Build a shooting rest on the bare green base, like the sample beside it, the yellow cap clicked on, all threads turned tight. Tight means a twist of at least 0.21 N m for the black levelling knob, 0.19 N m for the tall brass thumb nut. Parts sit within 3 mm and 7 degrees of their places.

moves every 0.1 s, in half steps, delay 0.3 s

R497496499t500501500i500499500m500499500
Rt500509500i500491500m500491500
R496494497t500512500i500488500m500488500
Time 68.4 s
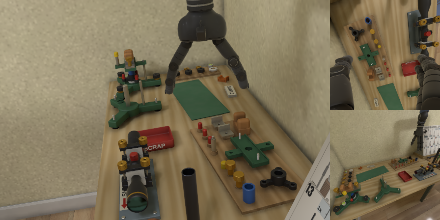C526 R515582448500600500402500518152t500408677i515590678m485590678e498470344

Rt500511499i500489499m500489499
Rt500508499i500490499m500490499
Rt500506500i500489500m500489500
R497496499t500506500i500488500m500488500
Rt500506500i500488500m500488500
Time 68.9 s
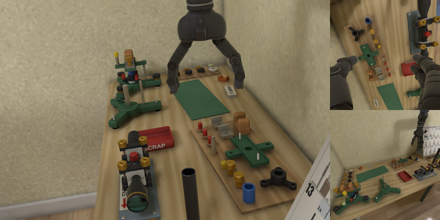C526 R515582448500600500402500518132t500421677i515576678m485576678e498470344

Rt500507500i500488500m500488500
R496494497t500508500i500488500m500488500
R496492495t500509500i500488500m500488500
Rt500509500i500488500m500488500
Rt500509500i500488500m500488500
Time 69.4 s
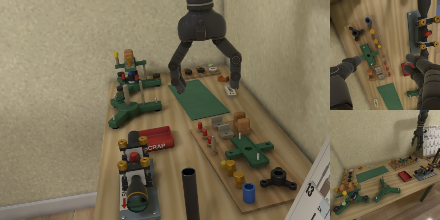C526 R515582448500600499402500518101t500433677i515556678m485556678e498470344

Rt500510500i500488500m500488500
Rt500510500i500488500m500488500
Rt500511500i500495500m500495500
Rt500512500i500495500m500495500
R492494502t500512500
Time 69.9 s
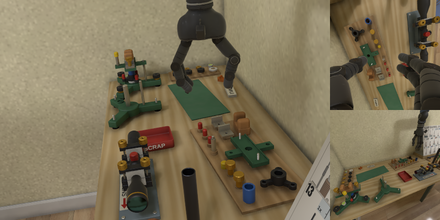C526 R515581447500600500402500518067t500448677i515538678m485538678e498470344

R478494513t500501500i500498500m500498500
R460494528t500507499i500493499m500493499e502492532
R437492549t500505500i500499500m500499500e501488553
R418494564t500509499i500495499m500495499e500478564
R405492575t500502500i500503500m500503500e496470584
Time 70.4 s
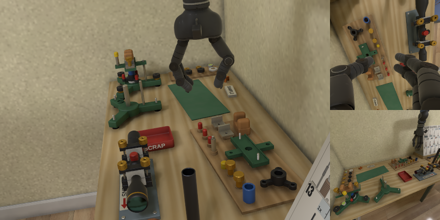C526 R510581451500600500402500518050t500460677i515532678m485532678e498469347

R401490580e493466590
R398490579e488468595
R398490579e485474596
R399492580e481476598
R401492580e476478601
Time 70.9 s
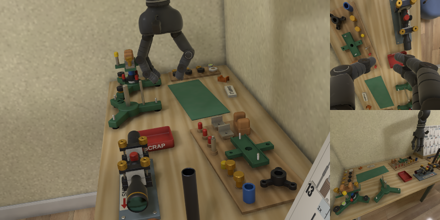C526 R489580469500600499402500518044t500466676i515532678m485532678e498463365

R399490580503500501500e470478599
R398492579e465480602
R400490578
R405490575
R416492565
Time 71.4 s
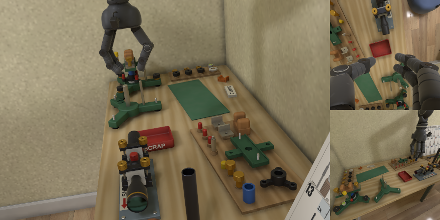C526 R459578494500600500402501518045t500466676i515533678m485533678e489453398

R432494553
R452494534e475496545
R469494519
R486494509
hold
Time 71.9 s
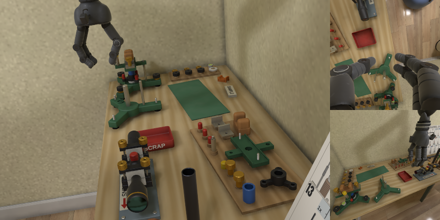C526 R439577511500600499402500518045t500466676i515533678m485533678e480451419

hold
hold
hold
B502501499
R496496497 B505502497
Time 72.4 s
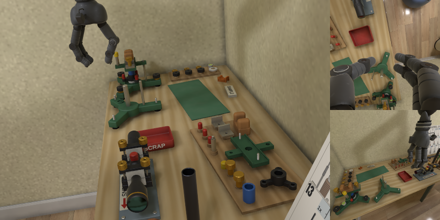C526 R438577513500600500402500518045t500466676i515533678m485533678e479451421

B508503495
B511505494
B514507493
B518508492
B521508490
B523510488
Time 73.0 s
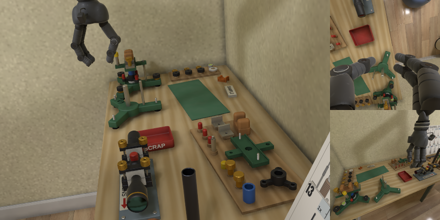C526 R439577515500600500402500520045t500466676i515533678m485533678e479451423

B526511487
B529512486
B531513485
B533514483
B536515482
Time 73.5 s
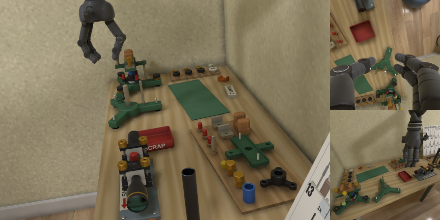C526 R443577522500600500403500524045t500466676i515533678m485533678e479451429

B539517481
B541517480
B542518479
B544519478
B546519477
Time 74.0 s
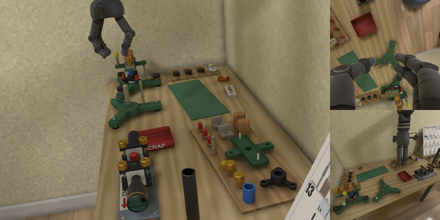C526 R450577531500600500405500530045t500466676i515533678m485533678e480451435

B548519476
B549520476
B549521476
B550521475
B552521474
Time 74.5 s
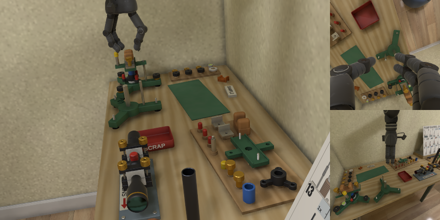C526 R461577545500600500408500539045t500466676i515533678m485533678e483451447

B552522474
B552522474
B553521474
B553521474
B552522474
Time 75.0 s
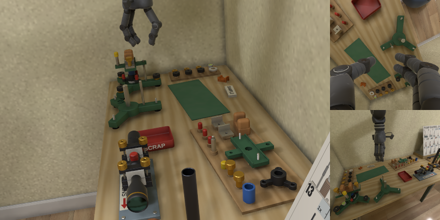C526 R474577558500600500412500548045t500466676i515533678m485533678e486451459

B552522474
B551521475
B550521475
B549520476
B548520476
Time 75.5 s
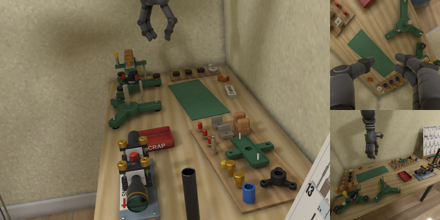C526 R489577570500600500417500556045t500466676i515533678m485533678e491451470

B547520477
B546519477
B544518478
B542517479
B540517480
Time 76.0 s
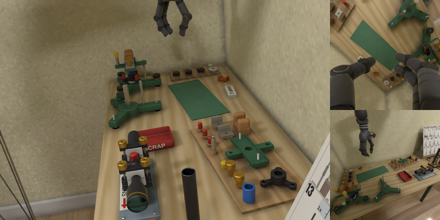C526 R503577580500600500423500563045t500466676i515533678m485533678e496451480

B538516481
B535515483
B533514484
B531513485
B528512486
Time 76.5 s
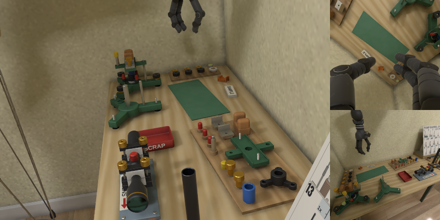C526 R516577587500600500428500569045t500466676i515533678m485533678e501451487

B525511487
B522509489
B519508490
B516507492
B514506493
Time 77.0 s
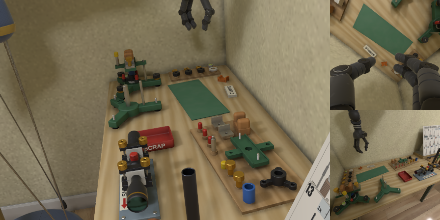C526 R525577591500600500432500573045t500466676i515533678m485533678e504451492

B511504495
B507503496
B504502498
hold
hold
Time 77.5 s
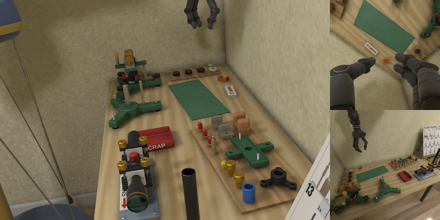C526 R530577593500600500434500575045t500466676i515533678m485533678e506451495

hold
hold
R502506517500502500500
R506516535500506500500
R510530557500512500500
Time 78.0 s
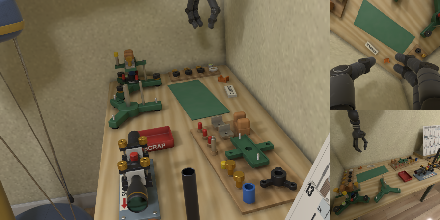C526 R530577593500600500434500575045t500466676i515533678m485533678e506451495

R515542577500520500500
R520552595502524499500e509534600
R521556603502528499500
R523556602502530499500
R520558601502532499500
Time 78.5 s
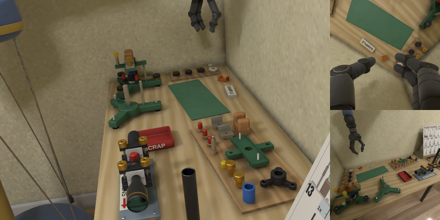C526 R533584605499600500441500581045t500466676i515533678m485533678e508455509

R521564599504532498500
R521572592504532498500e485568605
R515584573504530498500
R509590551503526496500
R503588525503522496500
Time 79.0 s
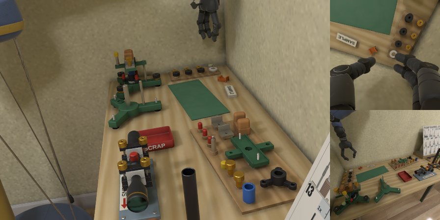C526 R540601633498600501466499594045t500466676i515533678m485533678e508469539

R499576507503518496500
R498556496501510497500
R497536499502504499500e491530513
R496514502e494514510
R497502499
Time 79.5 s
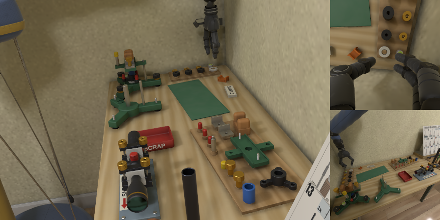C526 R543627644499600501490499599045t500466676i515533678m485533678e503489555

hold
hold
hold
hold
R495510498
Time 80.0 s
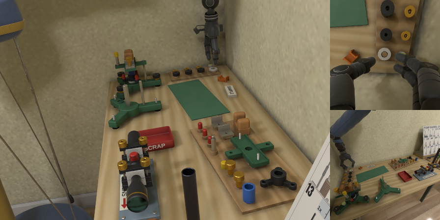C526 R543630645499600502491498600045t500466676i515533678m485533678e503490556

R492526497
R492536497
R492536497
R494532496
R497520499
R498506501
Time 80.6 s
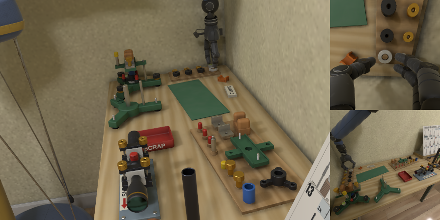C526 R543637644499600502491498600045t500466676i515533678m485533678e502495557

R496500500
hold
hold
Rt500504500i500497500m500497500
Ri500496500m500496500
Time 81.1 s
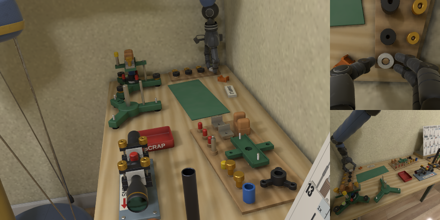C526 R542641644499600502491498600045t500466676i515533678m485533678e501497558

Rt500504500
Rt500504500i500496500m500496500
Rt500504500i500496500m500496500
Rt500499500i500496500
Rt500502500i500499500m500499500
Rt500506498i500498499m500498499
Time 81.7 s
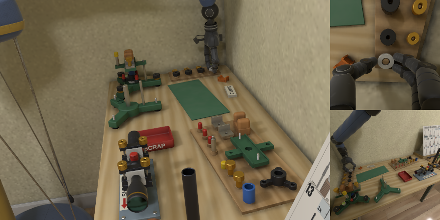C526 R542641644500600502491498600035t500471677i515528678m485528678e501497558

Rt500510497i500496499m500496499
Ri500495498m500495498
Rt500508498i500494498m500493498
hold
Ri500494499
hold
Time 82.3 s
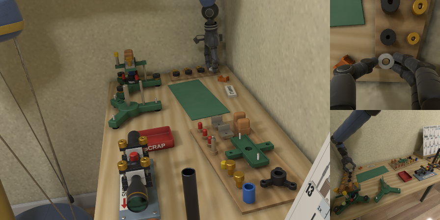C526 R542641644500600502491498600033t500472676i515528678m485528678e501497558

hold
R497484499
R496472497
R492464493
R484464486e507476483
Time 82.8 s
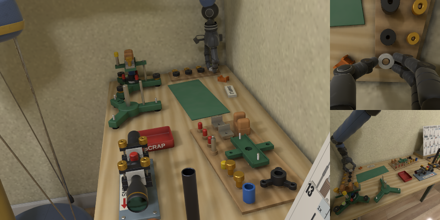C526 R542641644500600502491498600033t500472676i515528678m485528677e502497557

R462462467500496500500
R439460448500494500500
R425460428500494500500
R414460420498492501500e518470413
R409462418499490503500e513468413
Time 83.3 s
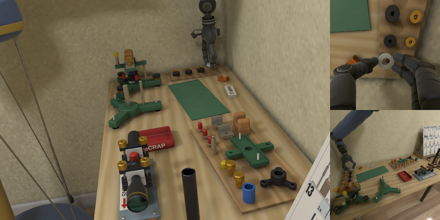C526 R537632639500600502489498599033t500472676i515528678m485528677e506488545

R407464419499490503500e510476415
R408466416498490501500e506480417
R408466416498490501500e503482419
R408466416499490503500e499486420
R408466416499490503500e497484421
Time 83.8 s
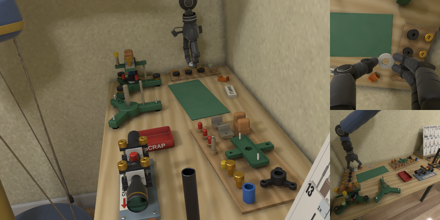C526 R513622617501600503481497598033t500472676i515528678m485528677e510480519

R408468416499490503500e494486425
R408468416497490504500e493494426
R409464418498490501500e492488428
R407468414498490501500e487494428
R408466416498490501500e488494430
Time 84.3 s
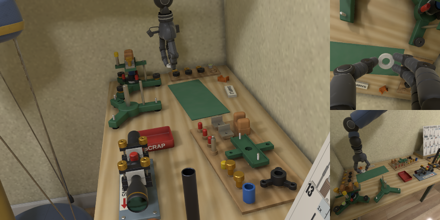C526 R489613594500600503472497596033t500472676i515528678m485528677e508475497

R408470416496492502500e485496434
R410472419496492502500e485498436
R414476424498492501500e485500443
R426486434498494501500e487508451
R443492448499494503500e488510457
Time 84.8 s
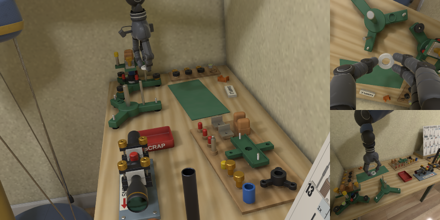C526 R464604571500600503463498593033t500472676i515528678m485528677e505473479

R464502467
R479518484498498501500
R491526495
R496530500
R496516500
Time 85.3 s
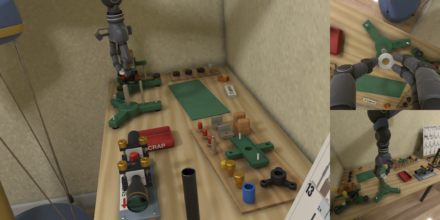C526 R449603557499600503459497591033t500472676i515528678m485528677e503476472

R497504499
R497498499
hold
hold
R498502501
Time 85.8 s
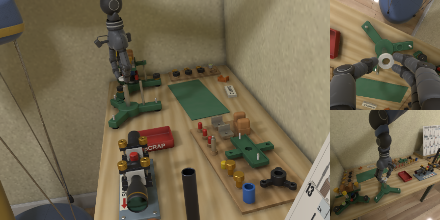C526 R448609556499600502458498591033t500472676i515528678m485528677e503478473

R497506499
R496508497
R496508497
R495508498
R495506498
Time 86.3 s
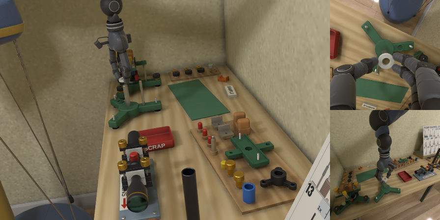C526 R448610556499600502458498591033t500472676i515528678m485528677e503479473

R495506498
R496508497
R496508497
R497508499
R496508500
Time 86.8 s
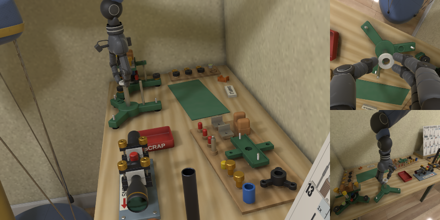C526 R448613555499600502458498591033t500472676i515528678m485528677e503481473

R496508502e495516485
R496508502e492524479
R497508499e492520479
Re494510483
Rt500507498i500493498m500494499
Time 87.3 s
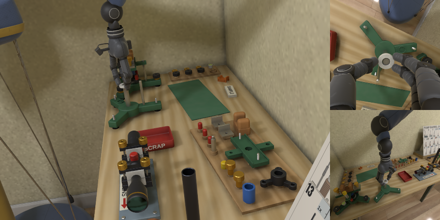C526 R448616555499600502458498591033t500472676i515528678m485528677e502485472

hold
hold
R497516499e496504495
R497534499e496514500
R496546500e498520501
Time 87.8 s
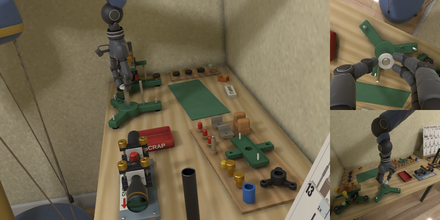C526 R448617555499600502458498591033t500473676i515528678m485528678e502486471

R496554500
R498550501
R497544499
R497532499
R498520501
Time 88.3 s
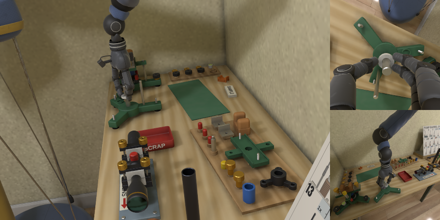C526 R448629555499600502458498591033t500473676i515528678m485528678e502492475

R496508500
hold
hold
Rt500505499i500495499m500495499
R498496501500498500500t500502500i500498500m500498500
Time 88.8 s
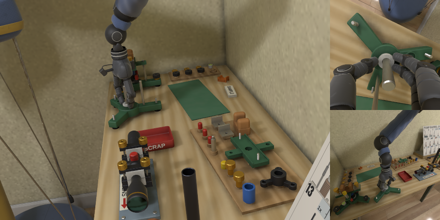C526 R448635555499600502458498591033t500473676i515528678m485528678e502495475

Rt500499500i500501500m500501500
R497494499500502500500t500498500i500502500m500502500
R497480499t500497500i500503500m500504500
R498464501t500497500i500503500
R498454501t500497500e500472487
R498446505t500497500e502468490
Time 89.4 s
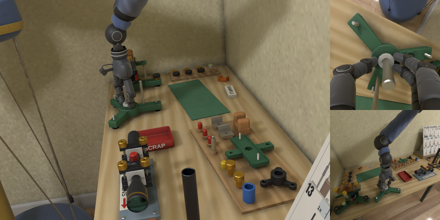C526 R448634555499600502458498591037t500471676i515529678m485530678e502495475

R505422515i500501500e503458492
R512404530e505450502
R524406557e514448529
R537422584498498501500e519454557
R547450606497494499500e524466582
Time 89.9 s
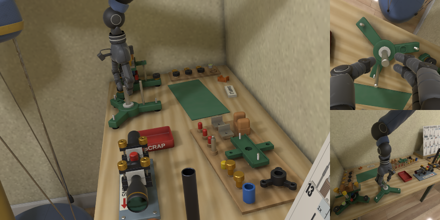C526 R449618557499600503459497591044t500466677i515532678m485533678e502487473

R552478615499486498500e521480590
R553500617499468498500
R554508616501452497500
R553512614503442496500
R553514614504436494500
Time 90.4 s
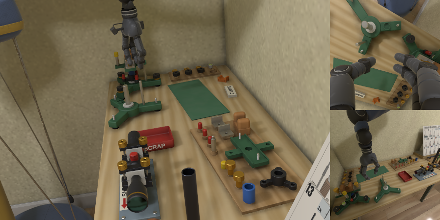C526 R463605586499600501447498585044t500466677i515532678m485533678e508476497

R552514615504432494500e503490592
R553514614503430496500
R554514616505428496500
R553516614505430496500
R554518611505432497500
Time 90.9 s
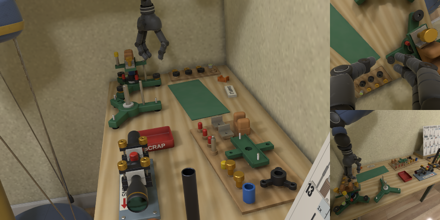C526 R479609618500600503408499539044t500466677i515532678m485533678e509475524

R553524608505434497500e484496595
R546532593505444497500e481498589
R535536576505456497500
R519546544505466497500
R508554516503474496500
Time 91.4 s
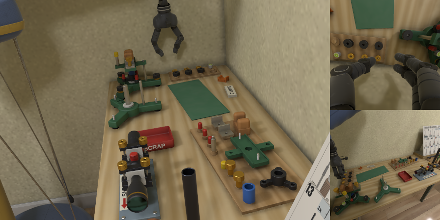C526 R492615646498600505402499482044t500466677i515532678m485533678e507476545

R500550500501484497500
R497536499502492499500
R498518496
hold
R497498499
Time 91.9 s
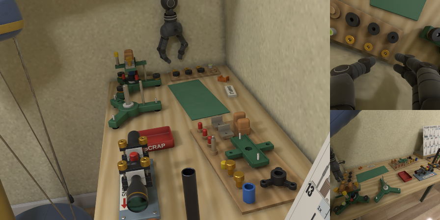C526 R497628654497600506409500458044t500466677i515532678m485533678e503481558

hold
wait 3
R500496500
hold
hold
hold
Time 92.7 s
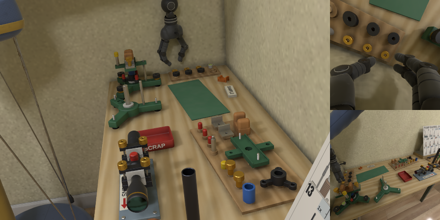C526 R497630654497600506410500457044t500466677i515532678m485533678e503483558

R496508502t500505500i500495500m500495500
R496518502
R496522502t500505500i500495500m500495500
R496522502t500501500i500499500m500498500
R496526502t500504499i500496499m500496499
R498528501t500502500i500499500m500499500
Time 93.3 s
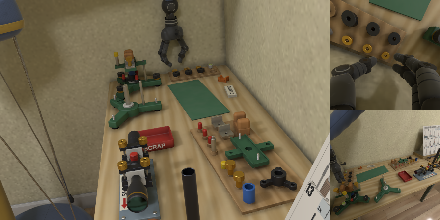C526 R497632654497600506410500457037t500470677i515529678m485529678e503484558

R496524502t500505499i500496499m500497499
R496520502502500499500t500501500i500499500m500499500
Rt500499500e498508505
R497500499t500498501
hold
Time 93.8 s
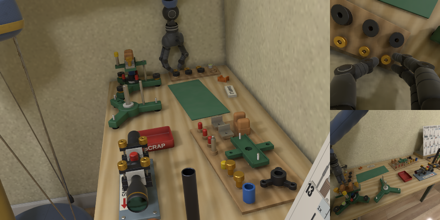C526 R497640655497600506410500457028t500475676i515525677m485525678e501491560

hold
Rt500504500i500497500m500497500
R498498501t500505500i500496501m500496501
Rt500505500m500496501
Rt500505500i500495500m500495500
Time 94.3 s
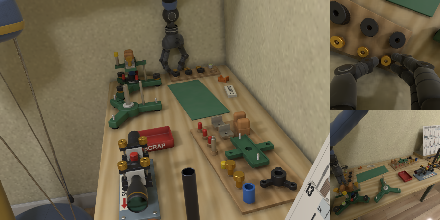C526 R497641655497600507410500457028t500474677i515524678m485524678e501490561

Rt500505500i500494500m500494500
Rt500501500i500499500m500494500
Rt500503499i500498499m500498499
Rt500506497i500495498m500497498
Rt500508497i500494498m500497498
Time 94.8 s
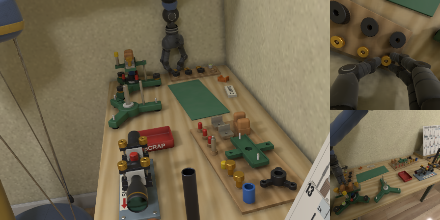C526 R497641655497600507410500457018t500479677i515520679m485518679e501490561

hold
hold
R497484499m500496499
R498470496i500494498
R498460492
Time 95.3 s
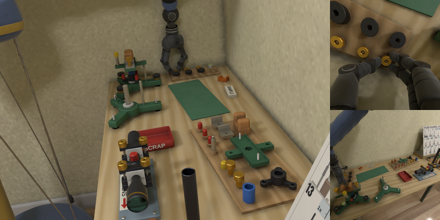C526 R497641655497600507410500457016t500480676i515520678m485518678e501490561

R496456482
R492454453500498500500m500495498
R491458418500496500500
R489468390500494500500t500508497i500493497e523470411
R486480376498494501500i500492497m500495498
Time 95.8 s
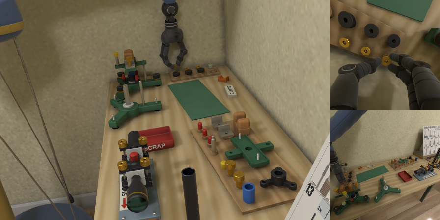C526 R497633652497600507410501457016t500480676i515520678m485518678e503485557

R482488373498494501500t500509497
R478494373498494501500
R463494378498494501500e506492395
R446494384498494501500e502498399
R426494398498492501500e497522399
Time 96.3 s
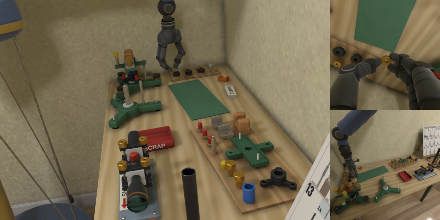C526 R492627616497600507412501452015t500480676i515519678m485517678e509477523

R408494411498492501500e495528413
R394494429498494501500e496520446
R382496446498494501500e498516479
R375496459498494501500e499520503
R373496464498494501500e501520520
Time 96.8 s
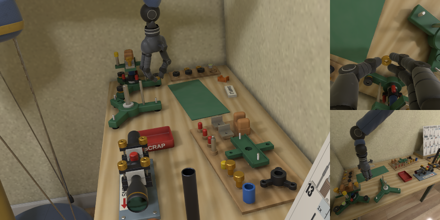C526 R471625590497600507416501446015t500481676i515519678m485517678e509481500

R383496470e502528521
R396498475498496501500e496554511
R419502480
R444504485501498502500
R470514493
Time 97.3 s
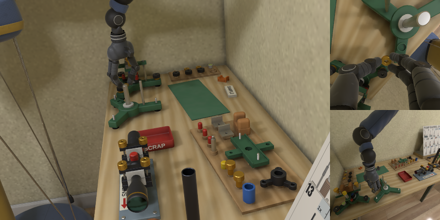C526 R442625581497600506418501443015t500481676i515519678m485517678e509485505

R488522497
R496514500
R498502501
hold
hold
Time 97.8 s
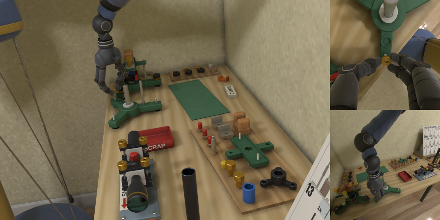C526 R432629578496600506419500442015t500481676i515519678m485517678e508496507

R498498501
R498502501
R498506501
R498508501
R498508501
R498508501
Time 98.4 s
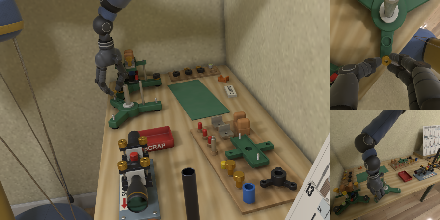C526 R432630578496600507419500442015t500481676i515519678m485517678e508496507

R498508501
R497508499
R497508499
R498508501
R498508501
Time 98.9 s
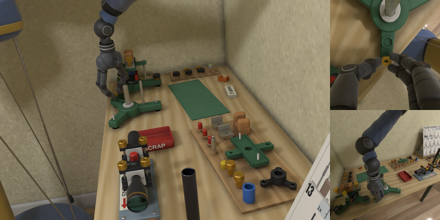C526 R432633579496600506419500442015t500481676i515519678m485517678e507498507

R497508499
R497506499
R497502499
R498498501
hold
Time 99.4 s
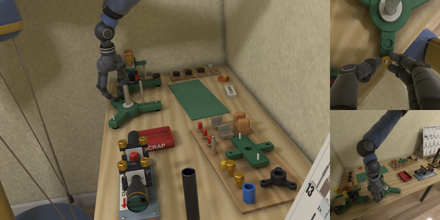C526 R432635579496600507419500442015t500481676i515519678m485517678e507500507

hold
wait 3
R497498499500498500500t500507497i500494498m500496499
Rt500503499i500497499m500498500
Rt500499500i500501500m500501500
R497494499t500498500i500502500m500502500
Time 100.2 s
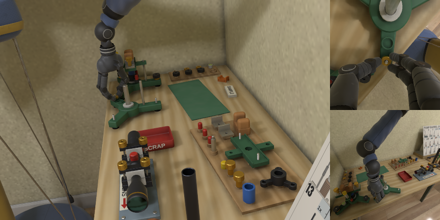C526 R432635579496600506419500442015t500480676i515519678m485517678e507500507

R497482499499502498500t500497500i500503500m500503500
R500468500t500494500i500505500m500506500
R504460503
R515458508m500504500
R543460524500502500500
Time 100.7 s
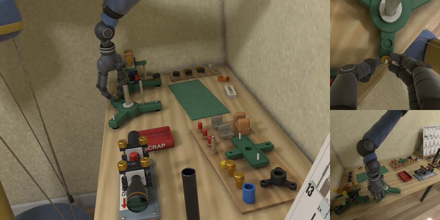C526 R432634578496600506419500442019t500478677i515521678m485519678e507499507

R569464537500504500500e504458476
R582476545500504500500e503462483
R584488544500504500500e501472488
R569494536
R552496528499502498500
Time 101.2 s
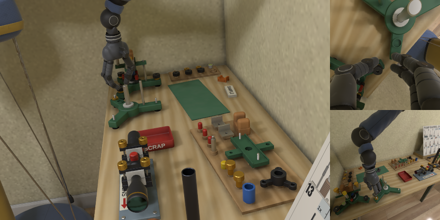C526 R444623584496600507418501443029t500474677i515525678m485525678e508488504

R546498526499504498500
R551498531
R568500545502504499500e501492511
R583500560502506499500e502492526
R589500572499506498500e503494543
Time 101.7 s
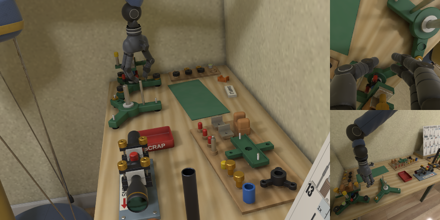C526 R460623592496600506416500446029t500473677i515525678m485525678e509486504

R587500582499506498500e503498552
R579500588501506497500e500502564
R570500588501506497500e498504570
R554498578502504499500e497506566
R541498565502504499500
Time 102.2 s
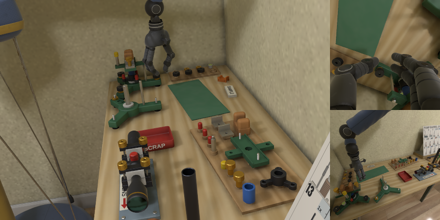C526 R483624610496600506414500450029t500473677i515525678m485525678e509484514

R529498550501504497500
R522498545
R525498557501502497500
R535500572502504499500
R540502583500504500500
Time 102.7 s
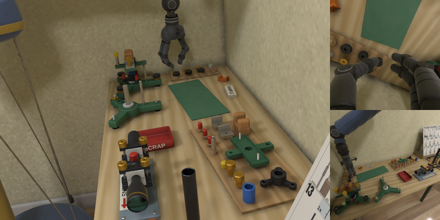C526 R499624630497600506411500454029t500473677i515525678m485525678e508485532

R540502583499504498500e481510585
R533502568501504497500e483510570
R524504549e486512549
R511512523
R503516505
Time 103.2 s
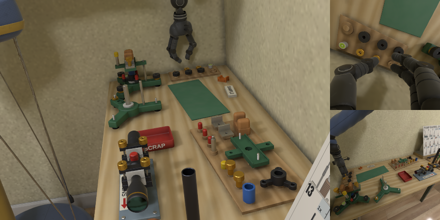C526 R509626651497600506410499456029t500473677i515525678m485525678e504487552

R497512499
hold
hold
hold
hold
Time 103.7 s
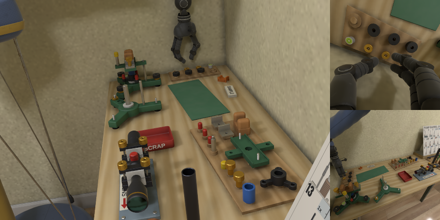C526 R512629655497600507410500457029t500473677i515525678m485525678e503490555

hold
R496512502
R495528503
R494540505
R495540504
R496532502
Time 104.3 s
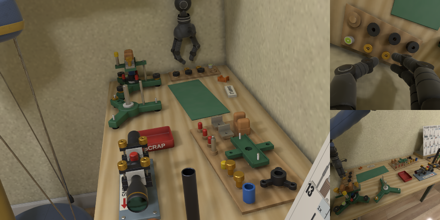C526 R512632655497600507410500457029t500473677i515525678m485525678e503490556

R498520501
R496508500
hold
hold
hold
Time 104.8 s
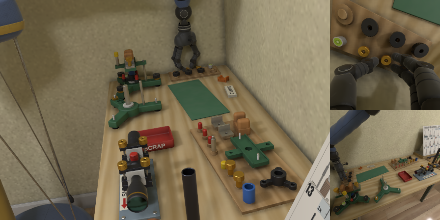C526 R512641656497600506410500457029t500473677i515525678m485525678e501497558

R498498501t500505500i500496500m500495500
hold
Rt500505500i500496500m500495500
Rt500505500i500495500m500495500
Rt500505500m500495500
Rt500499500i500501500m500495500
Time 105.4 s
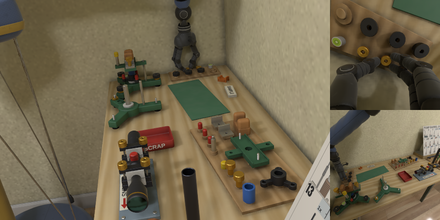C526 R512641656497600507410500457021t500478677i515522678m485521678e501497559

Rt500503498i500498499m500498499
Rt500507497i500495498m500497498
hold
hold
hold
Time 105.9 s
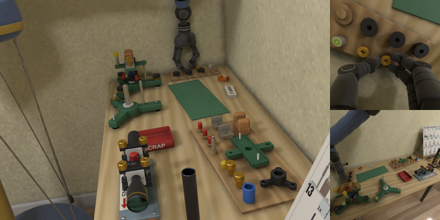C526 R512641656497600507410501457016t500480676i515520678m485517678e501497559

Ri500495498
hold
hold
R497484499
R497468499t500506498i500494498m500497499
R499458498500502500500i500495499
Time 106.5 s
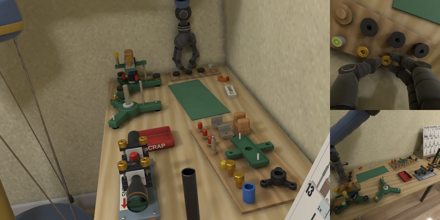C526 R512641656497600507410501457015t500481676i515520678m485517677e501497559

R498448496i500498500m500498499e506472495
R498424496500506500500t500502499i500498500m500497499e509456482
R496422495500508500500t500500502i500499502m500499502
R496454497
Rt500500502i500498501m500498501
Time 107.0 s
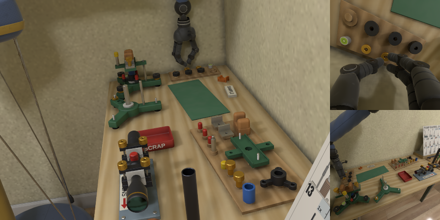C526 R512631656498600507409501458005t500486674i515514676m485514676e503489554

Rt500503501i500496500m500495500
Rt500504500i500495500m500495500
R497502499500498500500t500491500i500508500m500509500
R499516498500494500500t500485500i500515500m500515500
R500528500500494500500m500514500
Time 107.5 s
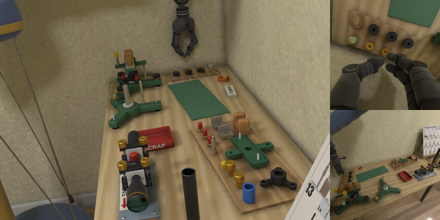C526 R512623655498600507408501461002t500487676i515512678m485511678e504486553

R499530503502496499500t500493500
R498522501
R497510499
hold
hold
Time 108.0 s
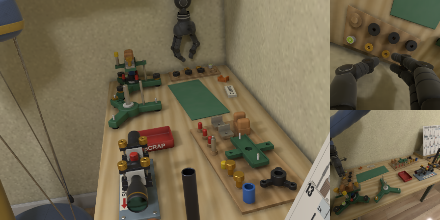C526 R512629656497600507409501457028t500474677i515525678m485524678e503490554

hold
hold
R496512502
R496528502
R497538504
R497540504
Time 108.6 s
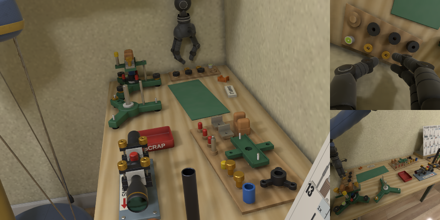C526 R512630656498600508409501458029t500473677i515526678m485525678e503491554

R496532502
R498520501
R496508500
hold
hold
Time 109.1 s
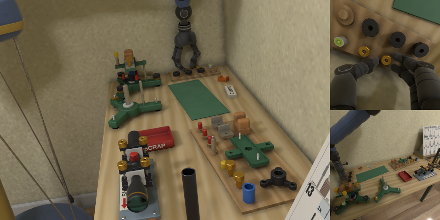C526 R512641656497600507410501457029t500473677i515526678m485525678e501498558

hold
Rt500504500i500496500m500496500
Rt500505500i500495500m500495500
Rt500505500i500495500m500495500
Rt500505500i500495500m500495500
Rt500505500i500495500m500495500
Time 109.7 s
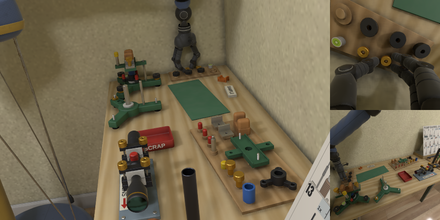C526 R512641656498600508409501457023t500476677i515523678m485522678e501498558

Rt500499500i500500499m500495500
Rt500503499i500498499m500498499
Rt500507497i500495498m500497498
Rt500508497m500497498
hold
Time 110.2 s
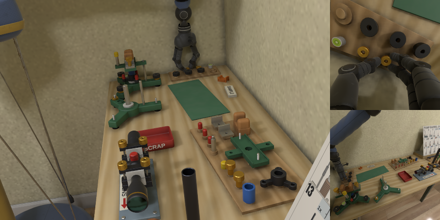C526 R512641656498600508409501457018t500478677i515520678m485518679e501498558

Ri500495499m500496499
hold
hold
R499484498
R499470498
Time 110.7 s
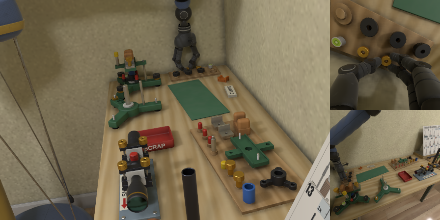C526 R512641656498600508409501457016t500480676i515520678m485518678e501498558

R497458499
R496448497498502501500e504470500
R497424495498506501500
R496398493500510500500
R495380485500512500500t500507498i500494498m500495498
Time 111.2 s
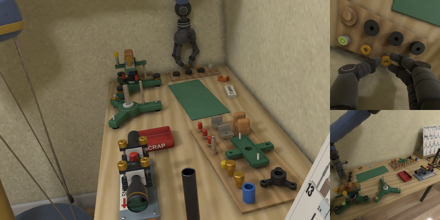C526 R512633656498600508409501458016t500480676i515520678m485518678e503493556

R495372476498512501500i500493498e514436460
R493374459498514501500t500508497i500492497m500494498e516432450
R491380444498516501500e511438432
R490398420498516501500e514452411
R488422399498516501500i500493498e511464395
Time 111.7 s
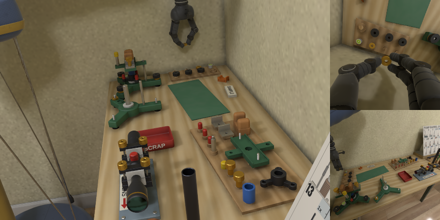C526 R511606652499600508406502467016t500480676i515520678m485518678e506479546

R488454384499516503500e507482383
R487482373499516503500e501498384
R486506371498518501500e498506381
R483524370498518501500
R481526374499518503500
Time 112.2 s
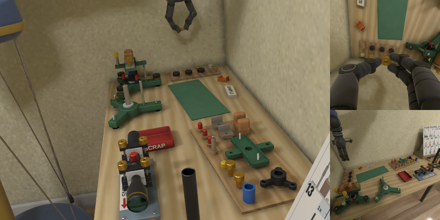C526 R509585622500600509401502484016t500480676i515520678m485517678e509466512

R474530375499518503500
R463528378498518501500
R449528382498518501500
R435530389498516501500e470514401
R424530399498516501500e469512408
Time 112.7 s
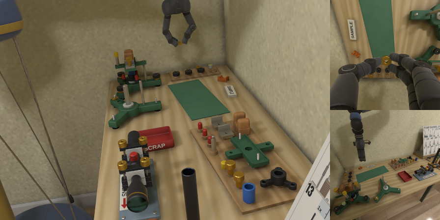C526 R502593587501600508400501501016t500480676i515520678m485517678e505472479

R412528411498518501500e469520422
R401526419498518501500e470520430
R394528425500516500500e470520434
R392528428501516502500e469518442
R392530428499516503500
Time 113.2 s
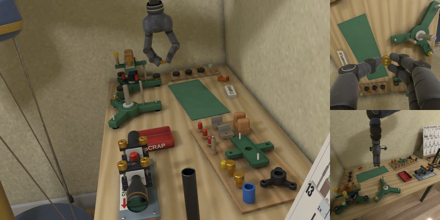C526 R481601560503600507402501518016t500480676i515520678m485517678e496476456

R392530430498516501500
R392536430498514501500
R397538435501514502500e472520456
R412540443501512502500
R432542455500510500500
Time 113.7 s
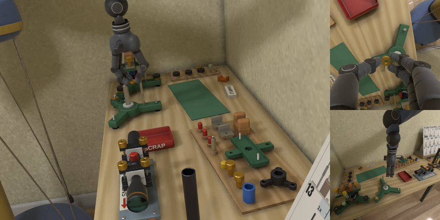C526 R452611541504600507405502532016t500480676i515520678m485517678e490483444

R458550474498508501500
R482554491
R496546500501502502500
R496534502e487516482
R496518500e484514481
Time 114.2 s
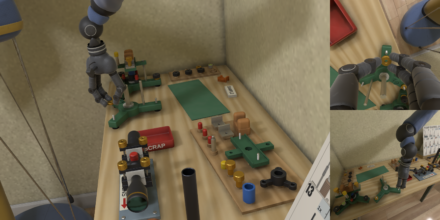C526 R437624531504600506408502540016t500480676i515520678m485517678e488490443

hold
hold
hold
hold
hold
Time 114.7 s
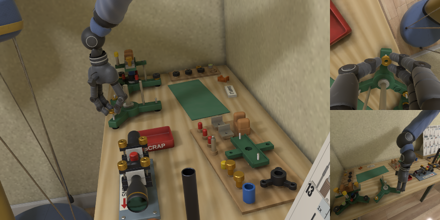C526 R436629531504600507409501541016t500480676i515520678m485517678e487493442

hold
R496496502
hold
R496498502
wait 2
R498500501
R498504501
R498506501
R498506501
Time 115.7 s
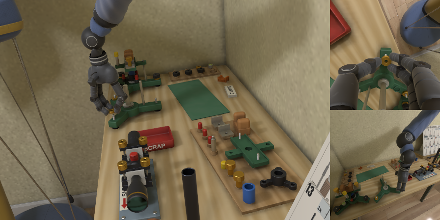C526 R436629531504600507409501541016t500480676i515520678m485517678e487493442

R498506501
R498506501
R496506500
R496508500
R498508501
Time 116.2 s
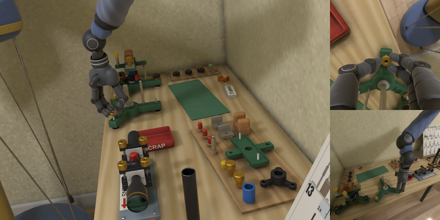C526 R437632531504600507409501541016t500480676i515520678m485517678e487494443

R498506501
R498506501
R498508501
hold
R498498501
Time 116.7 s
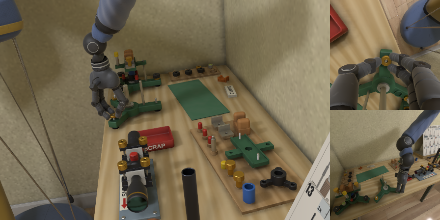C526 R437635531504600507409501541016t500480676i515520678m485517678e487496444

hold
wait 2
R496498500
hold
hold
Rt500504499i500497499m500498499
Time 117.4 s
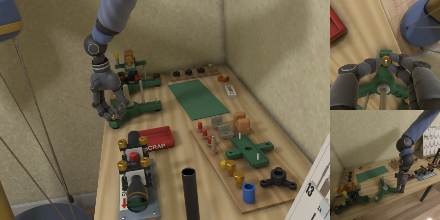C526 R437635531504600507409501541015t500480676i515519678m485517678e487496444

R498498501500498500500t500499500i500501500m500501500
Rt500498500i500502500m500502500
R498496501499502498500t500497500i500503500m500503500
R496486500t500497500i500504500m500504500
R496472500t500496500i500504500m500505500
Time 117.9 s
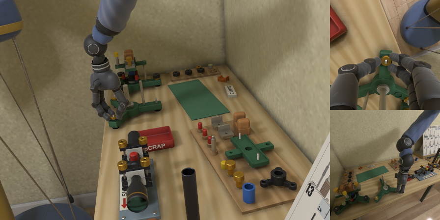C526 R437635531503600507408500540019t500478677i515520678m485519678e487496443

R497458499m500504500
R499448503500498500500m500503500
R505434520t500499500
R513420545500496500500
R527420574500494500500e537472558
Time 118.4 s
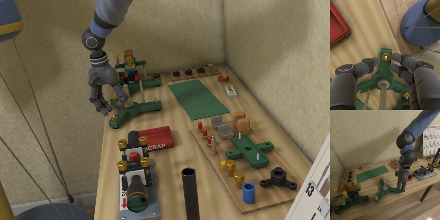C526 R437627531504600507409501540028t500474677i515525678m485524678e486493441

R537434600498494501500
R545454616498494501500
R548472621498492501500
R546484622500492500500e541490607
R546490622500492500500
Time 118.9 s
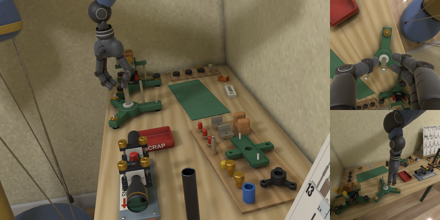C526 R446610552503600507407500536029t500473677i515525678m485525678e497487460

R548494621500492500500
R552496619500494500500e522496587
R559496616502492499500e515492582
R564494613502492499500e511494577
R569494609502492499500e508498567
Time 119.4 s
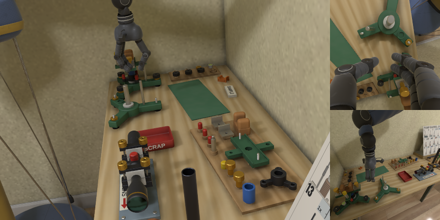C526 R460608585501600507404499529029t500473677i515525678m485525678e507486491

R575496604502492499500e506494566
R581496598502492499500
R587494596502492499500
R591496591502492499500e499500563
R596496587502494499500e498494565
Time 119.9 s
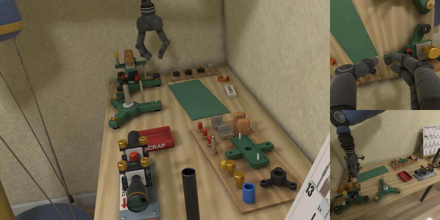C526 R481608615499600507402498521029t500473677i515525678m485525678e509484513

R598498586502494499500e496500569
R596502587501492497500e492504580
R593510586501492497500e488508586
R591518582501494497500e484516590
R578530569501496497500e481524585
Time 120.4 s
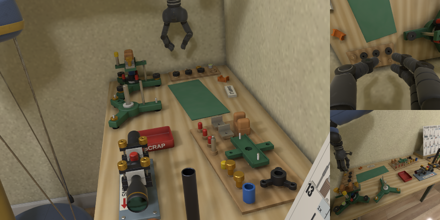C526 R508608640497600507401496514029t500473677i515525678m485525678e508483533

R556542551501496497500e480530568
R532558529501496497500e482542549
R513568509503496496500e487546528
R501566497e491544518
R497550495
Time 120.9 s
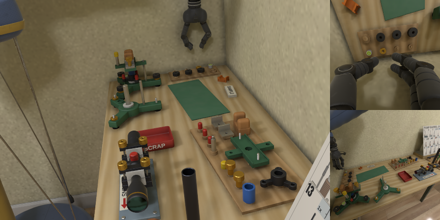C526 R526618657496600507401496509029t500473677i515525678m485525678e504488554

R495528498
hold
R497498499500500500500
hold
hold
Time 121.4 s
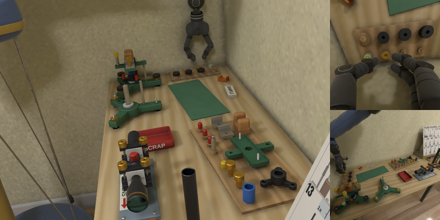C526 R527629657497600508400497508029t500473677i515525678m485525678e502495555

R496506500
R495522503
R495536503
R495542503
R498534501
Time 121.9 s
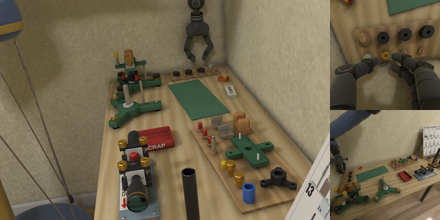C526 R527632657497600508400496508029t500473677i515525678m485525678e502497556

R496524502
R496514502
hold
hold
hold
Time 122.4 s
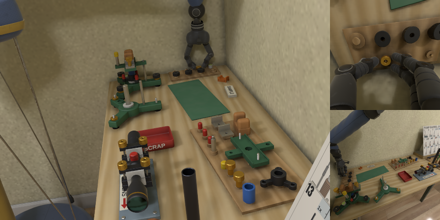C526 R526641657497600508400496508029t500473677i515525678m485525678e500502559

hold
R497496499
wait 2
R497496499t500501500
Rt500505500i500495500m500495500
hold
Rt500505500m500495500
Rt500505500i500495500m500495500
Rt500501500i500495500m500499500
Ri500495500
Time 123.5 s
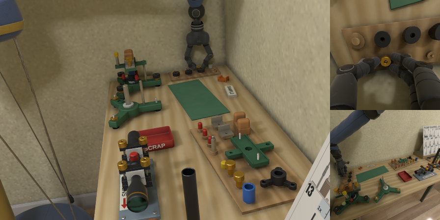C526 R526641657497600508400497508022t500477677i515522678m485522678e500502559

Rt500504498i500499499m500497499
Rt500508497i500498498m500495498
Ri500499499m500496499
Ri500497499m500496499
Ri500495499m500495499
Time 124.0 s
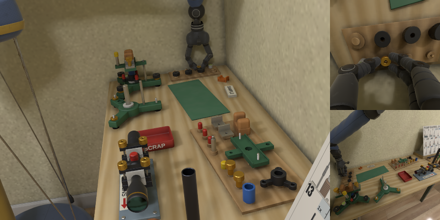C526 R527641657497600508400497508018t500479677i515518678m485520678e500502559

Rt500506498
hold
Ri500495498m500495498
Rt500507498
R497488499m500494498
R496476497
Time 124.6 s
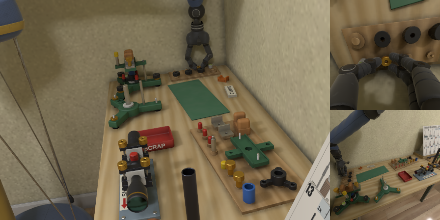C526 R526641657497600508400496508016t500481676i515519678m485519678e500502559

R496466495500502500500i500495498
R494460492500504500500i500497499
R483456470500512500500
R468456440500522500500e523480429
R453464414500530500500e524484399
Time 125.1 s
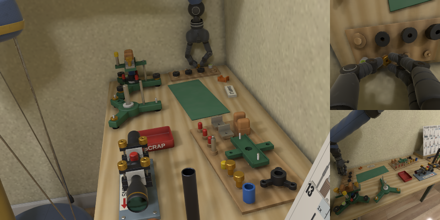C526 R526637657497600508400497509010t500484676i515517677m485517677e501500557

R446472397501538502500t500505498i500496499m500496499e521496388
R439484388501544502500t500506498i500495499m500495499e515504384
R438490386499546503500m500494498
R439494388499548503500i500494498
R439494389499550503500
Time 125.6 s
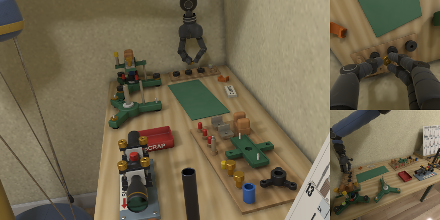C526 R516627636500600509407497535010t500484675i515517677m485517678e508495527

R439496388499550503500e494504396
R439494388498550501500e491498400
R438496386498548501500e487500400
R439496388499548503500e482500400
R441494389501548502500e477500402
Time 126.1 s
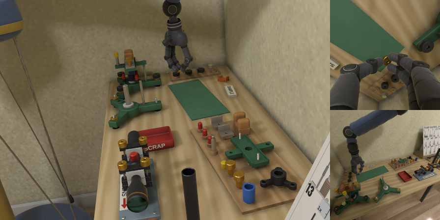C526 R499626605504600508433497574009t500485675i515517678m485517678e506496497

R439494388498546501500e475500403
R442498395498540501500e474496410
R450498406500534500500
R459500424499526503500
R468502444499518503500
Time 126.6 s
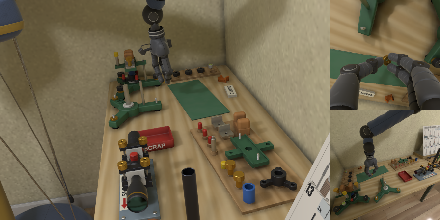C526 R483625574507600506471496596009t500485675i515517678m485517678e500495471

R480510468498510501500
R490520489
R497518499
hold
hold
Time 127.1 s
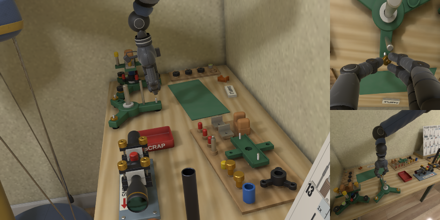C526 R474627558507600504490496599009t500485675i515517678m485517678e496496460

hold
R498498501
R500504500
R499506498
R499506498
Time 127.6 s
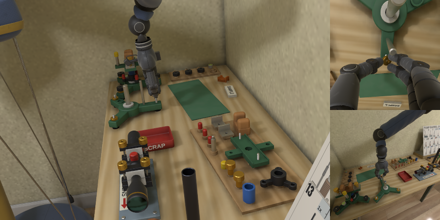C526 R475629558507600504489497599009t500485675i515517678m485517678e496497460

R499506498
R499508498
R497496499
hold
hold
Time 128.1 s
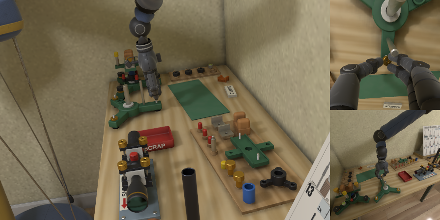C526 R475631557507600504489496599009t500485675i515516678m485517678e496497460

hold
hold
hold
R499492498
R499486498
R497488499
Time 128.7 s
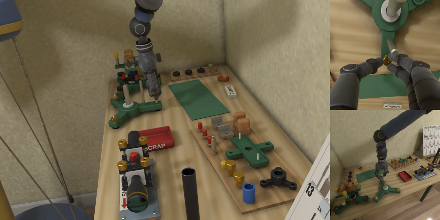C526 R475631557507600504489496599009t500485675i515517678m485517678e496497460

hold
hold
hold
R496500502
R496502502
R496506502t500504499i500493497m500493497
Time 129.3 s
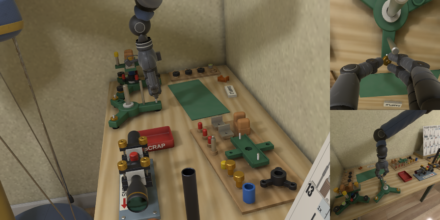C526 R475629557507600504489497599009t500485675i515517678m485517678e496497460

R496506502
R496506502
R497508499
R497510499t500507497i500495498m500495498
R499510498
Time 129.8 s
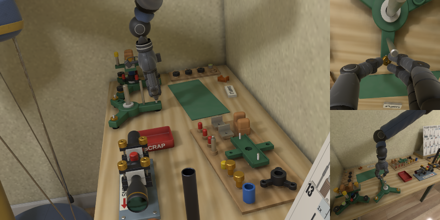C526 R475631558507600504489496599010t500484676i515516677m485516677e496498460

R499508498
R498496501
R497496499
hold
hold
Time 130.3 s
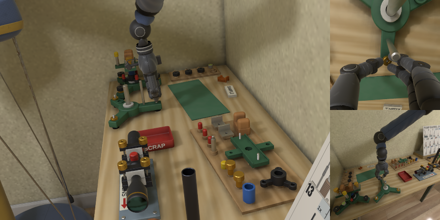C526 R475633558507600504489496599009t500485675i515517677m485517677e496499461

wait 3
R498500501
R498504501
R496506502
R498496501
R498496501
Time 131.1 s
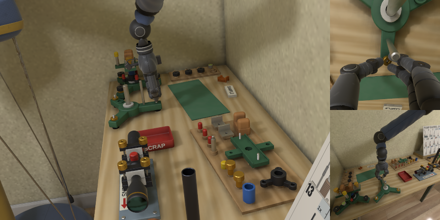C526 R475633558507600504489496599009t500485675i515517677m485517677e496499461

hold
hold
hold
hold
hold
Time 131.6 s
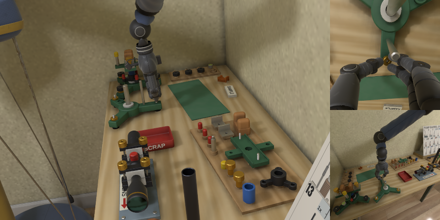C526 R475633558507600504489497599009t500485675i515517677m485517677e496499461

R496500502
R496504502
R496508502
R498496501
hold
R496498502
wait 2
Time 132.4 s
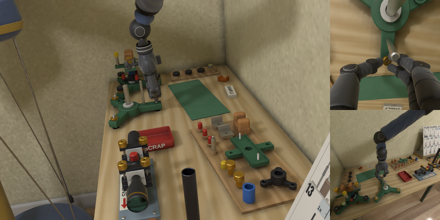C526 R475633558507600504489497599009t500485675i515517677m485517677e496499461

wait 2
R496502500
R496506502
R496508502
R496496502
Ri500496499m500495499
hold
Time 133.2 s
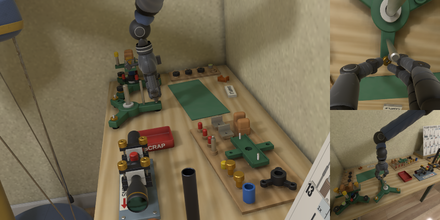C526 R475633558507600504489497599009t500485675i515516677m485517677e496499461

hold
hold
hold
R496490500
R496482500
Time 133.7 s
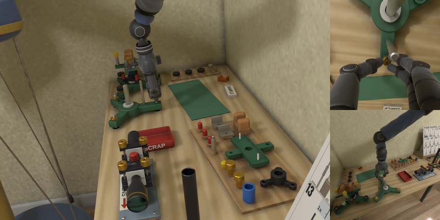C526 R475633558507600504489497599009t500485675i515516677m485516678e496499461

R496480502
R498482501
R497488499
hold
R498496501
R498496501
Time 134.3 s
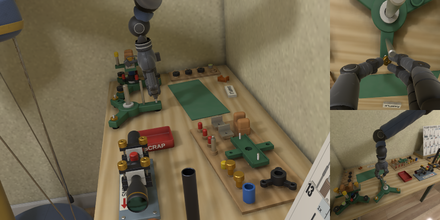C526 R475629558507600504489497599009t500485675i515517677m485517678e496498460

hold
R497500499
R499504498
R499508498
R499508498
R499506498
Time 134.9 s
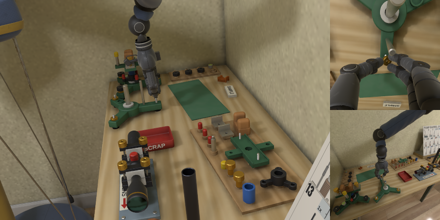C526 R475629558507600504489497599009t500485675i515517677m485517678e496498460

R499506498
R499508498
R499508498
R499508498
R497496499
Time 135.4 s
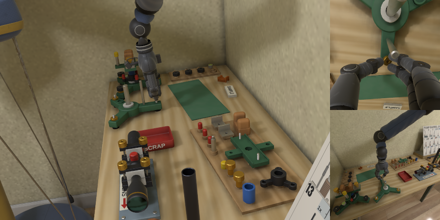C526 R475632558507600504489496599009t500486675i515518678m485517678e495499460

hold
hold
hold
hold
hold
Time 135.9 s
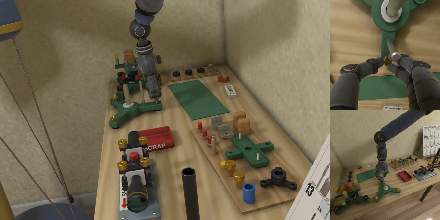C526 R475633557507600504489496599009t500486675i515518678m485517678e495499460

R499498498
R500502500498502501500
R498506501
R498496501500500500500
hold
hold
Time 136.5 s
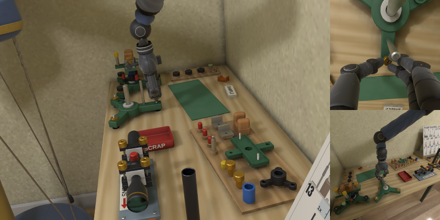C526 R475633557507600504490497599009t500486675i515518677m485517678e495499460

R497498499
hold
hold
hold
R498500501
R498504501497500499500
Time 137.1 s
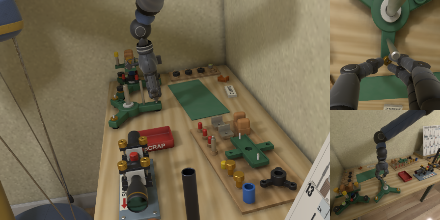C526 R475633557507600504490497599009t500486675i515518678m485517678e495499460

R498508501
R498496501500500500500
hold
hold
hold
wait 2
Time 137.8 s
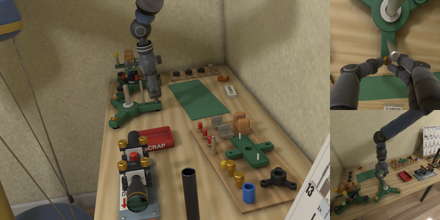C526 R475633558506600504490497599009t500486675i515518678m485517678e495500460

R498492501499500498500
R498484501
R498480501
R497482499
R496488500
hold
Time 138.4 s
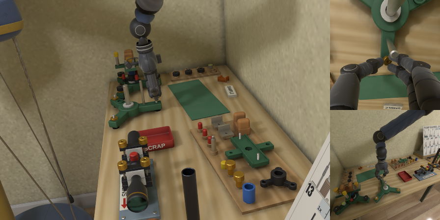C526 R475631558507600503490497599009t500486675i515518678m485517678e495499460

hold
hold
R498498501
R497502499
R497506499
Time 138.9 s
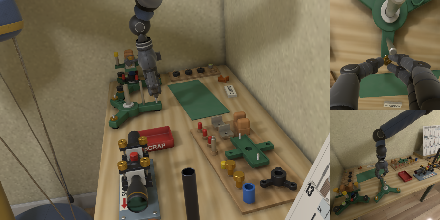C526 R475629558507600503490497599009t500486675i515518678m485517678e496498460

R499508498498502501500
R499508498
R497508499499500498500
R497494499i500493498
R499488498500500500500
hold
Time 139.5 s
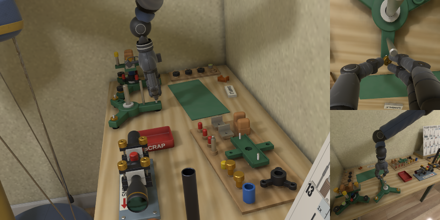C526 R475631558507600503491498600009t500486675i515518678m485517678e496499461

R497498499
hold
hold
R497492499
R497486499
hold
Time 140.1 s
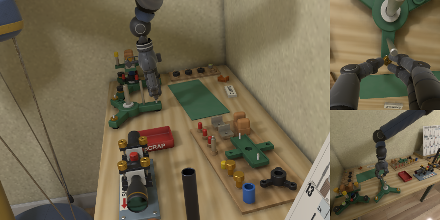C526 R475631557507600503490498600009t500486675i515518678m485517678e495499460

hold
hold
hold
R498496501502500499500
R497496499507500501500
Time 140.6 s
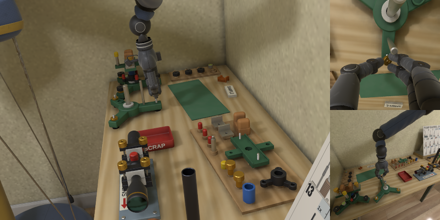C526 R475629557507600503490498600009t500486675i515518678m485517678e495499460

R496498495512500503500
R496498495517500503500
R497498495521500501500
R497498495521500501500
R497498495521500503500
R498500496521500503500
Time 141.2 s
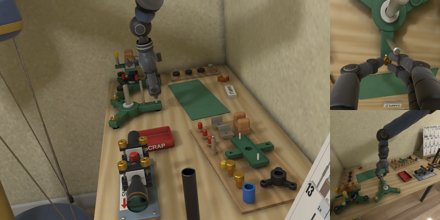C526 R475629557506599511491490599009t500486675i515518678m485517678e492497452

R497500495521500503500
R497500495521500503500
R497500495519500502500
R498498496516500501500
R498498496512500501500
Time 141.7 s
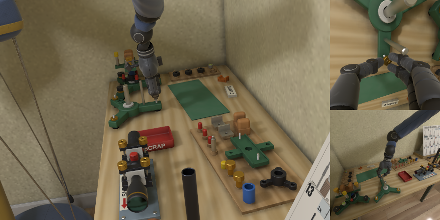C526 R475630556503595531491470595009t500486675i515518678m485517678e482492435

R499498498507500501500
hold
R498498501502500499500
hold
hold
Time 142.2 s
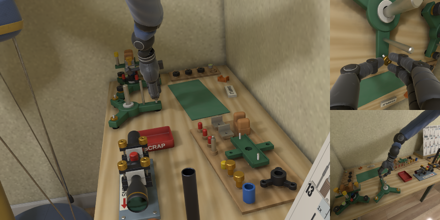C526 R475630556502591540492460591009t500486675i515518678m485517678e479490430

hold
R496502500
R496506500
R498508501498500501500
R498508501
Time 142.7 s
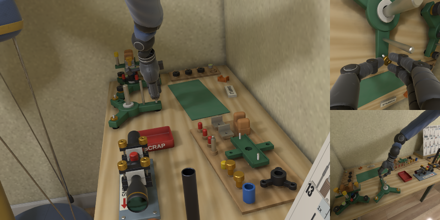C526 R475630556502591541492459591009t500486675i515518678m485517678e478490429

R496508502
R497508499
R497508499
R497508499
hold
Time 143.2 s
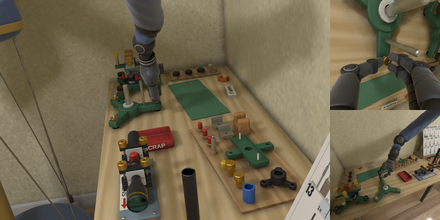C526 R475634556502591540492460591009t500486675i515518678m485517678e479492431

hold
hold
Rt500502499i500496499m500497499
Rt500499500i500499500m500499500
Rt500498500i500502500m500502500
R497494499t500497500i500503500m500503500
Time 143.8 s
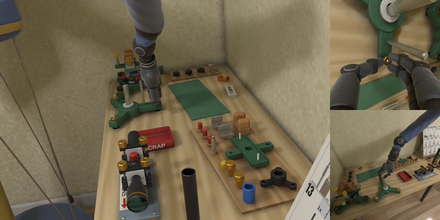C526 R475635556502591540492460591009t500486675i515518678m485517678e479493432

R497482495t500497500i500505500m500505500
R497468490t500489501i500510500m500510500
R499460498497492499500t500489501i500508500
R503456516496478500500t500491501
R512462548493454499500t500495501
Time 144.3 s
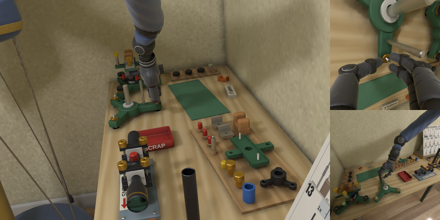C526 R475632554502591540492460591020t500480675i515523678m485523678e478491429

R521468574488434497500e560514586
R521480590485424496500e575524621
R524486595484416494500e576532641
R521492592485416492500
R518496587488416490500
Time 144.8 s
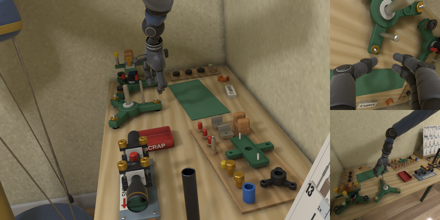C526 R478624565490594533458466584035t500471677i515528678m485529678e484491438

R515498586489414487500
R515500586491414486500
R516500588493414486500e535494654
R518500587494412483500
R519498589498412483500
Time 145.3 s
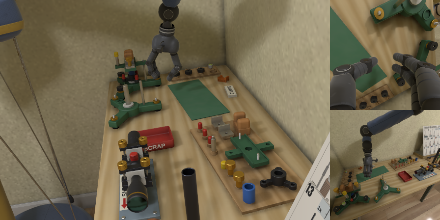C526 R485623590481598508405479522036t500471677i515529678m485529678e504498484

R517500590501414484500
R518500591506414484500
R521500597508416485500e499484603
R522502600505434488500e495488598
R523502602505458491500e490500589
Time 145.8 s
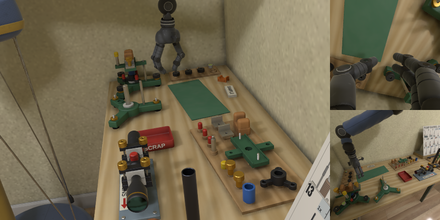C526 R491624615494600497418493444036t500471677i515529678m485529678e508496519

R517504585503480496500e489508572
R513506563e489510559
R506512535502500499500
R500518513
R498514501
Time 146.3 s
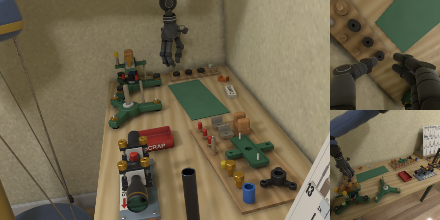C526 R498626639499600498443498418036t500471677i515529678m485529678e506494542

R497504499
hold
hold
R498512501502500499500
R496528502
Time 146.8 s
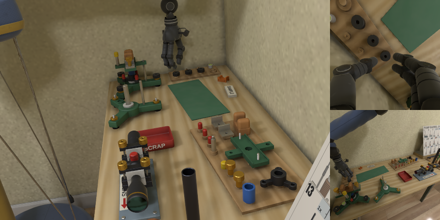C526 R498629640500600499443499418036t500471677i515529678m485529678e505496544

R496538500502498499500
R496538500
R497532499
R498520501
hold
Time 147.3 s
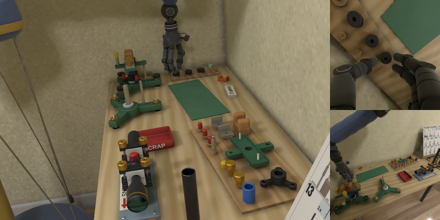C526 R498637640500600500443500418036t500471677i515529678m485529678e504501545

R496500500
hold
hold
Rt500505500i500495500m500494500
hold
Rt500505500i500495500m500494500
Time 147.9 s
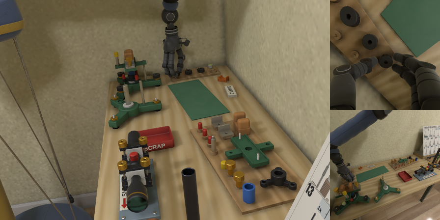C526 R498640641500600500443500418036t500471677i515529678m485529678e503503545

Rt500505500i500495500m500494500
Rt500501500i500499500m500494500
Rt500502499i500498499m500498499
Rt500506498i500496498m500497498
Rt500509497i500494498m500495498
Rt500507498i500496499m500496499
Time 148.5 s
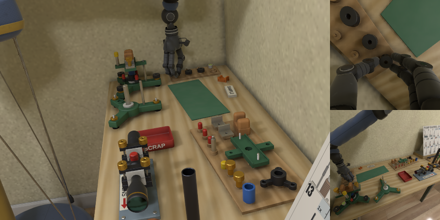C526 R498640641500600500443500418025t500475677i515524679m485521679e503503545

Ri500495499m500495499
Rm500495498
Rt500507498
hold
R497490499i500494498
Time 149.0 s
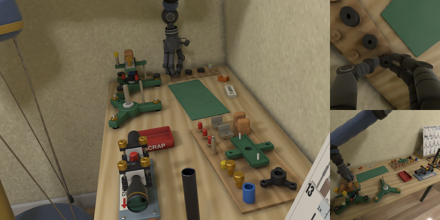C526 R498640641500600500443500418023t500476677i515523678m485522678e503503545

R497478499m500494498
R497464499
R498456501499498498500t500508497
R497438499499492498500
R498414496500484500500e512446488
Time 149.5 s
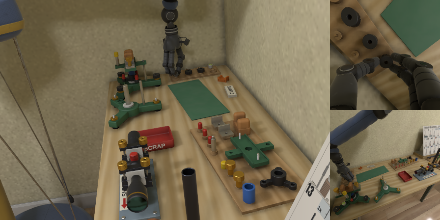C526 R498638640500600500444500417023t500477677i515523678m485522678e504501544

R497392490500476500500i500493498m500493498
R497376484498472501500t500508497
R496374473498470501500
R496376460498466501500
R497388439498464501500
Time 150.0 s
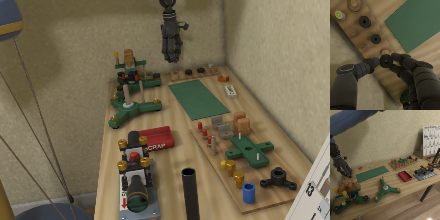C526 R497616639501600501456501410023t500477676i515523678m485522678e507485539

R499404416498464501500e505436415
R497434394498464501500
R498468381498464501500
R499496374496462502500e494478392
R498518372496462500500e489476396
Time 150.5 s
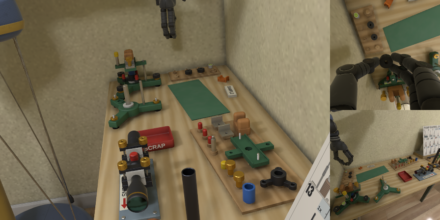C526 R497588625501600501483501401023t500477676i515523678m485522678e509470523

R490528378497462499500e486496389
R479532384498464501500e481518389
R471528390498464501500e478528391
R455530390498464501500
R439534394498462501500
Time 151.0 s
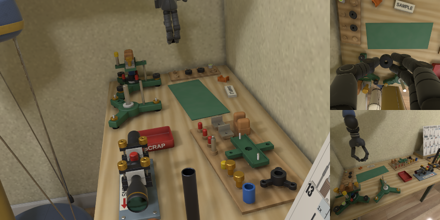C526 R497589592501600500519500402023t500477676i515523678m485522678e507465492

R423534402498462501500
R411532412497464499500
R401532424499464498500e475520443
R395532431498464501500e481518452
R393532436499464503500e479524457
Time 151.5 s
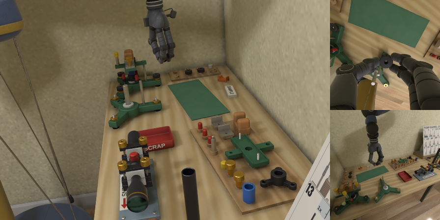C526 R480599560501600500555500417023t500477676i515523678m485522678e498474461

R393534436498466501500e483528461
R393538436500468500500e481532465
R400542442500470500500e485532469
R416544452499476503500e487532478
R439546465499480503500e489530481
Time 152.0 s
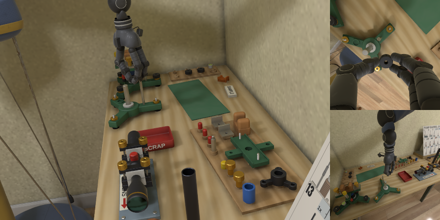C526 R452609541501600500580499440023t500477676i515523678m485522678e494480453

R467554483500484500500e494528487
R488554493500488500500e491528491
R495544498e487530482
R498530501e485524478
R498512501
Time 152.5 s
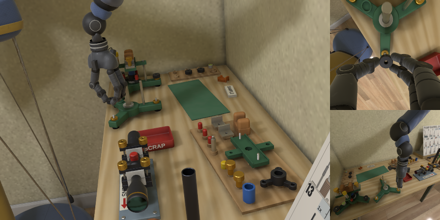C526 R436623531501600500590499457023t500477676i515523678m485522678e494490453

hold
R496496502
hold
hold
hold
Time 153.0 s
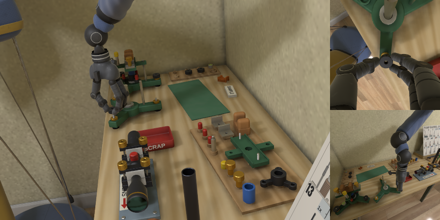C526 R436629531500600500591500458023t500477676i515523678m485522678e493493452

R496500502
R496504502
R496506502
R496508502
R496508500
R496506500
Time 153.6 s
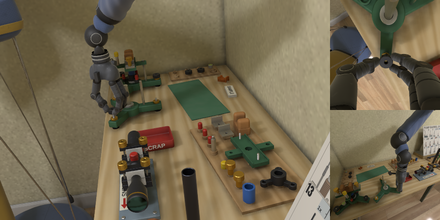C526 R436630532500600500591500458023t500477676i515523678m485522678e493494453

R496506502
R498508501
R498508501
R498506501502498499500
R496502502
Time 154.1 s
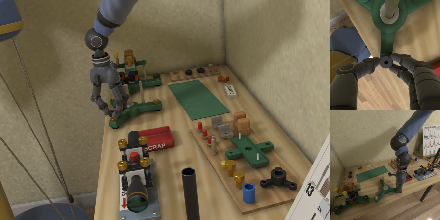C526 R436633532500600500591500458023t500477676i515523678m485522678e493495454

R496496502500500500500
hold
hold
hold
hold
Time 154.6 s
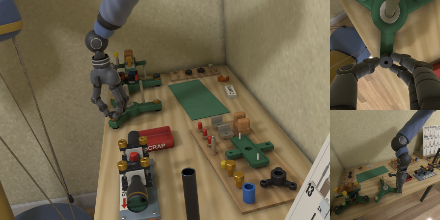C526 R435633531500600500591500459023t500477676i515523678m485522678e493496453

hold
R499498503500524500500
R499498503500550500500t500508498i500491498
R499498503500570500500m500492498
R499498503500584500500t500509497i500492497e498496492
R499498503500592500500
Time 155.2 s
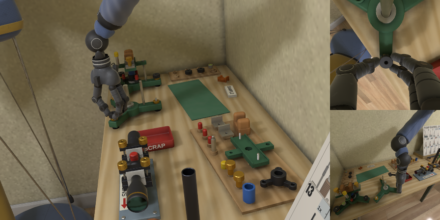C526 R436633532500600500582500443023t500477676i515523678m485522678e493496453

R499498503500594500500
R499498503502594499500
R498498501502594499500e492498484
R498498501501596502500
R498498501501596502500e495494489
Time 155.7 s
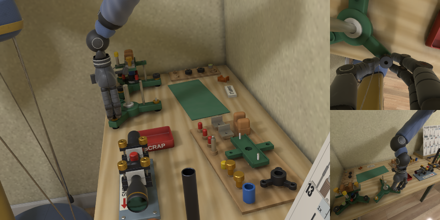C526 R436633532500600500512500401022t500477676i515523678m485522678e492497453

R498498501500596500500
R497498499500596500500
R497498499500596500500
R497498499500596500500e497494488
R497498499501596502500
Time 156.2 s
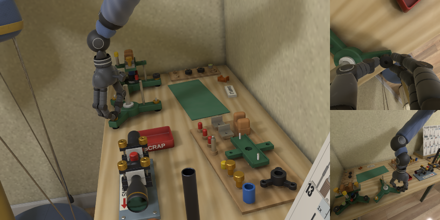C526 R437634532500600500429500430022t500477676i515522678m485521678e492497451

R497498499501596502500
R496498497500598500500
R495498498500598500500e495498489
R496498500501596502500
R496498500501596502500
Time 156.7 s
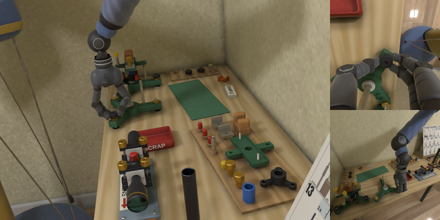C526 R437634531500600501400500505022t500477676i515522677m485521678e491497450

R495498498500596500500e496498491
R493498499500594500500
R494498501501594502500
R494498501501594502500e495496489
R494498501501592502500
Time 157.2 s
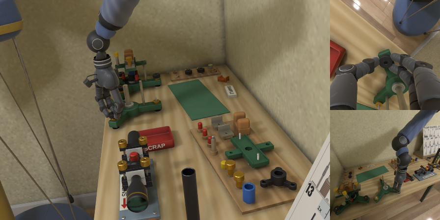C526 R437634531500600501443500582022t500476676i515522677m485521678e490497449

R494498501501592502500
R492498502500592500500
R493498504500592500500e498502496
R493498504501592502500e498496496
R493498504501592502500e497496495
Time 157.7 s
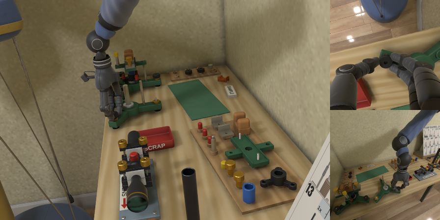C526 R436634531500600501536499593022t500477676i515522677m485521678e490498448

R495498503500592500500e496500493
R495498504502568499500
R495498504502530499500
hold
R496498502500500500500
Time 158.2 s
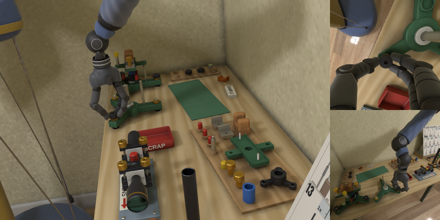C526 R436634531501600500592499538022t500477676i515522677m485521678e490499449

hold
Ri500493498
R495498503500496500500t500504499i500497499m500497499
R496498502500492500500t500499500i500501500m500501500
R496498502500476500500t500498500i500501500m500501500
R496498502500452500500t500497500i500502500m500503500
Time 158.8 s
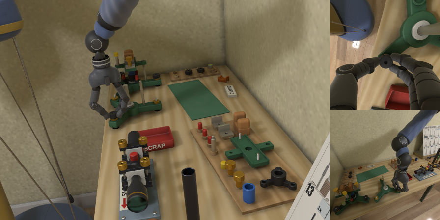C526 R436634531501600500594499535022t500477676i515522678m485521678e490499449

R498498501500430500500t500497500i500502500e497490490
R498498501499416498500t500498500
R501496502499410498500
R500496500500408500500m500502500
R499498498500406500500e496490493
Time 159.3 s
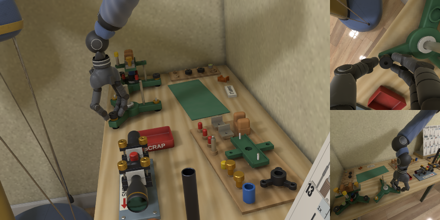C526 R436634531500600500565499576030t500473676i515526678m485525678e490498449

R497498499499406498500
R498498501499408498500t500499500
R498498501499408498500i500501500
R499498503499408498500
R498496501499408498500e498492496
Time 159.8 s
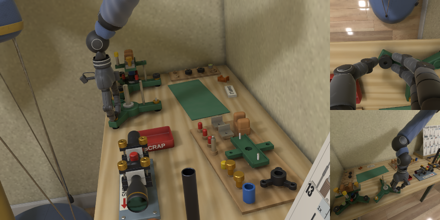C526 R436634531500600501491499600031t500473676i515526678m485527678e490497449

R498496501500406500500
R499498503500406500500
R498498501499408498500e497496499
R496498502499408498500
R496498502499406498500
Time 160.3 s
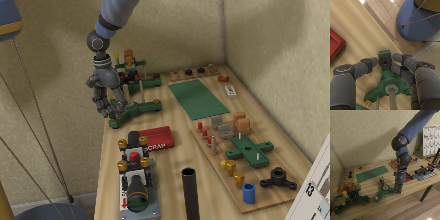C526 R436634531500600501412500548033t500472676i515527678m485527678e490497449

R498498501499406498500e497496495
R498496501499408498500
R496496502500408500500
R496498500500408500500e496492493
R496498502499408498500
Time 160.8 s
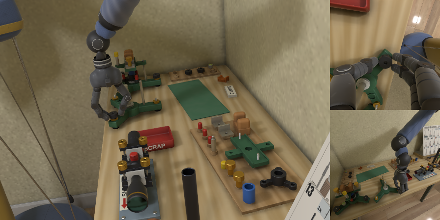C526 R437634531500600500404500471033t500472676i515527678m485527678e491497451

R496496502499406498500
R496496502499406498500
R496498500500408500500e496494491
R496498500500408500500
R496498502499408498500
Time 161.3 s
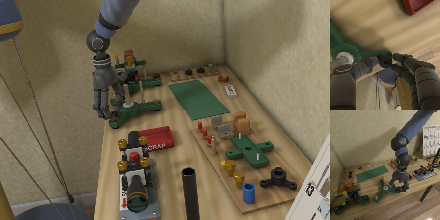C526 R436634532500600500470500404033t500472676i515527678m485527678e492497451

R496498500499408498500e500494496
R497498499500406500500
R498496501500406500500
R496498500499408498500e498496492
R496498500499408498500
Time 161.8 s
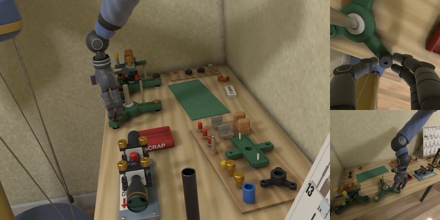C526 R436634532500600500555500417033t500472676i515527678m485527678e492496452

R496496500500408500500
R497496499500426500500e495492489
R497498499500462500500
hold
hold
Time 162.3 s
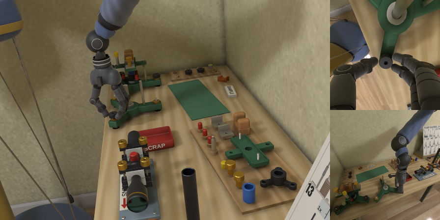C526 R436634531500600500599500484033t500472676i515527678m485527678e492495452

Rt500503500i500497500m500496500
R498496501499504498500t500504500i500495500m500494500
R498496501499510498500t500504500
R496498502500518500500t500501500i500495500m500494499
R496498502500538500500t500499500i500495500m500499499
R496498502500562500500t500502500i500499500m500497499
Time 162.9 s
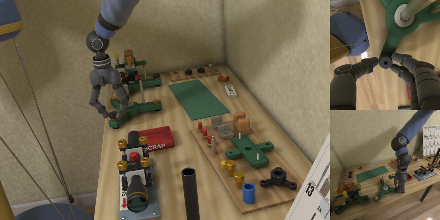C526 R436634531500600500599500487027t500474676i515524678m485523679e493496453

R496498500500580500500t500507498i500498499m500494498e497496490
R496498500500588500500t500510497i500495498m500490497
R496498500500592500500i500494497
R497498499501592502500t500509497i500493497m500490497
R497498499501592502500i500493498e494494487
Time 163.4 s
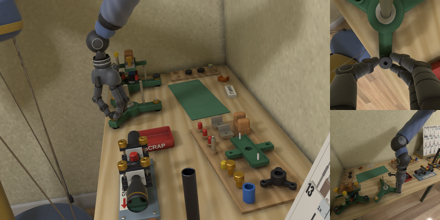C526 R436634532500600500584500446024t500475677i515521678m485523679e492496453

R496496500500594500500
R496496500500596500500
R496498500500598500500
R496498500500598500500e497498488
R496496500500596500500
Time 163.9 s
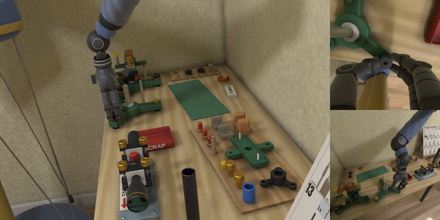C526 R436634532500600500503500400023t500476676i515520678m485522678e492497452

R496496500500596500500e497496488
R496498500503596501500
R496498502503596501500
R496496502500596500500e497498495
R496496502500596500500
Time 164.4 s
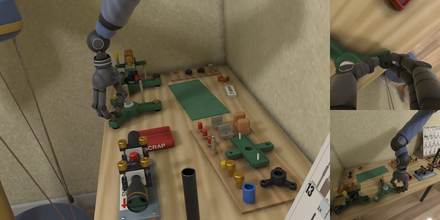C526 R437634531500600500422500437022t500476676i515520678m485522678e491497451

R496498502500596500500
R496498502501598502500e494496492
R496496502501598502500
R496496502500596500500
R496498502500596500500
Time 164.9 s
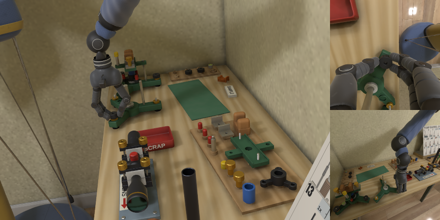C526 R436634531500600500403500523022t500476676i515520678m485521678e491497450

R496498502502596499500e494496487
R496496502502594499500
R496498502500594500500
R498498501501592502500
R498496501501592502500e493494486
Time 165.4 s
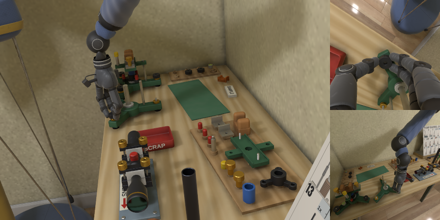C526 R436634531500600500459500591022t500475676i515520678m485521678e490498450

R496498502500592500500
R496498502500592500500
R498496501502592499500e494494492
R496498500502592499500
R496498502500592500500
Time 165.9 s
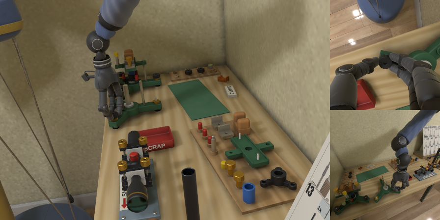C526 R436634531500600500544500590022t500476676i515520678m485521678e490499449

R497496499500572500500
R497498499500534500500
R496498500500508500500
hold
hold
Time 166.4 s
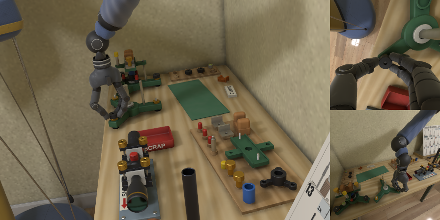C526 R436634531500600500594500535022t500476676i515520678m485521678e490499449

R497498499500496500500t500505499i500497499m500495499
R497498499500488500500t500499500i500499500m500499500
R497498499500468500500t500498500i500501500m500502500
R497498499500444500500t500497500i500503500m500503500e496492493
R497498499499424498500t500497500i500503500m500503500
R498496501499412498500t500498500
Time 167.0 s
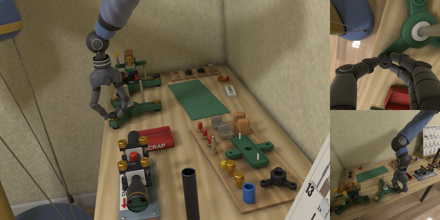C526 R436634531500600500591500540024t500474677i515521678m485522679e490499449

R498496501500408500500t500501500e496492491
R498496501500408500500t500501500i500502500m500502500
R498498501499408498500
R498498501499406498500i500502500e499494498
R498498501499406498500t500499500
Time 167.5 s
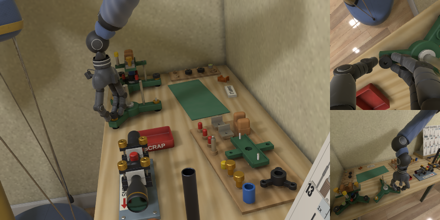C526 R436634531500600500538500593030t500472677i515524678m485525679e490498449

R498496501500408500500m500500499
R498496501500408500500
R500498500499406498500e500492496
R498498501499406498500
R499498503499408498500
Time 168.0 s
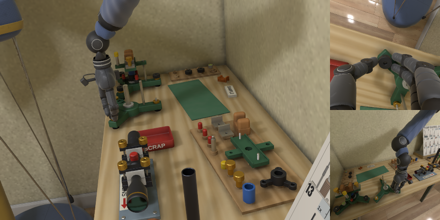C526 R436634531500600500460500592032t500472677i515526678m485527678e490498449

R496498502499408498500
R496496502500406500500e497492495
R498496501500406500500
R498498501499408498500
R496498502499408498500e499496498
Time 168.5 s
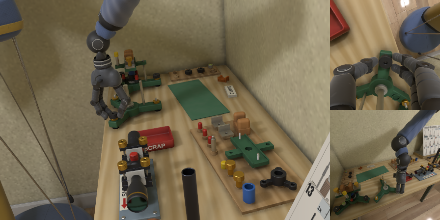C526 R436634531500600500402500518032t500472677i515526678m485527678e491497450

R496498502499406498500
R496498502499406498500
R496498500500408500500e497492490
R496496502500408500500
R496496502499406498500
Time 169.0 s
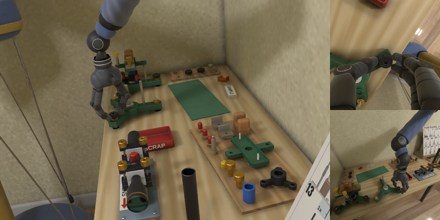C526 R436634532500600500424500435032t500472677i515526678m485527678e491497451

R496496502499406498500
R496498500500408500500e496494491
R496498500500408500500
R497498499499406498500
R497498499499406498500e498494496
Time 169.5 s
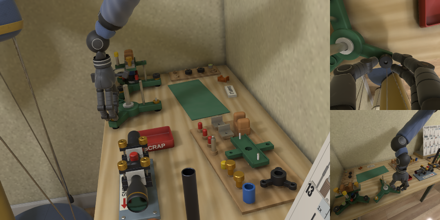C526 R436634532500600500503500400032t500472677i515526678m485527678e492496452

R496496500500406500500
R496496502500408500500
R496498500499408498500
R497498499499410498500e499494494
R497498499500438500500
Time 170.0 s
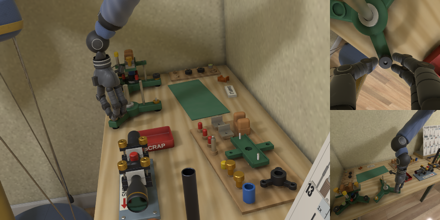C526 R436634532500600500580500439032t500472677i515526678m485527678e492496452

R497498499500476500500
hold
hold
R496496502500502500500t500505500i500495500m500496500
R496496502500504500500
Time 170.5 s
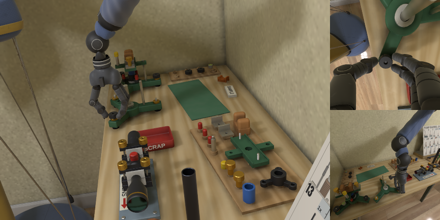C526 R436634531500600500599500489032t500472677i515526678m485527678e492496452

R498496501500508500500t500505500i500495500m500496500
R498498501500516500500t500499500i500499500m500496500
R498498501500540500500t500500499m500496500
R496498502500564500500t500503499i500498499m500499500
R496498502500580500500t500508498i500495498m500498499e497498495
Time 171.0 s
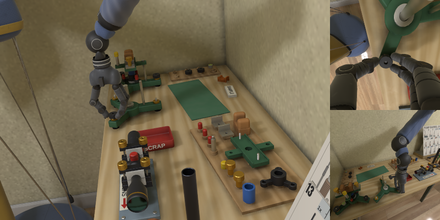C526 R436634531500600500599500484025t500475677i515523679m485523678e492496452

R496498502500588500500t500510497i500492498m500494498
R498498501500590500500t500511497i500491498m500493498
R498498501500592500500t500510497e497496490
R498498501500594500500i500492497
R498498501500594500500m500494498
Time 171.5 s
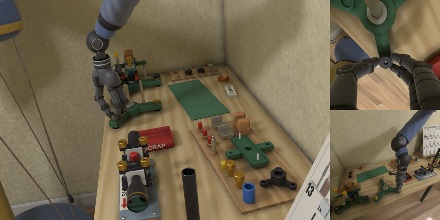C526 R436634532500600500567500426023t500476676i515522678m485522678e492496452

R498498501500594500500
R497498499500596500500e496498487
R497498499500596500500
R497498499500596500500e497496488
R497496499501598502500
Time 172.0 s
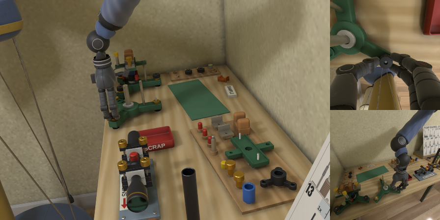C526 R436634532500600500484500401023t500476676i515522678m485522678e492497452

R496498500501596502500
R496498500500596500500e497496490
R496496500500596500500
R496498500500596500500
R496498500500596500500e496498487
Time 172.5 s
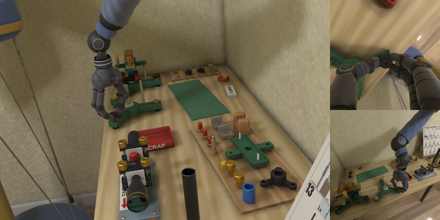C526 R437634532500600500417500445023t500476676i515521678m485521678e491497451

R496496500500596500500
R496498500500596500500
R496498500501596502500e493496486
R496496502501596502500
R496498502500596500500
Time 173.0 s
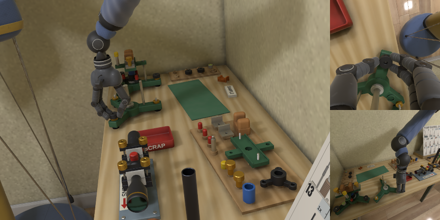C526 R437634531500600500409500541023t500476677i515521678m485521678e491498450

R496498502500596500500e497496490
R496498502502596499500
R496498502502596499500
R496496502501594502500e493496486
R496498502501592502500
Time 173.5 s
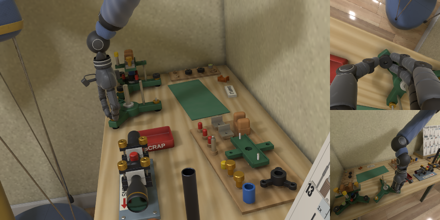C526 R436634531500600500468500595023t500476677i515521678m485521678e491498450

R496498502500592500500
R496496502502592499500e494496492
R496498502502592499500
R496498502500592500500
R496498502500568500500
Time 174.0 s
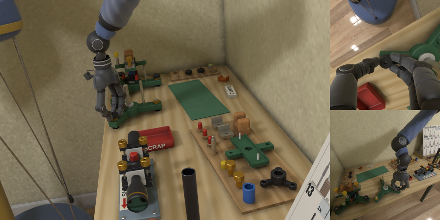C526 R436634531500600500561500579023t500476677i515521678m485521678e490498449

R496498502500530500500
hold
hold
R498498501502496499500t500507498i500495499m500495498
R498498501500488500500t500502500i500498500m500499500
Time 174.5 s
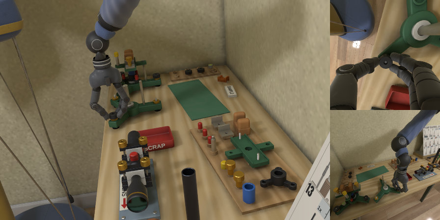C526 R436634531500600500594500534023t500476676i515521678m485521678e490499449

R498498501500468500500t500499500i500501500m500501500
R498498501499446498500t500498500i500502500m500502500e501492493
R497498499499424498500t500497500i500503500m500504500
R498496501499410498500
R498496501500406500500e497490490
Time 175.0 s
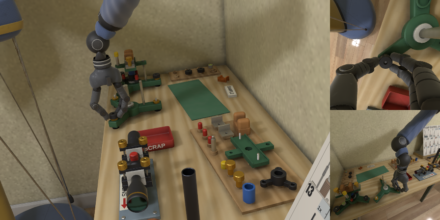C526 R436634531500600500589500545025t500475677i515522678m485522678e490499449

R497498499500406500500i500502500
R498498501499406498500m500501500
R498498501499406498500
R498496501500406500500e496492491
R500496500500406500500
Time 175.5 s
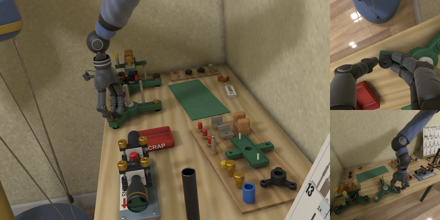C526 R436634531500600500528500596031t500472677i515525678m485526678e490498449

R498498501499406498500
R498498501499406498500e499494498
R498498501499406498500
R498498501499406498500
R496498502500406500500e497494495
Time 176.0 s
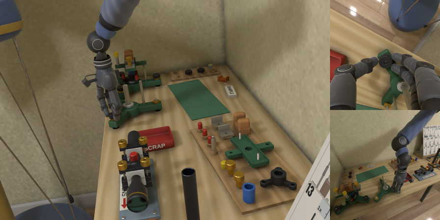C526 R436634531500600500436500576032t500472677i515527678m485526678e490498450

R496496502500406500500
R498496501499406498500
R498498501499406498500
R496498502499406498500e500494496
R496496502499406498500
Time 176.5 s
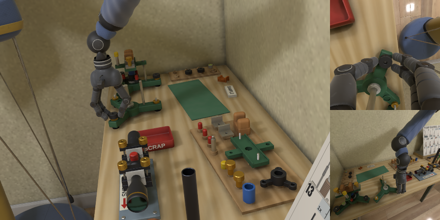C526 R436634531500600500400500497032t500472677i515527678m485526678e491497450

R496496502500406500500
R496498502500406500500e497492495
R496498502499406498500
R496498502499406498500
R496498500500412500500
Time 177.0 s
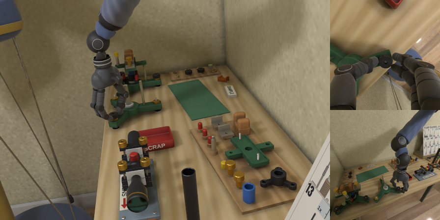C526 R436634531500600500440500420032t500472677i515527678m485526678e492496451

R497496499500446500500
R497496499500482500500
hold
hold
R496498502t500505500i500495500m500496500
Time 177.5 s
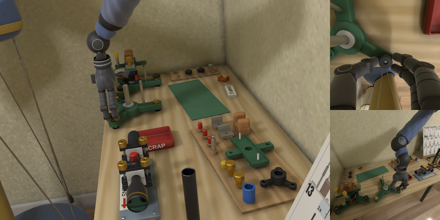C526 R436634532500600500504500400032t500472677i515527678m485526678e492497451

R496498502499504498500t500506500i500494500m500495500
R498498501499510498500t500506500i500494500m500495500
R497498499500516500500t500501499i500499499m500495500
R497498499500538500500t500505498i500496499m500497499e498492492
R497498499500564500500t500513495i500491497m500493497
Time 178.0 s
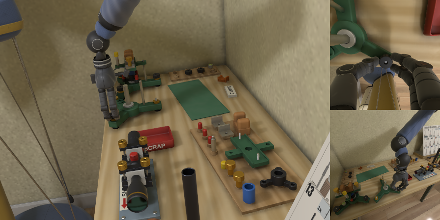C526 R436634532500600500501500400025t500476677i515523679m485523678e492497452

R500498500500580500500t500521492i500486495m500488495
R500498500500588500500t500522491i500485494m500487495
R499498498500594500500e496496487
R497496499500594500500i500485495
R497496499500594500500t500520492
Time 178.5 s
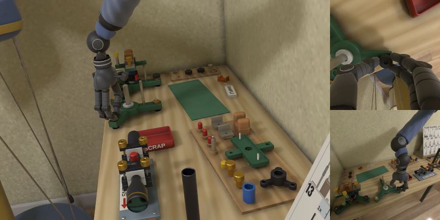C526 R436634532500600500452500412022t500477677i515521678m485521678e492497452

R496496497500594500500e495496485
R496496497502594499500
R496498497500594500500
R495496498501594502500e495494489
R495496498501594502500
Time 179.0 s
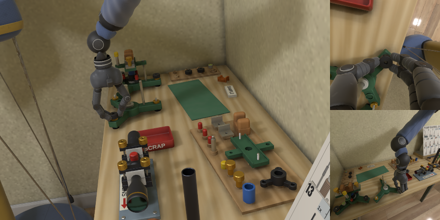C526 R437634531501600500400501492021t500477676i515521678m485521677e491497451

R495498498500592500500
R496496500500586500500
R494496501500570500500e497496490
R494498501500552500500
R496496500500540500500
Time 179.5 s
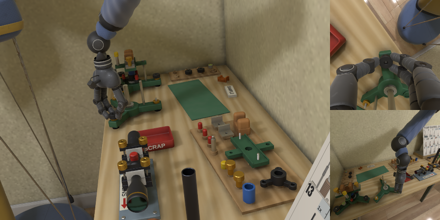C526 R437634531500600500424500565021t500477676i515521678m485521677e491498450

R496496500500534500500
R494496501500532500500
R494496501500532500500
R494496501502532499500
R495496503502530499500e497492488
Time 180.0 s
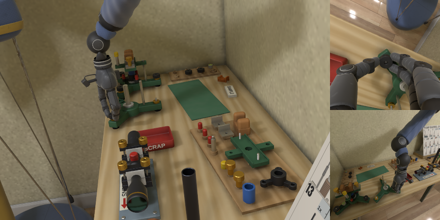C526 R437634531500600500463500593021t500477676i515521678m485521677e490498450

R495496503500530500500
R495496503500532500500
R496496502500532500500
R496496502500532500500
R495496503500524500500
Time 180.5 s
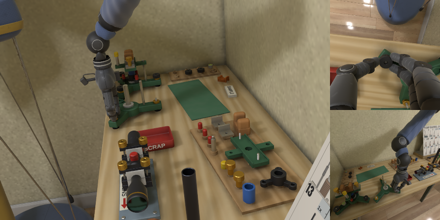C526 R436634531501600500492500600021t500477676i515521678m485521677e490498450

R496496502500514500500
R496496502500512500500
R498498501500498500500
hold
hold
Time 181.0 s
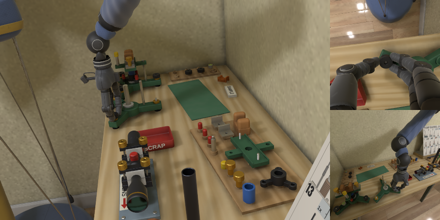C526 R436634531500600500511500599021t500477676i515521678m485521678e490499450

hold
hold
R498496501500508500500
R496496502500516500500
R496498502499518498500
R498498501499516498500
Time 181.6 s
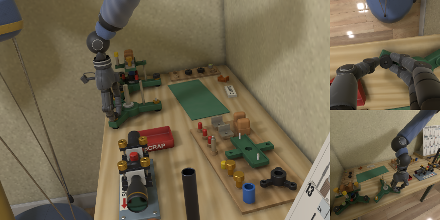C526 R436634531500600500510500599021t500477676i515521678m485521678e490498449

R498496501500512500500
hold
hold
Rt500515495i500490497m500489497
Rt500505498i500497499m500496499
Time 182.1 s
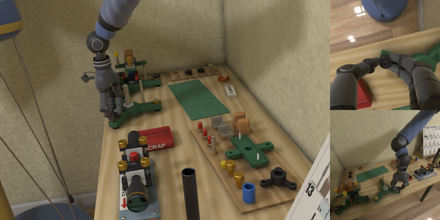C526 R436634531500600499521501598021t500477676i515520678m485522678e490499450

Rt500499500i500501500m500501500
R500498500500500500500t500498500i500502500m500502500
Rt500497500i500503500m500503500
R497494499t500496500i500504500m500504500
R496480500t500496500i500506500m500504500
R496466502i500506500
R499456503499496498500i500503500
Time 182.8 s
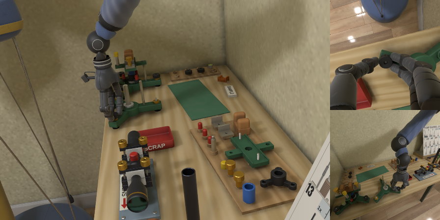C526 R436634531500600500521500598028t500473677i515523678m485525678e490499449

R502448504499490498500
R512430516500476500500e501462488
R531416532500464500500
R553418550497454499500
R573432567497446499500
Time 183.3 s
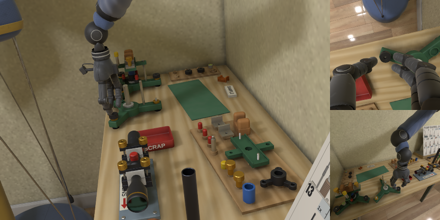C526 R437623531500600500515500599036t500470677i515529678m485528678e490493447

R585450579497442499500
R591466582499442498500e524476544
R592478584500440500500e524478553
R591484587499438498500e526486554
R588488589499436498500e525494561
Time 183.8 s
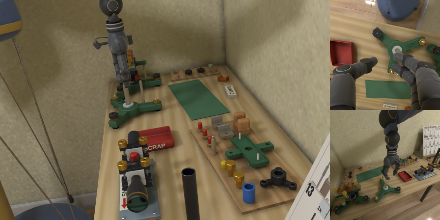C526 R456606548500600500467500595036t500470677i515529678m485528678e496485457

R583488593499434498500e526492567
R577488598501434497500e525490574
R571488601501434497500e523492580
R564486604501434497500e522492585
R555488604499438498500e520490591
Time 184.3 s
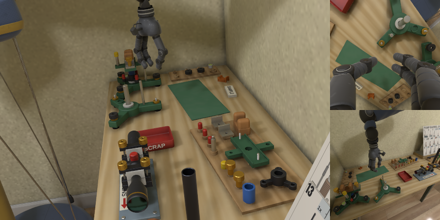C526 R481603572500600499419500559036t500470677i515529678m485528678e504481477

R542490591499446498500
R531490576501456497500
R521492557502468499500
R514492547502474499500
R516494557501468497500
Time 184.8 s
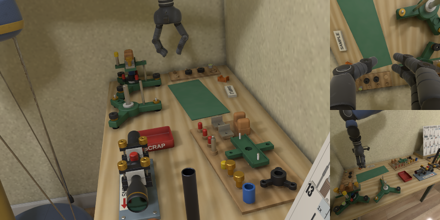C526 R497601599500600499400500506036t500470677i515529678m485528678e509479501

R524496577501460497500e503492574
R532500598500452500500e501492598
R536508611500444500500e496498611
R536524609501444497500
R531538596501448497500
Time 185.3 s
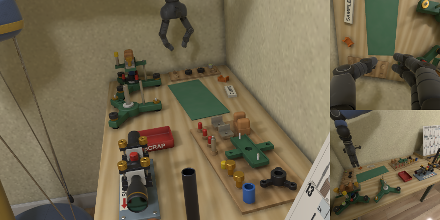C526 R504600617500600500404500473036t500470677i515529678m485528678e510477520

R519560562501454497500
R510576531501460497500
R504584509504464498500
R498580501504470498500e494540523
R496562495501482497500
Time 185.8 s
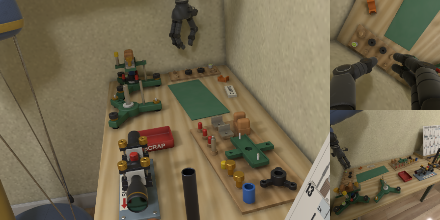C526 R512609640500600499425499434036t500470677i515529678m485528678e507480542

R496540497501492497500
R497518499
R496504497
hold
hold
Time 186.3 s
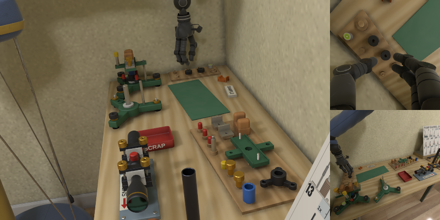C526 R513629642501600499443500418036t500470677i515529678m485528678e505489548

R496512500501500502500
R494530501
R494540501
R496540502500498500500
R496532500
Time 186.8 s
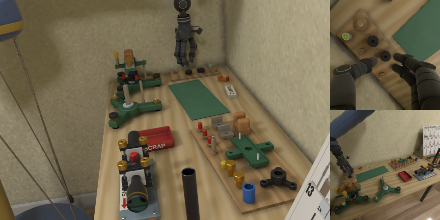C526 R513630642500600500443500418036t500470677i515529678m485528678e505490547

R497520499
R497508499
hold
hold
hold
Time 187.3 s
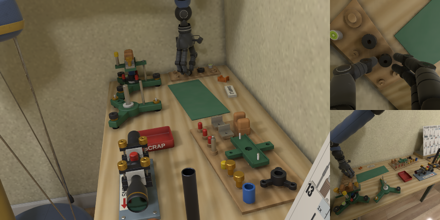C526 R513640642499600500443500418036t500470677i515529678m485528678e504496550

Rt500505500i500495500m500496500
Rm500495500
Rt500506500i500495500m500495500
Rt500506500i500494500m500495500
Rt500501500i500494500m500495500
Rt500502499i500499499m500499499
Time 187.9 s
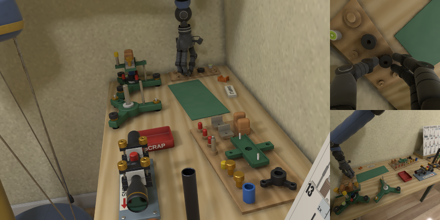C526 R512640642500600500443500418028t500474677i515525678m485524678e504497550

Rt500505498i500497498m500498499
Rt500510497i500495498m500496499
Rt500511496i500493498m500494498
Rt500510497
Rm500494498
Ri500492498
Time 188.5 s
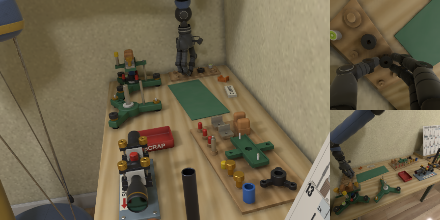C526 R512640642500600500443500418024t500476677i515523678m485522678e504497550

hold
R497494499
R497484499
R497472499
R496462495500496500500
R492456488500488500500
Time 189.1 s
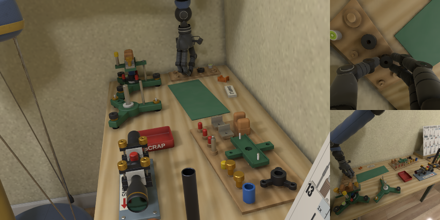C526 R512640642500600500443500418023t500477677i515523678m485522678e504496549

R474450466500466500500
R457450439500446500500e517448447
R448456421500436500500
R445468420498432501500
R454480433498442501500
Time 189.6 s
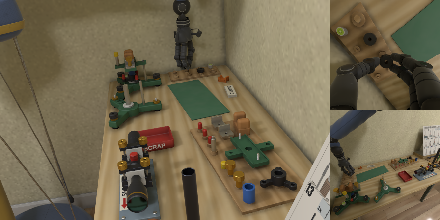C526 R509629636500600500459500409023t500477677i515523678m485522678e507486540

R465488450498454501500
R466492452498454501500
R458488449500448500500
R443484432500432500500e503470456
R423482420498416501500e502488441
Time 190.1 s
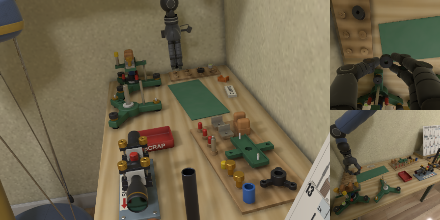C526 R497623618500600500512500401023t500477677i515523678m485522678e509478527

R409480418498406501500e502506435
R400482422498404501500
R402480436500410500500
R407482450500422500500
R420488463498440501500
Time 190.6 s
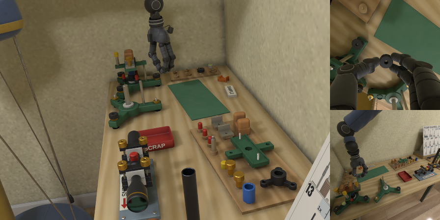C526 R480620600500600500570500429023t500477677i515523678m485522678e510475515

R435488476498456501500e502494508
R444490481498462501500
R439492481498466501500
R420494472498474501500e502538499
R404494467498482501500e502550504
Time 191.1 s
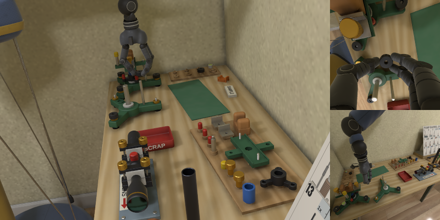C526 R456616587500600501600500491023t500477677i515523678m485522678e510473513

R409506469500490500500e500540522
R426518476e498536528
R455538486e497544512
R480550496e497544499
R495548498e496538491
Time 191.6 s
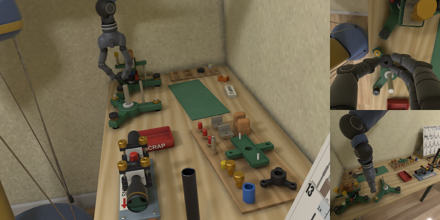C526 R435616580500600500599500510023t500477677i515523678m485522678e509483520

R499534498e497526486
R497518499
hold
hold
hold
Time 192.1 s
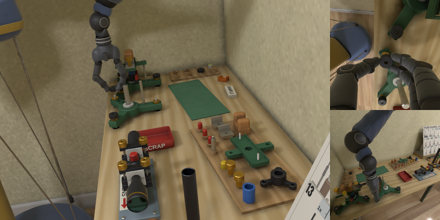C526 R431628578500600500599500510023t500477677i515523678m485522678e508492522

hold
R497502499
R497506499
R497508499
R497508499
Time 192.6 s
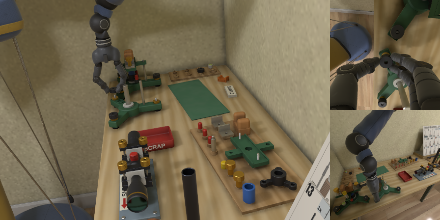C526 R431628579500600500599500510023t500477677i515523678m485522678e508492521

R497508499
R498508501
R498508501
R496508500
R496508500
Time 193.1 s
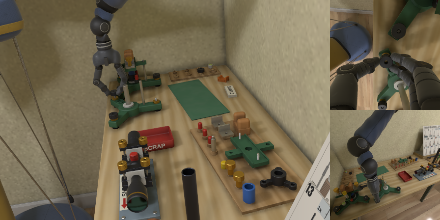C526 R431631578500600500599500510023t500477677i515523678m485522678e508494521

R498506501
R497502499
R497498499
hold
hold
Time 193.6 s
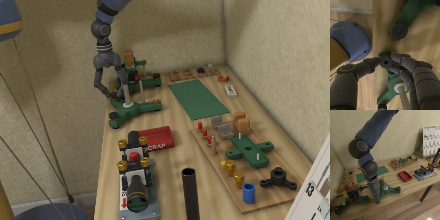C526 R431633578500600500599500510022t500477677i515523678m485522678e508496521

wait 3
R497498499500524500500
R498498501501550502500
R498498501501570502500i500491497m500493498
R498498501500586500500e498508487
R496498502500594500500
R496498502500594500500i500492497m500494498
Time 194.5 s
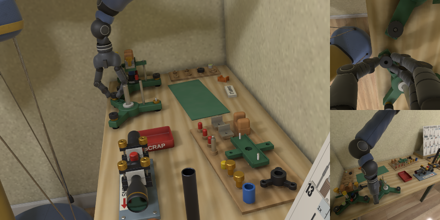C526 R431633578499600501599501485023t500477677i515523678m485521678e508497518

R498498501498594501500e498508487
R498498501498594501500
R498498501500594500500
R500496500500594500500e497508484
R499498498500594500500
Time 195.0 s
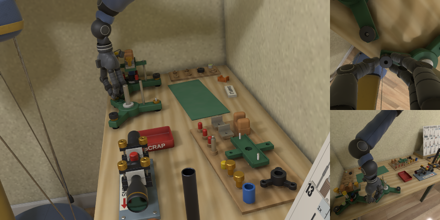C526 R431633579499600500552500414022t500477677i515522678m485521678e507500517

R498498501500594500500
R499496498500594500500e497506486
R499498498500594500500
R499498498500592500500
R499496498498592501500e497506486
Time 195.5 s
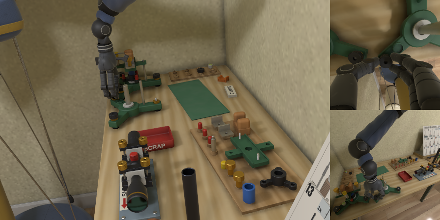C526 R432633579500600500474500403022t500476677i515522678m485521677e507503515

R499498498498594501500
R497498499500594500500
R498496496500594500500e498506483
R498498496500594500500
R496498497500594500500
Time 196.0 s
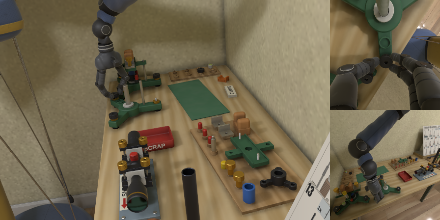C526 R432634579500600500405500468022t500477677i515522678m485521678e506506512

R496496497498594501500e498506483
R496498497499594503500
R495498498500592500500e498506483
R495496498500592500500
R495498498500594500500e497508486
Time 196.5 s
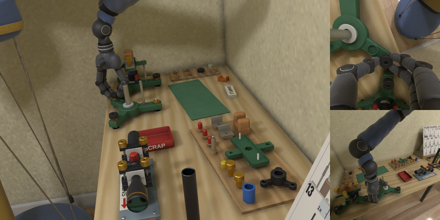C526 R432634578500600500411500546023t500477677i515522678m485521678e505508510

R495498498500594500500
R493496499500594500500e497508486
R494498501501594502500
R496498500501594502500e497504484
R496496500500594500500
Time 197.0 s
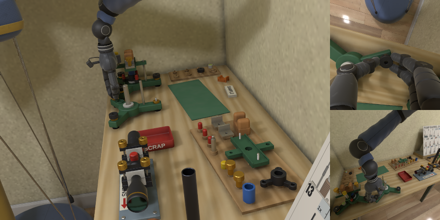C526 R432634578500600500489500599022t500477677i515523678m485522678e504511508

R494498501500586500500
R496498502500554500500
hold
hold
hold
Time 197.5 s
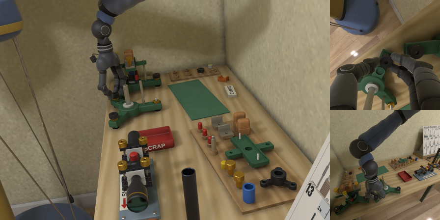C526 R431634578500600500562500578022t500477677i515523678m485522678e504513506

hold
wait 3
R496498502500496500500t500505498i500496499m500497499
R498498501500490500500t500501500i500499500m500499500
R498498501500468500500t500499500i500502500m500502500e502490495
R497498499500444500500t500497500i500503500m500503500
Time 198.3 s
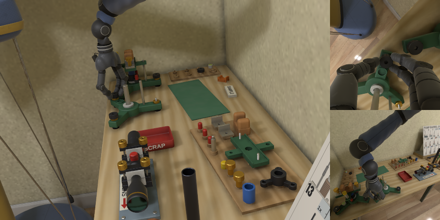C526 R431634578499600500567500574023t500477677i515523678m485522678e504513506

R498498501499426498500t500497500i500503500m500504500
R498498501501414497500e502492499
R496496502502408499500t500498500
R498498501500406500500
R498498501499406498500e504490500
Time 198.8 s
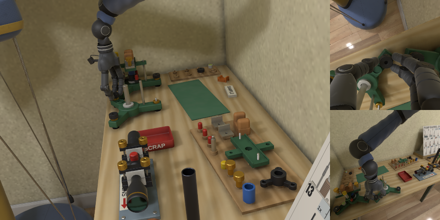C526 R432634578500600500519500598030t500473677i515527678m485526678e504511507

R498498501499408498500
R498496501500408500500e504484498
R498498501500408500500
R498498501499406498500
R498498501499406498500e504490500
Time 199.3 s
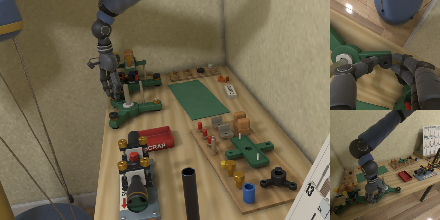C526 R432634578500600500435500576032t500472677i515527678m485526678e505508509

R498496501500408500500
R498496501500408500500
R496498502500408500500e503488501
R496498502500408500500
R496498502501406497500
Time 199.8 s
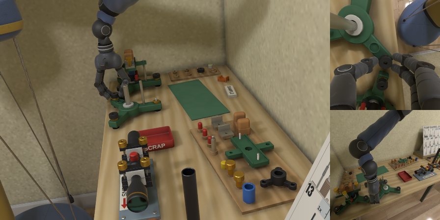C526 R432634578500600500400500507032t500472677i515527678m485526678e505507511

R496498500501406497500e503492501
R496496500500408500500
R496496502500408500500e503486501
R496498502500406500500
R496498502499406498500
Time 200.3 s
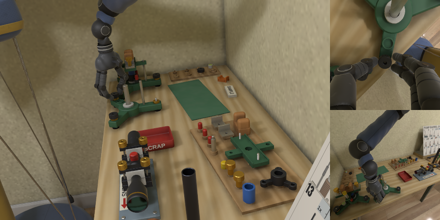C526 R432634579500600500432500427032t500472677i515527678m485526678e506504513

R497498499499408498500e504488503
R497498499500408500500
R496498500500408500500
R496498500500408500500e503488501
R497496499500406500500
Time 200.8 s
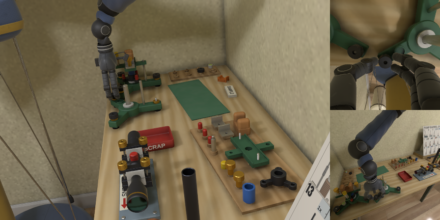C526 R432634579500600500522500402032t500472677i515527678m485526678e507501517

R497496499500406500500
R496498500502408499500e502488499
R496498500502408499500
R497498499499408498500
R497496499499408498500e503486505
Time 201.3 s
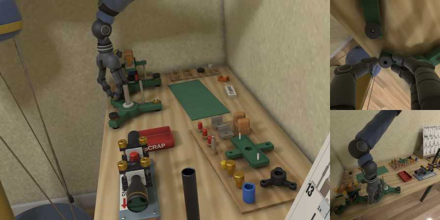C526 R431634579500600500589501455032t500472677i515527678m485526678e507498519

R497496499500410500500
R497498499500438500500
R497498499500476500500
hold
R498498501
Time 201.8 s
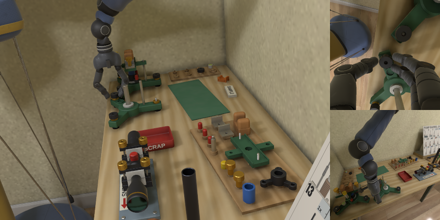C526 R431634578500600500595500532032t500472677i515527678m485526678e508495521

Rt500503500i500497500m500498500
Rt500506500i500495500m500496500
R497498499500504500500t500506500i500495500m500496500
R497496499500508500500t500501500i500495500m500496500
R498496501500514500500t500503499i500499500m500499500
R498498501500534500500t500507498i500496499m500497499
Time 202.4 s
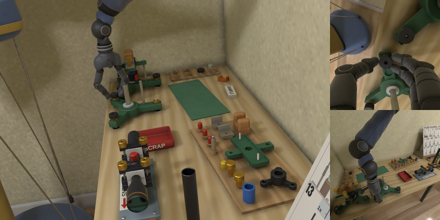C526 R431634578499600500594500533026t500475677i515524678m485524678e508495521

R498498501499558498500t500511496i500494498m500494498e501504493
R498498501499578498500t500512496i500493498m500493498
R498498501500590500500t500512496i500492497m500493498e499506485
R498498501500596500500m500493498
R500498500500596500500
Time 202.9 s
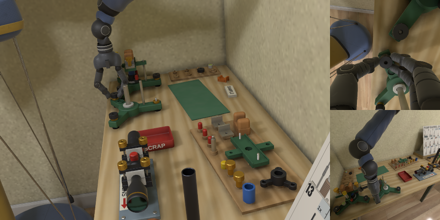C526 R431634579500600500600500500023t500477677i515522678m485523678e508497521

R500498500500596500500
R498498501500596500500e500508482
R500498500500596500500
R500498500500596500500
R499496498500596500500e498506483
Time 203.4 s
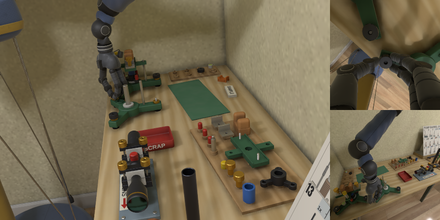C526 R431634579500600500568500427022t500477677i515522678m485522678e507500518

R499498498500596500500
R499498498500596500500
R499496498500596500500e498506483
R499498498500596500500
R496498497500596500500
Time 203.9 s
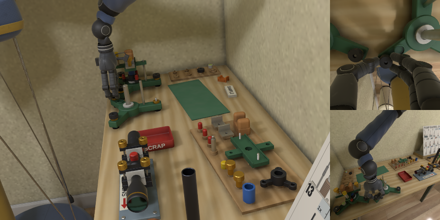C526 R432634579500600500475500403022t500477677i515521678m485522678e506503514

R496498497498596501500e498510483
R496498497498594501500
R496498497500594500500e498506483
R496498497500596500500
R496498497500596500500
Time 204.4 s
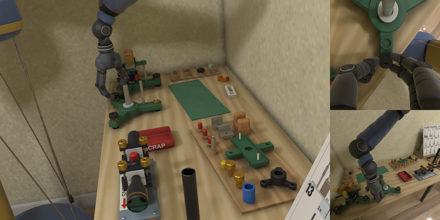C526 R432634579500600500408500461022t500477677i515522678m485522678e506506512

R495498498500596500500e498510483
R495498498500596500500
R495498498500596500500e498506487
R495498498501596502500
R496498500501596502500
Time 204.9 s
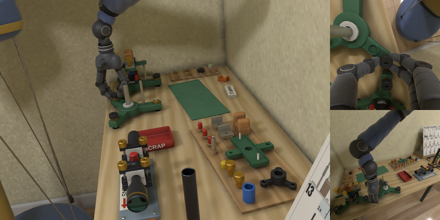C526 R432634578500600500413500549022t500477677i515522678m485522678e505508510

R496498500500596500500e498506487
R494498501500596500500
R495498503500596500500
R496496502501596502500e496504487
R496498502501596502500
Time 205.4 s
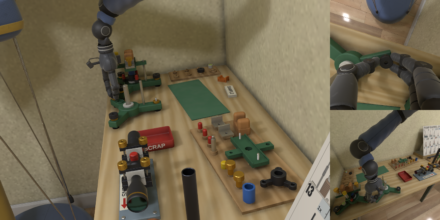C526 R432634578500600500476500597022t500478677i515522678m485523678e504510508

R496498502500592500500
R496496502500560500500
hold
hold
hold
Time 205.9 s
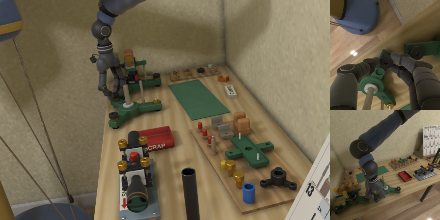C526 R431634578500600500566500575022t500477677i515522678m485522678e503513506

R498498501500496500500t500506498i500496499m500496499
R498498501500488500500t500501500i500499500m500499500
R498496501500468500500t500499500i500501500m500501500
R498498501499446498500t500498500i500503500m500503500e504490500
R497498499499426498500t500497500i500504500m500504500
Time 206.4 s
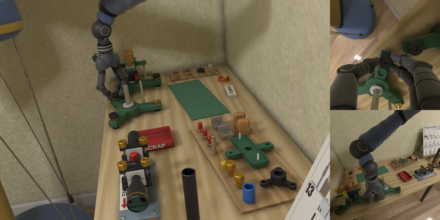C526 R431634578499600500567500574023t500477677i515522678m485522678e503513506

R498498501500412500500
R500498500500408500500t500497500i500501500e504488494
R499496498502406499500
R497496499502406499500t500499499e501488497
R498498501499408498500
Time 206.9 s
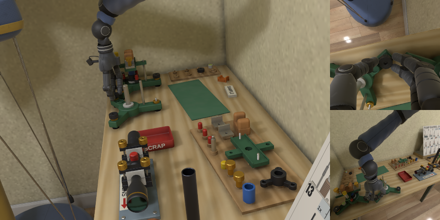C526 R432634578499600500501500600032t500472677i515526678m485527678e504511508

R499498503499408498500
R498498501500406500500e502486499
R498498501500406500500
R498496501499408498500
R497498499499408498500
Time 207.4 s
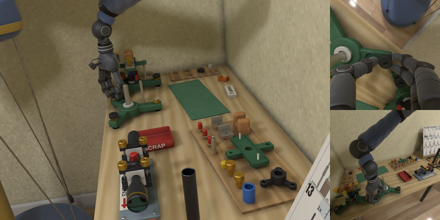C526 R432634578500600500423500564033t500472676i515526678m485527678e505508509

R498498501500408500500e504488498
R498498501500408500500
R496496502500406500500
R496496502500406500500e503486501
R496498502502408499500
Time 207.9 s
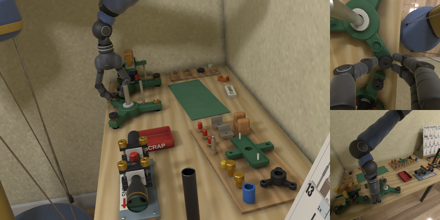C526 R432634578500600500401500490033t500471676i515526678m485527678e506507511

R496498502501408497500
R496498500499408498500e503490505
R496496502500406500500
R496498502500406500500e503488501
R496498500500408500500
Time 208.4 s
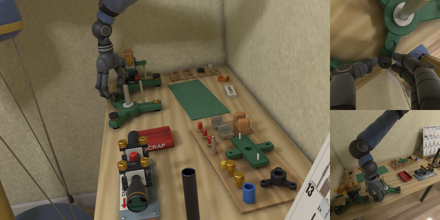C526 R432634579500600500453500412033t500471676i515526678m485527678e506503514

R496496500500408500500
R497496499499408498500e504488500
R497498499501408497500
R496498500500406500500e503486501
R495498498500406500500
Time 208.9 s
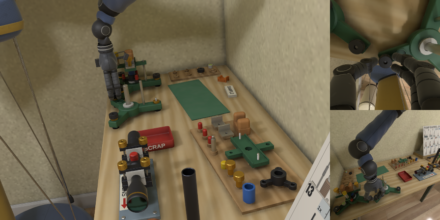C526 R432634579500600500530500405033t500471676i515526678m485527678e507501516

R498498501500408500500e503486501
R497498499500408500500
R497498499499408498500
R497496499499408498500e504488503
R497496499500410500500e502482504
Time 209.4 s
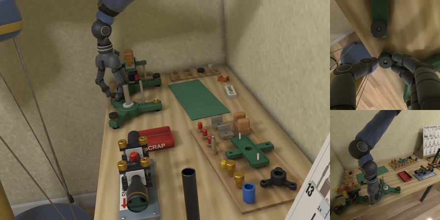C526 R431634578499600500596501472033t500471676i515526678m485527678e508498520

R497498499500438500500
R497498499500476500500
R497498499500496500500
hold
Rt500502500i500497500m500497500
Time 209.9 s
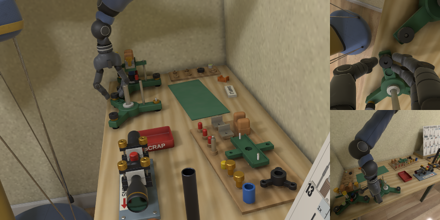C526 R431634578500600500594500534033t500471676i515526678m485527678e508495522

R498498501500502500500t500504500i500494500m500495500
R498496501500504500500t500504500m500495500
R498496501500508500500t500504500i500498500m500495500
R496498500500514500500t500499500i500500499m500495500
R496498500500534500500t500501500i500498499m500499500
R496498502500558500500t500505498i500494498m500497498
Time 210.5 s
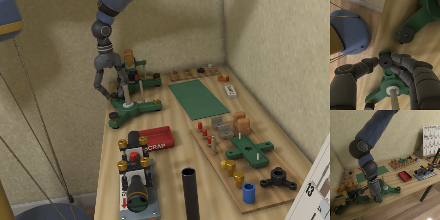C526 R431634578500600500595500532026t500474677i515523679m485522678e508495521

R496498502500578500500t500509497i500492498m500493497e499508485
R498498501500590500500t500510497i500491498m500491497
R498498501500594500500
R498496501500596500500e497508486
R497498499500596500500m500493498
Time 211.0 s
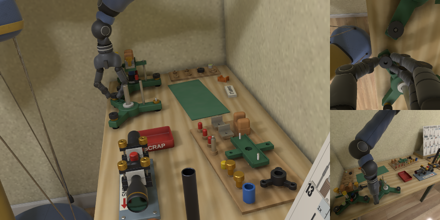C526 R431634579500600500598500482023t500476676i515522678m485521678e507497519

R496498502500596500500
R498496501500596500500e498510483
R498498501500596500500
R498498501500596500500
R497498499500596500500e499508480
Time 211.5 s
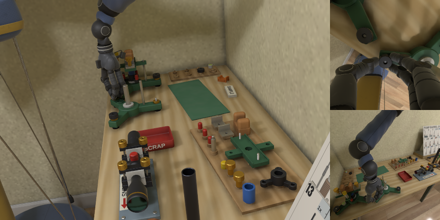C526 R432634579500600500546500411022t500476676i515521678m485521678e507501517

R499498498500596500500
R499498498500596500500
R499498498500596500500e498506483
R499498498500596500500
R497498499500596500500
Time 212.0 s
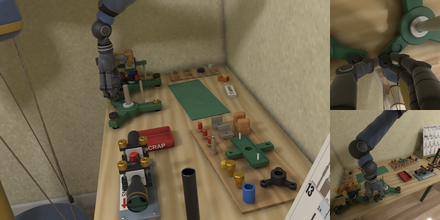C526 R432634579500600500458500409023t500475677i515521678m485520678e506504514

R499498498500596500500e498510481
R499498498500596500500
R496498497500596500500e498508483
R496498497500596500500
R496498497500596500500e498506483
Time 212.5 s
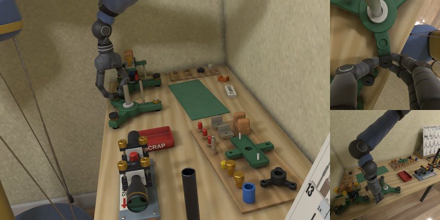C526 R432634579500600500402500478022t500476677i515521678m485521678e506507512

R496498497500596500500
R496498497500596500500
R496498497500596500500e499508480
R496498497501594502500
R495498498500594500500e498508483
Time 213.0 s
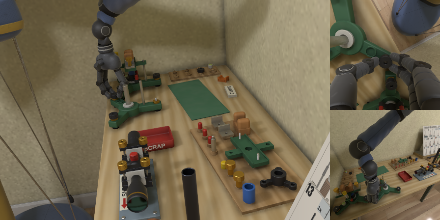C526 R432634578500600500423500564022t500476677i515521678m485521678e505509509

R495498498500596500500
R496498500500596500500e498506487
R496498500500596500500
R496498500500596500500e497506488
R496498500500592500500
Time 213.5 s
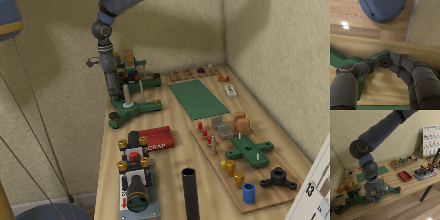C526 R432634578500600500504500600022t500476676i515521678m485521678e504512507

R496498500500560500500
hold
hold
R497498499500500500500
Rt500507497i500493497m500495498
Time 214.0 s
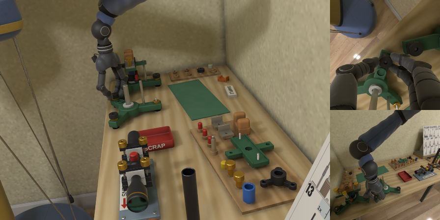C526 R431634578500600500568500574022t500476676i515521678m485521678e503513506

R497498499500496500500t500503499i500497499m500498499
R497498499500490500500t500499500i500501500m500501500
R497498499500470500500t500498500i500502500m500502500
R498498501500446500500t500497500i500503500m500503500e504488498
R498498501499426498500t500496500i500503500m500503500
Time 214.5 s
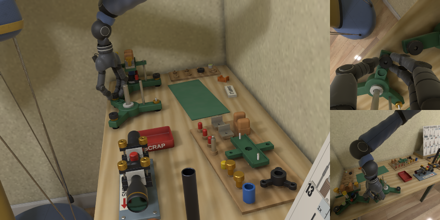C526 R431634578500600500567500574024t500476676i515522678m485522678e503513506

R498496501499414498500t500498500
R498496501500408500500i500502500m500502500e502490495
R498496501500406500500
R498498501499406498500e504490500
R498498501499406498500
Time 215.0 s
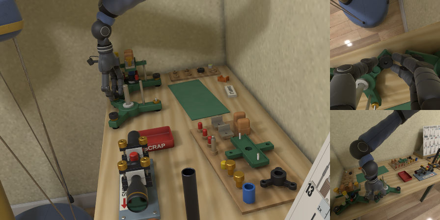C526 R432634578500600500511500599032t500472676i515526679m485526678e504511507

R498496501500406500500e502486499
R498496501500406500500
R498498501500406500500
R498498501499406498500e504490503
R498498501501406497500
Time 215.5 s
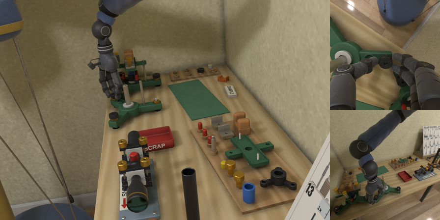C526 R432634578500600500429500571033t500472676i515527679m485527678e505508509

R496498502500406500500e504488498
R496498502500406500500
R499496503500406500500e503488501
R498498501499406498500
R496498500499406498500e504488505
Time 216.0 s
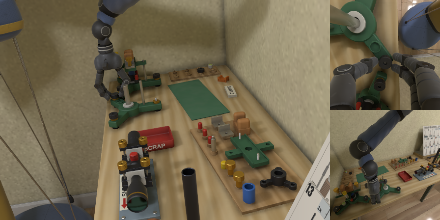C526 R432634578500600500401500489033t500472676i515527679m485527678e506506512

R496496502500406500500
R496496502500406500500
R496498500500406500500e503488501
R496498500500406500500
R496498502502406499500
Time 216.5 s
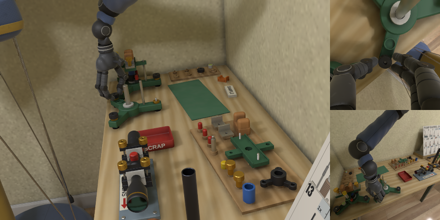C526 R432634579500600500447500415033t500472676i515527679m485527678e506504514

R496498500502408499500e501486502
R497496499499412498500
R498496501499442498500
R496498500500478500500
hold
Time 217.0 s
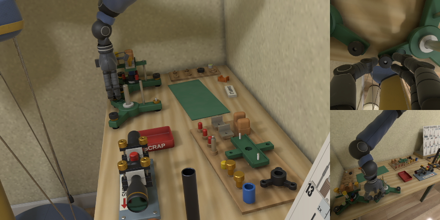C526 R432634579500600500532500405033t500472676i515527679m485527678e507500518

R497498499
Rt500503500i500496500m500496500
R498498501500502500500t500505500i500494500m500494500
R498498501500504500500i500494500
R498498501500508500500t500499500i500494500m500494500
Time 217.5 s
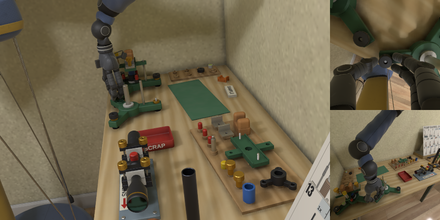C526 R431634579500600500549500413032t500472676i515527679m485526678e507500518

R497498499500516500500t500503499i500497499m500497499
R497498499500536500500t500511496i500492497m500492497
R496498502500560500500t500518493i500488495m500488495
R498496501500580500500t500520492i500486494m500486494e498504487
R498496501500590500500m500486495
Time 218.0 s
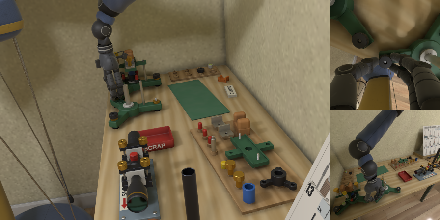C526 R432634579500600500539500408024t500474677i515521679m485521679e507501517

R498496501500592500500
R497496499500594500500i500486495
R499496498500594500500e498506483
R499496498500594500500
R497496499500594500500
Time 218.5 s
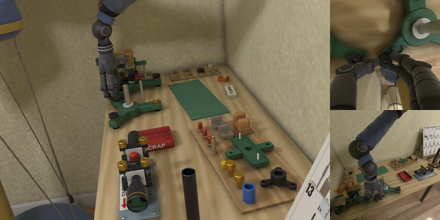C526 R432635579500600500462500407021t500476676i515520678m485520678e506504514

R499496498500594500500e498504483
R499496498500594500500
R497496499500592500500
R496496497500590500500e498506483
R496496497500586500500
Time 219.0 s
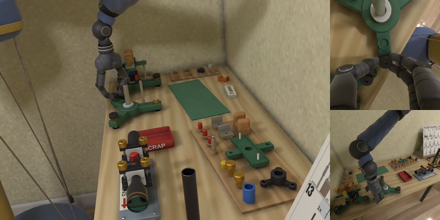C526 R432635579500600500404500472021t500476676i515520678m485520678e506506512

R497496499500572500500
R497496499500554500500
R496496497500540500500
R497496499500534500500
R497496499500532500500e501494493
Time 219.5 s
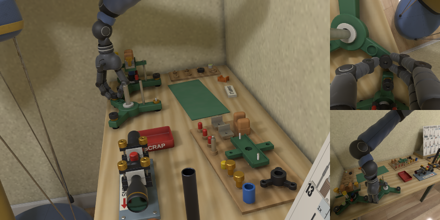C526 R432635578500600500411500546021t500476676i515520678m485520678e505509509

R497496499500532500500
R497496499500532500500
R497496499500530500500
R497496499500524500500
R497496499500516500500
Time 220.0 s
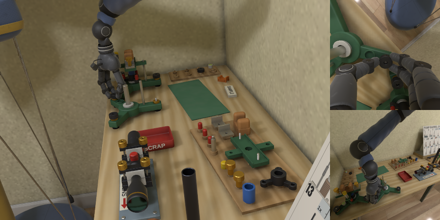C526 R432635578500600500431500572021t500477676i515520678m485520678e505509509

R497496499499512498500
R498498501500496500500
hold
hold
hold
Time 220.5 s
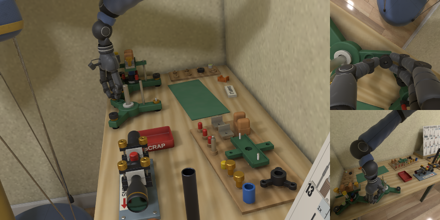C526 R432635578500600500443500582021t500477676i515520678m485520678e505510508

hold
R497496499500508500500
R497496499500516500500
R497498499499518498500
R497498499499516498500
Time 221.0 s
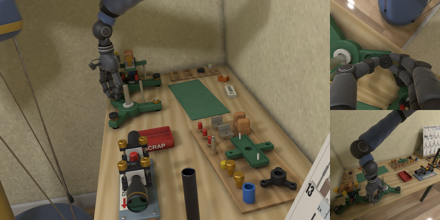C526 R432635578499600501441499581021t500477676i515520678m485520678e505510508

R498496501500510500500
hold
hold
R497498499500504500500t500509497i500493497m500492497
Rt500499500i500499500m500499500
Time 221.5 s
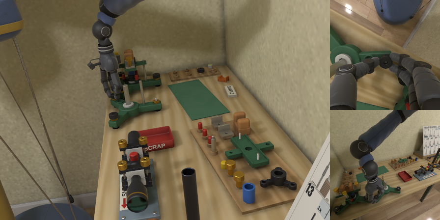C526 R432635578499600501450499587021t500477676i515520678m485520678e504510507

Rt500498500i500501500m500501500
R498496501499500498500t500497500i500503500m500502500
Rt500497500i500504500m500503500
R498496501t500496500i500506500m500506500
R496482500500502500500t500498501
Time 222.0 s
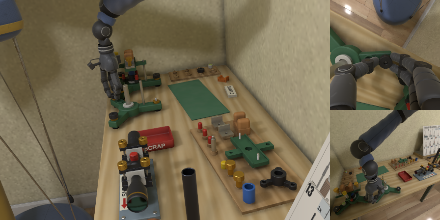C526 R432634578500600500451499587026t500474676i515523678m485523678e504510508

R496466500
R501458502t500499501i500501500
R506454504500498500500t500499500e508464489
R527444509500496500500e509450482
R556436519500496500500
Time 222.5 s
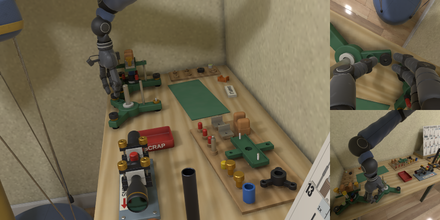C526 R432629578500600501452499588035t500471677i515529678m485528678e505507508

R585446528498494501500
R605462533499492498500
R613478536499492498500e502460468
R615488540500494500500
R613494545499494498500
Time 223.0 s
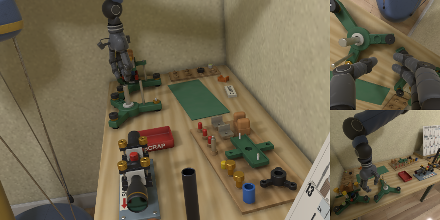C526 R451615584500600501447499585036t500470677i515529678m485529678e507494500

R610496549499492498500
R608496557501492497500e503488521
R602494564501492497500e505488533
R597494571501492497500e505492551
R588496575501492497500e504496558
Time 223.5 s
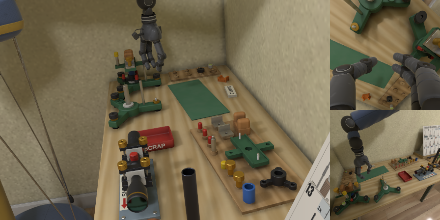C526 R482614597499600500441499581036t500470677i515529678m485529678e508488501

R573496571501492497500e503496561
R557494561501494497500
R542496549501496497500
R530496539501496497500
R530498543
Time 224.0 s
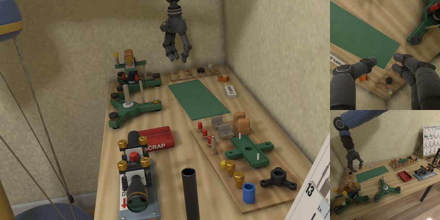C526 R505614615499600500436500577036t500470677i515529678m485529678e509486516

R540498554499496498500
R552502570499494498500e493502577
R562508581501494497500e489506588
R557516575501494497500e486516585
R543526557e485524574
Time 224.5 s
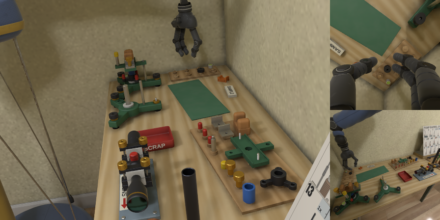C526 R517614630499600500433500574036t500470677i515529678m485529678e508486531

R524540531501498497500e487530546
R507548510501496497500e490534529
R498544501
R496532500
R496516500
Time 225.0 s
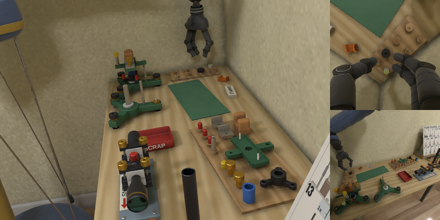C526 R528624642500600499430500571036t500470677i515529678m485529678e505492547

R497502499
hold
hold
hold
hold
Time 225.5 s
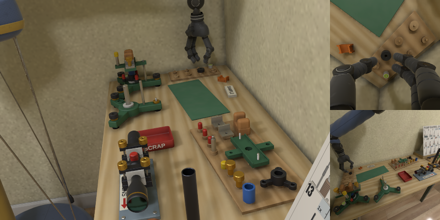C526 R528629643500600500429501571036t500470677i515529678m485529678e504494548

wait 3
R496512500
R496528500501500502500
R496540502
R498540501
R496532502
R496520500
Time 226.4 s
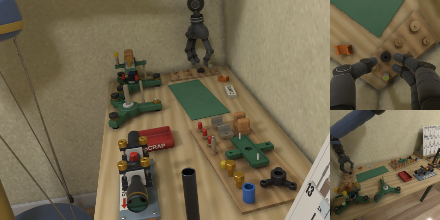C526 R528633642499600500429500571036t500470677i515529678m485529678e503498549

R496508500
hold
hold
R498496501
hold
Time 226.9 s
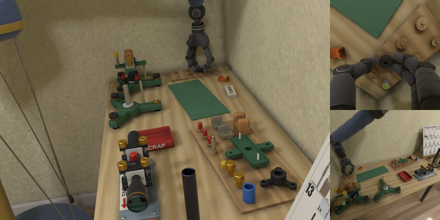C526 R527640643499600500429500571036t500470677i515529678m485529678e502502550

hold
Rt500505500i500494500m500494500
hold
Rt500505500i500494500m500494500
Rt500505500i500494500m500494500
Rt500501500i500494500m500499500
Rt500501499i500499499m500498499
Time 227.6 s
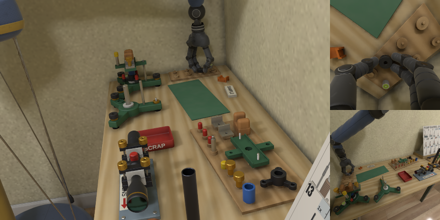C526 R528640643500600500429500571027t500474677i515523678m485524679e502502550

Rt500505498i500498498m500496498
Rt500509497i500496498m500493498
Rt500508498
hold
Ri500495499
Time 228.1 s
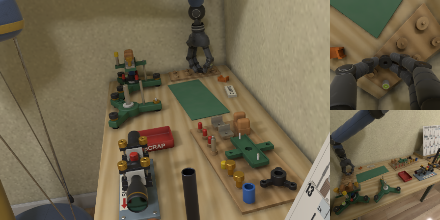C526 R528640643500600500429500571024t500475676i515521678m485522678e502502550

hold
hold
R497484499t500508498m500493498
R496470497
R492464493i500495498
R484466481t500508497i500494498e508480480
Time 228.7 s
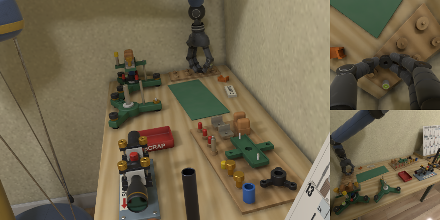C526 R528640643500600500429500571023t500476677i515521678m485522678e503501550

R471470454e514478451
R453476427e517484425
R441480406t500509497m500492497
R434482396
R431484391
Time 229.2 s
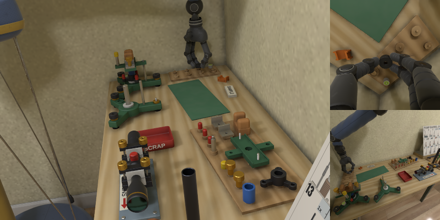C526 R523632635500600500429500571023t500476677i515521678m485522678e506495537

R431486391e504492398
R431488391498498501500e500488400
R430488392e496490400
R430488392e491494400
R431488391e487494400
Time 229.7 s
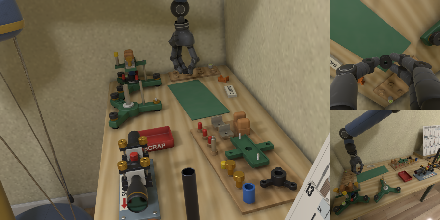C526 R505628607501600501429500570023t500476677i515521678m485522678e508492508

R431488391e483492397
R432488393e479492401
R437490404e477496407
R445492415e476498418
R457498434e480498436
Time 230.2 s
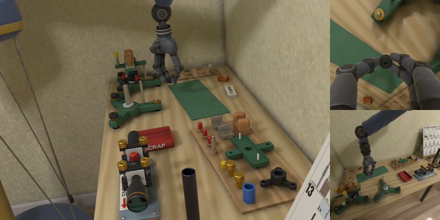C526 R488626580501600500429500570023t500476677i515521678m485522678e505490485

R469502455e485500456
R482512477e493504481
R493520495
R498514501
hold
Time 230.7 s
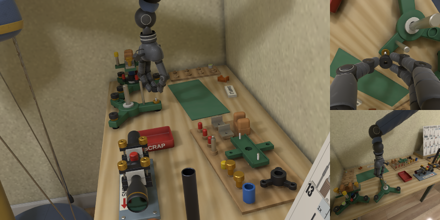C526 R475625558500600500429500570023t500476677i515521678m485522678e499490466

hold
hold
R498500501
R498504501
R498508501
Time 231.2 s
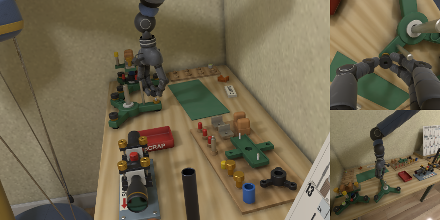C526 R475628558500600500429500570023t500476677i515521678m485522678e499490467

R496508502
R496508502
R498506501
R498506501
R498508501
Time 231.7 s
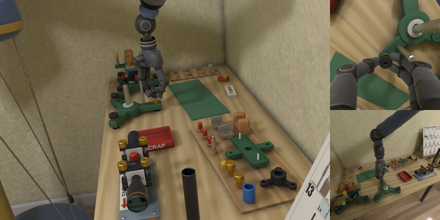C526 R475630558500600500429500570023t500476677i515521678m485522678e500492468

R498508501
R497506499
R496504500
hold
hold
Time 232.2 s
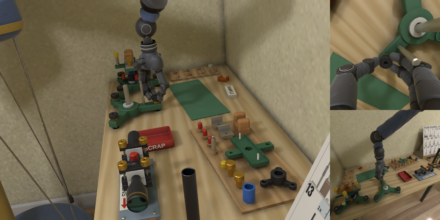C526 R475633559500600500429500570023t500476677i515521678m485522678e500493469

R497498499
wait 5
R496496500500524500500t500510497i500493498m500492498
R496496500500550500500
R496498500500570500500
R496496500500586500500m500491498e496506493
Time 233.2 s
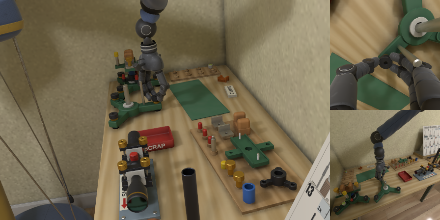C526 R475633558500600500430500572022t500476677i515520678m485522678e500493468

R496496500501594502500
R496498502501594502500e496504491
R496498502500594500500
R496498502500594500500
R496498502500594500500e497506495
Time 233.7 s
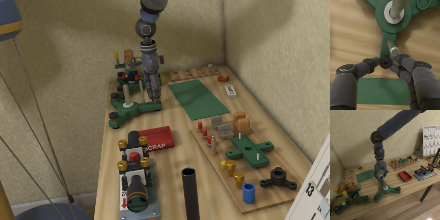C526 R475633558499600500498500600022t500477677i515521678m485522678e499495467

R496498502500596500500
R496498502500592500500
R498498501500562500500
R497498499500524500500
R497498499
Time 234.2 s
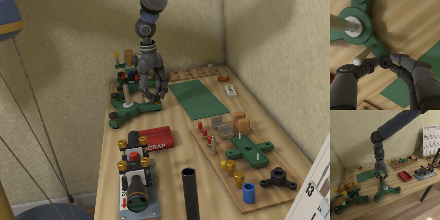C526 R474633559500600500577500564022t500476677i515520678m485522678e498498466

R497498499500500500500
Rt500508497i500494498m500492498
R497498499500498500500t500504499i500498499m500497499
R497498499500492500500t500499500i500501500m500501500
R497498499500472500500t500498500i500502500m500502500e501492497
R497498499500450500500t500497500i500503500m500503500
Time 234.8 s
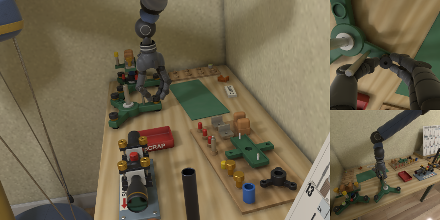C526 R474633559500600500588500548023t500476677i515521678m485522679e498498466

R498496501500428500500t500496500i500503500m500504500
R500496500499412498500t500498500
R500496500499406498500i500502500e503492501
R498498501500406500500
R498498501500406500500e503490501
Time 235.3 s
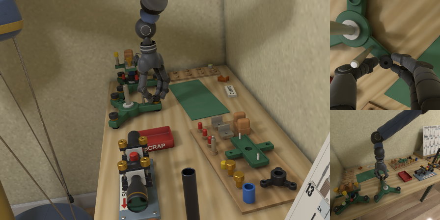C526 R474633559499600500565500576030t500473677i515525678m485526679e498497466

R500496500499408498500m500499500
R498496501499408498500
R497498499500406500500e500494500
R498498501500404500500
R498496501500422500500
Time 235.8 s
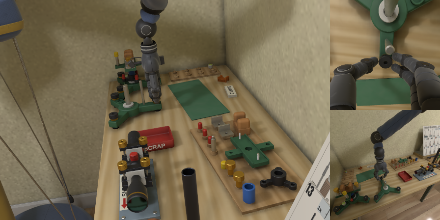C526 R475633559500600500473500596032t500472677i515526678m485527679e499495468

R498496501500462500500
hold
hold
Rt500504500i500496500m500495500
R497498499499504498500t500506500i500494500m500494500e502494499
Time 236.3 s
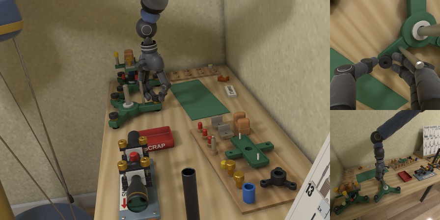C526 R475633559499600500422499563032t500472677i515526678m485527679e499494468

R497498499499508498500t500506500m500493500
R496496502500516500500t500501500i500494500m500498500
R496498500500540500500t500504498i500498499m500496498
R497498499500564500500t500508497i500496498m500494497
R497498499500580500500t500512496i500494497m500491497e497504488
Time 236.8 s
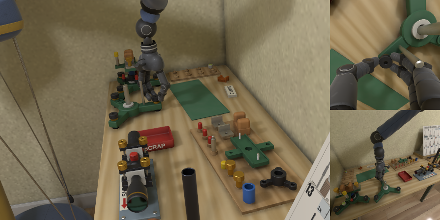C526 R475633559500600500425500566024t500475677i515522679m485523679e500493469

R496496500502588499500i500493497
R496496500502592499500m500491497
R496496502501592502500i500493498e496504493
R496496502501592502500
R496496502500592500500
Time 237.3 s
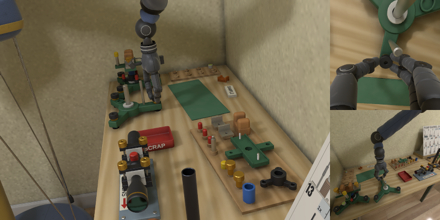C526 R475634558500600500492500600023t500477677i515521678m485522678e499496467

R496496502500592500500e496506493
R498496501500592500500
R498496501500590500500
R498496501500562500500
R497496499500524500500
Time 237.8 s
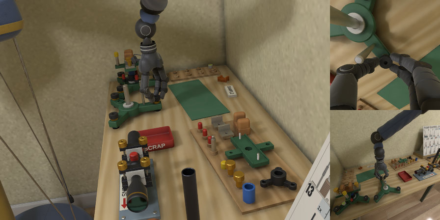C526 R475634559500600500571500570022t500477677i515521678m485522678e498497466

hold
hold
R497496499500496500500t500506498i500496499m500495499
R497496499500490500500t500501500i500499500m500499500e501492497
R499496498499468498500t500499500i500501500m500501500e502492499
R500498500499444498500t500498500i500502500m500502500
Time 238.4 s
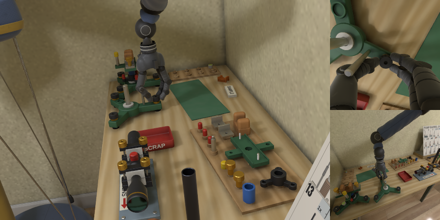C526 R474634559500600500588500548023t500477677i515521678m485522678e498498466

R498498501500424500500t500497500i500503500m500504500
R498496501500410500500t500497500e502490499
R498496501500406500500
R498496501499406498500i500502499
R497498499499406498500e502494499
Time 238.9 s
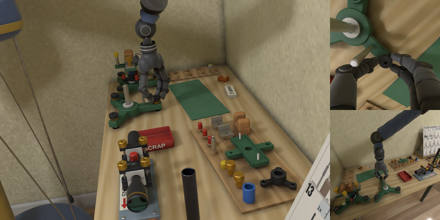C526 R475634558500600500555500583029t500473677i515525679m485525679e498496466

R498498501500408500500i500501500
R498496501500408500500m500500499e501492502
R498496501499406498500
R498498501499404498500e503492505
R498498501500430500500
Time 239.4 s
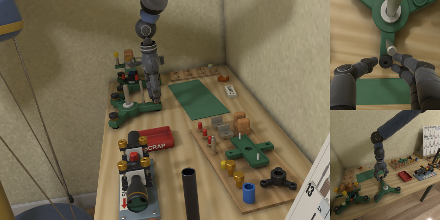C526 R475634559500600500470500595033t500471677i515527678m485526679e499495467

R498496501500470500500
hold
hold
Rt500502500i500499500
Rt500506500i500495500m500496501
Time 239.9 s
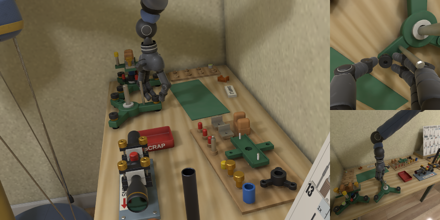C526 R475634559500600500422500562033t500471677i515527678m485526678e500493468

R497496499500504500500i500495500
R497496499500508500500t500506500i500495500m500495500
R496498500500516500500t500500499i500498499m500494499
R496498500500540500500t500504498i500497499m500497499
R496498500500564500500t500509497i500495498m500495498
R498496501500580500500t500513496i500493498m500493497e497504495
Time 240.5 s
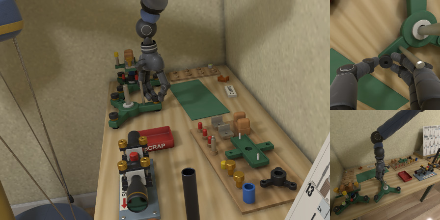C526 R475633559500600500425500566025t500476678i515523679m485523679e500493468

R498496501500588500500m500492497
R496496502500592500500e497504490
R496496502502592499500i500493498
R496496502500592500500e497504495
R496496502500592500500
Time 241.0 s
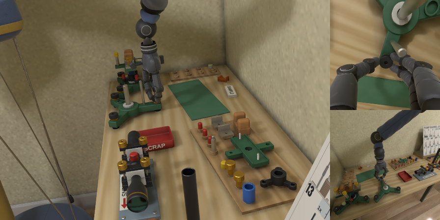C526 R475634558500600500483500599023t500477677i515522678m485522678e499495467

R496496502500592500500
R498496501502594499500e494508492
R498496501502592499500
R498496501500560500500
R498496501500524500500
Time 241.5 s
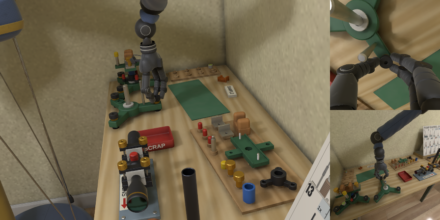C526 R475634559500600500565500576022t500477677i515522678m485522678e498497466

hold
hold
R500496500500494500500t500509497i500494498m500494498
R500496500500486500500t500504499i500497499m500497499
R500496500500466500500t500499500i500501500m500501500e500494500
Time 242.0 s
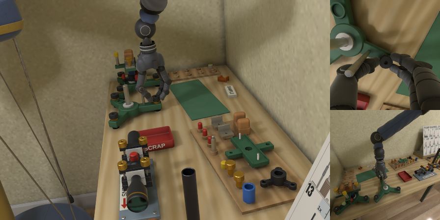C526 R474634559500600500588500547023t500477677i515522678m485522678e498498466

R499496498499444498500t500498500i500502500m500502500
R497496499499424498500t500498500i500503500m500504500
R497498499500412500500t500497500i500503500m500504500e502490499
R498498501500408500500
R498496501500408500500m500501500
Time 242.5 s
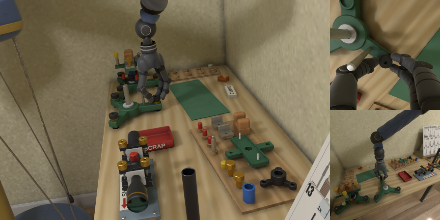C526 R475634559500600500569500572027t500474677i515524678m485524678e498497466

R497496499499408498500t500499499e502490499
R499498498499408498500t500500499
R498498501500408500500
R498498501500406500500
R498496501499404498500e504490503
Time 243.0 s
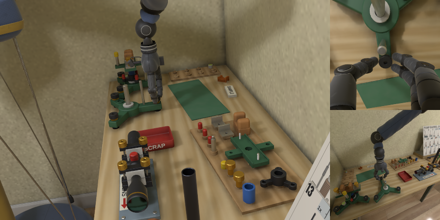C526 R475634558500600500489500599032t500472677i515526678m485527678e499495467

R498496501499426498500
R498496501500464500500
hold
hold
hold
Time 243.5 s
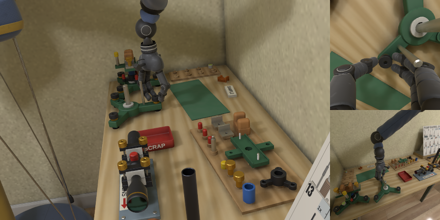C526 R475634559500600500422500563032t500472676i515526678m485527678e500493468

R498498501499502498500t500504500i500495500m500495500
R496498502499506498500
R496498500500510500500t500504500i500495500m500495500
R497496499500516500500t500499500i500495500m500495500
R497496499500538500500t500501500i500499500m500499500
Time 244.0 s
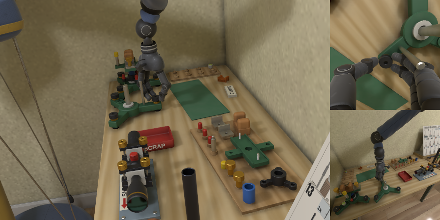C526 R475634559500600500422500563028t500474676i515524678m485524678e500493468

R496498500500562500500t500505499i500497499m500497499e498502492
R497498499500580500500t500509497i500495497m500494497
R498498501500588500500t500510497i500493498m500491497
R496498502500592500500i500493498e497506490
R496496500502594499500m500491497
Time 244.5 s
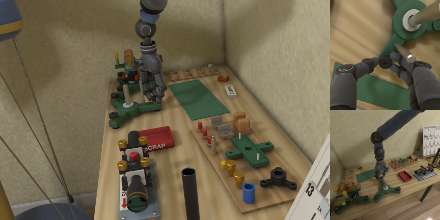C526 R475634558500600500458500591024t500476676i515521678m485523678e499494468

R497496499500592500500
R497496499500592500500e496506493
R496496502500592500500
R496496502500592500500e498502492
R497498499502590499500
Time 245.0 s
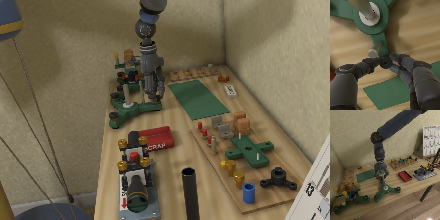C526 R475634559500600500543500590023t500476676i515520678m485522678e498497467

R497498499502562499500
R497496499500524500500
hold
R497496499500500500500
Rt500507498i500494498m500492498
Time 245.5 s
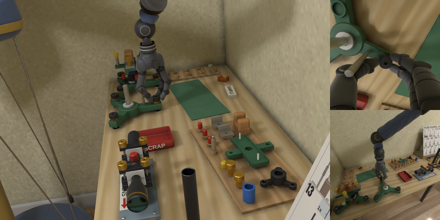C526 R474634559500600500588500548023t500476676i515520678m485522678e498498466

R497496499500496500500t500503499i500497499m500497499
R497496499500490500500t500499500i500501500m500501500
R497498499499472498500t500498500i500502500m500502500
R497498499499448498500t500497500i500503500m500503500e503492501
R497496499500428500500t500497500i500503500m500503500
R498496501500416500500t500499500
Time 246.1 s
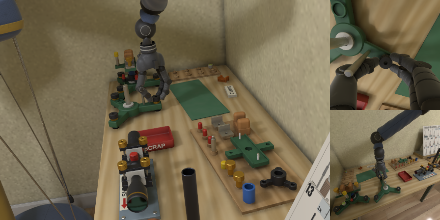C526 R474634559500600500585500552025t500475677i515522678m485523678e498498466

R498498501499410498500i500503500e503492501
R498498501499408498500
R498496501498406501500t500499500
R499496498498406501500e502492504
R500496500499408498500
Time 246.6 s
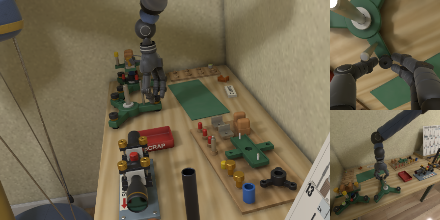C526 R475634559500600500528500596031t500472677i515526678m485527678e499496467

R498498501500408500500
R498498501500406500500e502490499
R498496501500418500500
R498496501499456498500
hold
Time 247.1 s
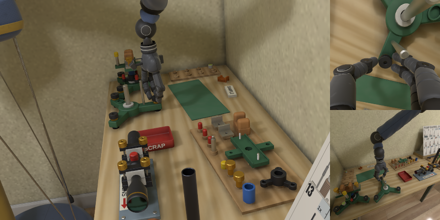C526 R475634559500600500450500587033t500471677i515527678m485527678e499495468

R497498499500500500500
hold
hold
R496496500500502500500t500505500i500494500m500494500
R496496502500504500500
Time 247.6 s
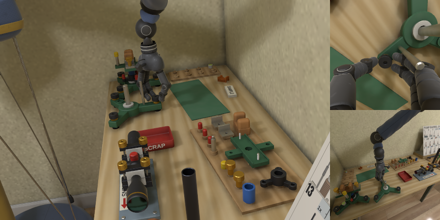C526 R475634559500600500422500562033t500471677i515527678m485527678e500493469

R498496501500508500500t500505500i500494500m500494500
R498498501500516500500t500499500i500494500m500494500
R496498500500538500500t500502499i500498499m500498499
R496498500500564500500t500506498i500497498m500496498
R497498499500580500500t500511497i500495498m500494498e496506493
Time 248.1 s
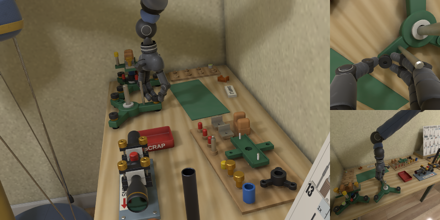C526 R475634559500600500425500566025t500474677i515522679m485522679e500494468

R497496499500588500500t500512496i500494498m500492497
R496496500500592500500e496504493
R496496500500592500500i500493498m500491497
R496496502500592500500
R496496502500594500500e496506493
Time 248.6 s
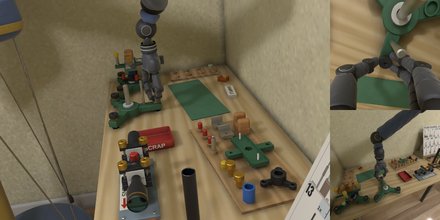C526 R475634559500600500483500599023t500476677i515521678m485522678e499495467

R496496500500594500500
R496496500500592500500
R496496502500590500500e497504495
R496496500500560500500
R496496500500524500500
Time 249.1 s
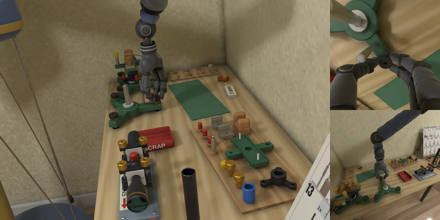C526 R474634559500600500566500576023t500476676i515521678m485522678e498498466

hold
hold
R496496500500494500500t500508497i500494498m500492497
R496496500500486500500t500503499i500497499m500497499
R497496499500466500500t500499500i500501500m500501500
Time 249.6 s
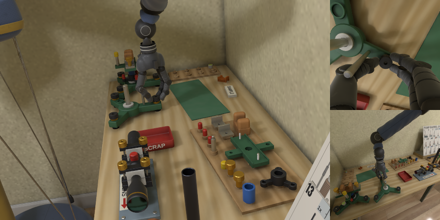C526 R474634559500600500588500547023t500476676i515521678m485522678e498498466

R497496499499444498500t500498500i500502500m500502500
R497496499499426498500t500497500i500503500m500503500e503490501
R498498501500414500500t500497500i500503500m500503500
R501498502500408500500t500499500
R499498498499406498500i500502500m500502500e501494502
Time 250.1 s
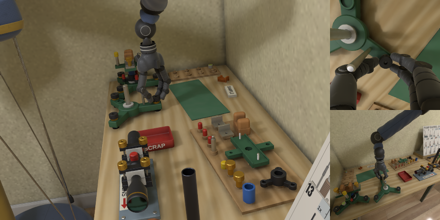C526 R474634559500600500569500572027t500474677i515523678m485524679e498497466

R497496499499408498500
R498496501500408500500
R498496501500408500500e501492502
R498498501499406498500t500499500
R499498503499404498500
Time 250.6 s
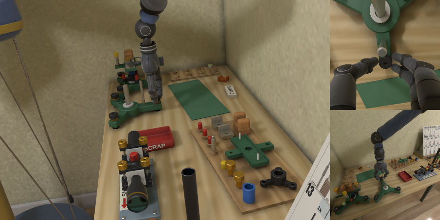C526 R475634559500600500498500600032t500472677i515526678m485527679e499496467

R498496501499426498500e502492504
R498496501500466500500
R498496501500492500500
R496498497
hold
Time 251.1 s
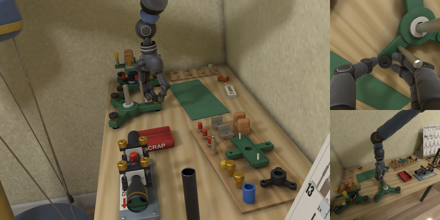C526 R475634559500600500424500565033t500471677i515526678m485527679e500494469

Rt500505500i500494500m500494500
R498498501500502500500
R498498501500506500500t500505500i500494500m500494500
R496496502500512500500t500499500i500494500m500494500
R496496500500528500500t500502499i500498499m500498499
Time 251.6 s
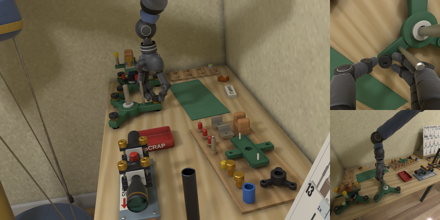C526 R475634559500600500422500563028t500473677i515524678m485524679e500493469

R497498499500552500500t500506498i500496498m500496498
R497498499500572500500t500511496i500495497m500494497
R498496501500584500500t500512496i500493497m500491497e497504495
R498496501500590500500
R496496502500592500500t500510497i500493498
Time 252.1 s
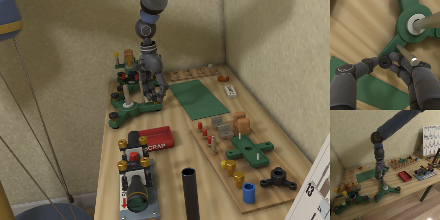C526 R475634559500600500438500579024t500474677i515520678m485522679e499494468

R496496502500594500500e497506490
R497496499500594500500
R496496500500592500500e497502490
R496496500500592500500
R496496500500592500500
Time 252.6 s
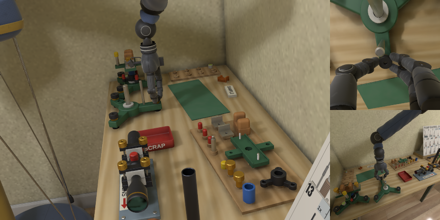C526 R475634559500600500527500596023t500476676i515520678m485521678e499497467

R497496499502578499500
R497496499502542499500e497498495
R497496499500512500500
hold
hold
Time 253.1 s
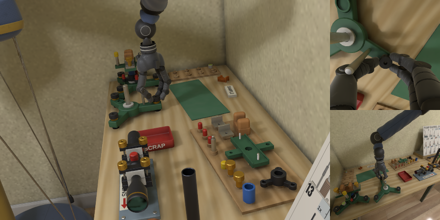C526 R475634559500600500587500549022t500476676i515520678m485522678e498498466

R497496499500496500500t500506498i500495498m500494498
R497496499500488500500t500501500i500499500m500499500
R497496499500466500500t500499500i500501500m500501500
R497496499500444500500t500497500i500502500m500502500
R498498501499424498500t500496500i500503500m500504500
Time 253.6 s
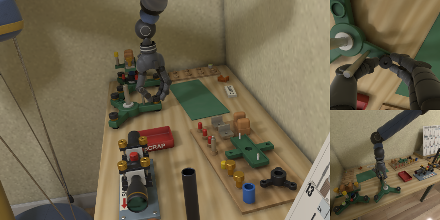C526 R475634559500600500586500550023t500476676i515521678m485522678e498498466

R498498501499412498500e503492501
R498496501500408500500t500500499
R498496501500408500500t500501500i500503500m500502500
R497498499499408498500e502492504
R498498501499408498500m500500499
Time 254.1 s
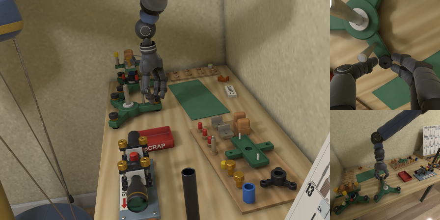C526 R475634559500600500532500595031t500472676i515525679m485526679e499496467

R498496501499408498500t500499500
R498496501500406500500e502490504
R498496501498404501500
R498498501499426498500
R497498499499464498500
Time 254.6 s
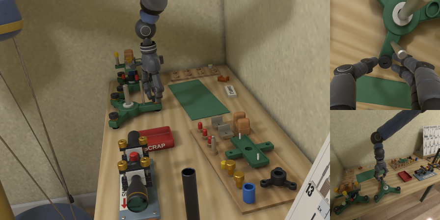C526 R475634559500600500455500589032t500472677i515527679m485526678e499495468

hold
hold
hold
R498498501500502500500t500505500i500494499m500496500
R498498501500506500500
R497496499500510500500t500505500i500494499m500496500
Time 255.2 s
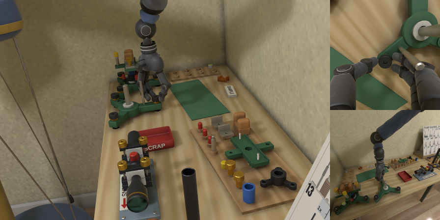C526 R475634559500600500422500562033t500471676i515527679m485526678e500494469

R496496500500516500500t500499500i500495500m500496500
R496498500500538500500i500501500m500496500
R496498500500562500500t500503499i500499500m500499500e498502492
R498496501500580500500t500509498i500498499m500498499
R498496501500588500500t500512497i500494498m500495498
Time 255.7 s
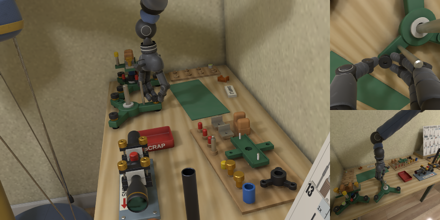C526 R475634559500600500433500575026t500473677i515521678m485522678e500494469

R496498500502592499500i500493498m500493498e496504491
R495496503502594499500t500511497i500492498m500493498
R495496503500592500500
R496498502501592502500
R496498502501592502500e496506491
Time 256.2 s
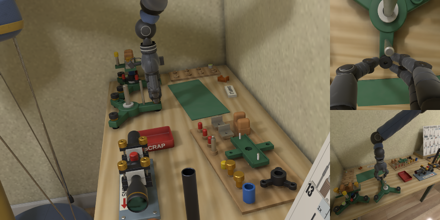C526 R475634559500600500510500600023t500476677i515521678m485522678e499496468

R496496502500592500500
R497498504500590500500
R497498504502562499500
hold
R496496502500504500500
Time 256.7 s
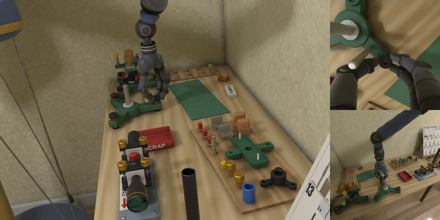C526 R475634559500600500582500557023t500476677i515521678m485522678e498498466

hold
hold
R496498502500496500500t500509497i500494498m500494498e501496502
R496498502500488500500t500504499i500497499m500497499e501496502
R496496502499466498500t500499500i500501500m500501500
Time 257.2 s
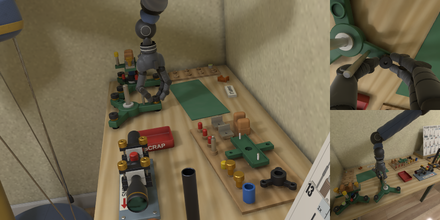C526 R475634559500600500588500547023t500476677i515521678m485522678e498499466

R498496501499444498500t500498500i500502500m500502500
R498498501500424500500t500497500i500503500m500503500e501492497
R499498498500412500500t500496500i500504500m500504500
R499496498500408500500
R499498498500406500500i500503500m500501500e502488499
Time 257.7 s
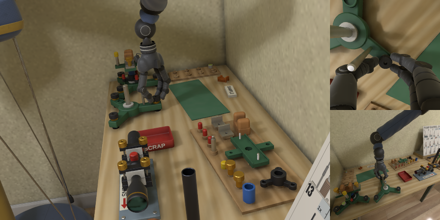C526 R474634559500600500563500578028t500473677i515523678m485524678e498497467

R499498498500406500500t500500499
R498496501499408498500i500501500
R498496501499408498500t500501500
R498496501500406500500t500501500e503488501
R498498501500404500500
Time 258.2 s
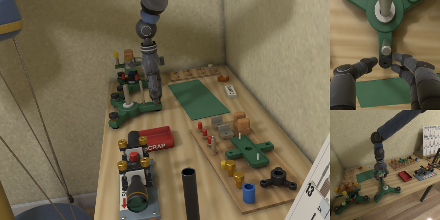C526 R475634559500600500480500598033t500471677i515527678m485527678e499495468

R498498501499426498500
R497498499499466498500
R497496499500492500500
hold
hold
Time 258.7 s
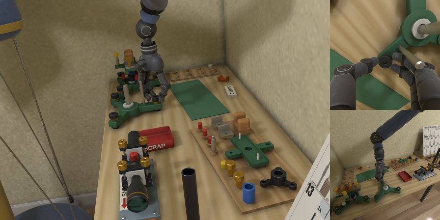C526 R475634559500600500422500562033t500472677i515527678m485526678e500494469

R498498501500502500500t500505500i500494500m500495500
R498498501500504500500
R498496501500510500500t500505500i500494500m500495500
R496496500500518500500t500499500i500494500m500495500
R496498500500538500500t500502499i500498499m500499499
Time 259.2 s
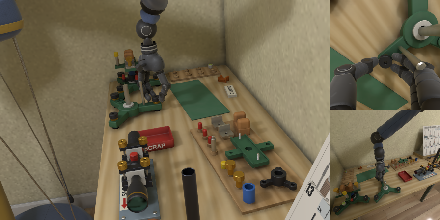C526 R475634559500600500423500563026t500474677i515523679m485523678e500494468

R496498500500562500500t500506498i500496498m500497499e498502496
R497498499500580500500t500511497i500495498m500494498
R498496501500588500500t500512496i500494497m500492497
R496496502500592500500e497506495
R496496502500592500500i500493497m500491497
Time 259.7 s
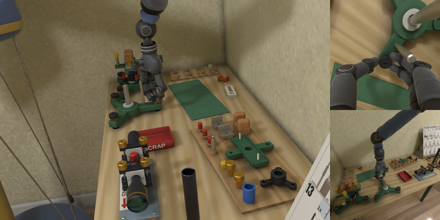C526 R475634559500600500451500587024t500475677i515521678m485522678e499494468

R496496502500592500500i500493498
R496496502500594500500e496508491
R496496502502594499500
R496496502502592499500e496504491
R496496502500590500500
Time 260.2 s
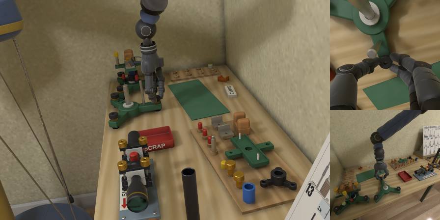C526 R475634559500600500543500590022t500476676i515521678m485522678e499497467

R498496501500560500500
R498496501500524500500
hold
hold
R498496501500496500500t500509497i500494498m500493498
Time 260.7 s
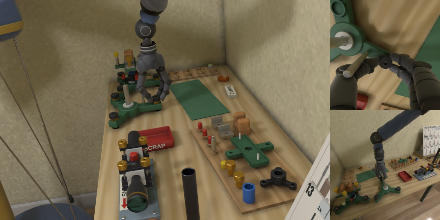C526 R475634559500600500588500548022t500476676i515520678m485522678e498498466

R497496499500488500500t500504499i500498499m500497499
R497496499500466500500t500499500i500501500m500501500
R497496499500444500500t500498500i500502500m500502500e501490497
R497496499500426500500t500497500i500503500m500503500
R498496501499414498500t500497500m500503500
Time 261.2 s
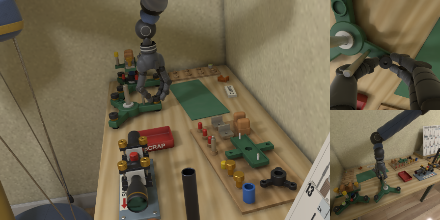C526 R475634559500600500581500558024t500475677i515522678m485522678e498498466

R499498498499408498500i500502500e502492499
R500496500500408500500i500503500
R498496501500408500500m500501500
R497498499500408500500e502490499
R498498501499408498500
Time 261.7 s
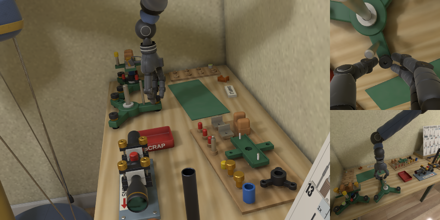C526 R475634559500600500515500599032t500471677i515525678m485526678e499496467

R499496503499406498500
R498496501500404500500
R498496501500426500500e502490499
R497498499500464500500
hold
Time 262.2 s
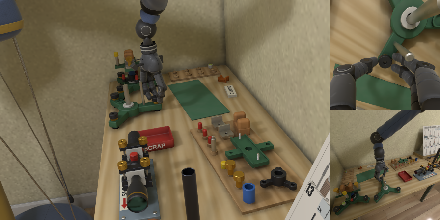C526 R475634559500600500432500574033t500471677i515527678m485527678e499494468

hold
hold
R497496499499502498500t500505500i500495500m500495500
R498496501499506498500
R498496501500510500500t500505500i500495500m500495500
R497498499500516500500t500500499i500495500m500495500
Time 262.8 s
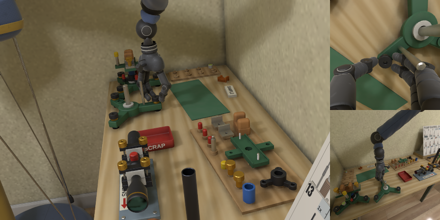C526 R475634559500600500422500562031t500472677i515526678m485526678e500493469

R496498500500538500500i500500499m500498500
R496498500500562500500t500505499i500497499m500497499
R497498499500580500500t500510498i500496499m500495498e496506493
R497498499500588500500t500512497i500494498m500492497
R496496502502592499500i500493498m500491497
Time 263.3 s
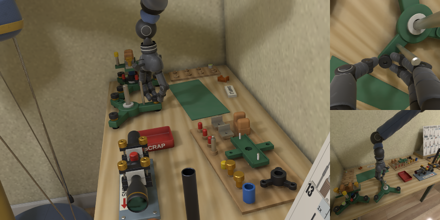C526 R475634559500600500444500583025t500474676i515522678m485522679e499495468

R496496502502594499500e496506491
R496498502500592500500
R496498502500592500500
R496496502500592500500e497502490
R496498502502592499500
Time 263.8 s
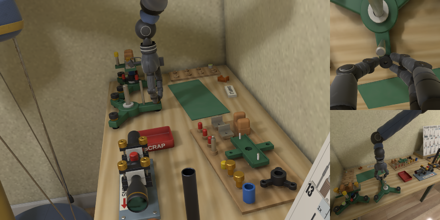C526 R475634559500600500527500596023t500476677i515521678m485522678e499496467

R497498504502590499500
R498496501500562500500
R498498501500524500500
hold
hold
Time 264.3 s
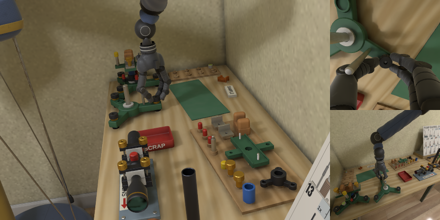C526 R475634559500600500585500552022t500476677i515521678m485522678e498498466

R498496501500496500500t500506498i500496499m500495498
R498496501500488500500t500501500i500499500m500499500
R498498501500468500500t500499500i500501500m500501500e502492499
R498498501500446500500t500498500i500503500m500503500
R497498499500426500500t500497500i500504500m500504500
R497496499499412498500
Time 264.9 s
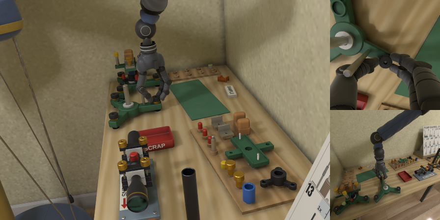C526 R475634559500600500584500554024t500475677i515521678m485522678e498498467

R499496498499408498500m500503500e502492499
R498498501500408500500i500502500
R498498501500408500500e502490499
R497496499500408500500
R497496499499408498500
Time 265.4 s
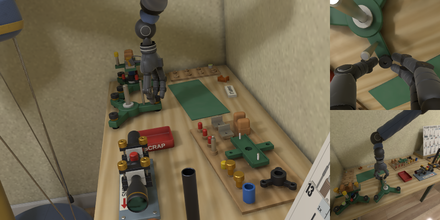C526 R475634559500600500524500597032t500472677i515526678m485526679e499496467

R498498501499406498500e503492505
R498498501500404500500
R498496501500426500500
R497496499499464498500
hold
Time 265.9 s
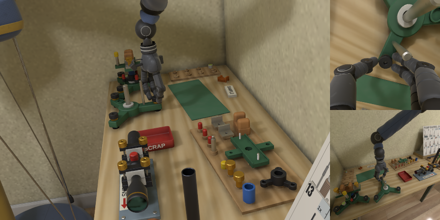C526 R475634559500600500439500580033t500472677i515527678m485527679e500494468

R498498501500500500500
hold
hold
R497496499500502500500t500506500i500495500m500494500
R497496499500506500500
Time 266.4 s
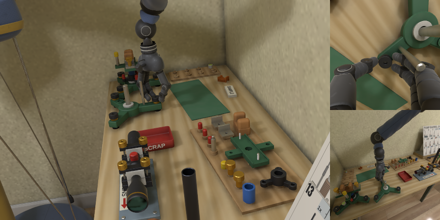C526 R475634559500600500422500562033t500472677i515527678m485527679e500494468

R498496501500510500500t500506500i500495500m500494500
R496498502500516500500t500501499i500495500m500498499
R496498500500538500500t500505498i500498499m500497499e499500498
R496498500500562500500t500509497i500496498m500495498
R496498500500580500500t500513496i500494498m500492498
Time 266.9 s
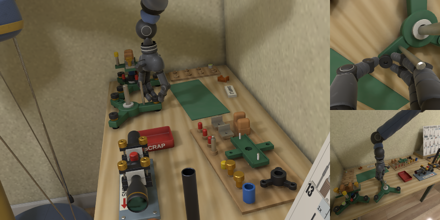C526 R475634559500600500424500565025t500475678i515523678m485523679e499494468

R496496500500588500500i500493498e496506493
R496496500500592500500
R496498502500592500500m500492497
R496496502500592500500e496506493
R496496502500594500500
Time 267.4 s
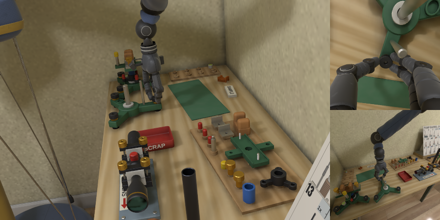C526 R475634558500600500483500599023t500477677i515522678m485522678e499496468

R496498502502594499500
R496496502502592499500e496504491
R496496502500590500500
R499498503500560500500
R498496501500524500500
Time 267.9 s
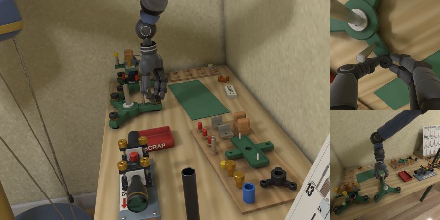C526 R475634559500600500565500576022t500477677i515522678m485522678e498498466

R498496501
hold
Rt500509497i500494498m500494498
R498496501502496499500t500504499i500497499m500497499
R498496501500490500500t500499500i500501500m500501500
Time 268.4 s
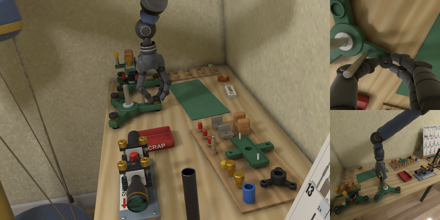C526 R475634559500600500588500547022t500477677i515522678m485521678e498498466

R498496501500472500500t500498500i500502500m500502500
R498498501499450498500t500497500i500503500m500503500e503492501
R497498499499428498500t500497500i500504500m500504500
R497496499500414500500
R498496496500408500500e498494496
R499498498500408500500t500500499
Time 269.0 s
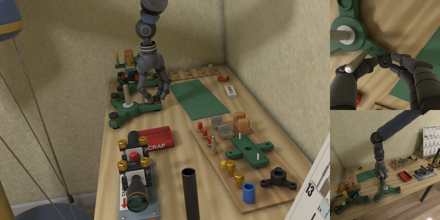C526 R475634559500600500571500570029t500473677i515524678m485524678e498497467

R498498501500408500500e503490501
R498498501499408498500
R498496501499408498500
R498496501500406500500e501492502
R498496501500404500500
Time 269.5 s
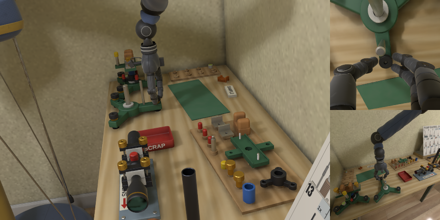C526 R475634559500600500492500600033t500472677i515527678m485527678e499495468

R498498501499420498500
R497498499499458498500
R497496499500488500500
hold
hold
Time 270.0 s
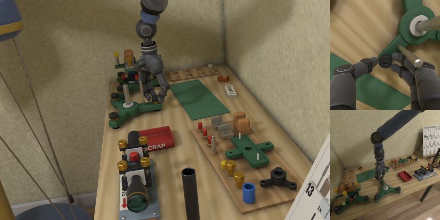C526 R475634559500600500423500564033t500472677i515527678m485527678e500494468

R498498501500502500500t500505500i500495500m500495500
R498498501500504500500
R496498502500508500500t500505500i500495500m500495500
R496496500500516500500t500499500i500495500m500495500
R497496499500540500500t500504499i500497499m500497499e499496498
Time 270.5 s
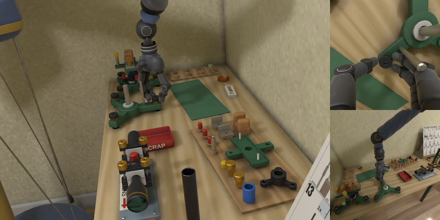C526 R475634559500600500422500563031t500473677i515526678m485526678e500494468

R497498499500564500500t500512496i500493497m500493497
R497498499500580500500t500519493i500488495m500487495
R496498500500590500500t500520492i500487495m500485495
R496496500500592500500t500520492i500486495e496506493
R496496502500592500500
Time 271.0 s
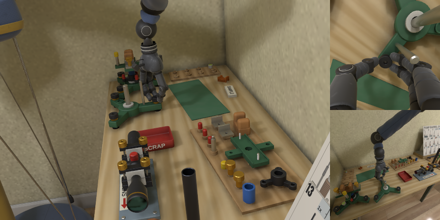C526 R475634559500600500451500587023t500476677i515521678m485522678e499495468

R496496502500586500500m500484494
R496496502500570500500e497504495
R496496502500554500500
R498496501500542500500
R498496501500534500500t500517493i500488496m500486495
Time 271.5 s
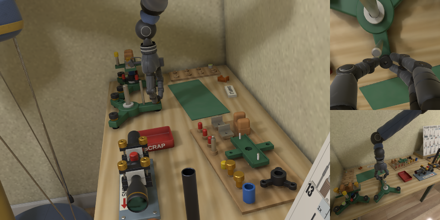C526 R475634559500600500531500595021t500477676i515520678m485521678e499497467

R498496501500532500500t500515495i500490497m500488496
R498496501500532500500
R498496501500532500500t500513495i500491497m500489496e499498498
R498496501500530500500t500514495
R498496501500526500500
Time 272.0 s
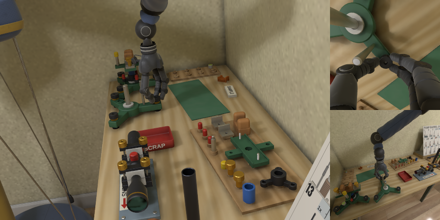C526 R475634559500600500564500577022t500477676i515521678m485521678e498498466

R497496499502522499500t500516494i500490497m500488496
Rt500518493i500488496m500486495
Rt500520492i500487495m500485494
hold
hold
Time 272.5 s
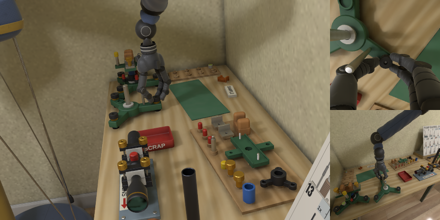C526 R475634559500600501581500559022t500477676i515521678m485521678e498498466

Rt500512496i500492497m500491497
R498496501499496498500t500502500i500499500m500498500
Rt500499500i500501500m500501500
R498496501500496500500t500498500i500502500m500502500
R496498500500494500500t500497500i500504500m500504500
R496498500500488500500
R498496501500466500500
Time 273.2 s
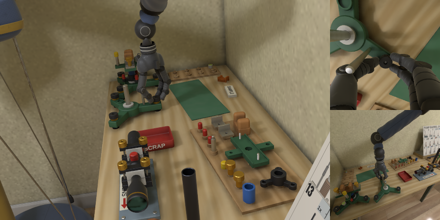C526 R475634559500600500579500561025t500475677i515522678m485523678e498498466

R498496501500444500500i500502500e502490499
R497498499499424498500m500501500
R498496501499412498500
R497498499498406501500
R499498498498404501500e504490503
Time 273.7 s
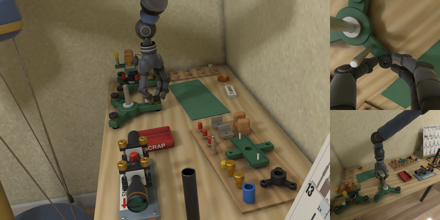C526 R475634559500600500562500579031t500472677i515526678m485526678e498497466

R500496500499404498500
R499496503499404498500
R496498502500414500500e502492499
R497498499500450500500
R497496499500484500500
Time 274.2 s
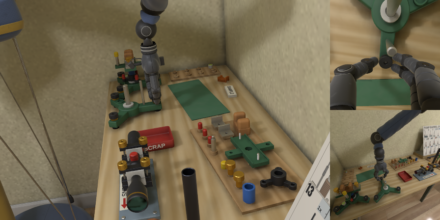C526 R475634559500600500469500595032t500472677i515526678m485527678e499495468

hold
hold
R498498501500502500500t500506500i500495500m500494500
R498498501500504500500
R498496501499510498500t500501500i500495500m500494500
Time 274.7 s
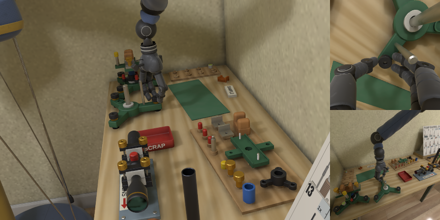C526 R475634559500600500441500581032t500472677i515526678m485527678e500494468

R496496502499518498500t500500499i500495500m500498500
R496498500500538500500t500506498i500498499m500496499
R497498499500558500500t500515496i500494498m500492497
R497498499500554500500t500518494i500492497m500489496
R496496502502540499500i500491496m500488495e497500495
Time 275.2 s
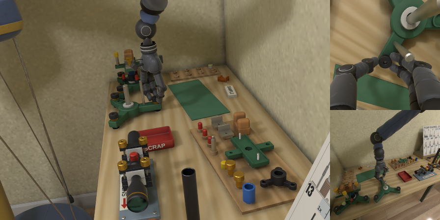C526 R475634559500600500455500590025t500474677i515521678m485522679e499495468

R496496502502534499500t500517493i500489496m500487495
R496496502500532500500t500519493i500488496m500485495
R496496502500532500500t500520492i500486495m500484494
R496496502500532500500
R496496502500532500500i500487495
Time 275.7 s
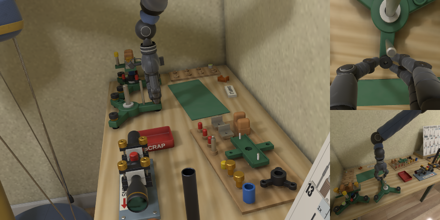C526 R475634558500600500491500600022t500477677i515521678m485521678e499496468

R496496502500530500500
R496496502500524500500
R496496502500516500500e500496496
R498496501500498500500
hold
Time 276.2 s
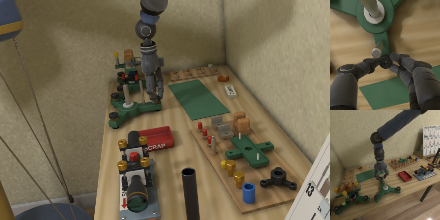C526 R475634559500600500520500598021t500477677i515520678m485521678e499497467

hold
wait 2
R497496499500508500500
R496496500500516500500
R496496502500518500500
R498496501500516500500
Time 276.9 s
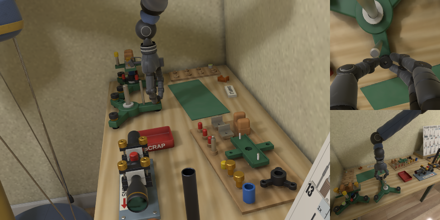C526 R475634559500600500521501598021t500477677i515520678m485521678e499496467

R498496501500512500500
hold
hold
Rt500515494i500490497m500488496
R498496501499504498500t500505498i500497499m500496499
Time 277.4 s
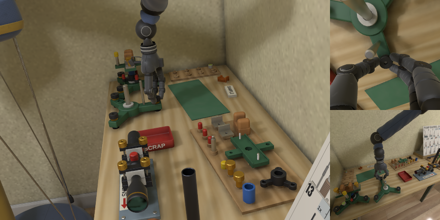C526 R475634559500600499532501595021t500477677i515520677m485521678e499497467

R498496501499502498500t500499500i500501500m500501500
R497496499500498500500t500498500i500502500m500502500
Rt500497500i500503500m500503500
R497494499500502500500t500497500i500504500m500504500
R498482501t500497500i500505500m500504500
R499466503
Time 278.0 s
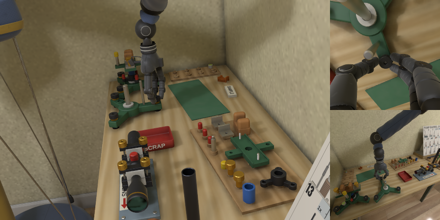C526 R475634559500600499532501595026t500474677i515522678m485524678e499497467

R502458508500494500500
R511456522500486500500
R532462551499474498500
R550470580499460498500
R562480599501448497500e525492583
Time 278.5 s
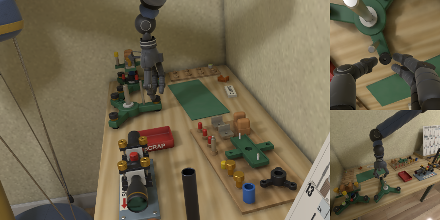C526 R476627560500600500530500595034t500471677i515527678m485528678e499494467

R567490605501442497500e525492588
R570496608500438496500e522496591
R570498606500436496500e518498591
R568500607503434496500e513498591
R568502607503432496500e510500589
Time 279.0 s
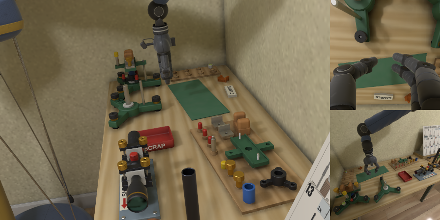C526 R492623584501600500486500599035t500471677i515528678m485528678e506492490

R570502606503430496500e507496592
R570502608505430496500e504496594
R570502606505432496500e500494600
R571502605503434496500e495494609
R571502605504436498500e489498610
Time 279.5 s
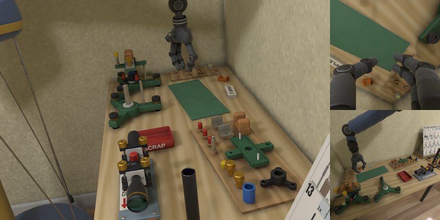C526 R512624613501600503429499570035t500471677i515528678m485528678e509490516

R570502606504438498500e483502620
R567502601504444498500e476504623
R558504592504452498500e469510615
R546504571503464496500e470512597
R533506550503476496500
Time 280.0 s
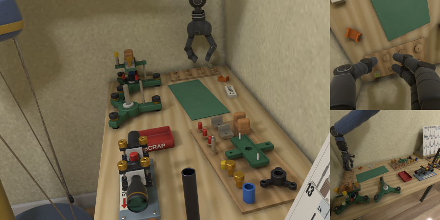C526 R532625643498600506401497516035t500471677i515528678m485528678e505489548

R518512527503488496500
R504520507501496497500
R497514499
hold
hold
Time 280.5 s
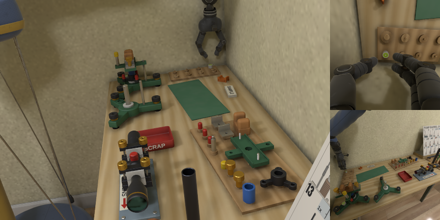C526 R542629658497600507400497491035t500471677i515528678m485528678e500492565

hold
R496512500t500506499i500496500m500494499
R495528503
R493538504t500504500i500496500m500495500
R494538505t500502500m500498500
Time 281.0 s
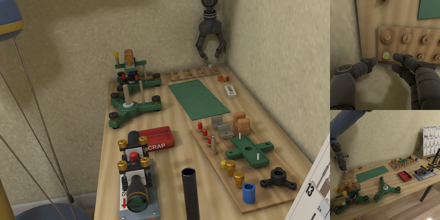C526 R542630658497600507400498491035t500471677i515528678m485528678e500492565

R495530504502500499500t500507498i500495499m500495499
R494522501t500501500i500499500m500499500
R497510499t500498500m500501500
Rt500497501
hold
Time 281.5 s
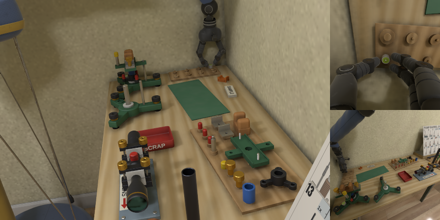C526 R542640659497600507400498491019t500479675i515522677m485520677e497500568

hold
Rt500504500i500496500m500496500
hold
Rt500504500i500496500m500496500
Rt500504500i500496500m500496500
Rt500504500i500496500m500496500
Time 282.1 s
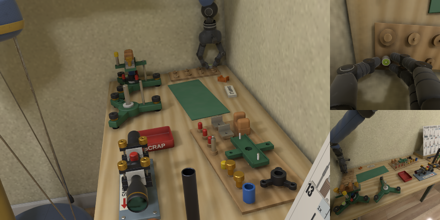C526 R542642659497600508400498491018t500479676i515520678m485520678e497500568

Rt500499500i500496500m500495500
Rt500502499i500499499m500499499
Rt500505498i500498499m500497499
Rt500510497i500496498m500496498
Rt500509497i500495498m500495498
Ri500494498m500494498
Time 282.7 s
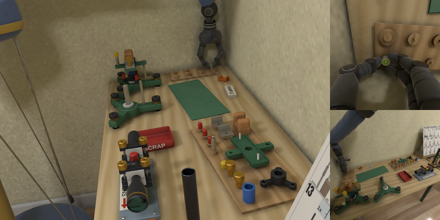C526 R542641659497600508400498491012t500481677i515516678m485516678e497500568

Rm500493498
hold
hold
R497484499
R496472497
R493462495500498500500
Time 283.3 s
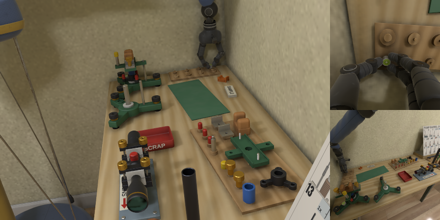C526 R542641659497600508400498491010t500484676i515516678m485516678e497500568

R486460489
R465460470500496500500
R441462448498492501500e526466434
R423468433498488501500e526464421
R410478424500486500500e525474414
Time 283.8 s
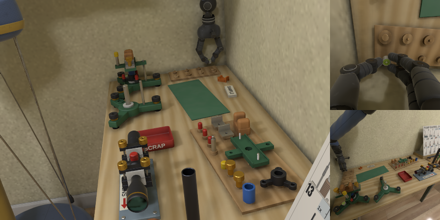C526 R538633655498600508401498489010t500484676i515516678m485516678e501494560

R404486418499484503500e520486413
R402492419499484503500e515492421
R403494420499484503500e511492428
R402496419499482503500e509492431
R402496419499482503500e506494435
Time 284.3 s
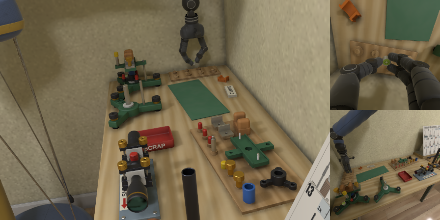C526 R517628637497600508403499478010t500484676i515516678m485516678e507486540

R402498419498482501500e503500438
R402498419498482501500e501504439
R402498419499482503500e500504445
R404498418499484503500e499504443
R404496418498484501500e499502447
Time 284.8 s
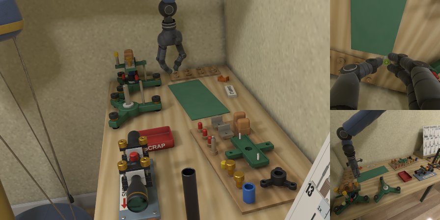C526 R488627613496600507408499460010t500484676i515516678m485516678e509483517

R405496419498484501500e496506455
R405498419498486501500e496508455
R403498420499486503500e495510453
R405498419499486503500e492514457
R413498427
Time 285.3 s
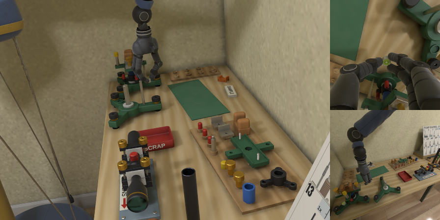C526 R465627593495600506414499448010t500484676i515516678m485516678e509484506

R425500437498496501500
R441504451e491532464
R457506467e490538461
R476514483e490534471
R493520495e494520487
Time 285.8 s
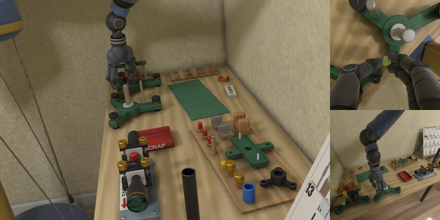C526 R441627572494600505419498441010t500484676i515516678m485516678e507490494

R498514501e498508492
hold
hold
hold
R498498501
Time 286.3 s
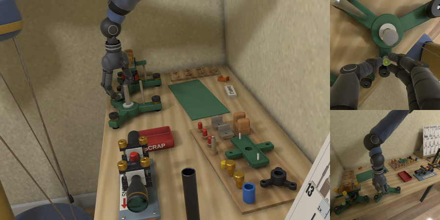C526 R438631570494600505419498441010t500484676i515516678m485516678e506495492

R498502501
R498506501
R498506501
R500506500
R500506500
R498506501
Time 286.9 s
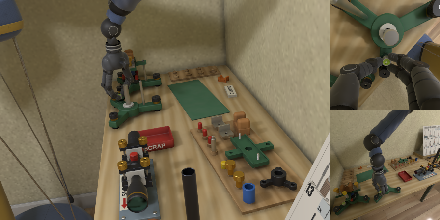C526 R439632570493600505419497441010t500484676i515516678m485516678e506496492

R496506502
R498506501
R497504499
hold
R497498499
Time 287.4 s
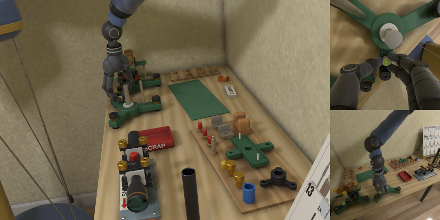C526 R439634570494600505419498441010t500484676i515516678m485516678e505497492

hold
hold
hold
hold
hold
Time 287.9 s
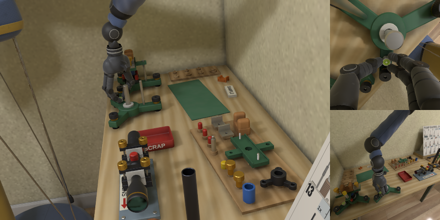C526 R439635570494600505419498441010t500483676i515516677m485516678e505497492

Rt500504498i500497499m500496498
R496498502500498500500t500501500i500499500m500499500
Rt500499500i500501500m500501500
R497494499500502500500t500498500i500503500m500503500
R499482498t500497500i500504500m500504500
R499466498t500494500i500507500m500507500
R500456500t500488500i500512500m500512500
R503450501499500498500t500489500
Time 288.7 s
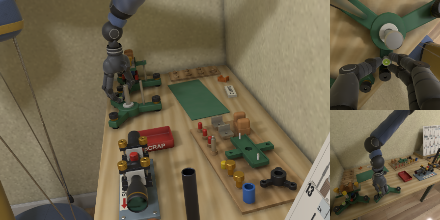C526 R439633570493600505419497441016t500480676i515518677m485519678e505497491

R512430503
R527410505e500434478
R549404509497500499500e500426469
R573408513496500497500
R594422514
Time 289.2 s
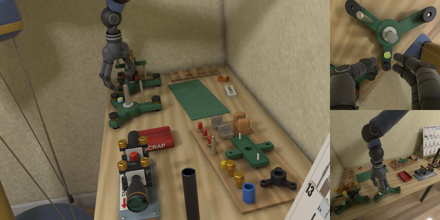C526 R443616570494600505419498442040t500468677i515530678m485530678e506486487

R606438517496500497500
R613450518
R614456520497500495500
R614456520e496464491
R613456518498500496500
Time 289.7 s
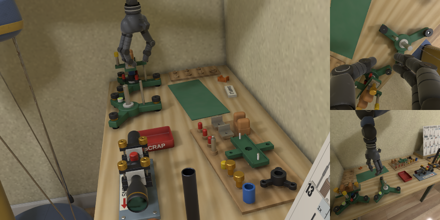C526 R466598573495600503419498441040t500468677i515530678m485531678e505474479

R613456518498500496500
R613460518497500495500
R613458518497500495500
R609458518e503478521
R595464516498500496500
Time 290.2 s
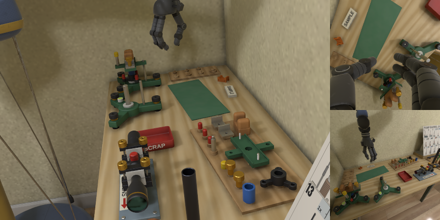C526 R498587578497600502419499441040t500468677i515530678m485531678e504466476

R578468513
R554476509498500496500
R534484506
R512490503
hold
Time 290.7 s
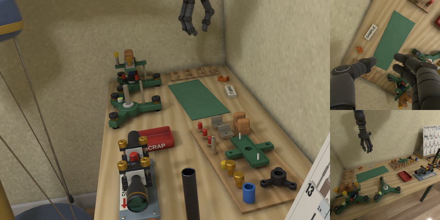C526 R526578582499600500419499441040t500468677i515530678m485531678e505460482

R496496500
hold
B499499499
B493495490
R497498499 B481488474
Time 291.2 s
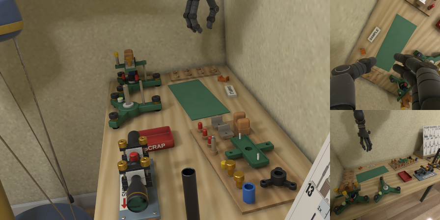C526 R528577583500600500419500441040t500468677i515530678m485531678e505460482

R496496491502500499500 B469481458
R493492486 B460476446
B454473439
B453472437
B457474442
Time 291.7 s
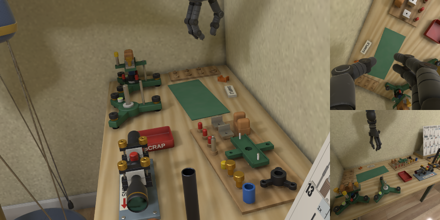C526 R526577543500600500413500451040t500468677i515530678m485531678e490460445

B466479453
B477486468
B490493485
hold
hold
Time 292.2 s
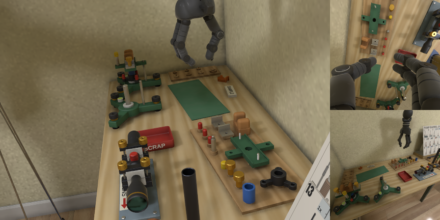C526 R513577482500600501405500469040t500468677i515530678m485531678e462460394

hold
hold
hold
hold
hold
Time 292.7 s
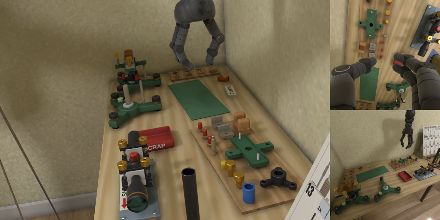C526 R514578481500600500405500469040t500468677i515530678m485531678e460460392

hold
R508504489500508500500
R516512470500518500500
R531526449500538500500
R546536435500558500500
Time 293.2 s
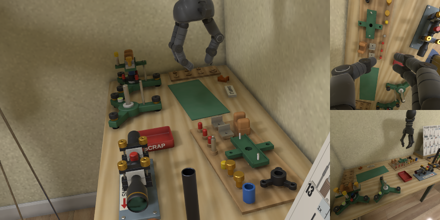C526 R514578479500600500404500472040t500468677i515530678m485531678e460460391

R555546422500574500500e492530484
R562550417500586500500e492530484
R562550417500592500500e496536491
R558548418499594498500e497536495
R559546420499594498500e502536499
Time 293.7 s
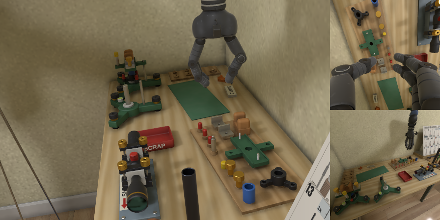C526 R527589461499600501404499529040t500468677i515530678m485531678e457467387

R558548418501594497500
R558550418501594497500
R559552420499592498500
R553560430500584500500e514546529
R542564444501574497500e517544530
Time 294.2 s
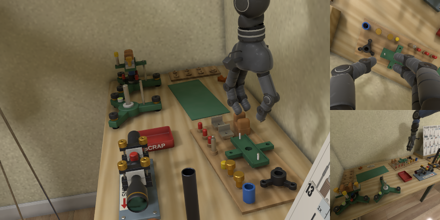C526 R544604438499600502463498593040t500468677i515530678m485531678e457477386

R523564469500558496500
R505562488498544496500
R497550499499526498500
R497532504501510497500
R496514502
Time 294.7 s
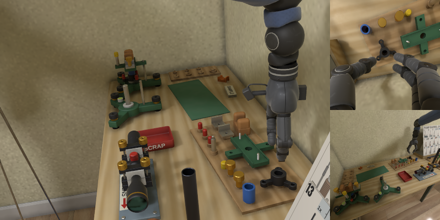C526 R554622424500600502526498597040t500468677i515530678m485531678e460488392

R496502502
R499496503500500500500
hold
R496496502
hold
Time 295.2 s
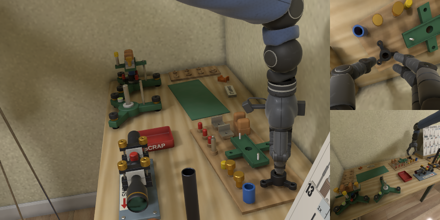C526 R554627424501600502531498595040t500468677i515530678m485531678e460491392

hold
R496494500
hold
hold
hold
R496498502
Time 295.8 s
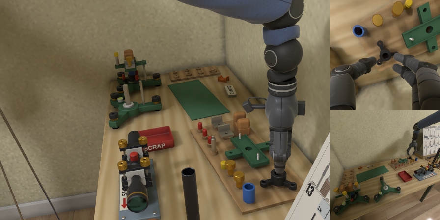C526 R554627424500600502531498595040t500468677i515530678m485531678e460491392

R496502502
R496506502
R496508502
R496508502
R495506503
R495506503
R496508500
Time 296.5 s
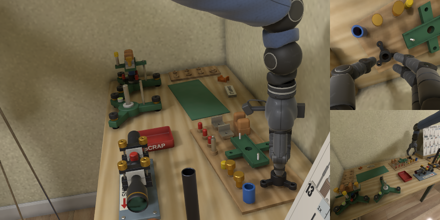C526 R554629425500600502531498595040t500468677i515530678m485531678e460492393

R496508500
R496508502
R497506504
R496506502
R498506501
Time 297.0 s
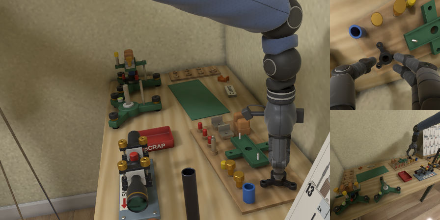C526 R553632425500600502531498595040t500468677i515530678m485531678e460494394

R498508501
R496508502
R496508502
R496506502
R496504502
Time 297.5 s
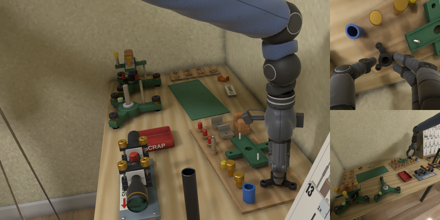C526 R553635425500600502531498595040t500468677i515530678m485531678e460496395

hold
hold
R497496499
hold
hold
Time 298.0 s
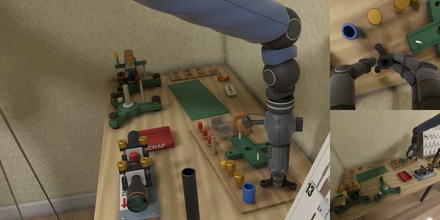C526 R553637425500600502531498595040t500468677i515530678m485531678e461497396

Rt500503500i500499501m500497500
Rt500505500i500496501m500495500
Rt500505500m500495500
Rt500505500i500494500m500495500
Rt500505500i500494500m500495500
Rt500499500i500498500m500500499
Rt500504499i500497499m500497499
Rt500509497i500494498m500493498
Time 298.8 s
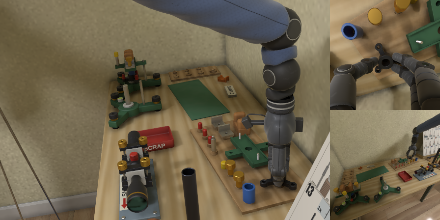C526 R553637425500600502531498595030t500473677i515526679m485526678e461497396

Rt500512496i500493497m500492498
Rt500509497i500494498m500494498
hold
hold
R496482502
R496470502
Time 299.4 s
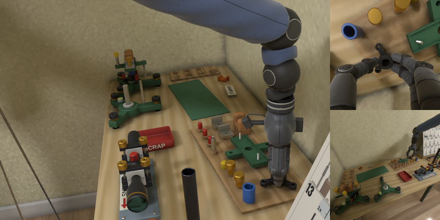C526 R553637425500600502531498595028t500474676i515524678m485525678e461497396

R495460503
R491458509m500493498
R477454527t500510497i500493498m500492498e498476492
R459452549t500511496i500492497
R439454572500502500500m500491497
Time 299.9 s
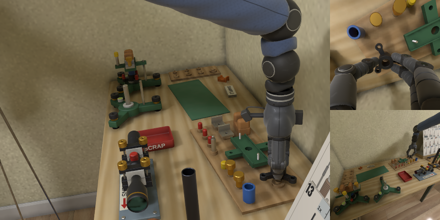C526 R553630425501600502531498595028t500474676i515524678m485525678e459493393

R425458588
R419464595
R420470597501502502500e504494503
R420474597501504502500e505496506
R419476599e508502512
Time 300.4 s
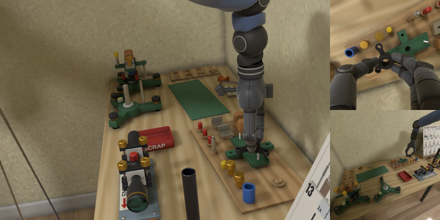C526 R537620445502600502531498595028t500474676i515524678m485525678e455488385

R418478600501502502500e511506517
R417478598501502502500e517504525
R419480598501502502500e518506529
R419478599501502502500e521508534
R419478598501504502500e525506541
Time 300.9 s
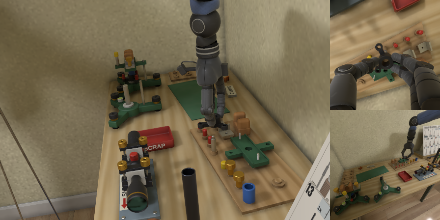C526 R515614472502600502534498594028t500474676i515524678m485525678e457486388

R418480600e527506547
R419478598501502502500e529508555
R419478598501502502500e530506557
R419478598501502502500e531506563
R419478598501502502500e531510572
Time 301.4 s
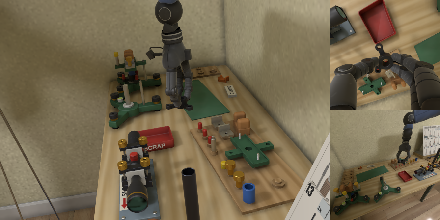C526 R494609499502600502537498593028t500474676i515524678m485525678e464488400

R419478599500504500500e532506580
R417480598e538474597
R417480598501502502500e539444608
R419480598501502502500e533450613
R419482595e527456614
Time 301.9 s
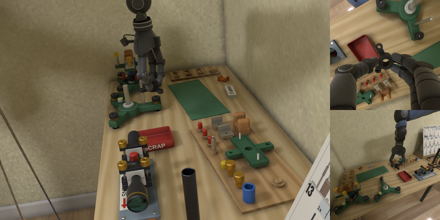C526 R472604526502600502539498592028t500474676i515524678m485525678e474486423

R424486590501502502500e519472611
R435490576e511492590
R447498559
R466510539
R481520520500502500500
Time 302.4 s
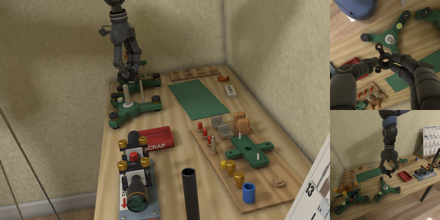C526 R452600550501600502541498591028t500474676i515524678m485525678e481476454

R493526508
R497526504
R496516502
hold
hold
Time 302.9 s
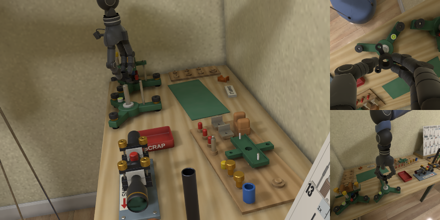C526 R448606556501600501542498591028t500474676i515524678m485525678e482481462

hold
hold
R498498501
R500500500
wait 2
R496496502
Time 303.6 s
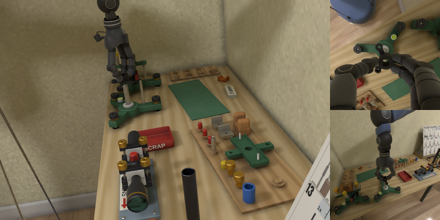C526 R448607556501600502542498591028t500474676i515524678m485525678e482482462

hold
R496498502500498500500
R496502500
R496506500500498500500
R496508500500498500500
R496506500500498500500
R496506500
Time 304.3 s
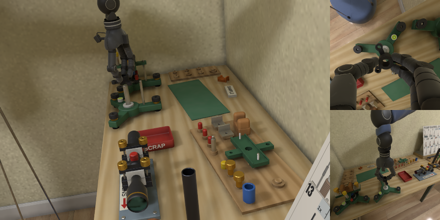C526 R447608556501600502541498591028t500474676i515524678m485525678e482483462

R498508501
R498508501
R498506501
R496506502
R496504502
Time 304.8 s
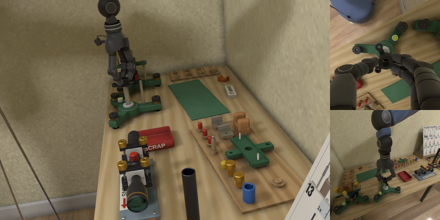C526 R447611556501600502540498592028t500474676i515524678m485525678e481485462

hold
hold
R496512500e499508498
R497530499e498516501
R498544501
R496552502
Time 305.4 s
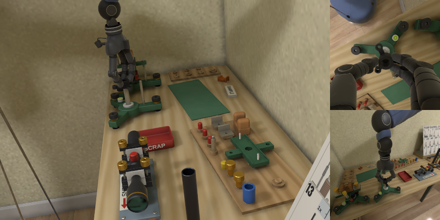C526 R447613556501600502540498592028t500474676i515524678m485525678e481486462

R496548502
R498540501
R497530499
R497518499
hold
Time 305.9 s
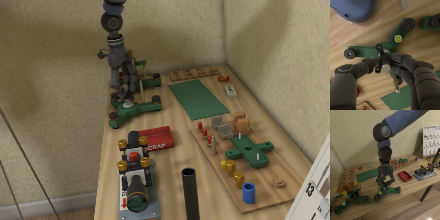C526 R447626556501600501540498592028t500474676i515524678m485525678e480495464

R498500501
hold
hold
Rt500509497i500494498m500493498
R496498502500498500500t500503499i500498499m500498499
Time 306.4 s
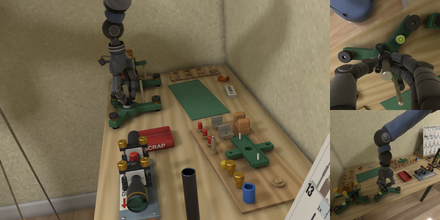C526 R447630556501600502540498592028t500474676i515524678m485525678e480497464

Rt500499500i500501500m500501500
R497494499500502500500t500498500i500502500m500502500
R497478499t500497500i500503500m500503500e503482496
R498464501t500497500i500503500m500503500
R498456501i500503500m500502500
R498452496t500498500
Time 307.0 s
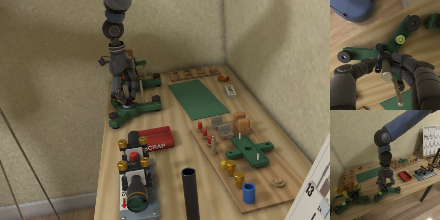C526 R447629556501600502540498592032t500472676i515526678m485527678e480496463

R504434489
R511420477i500501500e504446462
R526428454e501444437
R536450433
R539476430
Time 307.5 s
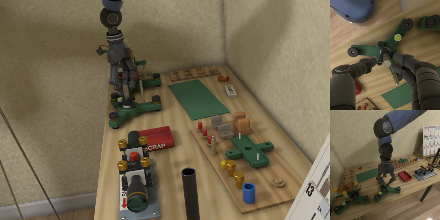C526 R448615554501600502540498592038t500469676i515529678m485530678e481485458

R535496439
R527506451497494499500
R525508459497486499500e492498455
R534514450500472500500e487492442
R549518436500458500500e484486430
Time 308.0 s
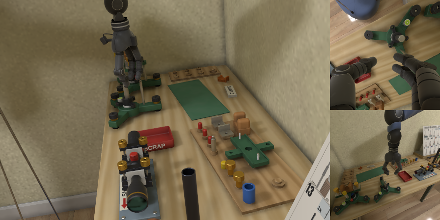C526 R458607537501600502539498592038t500469676i515530678m485530678e479480438

R568520429499446498500
R578522433499438498500
R583524442497434499500e490484465
R585520454497436499500
R572514469499446498500
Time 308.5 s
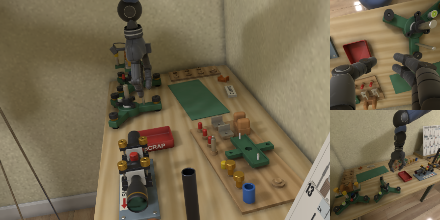C526 R470611523500600502509498600038t500469676i515530678m485530678e476477425

R555510480499460498500e499494498
R548510485499466498500e504492509
R551510486499464498500
R564514485499460498500
R580518481498454496500
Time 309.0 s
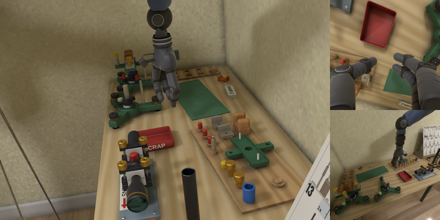C526 R490617511499600501458499591038t500469676i515530678m485530678e474474420

R574518482499458498500e504518513
R556514486499468498500
R531516491501480497500
R511520499
R500516500
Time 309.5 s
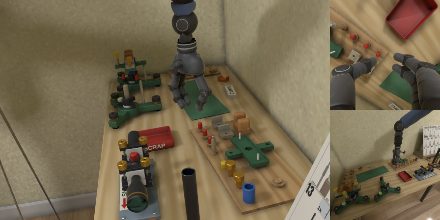C526 R510623505499600500425499566038t500469676i515530678m485530678e475475424

R496504502499500498500
hold
hold
R497502499t500501500i500499500m500499500
R497508499t500505500i500490500m500491500
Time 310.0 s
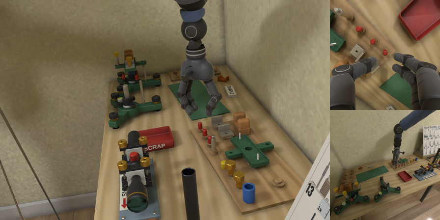C526 R514627505500600500421500561038t500469676i515530678m485530678e476477425

R497512499i500494500m500496500
R497512499t500505500i500495500m500495500
R496512502t500505500i500496500m500496500
R496512502t500505500i500497500e497528499
R497518499t500502499e495540494
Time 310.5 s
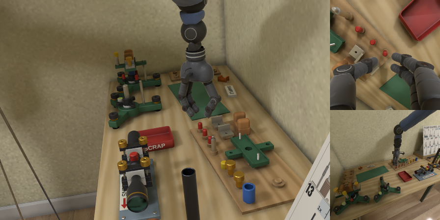C526 R513629505500600500421500561028t500473676i515524678m485524678e476479425

R497528499t500501500
R497530499t500503499i500497499m500498499
R498522501t500507498i500494498m500495498
R496510502t500499500i500501500m500501500
R496500502t500498501i500502501m500501501
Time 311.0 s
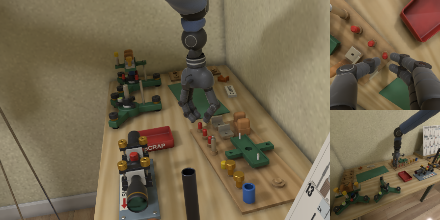C526 R513636504499600500421500561020t500478676i515521678m485521678e475486425

hold
Rt500499501m500501501
Rt500503500i500496500m500497500
Rt500504500i500495500m500495500
Rt500504500i500495500m500495500
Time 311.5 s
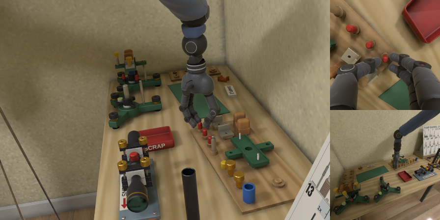C526 R513638504500600500421500561019t500479676i515520678m485520678e475487426

Rt500504500i500495500m500495500
Rt500504500i500495500m500495500
Rt500499500i500500499m500495500
Ri500500499m500495500
Rm500495500
Rt500505499i500497499m500498499
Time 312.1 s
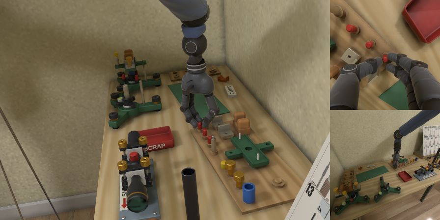C526 R513638504500600500421500561007t500484677i515514679m485513678e475487426

Rt500511496i500492497m500496497
Rt500515494i500488496m500492496
Rt500513494i500486495m500493496
Rt500511495i500485494
Rt500510496i500484494m500497499
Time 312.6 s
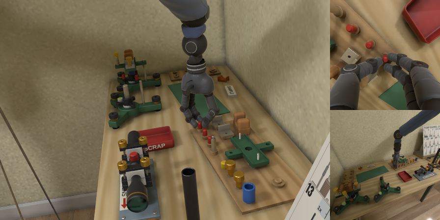C526 R513638504500600500421500561002t500486675i515515678m485506676e475487426

hold
hold
R498484501
R496472502
R491466504500498500500
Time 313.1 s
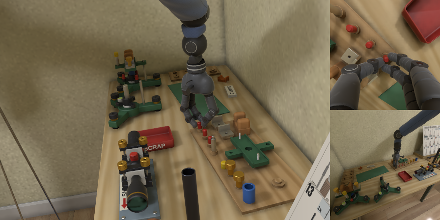C526 R513638504500600500421500561000t500487675i515515678m485501674e475487426

R481462511500492500500
R460458528500480500500
R435456545499466503500
R414456557499454503500e511474532
R405456564499446503500i500483493e513468540
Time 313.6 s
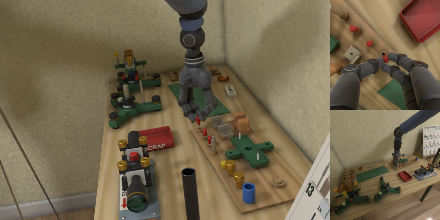C526 R511631506500600500418500557000t500487675i515515678m485501674e475482424

R399458567498442505500e515472548
R397458568498438505500e515476557
R397458568498436505500e515474564
R400458569497434504500e514470575
R397464568495434504500e513474587
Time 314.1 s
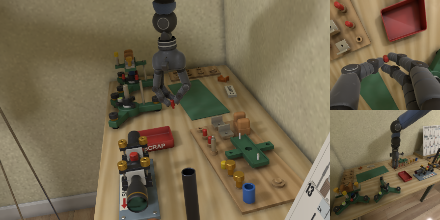C526 R487620523498600499401498513000t500487675i515515678m485501674e478474435

R397460568495434504500e511472590
R397462568495436504500e507474597
R397466568496438502500e503478606
R403476565496444502500e499484607
R411492559496450502500
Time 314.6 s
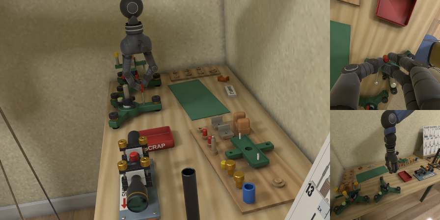C526 R459609541497600494412494452000t500487675i515515678m485501674e482465460

R434518543496458502500
R458540527498468501500
R479560512498472501500
R493570504498472501500
R498558501500482500500e498538514
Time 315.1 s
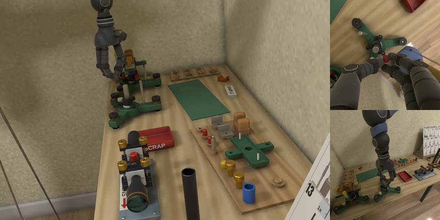C526 R438608556499599490445491417000t500487675i515515678m485501674e481466486

R498536501
R496516500
hold
R498498501500500500500
hold
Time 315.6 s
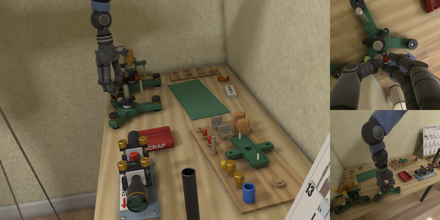C526 R436623557500599489459490409000t500487675i515515678m485501674e480475491

hold
R498502501t500510497i500482493
R498506501
R498508501
R496508502
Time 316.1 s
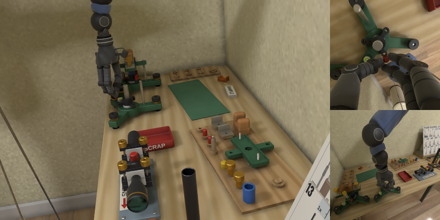C526 R436624557500599489459490409000t500487675i515515678m485501674e480475491

R496508502
R498508501
R498510501
R496510502
R496508502
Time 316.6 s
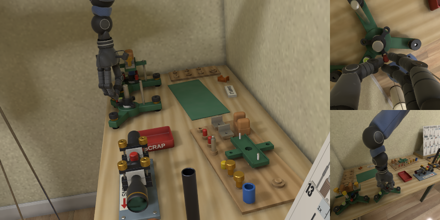C526 R436626557500599489459490410000t500487676i515515678m485501674e480477491

R497508499
R497508499
R498508501
R496510502
R496510500
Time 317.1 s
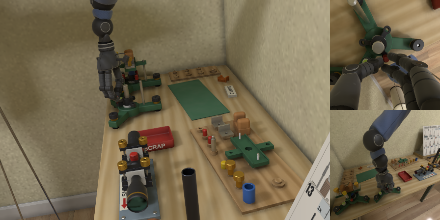C526 R436629557500599489459490410000t500487676i515514678m485501674e479480491

R497508499
hold
Ri500482492m500498499
hold
Rt500507497i500486494
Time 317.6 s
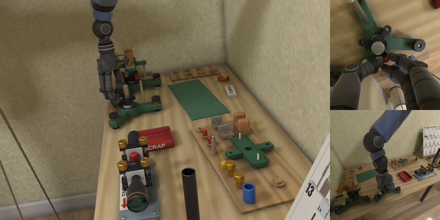C526 R436630557501599489459490409000t500487676i515515678m485501674e479480492

R496502502t500502499i500495499m500499500
R496496500500502500500t500499500i500501500m500501500
R497496499500500500500t500498500i500502500m500503500
R496498497500498500500t500497500i500503500m500504500
Rt500496500i500503500m500505500
R495494498t500493500i500505500m500513502
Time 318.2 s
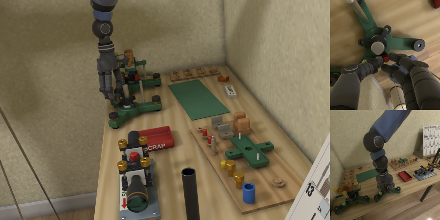C526 R436630557501599489458490410001t500485676i515517678m485502674e479480491

R496478500t500495500i500502500m500513503
R497460504m500511503e504468494
R498454505m500506502
R499452503500502500500m500504501
R506440495500504500500
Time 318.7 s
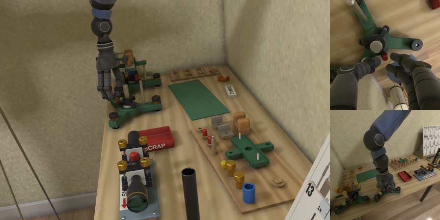C526 R436627556501599489459491409017t500478676i515521678m485515676e480479491

R518426487502506499500
R539428466503508501500
R562442445503512501500e506448403
R582468431503514501500
R594494423503514501500
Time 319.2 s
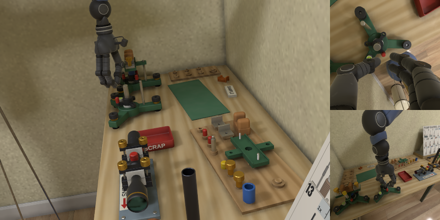C526 R441609553501600491455492411019t500478676i515520678m485520678e481464480

R597516420502514499500
R597524420502514499500e493510394
R595526420504514498500e488514399
R593526421504514498500e486524402
R595524420504516498500e481548392
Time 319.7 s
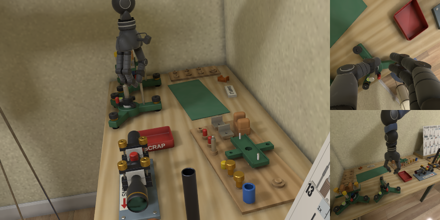C526 R466609532499600494444494418020t500478676i515520678m485520678e481461450

R596524422504516498500e477564393
R596528418503514496500
R595528420503514496500
R588526426503512496500
R579522435503510496500
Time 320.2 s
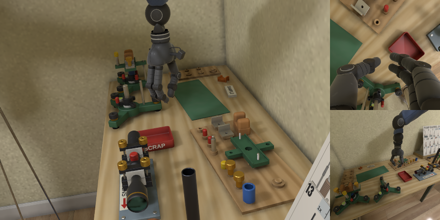C526 R490616512498600497433497426020t500478676i515520678m485520678e476470427

R561520448503508496500
R544518463501506497500
R523518482
R506518495
R498512501
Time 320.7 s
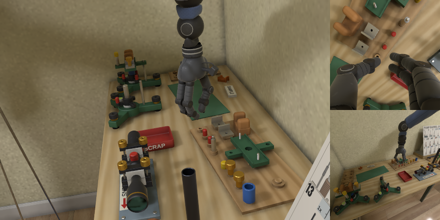C526 R513624493499600500426499433020t500478676i515520678m485520678e472476413

hold
hold
hold
R496512502
R497530504
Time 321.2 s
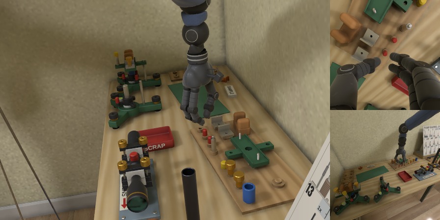C526 R514627492500600500426500433020t500478676i515520678m485520678e472478414

R499540503
R499540503
R497532499
R496520500
R496508502
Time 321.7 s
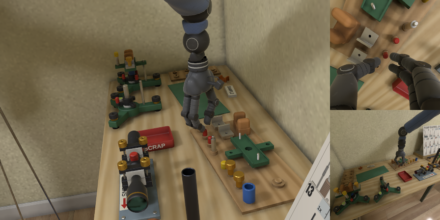C526 R514635492500600500426499433020t500478676i515520678m485520678e473483417

R498500501
hold
hold
Rt500503500i500495499m500496500
Rt500504500i500494499
Ri500495500m500495500
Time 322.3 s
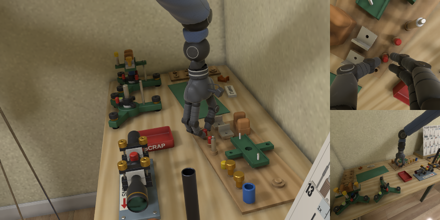C526 R514639492500600500426500433019t500478676i515520678m485520678e473485417

R496496502t500504500i500496500m500495500
Rt500504500i500496500m500495500
Rt500499500i500499500m500495500
Rt500498500m500495500
Rm500495500
Rt500503499i500497499m500499499
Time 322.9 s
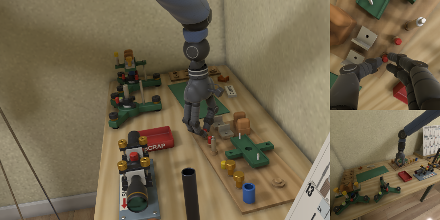C526 R514638492500600500426500433008t500483676i515515678m485513678e473485417

Rt500508498i500494498m500497498
hold
Ri500494498
Rt500505498i500492497m500498499
hold
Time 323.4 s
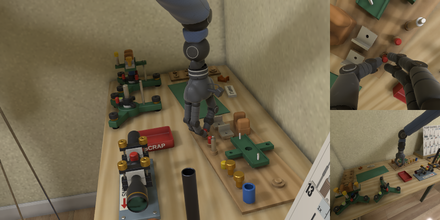C526 R514638492500600500426500433004t500484676i515514678m485507677e473485417

Rt500506498i500491497
R498494501m500498500
R498484501
R496472502t500506498i500490497
R489466505500502500500t500507497i500489496m500498499
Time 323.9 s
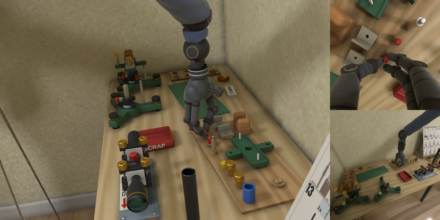C526 R514638492500600500426500433002t500485676i515514678m485505676e473484417

R478464511500506500500
R455460526500512500500t500508497e501484497
R432458542498516501500i500488496m500499500
R421460548496520502500t500509497i500487495m500498500
R424466546496520502500t500510496i500486494m500497499
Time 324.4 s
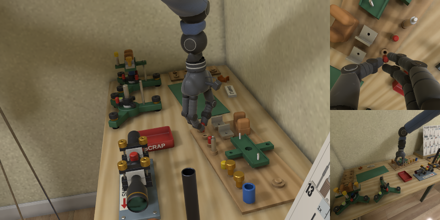C526 R511631494500600500424500435000t500486676i515514679m485503675e472480415

R437476535499518503500t500511495i500485493m500497498
R451482526499514503500t500512495i500484493m500496498
R450482531499514503500i500483493
R442476541499518503500t500512495e509500527
R427470560496526502500e515498544
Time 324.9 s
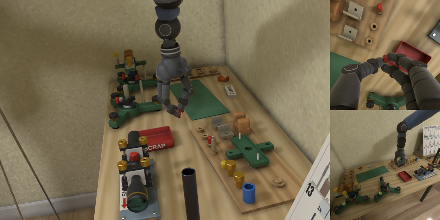C526 R492623505499600498414499449000t500486676i515514679m485501674e473479417

R416464579497532504500e519498562
R417462590497534504500
R428460593497534504500
R441464589497530504500
R454470580497526504500e514500573
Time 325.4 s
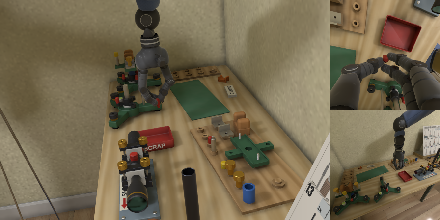C526 R474616521497600497404496471000t500487676i515514679m485500674e477478431

R469476564499520503500e509498560
R476482552499514503500e506500539
R477482553501516502500e505502542
R474482566499518503500
R469486582499522503500
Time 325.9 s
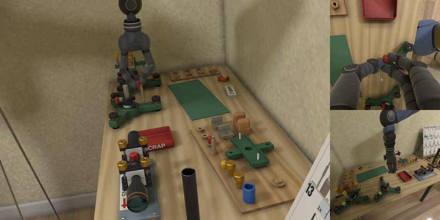C526 R462608542494600496400494495000t500487676i515514679m485500674e481478449

R467494592499524503500
R471518577499520503500
R481540552501518502500
R491560522501516502500e494546521
R495570504501514502500e494550505
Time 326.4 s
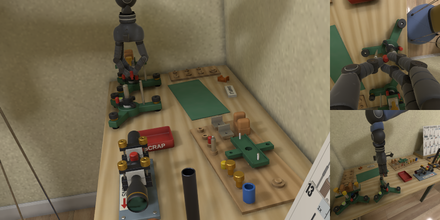C526 R455605560491600497401492512000t500487676i515514679m485500674e482480465

R499560498502510499500e495542498
R499540498
R497516499
R496504502
hold
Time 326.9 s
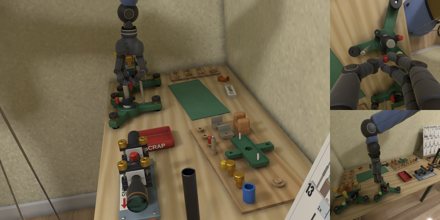C526 R453622567489599498404490526000t500487676i515514679m485500674e480493473

hold
hold
R498500501498500501500
R496506502
R496508502498500501500
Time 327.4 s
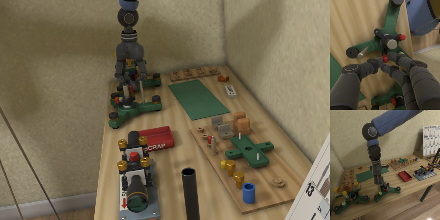C526 R453623567490599498404491526000t500487676i515514679m485500674e480493473

R496508502496500502500
R496506502
R496508502
R496508502
R496508502t500511496i500482492
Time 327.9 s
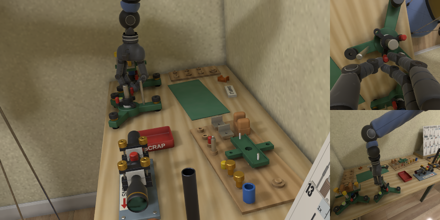C526 R453626567488599496404490526000t500487676i515514679m485500674e480495474

R498506501
R498508501
R497508499
R496508500
R496508502
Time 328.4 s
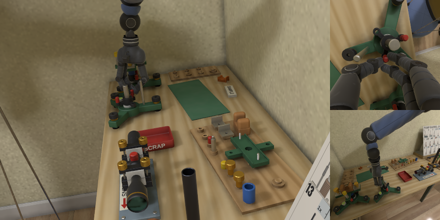C526 R453628567488599496404490526000t500486676i515514678m485500674e480497475

R498510501
R498510501
R498510501
R496508500
Ri500483493
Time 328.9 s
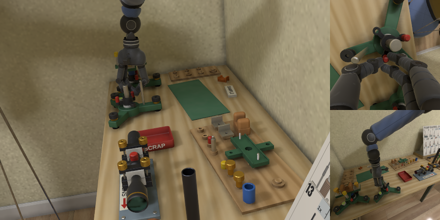C526 R453630567488599496404490526000t500486676i515514678m485500674e479498476

hold
hold
R497500499500502500500t500506498i500491497m500499500
R497496499t500499500i500499500m500499500
R496496500500498500500t500499500i500501500m500501500
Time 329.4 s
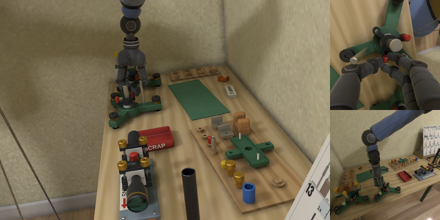C526 R453630567488599496404490526000t500487676i515514678m485500674e479498476

R494496501t500497500i500502500m500503500
Rt500497500i500503500m500505500
R495494503t500493500i500506499m500513501
R497480504t500494500i500505499m500515502
R499462503t500497501i500502500m500513503
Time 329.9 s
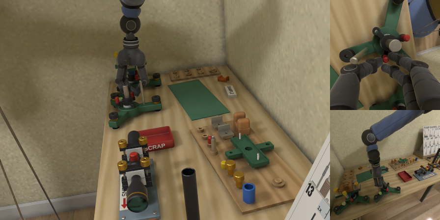C526 R453630567488599495404490526004t500483676i515517679m485503674e479498476

R503456501e505470493
R503456501t500501500m500504501
R505444497499498498500m500502501
R512430492501494497500
R531426476501492497500
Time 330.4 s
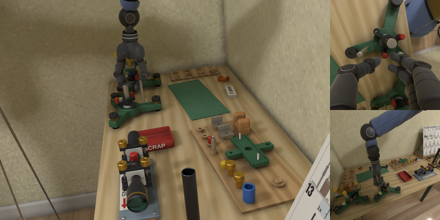C526 R453621567488599496404490526019t500478677i515521678m485518677e480492475

R554434460499490498500
R571458450499488498500e502460441
R576482445501490497500e501470442
R566496452501492497500t500499500
R550504465499492498500
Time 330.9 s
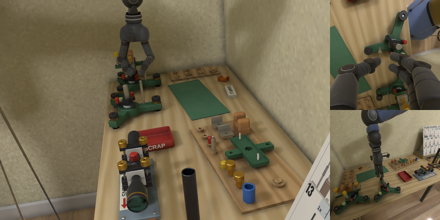C526 R465605559491600496402492518019t500479676i515520678m485520678e482480464

R542506468499492498500
R543508466501492497500
R556514450501492497500
R570518433501488497500e493502445
R577522416502486495500e492496437
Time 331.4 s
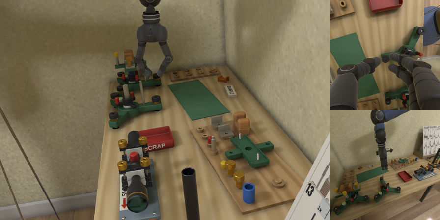C526 R480606548492600496401493510019t500478676i515520678m485520678e481477453

R573522409502484495500
R564522404502484495500
R555522402503486496500
R545516414503488496500
R529514428503490496500e485498447
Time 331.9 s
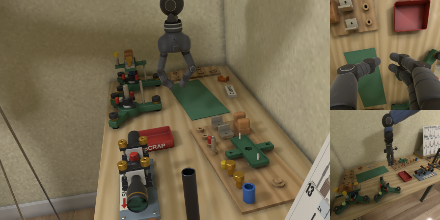C526 R498612528495600497400495498020t500478676i515520678m485520678e479476439

R519510444500494496500e489496463
R515506453501496497500
R517510443501492497500
R523514424501490497500
R527516414501492497500
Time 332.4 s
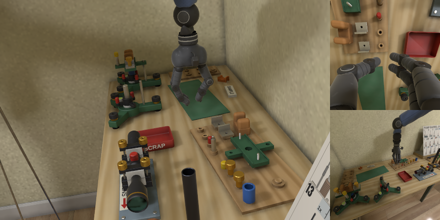C526 R509617506498600499401498488020t500478676i515520678m485520678e474477421

R528518411501492497500
R521518430501492497500
R514516451501494497500e490504476
R507518474
R501516493
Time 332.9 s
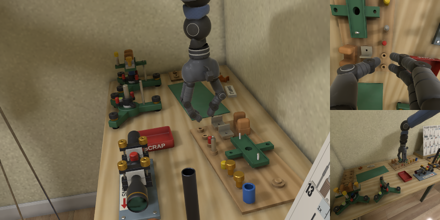C526 R516623484500600500402500480020t500478676i515520678m485520678e468478406

R498508501
hold
R496498502500500500500
hold
R498498501
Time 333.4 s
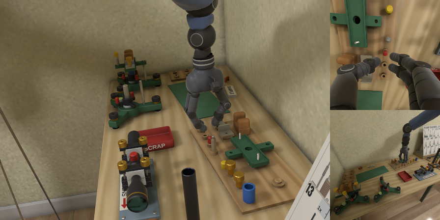C526 R517627480500600500402500479020t500478676i515520678m485520678e468479405

R498512501
R496526502
R496536502
R498540501
R498532501
R498520501
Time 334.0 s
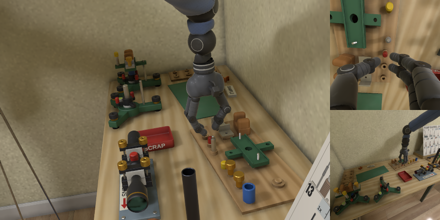C526 R517633480500600500402500479020t500478676i515520678m485520678e469482407

R497508499
hold
hold
hold
Rt500504500i500495500m500496500
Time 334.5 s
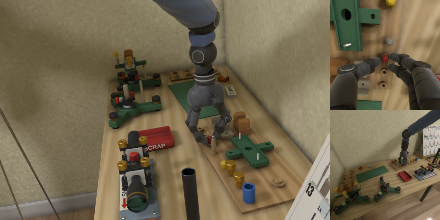C526 R517639480500600500402500479020t500478676i515520678m485520678e469486408

Rt500505500i500494500m500495500
Ri500494500m500495500
Rt500505500i500494500m500495500
Rt500505500i500494499m500495500
Rt500499500i500499499m500495500
Rm500495500
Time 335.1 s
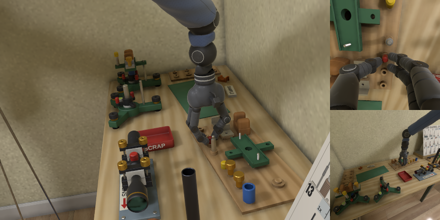C526 R517638480500600500402500479010t500482677i515515679m485515678e469486408

Rt500505498i500495498m500498499
Rt500512496i500491497m500495497
Rt500517494i500487496m500492496
Rt500515493i500485494m500492496
Rt500513494i500483493
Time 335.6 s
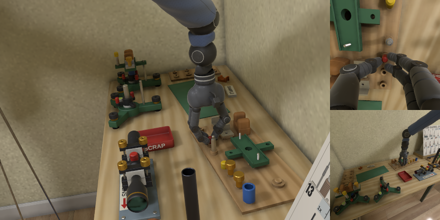C526 R517638480500600500402500479006t500483677i515514678m485509678e469486408

Rt500512495i500482493
hold
hold
R498484501
R496470502
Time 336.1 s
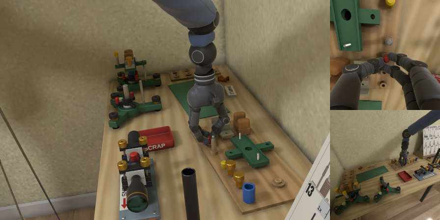C526 R517638480500600500402500479000t500488675i515515679m485502674e469486408

R489464510500494500500
R479466521500482500500e507482510
R455468544498458501500e511476523
R435470567496434502500i500481492e518476538
R421476579496416502500e517498540
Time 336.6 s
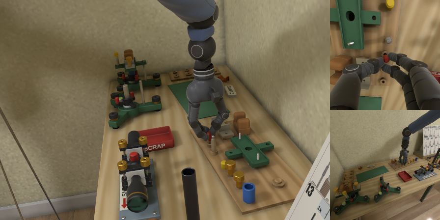C526 R516633482500600500403500475000t500488676i515515679m485502674e469482407

R416480583495406503500e517506545
R420478581494402501500e523490560
R419486580496402500500e525486574
R419486580496402500500e520500564
R422484578496402500500e516512561
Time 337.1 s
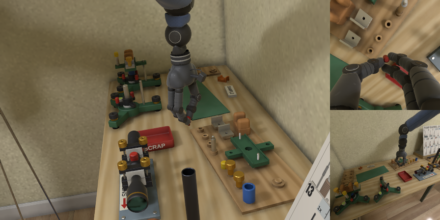C526 R498626501500600497444498417000t500488676i515515679m485502674e474478420

R421486576496402500500
R421484576496402497500
R418484578498402496500
R417484581498402496500e513484582
R419484580499410498500
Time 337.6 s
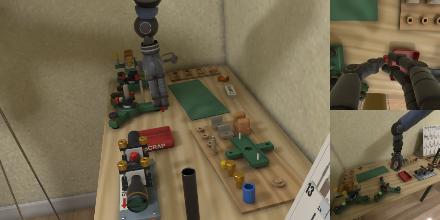C526 R477623522505600495534494406000t500488676i515515679m485502674e479477439

R424488573499422498500
R439494557499440498500
R456498542502460499500
R476510523502480499500
R492520506500494500500t500511495i500480491e502514508
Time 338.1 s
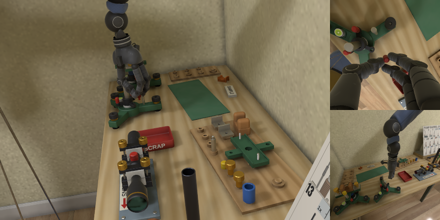C526 R456620543510599500592491462000t500488676i515515679m485502674e482474462

R498516501
hold
hold
hold
hold
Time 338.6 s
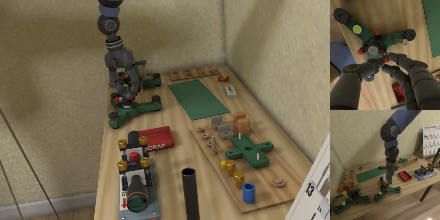C526 R452624547510599502596490475000t500488676i515515679m485502674e482476466

R498502501
R498506501
R498508501
R500508500
R498510501
R497510499
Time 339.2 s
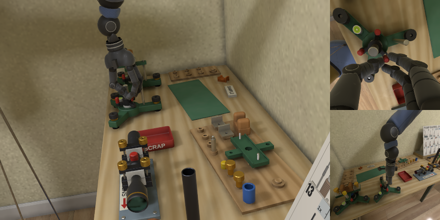C526 R452625547510599502596491475000t500488676i515515679m485502674e482477466

R497508499
R498508501
R496508502
R496508500
R497508499t500510496i500480491
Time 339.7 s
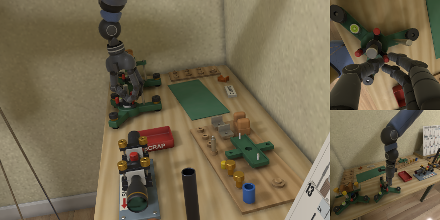C526 R452628547510599502596490475000t500488676i515515679m485502674e482479466

R498510501
R498512501
R498512501
hold
hold
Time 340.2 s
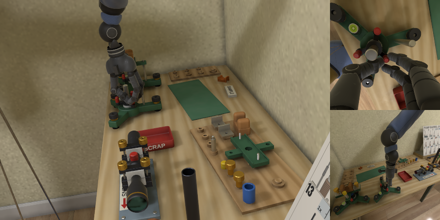C526 R452630547511599502596490475000t500488676i515515679m485502674e482480466

R497500499t500507497i500485494
R498496501500502500500t500502499i500495498m500499500
R498496501500500500500t500499500i500501500m500501500
R500496500500498500500t500498500i500502500m500503500
Rt500497500i500503500m500504500
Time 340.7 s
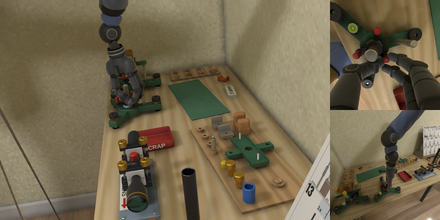C526 R452630547511599503596490475000t500487676i515515679m485502674e482481466

R500494500t500496500i500504500m500505501
R498478501t500487500i500511499m500518502
R496462500i500509499m500519503
R496458497t500492501i500506500m500516503
R499462489498502501500i500501500
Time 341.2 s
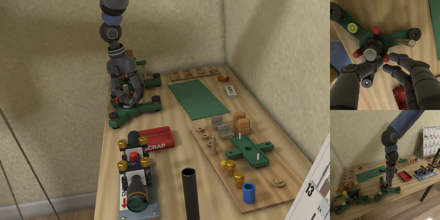C526 R453629547510599503596491475008t500483676i515520679m485507675e482479465

R516470468498510501500m500504501e501474462
R533482444500516500500e498480432
R549490418500524500500m500502500e493488403
R560492400499532503500e486490384
R565494392499536503500
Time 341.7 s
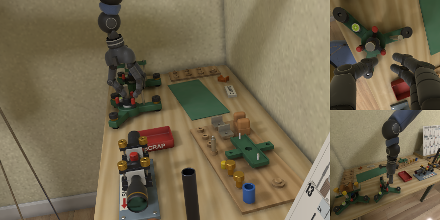C526 R455620542510599502595491470032t500472677i515527678m485525678e482472456

R565496391499538503500
R563498391499540503500
R564498393500540500500e467494396
R565500392500540500500
R565498392498542501500
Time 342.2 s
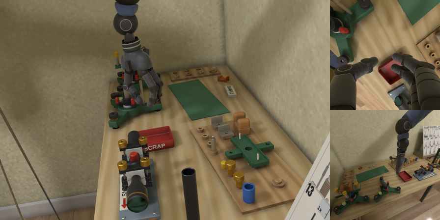C526 R470619516508600499583493445032t500472677i515527678m485527678e477470430

R565498391499544503500e456524401
R565500392501544502500
R564502389500544500500
R565500391500544500500
R565498392501542502500
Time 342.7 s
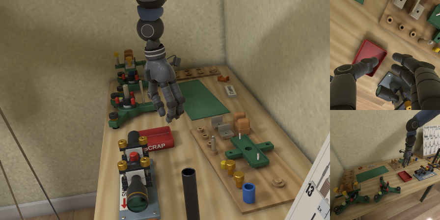C526 R490620483505600497552495415032t500472677i515527678m485527678e464472397

R565498392501542502500e459534442
R565500391500542500500e462532450
R564502389500540500500e471516463
R565498392500538500500e483504479
R562500394500536500500e489506486
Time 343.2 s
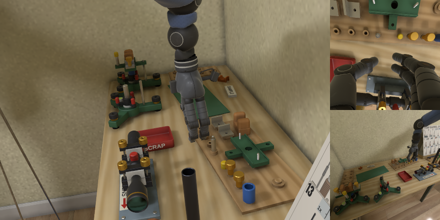C526 R509621452501600497513497401032t500472677i515527678m485527678e452478380

R560498400501532497500
R553502408499528498500
R542502426499522498500
R531502449499516498500
R516510474499508498500
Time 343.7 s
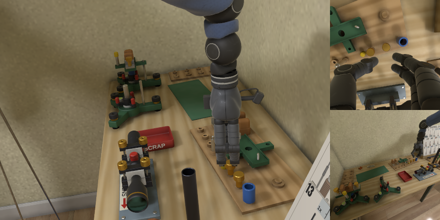C526 R526622423499600498479498402032t500472677i515527678m485527678e448479374

R504516494
R498512501
hold
hold
hold
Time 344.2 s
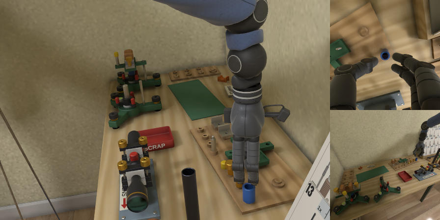C526 R532625413499600498469498405032t500472677i515527678m485527678e448481375

hold
R496512502
R497528504
R497538504
R499538503e519522524
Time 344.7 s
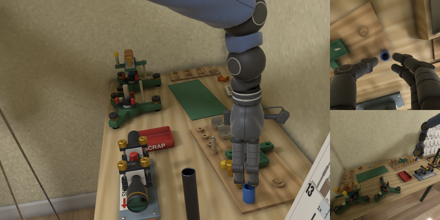C526 R532626413500600498470498405032t500472677i515527678m485527678e448481375

R498532501e515516522
R496520500
R496508500
hold
hold
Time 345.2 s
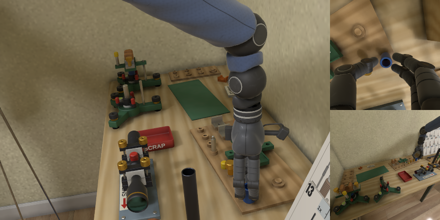C526 R532637413499600498470498405032t500472677i515527678m485527678e451485379

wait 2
Rt500506500i500494500m500495500
hold
Rt500506500i500494500m500495500
Rt500501500i500494500m500495500
Ri500499499m500495500
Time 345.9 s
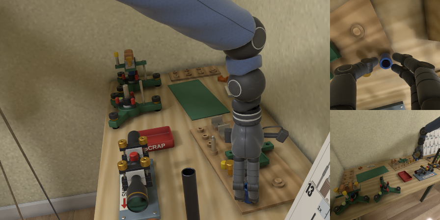C526 R532637413499600498470498405030t500473677i515526678m485526678e451485379

Ri500500499m500495500
Rt500506498i500496499m500499499
Rt500510497i500493499m500498499
Ri500493498m500497498
Rm500496498
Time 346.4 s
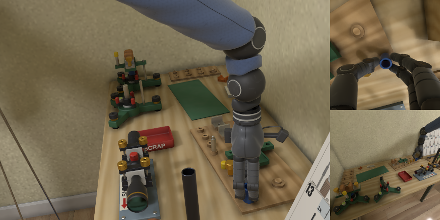C526 R532637413500600498470498405022t500476677i515522678m485520678e451485379

Rm500495498
Ri500493498
hold
hold
hold
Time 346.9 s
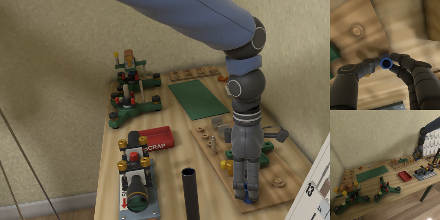C526 R532637413499600498470498405020t500478677i515521678m485520678e451485379

R496494502
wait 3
R498484501
R496470502
R495458504
R491452509
R479442530
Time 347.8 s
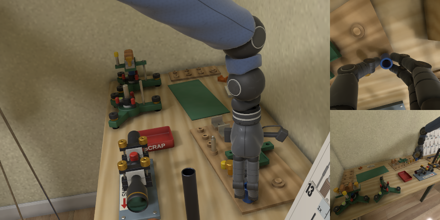C526 R532635413500600498470498405020t500478677i515521678m485520678e450484378

R465436560
R449440583
R439450599t500509497i500492497m500494498e508484507
R435464608501498502500t500510496i500491497e518488518
R434472610m500493498
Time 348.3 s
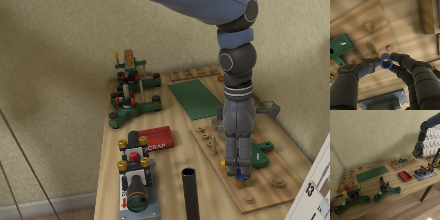C526 R527621422500600498470498405020t500478677i515521678m485520678e447479374

R432478611
R432480611
R433482613501498502500e535498545
R432484611t500508497m500495498
R431484614501498502500t500509497m500494498
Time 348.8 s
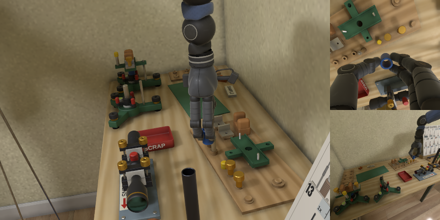C526 R511613449500600498470498404019t500479676i515521678m485520678e450476377

R430486612m500495498
R432484611501498502500t500507498i500493498m500496499e541502567
R434484610e542498573
R432484611
R430486612500498500500
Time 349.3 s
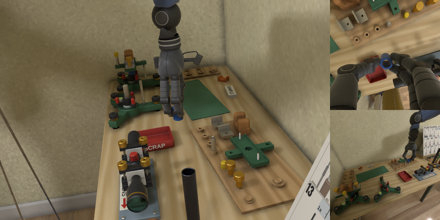C526 R493610479500600498472498404019t500478676i515521678m485520678e460477391

R431486609e540504592
R432484611501498502500
R432484611
R432486611
R434486610500498500500e527506609
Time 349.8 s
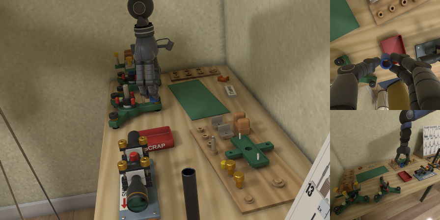C526 R474606513500600498473498404020t500478677i515521678m485520678e474477420

R434484610e523492616
R436486602
R444490590e511474608
R455494568501498502500e505472584
R468498549
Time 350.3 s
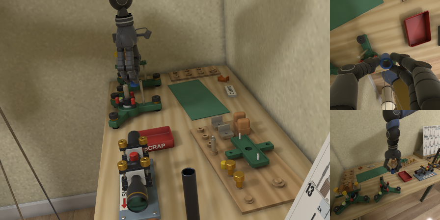C526 R456603543500600497475498403020t500478677i515521678m485520678e481477452

R483510524t500509497i500492498m500494498
R495518507t500507498i500493498m500496499
R498514501
hold
R496498502
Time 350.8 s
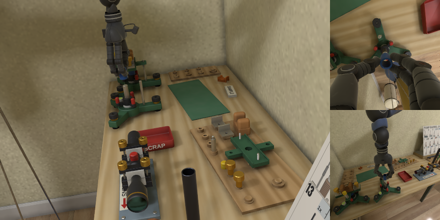C526 R448603557499600497475497403020t500478677i515521678m485520678e482475467

hold
hold
hold
R498498501
R498500501
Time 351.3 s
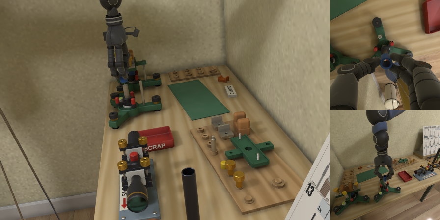C526 R448605557499600498475498403020t500478677i515521678m485520678e482476467

hold
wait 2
R496500502
R498504501
R498506501
R498506501
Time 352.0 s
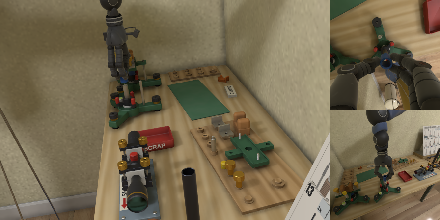C526 R448606557499600498475498403020t500478677i515521678m485520678e482477467

R496508502
R498508501
R498508501
R498508501
R498508501
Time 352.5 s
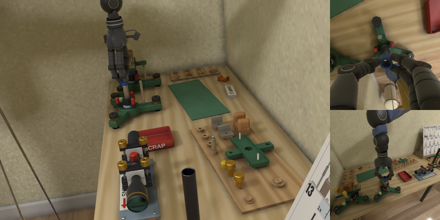C526 R448609557499600498476498403020t500478677i515521678m485520678e482479467

R498506501
R496504502
hold
hold
R498498501
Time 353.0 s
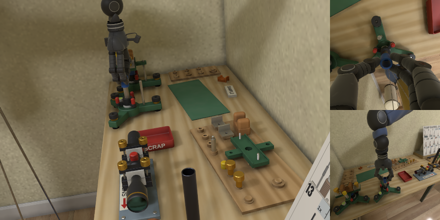C526 R448611557499600498475498403020t500478677i515521678m485520678e482480468

hold
R498506501
R498520501
R496532502
R496536502
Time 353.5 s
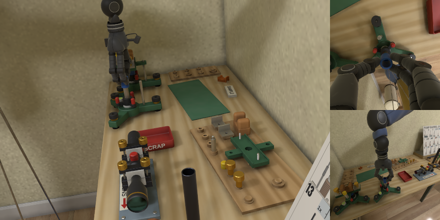C526 R448612557499600498475498403020t500478677i515521678m485520678e482481468

R498532501
R498522501
R498512501
hold
hold
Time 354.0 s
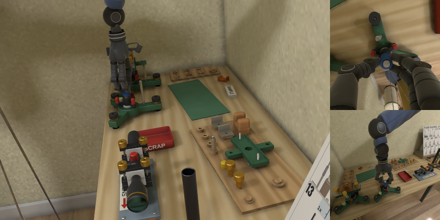C526 R448621557499600498475497403020t500478677i515521678m485520678e481487469

hold
Rt500504499i500496499m500497499
Rt500500499i500499500m500499500
Rt500498500i500502500m500502500
R498494501t500497500i500503500m500503500
R498478501t500497500i500504500m500504500
R498462501t500493500i500507500m500508500e503474492
R498454501t500486500i500514500m500515500e503470492
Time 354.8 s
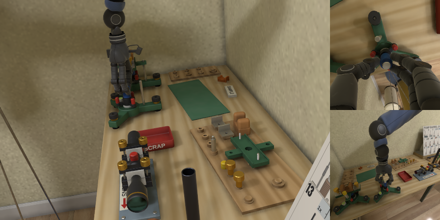C526 R448622557499600498475498403023t500476677i515523679m485522678e481488469

R501454497500502500500t500479500i500520500m500521500e503470483
R519448480500504500500t500475500i500525500m500525500
R539446457500506500500i500518499
R564460431500510500500
R582478413500512500500
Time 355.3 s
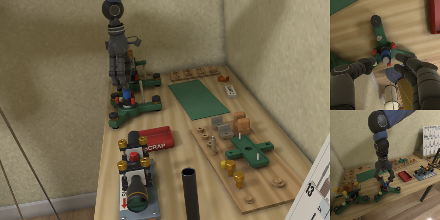C526 R449613557499600498475498403053t500461677i515537679m485537678e482481467

R588496406500512500500e488486393
R590506407500512500500
R589512410500512500500
R587518409499514498500
R587518409499514498500e478506424
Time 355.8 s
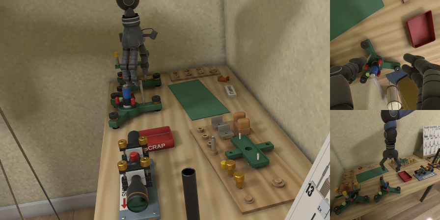C526 R470605535499600499465499406088t500444677i515555678m485555678e479473436

R589518408499514498500
R589518408501514497500
R588518406501514497500e479504443
R588516406499514498500
R589516410499514498500
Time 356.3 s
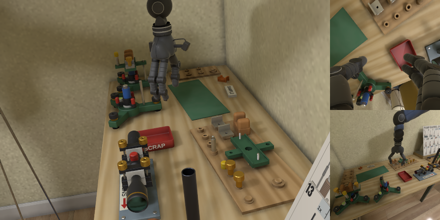C526 R494610509498600499453499412088t500444677i515555678m485555678e472475415

R587520409499514498500
R589518408501514497500
R587518409500512496500e491510482
R583520410498512496500e498512496
R574520424499510498500e499518503
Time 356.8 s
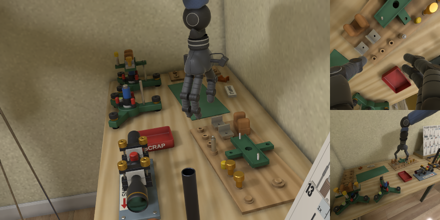C526 R519616483498600500442499419088t500444677i515555678m485555678e467477404

R561524437501508497500e504520507
R542524457e505522511
R522526476499504498500
R507528492
R500528500
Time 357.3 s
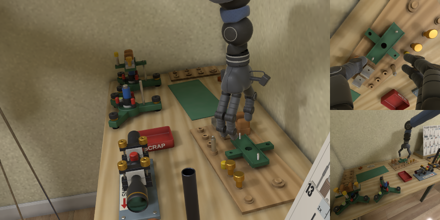C526 R540624461499600501434500425088t500444677i515555678m485555678e467480403

R496516502
hold
hold
hold
hold
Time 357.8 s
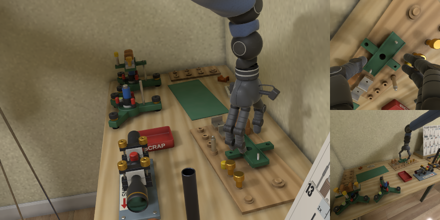C526 R542630459499600500433500425088t500444677i515555678m485555678e468484405

hold
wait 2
R496510502
R498526501499502498500
R498536501
R496536502500500500500
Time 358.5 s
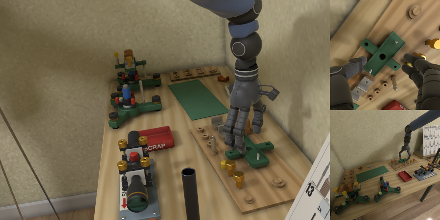C526 R542631459500600500433500425088t500444677i515555678m485555678e468485405

R496530502
R498520501
R496508500
hold
hold
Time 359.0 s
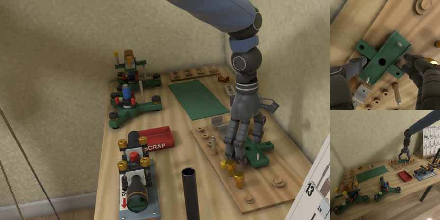C526 R542641460500600500433500426088t500444677i515555678m485555678e469490409

R498496501
Rt500503500i500496500m500496500
Rt500504500i500495500m500495500
Rt500504500i500495500m500495500
Rt500504500i500495500m500495500
Rt500504500i500495500m500495500
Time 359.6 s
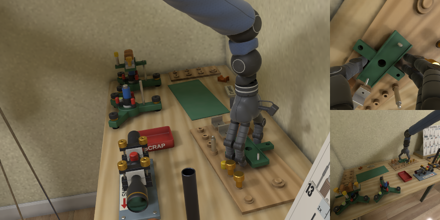C526 R542641459500600500433500426084t500446677i515552678m485552678e469490409

Rt500504500i500495500m500495500
Rt500500499i500499500m500500499
Rt500508499i500495500m500495500
Rt500516498i500489499m500489499
Rt500521497i500484498m500485498
hold
Rt500522496i500481497m500484498
hold
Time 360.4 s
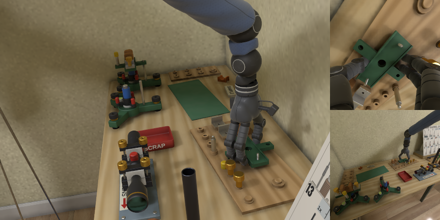C526 R542641459500600500433500426072t500452677i515547678m485546678e469490409

Rt500521496
hold
R496494502
R496484502
R498470501
R496458502
R491450504
R474438515
R453428527500502500500e494464478
R427434542
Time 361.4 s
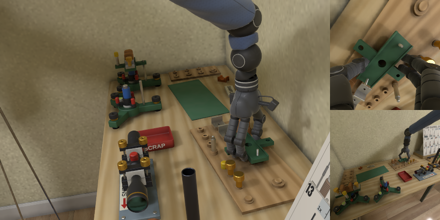C526 R542636460500600500433500426071t500452676i515546678m485545678e468486406

R406444555500502500500
R396458560501504502500
R393468563
R391478564499502503500e500496500
R392480566499504503500e504500509
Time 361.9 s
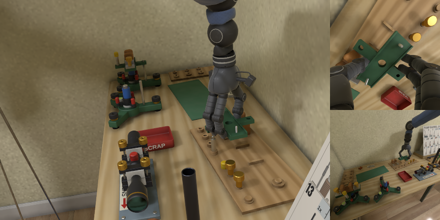C526 R524620470501600500432501427071t500452676i515546678m485545678e463478397

R395480571501504502500e510502515
R396482575e514500524
R401482580501502502500e518506538
R406478586501504502500e525504550
R411484590e530506566
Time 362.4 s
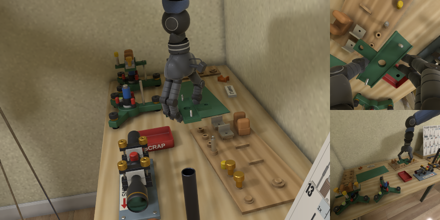C526 R496615488501600500429501429071t500452676i515546678m485545678e465478399

R421484590499502503500e531512572
R437480582501502502500e526504567
R449486569501502502500
R461488552500502500500
R470488544
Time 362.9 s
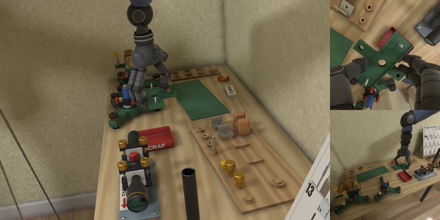C526 R473611512500600500427500431071t500452676i515546678m485545678e473479417

R468488549
R460486564501502502500
R446484586e520504582
R440484600500502500500e520502606
R441486598500502500500e516504601
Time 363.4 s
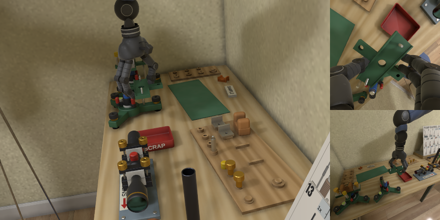C526 R463609526500600500426500432071t500452676i515546678m485545678e478480432

R445488584502502499500e509506587
R457490563502502499500
R470496544
R486508522
R495518507
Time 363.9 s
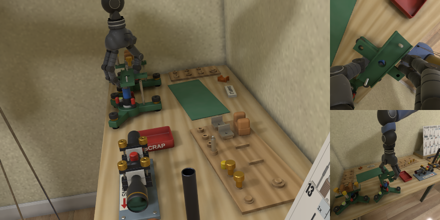C526 R449606551500600500425500434071t500452676i515546678m485545678e482481458

R498512501
hold
R496496502
hold
hold
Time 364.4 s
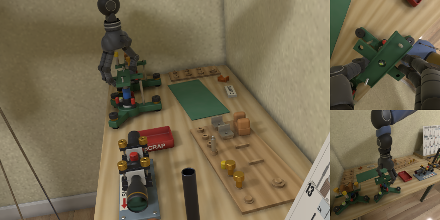C526 R447609555500600500425500434071t500452676i515546678m485545678e482483462

hold
R497496499
hold
R498496501
hold
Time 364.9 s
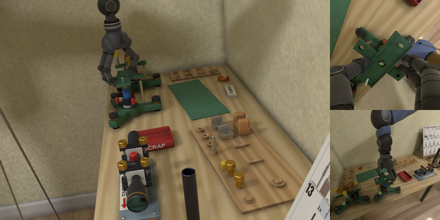C526 R447609555500600500425500434071t500452676i515546678m485545678e482484462

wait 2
R498498501
R498502501
R498506501500498500500
R498508501
R498506501500498500500
R496506502
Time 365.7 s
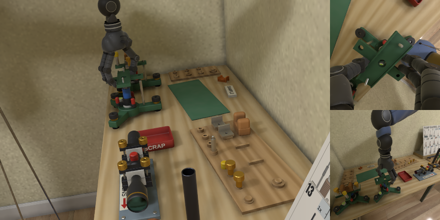C526 R447610555500600500425500434071t500452676i515546678m485545678e481484462

R496506502
R498506501
R498504501
R498506501
R498506501
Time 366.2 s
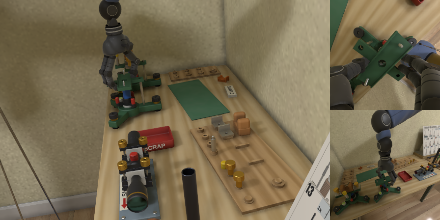C526 R447614555500600500426500433071t500452676i515546678m485545678e481487462

R497506499
R497506499
R496508502
R496504502
hold
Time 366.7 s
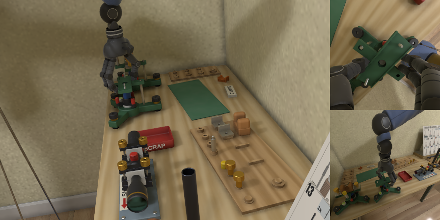C526 R447616555500600500426500433071t500452676i515546678m485545678e481488462

hold
R498498501t500516498i500486498m500488498
R498498501500502500500t500505500i500495500m500496500
R498496501500500500500t500499500i500501500m500501500
R498498501500496500500t500498500i500502500m500502500
Rt500497500i500503500m500503500
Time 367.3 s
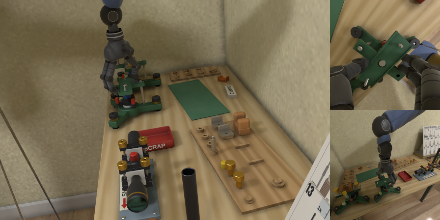C526 R447618555500600500425500433072t500451677i515547678m485545678e481489462

R496494500499502498500t500496500i500504500m500504500
R496482500t500494500i500506500m500508500
R496470502t500496500m500506500e504476494
R498456501t500498500i500502500
R498448501500500500500m500501500
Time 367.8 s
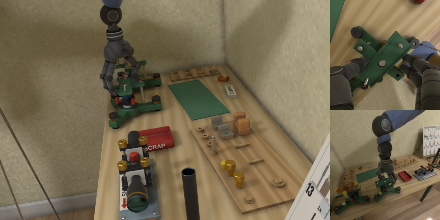C526 R447617555500600500426500433081t500447677i515551678m485550678e481489463

R498454501
R496468502
R498484501
R498494501
hold
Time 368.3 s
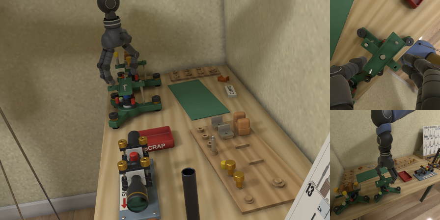C526 R447606555500600500426500433088t500444677i515554678m485554678e482481461

hold
R503490496500498500500t500508500i500492500m500492500
R515484490500496500500t500512500i500488500m500488500
R539488479500488500500t500512500i500488500m500488500
R562500468498480501500t500512500i500488500m500488500
R585512454498472501500t500512500i500488500m500488500e495490440
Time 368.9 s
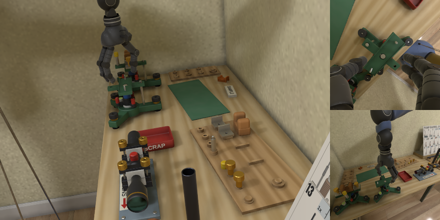C526 R448605554500600500426500433084t500446677i515553678m485553678e482480461

R599518447498466501500t500512500i500488500m500488500
R603520446498460501500t500513500i500487500m500487500
R601524446497458499500t500513500i500487500m500487500
R601524446499458498500t500502499i500498499m500498499
R601524446497456499500t500506498i500495498m500494498
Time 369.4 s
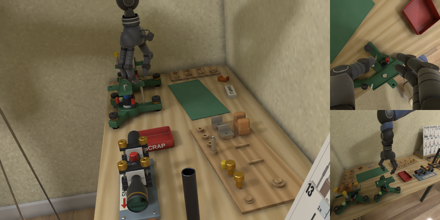C526 R469607543498600499445498416041t500468677i515532678m485532678e480477445

R601524446497456499500t500504500i500496500m500496500e497488486
R601524446496458497500t500503501i500496501
R603524446498458496500t500502501i500497501m500497501
R599524447499460498500t500505499i500496499m500496499
R592522451498466496500t500512496i500491497m500491497
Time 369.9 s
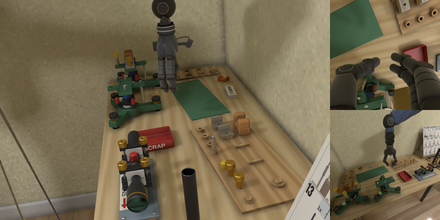C526 R495614529498600497479496402021t500478676i515522677m485522677e479476439

R578520460498470496500t500499500i500499500m500499500
R559516467498478496500t500496501m500502501
R540514478499486498500t500494502
R519516489499492498500
R504518498
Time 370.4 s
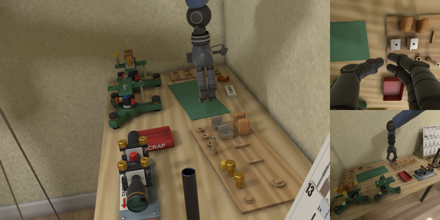C526 R523622513500600495516495401010t500484675i515516677m485516677e479476438

R496512502
hold
hold
hold
hold
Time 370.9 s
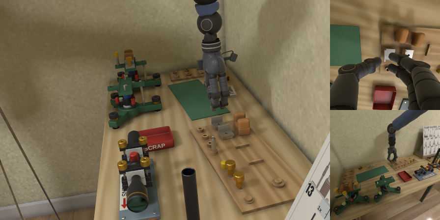C526 R527626511501600495521494402015t500480676i515518678m485518678e479478439

R497512499
R495530498500498500500
R495538498e503522521
R497538499500498500500e502526519
R497530499e502530513
R496520497e499522507
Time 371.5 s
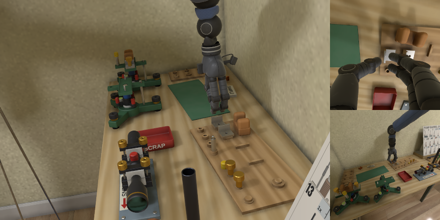C526 R527630511501600495522495403015t500480676i515518678m485518678e479480440

R497506499
hold
hold
R498496501
Rt500504500i500496500m500496500
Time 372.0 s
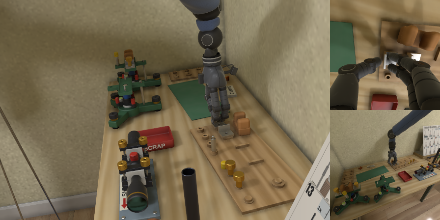C526 R527637510501600495522495403015t500480676i515518678m485518678e479484442

R498498501t500505500i500495500m500495500
Rt500505500i500495500m500495500
Rt500505500i500495500m500495500
Rt500505500i500495500m500495500
Rt500499500i500495500m500495500
Rt500505497i500496498m500496498
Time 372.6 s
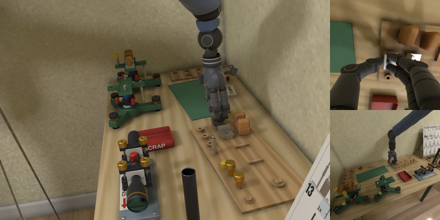C526 R527638510501600495522495403006t500485677i515513678m485513678e479484442

Rt500512494i500493496m500493496
Rt500517492i500490495m500491495
hold
Rt500514494m500490496
hold
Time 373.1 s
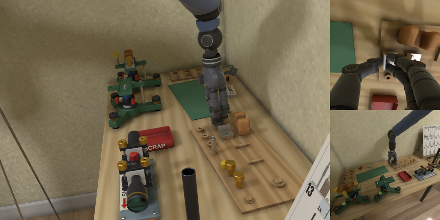C526 R527638510501600495522495403001t500487676i515511678m485511678e479484442

hold
R498484501
R496472502
R491464504
R482462509
R460460519500502500500
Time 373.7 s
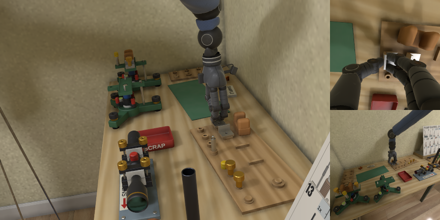C526 R527636510501600495522495403001t500488676i515511678m485511678e479484442

R436456529
R416452539500504500500
R401452544498506501500
R394456547498506501500
R395456549500506500500
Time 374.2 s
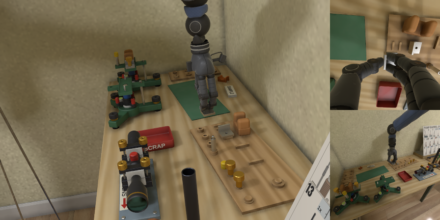C526 R517626515502600495521495402001t500488676i515511678m485511678e479478438

R394456547499506503500e506480522
R394458547499506503500
R393458550
R393456550501504502500
R394456547499506503500
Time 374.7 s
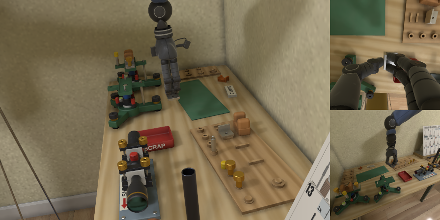C526 R486613529502600495515494401001t500488676i515511678m485511678e480472442

R396460546499506503500e506486553
R406464544498504501500
R418470538498504501500
R438480528
R456490519501502502500
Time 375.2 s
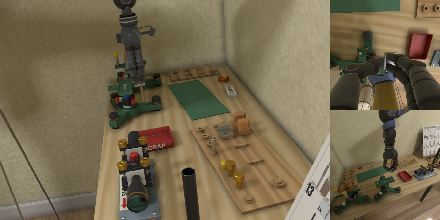C526 R458602542502600494511494401001t500488676i515511678m485511678e481468455

R476506510
R492518502
R498514501
hold
hold
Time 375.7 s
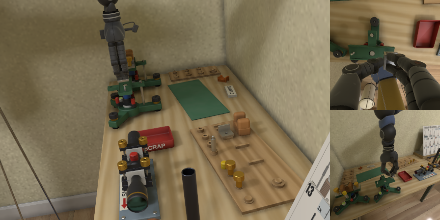C526 R449602546501600494509494401001t500488676i515511678m485511678e482469461

hold
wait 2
R498500501
R496504502
R496508502
R496508502
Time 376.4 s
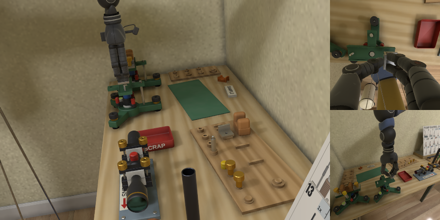C526 R449603546501600494509494401001t500488676i515511678m485511678e482470461

R496508502
R496508502
R496508502
R496508502
R496508502500502496500
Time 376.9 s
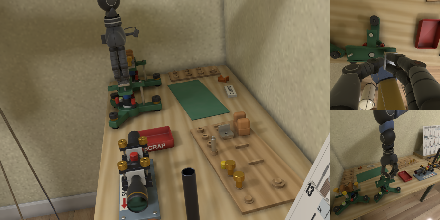C526 R449605547501600494509494401001t500488676i515511678m485511678e482472462

R496508500500502491500
R494506501501500488500
R492506502502500486500
R494504501501500488500
R496504500
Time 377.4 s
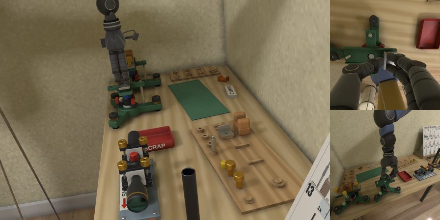C526 R448608547505600494508494400001t500488676i515511678m485511678e482474464

R496502502
R496502502499500503500
R499500503499500507500
R501500502499500512500e502500477
R500500500499500512500
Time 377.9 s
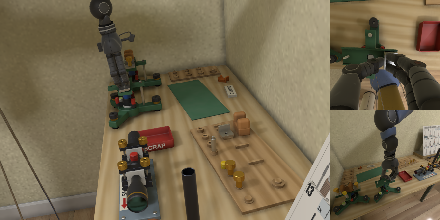C526 R448610547510599495508494400001t500488676i515511678m485511678e482475467

R503500501500500509500
R501500502501500506500
hold
hold
hold
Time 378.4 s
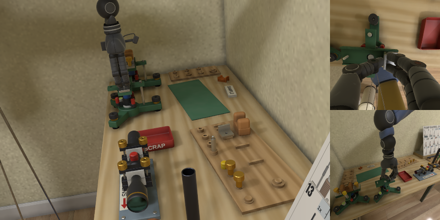C526 R448611547501600494508494400001t500488676i515511678m485511678e482475463

R498500501500498500500t500507498i500494498m500494498
Rt500499500i500499500m500499500
Rt500498500i500501500m500501500
R496496502500502500500t500497500i500503500m500503500
R496482502t500497500i500504500m500504500
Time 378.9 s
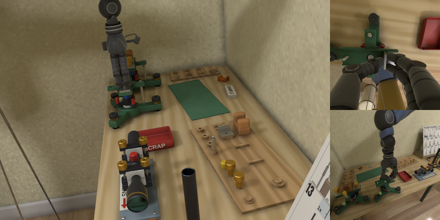C526 R449611547501600495509495401002t500487676i515511678m485511678e482476463

R497464504t500496500i500506500m500505500
R500456500m500504500
R510460493m500503500
R536470478500498500500t500499500
R563480460t500499500e494478438
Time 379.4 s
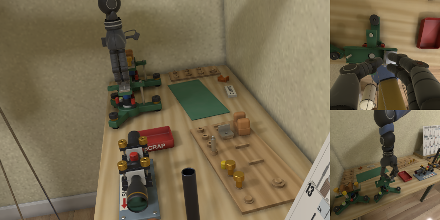C526 R449605547501600495508495400013t500482676i515517678m485517678e482472461

R586498445498496501500e493486430
R600514436497496499500e492498424
R605524433499496498500e489510423
R604530436499496498500e489514432
R603530437499496498500e490510443
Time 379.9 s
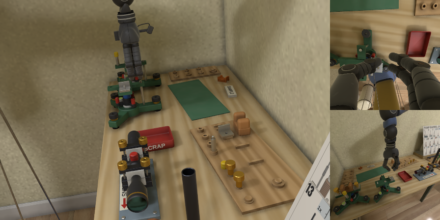C526 R465602537500600494511494401015t500480676i515518678m485518678e481467450

R603526437499494498500e491506453
R602530435501494497500e490512456
R602532435501496497500
R602528435499496498500
R602526435499496498500
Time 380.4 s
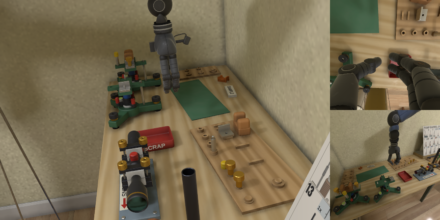C526 R497612517500600494516494401015t500480676i515518678m485518678e477470431

R594530441499496498500
R585528445501496497500e502516499
R567522459
R546518471
R522522485
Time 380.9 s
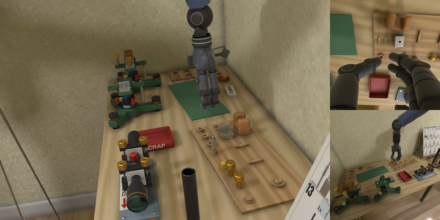C526 R524621499500600494519495402015t500480676i515518678m485518678e476474426

R505520497499498498500
R496512502
R496502502499500498500
hold
hold
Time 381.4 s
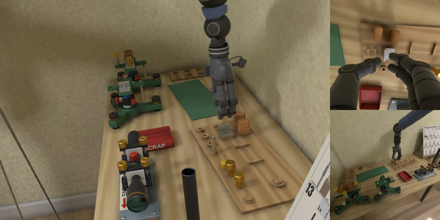C526 R531626495501600495520495402015t500480676i515518678m485518678e477477428

hold
R498512501500498500500
R497528499500496500500
R497538499500496500500
R497538499
R497530499
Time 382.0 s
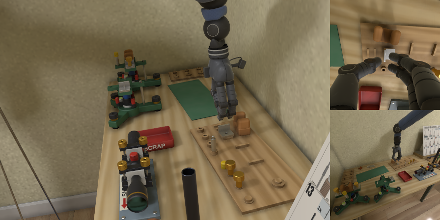C526 R531627495501600495521494402015t500480676i515518678m485518678e477478428

R497520499
R498508501
hold
hold
R496496502
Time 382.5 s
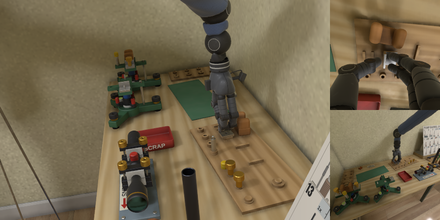C526 R531638494501600494522494403015t500480676i515518678m485518678e477484431

hold
hold
R496496502
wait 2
Rt500504500i500496500m500496500
Ri500495500m500495500
Rt500504500i500495500m500495500
Rt500504500i500495500m500495500
Rt500504500i500495500m500495500
Rt500504500i500495500m500495500
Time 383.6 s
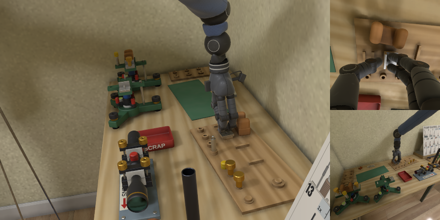C526 R530638494501600495522495403009t500484676i515515678m485515678e477484431

Rt500502499i500498499m500498499
Rt500508496i500494497m500494497
Rt500514493i500490495m500490495
Rt500515493i500489495m500489495
Ri500489495m500489495
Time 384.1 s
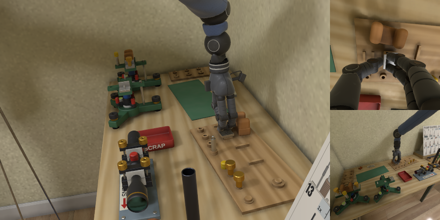C526 R530637494501600495522495403003t500486677i515511679m485511679e477484431

hold
hold
R498484501
R496470502
R495460504499504498500
R492452506499514498500
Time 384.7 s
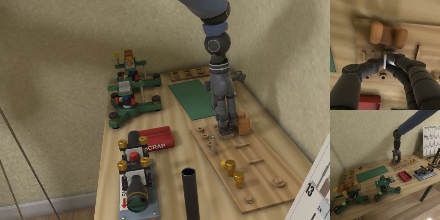C526 R530637494501600495522494403001t500487676i515510678m485510678e477483430

R475440517500536500500
R460428533501556502500
R444434550501568502500
R432448557498574501500
R429462559498578501500
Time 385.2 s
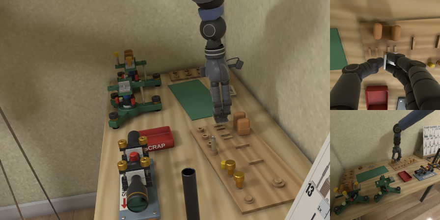C526 R527625497501600495503495400001t500487676i515510678m485510678e476479427

R430470561501578502500
R427474560501578502500
R429478559501580502500
R429482559501580502500
R431482558501578502500
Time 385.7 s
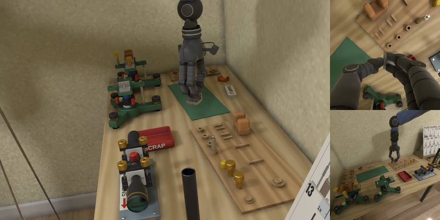C526 R510613513497600496437495422001t500487676i515510678m485510678e476479426

R431482556501576502500e504516518
R435482554501576502500
R435482554501576502500
R433480555501576502500
R431482556501576502500
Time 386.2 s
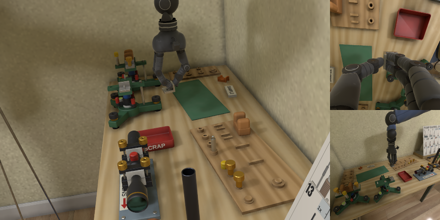C526 R491609529495600499401495485001t500487676i515510678m485510678e477484430

R433482555500574500500e505516533
R433484555500574500500e505516538
R431484558501574502500e505518542
R429482559501572502500e506516548
R429480559501572502500e506514553
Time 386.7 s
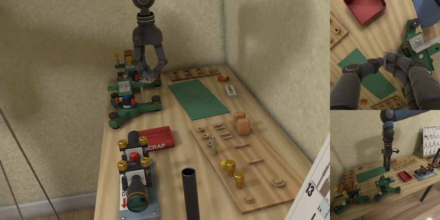C526 R472604545497600503420495560001t500487676i515510678m485510678e478490440

R427482560501570502500e509486564
R427484560501566502500e512460574
R440488551500552500500e509460569
R453494536500536500500e505466556
R474506519501520502500e503466530
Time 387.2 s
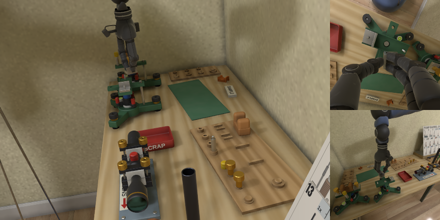C526 R455600560499600505468495595001t500487676i515510678m485510678e480491453

R490518507501508502500e502472517
R497516499e501482506
hold
hold
hold
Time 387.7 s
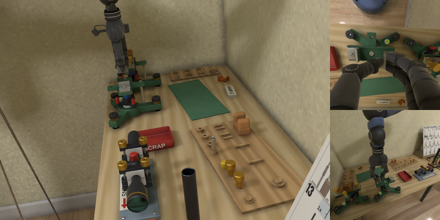C526 R447603567500600505492495600001t500487676i515510678m485510678e482479468

R498502501
R498506501
R498508501
R498508501
R498508501
R498508501
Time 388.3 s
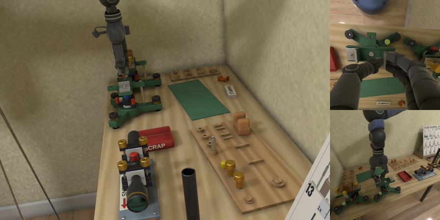C526 R447604567500600506491494599001t500487676i515510678m485510678e482480468

R498508501
R498508501
R499508503500500504500
R501508502500500509500
R503506501499500512500
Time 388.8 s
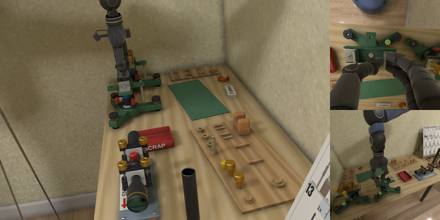C526 R447606566499600505491495599001t500487676i515510678m485510678e482482468

R503506501498500514500
R499504503
R498504501
R498502501501500497500
R497500499500500496500
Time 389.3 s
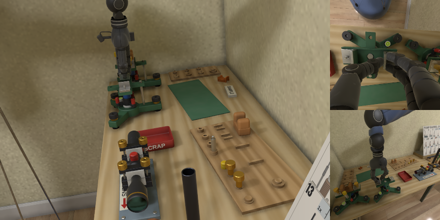C526 R448609567490599505492495600001t500487676i515510678m485510678e481485466

R496500500500500491500
R494502501501500488500
R492502502501500488500
R492500502500500491500
R494500501
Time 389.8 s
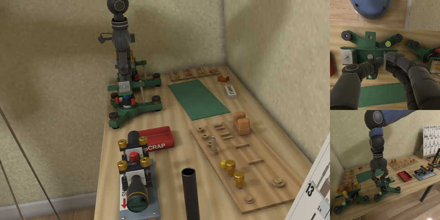C526 R448610567493600505492495600001t500487676i515510678m485510678e481486467

R498500501501500497500
hold
hold
Rt500512495i500491496m500491496
R496498500500498500500t500505498i500496499m500496499
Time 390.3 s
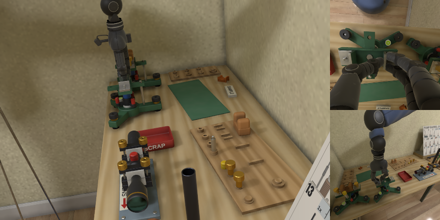C526 R447611567500600506491494599000t500487676i515510678m485510678e481486468

Rt500499500i500501500m500501500
R498496501500502500500t500498500i500502500m500502500
R498482501t500497500i500503500m500503500e501486497
R497466499t500496500i500504500m500504500e502474495
R500460496500498500500t500490500i500511500m500511500
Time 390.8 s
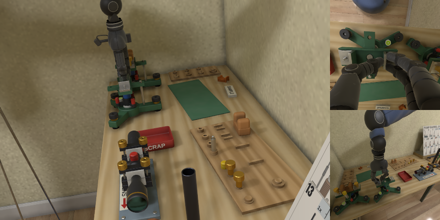C526 R447611567500600506491494599004t500485676i515512678m485512678e481486468

R505462487498494501500i500510500
R522466463497488499500m500508500
R538476437499480498500
R552488415500472500500e494476401
R561498401498466501500t500499500i500501500
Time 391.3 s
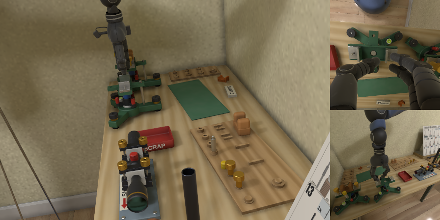C526 R450602562500600505487495599025t500475676i515523678m485523678e482478463

R564506398497462499500
R564512398497460499500
R564514398497460499500e479492401
R563516400497458499500e477490411
R562516399496456497500e475492417
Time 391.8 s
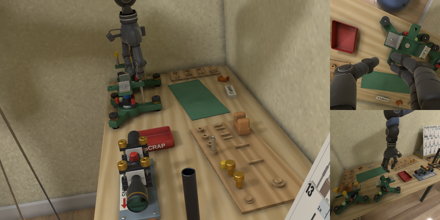C526 R466602536498600504456495590028t500474676i515524678m485525678e478474434

R564518398498456496500e471496418
R564516398499456498500
R564516398499456498500
R562516399498456496500e470494434
R562516399496456497500e475492448
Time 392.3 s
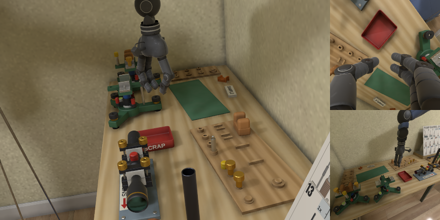C526 R484608507497600502424496564028t500474676i515525678m485525678e471472411

R562514399496456497500e474498451
R562516399498456496500
R562516399498458496500
R564514398498460496500e472522451
R562518399499460498500
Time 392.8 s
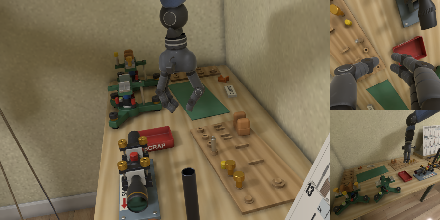C526 R502613479498600501404498527028t500474676i515525678m485525678e462471395

R560518400499462498500
R557516408498466496500e489502483
R549516418498472496500e491502491
R540512436500478496500
R526512454499486498500
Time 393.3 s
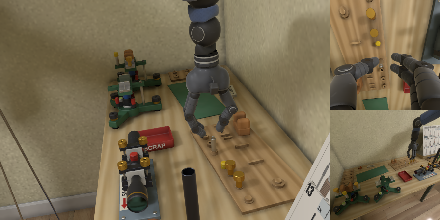C526 R519619451499600500400499491028t500474676i515525678m485525678e456474385

R513514476499492498500e500524500
R502518495e500534500
R496512500
hold
hold
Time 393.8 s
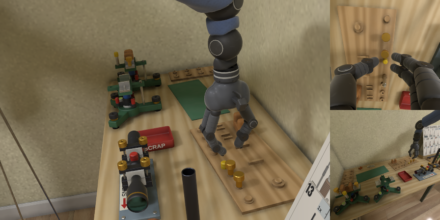C526 R526623440500600500402500479028t500474676i515525678m485525678e455475383

hold
R501512502
R501528502
R501538502
R501538502
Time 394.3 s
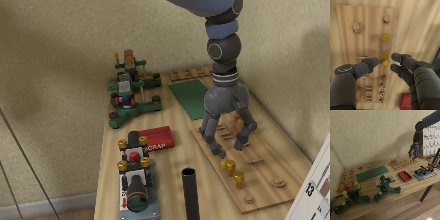C526 R526624440500600500402500479028t500474676i515525678m485525678e454478382

R496530500
R497518499
R496508500
R496500502
hold
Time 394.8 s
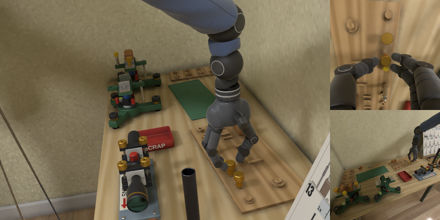C526 R526635440500600500402500479028t500474676i515525678m485525678e456483386

hold
Rt500504500i500495500m500495500
hold
Rt500504500i500495500m500495500
Rt500504500i500495500m500495500
Rt500504500i500495500m500495500
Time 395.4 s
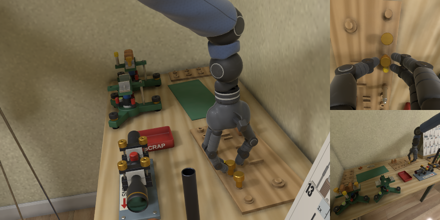C526 R526636440500600500402500479024t500476676i515522678m485522678e457483386

Rt500499500i500499500m500495500
Rt500502499i500498499m500498499
Rt500507498i500495498m500496498
Rt500511496i500493497m500494497
hold
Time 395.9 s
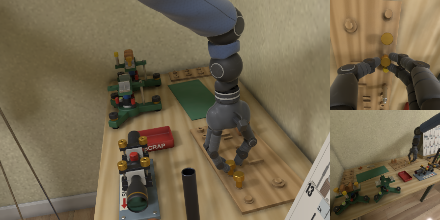C526 R526635440500600500402500479017t500478677i515518678m485517678e457483386

Rt500510496i500492497m500493497
hold
hold
R498482501i500491497m500492497
R497470504t500510496
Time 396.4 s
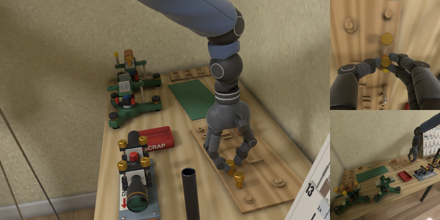C526 R526636440500600500402500479014t500480676i515517678m485517678e457483386

R491464509500496500500
R480464519500488500500t500511496
R464460544500470500500e504480503
R447458568498454501500e511472514
R432458589498438501500e513480518
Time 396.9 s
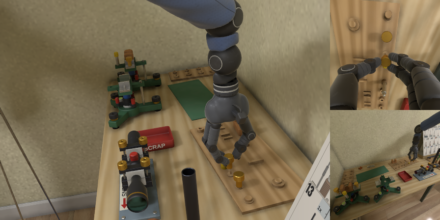C526 R525629442500600500403500475014t500480676i515517678m485517678e455481384

R423460598498426501500e510498515
R420464601500420500500e515502522
R420466601501418502500
R420466601499414503500
R420466601499412503500
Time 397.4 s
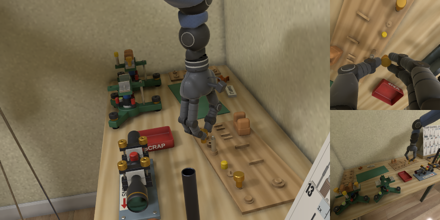C526 R509620463501600500429500430014t500480676i515517678m485517678e457476386

R418464602501410502500e533478558
R418464602500410500500e535478567
R420464601500410500500e536476574
R419466599499412503500e535480576
R420466601501414502500e534478588
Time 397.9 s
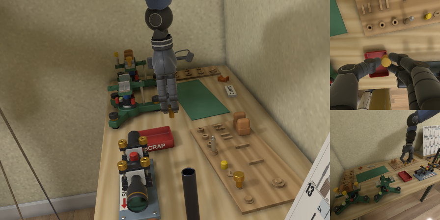C526 R486610493501600500514500401014t500480676i515517678m485517678e467470402

R420468601501414502500
R420464601501416502500
R420466601500422500500
R425470592500432500500e522476605
R433474582498442501500
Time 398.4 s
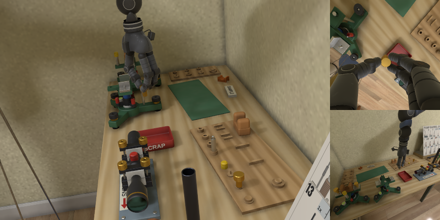C526 R467603518500600500578500437014t500480676i515517678m485517678e475464422

R449480565501458502500
R464492544501472502500
R481506520500486500500
R492520506
R498514501
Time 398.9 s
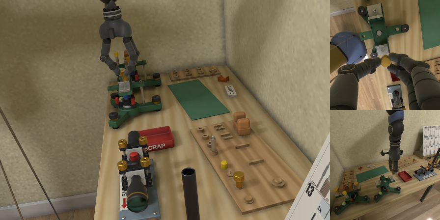C526 R449597541500600500599500489014t500480676i515517678m485517678e481459452

R498502501
hold
hold
hold
R498502501
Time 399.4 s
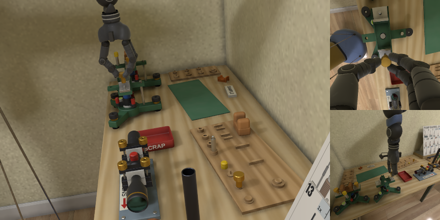C526 R449600542500600500600500491014t500480676i515517678m485517678e481461454

R496506502
R496508502
R496508502
R496508502
R496506502
R498506501
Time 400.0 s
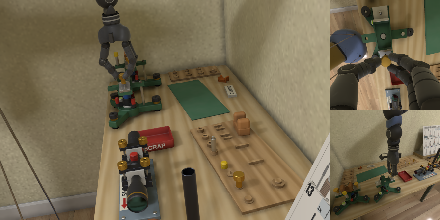C526 R449601542500600500600500491014t500480676i515517678m485517678e481462455

R498506501
R498508501
R496506502
R496502502
R498496501
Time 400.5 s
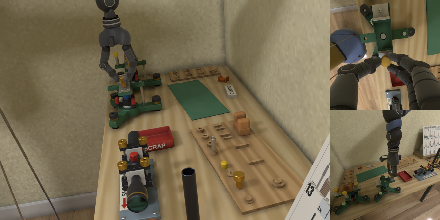C526 R449604542500600500600500491014t500480676i515517678m485517678e481465455

hold
R496498502
hold
hold
hold
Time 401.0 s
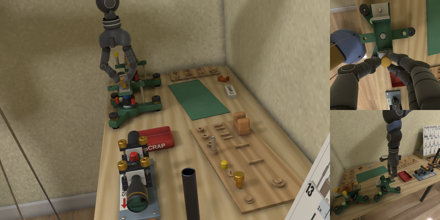C526 R449605541500600500600500491014t500480676i515517678m485517678e481465455

R496498502500524500500
R496498502500550500500t500510497
R498498501500572500500
R498498501500586500500e499518489
R498498501500592500500
R497496504500594500500t500509497i500492498m500493498
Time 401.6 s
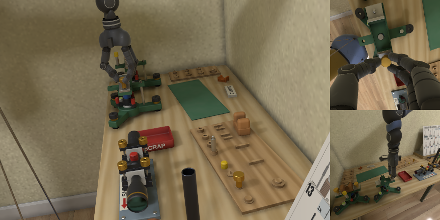C526 R449605542500600500594500466014t500480676i515517678m485517678e481467454

R499498503500596500500e499520489
R498498501500594500500
R498498501500594500500
R498498501500594500500e499518485
R498498501500594500500
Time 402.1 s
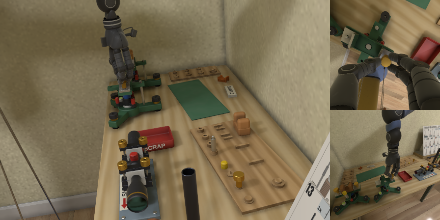C526 R449605542500600500533500406014t500480676i515517678m485517678e481472451

R498498501500596500500
R498498501500596500500e498516487
R497498499500594500500
R496498502500594500500
R498498501500594500500
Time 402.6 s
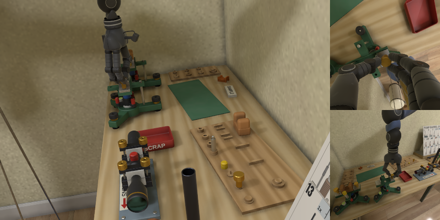C526 R449605542499600500454500411014t500480676i515517678m485517678e481476449

R497498499500594500500e497516486
R497498499500596500500
R498498501500596500500
R497498499500594500500e496516493
R496498500500594500500
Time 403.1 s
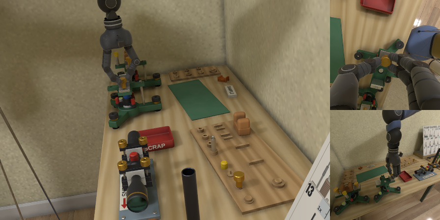C526 R449605542499600500402500480014t500480676i515517678m485517678e480481447

R496498500500594500500
R496498500500594500500e497514490
R496498502500594500500
R496498502500596500500
R496500502500596500500e497516490
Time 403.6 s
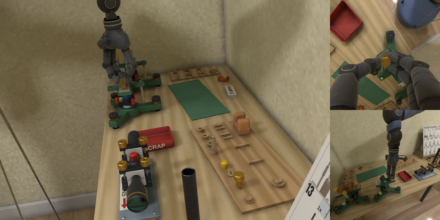C526 R449605541500600500424500565014t500480676i515517678m485517678e480485445

R496500502500594500500
R496498502500594500500
R496500502500594500500e497514490
R496500502500596500500
R496498502500596500500
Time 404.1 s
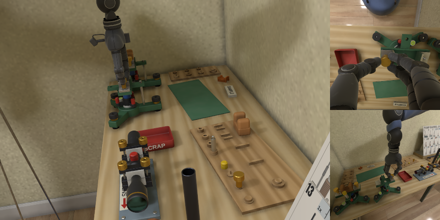C526 R449605541500600500512500599014t500480676i515517678m485517678e479490444

R496498502500586500500e498508492
R498498501500550500500
hold
R496498502499502498500
hold
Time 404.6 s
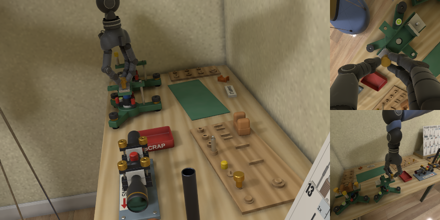C526 R449605541500600500582500557014t500480676i515517678m485517678e479492443

hold
R498500501500496500500t500506498i500495498m500495499e501492493
R498500501500488500500t500502499i500498499m500499499e502486495
R498498501500468500500t500499500i500501500m500501500
R496498502500446500500t500498500i500502500m500502500e501488497
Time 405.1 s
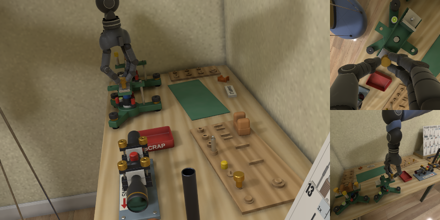C526 R449605541500600500583500556014t500480676i515517678m485517678e479491444

R498500501500426500500t500497500i500503500m500504500
R498498501500412500500t500496500i500505500m500506500
R498498501500408500500t500496500i500506500m500506500e501486497
R498498501500408500500t500498500i500504500m500504500
R498496501499406498500
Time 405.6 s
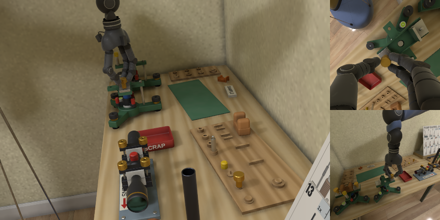C526 R449605541500600500548500588021t500477677i515520678m485520678e479488444

R498498501499406498500
R499498503500408500500e501486502
R499498503500408500500
R498496501499408498500
R498496501499406498500e501486502
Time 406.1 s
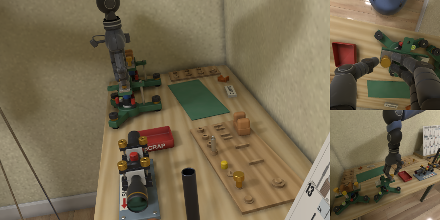C526 R449606541500600500463500593028t500474677i515525678m485525678e480484445

R498496501500404500500
R496498502500404500500e500486504
R496498502499404498500
R499496503499404498500e501484506
R496498502500404500500
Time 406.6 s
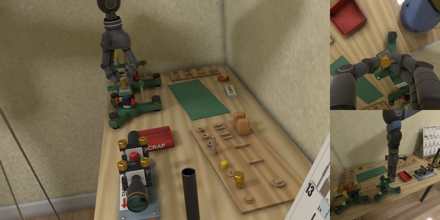C526 R449605541500600500404500529028t500474677i515525678m485525678e481480447

R496498502500404500500e501482502
R496498502499404498500
R497496504499404498500
R496496502500402500500e502486504
R496498500500402500500
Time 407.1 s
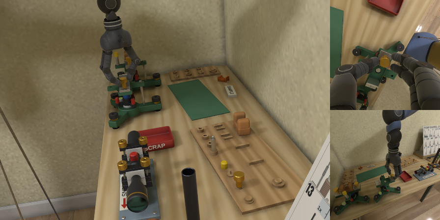C526 R449605541500600500414500449028t500474677i515525678m485525678e481476449

R496498500500404500500e500484504
R496498502500404500500
R496496502500404500500
R496496500499404498500e500480509
R496498500499404498500
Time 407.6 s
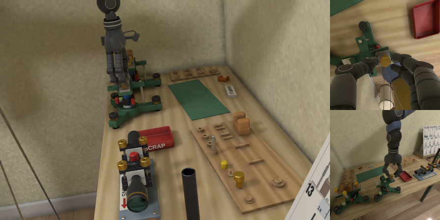C526 R449605542500600500489500401028t500474677i515525678m485525678e481471452

R496498502500402500500
R497498499500402500500e499482503
R497496499500404500500
R498496501500404500500
R498498501500404500500e498482510
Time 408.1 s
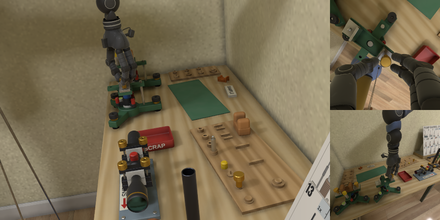C526 R449605542500600500579500438028t500474677i515525678m485525678e481464455

R497498499499432498500
R496498500
R496496502500496500500
hold
Rt500502500i500497500m500498500
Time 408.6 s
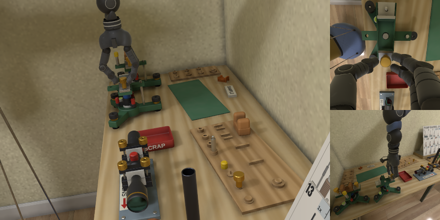C526 R449605541500600500600500509028t500474677i515525678m485525678e481460458

Rt500505500i500494500m500495500
R496498502500504500500t500505500
R496498502500508500500t500505500i500494500m500495500
R498496501500512500500t500505500i500494500m500495500
R498496501500530500500t500500499i500499499m500495500
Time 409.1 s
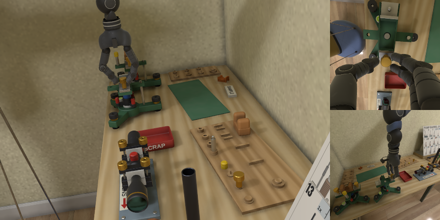C526 R449605541500600500600500509022t500477677i515521678m485522678e481460458

R496498502500556500500t500502499i500497498m500499499
R496498502500576500500t500506498i500495498m500497499
R498498501500588500500t500510497i500493498m500495498e500522487
R499498503500594500500t500511496i500492497m500493497
R499498503500596500500i500491497e500518487
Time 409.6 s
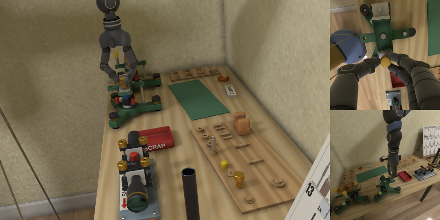C526 R449605542500600500597500477017t500479677i515518678m485518678e481463456

R498498501500596500500
R498498501500596500500m500494498
R498498501500596500500
R498496501500596500500e499518489
R496496502500596500500
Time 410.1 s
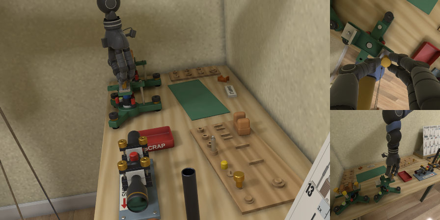C526 R449605542500600500542500409014t500480676i515517678m485517678e481469453

R498496501500596500500
R498498501500596500500e498520487
R498498501500596500500
R498498501500594500500e498518487
R498498501500594500500
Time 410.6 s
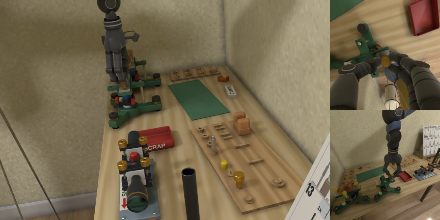C526 R449605542500600500462500407014t500480676i515517678m485517678e481473451

R498498501500596500500e498518487
R497498499500596500500
R498496501500596500500
R498498501500596500500e498514487
R497498499500596500500
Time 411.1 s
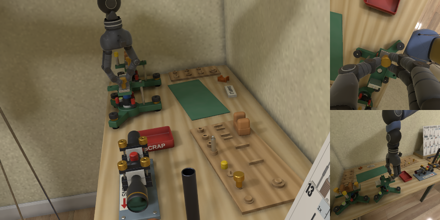C526 R449606542500600500402500481014t500480676i515517678m485517678e481479448

R496498500500596500500
R496498500500596500500e497516490
R497498499500596500500
R496498502500594500500
R496498502500594500500e497516490
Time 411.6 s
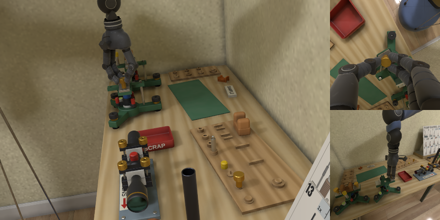C526 R449605541500600500425500566014t500480676i515517678m485517678e480483446

R496498502500596500500
R496498502500596500500
R496498502500596500500e497514490
R496498502500596500500
R496498502500596500500
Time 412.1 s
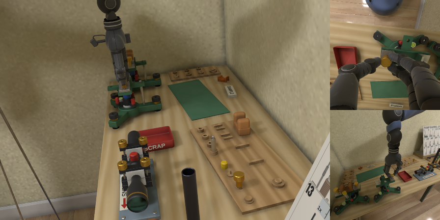C526 R449605541500600500506500600014t500480676i515517678m485517678e480487444

R496498502500592500500e497512490
R496498502500562500500
R496498502500526500500
Rt500509497i500493498m500495498
Rt500508497i500494498
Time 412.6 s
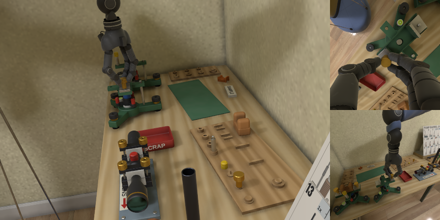C526 R449605541500600500580500560014t500480676i515517678m485517678e479490444

Rt500507498i500495499m500496499
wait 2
R499500503
hold
R497500504t500508497i500494498m500495498
Rt500509497i500493498m500494498
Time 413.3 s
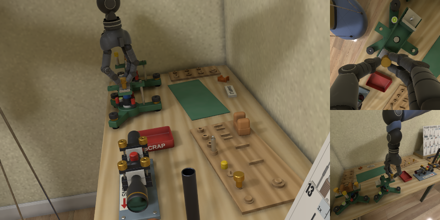C526 R449606541500600500583500555015t500480677i515517678m485517678e479490444

Rt500510496
R498498501
hold
Ri500492497
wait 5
R496498502500496500500t500508497i500494498m500495498e500494500
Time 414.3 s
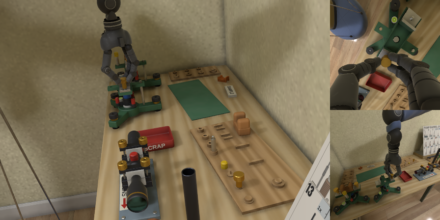C526 R449606541500600500583500555014t500480676i515517678m485517678e479490444

R497500504499488498500t500503499i500498499m500498499e504484503
R497500504499468498500t500499500i500501500m500501500
R496498502500444500500t500498500i500502500m500502500e501488497
R498498501500424500500t500497500i500503500m500504500
R498498501500412500500t500496500i500504500m500504500
R498496501500408500500t500496500i500505500m500505500e501486497
R498496501499408498500t500498500
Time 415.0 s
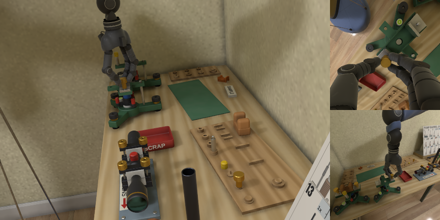C526 R449606541500600500568500574018t500478677i515519678m485518678e480487445

R498496501499408498500e502482504
R498498501500408500500
R499496503500406500500
R498498501500406500500e501484502
R498498501499408498500
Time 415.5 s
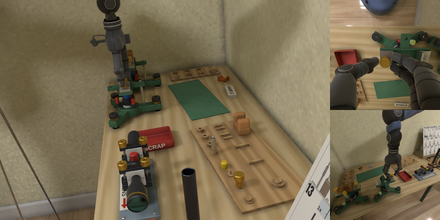C526 R449605541500600500480500598028t500474677i515524678m485524678e480482447

R498496501499408498500
R496498502500408500500e500488500
R497498504500406500500
R499496503499404498500
R498498501499404498500e502482504
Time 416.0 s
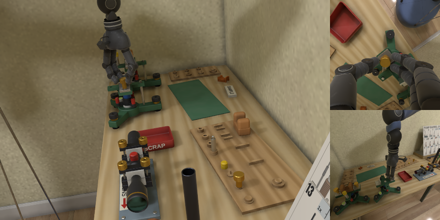C526 R449606541500600500411500546028t500474677i515524678m485524678e481478448

R496498502500404500500
R497496504500404500500
R496496502499404498500e501482506
R496498502499404498500
R496498502500402500500e500482509
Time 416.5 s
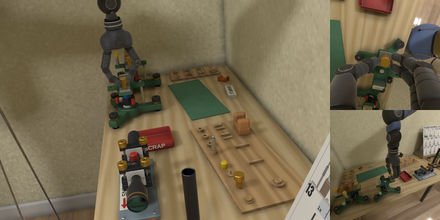C526 R449606542500600500409500458028t500474677i515524678m485524678e481473451

R496498502500402500500
R496496502500404500500
R496498500500404500500e499484507
R496496502500402500500
R496496502499402498500
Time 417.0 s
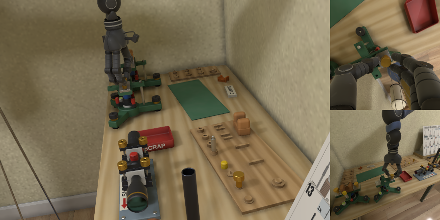C526 R449606542500600500479500402028t500474677i515524678m485524678e481468454

R496498500499404498500e500480509
R496498500500404500500
R496496500500402500500
R497498499500402500500e498480510
R497498499500404500500
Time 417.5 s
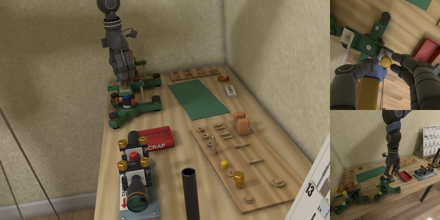C526 R449606542500600500558500419028t500474677i515524678m485524678e481463457

R498496501500404500500
R496498500500428500500
R496498502500468500500
hold
hold
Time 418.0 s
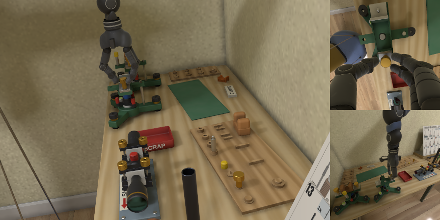C526 R449606542500600500600500497028t500474677i515524678m485524678e481457460

R497496499t500501500i500499500
R497494499499502498500t500505500i500494500m500496500
R498494501499506498500t500505500
R496496502500510500500t500505500i500494500m500496501
R496496502500516500500t500505500i500494500m500496501
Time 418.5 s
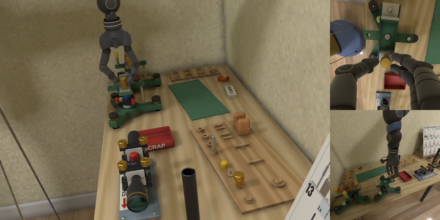C526 R449605542500600500599500511025t500476677i515523678m485524678e481456460

R498496501500538500500t500501500i500499500m500495500e500506491
R499498503500562500500t500499499m500494499
R499498503500582500500t500505498i500496498m500497498
R498498501502592499500t500510497i500493498m500496498e501524479
R497498499502594499500t500513496i500491497m500494497
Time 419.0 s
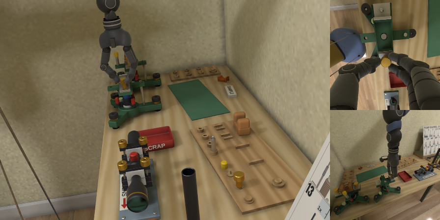C526 R449605542500600500598500481017t500478677i515518679m485518679e481458459

R498496501500596500500m500493498e501518484
R498498501500596500500
R498498501500596500500
R497496499500596500500e500520482
R497496499500596500500
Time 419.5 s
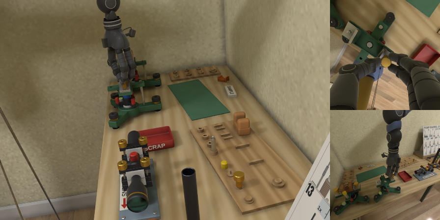C526 R449605542500600500547500412015t500481677i515517678m485518678e481463456

R496498500500596500500
R497498499500596500500
R497496499502596499500e501514488
R496498500500596500500
R496496502500596500500
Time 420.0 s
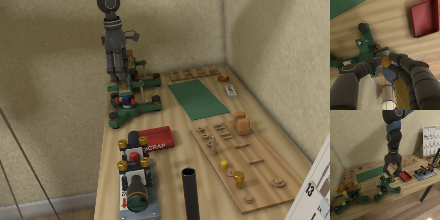C526 R449605542500600500459500409015t500480677i515517678m485518678e481470452

R497498499500596500500e500518487
R497498499500596500500
R496496500500596500500
R496498500500596500500e497522490
R496498502500596500500
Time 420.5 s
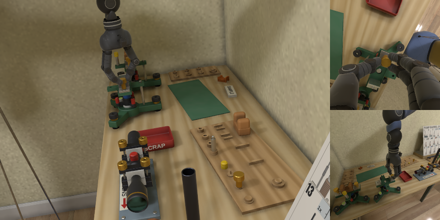C526 R449605541500600500403500477015t500480677i515517678m485518678e481474450

R495498503500596500500e499516489
R495498503500596500500
R496498502500596500500
R496498502500596500500e497520490
R496498502500596500500
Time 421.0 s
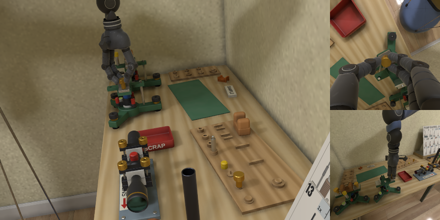C526 R449605541500600499417500556014t500480677i515517678m485518678e481478449

R497498504500596500500e498512492
R497498504502596499500
R497498504502596499500
R497500504500596500500e497520490
R499500503500596500500
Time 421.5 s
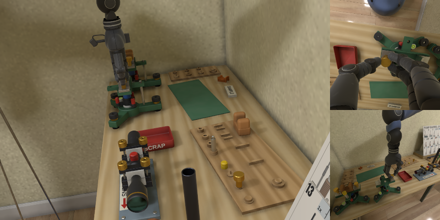C526 R449605541500600500503500600014t500480677i515516678m485518678e480483447

R500498504500596500500e497514490
R500498504500586500500
R497498504500550500500
R496498502502516499500
hold
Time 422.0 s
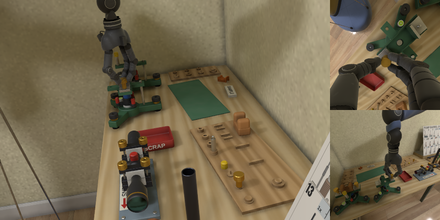C526 R449605541499600500579501561014t500480677i515516678m485518678e480487445

R499498503499500498500
Rt500508497i500495498m500496498
R497498504500500500500i500494498
Rt500506498i500496499m500496499
R498498501500496500500t500502500i500499500m500499500e501490497
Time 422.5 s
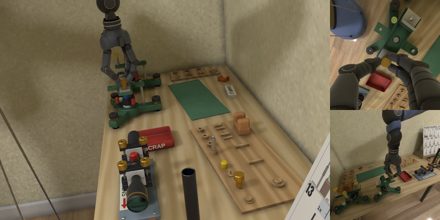C526 R449605541500600500583500555015t500480677i515516678m485518678e480488445

R496498502500486500500t500499500i500501500m500501500e504470507
R496498502500464500500t500498500i500502500m500502500e504460509
R498498501500442500500t500497500i500503500m500503500
R497498499499424498500t500496500i500505500m500504500
R498496496499412498500t500496500i500506500m500504500e501486497
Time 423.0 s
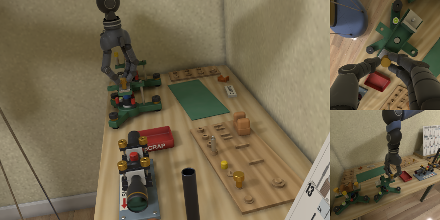C526 R449605542500600500575500566018t500478677i515518678m485520678e480482447

R499496498500408500500t500498500
R497496499500408500500e499482503
R498498501499408498500
R499496503499406498500
R498498501498406501500t500500499e501484502
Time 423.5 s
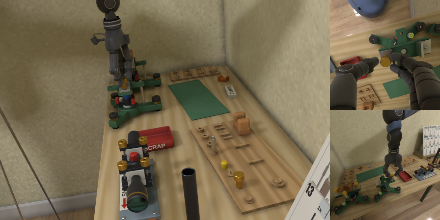C526 R449605541500600500504500600028t500474677i515524679m485524678e481477448

R498498501498408501500
R499496503499408498500
R498498501499408498500
R498498501500412500500
R496498502500414500500
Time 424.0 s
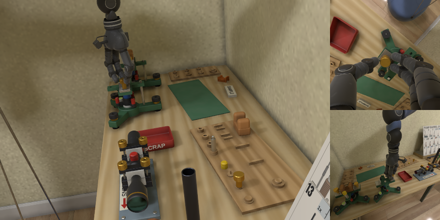C526 R449605541500600500432500573028t500474676i515525679m485524678e481474450

R496496502499410498500
R497496504497406499500
R499498503498404501500
R496498502500404500500e500484500
R496498500500402500500
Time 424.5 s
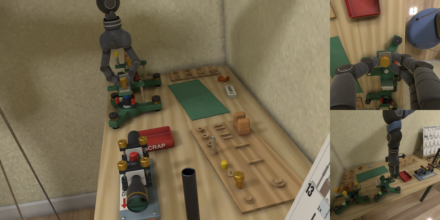C526 R449605541501600500401501486028t500474676i515525679m485524678e481471452

R496498502499402498500
R496498502499404498500e500482509
R496496502500404500500
R496496502498402501500e499482507
R496498500498402501500
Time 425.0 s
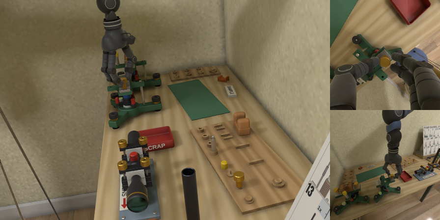C526 R449605542501600500451500413028t500474676i515525679m485524678e481466455

R496496502500404500500e499476507
R496496502500404500500
R496498500499404498500
R496498502500404500500e498486505
R497496499500402500500
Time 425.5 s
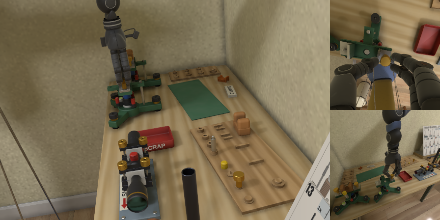C526 R449605542500600500540499409028t500474676i515525679m485524678e481459459

R497498499500402500500e497478508
R497498499500404500500
R496496502497404499500
R497496499497424499500
R498498501500464500500
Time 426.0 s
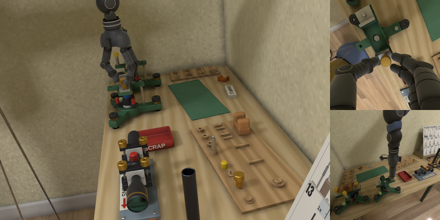C526 R449605542500600500597500477028t500474676i515525679m485524678e481454462

hold
hold
hold
R496496502500502500500t500505500i500494499m500494499
R496496502500504500500
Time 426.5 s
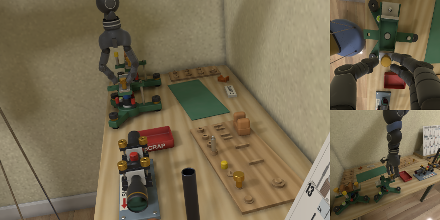C526 R449605541500600500599500511028t500474676i515525679m485524678e480452463

R498496501500508500500i500494500m500495500
R498498501500516500500t500504500i500495500m500496500e500502496
R496498502500540500500t500502500i500499500m500496500e503528483
R496498502500564500500t500501500i500499500m500499500e506552462
R498498501500580500500t500504499i500497499m500497499
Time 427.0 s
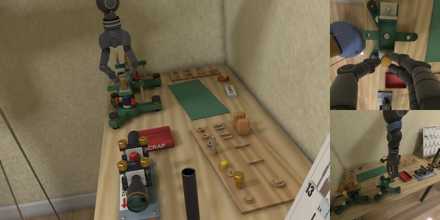C526 R449605541500600500600500504018t500478677i515519678m485519678e480452463

R498498501500590500500t500508497i500494498m500495498
R496498502499596498500t500510496i500492497m500493497
R497498504499596498500
R497498504500596500500t500510497m500493498e501520484
R498498501502596499500i500492498
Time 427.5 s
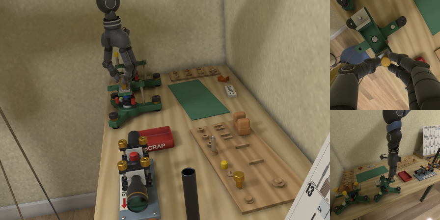C526 R449605542500600500575500434015t500480676i515517678m485518678e481462457

R498498501502594499500
R498498501500594500500e500518487
R498498501500596500500
R498496501500596500500
R498498501500596500500
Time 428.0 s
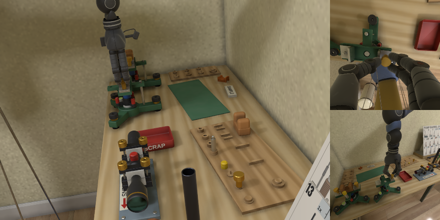C526 R449605542500600500495500400014t500480677i515517678m485517678e481467454

R498498501500596500500
R498498501500596500500e501514488
R497498499502594499500
R498498501502592499500e500498496
R497498499500590500500
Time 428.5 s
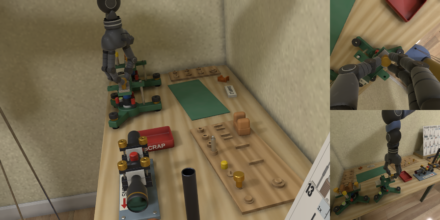C526 R449605542500600500423500436014t500480677i515517678m485517678e481473451

R496496502500590500500
R498498501500592500500e498520487
R497500499500594500500
R496500502500596500500e499516489
R496500500500596500500
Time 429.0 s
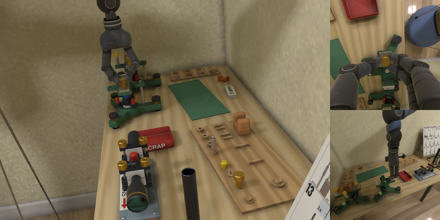C526 R449605541500600500404500527014t500480677i515517678m485517678e481475449

R496498502500596500500e498518487
R496498502500596500500
R496498502502596499500e496516493
R496500502502596499500
R496498502500596500500
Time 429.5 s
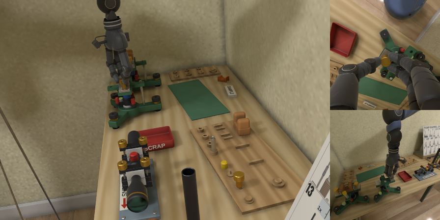C526 R449605541500600500462500593014t500480677i515517678m485517678e481480448

R496498502500596500500e497516495
R496500502500594500500
R496498502500594500500
R496498502502592499500e497516488
R496500502502560499500
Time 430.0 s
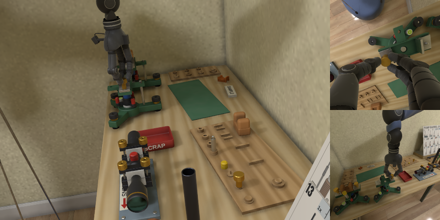C526 R449605541500600500542500591014t500480677i515517678m485517678e480483447

R496498502500522500500
hold
hold
R498498501500496500500t500508497i500494498m500495498e500490500
R498498501500488500500t500503499i500498499m500498499e503472505
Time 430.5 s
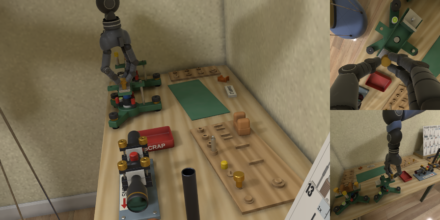C526 R449605541500600500583500556014t500480677i515517678m485517678e480486445

R498498501499466498500t500499500i500501500m500501500e504464509
R498498501499444498500t500498500i500502500m500502500
R498498501500424500500t500497500i500503500m500503500e500484500
R497498499498412501500t500496500i500504500m500504500
R498496501500406500500t500495500i500505500m500506500e499484503
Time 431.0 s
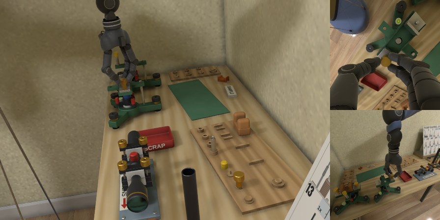C526 R449605541501600500566500575018t500478677i515519679m485518678e481480448

R499496503500404500500t500498500m500504500
R498496501500404500500
R496496502500404500500
R498498501499404498500e503480510
R499498503499408498500e503490505
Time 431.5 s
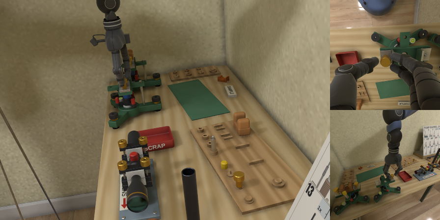C526 R449605541500600500484500599028t500474677i515524679m485524678e481475449

R499496503497410499500
R497498499498412501500
R498498501500408500500
R498498501500406500500e500488504
R496496502499406498500
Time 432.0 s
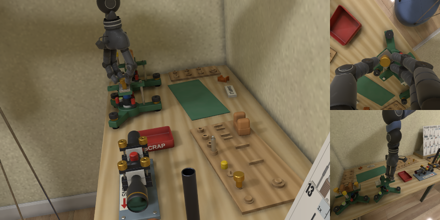C526 R449605541500600500414500551028t500474677i515524679m485524678e481472451

R497496504499404498500e501480506
R497498504500404500500
R496498502500404500500
R496500500500404500500e499482507
R496496502499406498500
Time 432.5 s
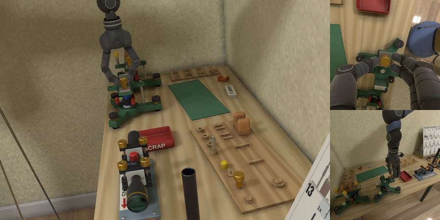C526 R449605542500600500407500464028t500474677i515524679m485524678e481467453

R496496502499406498500
R496496502498404501500e500482504
R496498502498404501500
R496496502500404500500e498480510
R496498500500404500500
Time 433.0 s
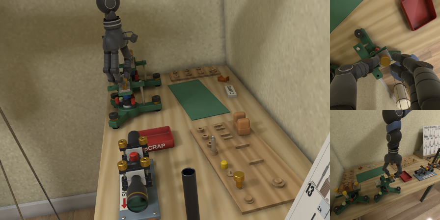C526 R449605542500600500471500404028t500474677i515524679m485524678e481462457

R496496502500406500500
R497498499500406500500e497480512
R496498500500404500500
R496496502499404498500
R496498502499406498500
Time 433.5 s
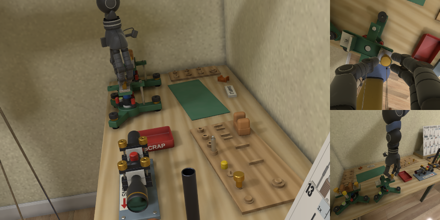C526 R449605542500600500558500418028t500474677i515524679m485524678e481456461

R497498499500412500500e496482511
R497498499500444500500
R498496501
hold
hold
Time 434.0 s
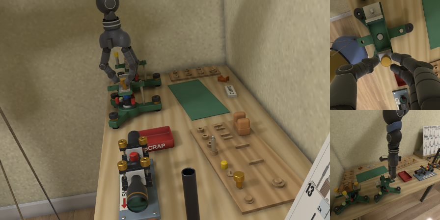C526 R449605542501600500599499483028t500474677i515524679m485524678e480451464

R496498502500502500500t500505500i500495500m500496500e502514490
R496498502500504500500t500506500i500494500m500495500e503524483
R498498501500508500500t500506500i500494500m500495500e503528479
R498496501500516500500t500506500i500494500m500495500e503528474
R498496501500540500500t500501499i500499499m500495500
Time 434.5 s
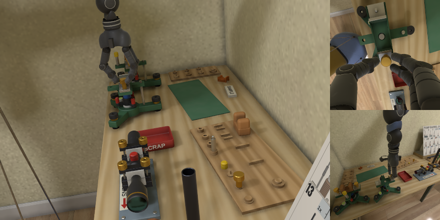C526 R449605542500600500599500483023t500477677i515522679m485523678e480451464

R497498504500564500500t500503499i500497499m500499500
R497498504500580500500t500510496i500492497m500495497
R496498502500588500500t500517493i500487495m500490495
R497498499500592500500t500521491i500484494m500485494e501518484
R498496501500594500500
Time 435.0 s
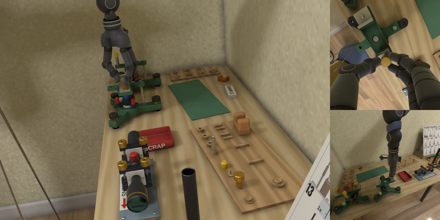C526 R449605542500600500581500441016t500480677i515518678m485518678e481459459

R498496501500594500500
R496496502500594500500m500487495e500522487
R498496501500594500500
R498498501500594500500
R498498501500594500500e499522485
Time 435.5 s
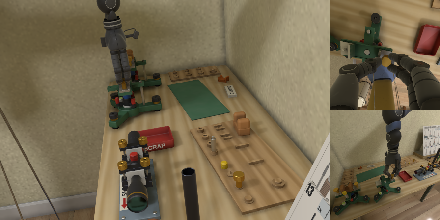C526 R449605542500600500506500400013t500481677i515517678m485517677e481465456

R498496501500594500500
R496496502500594500500
R496498500500594500500e499516489
R497498499500594500500
R498496501500594500500
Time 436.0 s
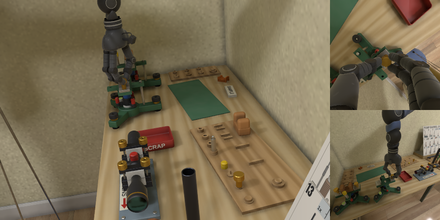C526 R449605542500600500432500427013t500482676i515517678m485517677e481469453

R497498499500594500500
R497498499500594500500e498516487
R498498501500596500500
R496496502499588498500e501500497
R496496502499572498500e502492499
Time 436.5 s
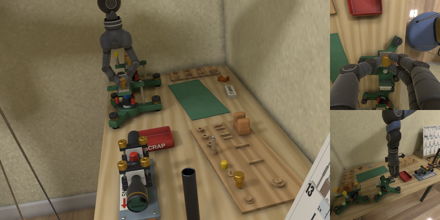C526 R449606541500600500401500516013t500482676i515517678m485517677e481475450

R497498504502554499500
R496498502502540499500
R496498502500534500500
R497498504500532500500
R497498504500530500500
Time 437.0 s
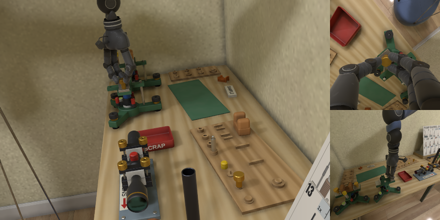C526 R449605541500600500430500571013t500482676i515517678m485517677e481476449

R497498504500530500500e500500496
R497498504500532500500
R497498504499532498500
R497498504499532498500
R497498504502532499500
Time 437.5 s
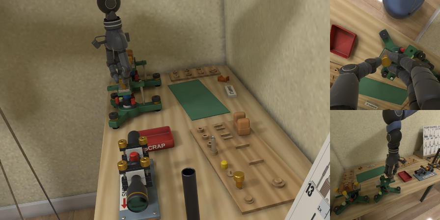C526 R449605541500600500454500589013t500481677i515517678m485517677e481477449

R497498504502532499500
R499498503500532500500
R500498504500532500500
R497498504502532499500
R497498504502526499500e497504495
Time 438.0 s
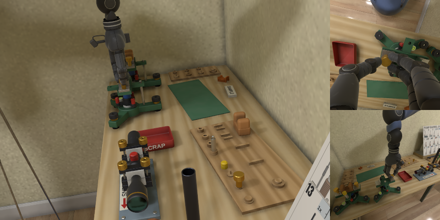C526 R449605541500600500483500599013t500481677i515517678m485517677e481479448

R497498504500518500500
R497498504500512500500
R497500504500510500500
R499498503500512500500
R499498503502512499500
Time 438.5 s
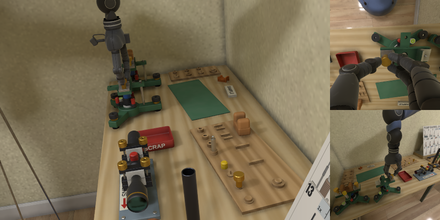C526 R449605541500600500504500600013t500481677i515517678m485517677e481480448

R496498502500496500500
hold
hold
hold
hold
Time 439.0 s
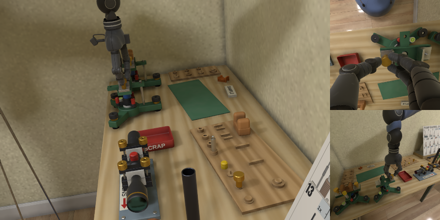C526 R449605541499600500506500600013t500481677i515517678m485517677e481480447

R498498501500506500500
R498498501500514500500
R496498502499516498500
R496496502499516498500
R499496503500510500500
hold
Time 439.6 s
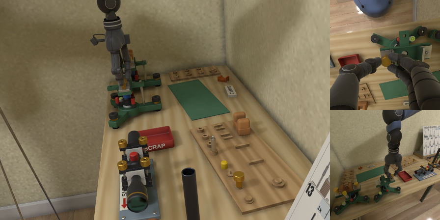C526 R449605541500600499514501599013t500481677i515517678m485517677e480481447

hold
R496498502t500515494i500489496m500490496
R496498502500504500500t500505498i500496499m500496499
R498498501500502500500t500499500i500501500m500501500
R498496501500498500500t500498500i500502500m500502500
Rt500498500i500504500m500503500
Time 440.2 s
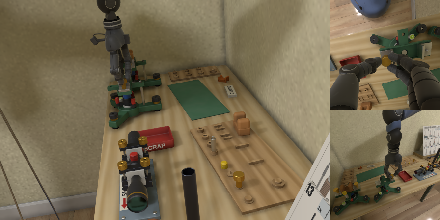C526 R449605541500600499518501598013t500481677i515517678m485517677e480481447

R496494502499502498500t500497500i500504500m500504500
R496482502t500495499i500506499m500506500e502482499
R498468501i500504500m500503501e503460496
R503460492500498500500t500498500m500502500e501442493
R513462480500496500500
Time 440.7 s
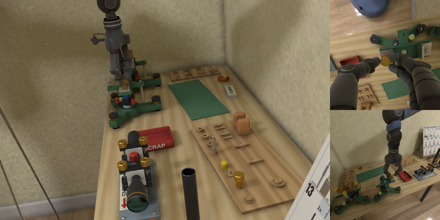C526 R449605541500600499518501598021t500477677i515521678m485521678e480481447

R531472454500490500500e489472436
R548486425500482500500e481482407
R563496409500478500500e474490388
R568506402500476500500e469494386
R569516400498474501500e466502394
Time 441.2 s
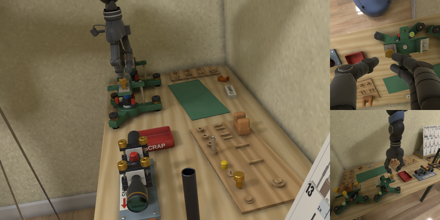C526 R453597536500600500515500599028t500474677i515524678m485524678e480469441

R570518401497472499500e463518396
R567522400499470498500
R569520400499470498500
R571520399499470498500e461506424
R569522400499470498500e461502430
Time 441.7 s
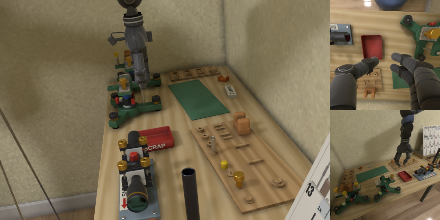C526 R473600506499600500488500599028t500474677i515524678m485524678e469470406

R567522400499470498500e464502440
R568520402499468498500
R569520400499468498500
R569520400499470498500e472508460
R569520400499472498500e478500468
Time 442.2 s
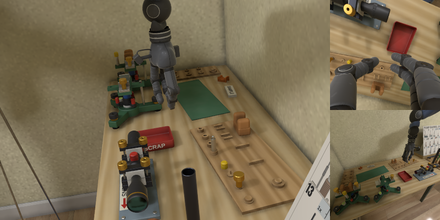C526 R493607478499600500460500592028t500474677i515524678m485524678e458471388

R568520402499472498500
R567522400499472498500
R567522400499472498500
R564520409498476496500
R555518417498480496500
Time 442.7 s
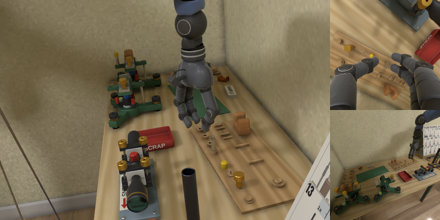C526 R512614450499600500436499577028t500474677i515524678m485524678e452472379

R542516435499486498500
R530514456499490498500
R516516479
R503518492497498499500
R497512499
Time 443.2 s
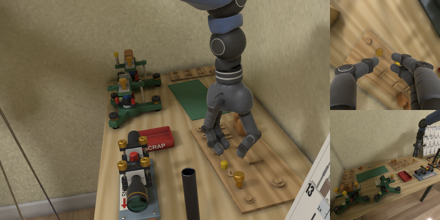C526 R527620429499600500423499564028t500474677i515524678m485524678e450474377

R497500504499500498500
hold
R496496502
R496500502
R499512503
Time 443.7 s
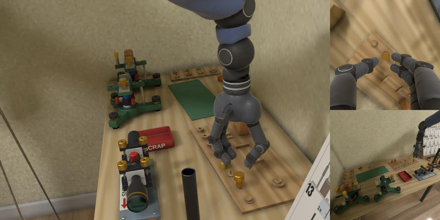C526 R529624426500600499421500562028t500474677i515524678m485524678e451476379

R499528503502500499500
R497538504
R496542502
R497532504e514520520
R497522499e510512515
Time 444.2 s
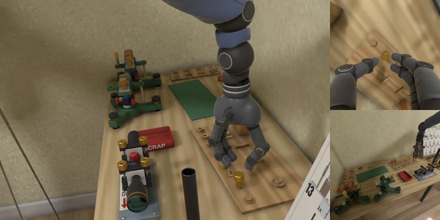C526 R529627426500600500421500562028t500474677i515524678m485524678e452478380

R498506501
hold
R496496502
hold
Rt500505500i500496500m500497500
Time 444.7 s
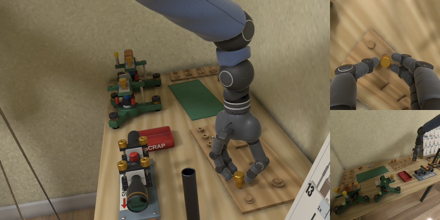C526 R529636426500600500421500562028t500474677i515524678m485524678e454481383

Ri500495500m500496500
R498496501t500505500i500495500
Rt500505500i500495500m500496501
Rt500501500i500495500m500496501
Ri500499500m500495500
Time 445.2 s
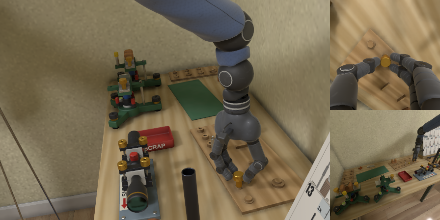C526 R529636426500600500421500562020t500478677i515520678m485521678e454481383

Rm500494499
Rt500505499i500496499m500498499
Rt500510497i500493498m500496498
Rt500511496i500492497m500495498
Rm500494497
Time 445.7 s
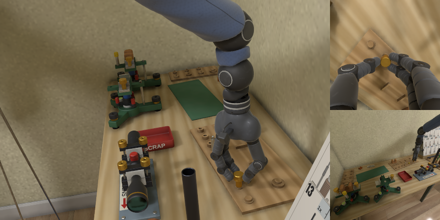C526 R529636426500600500421500562017t500478677i515519679m485517678e454481383

Rm500493498
hold
hold
hold
hold
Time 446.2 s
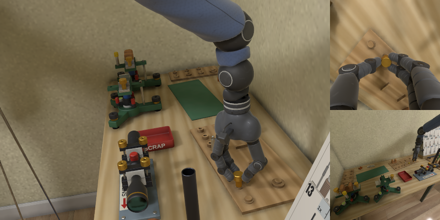C526 R529636426500600500421500562015t500481677i515518678m485518678e454481383

R498494501
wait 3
R498482501
R496470502
R492466506500498500500
R486466516500492500500i500492497m500492497
R474466542500476500500t500510496i500491497m500491497
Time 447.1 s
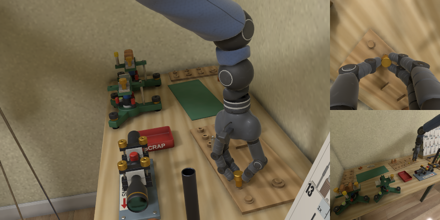C526 R530634426500600500421500562014t500481677i515518678m485518678e453480382

R459464567500460500500t500512496i500490497e504498503
R447464588500446500500m500490496e505500506
R440464600500436500500e512490516
R436466607500430500500t500512495i500490496e523482529
R436466607498426501500
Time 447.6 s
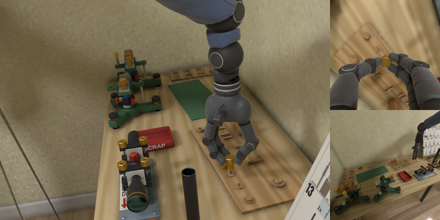C526 R523625437500600500410500543014t500481677i515517678m485517678e452477380

R435468605498424501500
R438468606501422502500e528496540
R435470605501420502500e526506541
R435470605500418500500
R436470607500416500500
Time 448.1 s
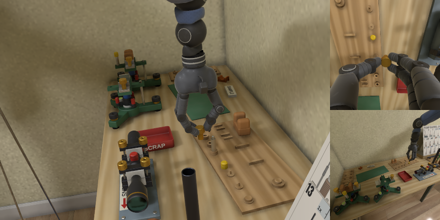C526 R506617466501600500403501475014t500481677i515517678m485517678e459473389

R438470606498416501500
R436470607498416501500e539480575
R436470607501414502500e536476583
R435470605501414502500e534476584
R435470603500416500500e532480593
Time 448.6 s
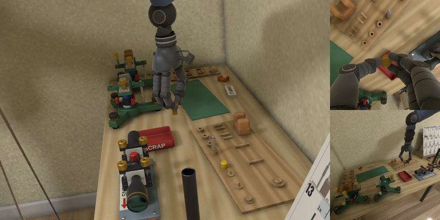C526 R491610492501600500444500417014t500481677i515517678m485517678e466471402

R438464606500418500500
R436472607500418500500
R435472608500418500500
R436470607500420500500e518474614
R435470605498424501500e513472614
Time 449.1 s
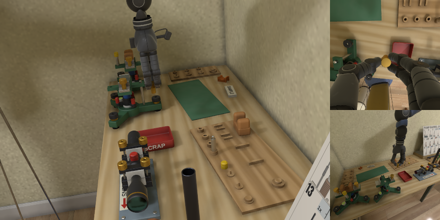C526 R473602524501600500529500404014t500481677i515517678m485517678e478462433

R435472605501426502500e506478613
R436476602501430502500
R441478598500436500500
R449484583500450500500
R461492566500462500500
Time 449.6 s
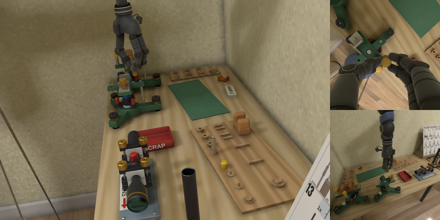C526 R456595553500600500586500449014t500481677i515517678m485517678e481455466

R475506541500472500500
R485518520503480501500
R493526508503488501500e502518508
R496528502
R496516502
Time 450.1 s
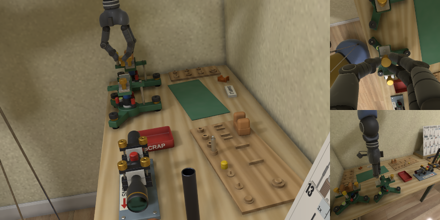C526 R446594571500600499599500487014t500481677i515517678m485517678e480455484

hold
R498496501
hold
hold
hold
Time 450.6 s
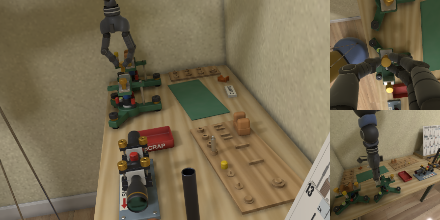C526 R446599571500600500600500491014t500481677i515517678m485517678e480457486

hold
R498498501
hold
R496498500
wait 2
R498500501
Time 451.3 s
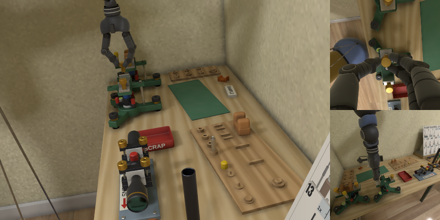C526 R446599571500600500600500491014t500481677i515517678m485517678e480458485

R498504501
R498506501
R498508501
R498508501
R498508501
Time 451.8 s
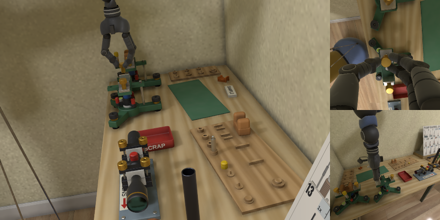C526 R446601571500600500600500491014t500481677i515517678m485517678e480458485

R496508502
R496508502
R498508501
R497508499
R497504499
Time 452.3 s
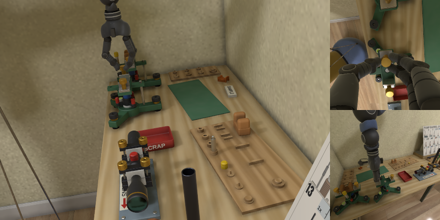C526 R446604571500600500600500491014t500481677i515517678m485517678e480461486

R498496501
hold
hold
hold
hold
hold
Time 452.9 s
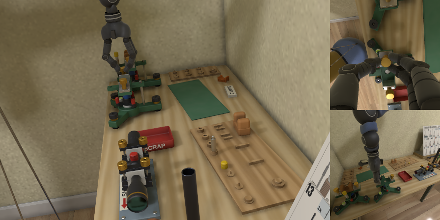C526 R446605571500600500600500491014t500481677i515517678m485517678e480462486

R496498502500524500500
R496498502500550500500
R498498501500572500500t500511496i500491497m500492497
R498498501500588500500
R498498501500596500500
R499498503500596500500
R498500501500596500500i500492497e504526489
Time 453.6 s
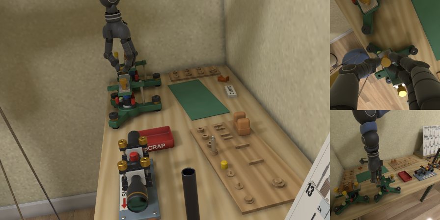C526 R446605571500600500582500443014t500480677i515517678m485517678e481467484

R498498501500598500500
R498498501500598500500
R498498501500596500500t500510496e500528491
R498498501500596500500
R498500501500598500500
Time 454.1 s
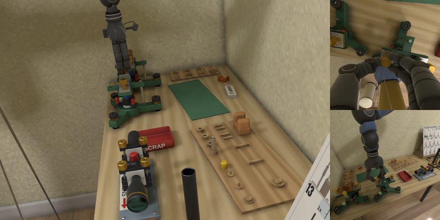C526 R446605572500600500504500400014t500480677i515517678m485517678e481475480

R499498498500598500500e499526489
R499498498500596500500
R497498499500596500500
R497498499500598500500e498524492
R497498499500598500500
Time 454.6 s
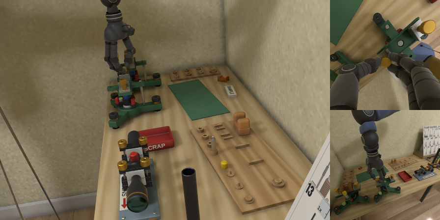C526 R447605571500600500423500436014t500480677i515517678m485517678e481481478

R498498501500596500500
R497498499500596500500
R496498500500598500500e498520492
R496498500500598500500
R497498499500596500500
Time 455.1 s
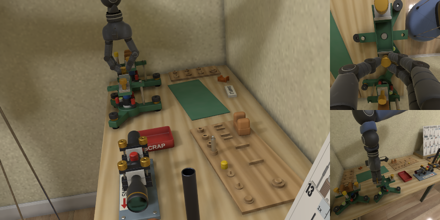C526 R447605571500600500403500523014t500480677i515517678m485517678e481488475

R496498500500596500500
R496498500500596500500e500498500
R496498500500592500500e503476505
R496498502500588500500
R496498502501588502500e498514492
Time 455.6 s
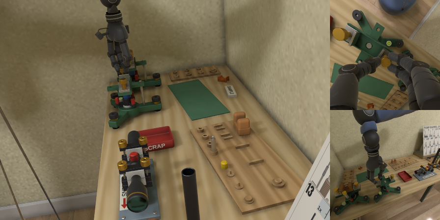C526 R446605571500600500460500592014t500480676i515517678m485517678e480492474

R496498500501590502500
R496498500500592500500
R496498502500590500500e497518495
R496498502500586500500e502484504
R496498502500566500500e503476505
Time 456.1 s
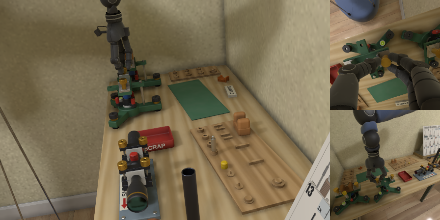C526 R446605571500600500543500590014t500480676i515517678m485517678e480494473

R496498502500532500500
hold
hold
R497498499500496500500t500508497i500494498m500495498e502488499
R498498501500488500500t500503499i500498499m500498499e503476505
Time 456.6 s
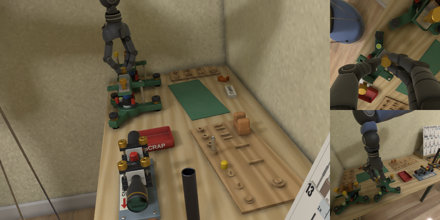C526 R446605571500600501579500561014t500480676i515517678m485517678e480491474

R498498501500468500500t500499500i500501500m500501500
R498498501500444500500t500498500i500502500m500502500
R497498499499424498500t500497500i500503500m500503500e501482506
R497498499499410498500t500496500i500504500m500504500
R498498501499404498500t500496500i500505500m500505500e502474508
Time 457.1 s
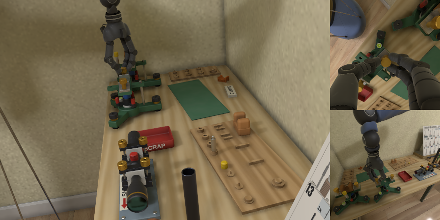C526 R446605571500600501567500574017t500479677i515519678m485518678e481487475

R498498501499402498500
R498496501499402498500t500499500i500502500
R499496503500404500500e500476509
R498496501498404501500
R498498501500402500500
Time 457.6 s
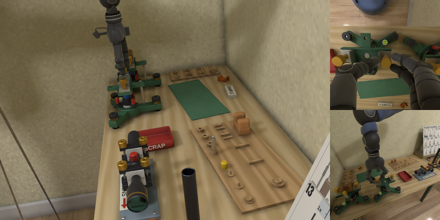C526 R446605571500600500487500599028t500474677i515524678m485524678e481481477

R499498503499402498500
R498498501499404498500e500472513
R497496504500404500500
R499496503500402500500
R496500502500402500500e497476512
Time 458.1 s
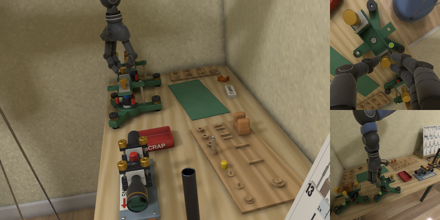C526 R447605571500600500413500549028t500474677i515525678m485524678e481475480

R498498501499404498500
R496496502499404498500
R496494502500404500500e497468512
R496498502500402500500
R496498502500402500500
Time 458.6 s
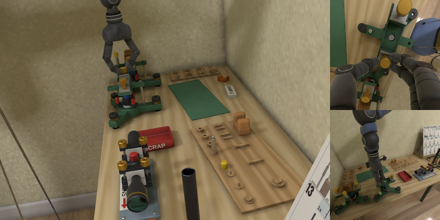C526 R447605571500600500412500452028t500474677i515525678m485524678e481465485

R496500500499404498500e494474516
R496496502500404500500
R496496502500402500500
R498496501500404500500e493470517
R496498500500404500500
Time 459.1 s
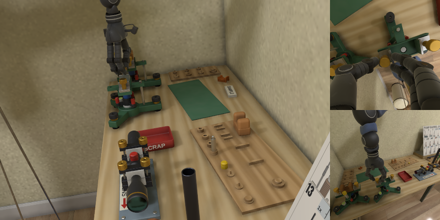C526 R446605571500600500486500401028t500474677i515525678m485524678e479457490

R496498500499402498500
R496498500499402498500e491468522
R498496501500404500500
R497498499500404500500
R497498499500404500500e488470521
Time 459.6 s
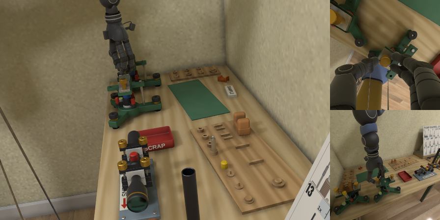C526 R446605571500600500571500430028t500474677i515525678m485524678e476448496

R496496500500402500500
R496496500500412500500
R498498501500448500500
R498498501
hold
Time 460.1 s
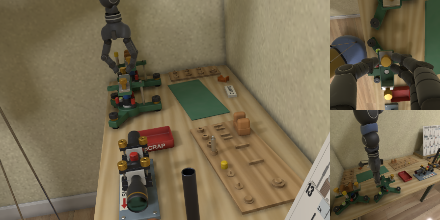C526 R446605571500600500599500511028t500474677i515525678m485524678e473439502

hold
R496498502499502498500t500505500i500494500m500495500e505510496
R496498502499504498500e509520487
R496498502500508500500t500505500i500494500m500495500e512526479
R498498501500516500500t500505500i500494500m500495500e513528476
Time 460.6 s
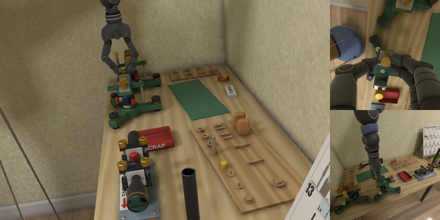C526 R446605571500600500598500518026t500475677i515523678m485523678e473439502

R498498501500540500500t500501500i500499500m500495500e507516488
R496498502500564500500m500495500
R496498502500582500500t500505498i500496498m500498499e508522485
R496500502500594500500t500510496i500492497m500497498
R498498501500598500500t500512495i500490496m500495497
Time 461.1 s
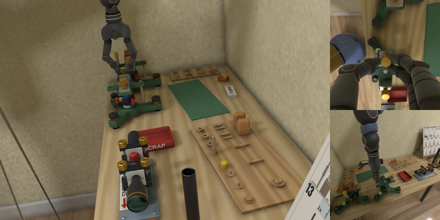C526 R446605571500600500599500488017t500478677i515519679m485517679e475444498

R498498501500598500500t500511496i500490497m500494497
R498498501500598500500m500494498e510534480
R501498502500600500500i500491497
R499498503500600500500
R498500501500598500500e507534479
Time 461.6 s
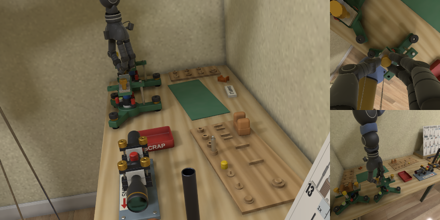C526 R446605571500600500551500414014t500480676i515518678m485517677e478453492

R500498500500598500500
R500498500500598500500
R497498499500598500500e505534482
R497498499500598500500
R497498499500600500500e504528485
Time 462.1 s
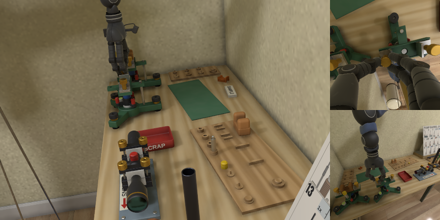C526 R447605572500600500469500405014t500480676i515518678m485517677e480460488

R497500499500600500500
R498500501500598500500
R497500499500596500500
R497498499500596500500e502526486
R497498499500596500500
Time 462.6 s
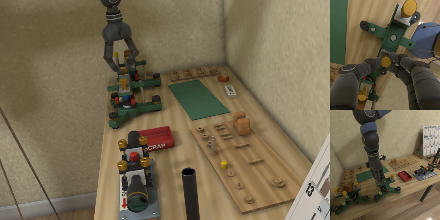C526 R447605571500600500403500478014t500480676i515518678m485517678e481470482

R497498499500594500500
R496498500500594500500e500528487
R496498502500594500500
R496498502500594500500e500522491
R496498500500594500500
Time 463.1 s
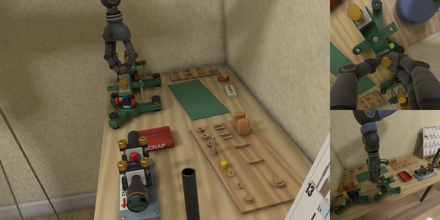C526 R447605571500600500422500563014t500480676i515518678m485517678e481477479

R497496499500594500500
R496498502500594500500e499524489
R496498502500594500500
R495498503500594500500
R495498503500594500500e498524492
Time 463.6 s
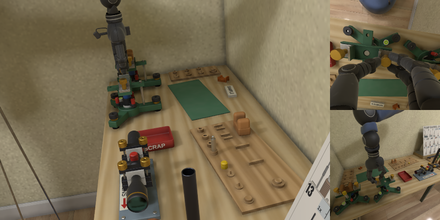C526 R447606571500600500501500600014t500480676i515518678m485517678e481484476

R496496502500592500500
R496496502500562500500
R496498502500524500500
Rt500509497i500492497m500495498
Rt500507498i500493498m500497499
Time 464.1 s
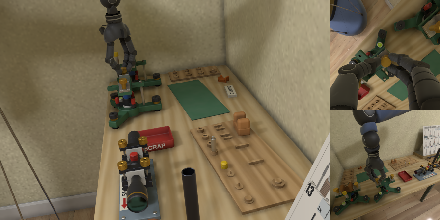C526 R446606571500600500572500569014t500480676i515518678m485517678e481490475

Rt500506498i500494498
R498496501499498498500t500503499i500498499m500499499e502490499
R498498501499492498500t500500499i500501500m500501500e503476505
R498498501500472500500t500498500i500502500m500502500e503456512
R498496501500450500500t500497500i500503500m500503500
R498496501500428500500t500496500i500503500m500504500e501474506
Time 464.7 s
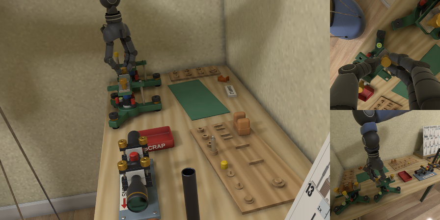C526 R446606571500600500572500569016t500480677i515519678m485517678e481489475

R497496499500412500500t500496500i500504500m500505500
R498494501500404500500t500498500
R497498499499402498500e500476509
R498498501499402498500
R499496503500404500500e502472508
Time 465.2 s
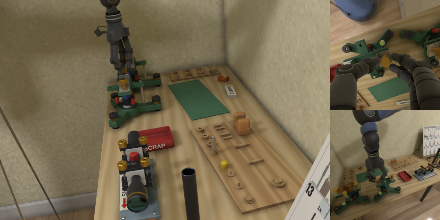C526 R446605571500600500509500600027t500474677i515524678m485523678e481479478

R498496501498404501500
R498496501499408498500e501492502
R497498504500412500500
R498500501500412500500
R499496503500408500500
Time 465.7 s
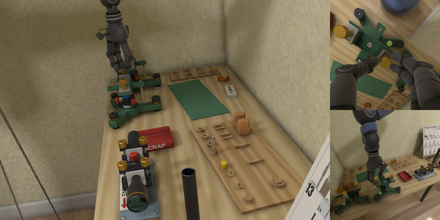C526 R447605571500600500433500574027t500474677i515524678m485524678e481472481

R496498502499404498500e498472514
R496496502499404498500
R496498502499404498500
R496500502500402500500
R498496501500402500500e495470513
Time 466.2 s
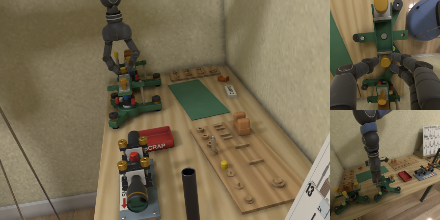C526 R447605571500600500401500487027t500474677i515524678m485524678e481466484

R498496501500404500500
R496496502499404498500
R496496502499404498500e494468519
R496498502500402500500
R496498502500402500500
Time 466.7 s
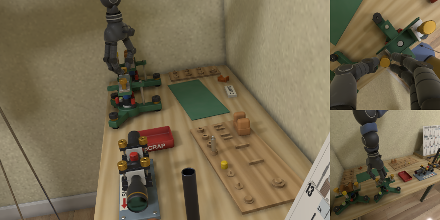C526 R447605571500600500451500413027t500474677i515524678m485524678e479458488

R496498502500404500500e491468522
R496498500499404498500
R496496500499404498500
R496496502500404500500
R497498499500402500500
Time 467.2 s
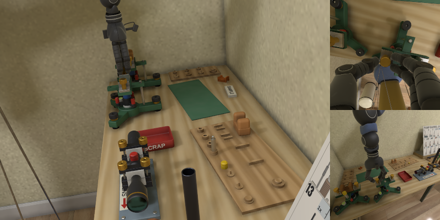C526 R446605571500600500540500408027t500474677i515524678m485524678e477449495

R497498499500402500500e486468527
R496496500498404501500
R496496500499404498500
R497498499499404498500
R497498499500428500500
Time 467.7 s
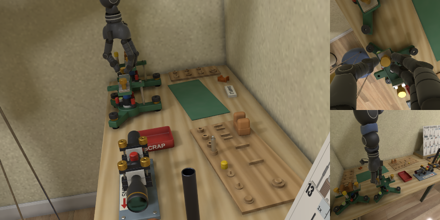C526 R446605571500600500597500477027t500474677i515524678m485524678e473440502

R498498501500468500500
hold
hold
hold
hold
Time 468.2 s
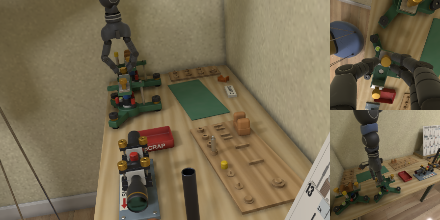C526 R446605571500600500596500527027t500474677i515524678m485524678e471436506

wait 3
R496498502500502500500t500505500i500494500m500496500
R496496502500504500500e510518484
R496496502500508500500t500505500i500494499m500496500e515528475
R498498501500516500500t500505500i500494499m500496500e515530475
R498498501500538500500t500501500i500499500m500495500e520546464
R496498502500562500500t500501500i500499500m500499500e526564452
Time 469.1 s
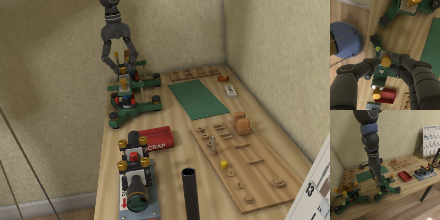C526 R446605571500600500597500525020t500478677i515520679m485521678e472437504

R498498501500582500500t500505498i500497499m500497499
R498498501500592500500t500509497i500494498m500495498
R497500504500594500500t500511496i500492497m500494498
R499498503500596500500m500494498
R498498501500596500500t500510496i500491497m500493498e507532479
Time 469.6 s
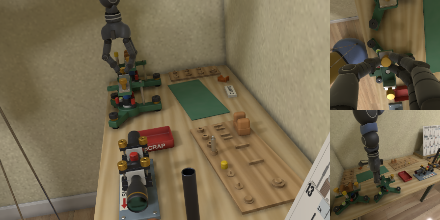C526 R446605571500600500596500472016t500480677i515518678m485519678e478451493

R498498501500596500500
R498498501500596500500
R498498501500596500500e506534484
R498500501500594500500
R498498501500594500500
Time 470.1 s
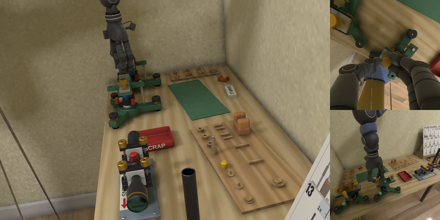C526 R446605572500600500545500411014t500481677i515517678m485518678e479458489

R498498501500596500500e503530488
R498498501500596500500
R498498501500596500500
R497498499500594500500e504532485
R497498499500592500500
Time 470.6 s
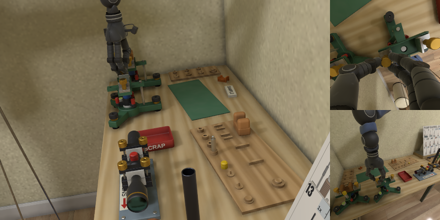C526 R447605572500600500449500414014t500481677i515517678m485518678e481468484

R497498499500590500500e502510495
R498498501500590500500e501502497
R496498502500592500500
R496498500500596500500
R497496499500596500500e501526484
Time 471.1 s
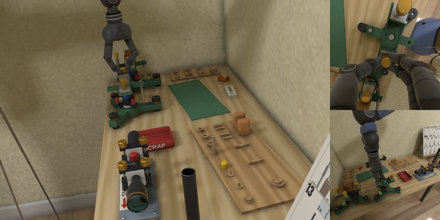C526 R447605571500600500403500476014t500481677i515517678m485518678e481472481

R496498502500596500500
R496498502500596500500
R496498500500596500500e500526487
R497496499500594500500
R496498502500594500500
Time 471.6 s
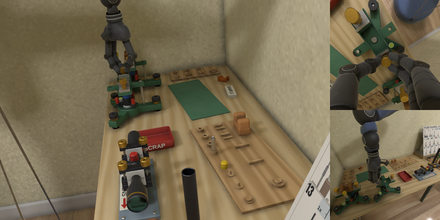C526 R447605571500600500421500561014t500481677i515517678m485518678e481478479

R496498502500596500500e498524492
R496496502500596500500
R496498502500596500500
R495498503500596500500e498522492
R496498502500592500500
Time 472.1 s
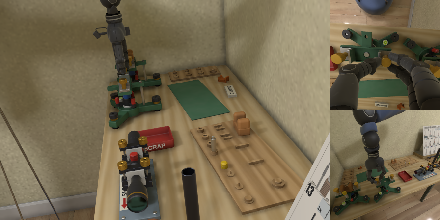C526 R446605571500600500509500600014t500481677i515517678m485518678e481486476

R496498502500558500500
R496498502500522500500
Rt500509497i500493498m500495498
Rt500507497i500495498m500496498
Rt500506498i500496499m500497499
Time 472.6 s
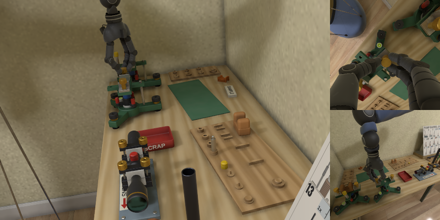C526 R446606571500600500572500569014t500481677i515517678m485518678e480491475

R498498501499496498500t500502499i500498499m500499499e503486501
R498496501499490498500t500499500i500501500m500501500e504476503
R497496499500470500500t500498500i500502500m500502500
R497498499500446500500t500497500i500503500m500503500e502482499
R498498501500424500500t500496500i500504500m500504500
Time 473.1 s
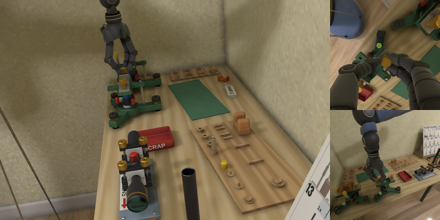C526 R446606571500600500571500570016t500480677i515518678m485519678e481489475

R498494501500410500500t500496500i500504500m500505500
R498494501499404498500m500503500e502476504
R498496501499404498500
R498498501497404499500e501476511
R498498501500404500500
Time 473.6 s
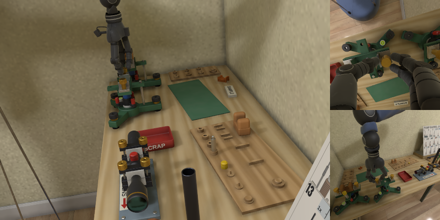C526 R446605571500600500506500600027t500475677i515524678m485524678e481482477

R498496501500402500500e501476502
R498498501500402500500
R499498503499404498500e502472513
R496498502499404498500
R497496504499402498500
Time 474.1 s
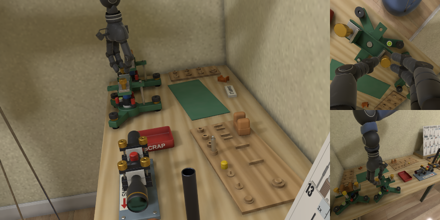C526 R447605571500600500424500565028t500474677i515524679m485525678e481475479

R499498503500402500500e497476512
R498498501498404501500
R496496502500404500500
R496496502499402498500e497474512
R496496502499402498500
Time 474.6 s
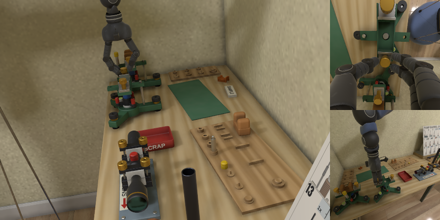C526 R447605571500600500402500478028t500474677i515524679m485525678e481468484

R496498502500404500500e496468515
R496498502500404500500
R498496501499404498500
R496500500500402500500
R496496502500402500500e494470514
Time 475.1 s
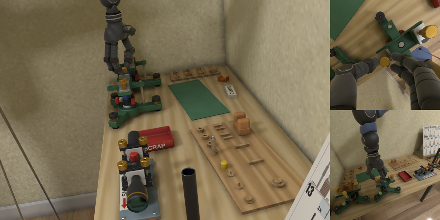C526 R447605571500600500451500413028t500474677i515524679m485525678e480461487

R497496499499404498500
R496498500500404500500
R496498502500404500500e490468520
R496498500500404500500
R496496502499402498500
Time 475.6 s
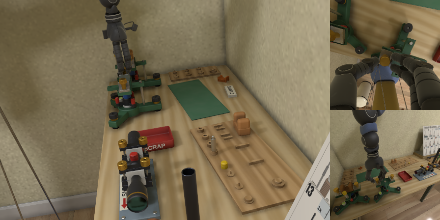C526 R446605571500600500548500412028t500474677i515524679m485525678e478451493

R496496500499402498500
R497498499498404501500
R497498499498404501500e487470524
R497498499500410500500
R498496501500444500500
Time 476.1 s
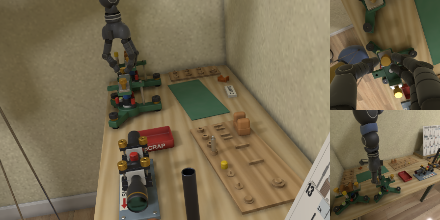C526 R446605571500600500599500486028t500474677i515524679m485525678e474442500

R496498502500480500500
hold
R497498499
hold
hold
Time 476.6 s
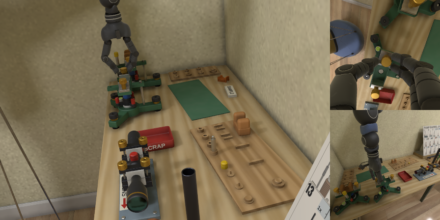C526 R446605571500600500596500529028t500474677i515524679m485525678e472438504

R498496501500502500500t500505500i500494500m500496500
R498496501500504500500
R496498502500508500500t500505500i500494500m500496501e505514493
R496498502500516500500t500505500i500497499m500496500e513532480
R498498501500540500500t500501500i500499499m500495500e519546466
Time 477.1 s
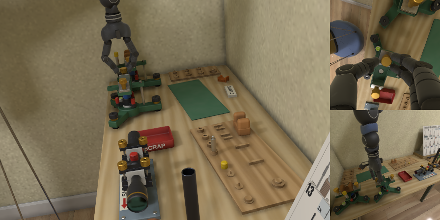C526 R446605571500600500596500528021t500478677i515521679m485522678e473438503

R498498501500564500500m500494499e512530479
R498498501500580500500t500504498i500496499m500498499
R495498504499590498500t500509497i500493498m500498499e510528484
R497498504500596500500t500512495i500491497m500496498
R499498503500598500500t500511496i500490497e511532477
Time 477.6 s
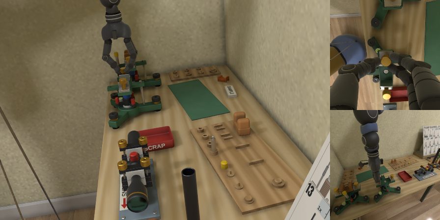C526 R446605571500600500598500482017t500479677i515520678m485517678e476445497

R498498501500596500500
R498498501500596500500
R500498500500596500500e507534479
R500498500500596500500
R498500501500596500500
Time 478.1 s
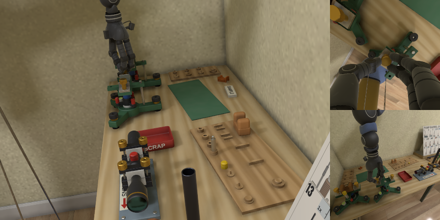C526 R446605572500600500554500416014t500481676i515519678m485516677e478451493

R499500498500596500500e506534481
R499500498500596500500
R497500499500596500500
R497500499500596500500e504534485
R499500498500596500500
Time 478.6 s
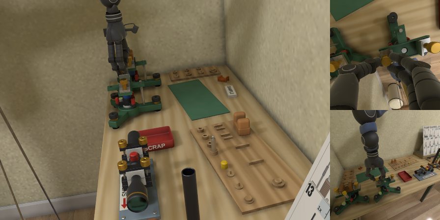C526 R447605572500600500458500409014t500481676i515519678m485516677e480462486

R497500499500596500500
R497500499500596500500
R496500497500596500500e503526488
R496498497500596500500
R496500500500596500500
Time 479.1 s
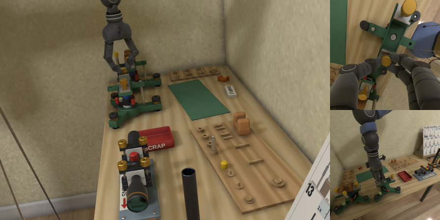C526 R447605572500600500405500469014t500481676i515519678m485516677e481469483

R496500500500596500500e500528491
R496498500500596500500
R496498500500596500500
R497498499500596500500e500524487
R496498502500596500500
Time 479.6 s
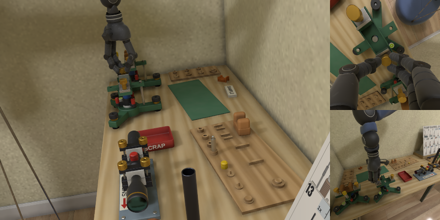C526 R447605571500600500423500564014t500481676i515519678m485516677e481477479

R496498502500596500500
R496498502500596500500e499524489
R496496502500596500500
R495496503500596500500
R495498503500598500500e498524492
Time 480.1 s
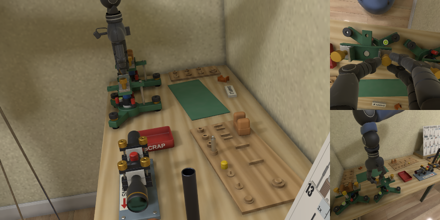C526 R447606571500600500495500600014t500481676i515519678m485516677e481483477

R495498503500588500500
R497496504500552500500m500498500
hold
hold
hold
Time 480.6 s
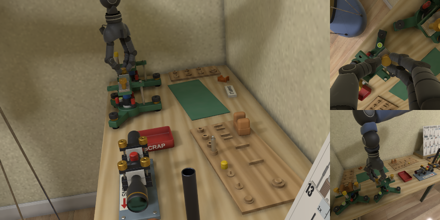C526 R446606571500600500573500568014t500481677i515519678m485516677e481490475

R496496502499496498500t500505498i500495498m500499499e502486504
R496496502499488498500t500499500i500501500m500501500e504468507
R496496502500466500500t500498500i500502500m500502500e503460510
R496498502500444500500t500497500i500503500m500503500
R498496501500424500500t500497500i500504500m500504500e502474504
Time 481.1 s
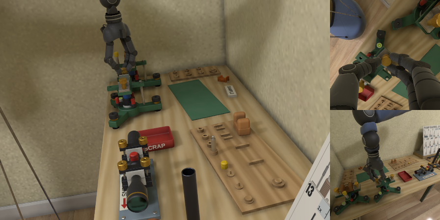C526 R446605571500600500571500570016t500480677i515520678m485516677e481486476

R499496498500410500500t500496500m500506500
R500496500500404500500m500506501
R500498500499404498500m500504501e500476509
R498498501499404498500
R498496501500402500500e500472509
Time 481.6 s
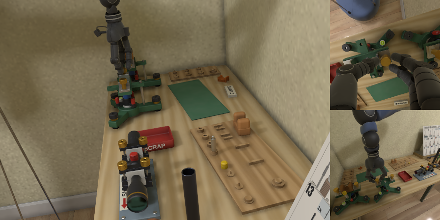C526 R446605571500600500506500600027t500474677i515524679m485523678e481479478

R496498502498404501500
R499496503500410500500e499494503
R499498503500414500500
R498498501499412498500
R496498502499406498500
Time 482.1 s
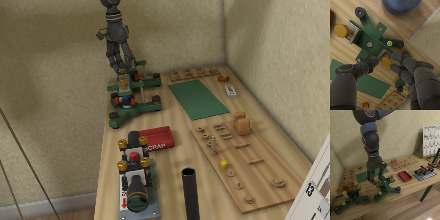C526 R447605571500600500425500566028t500474677i515525679m485525678e481472481

R496498502500404500500e498474510
R496496502500404500500
R498496501499404498500
R497498504499404498500
R497498504500404500500e496470515
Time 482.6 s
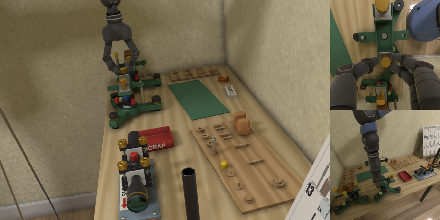C526 R447605571500600500401500484028t500474677i515525679m485525678e481466484

R496498502500404500500
R496496500500404500500
R496498500500404500500e493472517
R498498501499404498500
R498496501499404498500
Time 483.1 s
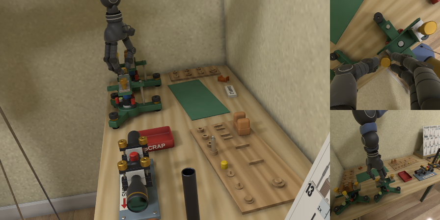C526 R447605572500600500445500417028t500474677i515525679m485525678e480460488

R496496502500404500500
R496498500500402500500e492472520
R496498500500402500500
R496496502500404500500
R496498500499404498500e489472523
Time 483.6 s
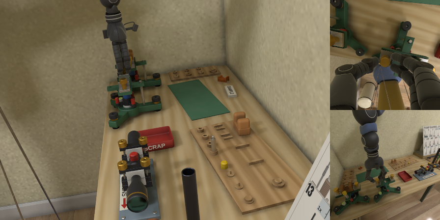C526 R446605571500600500542500409028t500474677i515525679m485525678e477450495

R497496499499404498500
R498496501500404500500e485468525
R497498499498404501500
R497498499500406500500
R496498500500436500500
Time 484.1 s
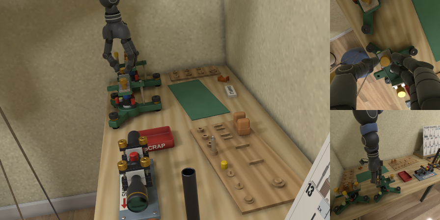C526 R446605571500600500598500478028t500474677i515525679m485525678e474440502

hold
hold
R498498501500500500500
hold
Rt500503500i500496500m500497500
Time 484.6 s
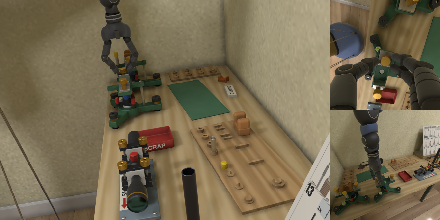C526 R446605571500600500597500524028t500474677i515525679m485525678e472436505

R496496502500502500500t500506500i500494500m500494500
R496496500500504500500i500494500e507516488
R497498499499508498500t500506500i500494500m500494500e514528478
R498498501500514500500t500500499i500494500m500494500e515532475
R499498503500534500500i500499499m500494499e524556457
R498500501500558500500t500505498i500497498m500498499e526566452
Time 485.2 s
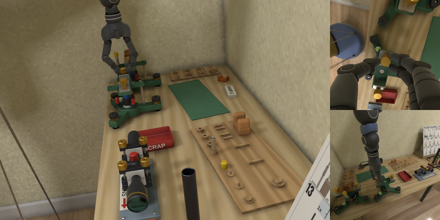C526 R446605571500600500597500523019t500478677i515520679m485520678e472437504

R498500501500578500500t500514496i500493497m500494497
R496498502500592500500t500521493i500487495m500489495
R496498502500596500500t500521491i500484494m500485494
R499498503499598498500t500520492
R499498503500598500500e507532483
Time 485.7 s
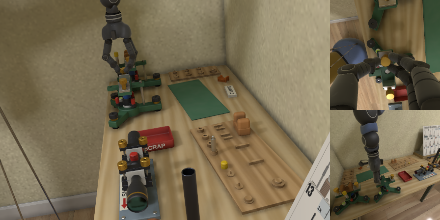C526 R446605571500600500596500472014t500480676i515518678m485517678e478451493

R498498501500598500500
R500498500500598500500
R498500501500598500500
R498498501500598500500e505532482
R498498501500596500500
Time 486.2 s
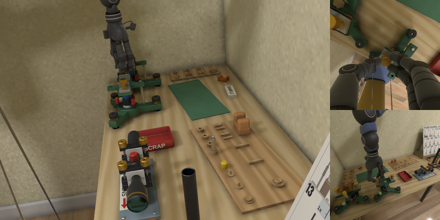C526 R446605572500600500535500406013t500481676i515517678m485516678e480460488

R497498499500596500500
R497498499500598500500
R498498501500598500500e504528489
R498500501500598500500
R498498501500596500500e503516492
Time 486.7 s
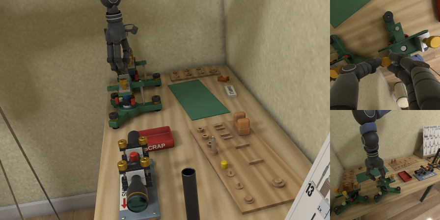C526 R447605572500600500454500411013t500481676i515517678m485516678e481467484

R497498499500592500500e501506497
R497498499500588500500
R496498500500588500500
R498498501500590500500e500524491
R498498501500578500500
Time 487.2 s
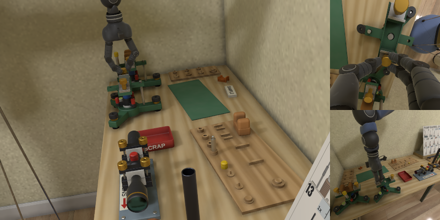C526 R447605571500600500400500490013t500481676i515517678m485516678e481473480

R496496502500558500500
R496496500500544500500t500516494i500487495m500488495
R496496502500536500500t500514495i500488496m500489496
R496498502500532500500i500489496
R496498502500532500500t500516493i500488495m500488495
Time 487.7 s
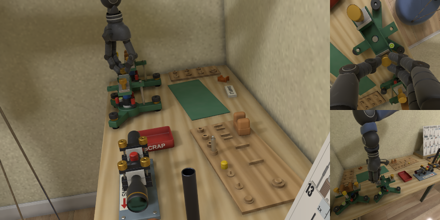C526 R447605571500600500415500553013t500481676i515517678m485516678e481478479

R496498500500532500500t500518493i500486495m500487495e500506496
R496498500500532500500t500520491i500485494m500485493
R496496500500532500500
R496496500500532500500
R496498502500526500500m500485494e500500500
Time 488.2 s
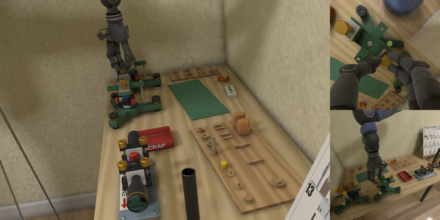C526 R447605571500600500439500579013t500481677i515517678m485516678e481481478

R496498502500516500500
R496496502500512500500e500492500
R496496500500512500500e501484502
R496498502500512500500
R496498502500512500500e500494500
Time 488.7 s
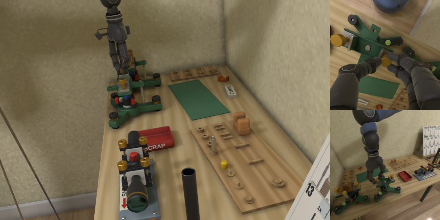C526 R447606571500600500458500591013t500481676i515517678m485517678e481480478

R496496500500512500500
R496496500500510500500
R498498501500496500500
hold
hold
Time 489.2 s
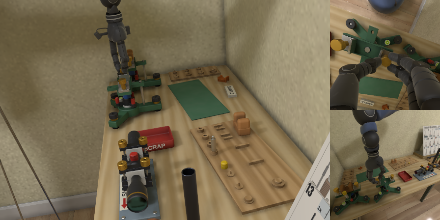C526 R447605571500600500468500595013t500481676i515517678m485517678e481478479

hold
hold
R496496502500508500500
R496496502500514500500
R496496502500516500500
R496496502500516500500
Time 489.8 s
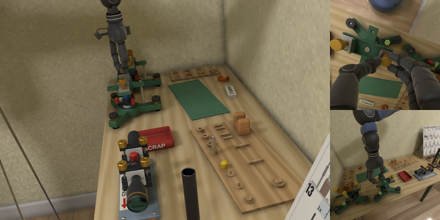C526 R447605571500600500465500594013t500481676i515517678m485516678e481478478

hold
R496498502499504498500
hold
hold
R498496501500496500500
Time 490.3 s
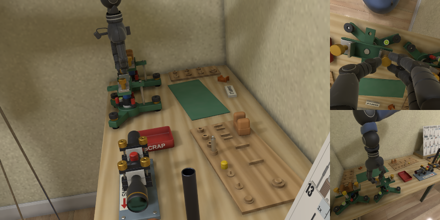C526 R447605571500600500475500597013t500481676i515517678m485516678e481479478

R497496499500488500500
R496496500500488500500
R495498498500490500500
R495498498
Rt500513495i500488496m500489496
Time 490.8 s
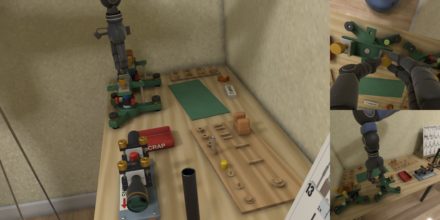C526 R447605571500600500470500595013t500481676i515517678m485516678e481478478

hold
hold
Rt500507498i500494498m500494498
Rt500501500i500499500m500499500
Rt500499500i500501500m500501500
R496498500500498500500t500497500i500503500m500502500
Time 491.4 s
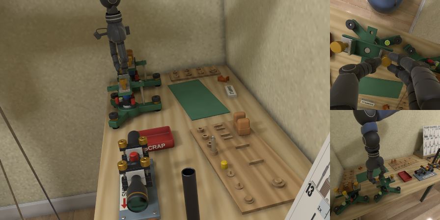C526 R446605571500600500467500594014t500481677i515518678m485517678e481478478

Rt500496499i500504499m500503499
R498494501t500492499i500508499m500508499
R498480501t500486500i500516500m500518500
R498466501499502498500i500513500m500516500
R506460495499506498500i500508500m500509500
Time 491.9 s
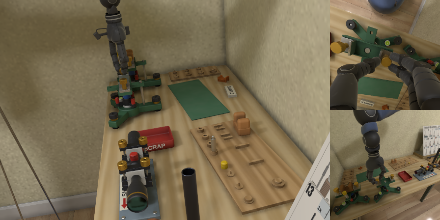C526 R446605570500600500466500594024t500475676i515523678m485522678e481478478

R520460486500510500500i500502500m500502500
R550470465500522500500m500499500e504478445
R575484443498534501500
R594496432500542500500
R602506426500548500500e498506405
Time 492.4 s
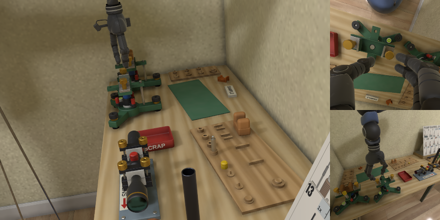C526 R450597568500600500472500596049t500464677i515535678m485536678e482474474

R602514426500552500500e495508413
R600516427500552500500e491514418
R602518426499554498500e491520427
R602520426499556498500e487518433
R601520424499556498500e487522437
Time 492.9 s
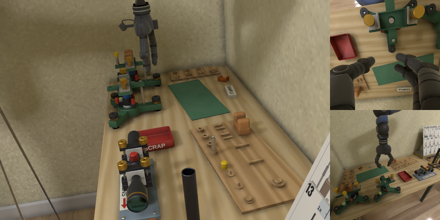C526 R479599546499600500520500598049t500464677i515535678m485535678e481473446

R602518426501558497500e489518450
R599524425499558498500e490522456
R603516428499556498500e490516465
R598522428499554498500e491524473
R603518428501554497500e491518478
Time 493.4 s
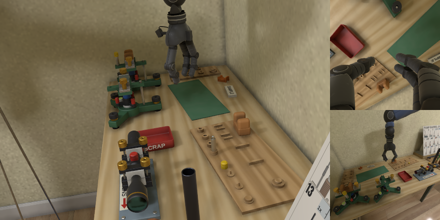C526 R508605525499600500568501573049t500464677i515535678m485535678e477477431

R597528426499552498500
R595528429499550498500
R581536438498542496500
R565540451498534496500
R536548474499526498500e502534521
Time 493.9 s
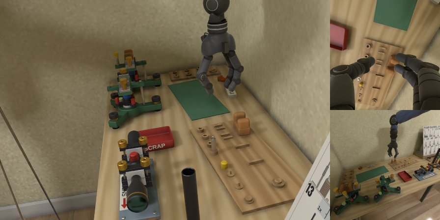C526 R536613504498600500595502530049t500464677i515535678m485535678e476484426

R512552492501520497500e504534522
R500546500500512496500
R498534501
R496518502499502498500
hold
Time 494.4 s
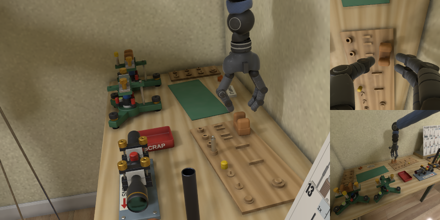C526 R546626497499600500600501507049t500464677i515535678m485535678e476492429

hold
R496496502
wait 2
R495512503
R493528504
R493540504
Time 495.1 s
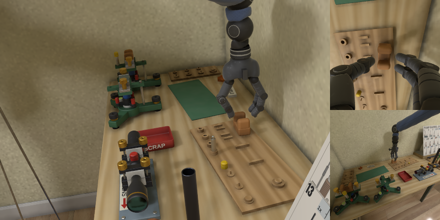C526 R546629497500600500600500506049t500464677i515535678m485535678e475493430

R496542502
R496534502
R498520501502500499500
R497508499
hold
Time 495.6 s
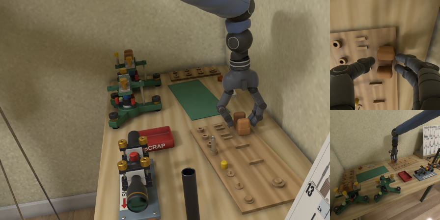C526 R546639497500600500600500506049t500464677i515535678m485535678e475500433

hold
hold
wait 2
R498496501
hold
hold
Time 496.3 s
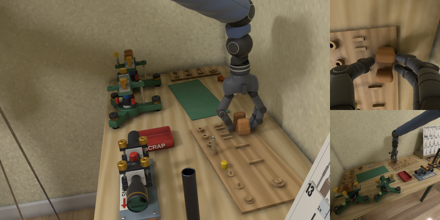C526 R546640497500600500600500506049t500464677i515535678m485535678e475501433

Rt500504500i500496500m500496500
Rt500505500i500495500m500495500
Rt500505500i500495500m500495500
Rt500505500i500495500m500495500
Rt500505500i500495500m500495500
Rt500500499i500499500m500499500
Rt500504498i500498499m500498499
Rt500508497i500495498m500495498
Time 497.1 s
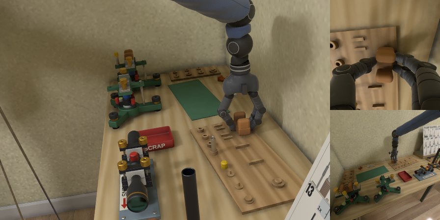C526 R546640497500600500600500506037t500470677i515529678m485529678e475501433

Rt500511497i500493498m500493498
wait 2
R498482501
R498468501
R496458502e504478500
R489450505
R472434516
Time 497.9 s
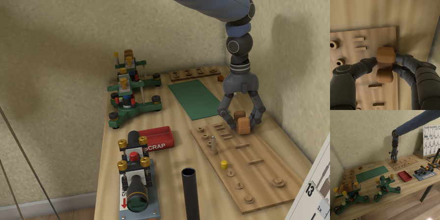C526 R546638497500600500600500506034t500471676i515528678m485528678e475499431

R453422527
R427424542
R410434553498494501500e502470490
R405448555498462501500
R409460555499426503500
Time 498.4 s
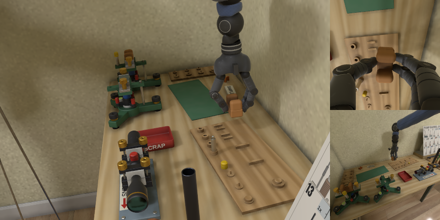C526 R536621503501600501600499506034t500471676i515528678m485528678e474490424

R415468550499408503500
R422474545499400503500e508474521
R425476543499398503500e509472522
R430476543498400501500e510472529
R430480539498402501500e509476527
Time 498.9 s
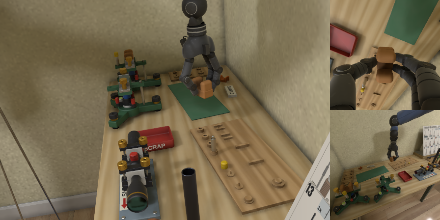C526 R513611517501600500575499566034t500471676i515528678m485528678e475482425

R433476541501402502500e509472527
R430480539499400503500e511478528
R434474539500400500500e509474527
R434476539500402500500e507476532
R433478540500402500500e508474539
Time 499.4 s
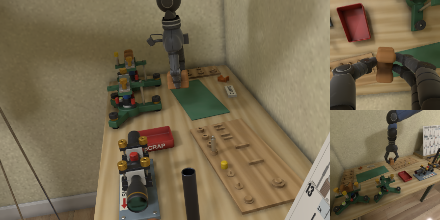C526 R496607527500600500499500600034t500471676i515528678m485528678e477475430

R429476541498402501500e508472545
R427474542498402501500e508474547
R421478543498400501500e507478546
R421472548500404500500e506472553
R410474553500428500500e506478562
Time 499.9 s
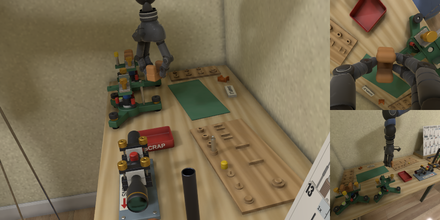C526 R478601538500600500418500558034t500471676i515528678m485528678e480467440

R406476555500454500500e505484569
R415482548499478503500e503496561
R431490540501494502500e501506548
R454506525e501518533
R475518512e502520517
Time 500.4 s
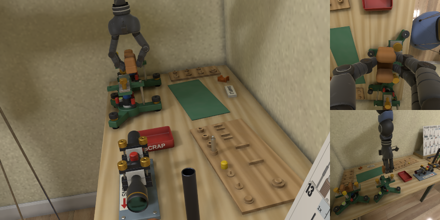C526 R453595552500600500400500493034t500471676i515528678m485528678e481460461

R489528505e501524511
R496528502
R496516502
R496502502500500500500
hold
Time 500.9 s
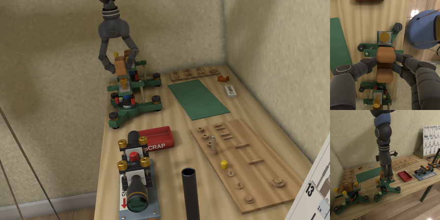C526 R447600556500600500400500493034t500471676i515528678m485528678e482463467

hold
hold
R502498504500496500500
R503502505498494501500
R500504504493496499500
R497504504488498497500
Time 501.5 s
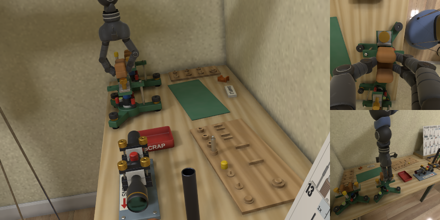C526 R447601556500600500400500493034t500471676i515528678m485528678e482465468

R497504504485500496500
R497504504484500499500
R496504502488500499500
R496504502493500499500
R497504504497500499500
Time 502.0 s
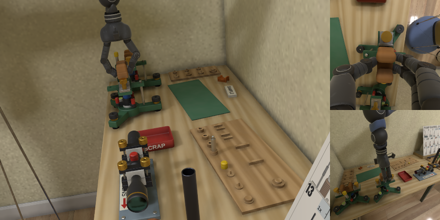C526 R448604557501600491400500490034t500471676i515528678m485528678e481465479

R498502505504500498500
R497500504509500500500
R497500499514500502500
R497502495516500501500
R499504494516500501500
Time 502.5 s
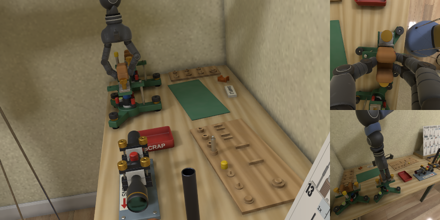C526 R448605557501599489400500490034t500471676i515528678m485528678e481466480

R496506497
R497508499
R496508502t500508498i500493498m500493498
R496508502
R498506501
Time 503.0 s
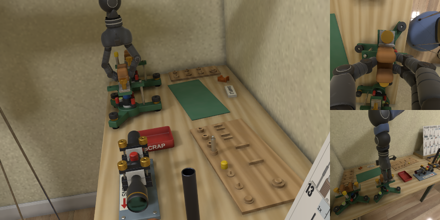C526 R448607556500600500400500490034t500471676i515528678m485528678e482469470

R497506499502500499500
R497506499
R498506501e502504499
R498504501e501500502
R496500502
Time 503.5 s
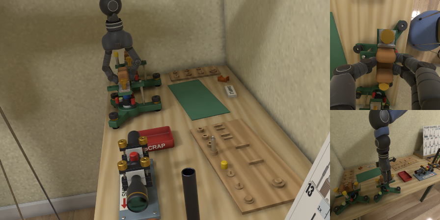C526 R448610556500600500400500490034t500471676i515528678m485528678e482472469

R496498502
R498496501
hold
hold
hold
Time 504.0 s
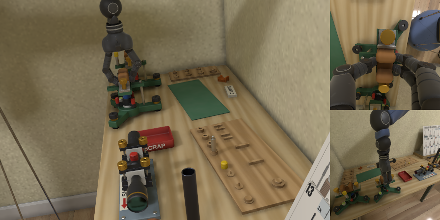C526 R448611556500600500400500490034t500471676i515528677m485528677e482472470

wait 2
R496498502t500504499i500497499m500497499
R496498502500498500500t500501500i500499500m500499500
Rt500499500i500502500m500502500
R498496501500502500500t500497500i500503500m500503500
R498482501t500496500i500504500m500504500
R498464501
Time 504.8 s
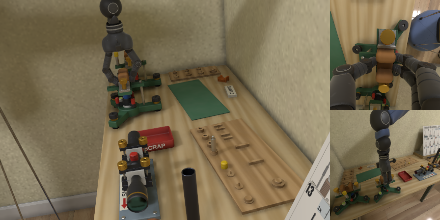C526 R448611557500600500401500489036t500470677i515529678m485529678e482472470

R496446502t500497500
R496438500i500502500m500501500
R497446499m500501500
R498462501
R496482502
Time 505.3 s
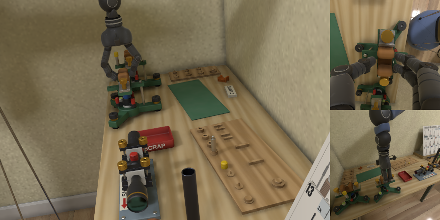C526 R448603557500600501400500490045t500465677i515533678m485533678e482465467

Re500492500
hold
hold
hold
hold
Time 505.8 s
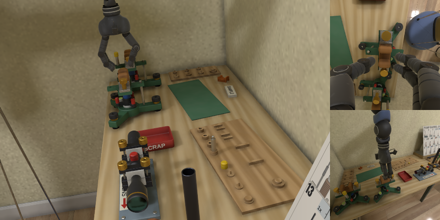C526 R448597557500600500400500490047t500465677i515534678m485534678e482461467

R502482495t500508500i500492500m500492500
R510470484t500511500i500489500m500489500
R528476457t500502499i500499500m500499500
R546492431t500505498i500496499m500496499
R563506409500502500500t500501500i500499500m500500501e490500393
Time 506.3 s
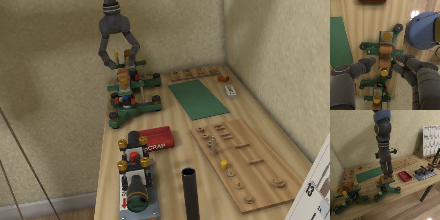C526 R449593555500600500400500491034t500471677i515528678m485528678e481459464

R571520399t500504500i500497500m500497500e485504392
R573528398t500506499i500495499m500495499
R571532399499502498500t500501501i500498501m500497500
R571534399t500500501i500499500m500499500e476518400
R572534401497502499500t500503499i500497499m500497499e475518412
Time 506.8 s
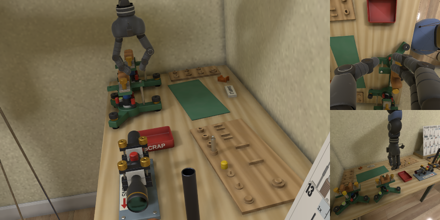C526 R466597531500600501400500491026t500476676i515525677m485524678e478460436

R572534401t500501500i500499500m500499500e472520411
R571536399499502498500t500499501m500500501e466546408
R573534398499504498500
R569536395
R571530399501502497500
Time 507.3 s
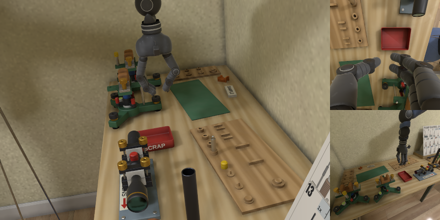C526 R487607502500600500400500493022t500477676i515522678m485522678e470466411

R571536399e474516451
R572534401499502498500e480512463
R572534401e486514471
R564536404499502498500e486518476
R560530413e489522481
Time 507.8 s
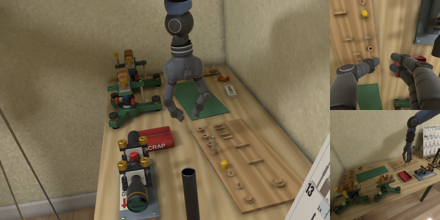C526 R505616476499600500400499495024t500476677i515523678m485523678e463471396

R547524432e486536480
R533520453e493534490
R516522474499502498500e497526499
R505520493e504520507
R498512501
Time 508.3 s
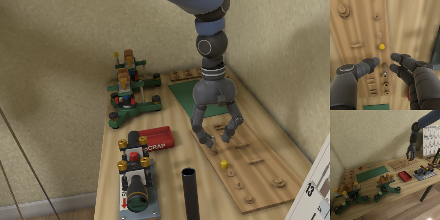C526 R522627452499600500400499496024t500476677i515523678m485523678e459478389

hold
hold
R500512500
R502528499
R500538500
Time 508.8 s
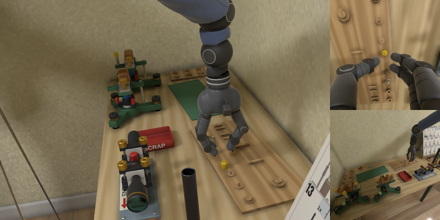C526 R523630451500600500400500497024t500476677i515523678m485523678e459480389

R499538503
R498530501
R498518501
R497508499
R498500501
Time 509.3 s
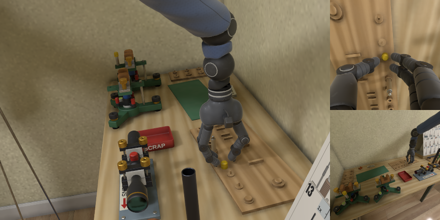C526 R523640451499600500400499497024t500476677i515523678m485523678e461485393

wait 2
Rt500505500i500497501m500495500
Rt500506500i500496501m500494500
Rt500506500i500495500m500494500
Rt500506500i500494500m500494500
Rt500506500i500494500m500494500
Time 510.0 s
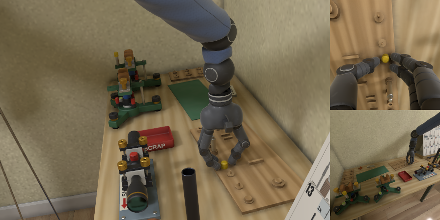C526 R523641451500600500400500497020t500478677i515522678m485520678e461486393

Rt500501499i500499499m500494499
Rm500494500
Rm500495500
Rt500510497i500491498m500496498
Rt500517493i500485495m500492495
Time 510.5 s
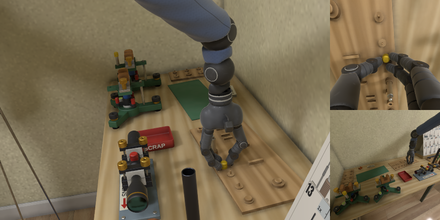C526 R523641451500600500400500497009t500483678i515518679m485512678e461486393

Rt500522490i500481493m500489493
Rt500518492i500479492
Rm500495498
Ri500477491
hold
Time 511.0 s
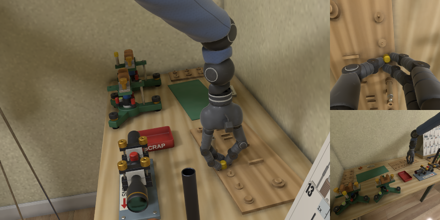C526 R523641451500600500400500497000t500488675i515520679m485501673e461486393

R496494502
R496486502
R498476501
R497466499
R496460502e502482499
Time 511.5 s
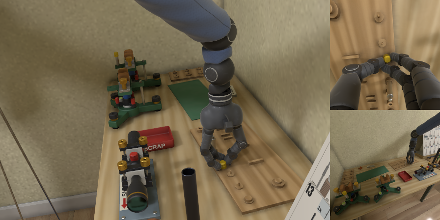C526 R523641451500600500400500497000t500488675i515520679m485501674e460486393

R495444509499500503500
R495428518495500504500
R491422536495500507500
R488424557494500510500
R487442569494500510500
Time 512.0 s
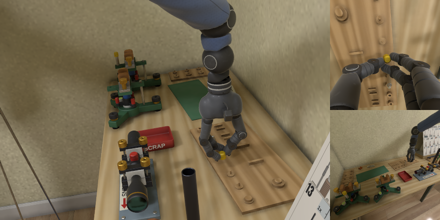C526 R523630452499600500400499497000t500488675i515520679m485501674e460479391

R486462567495500509500t500515493i500477490e532488556
R488480553496500506500e526492549
R490494534
R494508516
R495518504
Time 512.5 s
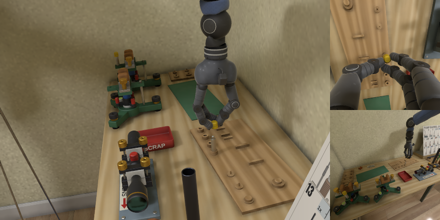C526 R520615467492600495400492497000t500488675i515520679m485501674e466473401

R496512500
R496502502
hold
hold
R498510501498500501500
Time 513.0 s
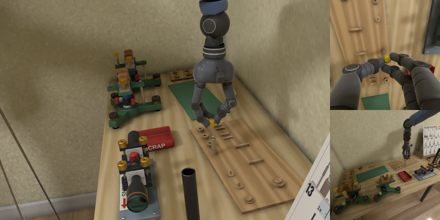C526 R520618469491599495400491497000t500488675i515520679m485501674e467475403

R499524503496500500500
R499528503496500500500
R499524503
R496512502
hold
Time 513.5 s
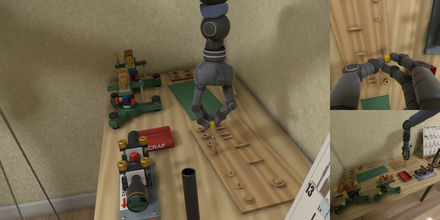C526 R520622470491599493400491497000t500488675i515520679m485501674e469477407

Rt500514494i500476490
hold
R498498501
R498502501
R498506501
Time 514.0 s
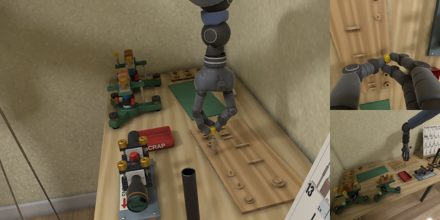C526 R520624470491599492400490497000t500488676i515519679m485501674e469479407

R498506501
R496506502
R496506502
R497506499
R497502499
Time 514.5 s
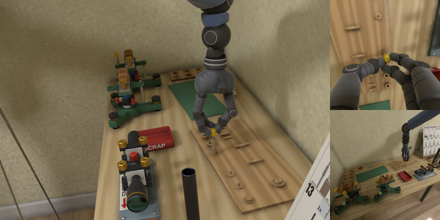C526 R520626470491599492400490497000t500488676i515519679m485501674e469480408

hold
R496496502
hold
Rt500517492i500474488m500494497
R498500501t500519491i500472487m500493496
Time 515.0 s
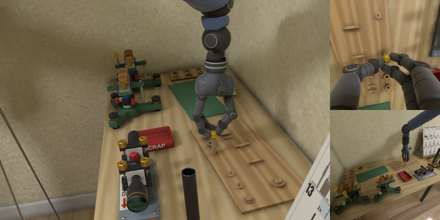C526 R520628470491599492400490497000t500488676i515519679m485501674e469481408

R498506501t500520491i500471487m500492496
R496508502
R496508502
R497514499t500519491
R497516499
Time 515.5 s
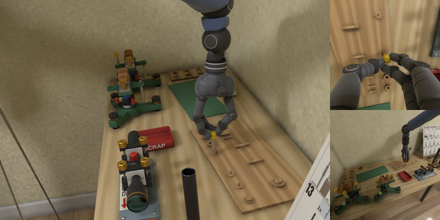C526 R520629470491599492400490497000t500488676i515519679m485499673e469481409

Rt500523488i500476490
R496514502
hold
hold
R496500502
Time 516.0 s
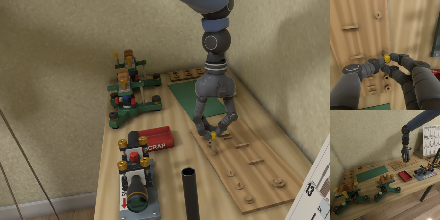C526 R520629470491599492401490497000t500490675i515520678m485499673e470482410

R496486502
R497472504e501486497
R492456511
R474450528500502500500
R454448547500504500500
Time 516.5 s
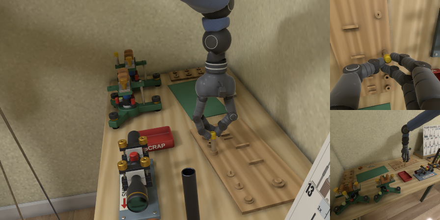C526 R520628470490599492401490497000t500490675i515521679m485500673e470480409

R432448566500504500500
R421446581500506500500e508482516
R413446587500508500500
R412448589499508503500
R411452588499508503500e517488539
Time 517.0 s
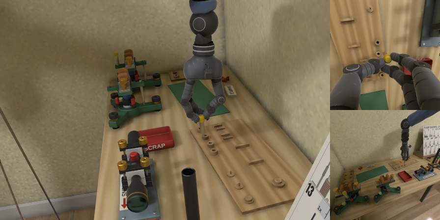C526 R511617480491599493400491499000t500490675i515521679m485500673e469475407

R411450590501508502500
R410450589501508502500
R410450589499508503500e520490555
R411450590499508503500e522476567
R412450589501508502500e520452577
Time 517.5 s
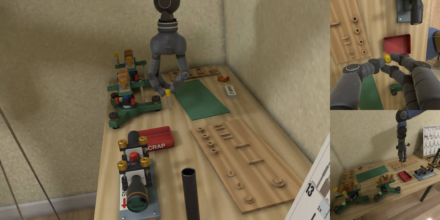C526 R486602506491599493401492508000t500490675i515521679m485500673e474470418

R412452589501508502500e518456578
R411450590501508502500e515466582
R410454589499508503500e512452594
R411456588499508503500e509454596
R413466587501508502500e506478590
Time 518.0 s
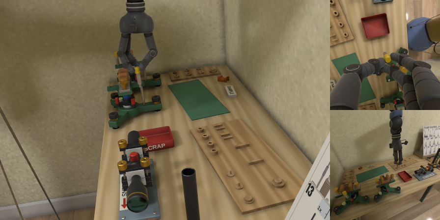C526 R465590528491599494401492514000t500490675i515521679m485500673e478461435

R420482581501506502500e505500584
R439506561501504502500e505518569
R459530540501504502500e503532547
R479554521501504502500
R491570504500504500500
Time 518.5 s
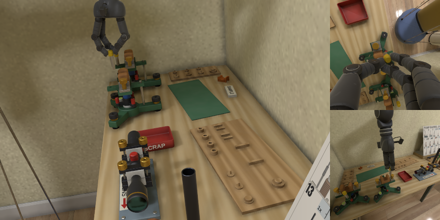C526 R440581553490599494403491522000t500490675i515521679m485500673e481454466

R498558501
R498540501
R496518502
hold
hold
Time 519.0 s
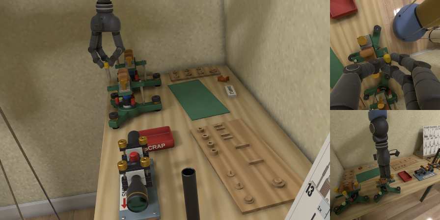C526 R437596557489599494404491525000t500490675i515521679m485500673e482466472

hold
R498498501
R498502501
R496506500
R496508500
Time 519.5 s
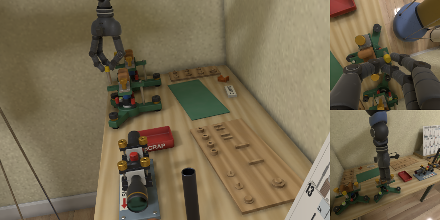C526 R436598557489599495404491525000t500490675i515521679m485500673e482466472

R496508502
R496508502
R496510500e500506500
R497510499e500502500
R498508501e501506497
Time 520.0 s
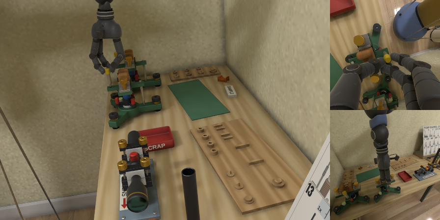C526 R436600557489599495404491525000t500490675i515521679m485500673e482468472

R497506504
R496506502
hold
hold
hold
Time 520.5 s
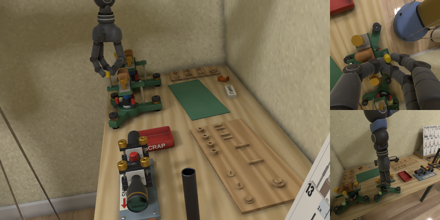C526 R436603557489599494404491525000t500490675i515521679m485500673e482469473

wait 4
Rt500520490i500475491m500493497
R498498501500502500500t500510495i500487496m500497498
Rt500499500i500499500m500500499
R496498502500498500500t500498500i500501500m500501500
Rt500498500i500503500m500503501
R496498500t500497500i500504500m500504501
R496496500t500491500i500508499m500516502
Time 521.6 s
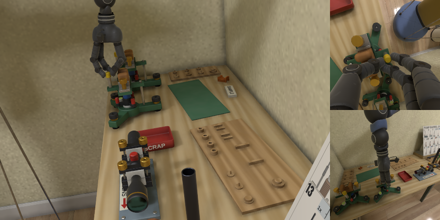C526 R436603557489599495404491525001t500488675i515522679m485500673e482470473

R498482501t500490501i500505499m500517503
R502468504i500500499m500515503
R502464504t500496501i500495500m500509503
R501470502m500505502
R501482502m500503501
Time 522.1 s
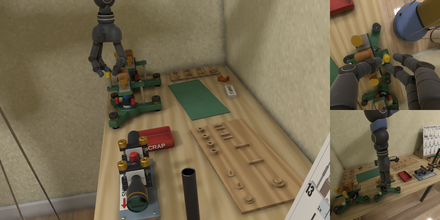C526 R436601557489599495403491524021t500478676i515529678m485516676e482467472

Rt500499500
hold
Rm500501500
hold
hold
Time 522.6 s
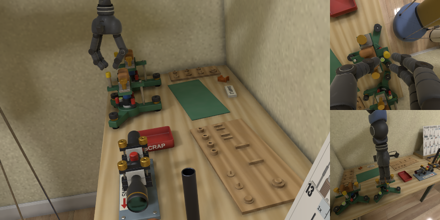C526 R437596557489599495403491524025t500476676i515524679m485522678e482465472

R496482500t500492500i500507500m500508500
R494464501501500497500t500490500i500509500m500510500
R483442502502502495500e497460495
R468428502503502492500e496450500
R444426503505500491500e493452512
R421436503505500491500e492460529
R419454504503500492500
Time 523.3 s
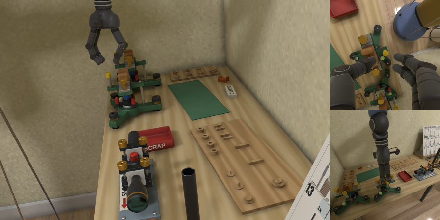C526 R435587557492600496403493525044t500466677i515532679m485532678e481457471

R428472504503500492500
R444484503
R462490501
R482494500
hold
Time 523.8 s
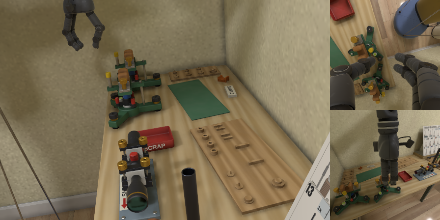C526 R417574558500600500403500525045t500465676i515533679m485533678e479449483

R496498502
hold
hold
hold
R496498502
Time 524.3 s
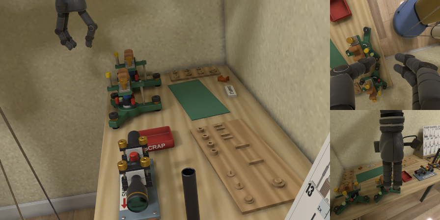C526 R414573558500600500403500525045t500465676i515533679m485533678e479449484

R496500502
hold
hold
hold
hold
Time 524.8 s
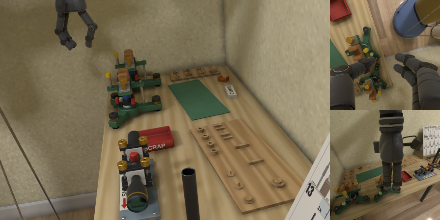C526 R413574558500600500403500525045t500465676i515533679m485533678e479449484

hold
hold
hold
hold
hold
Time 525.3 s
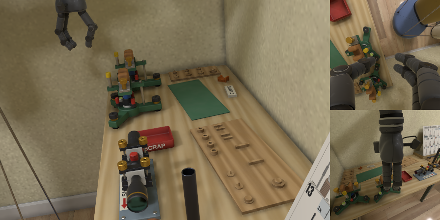C526 R413574558500600500403500525045t500465676i515533679m485533678e479449484

hold
hold
hold
hold
hold
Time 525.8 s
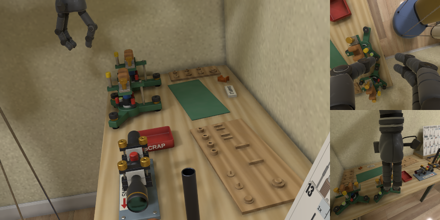C526 R413574558500600500403500525045t500465676i515533679m485533678e479449484

done
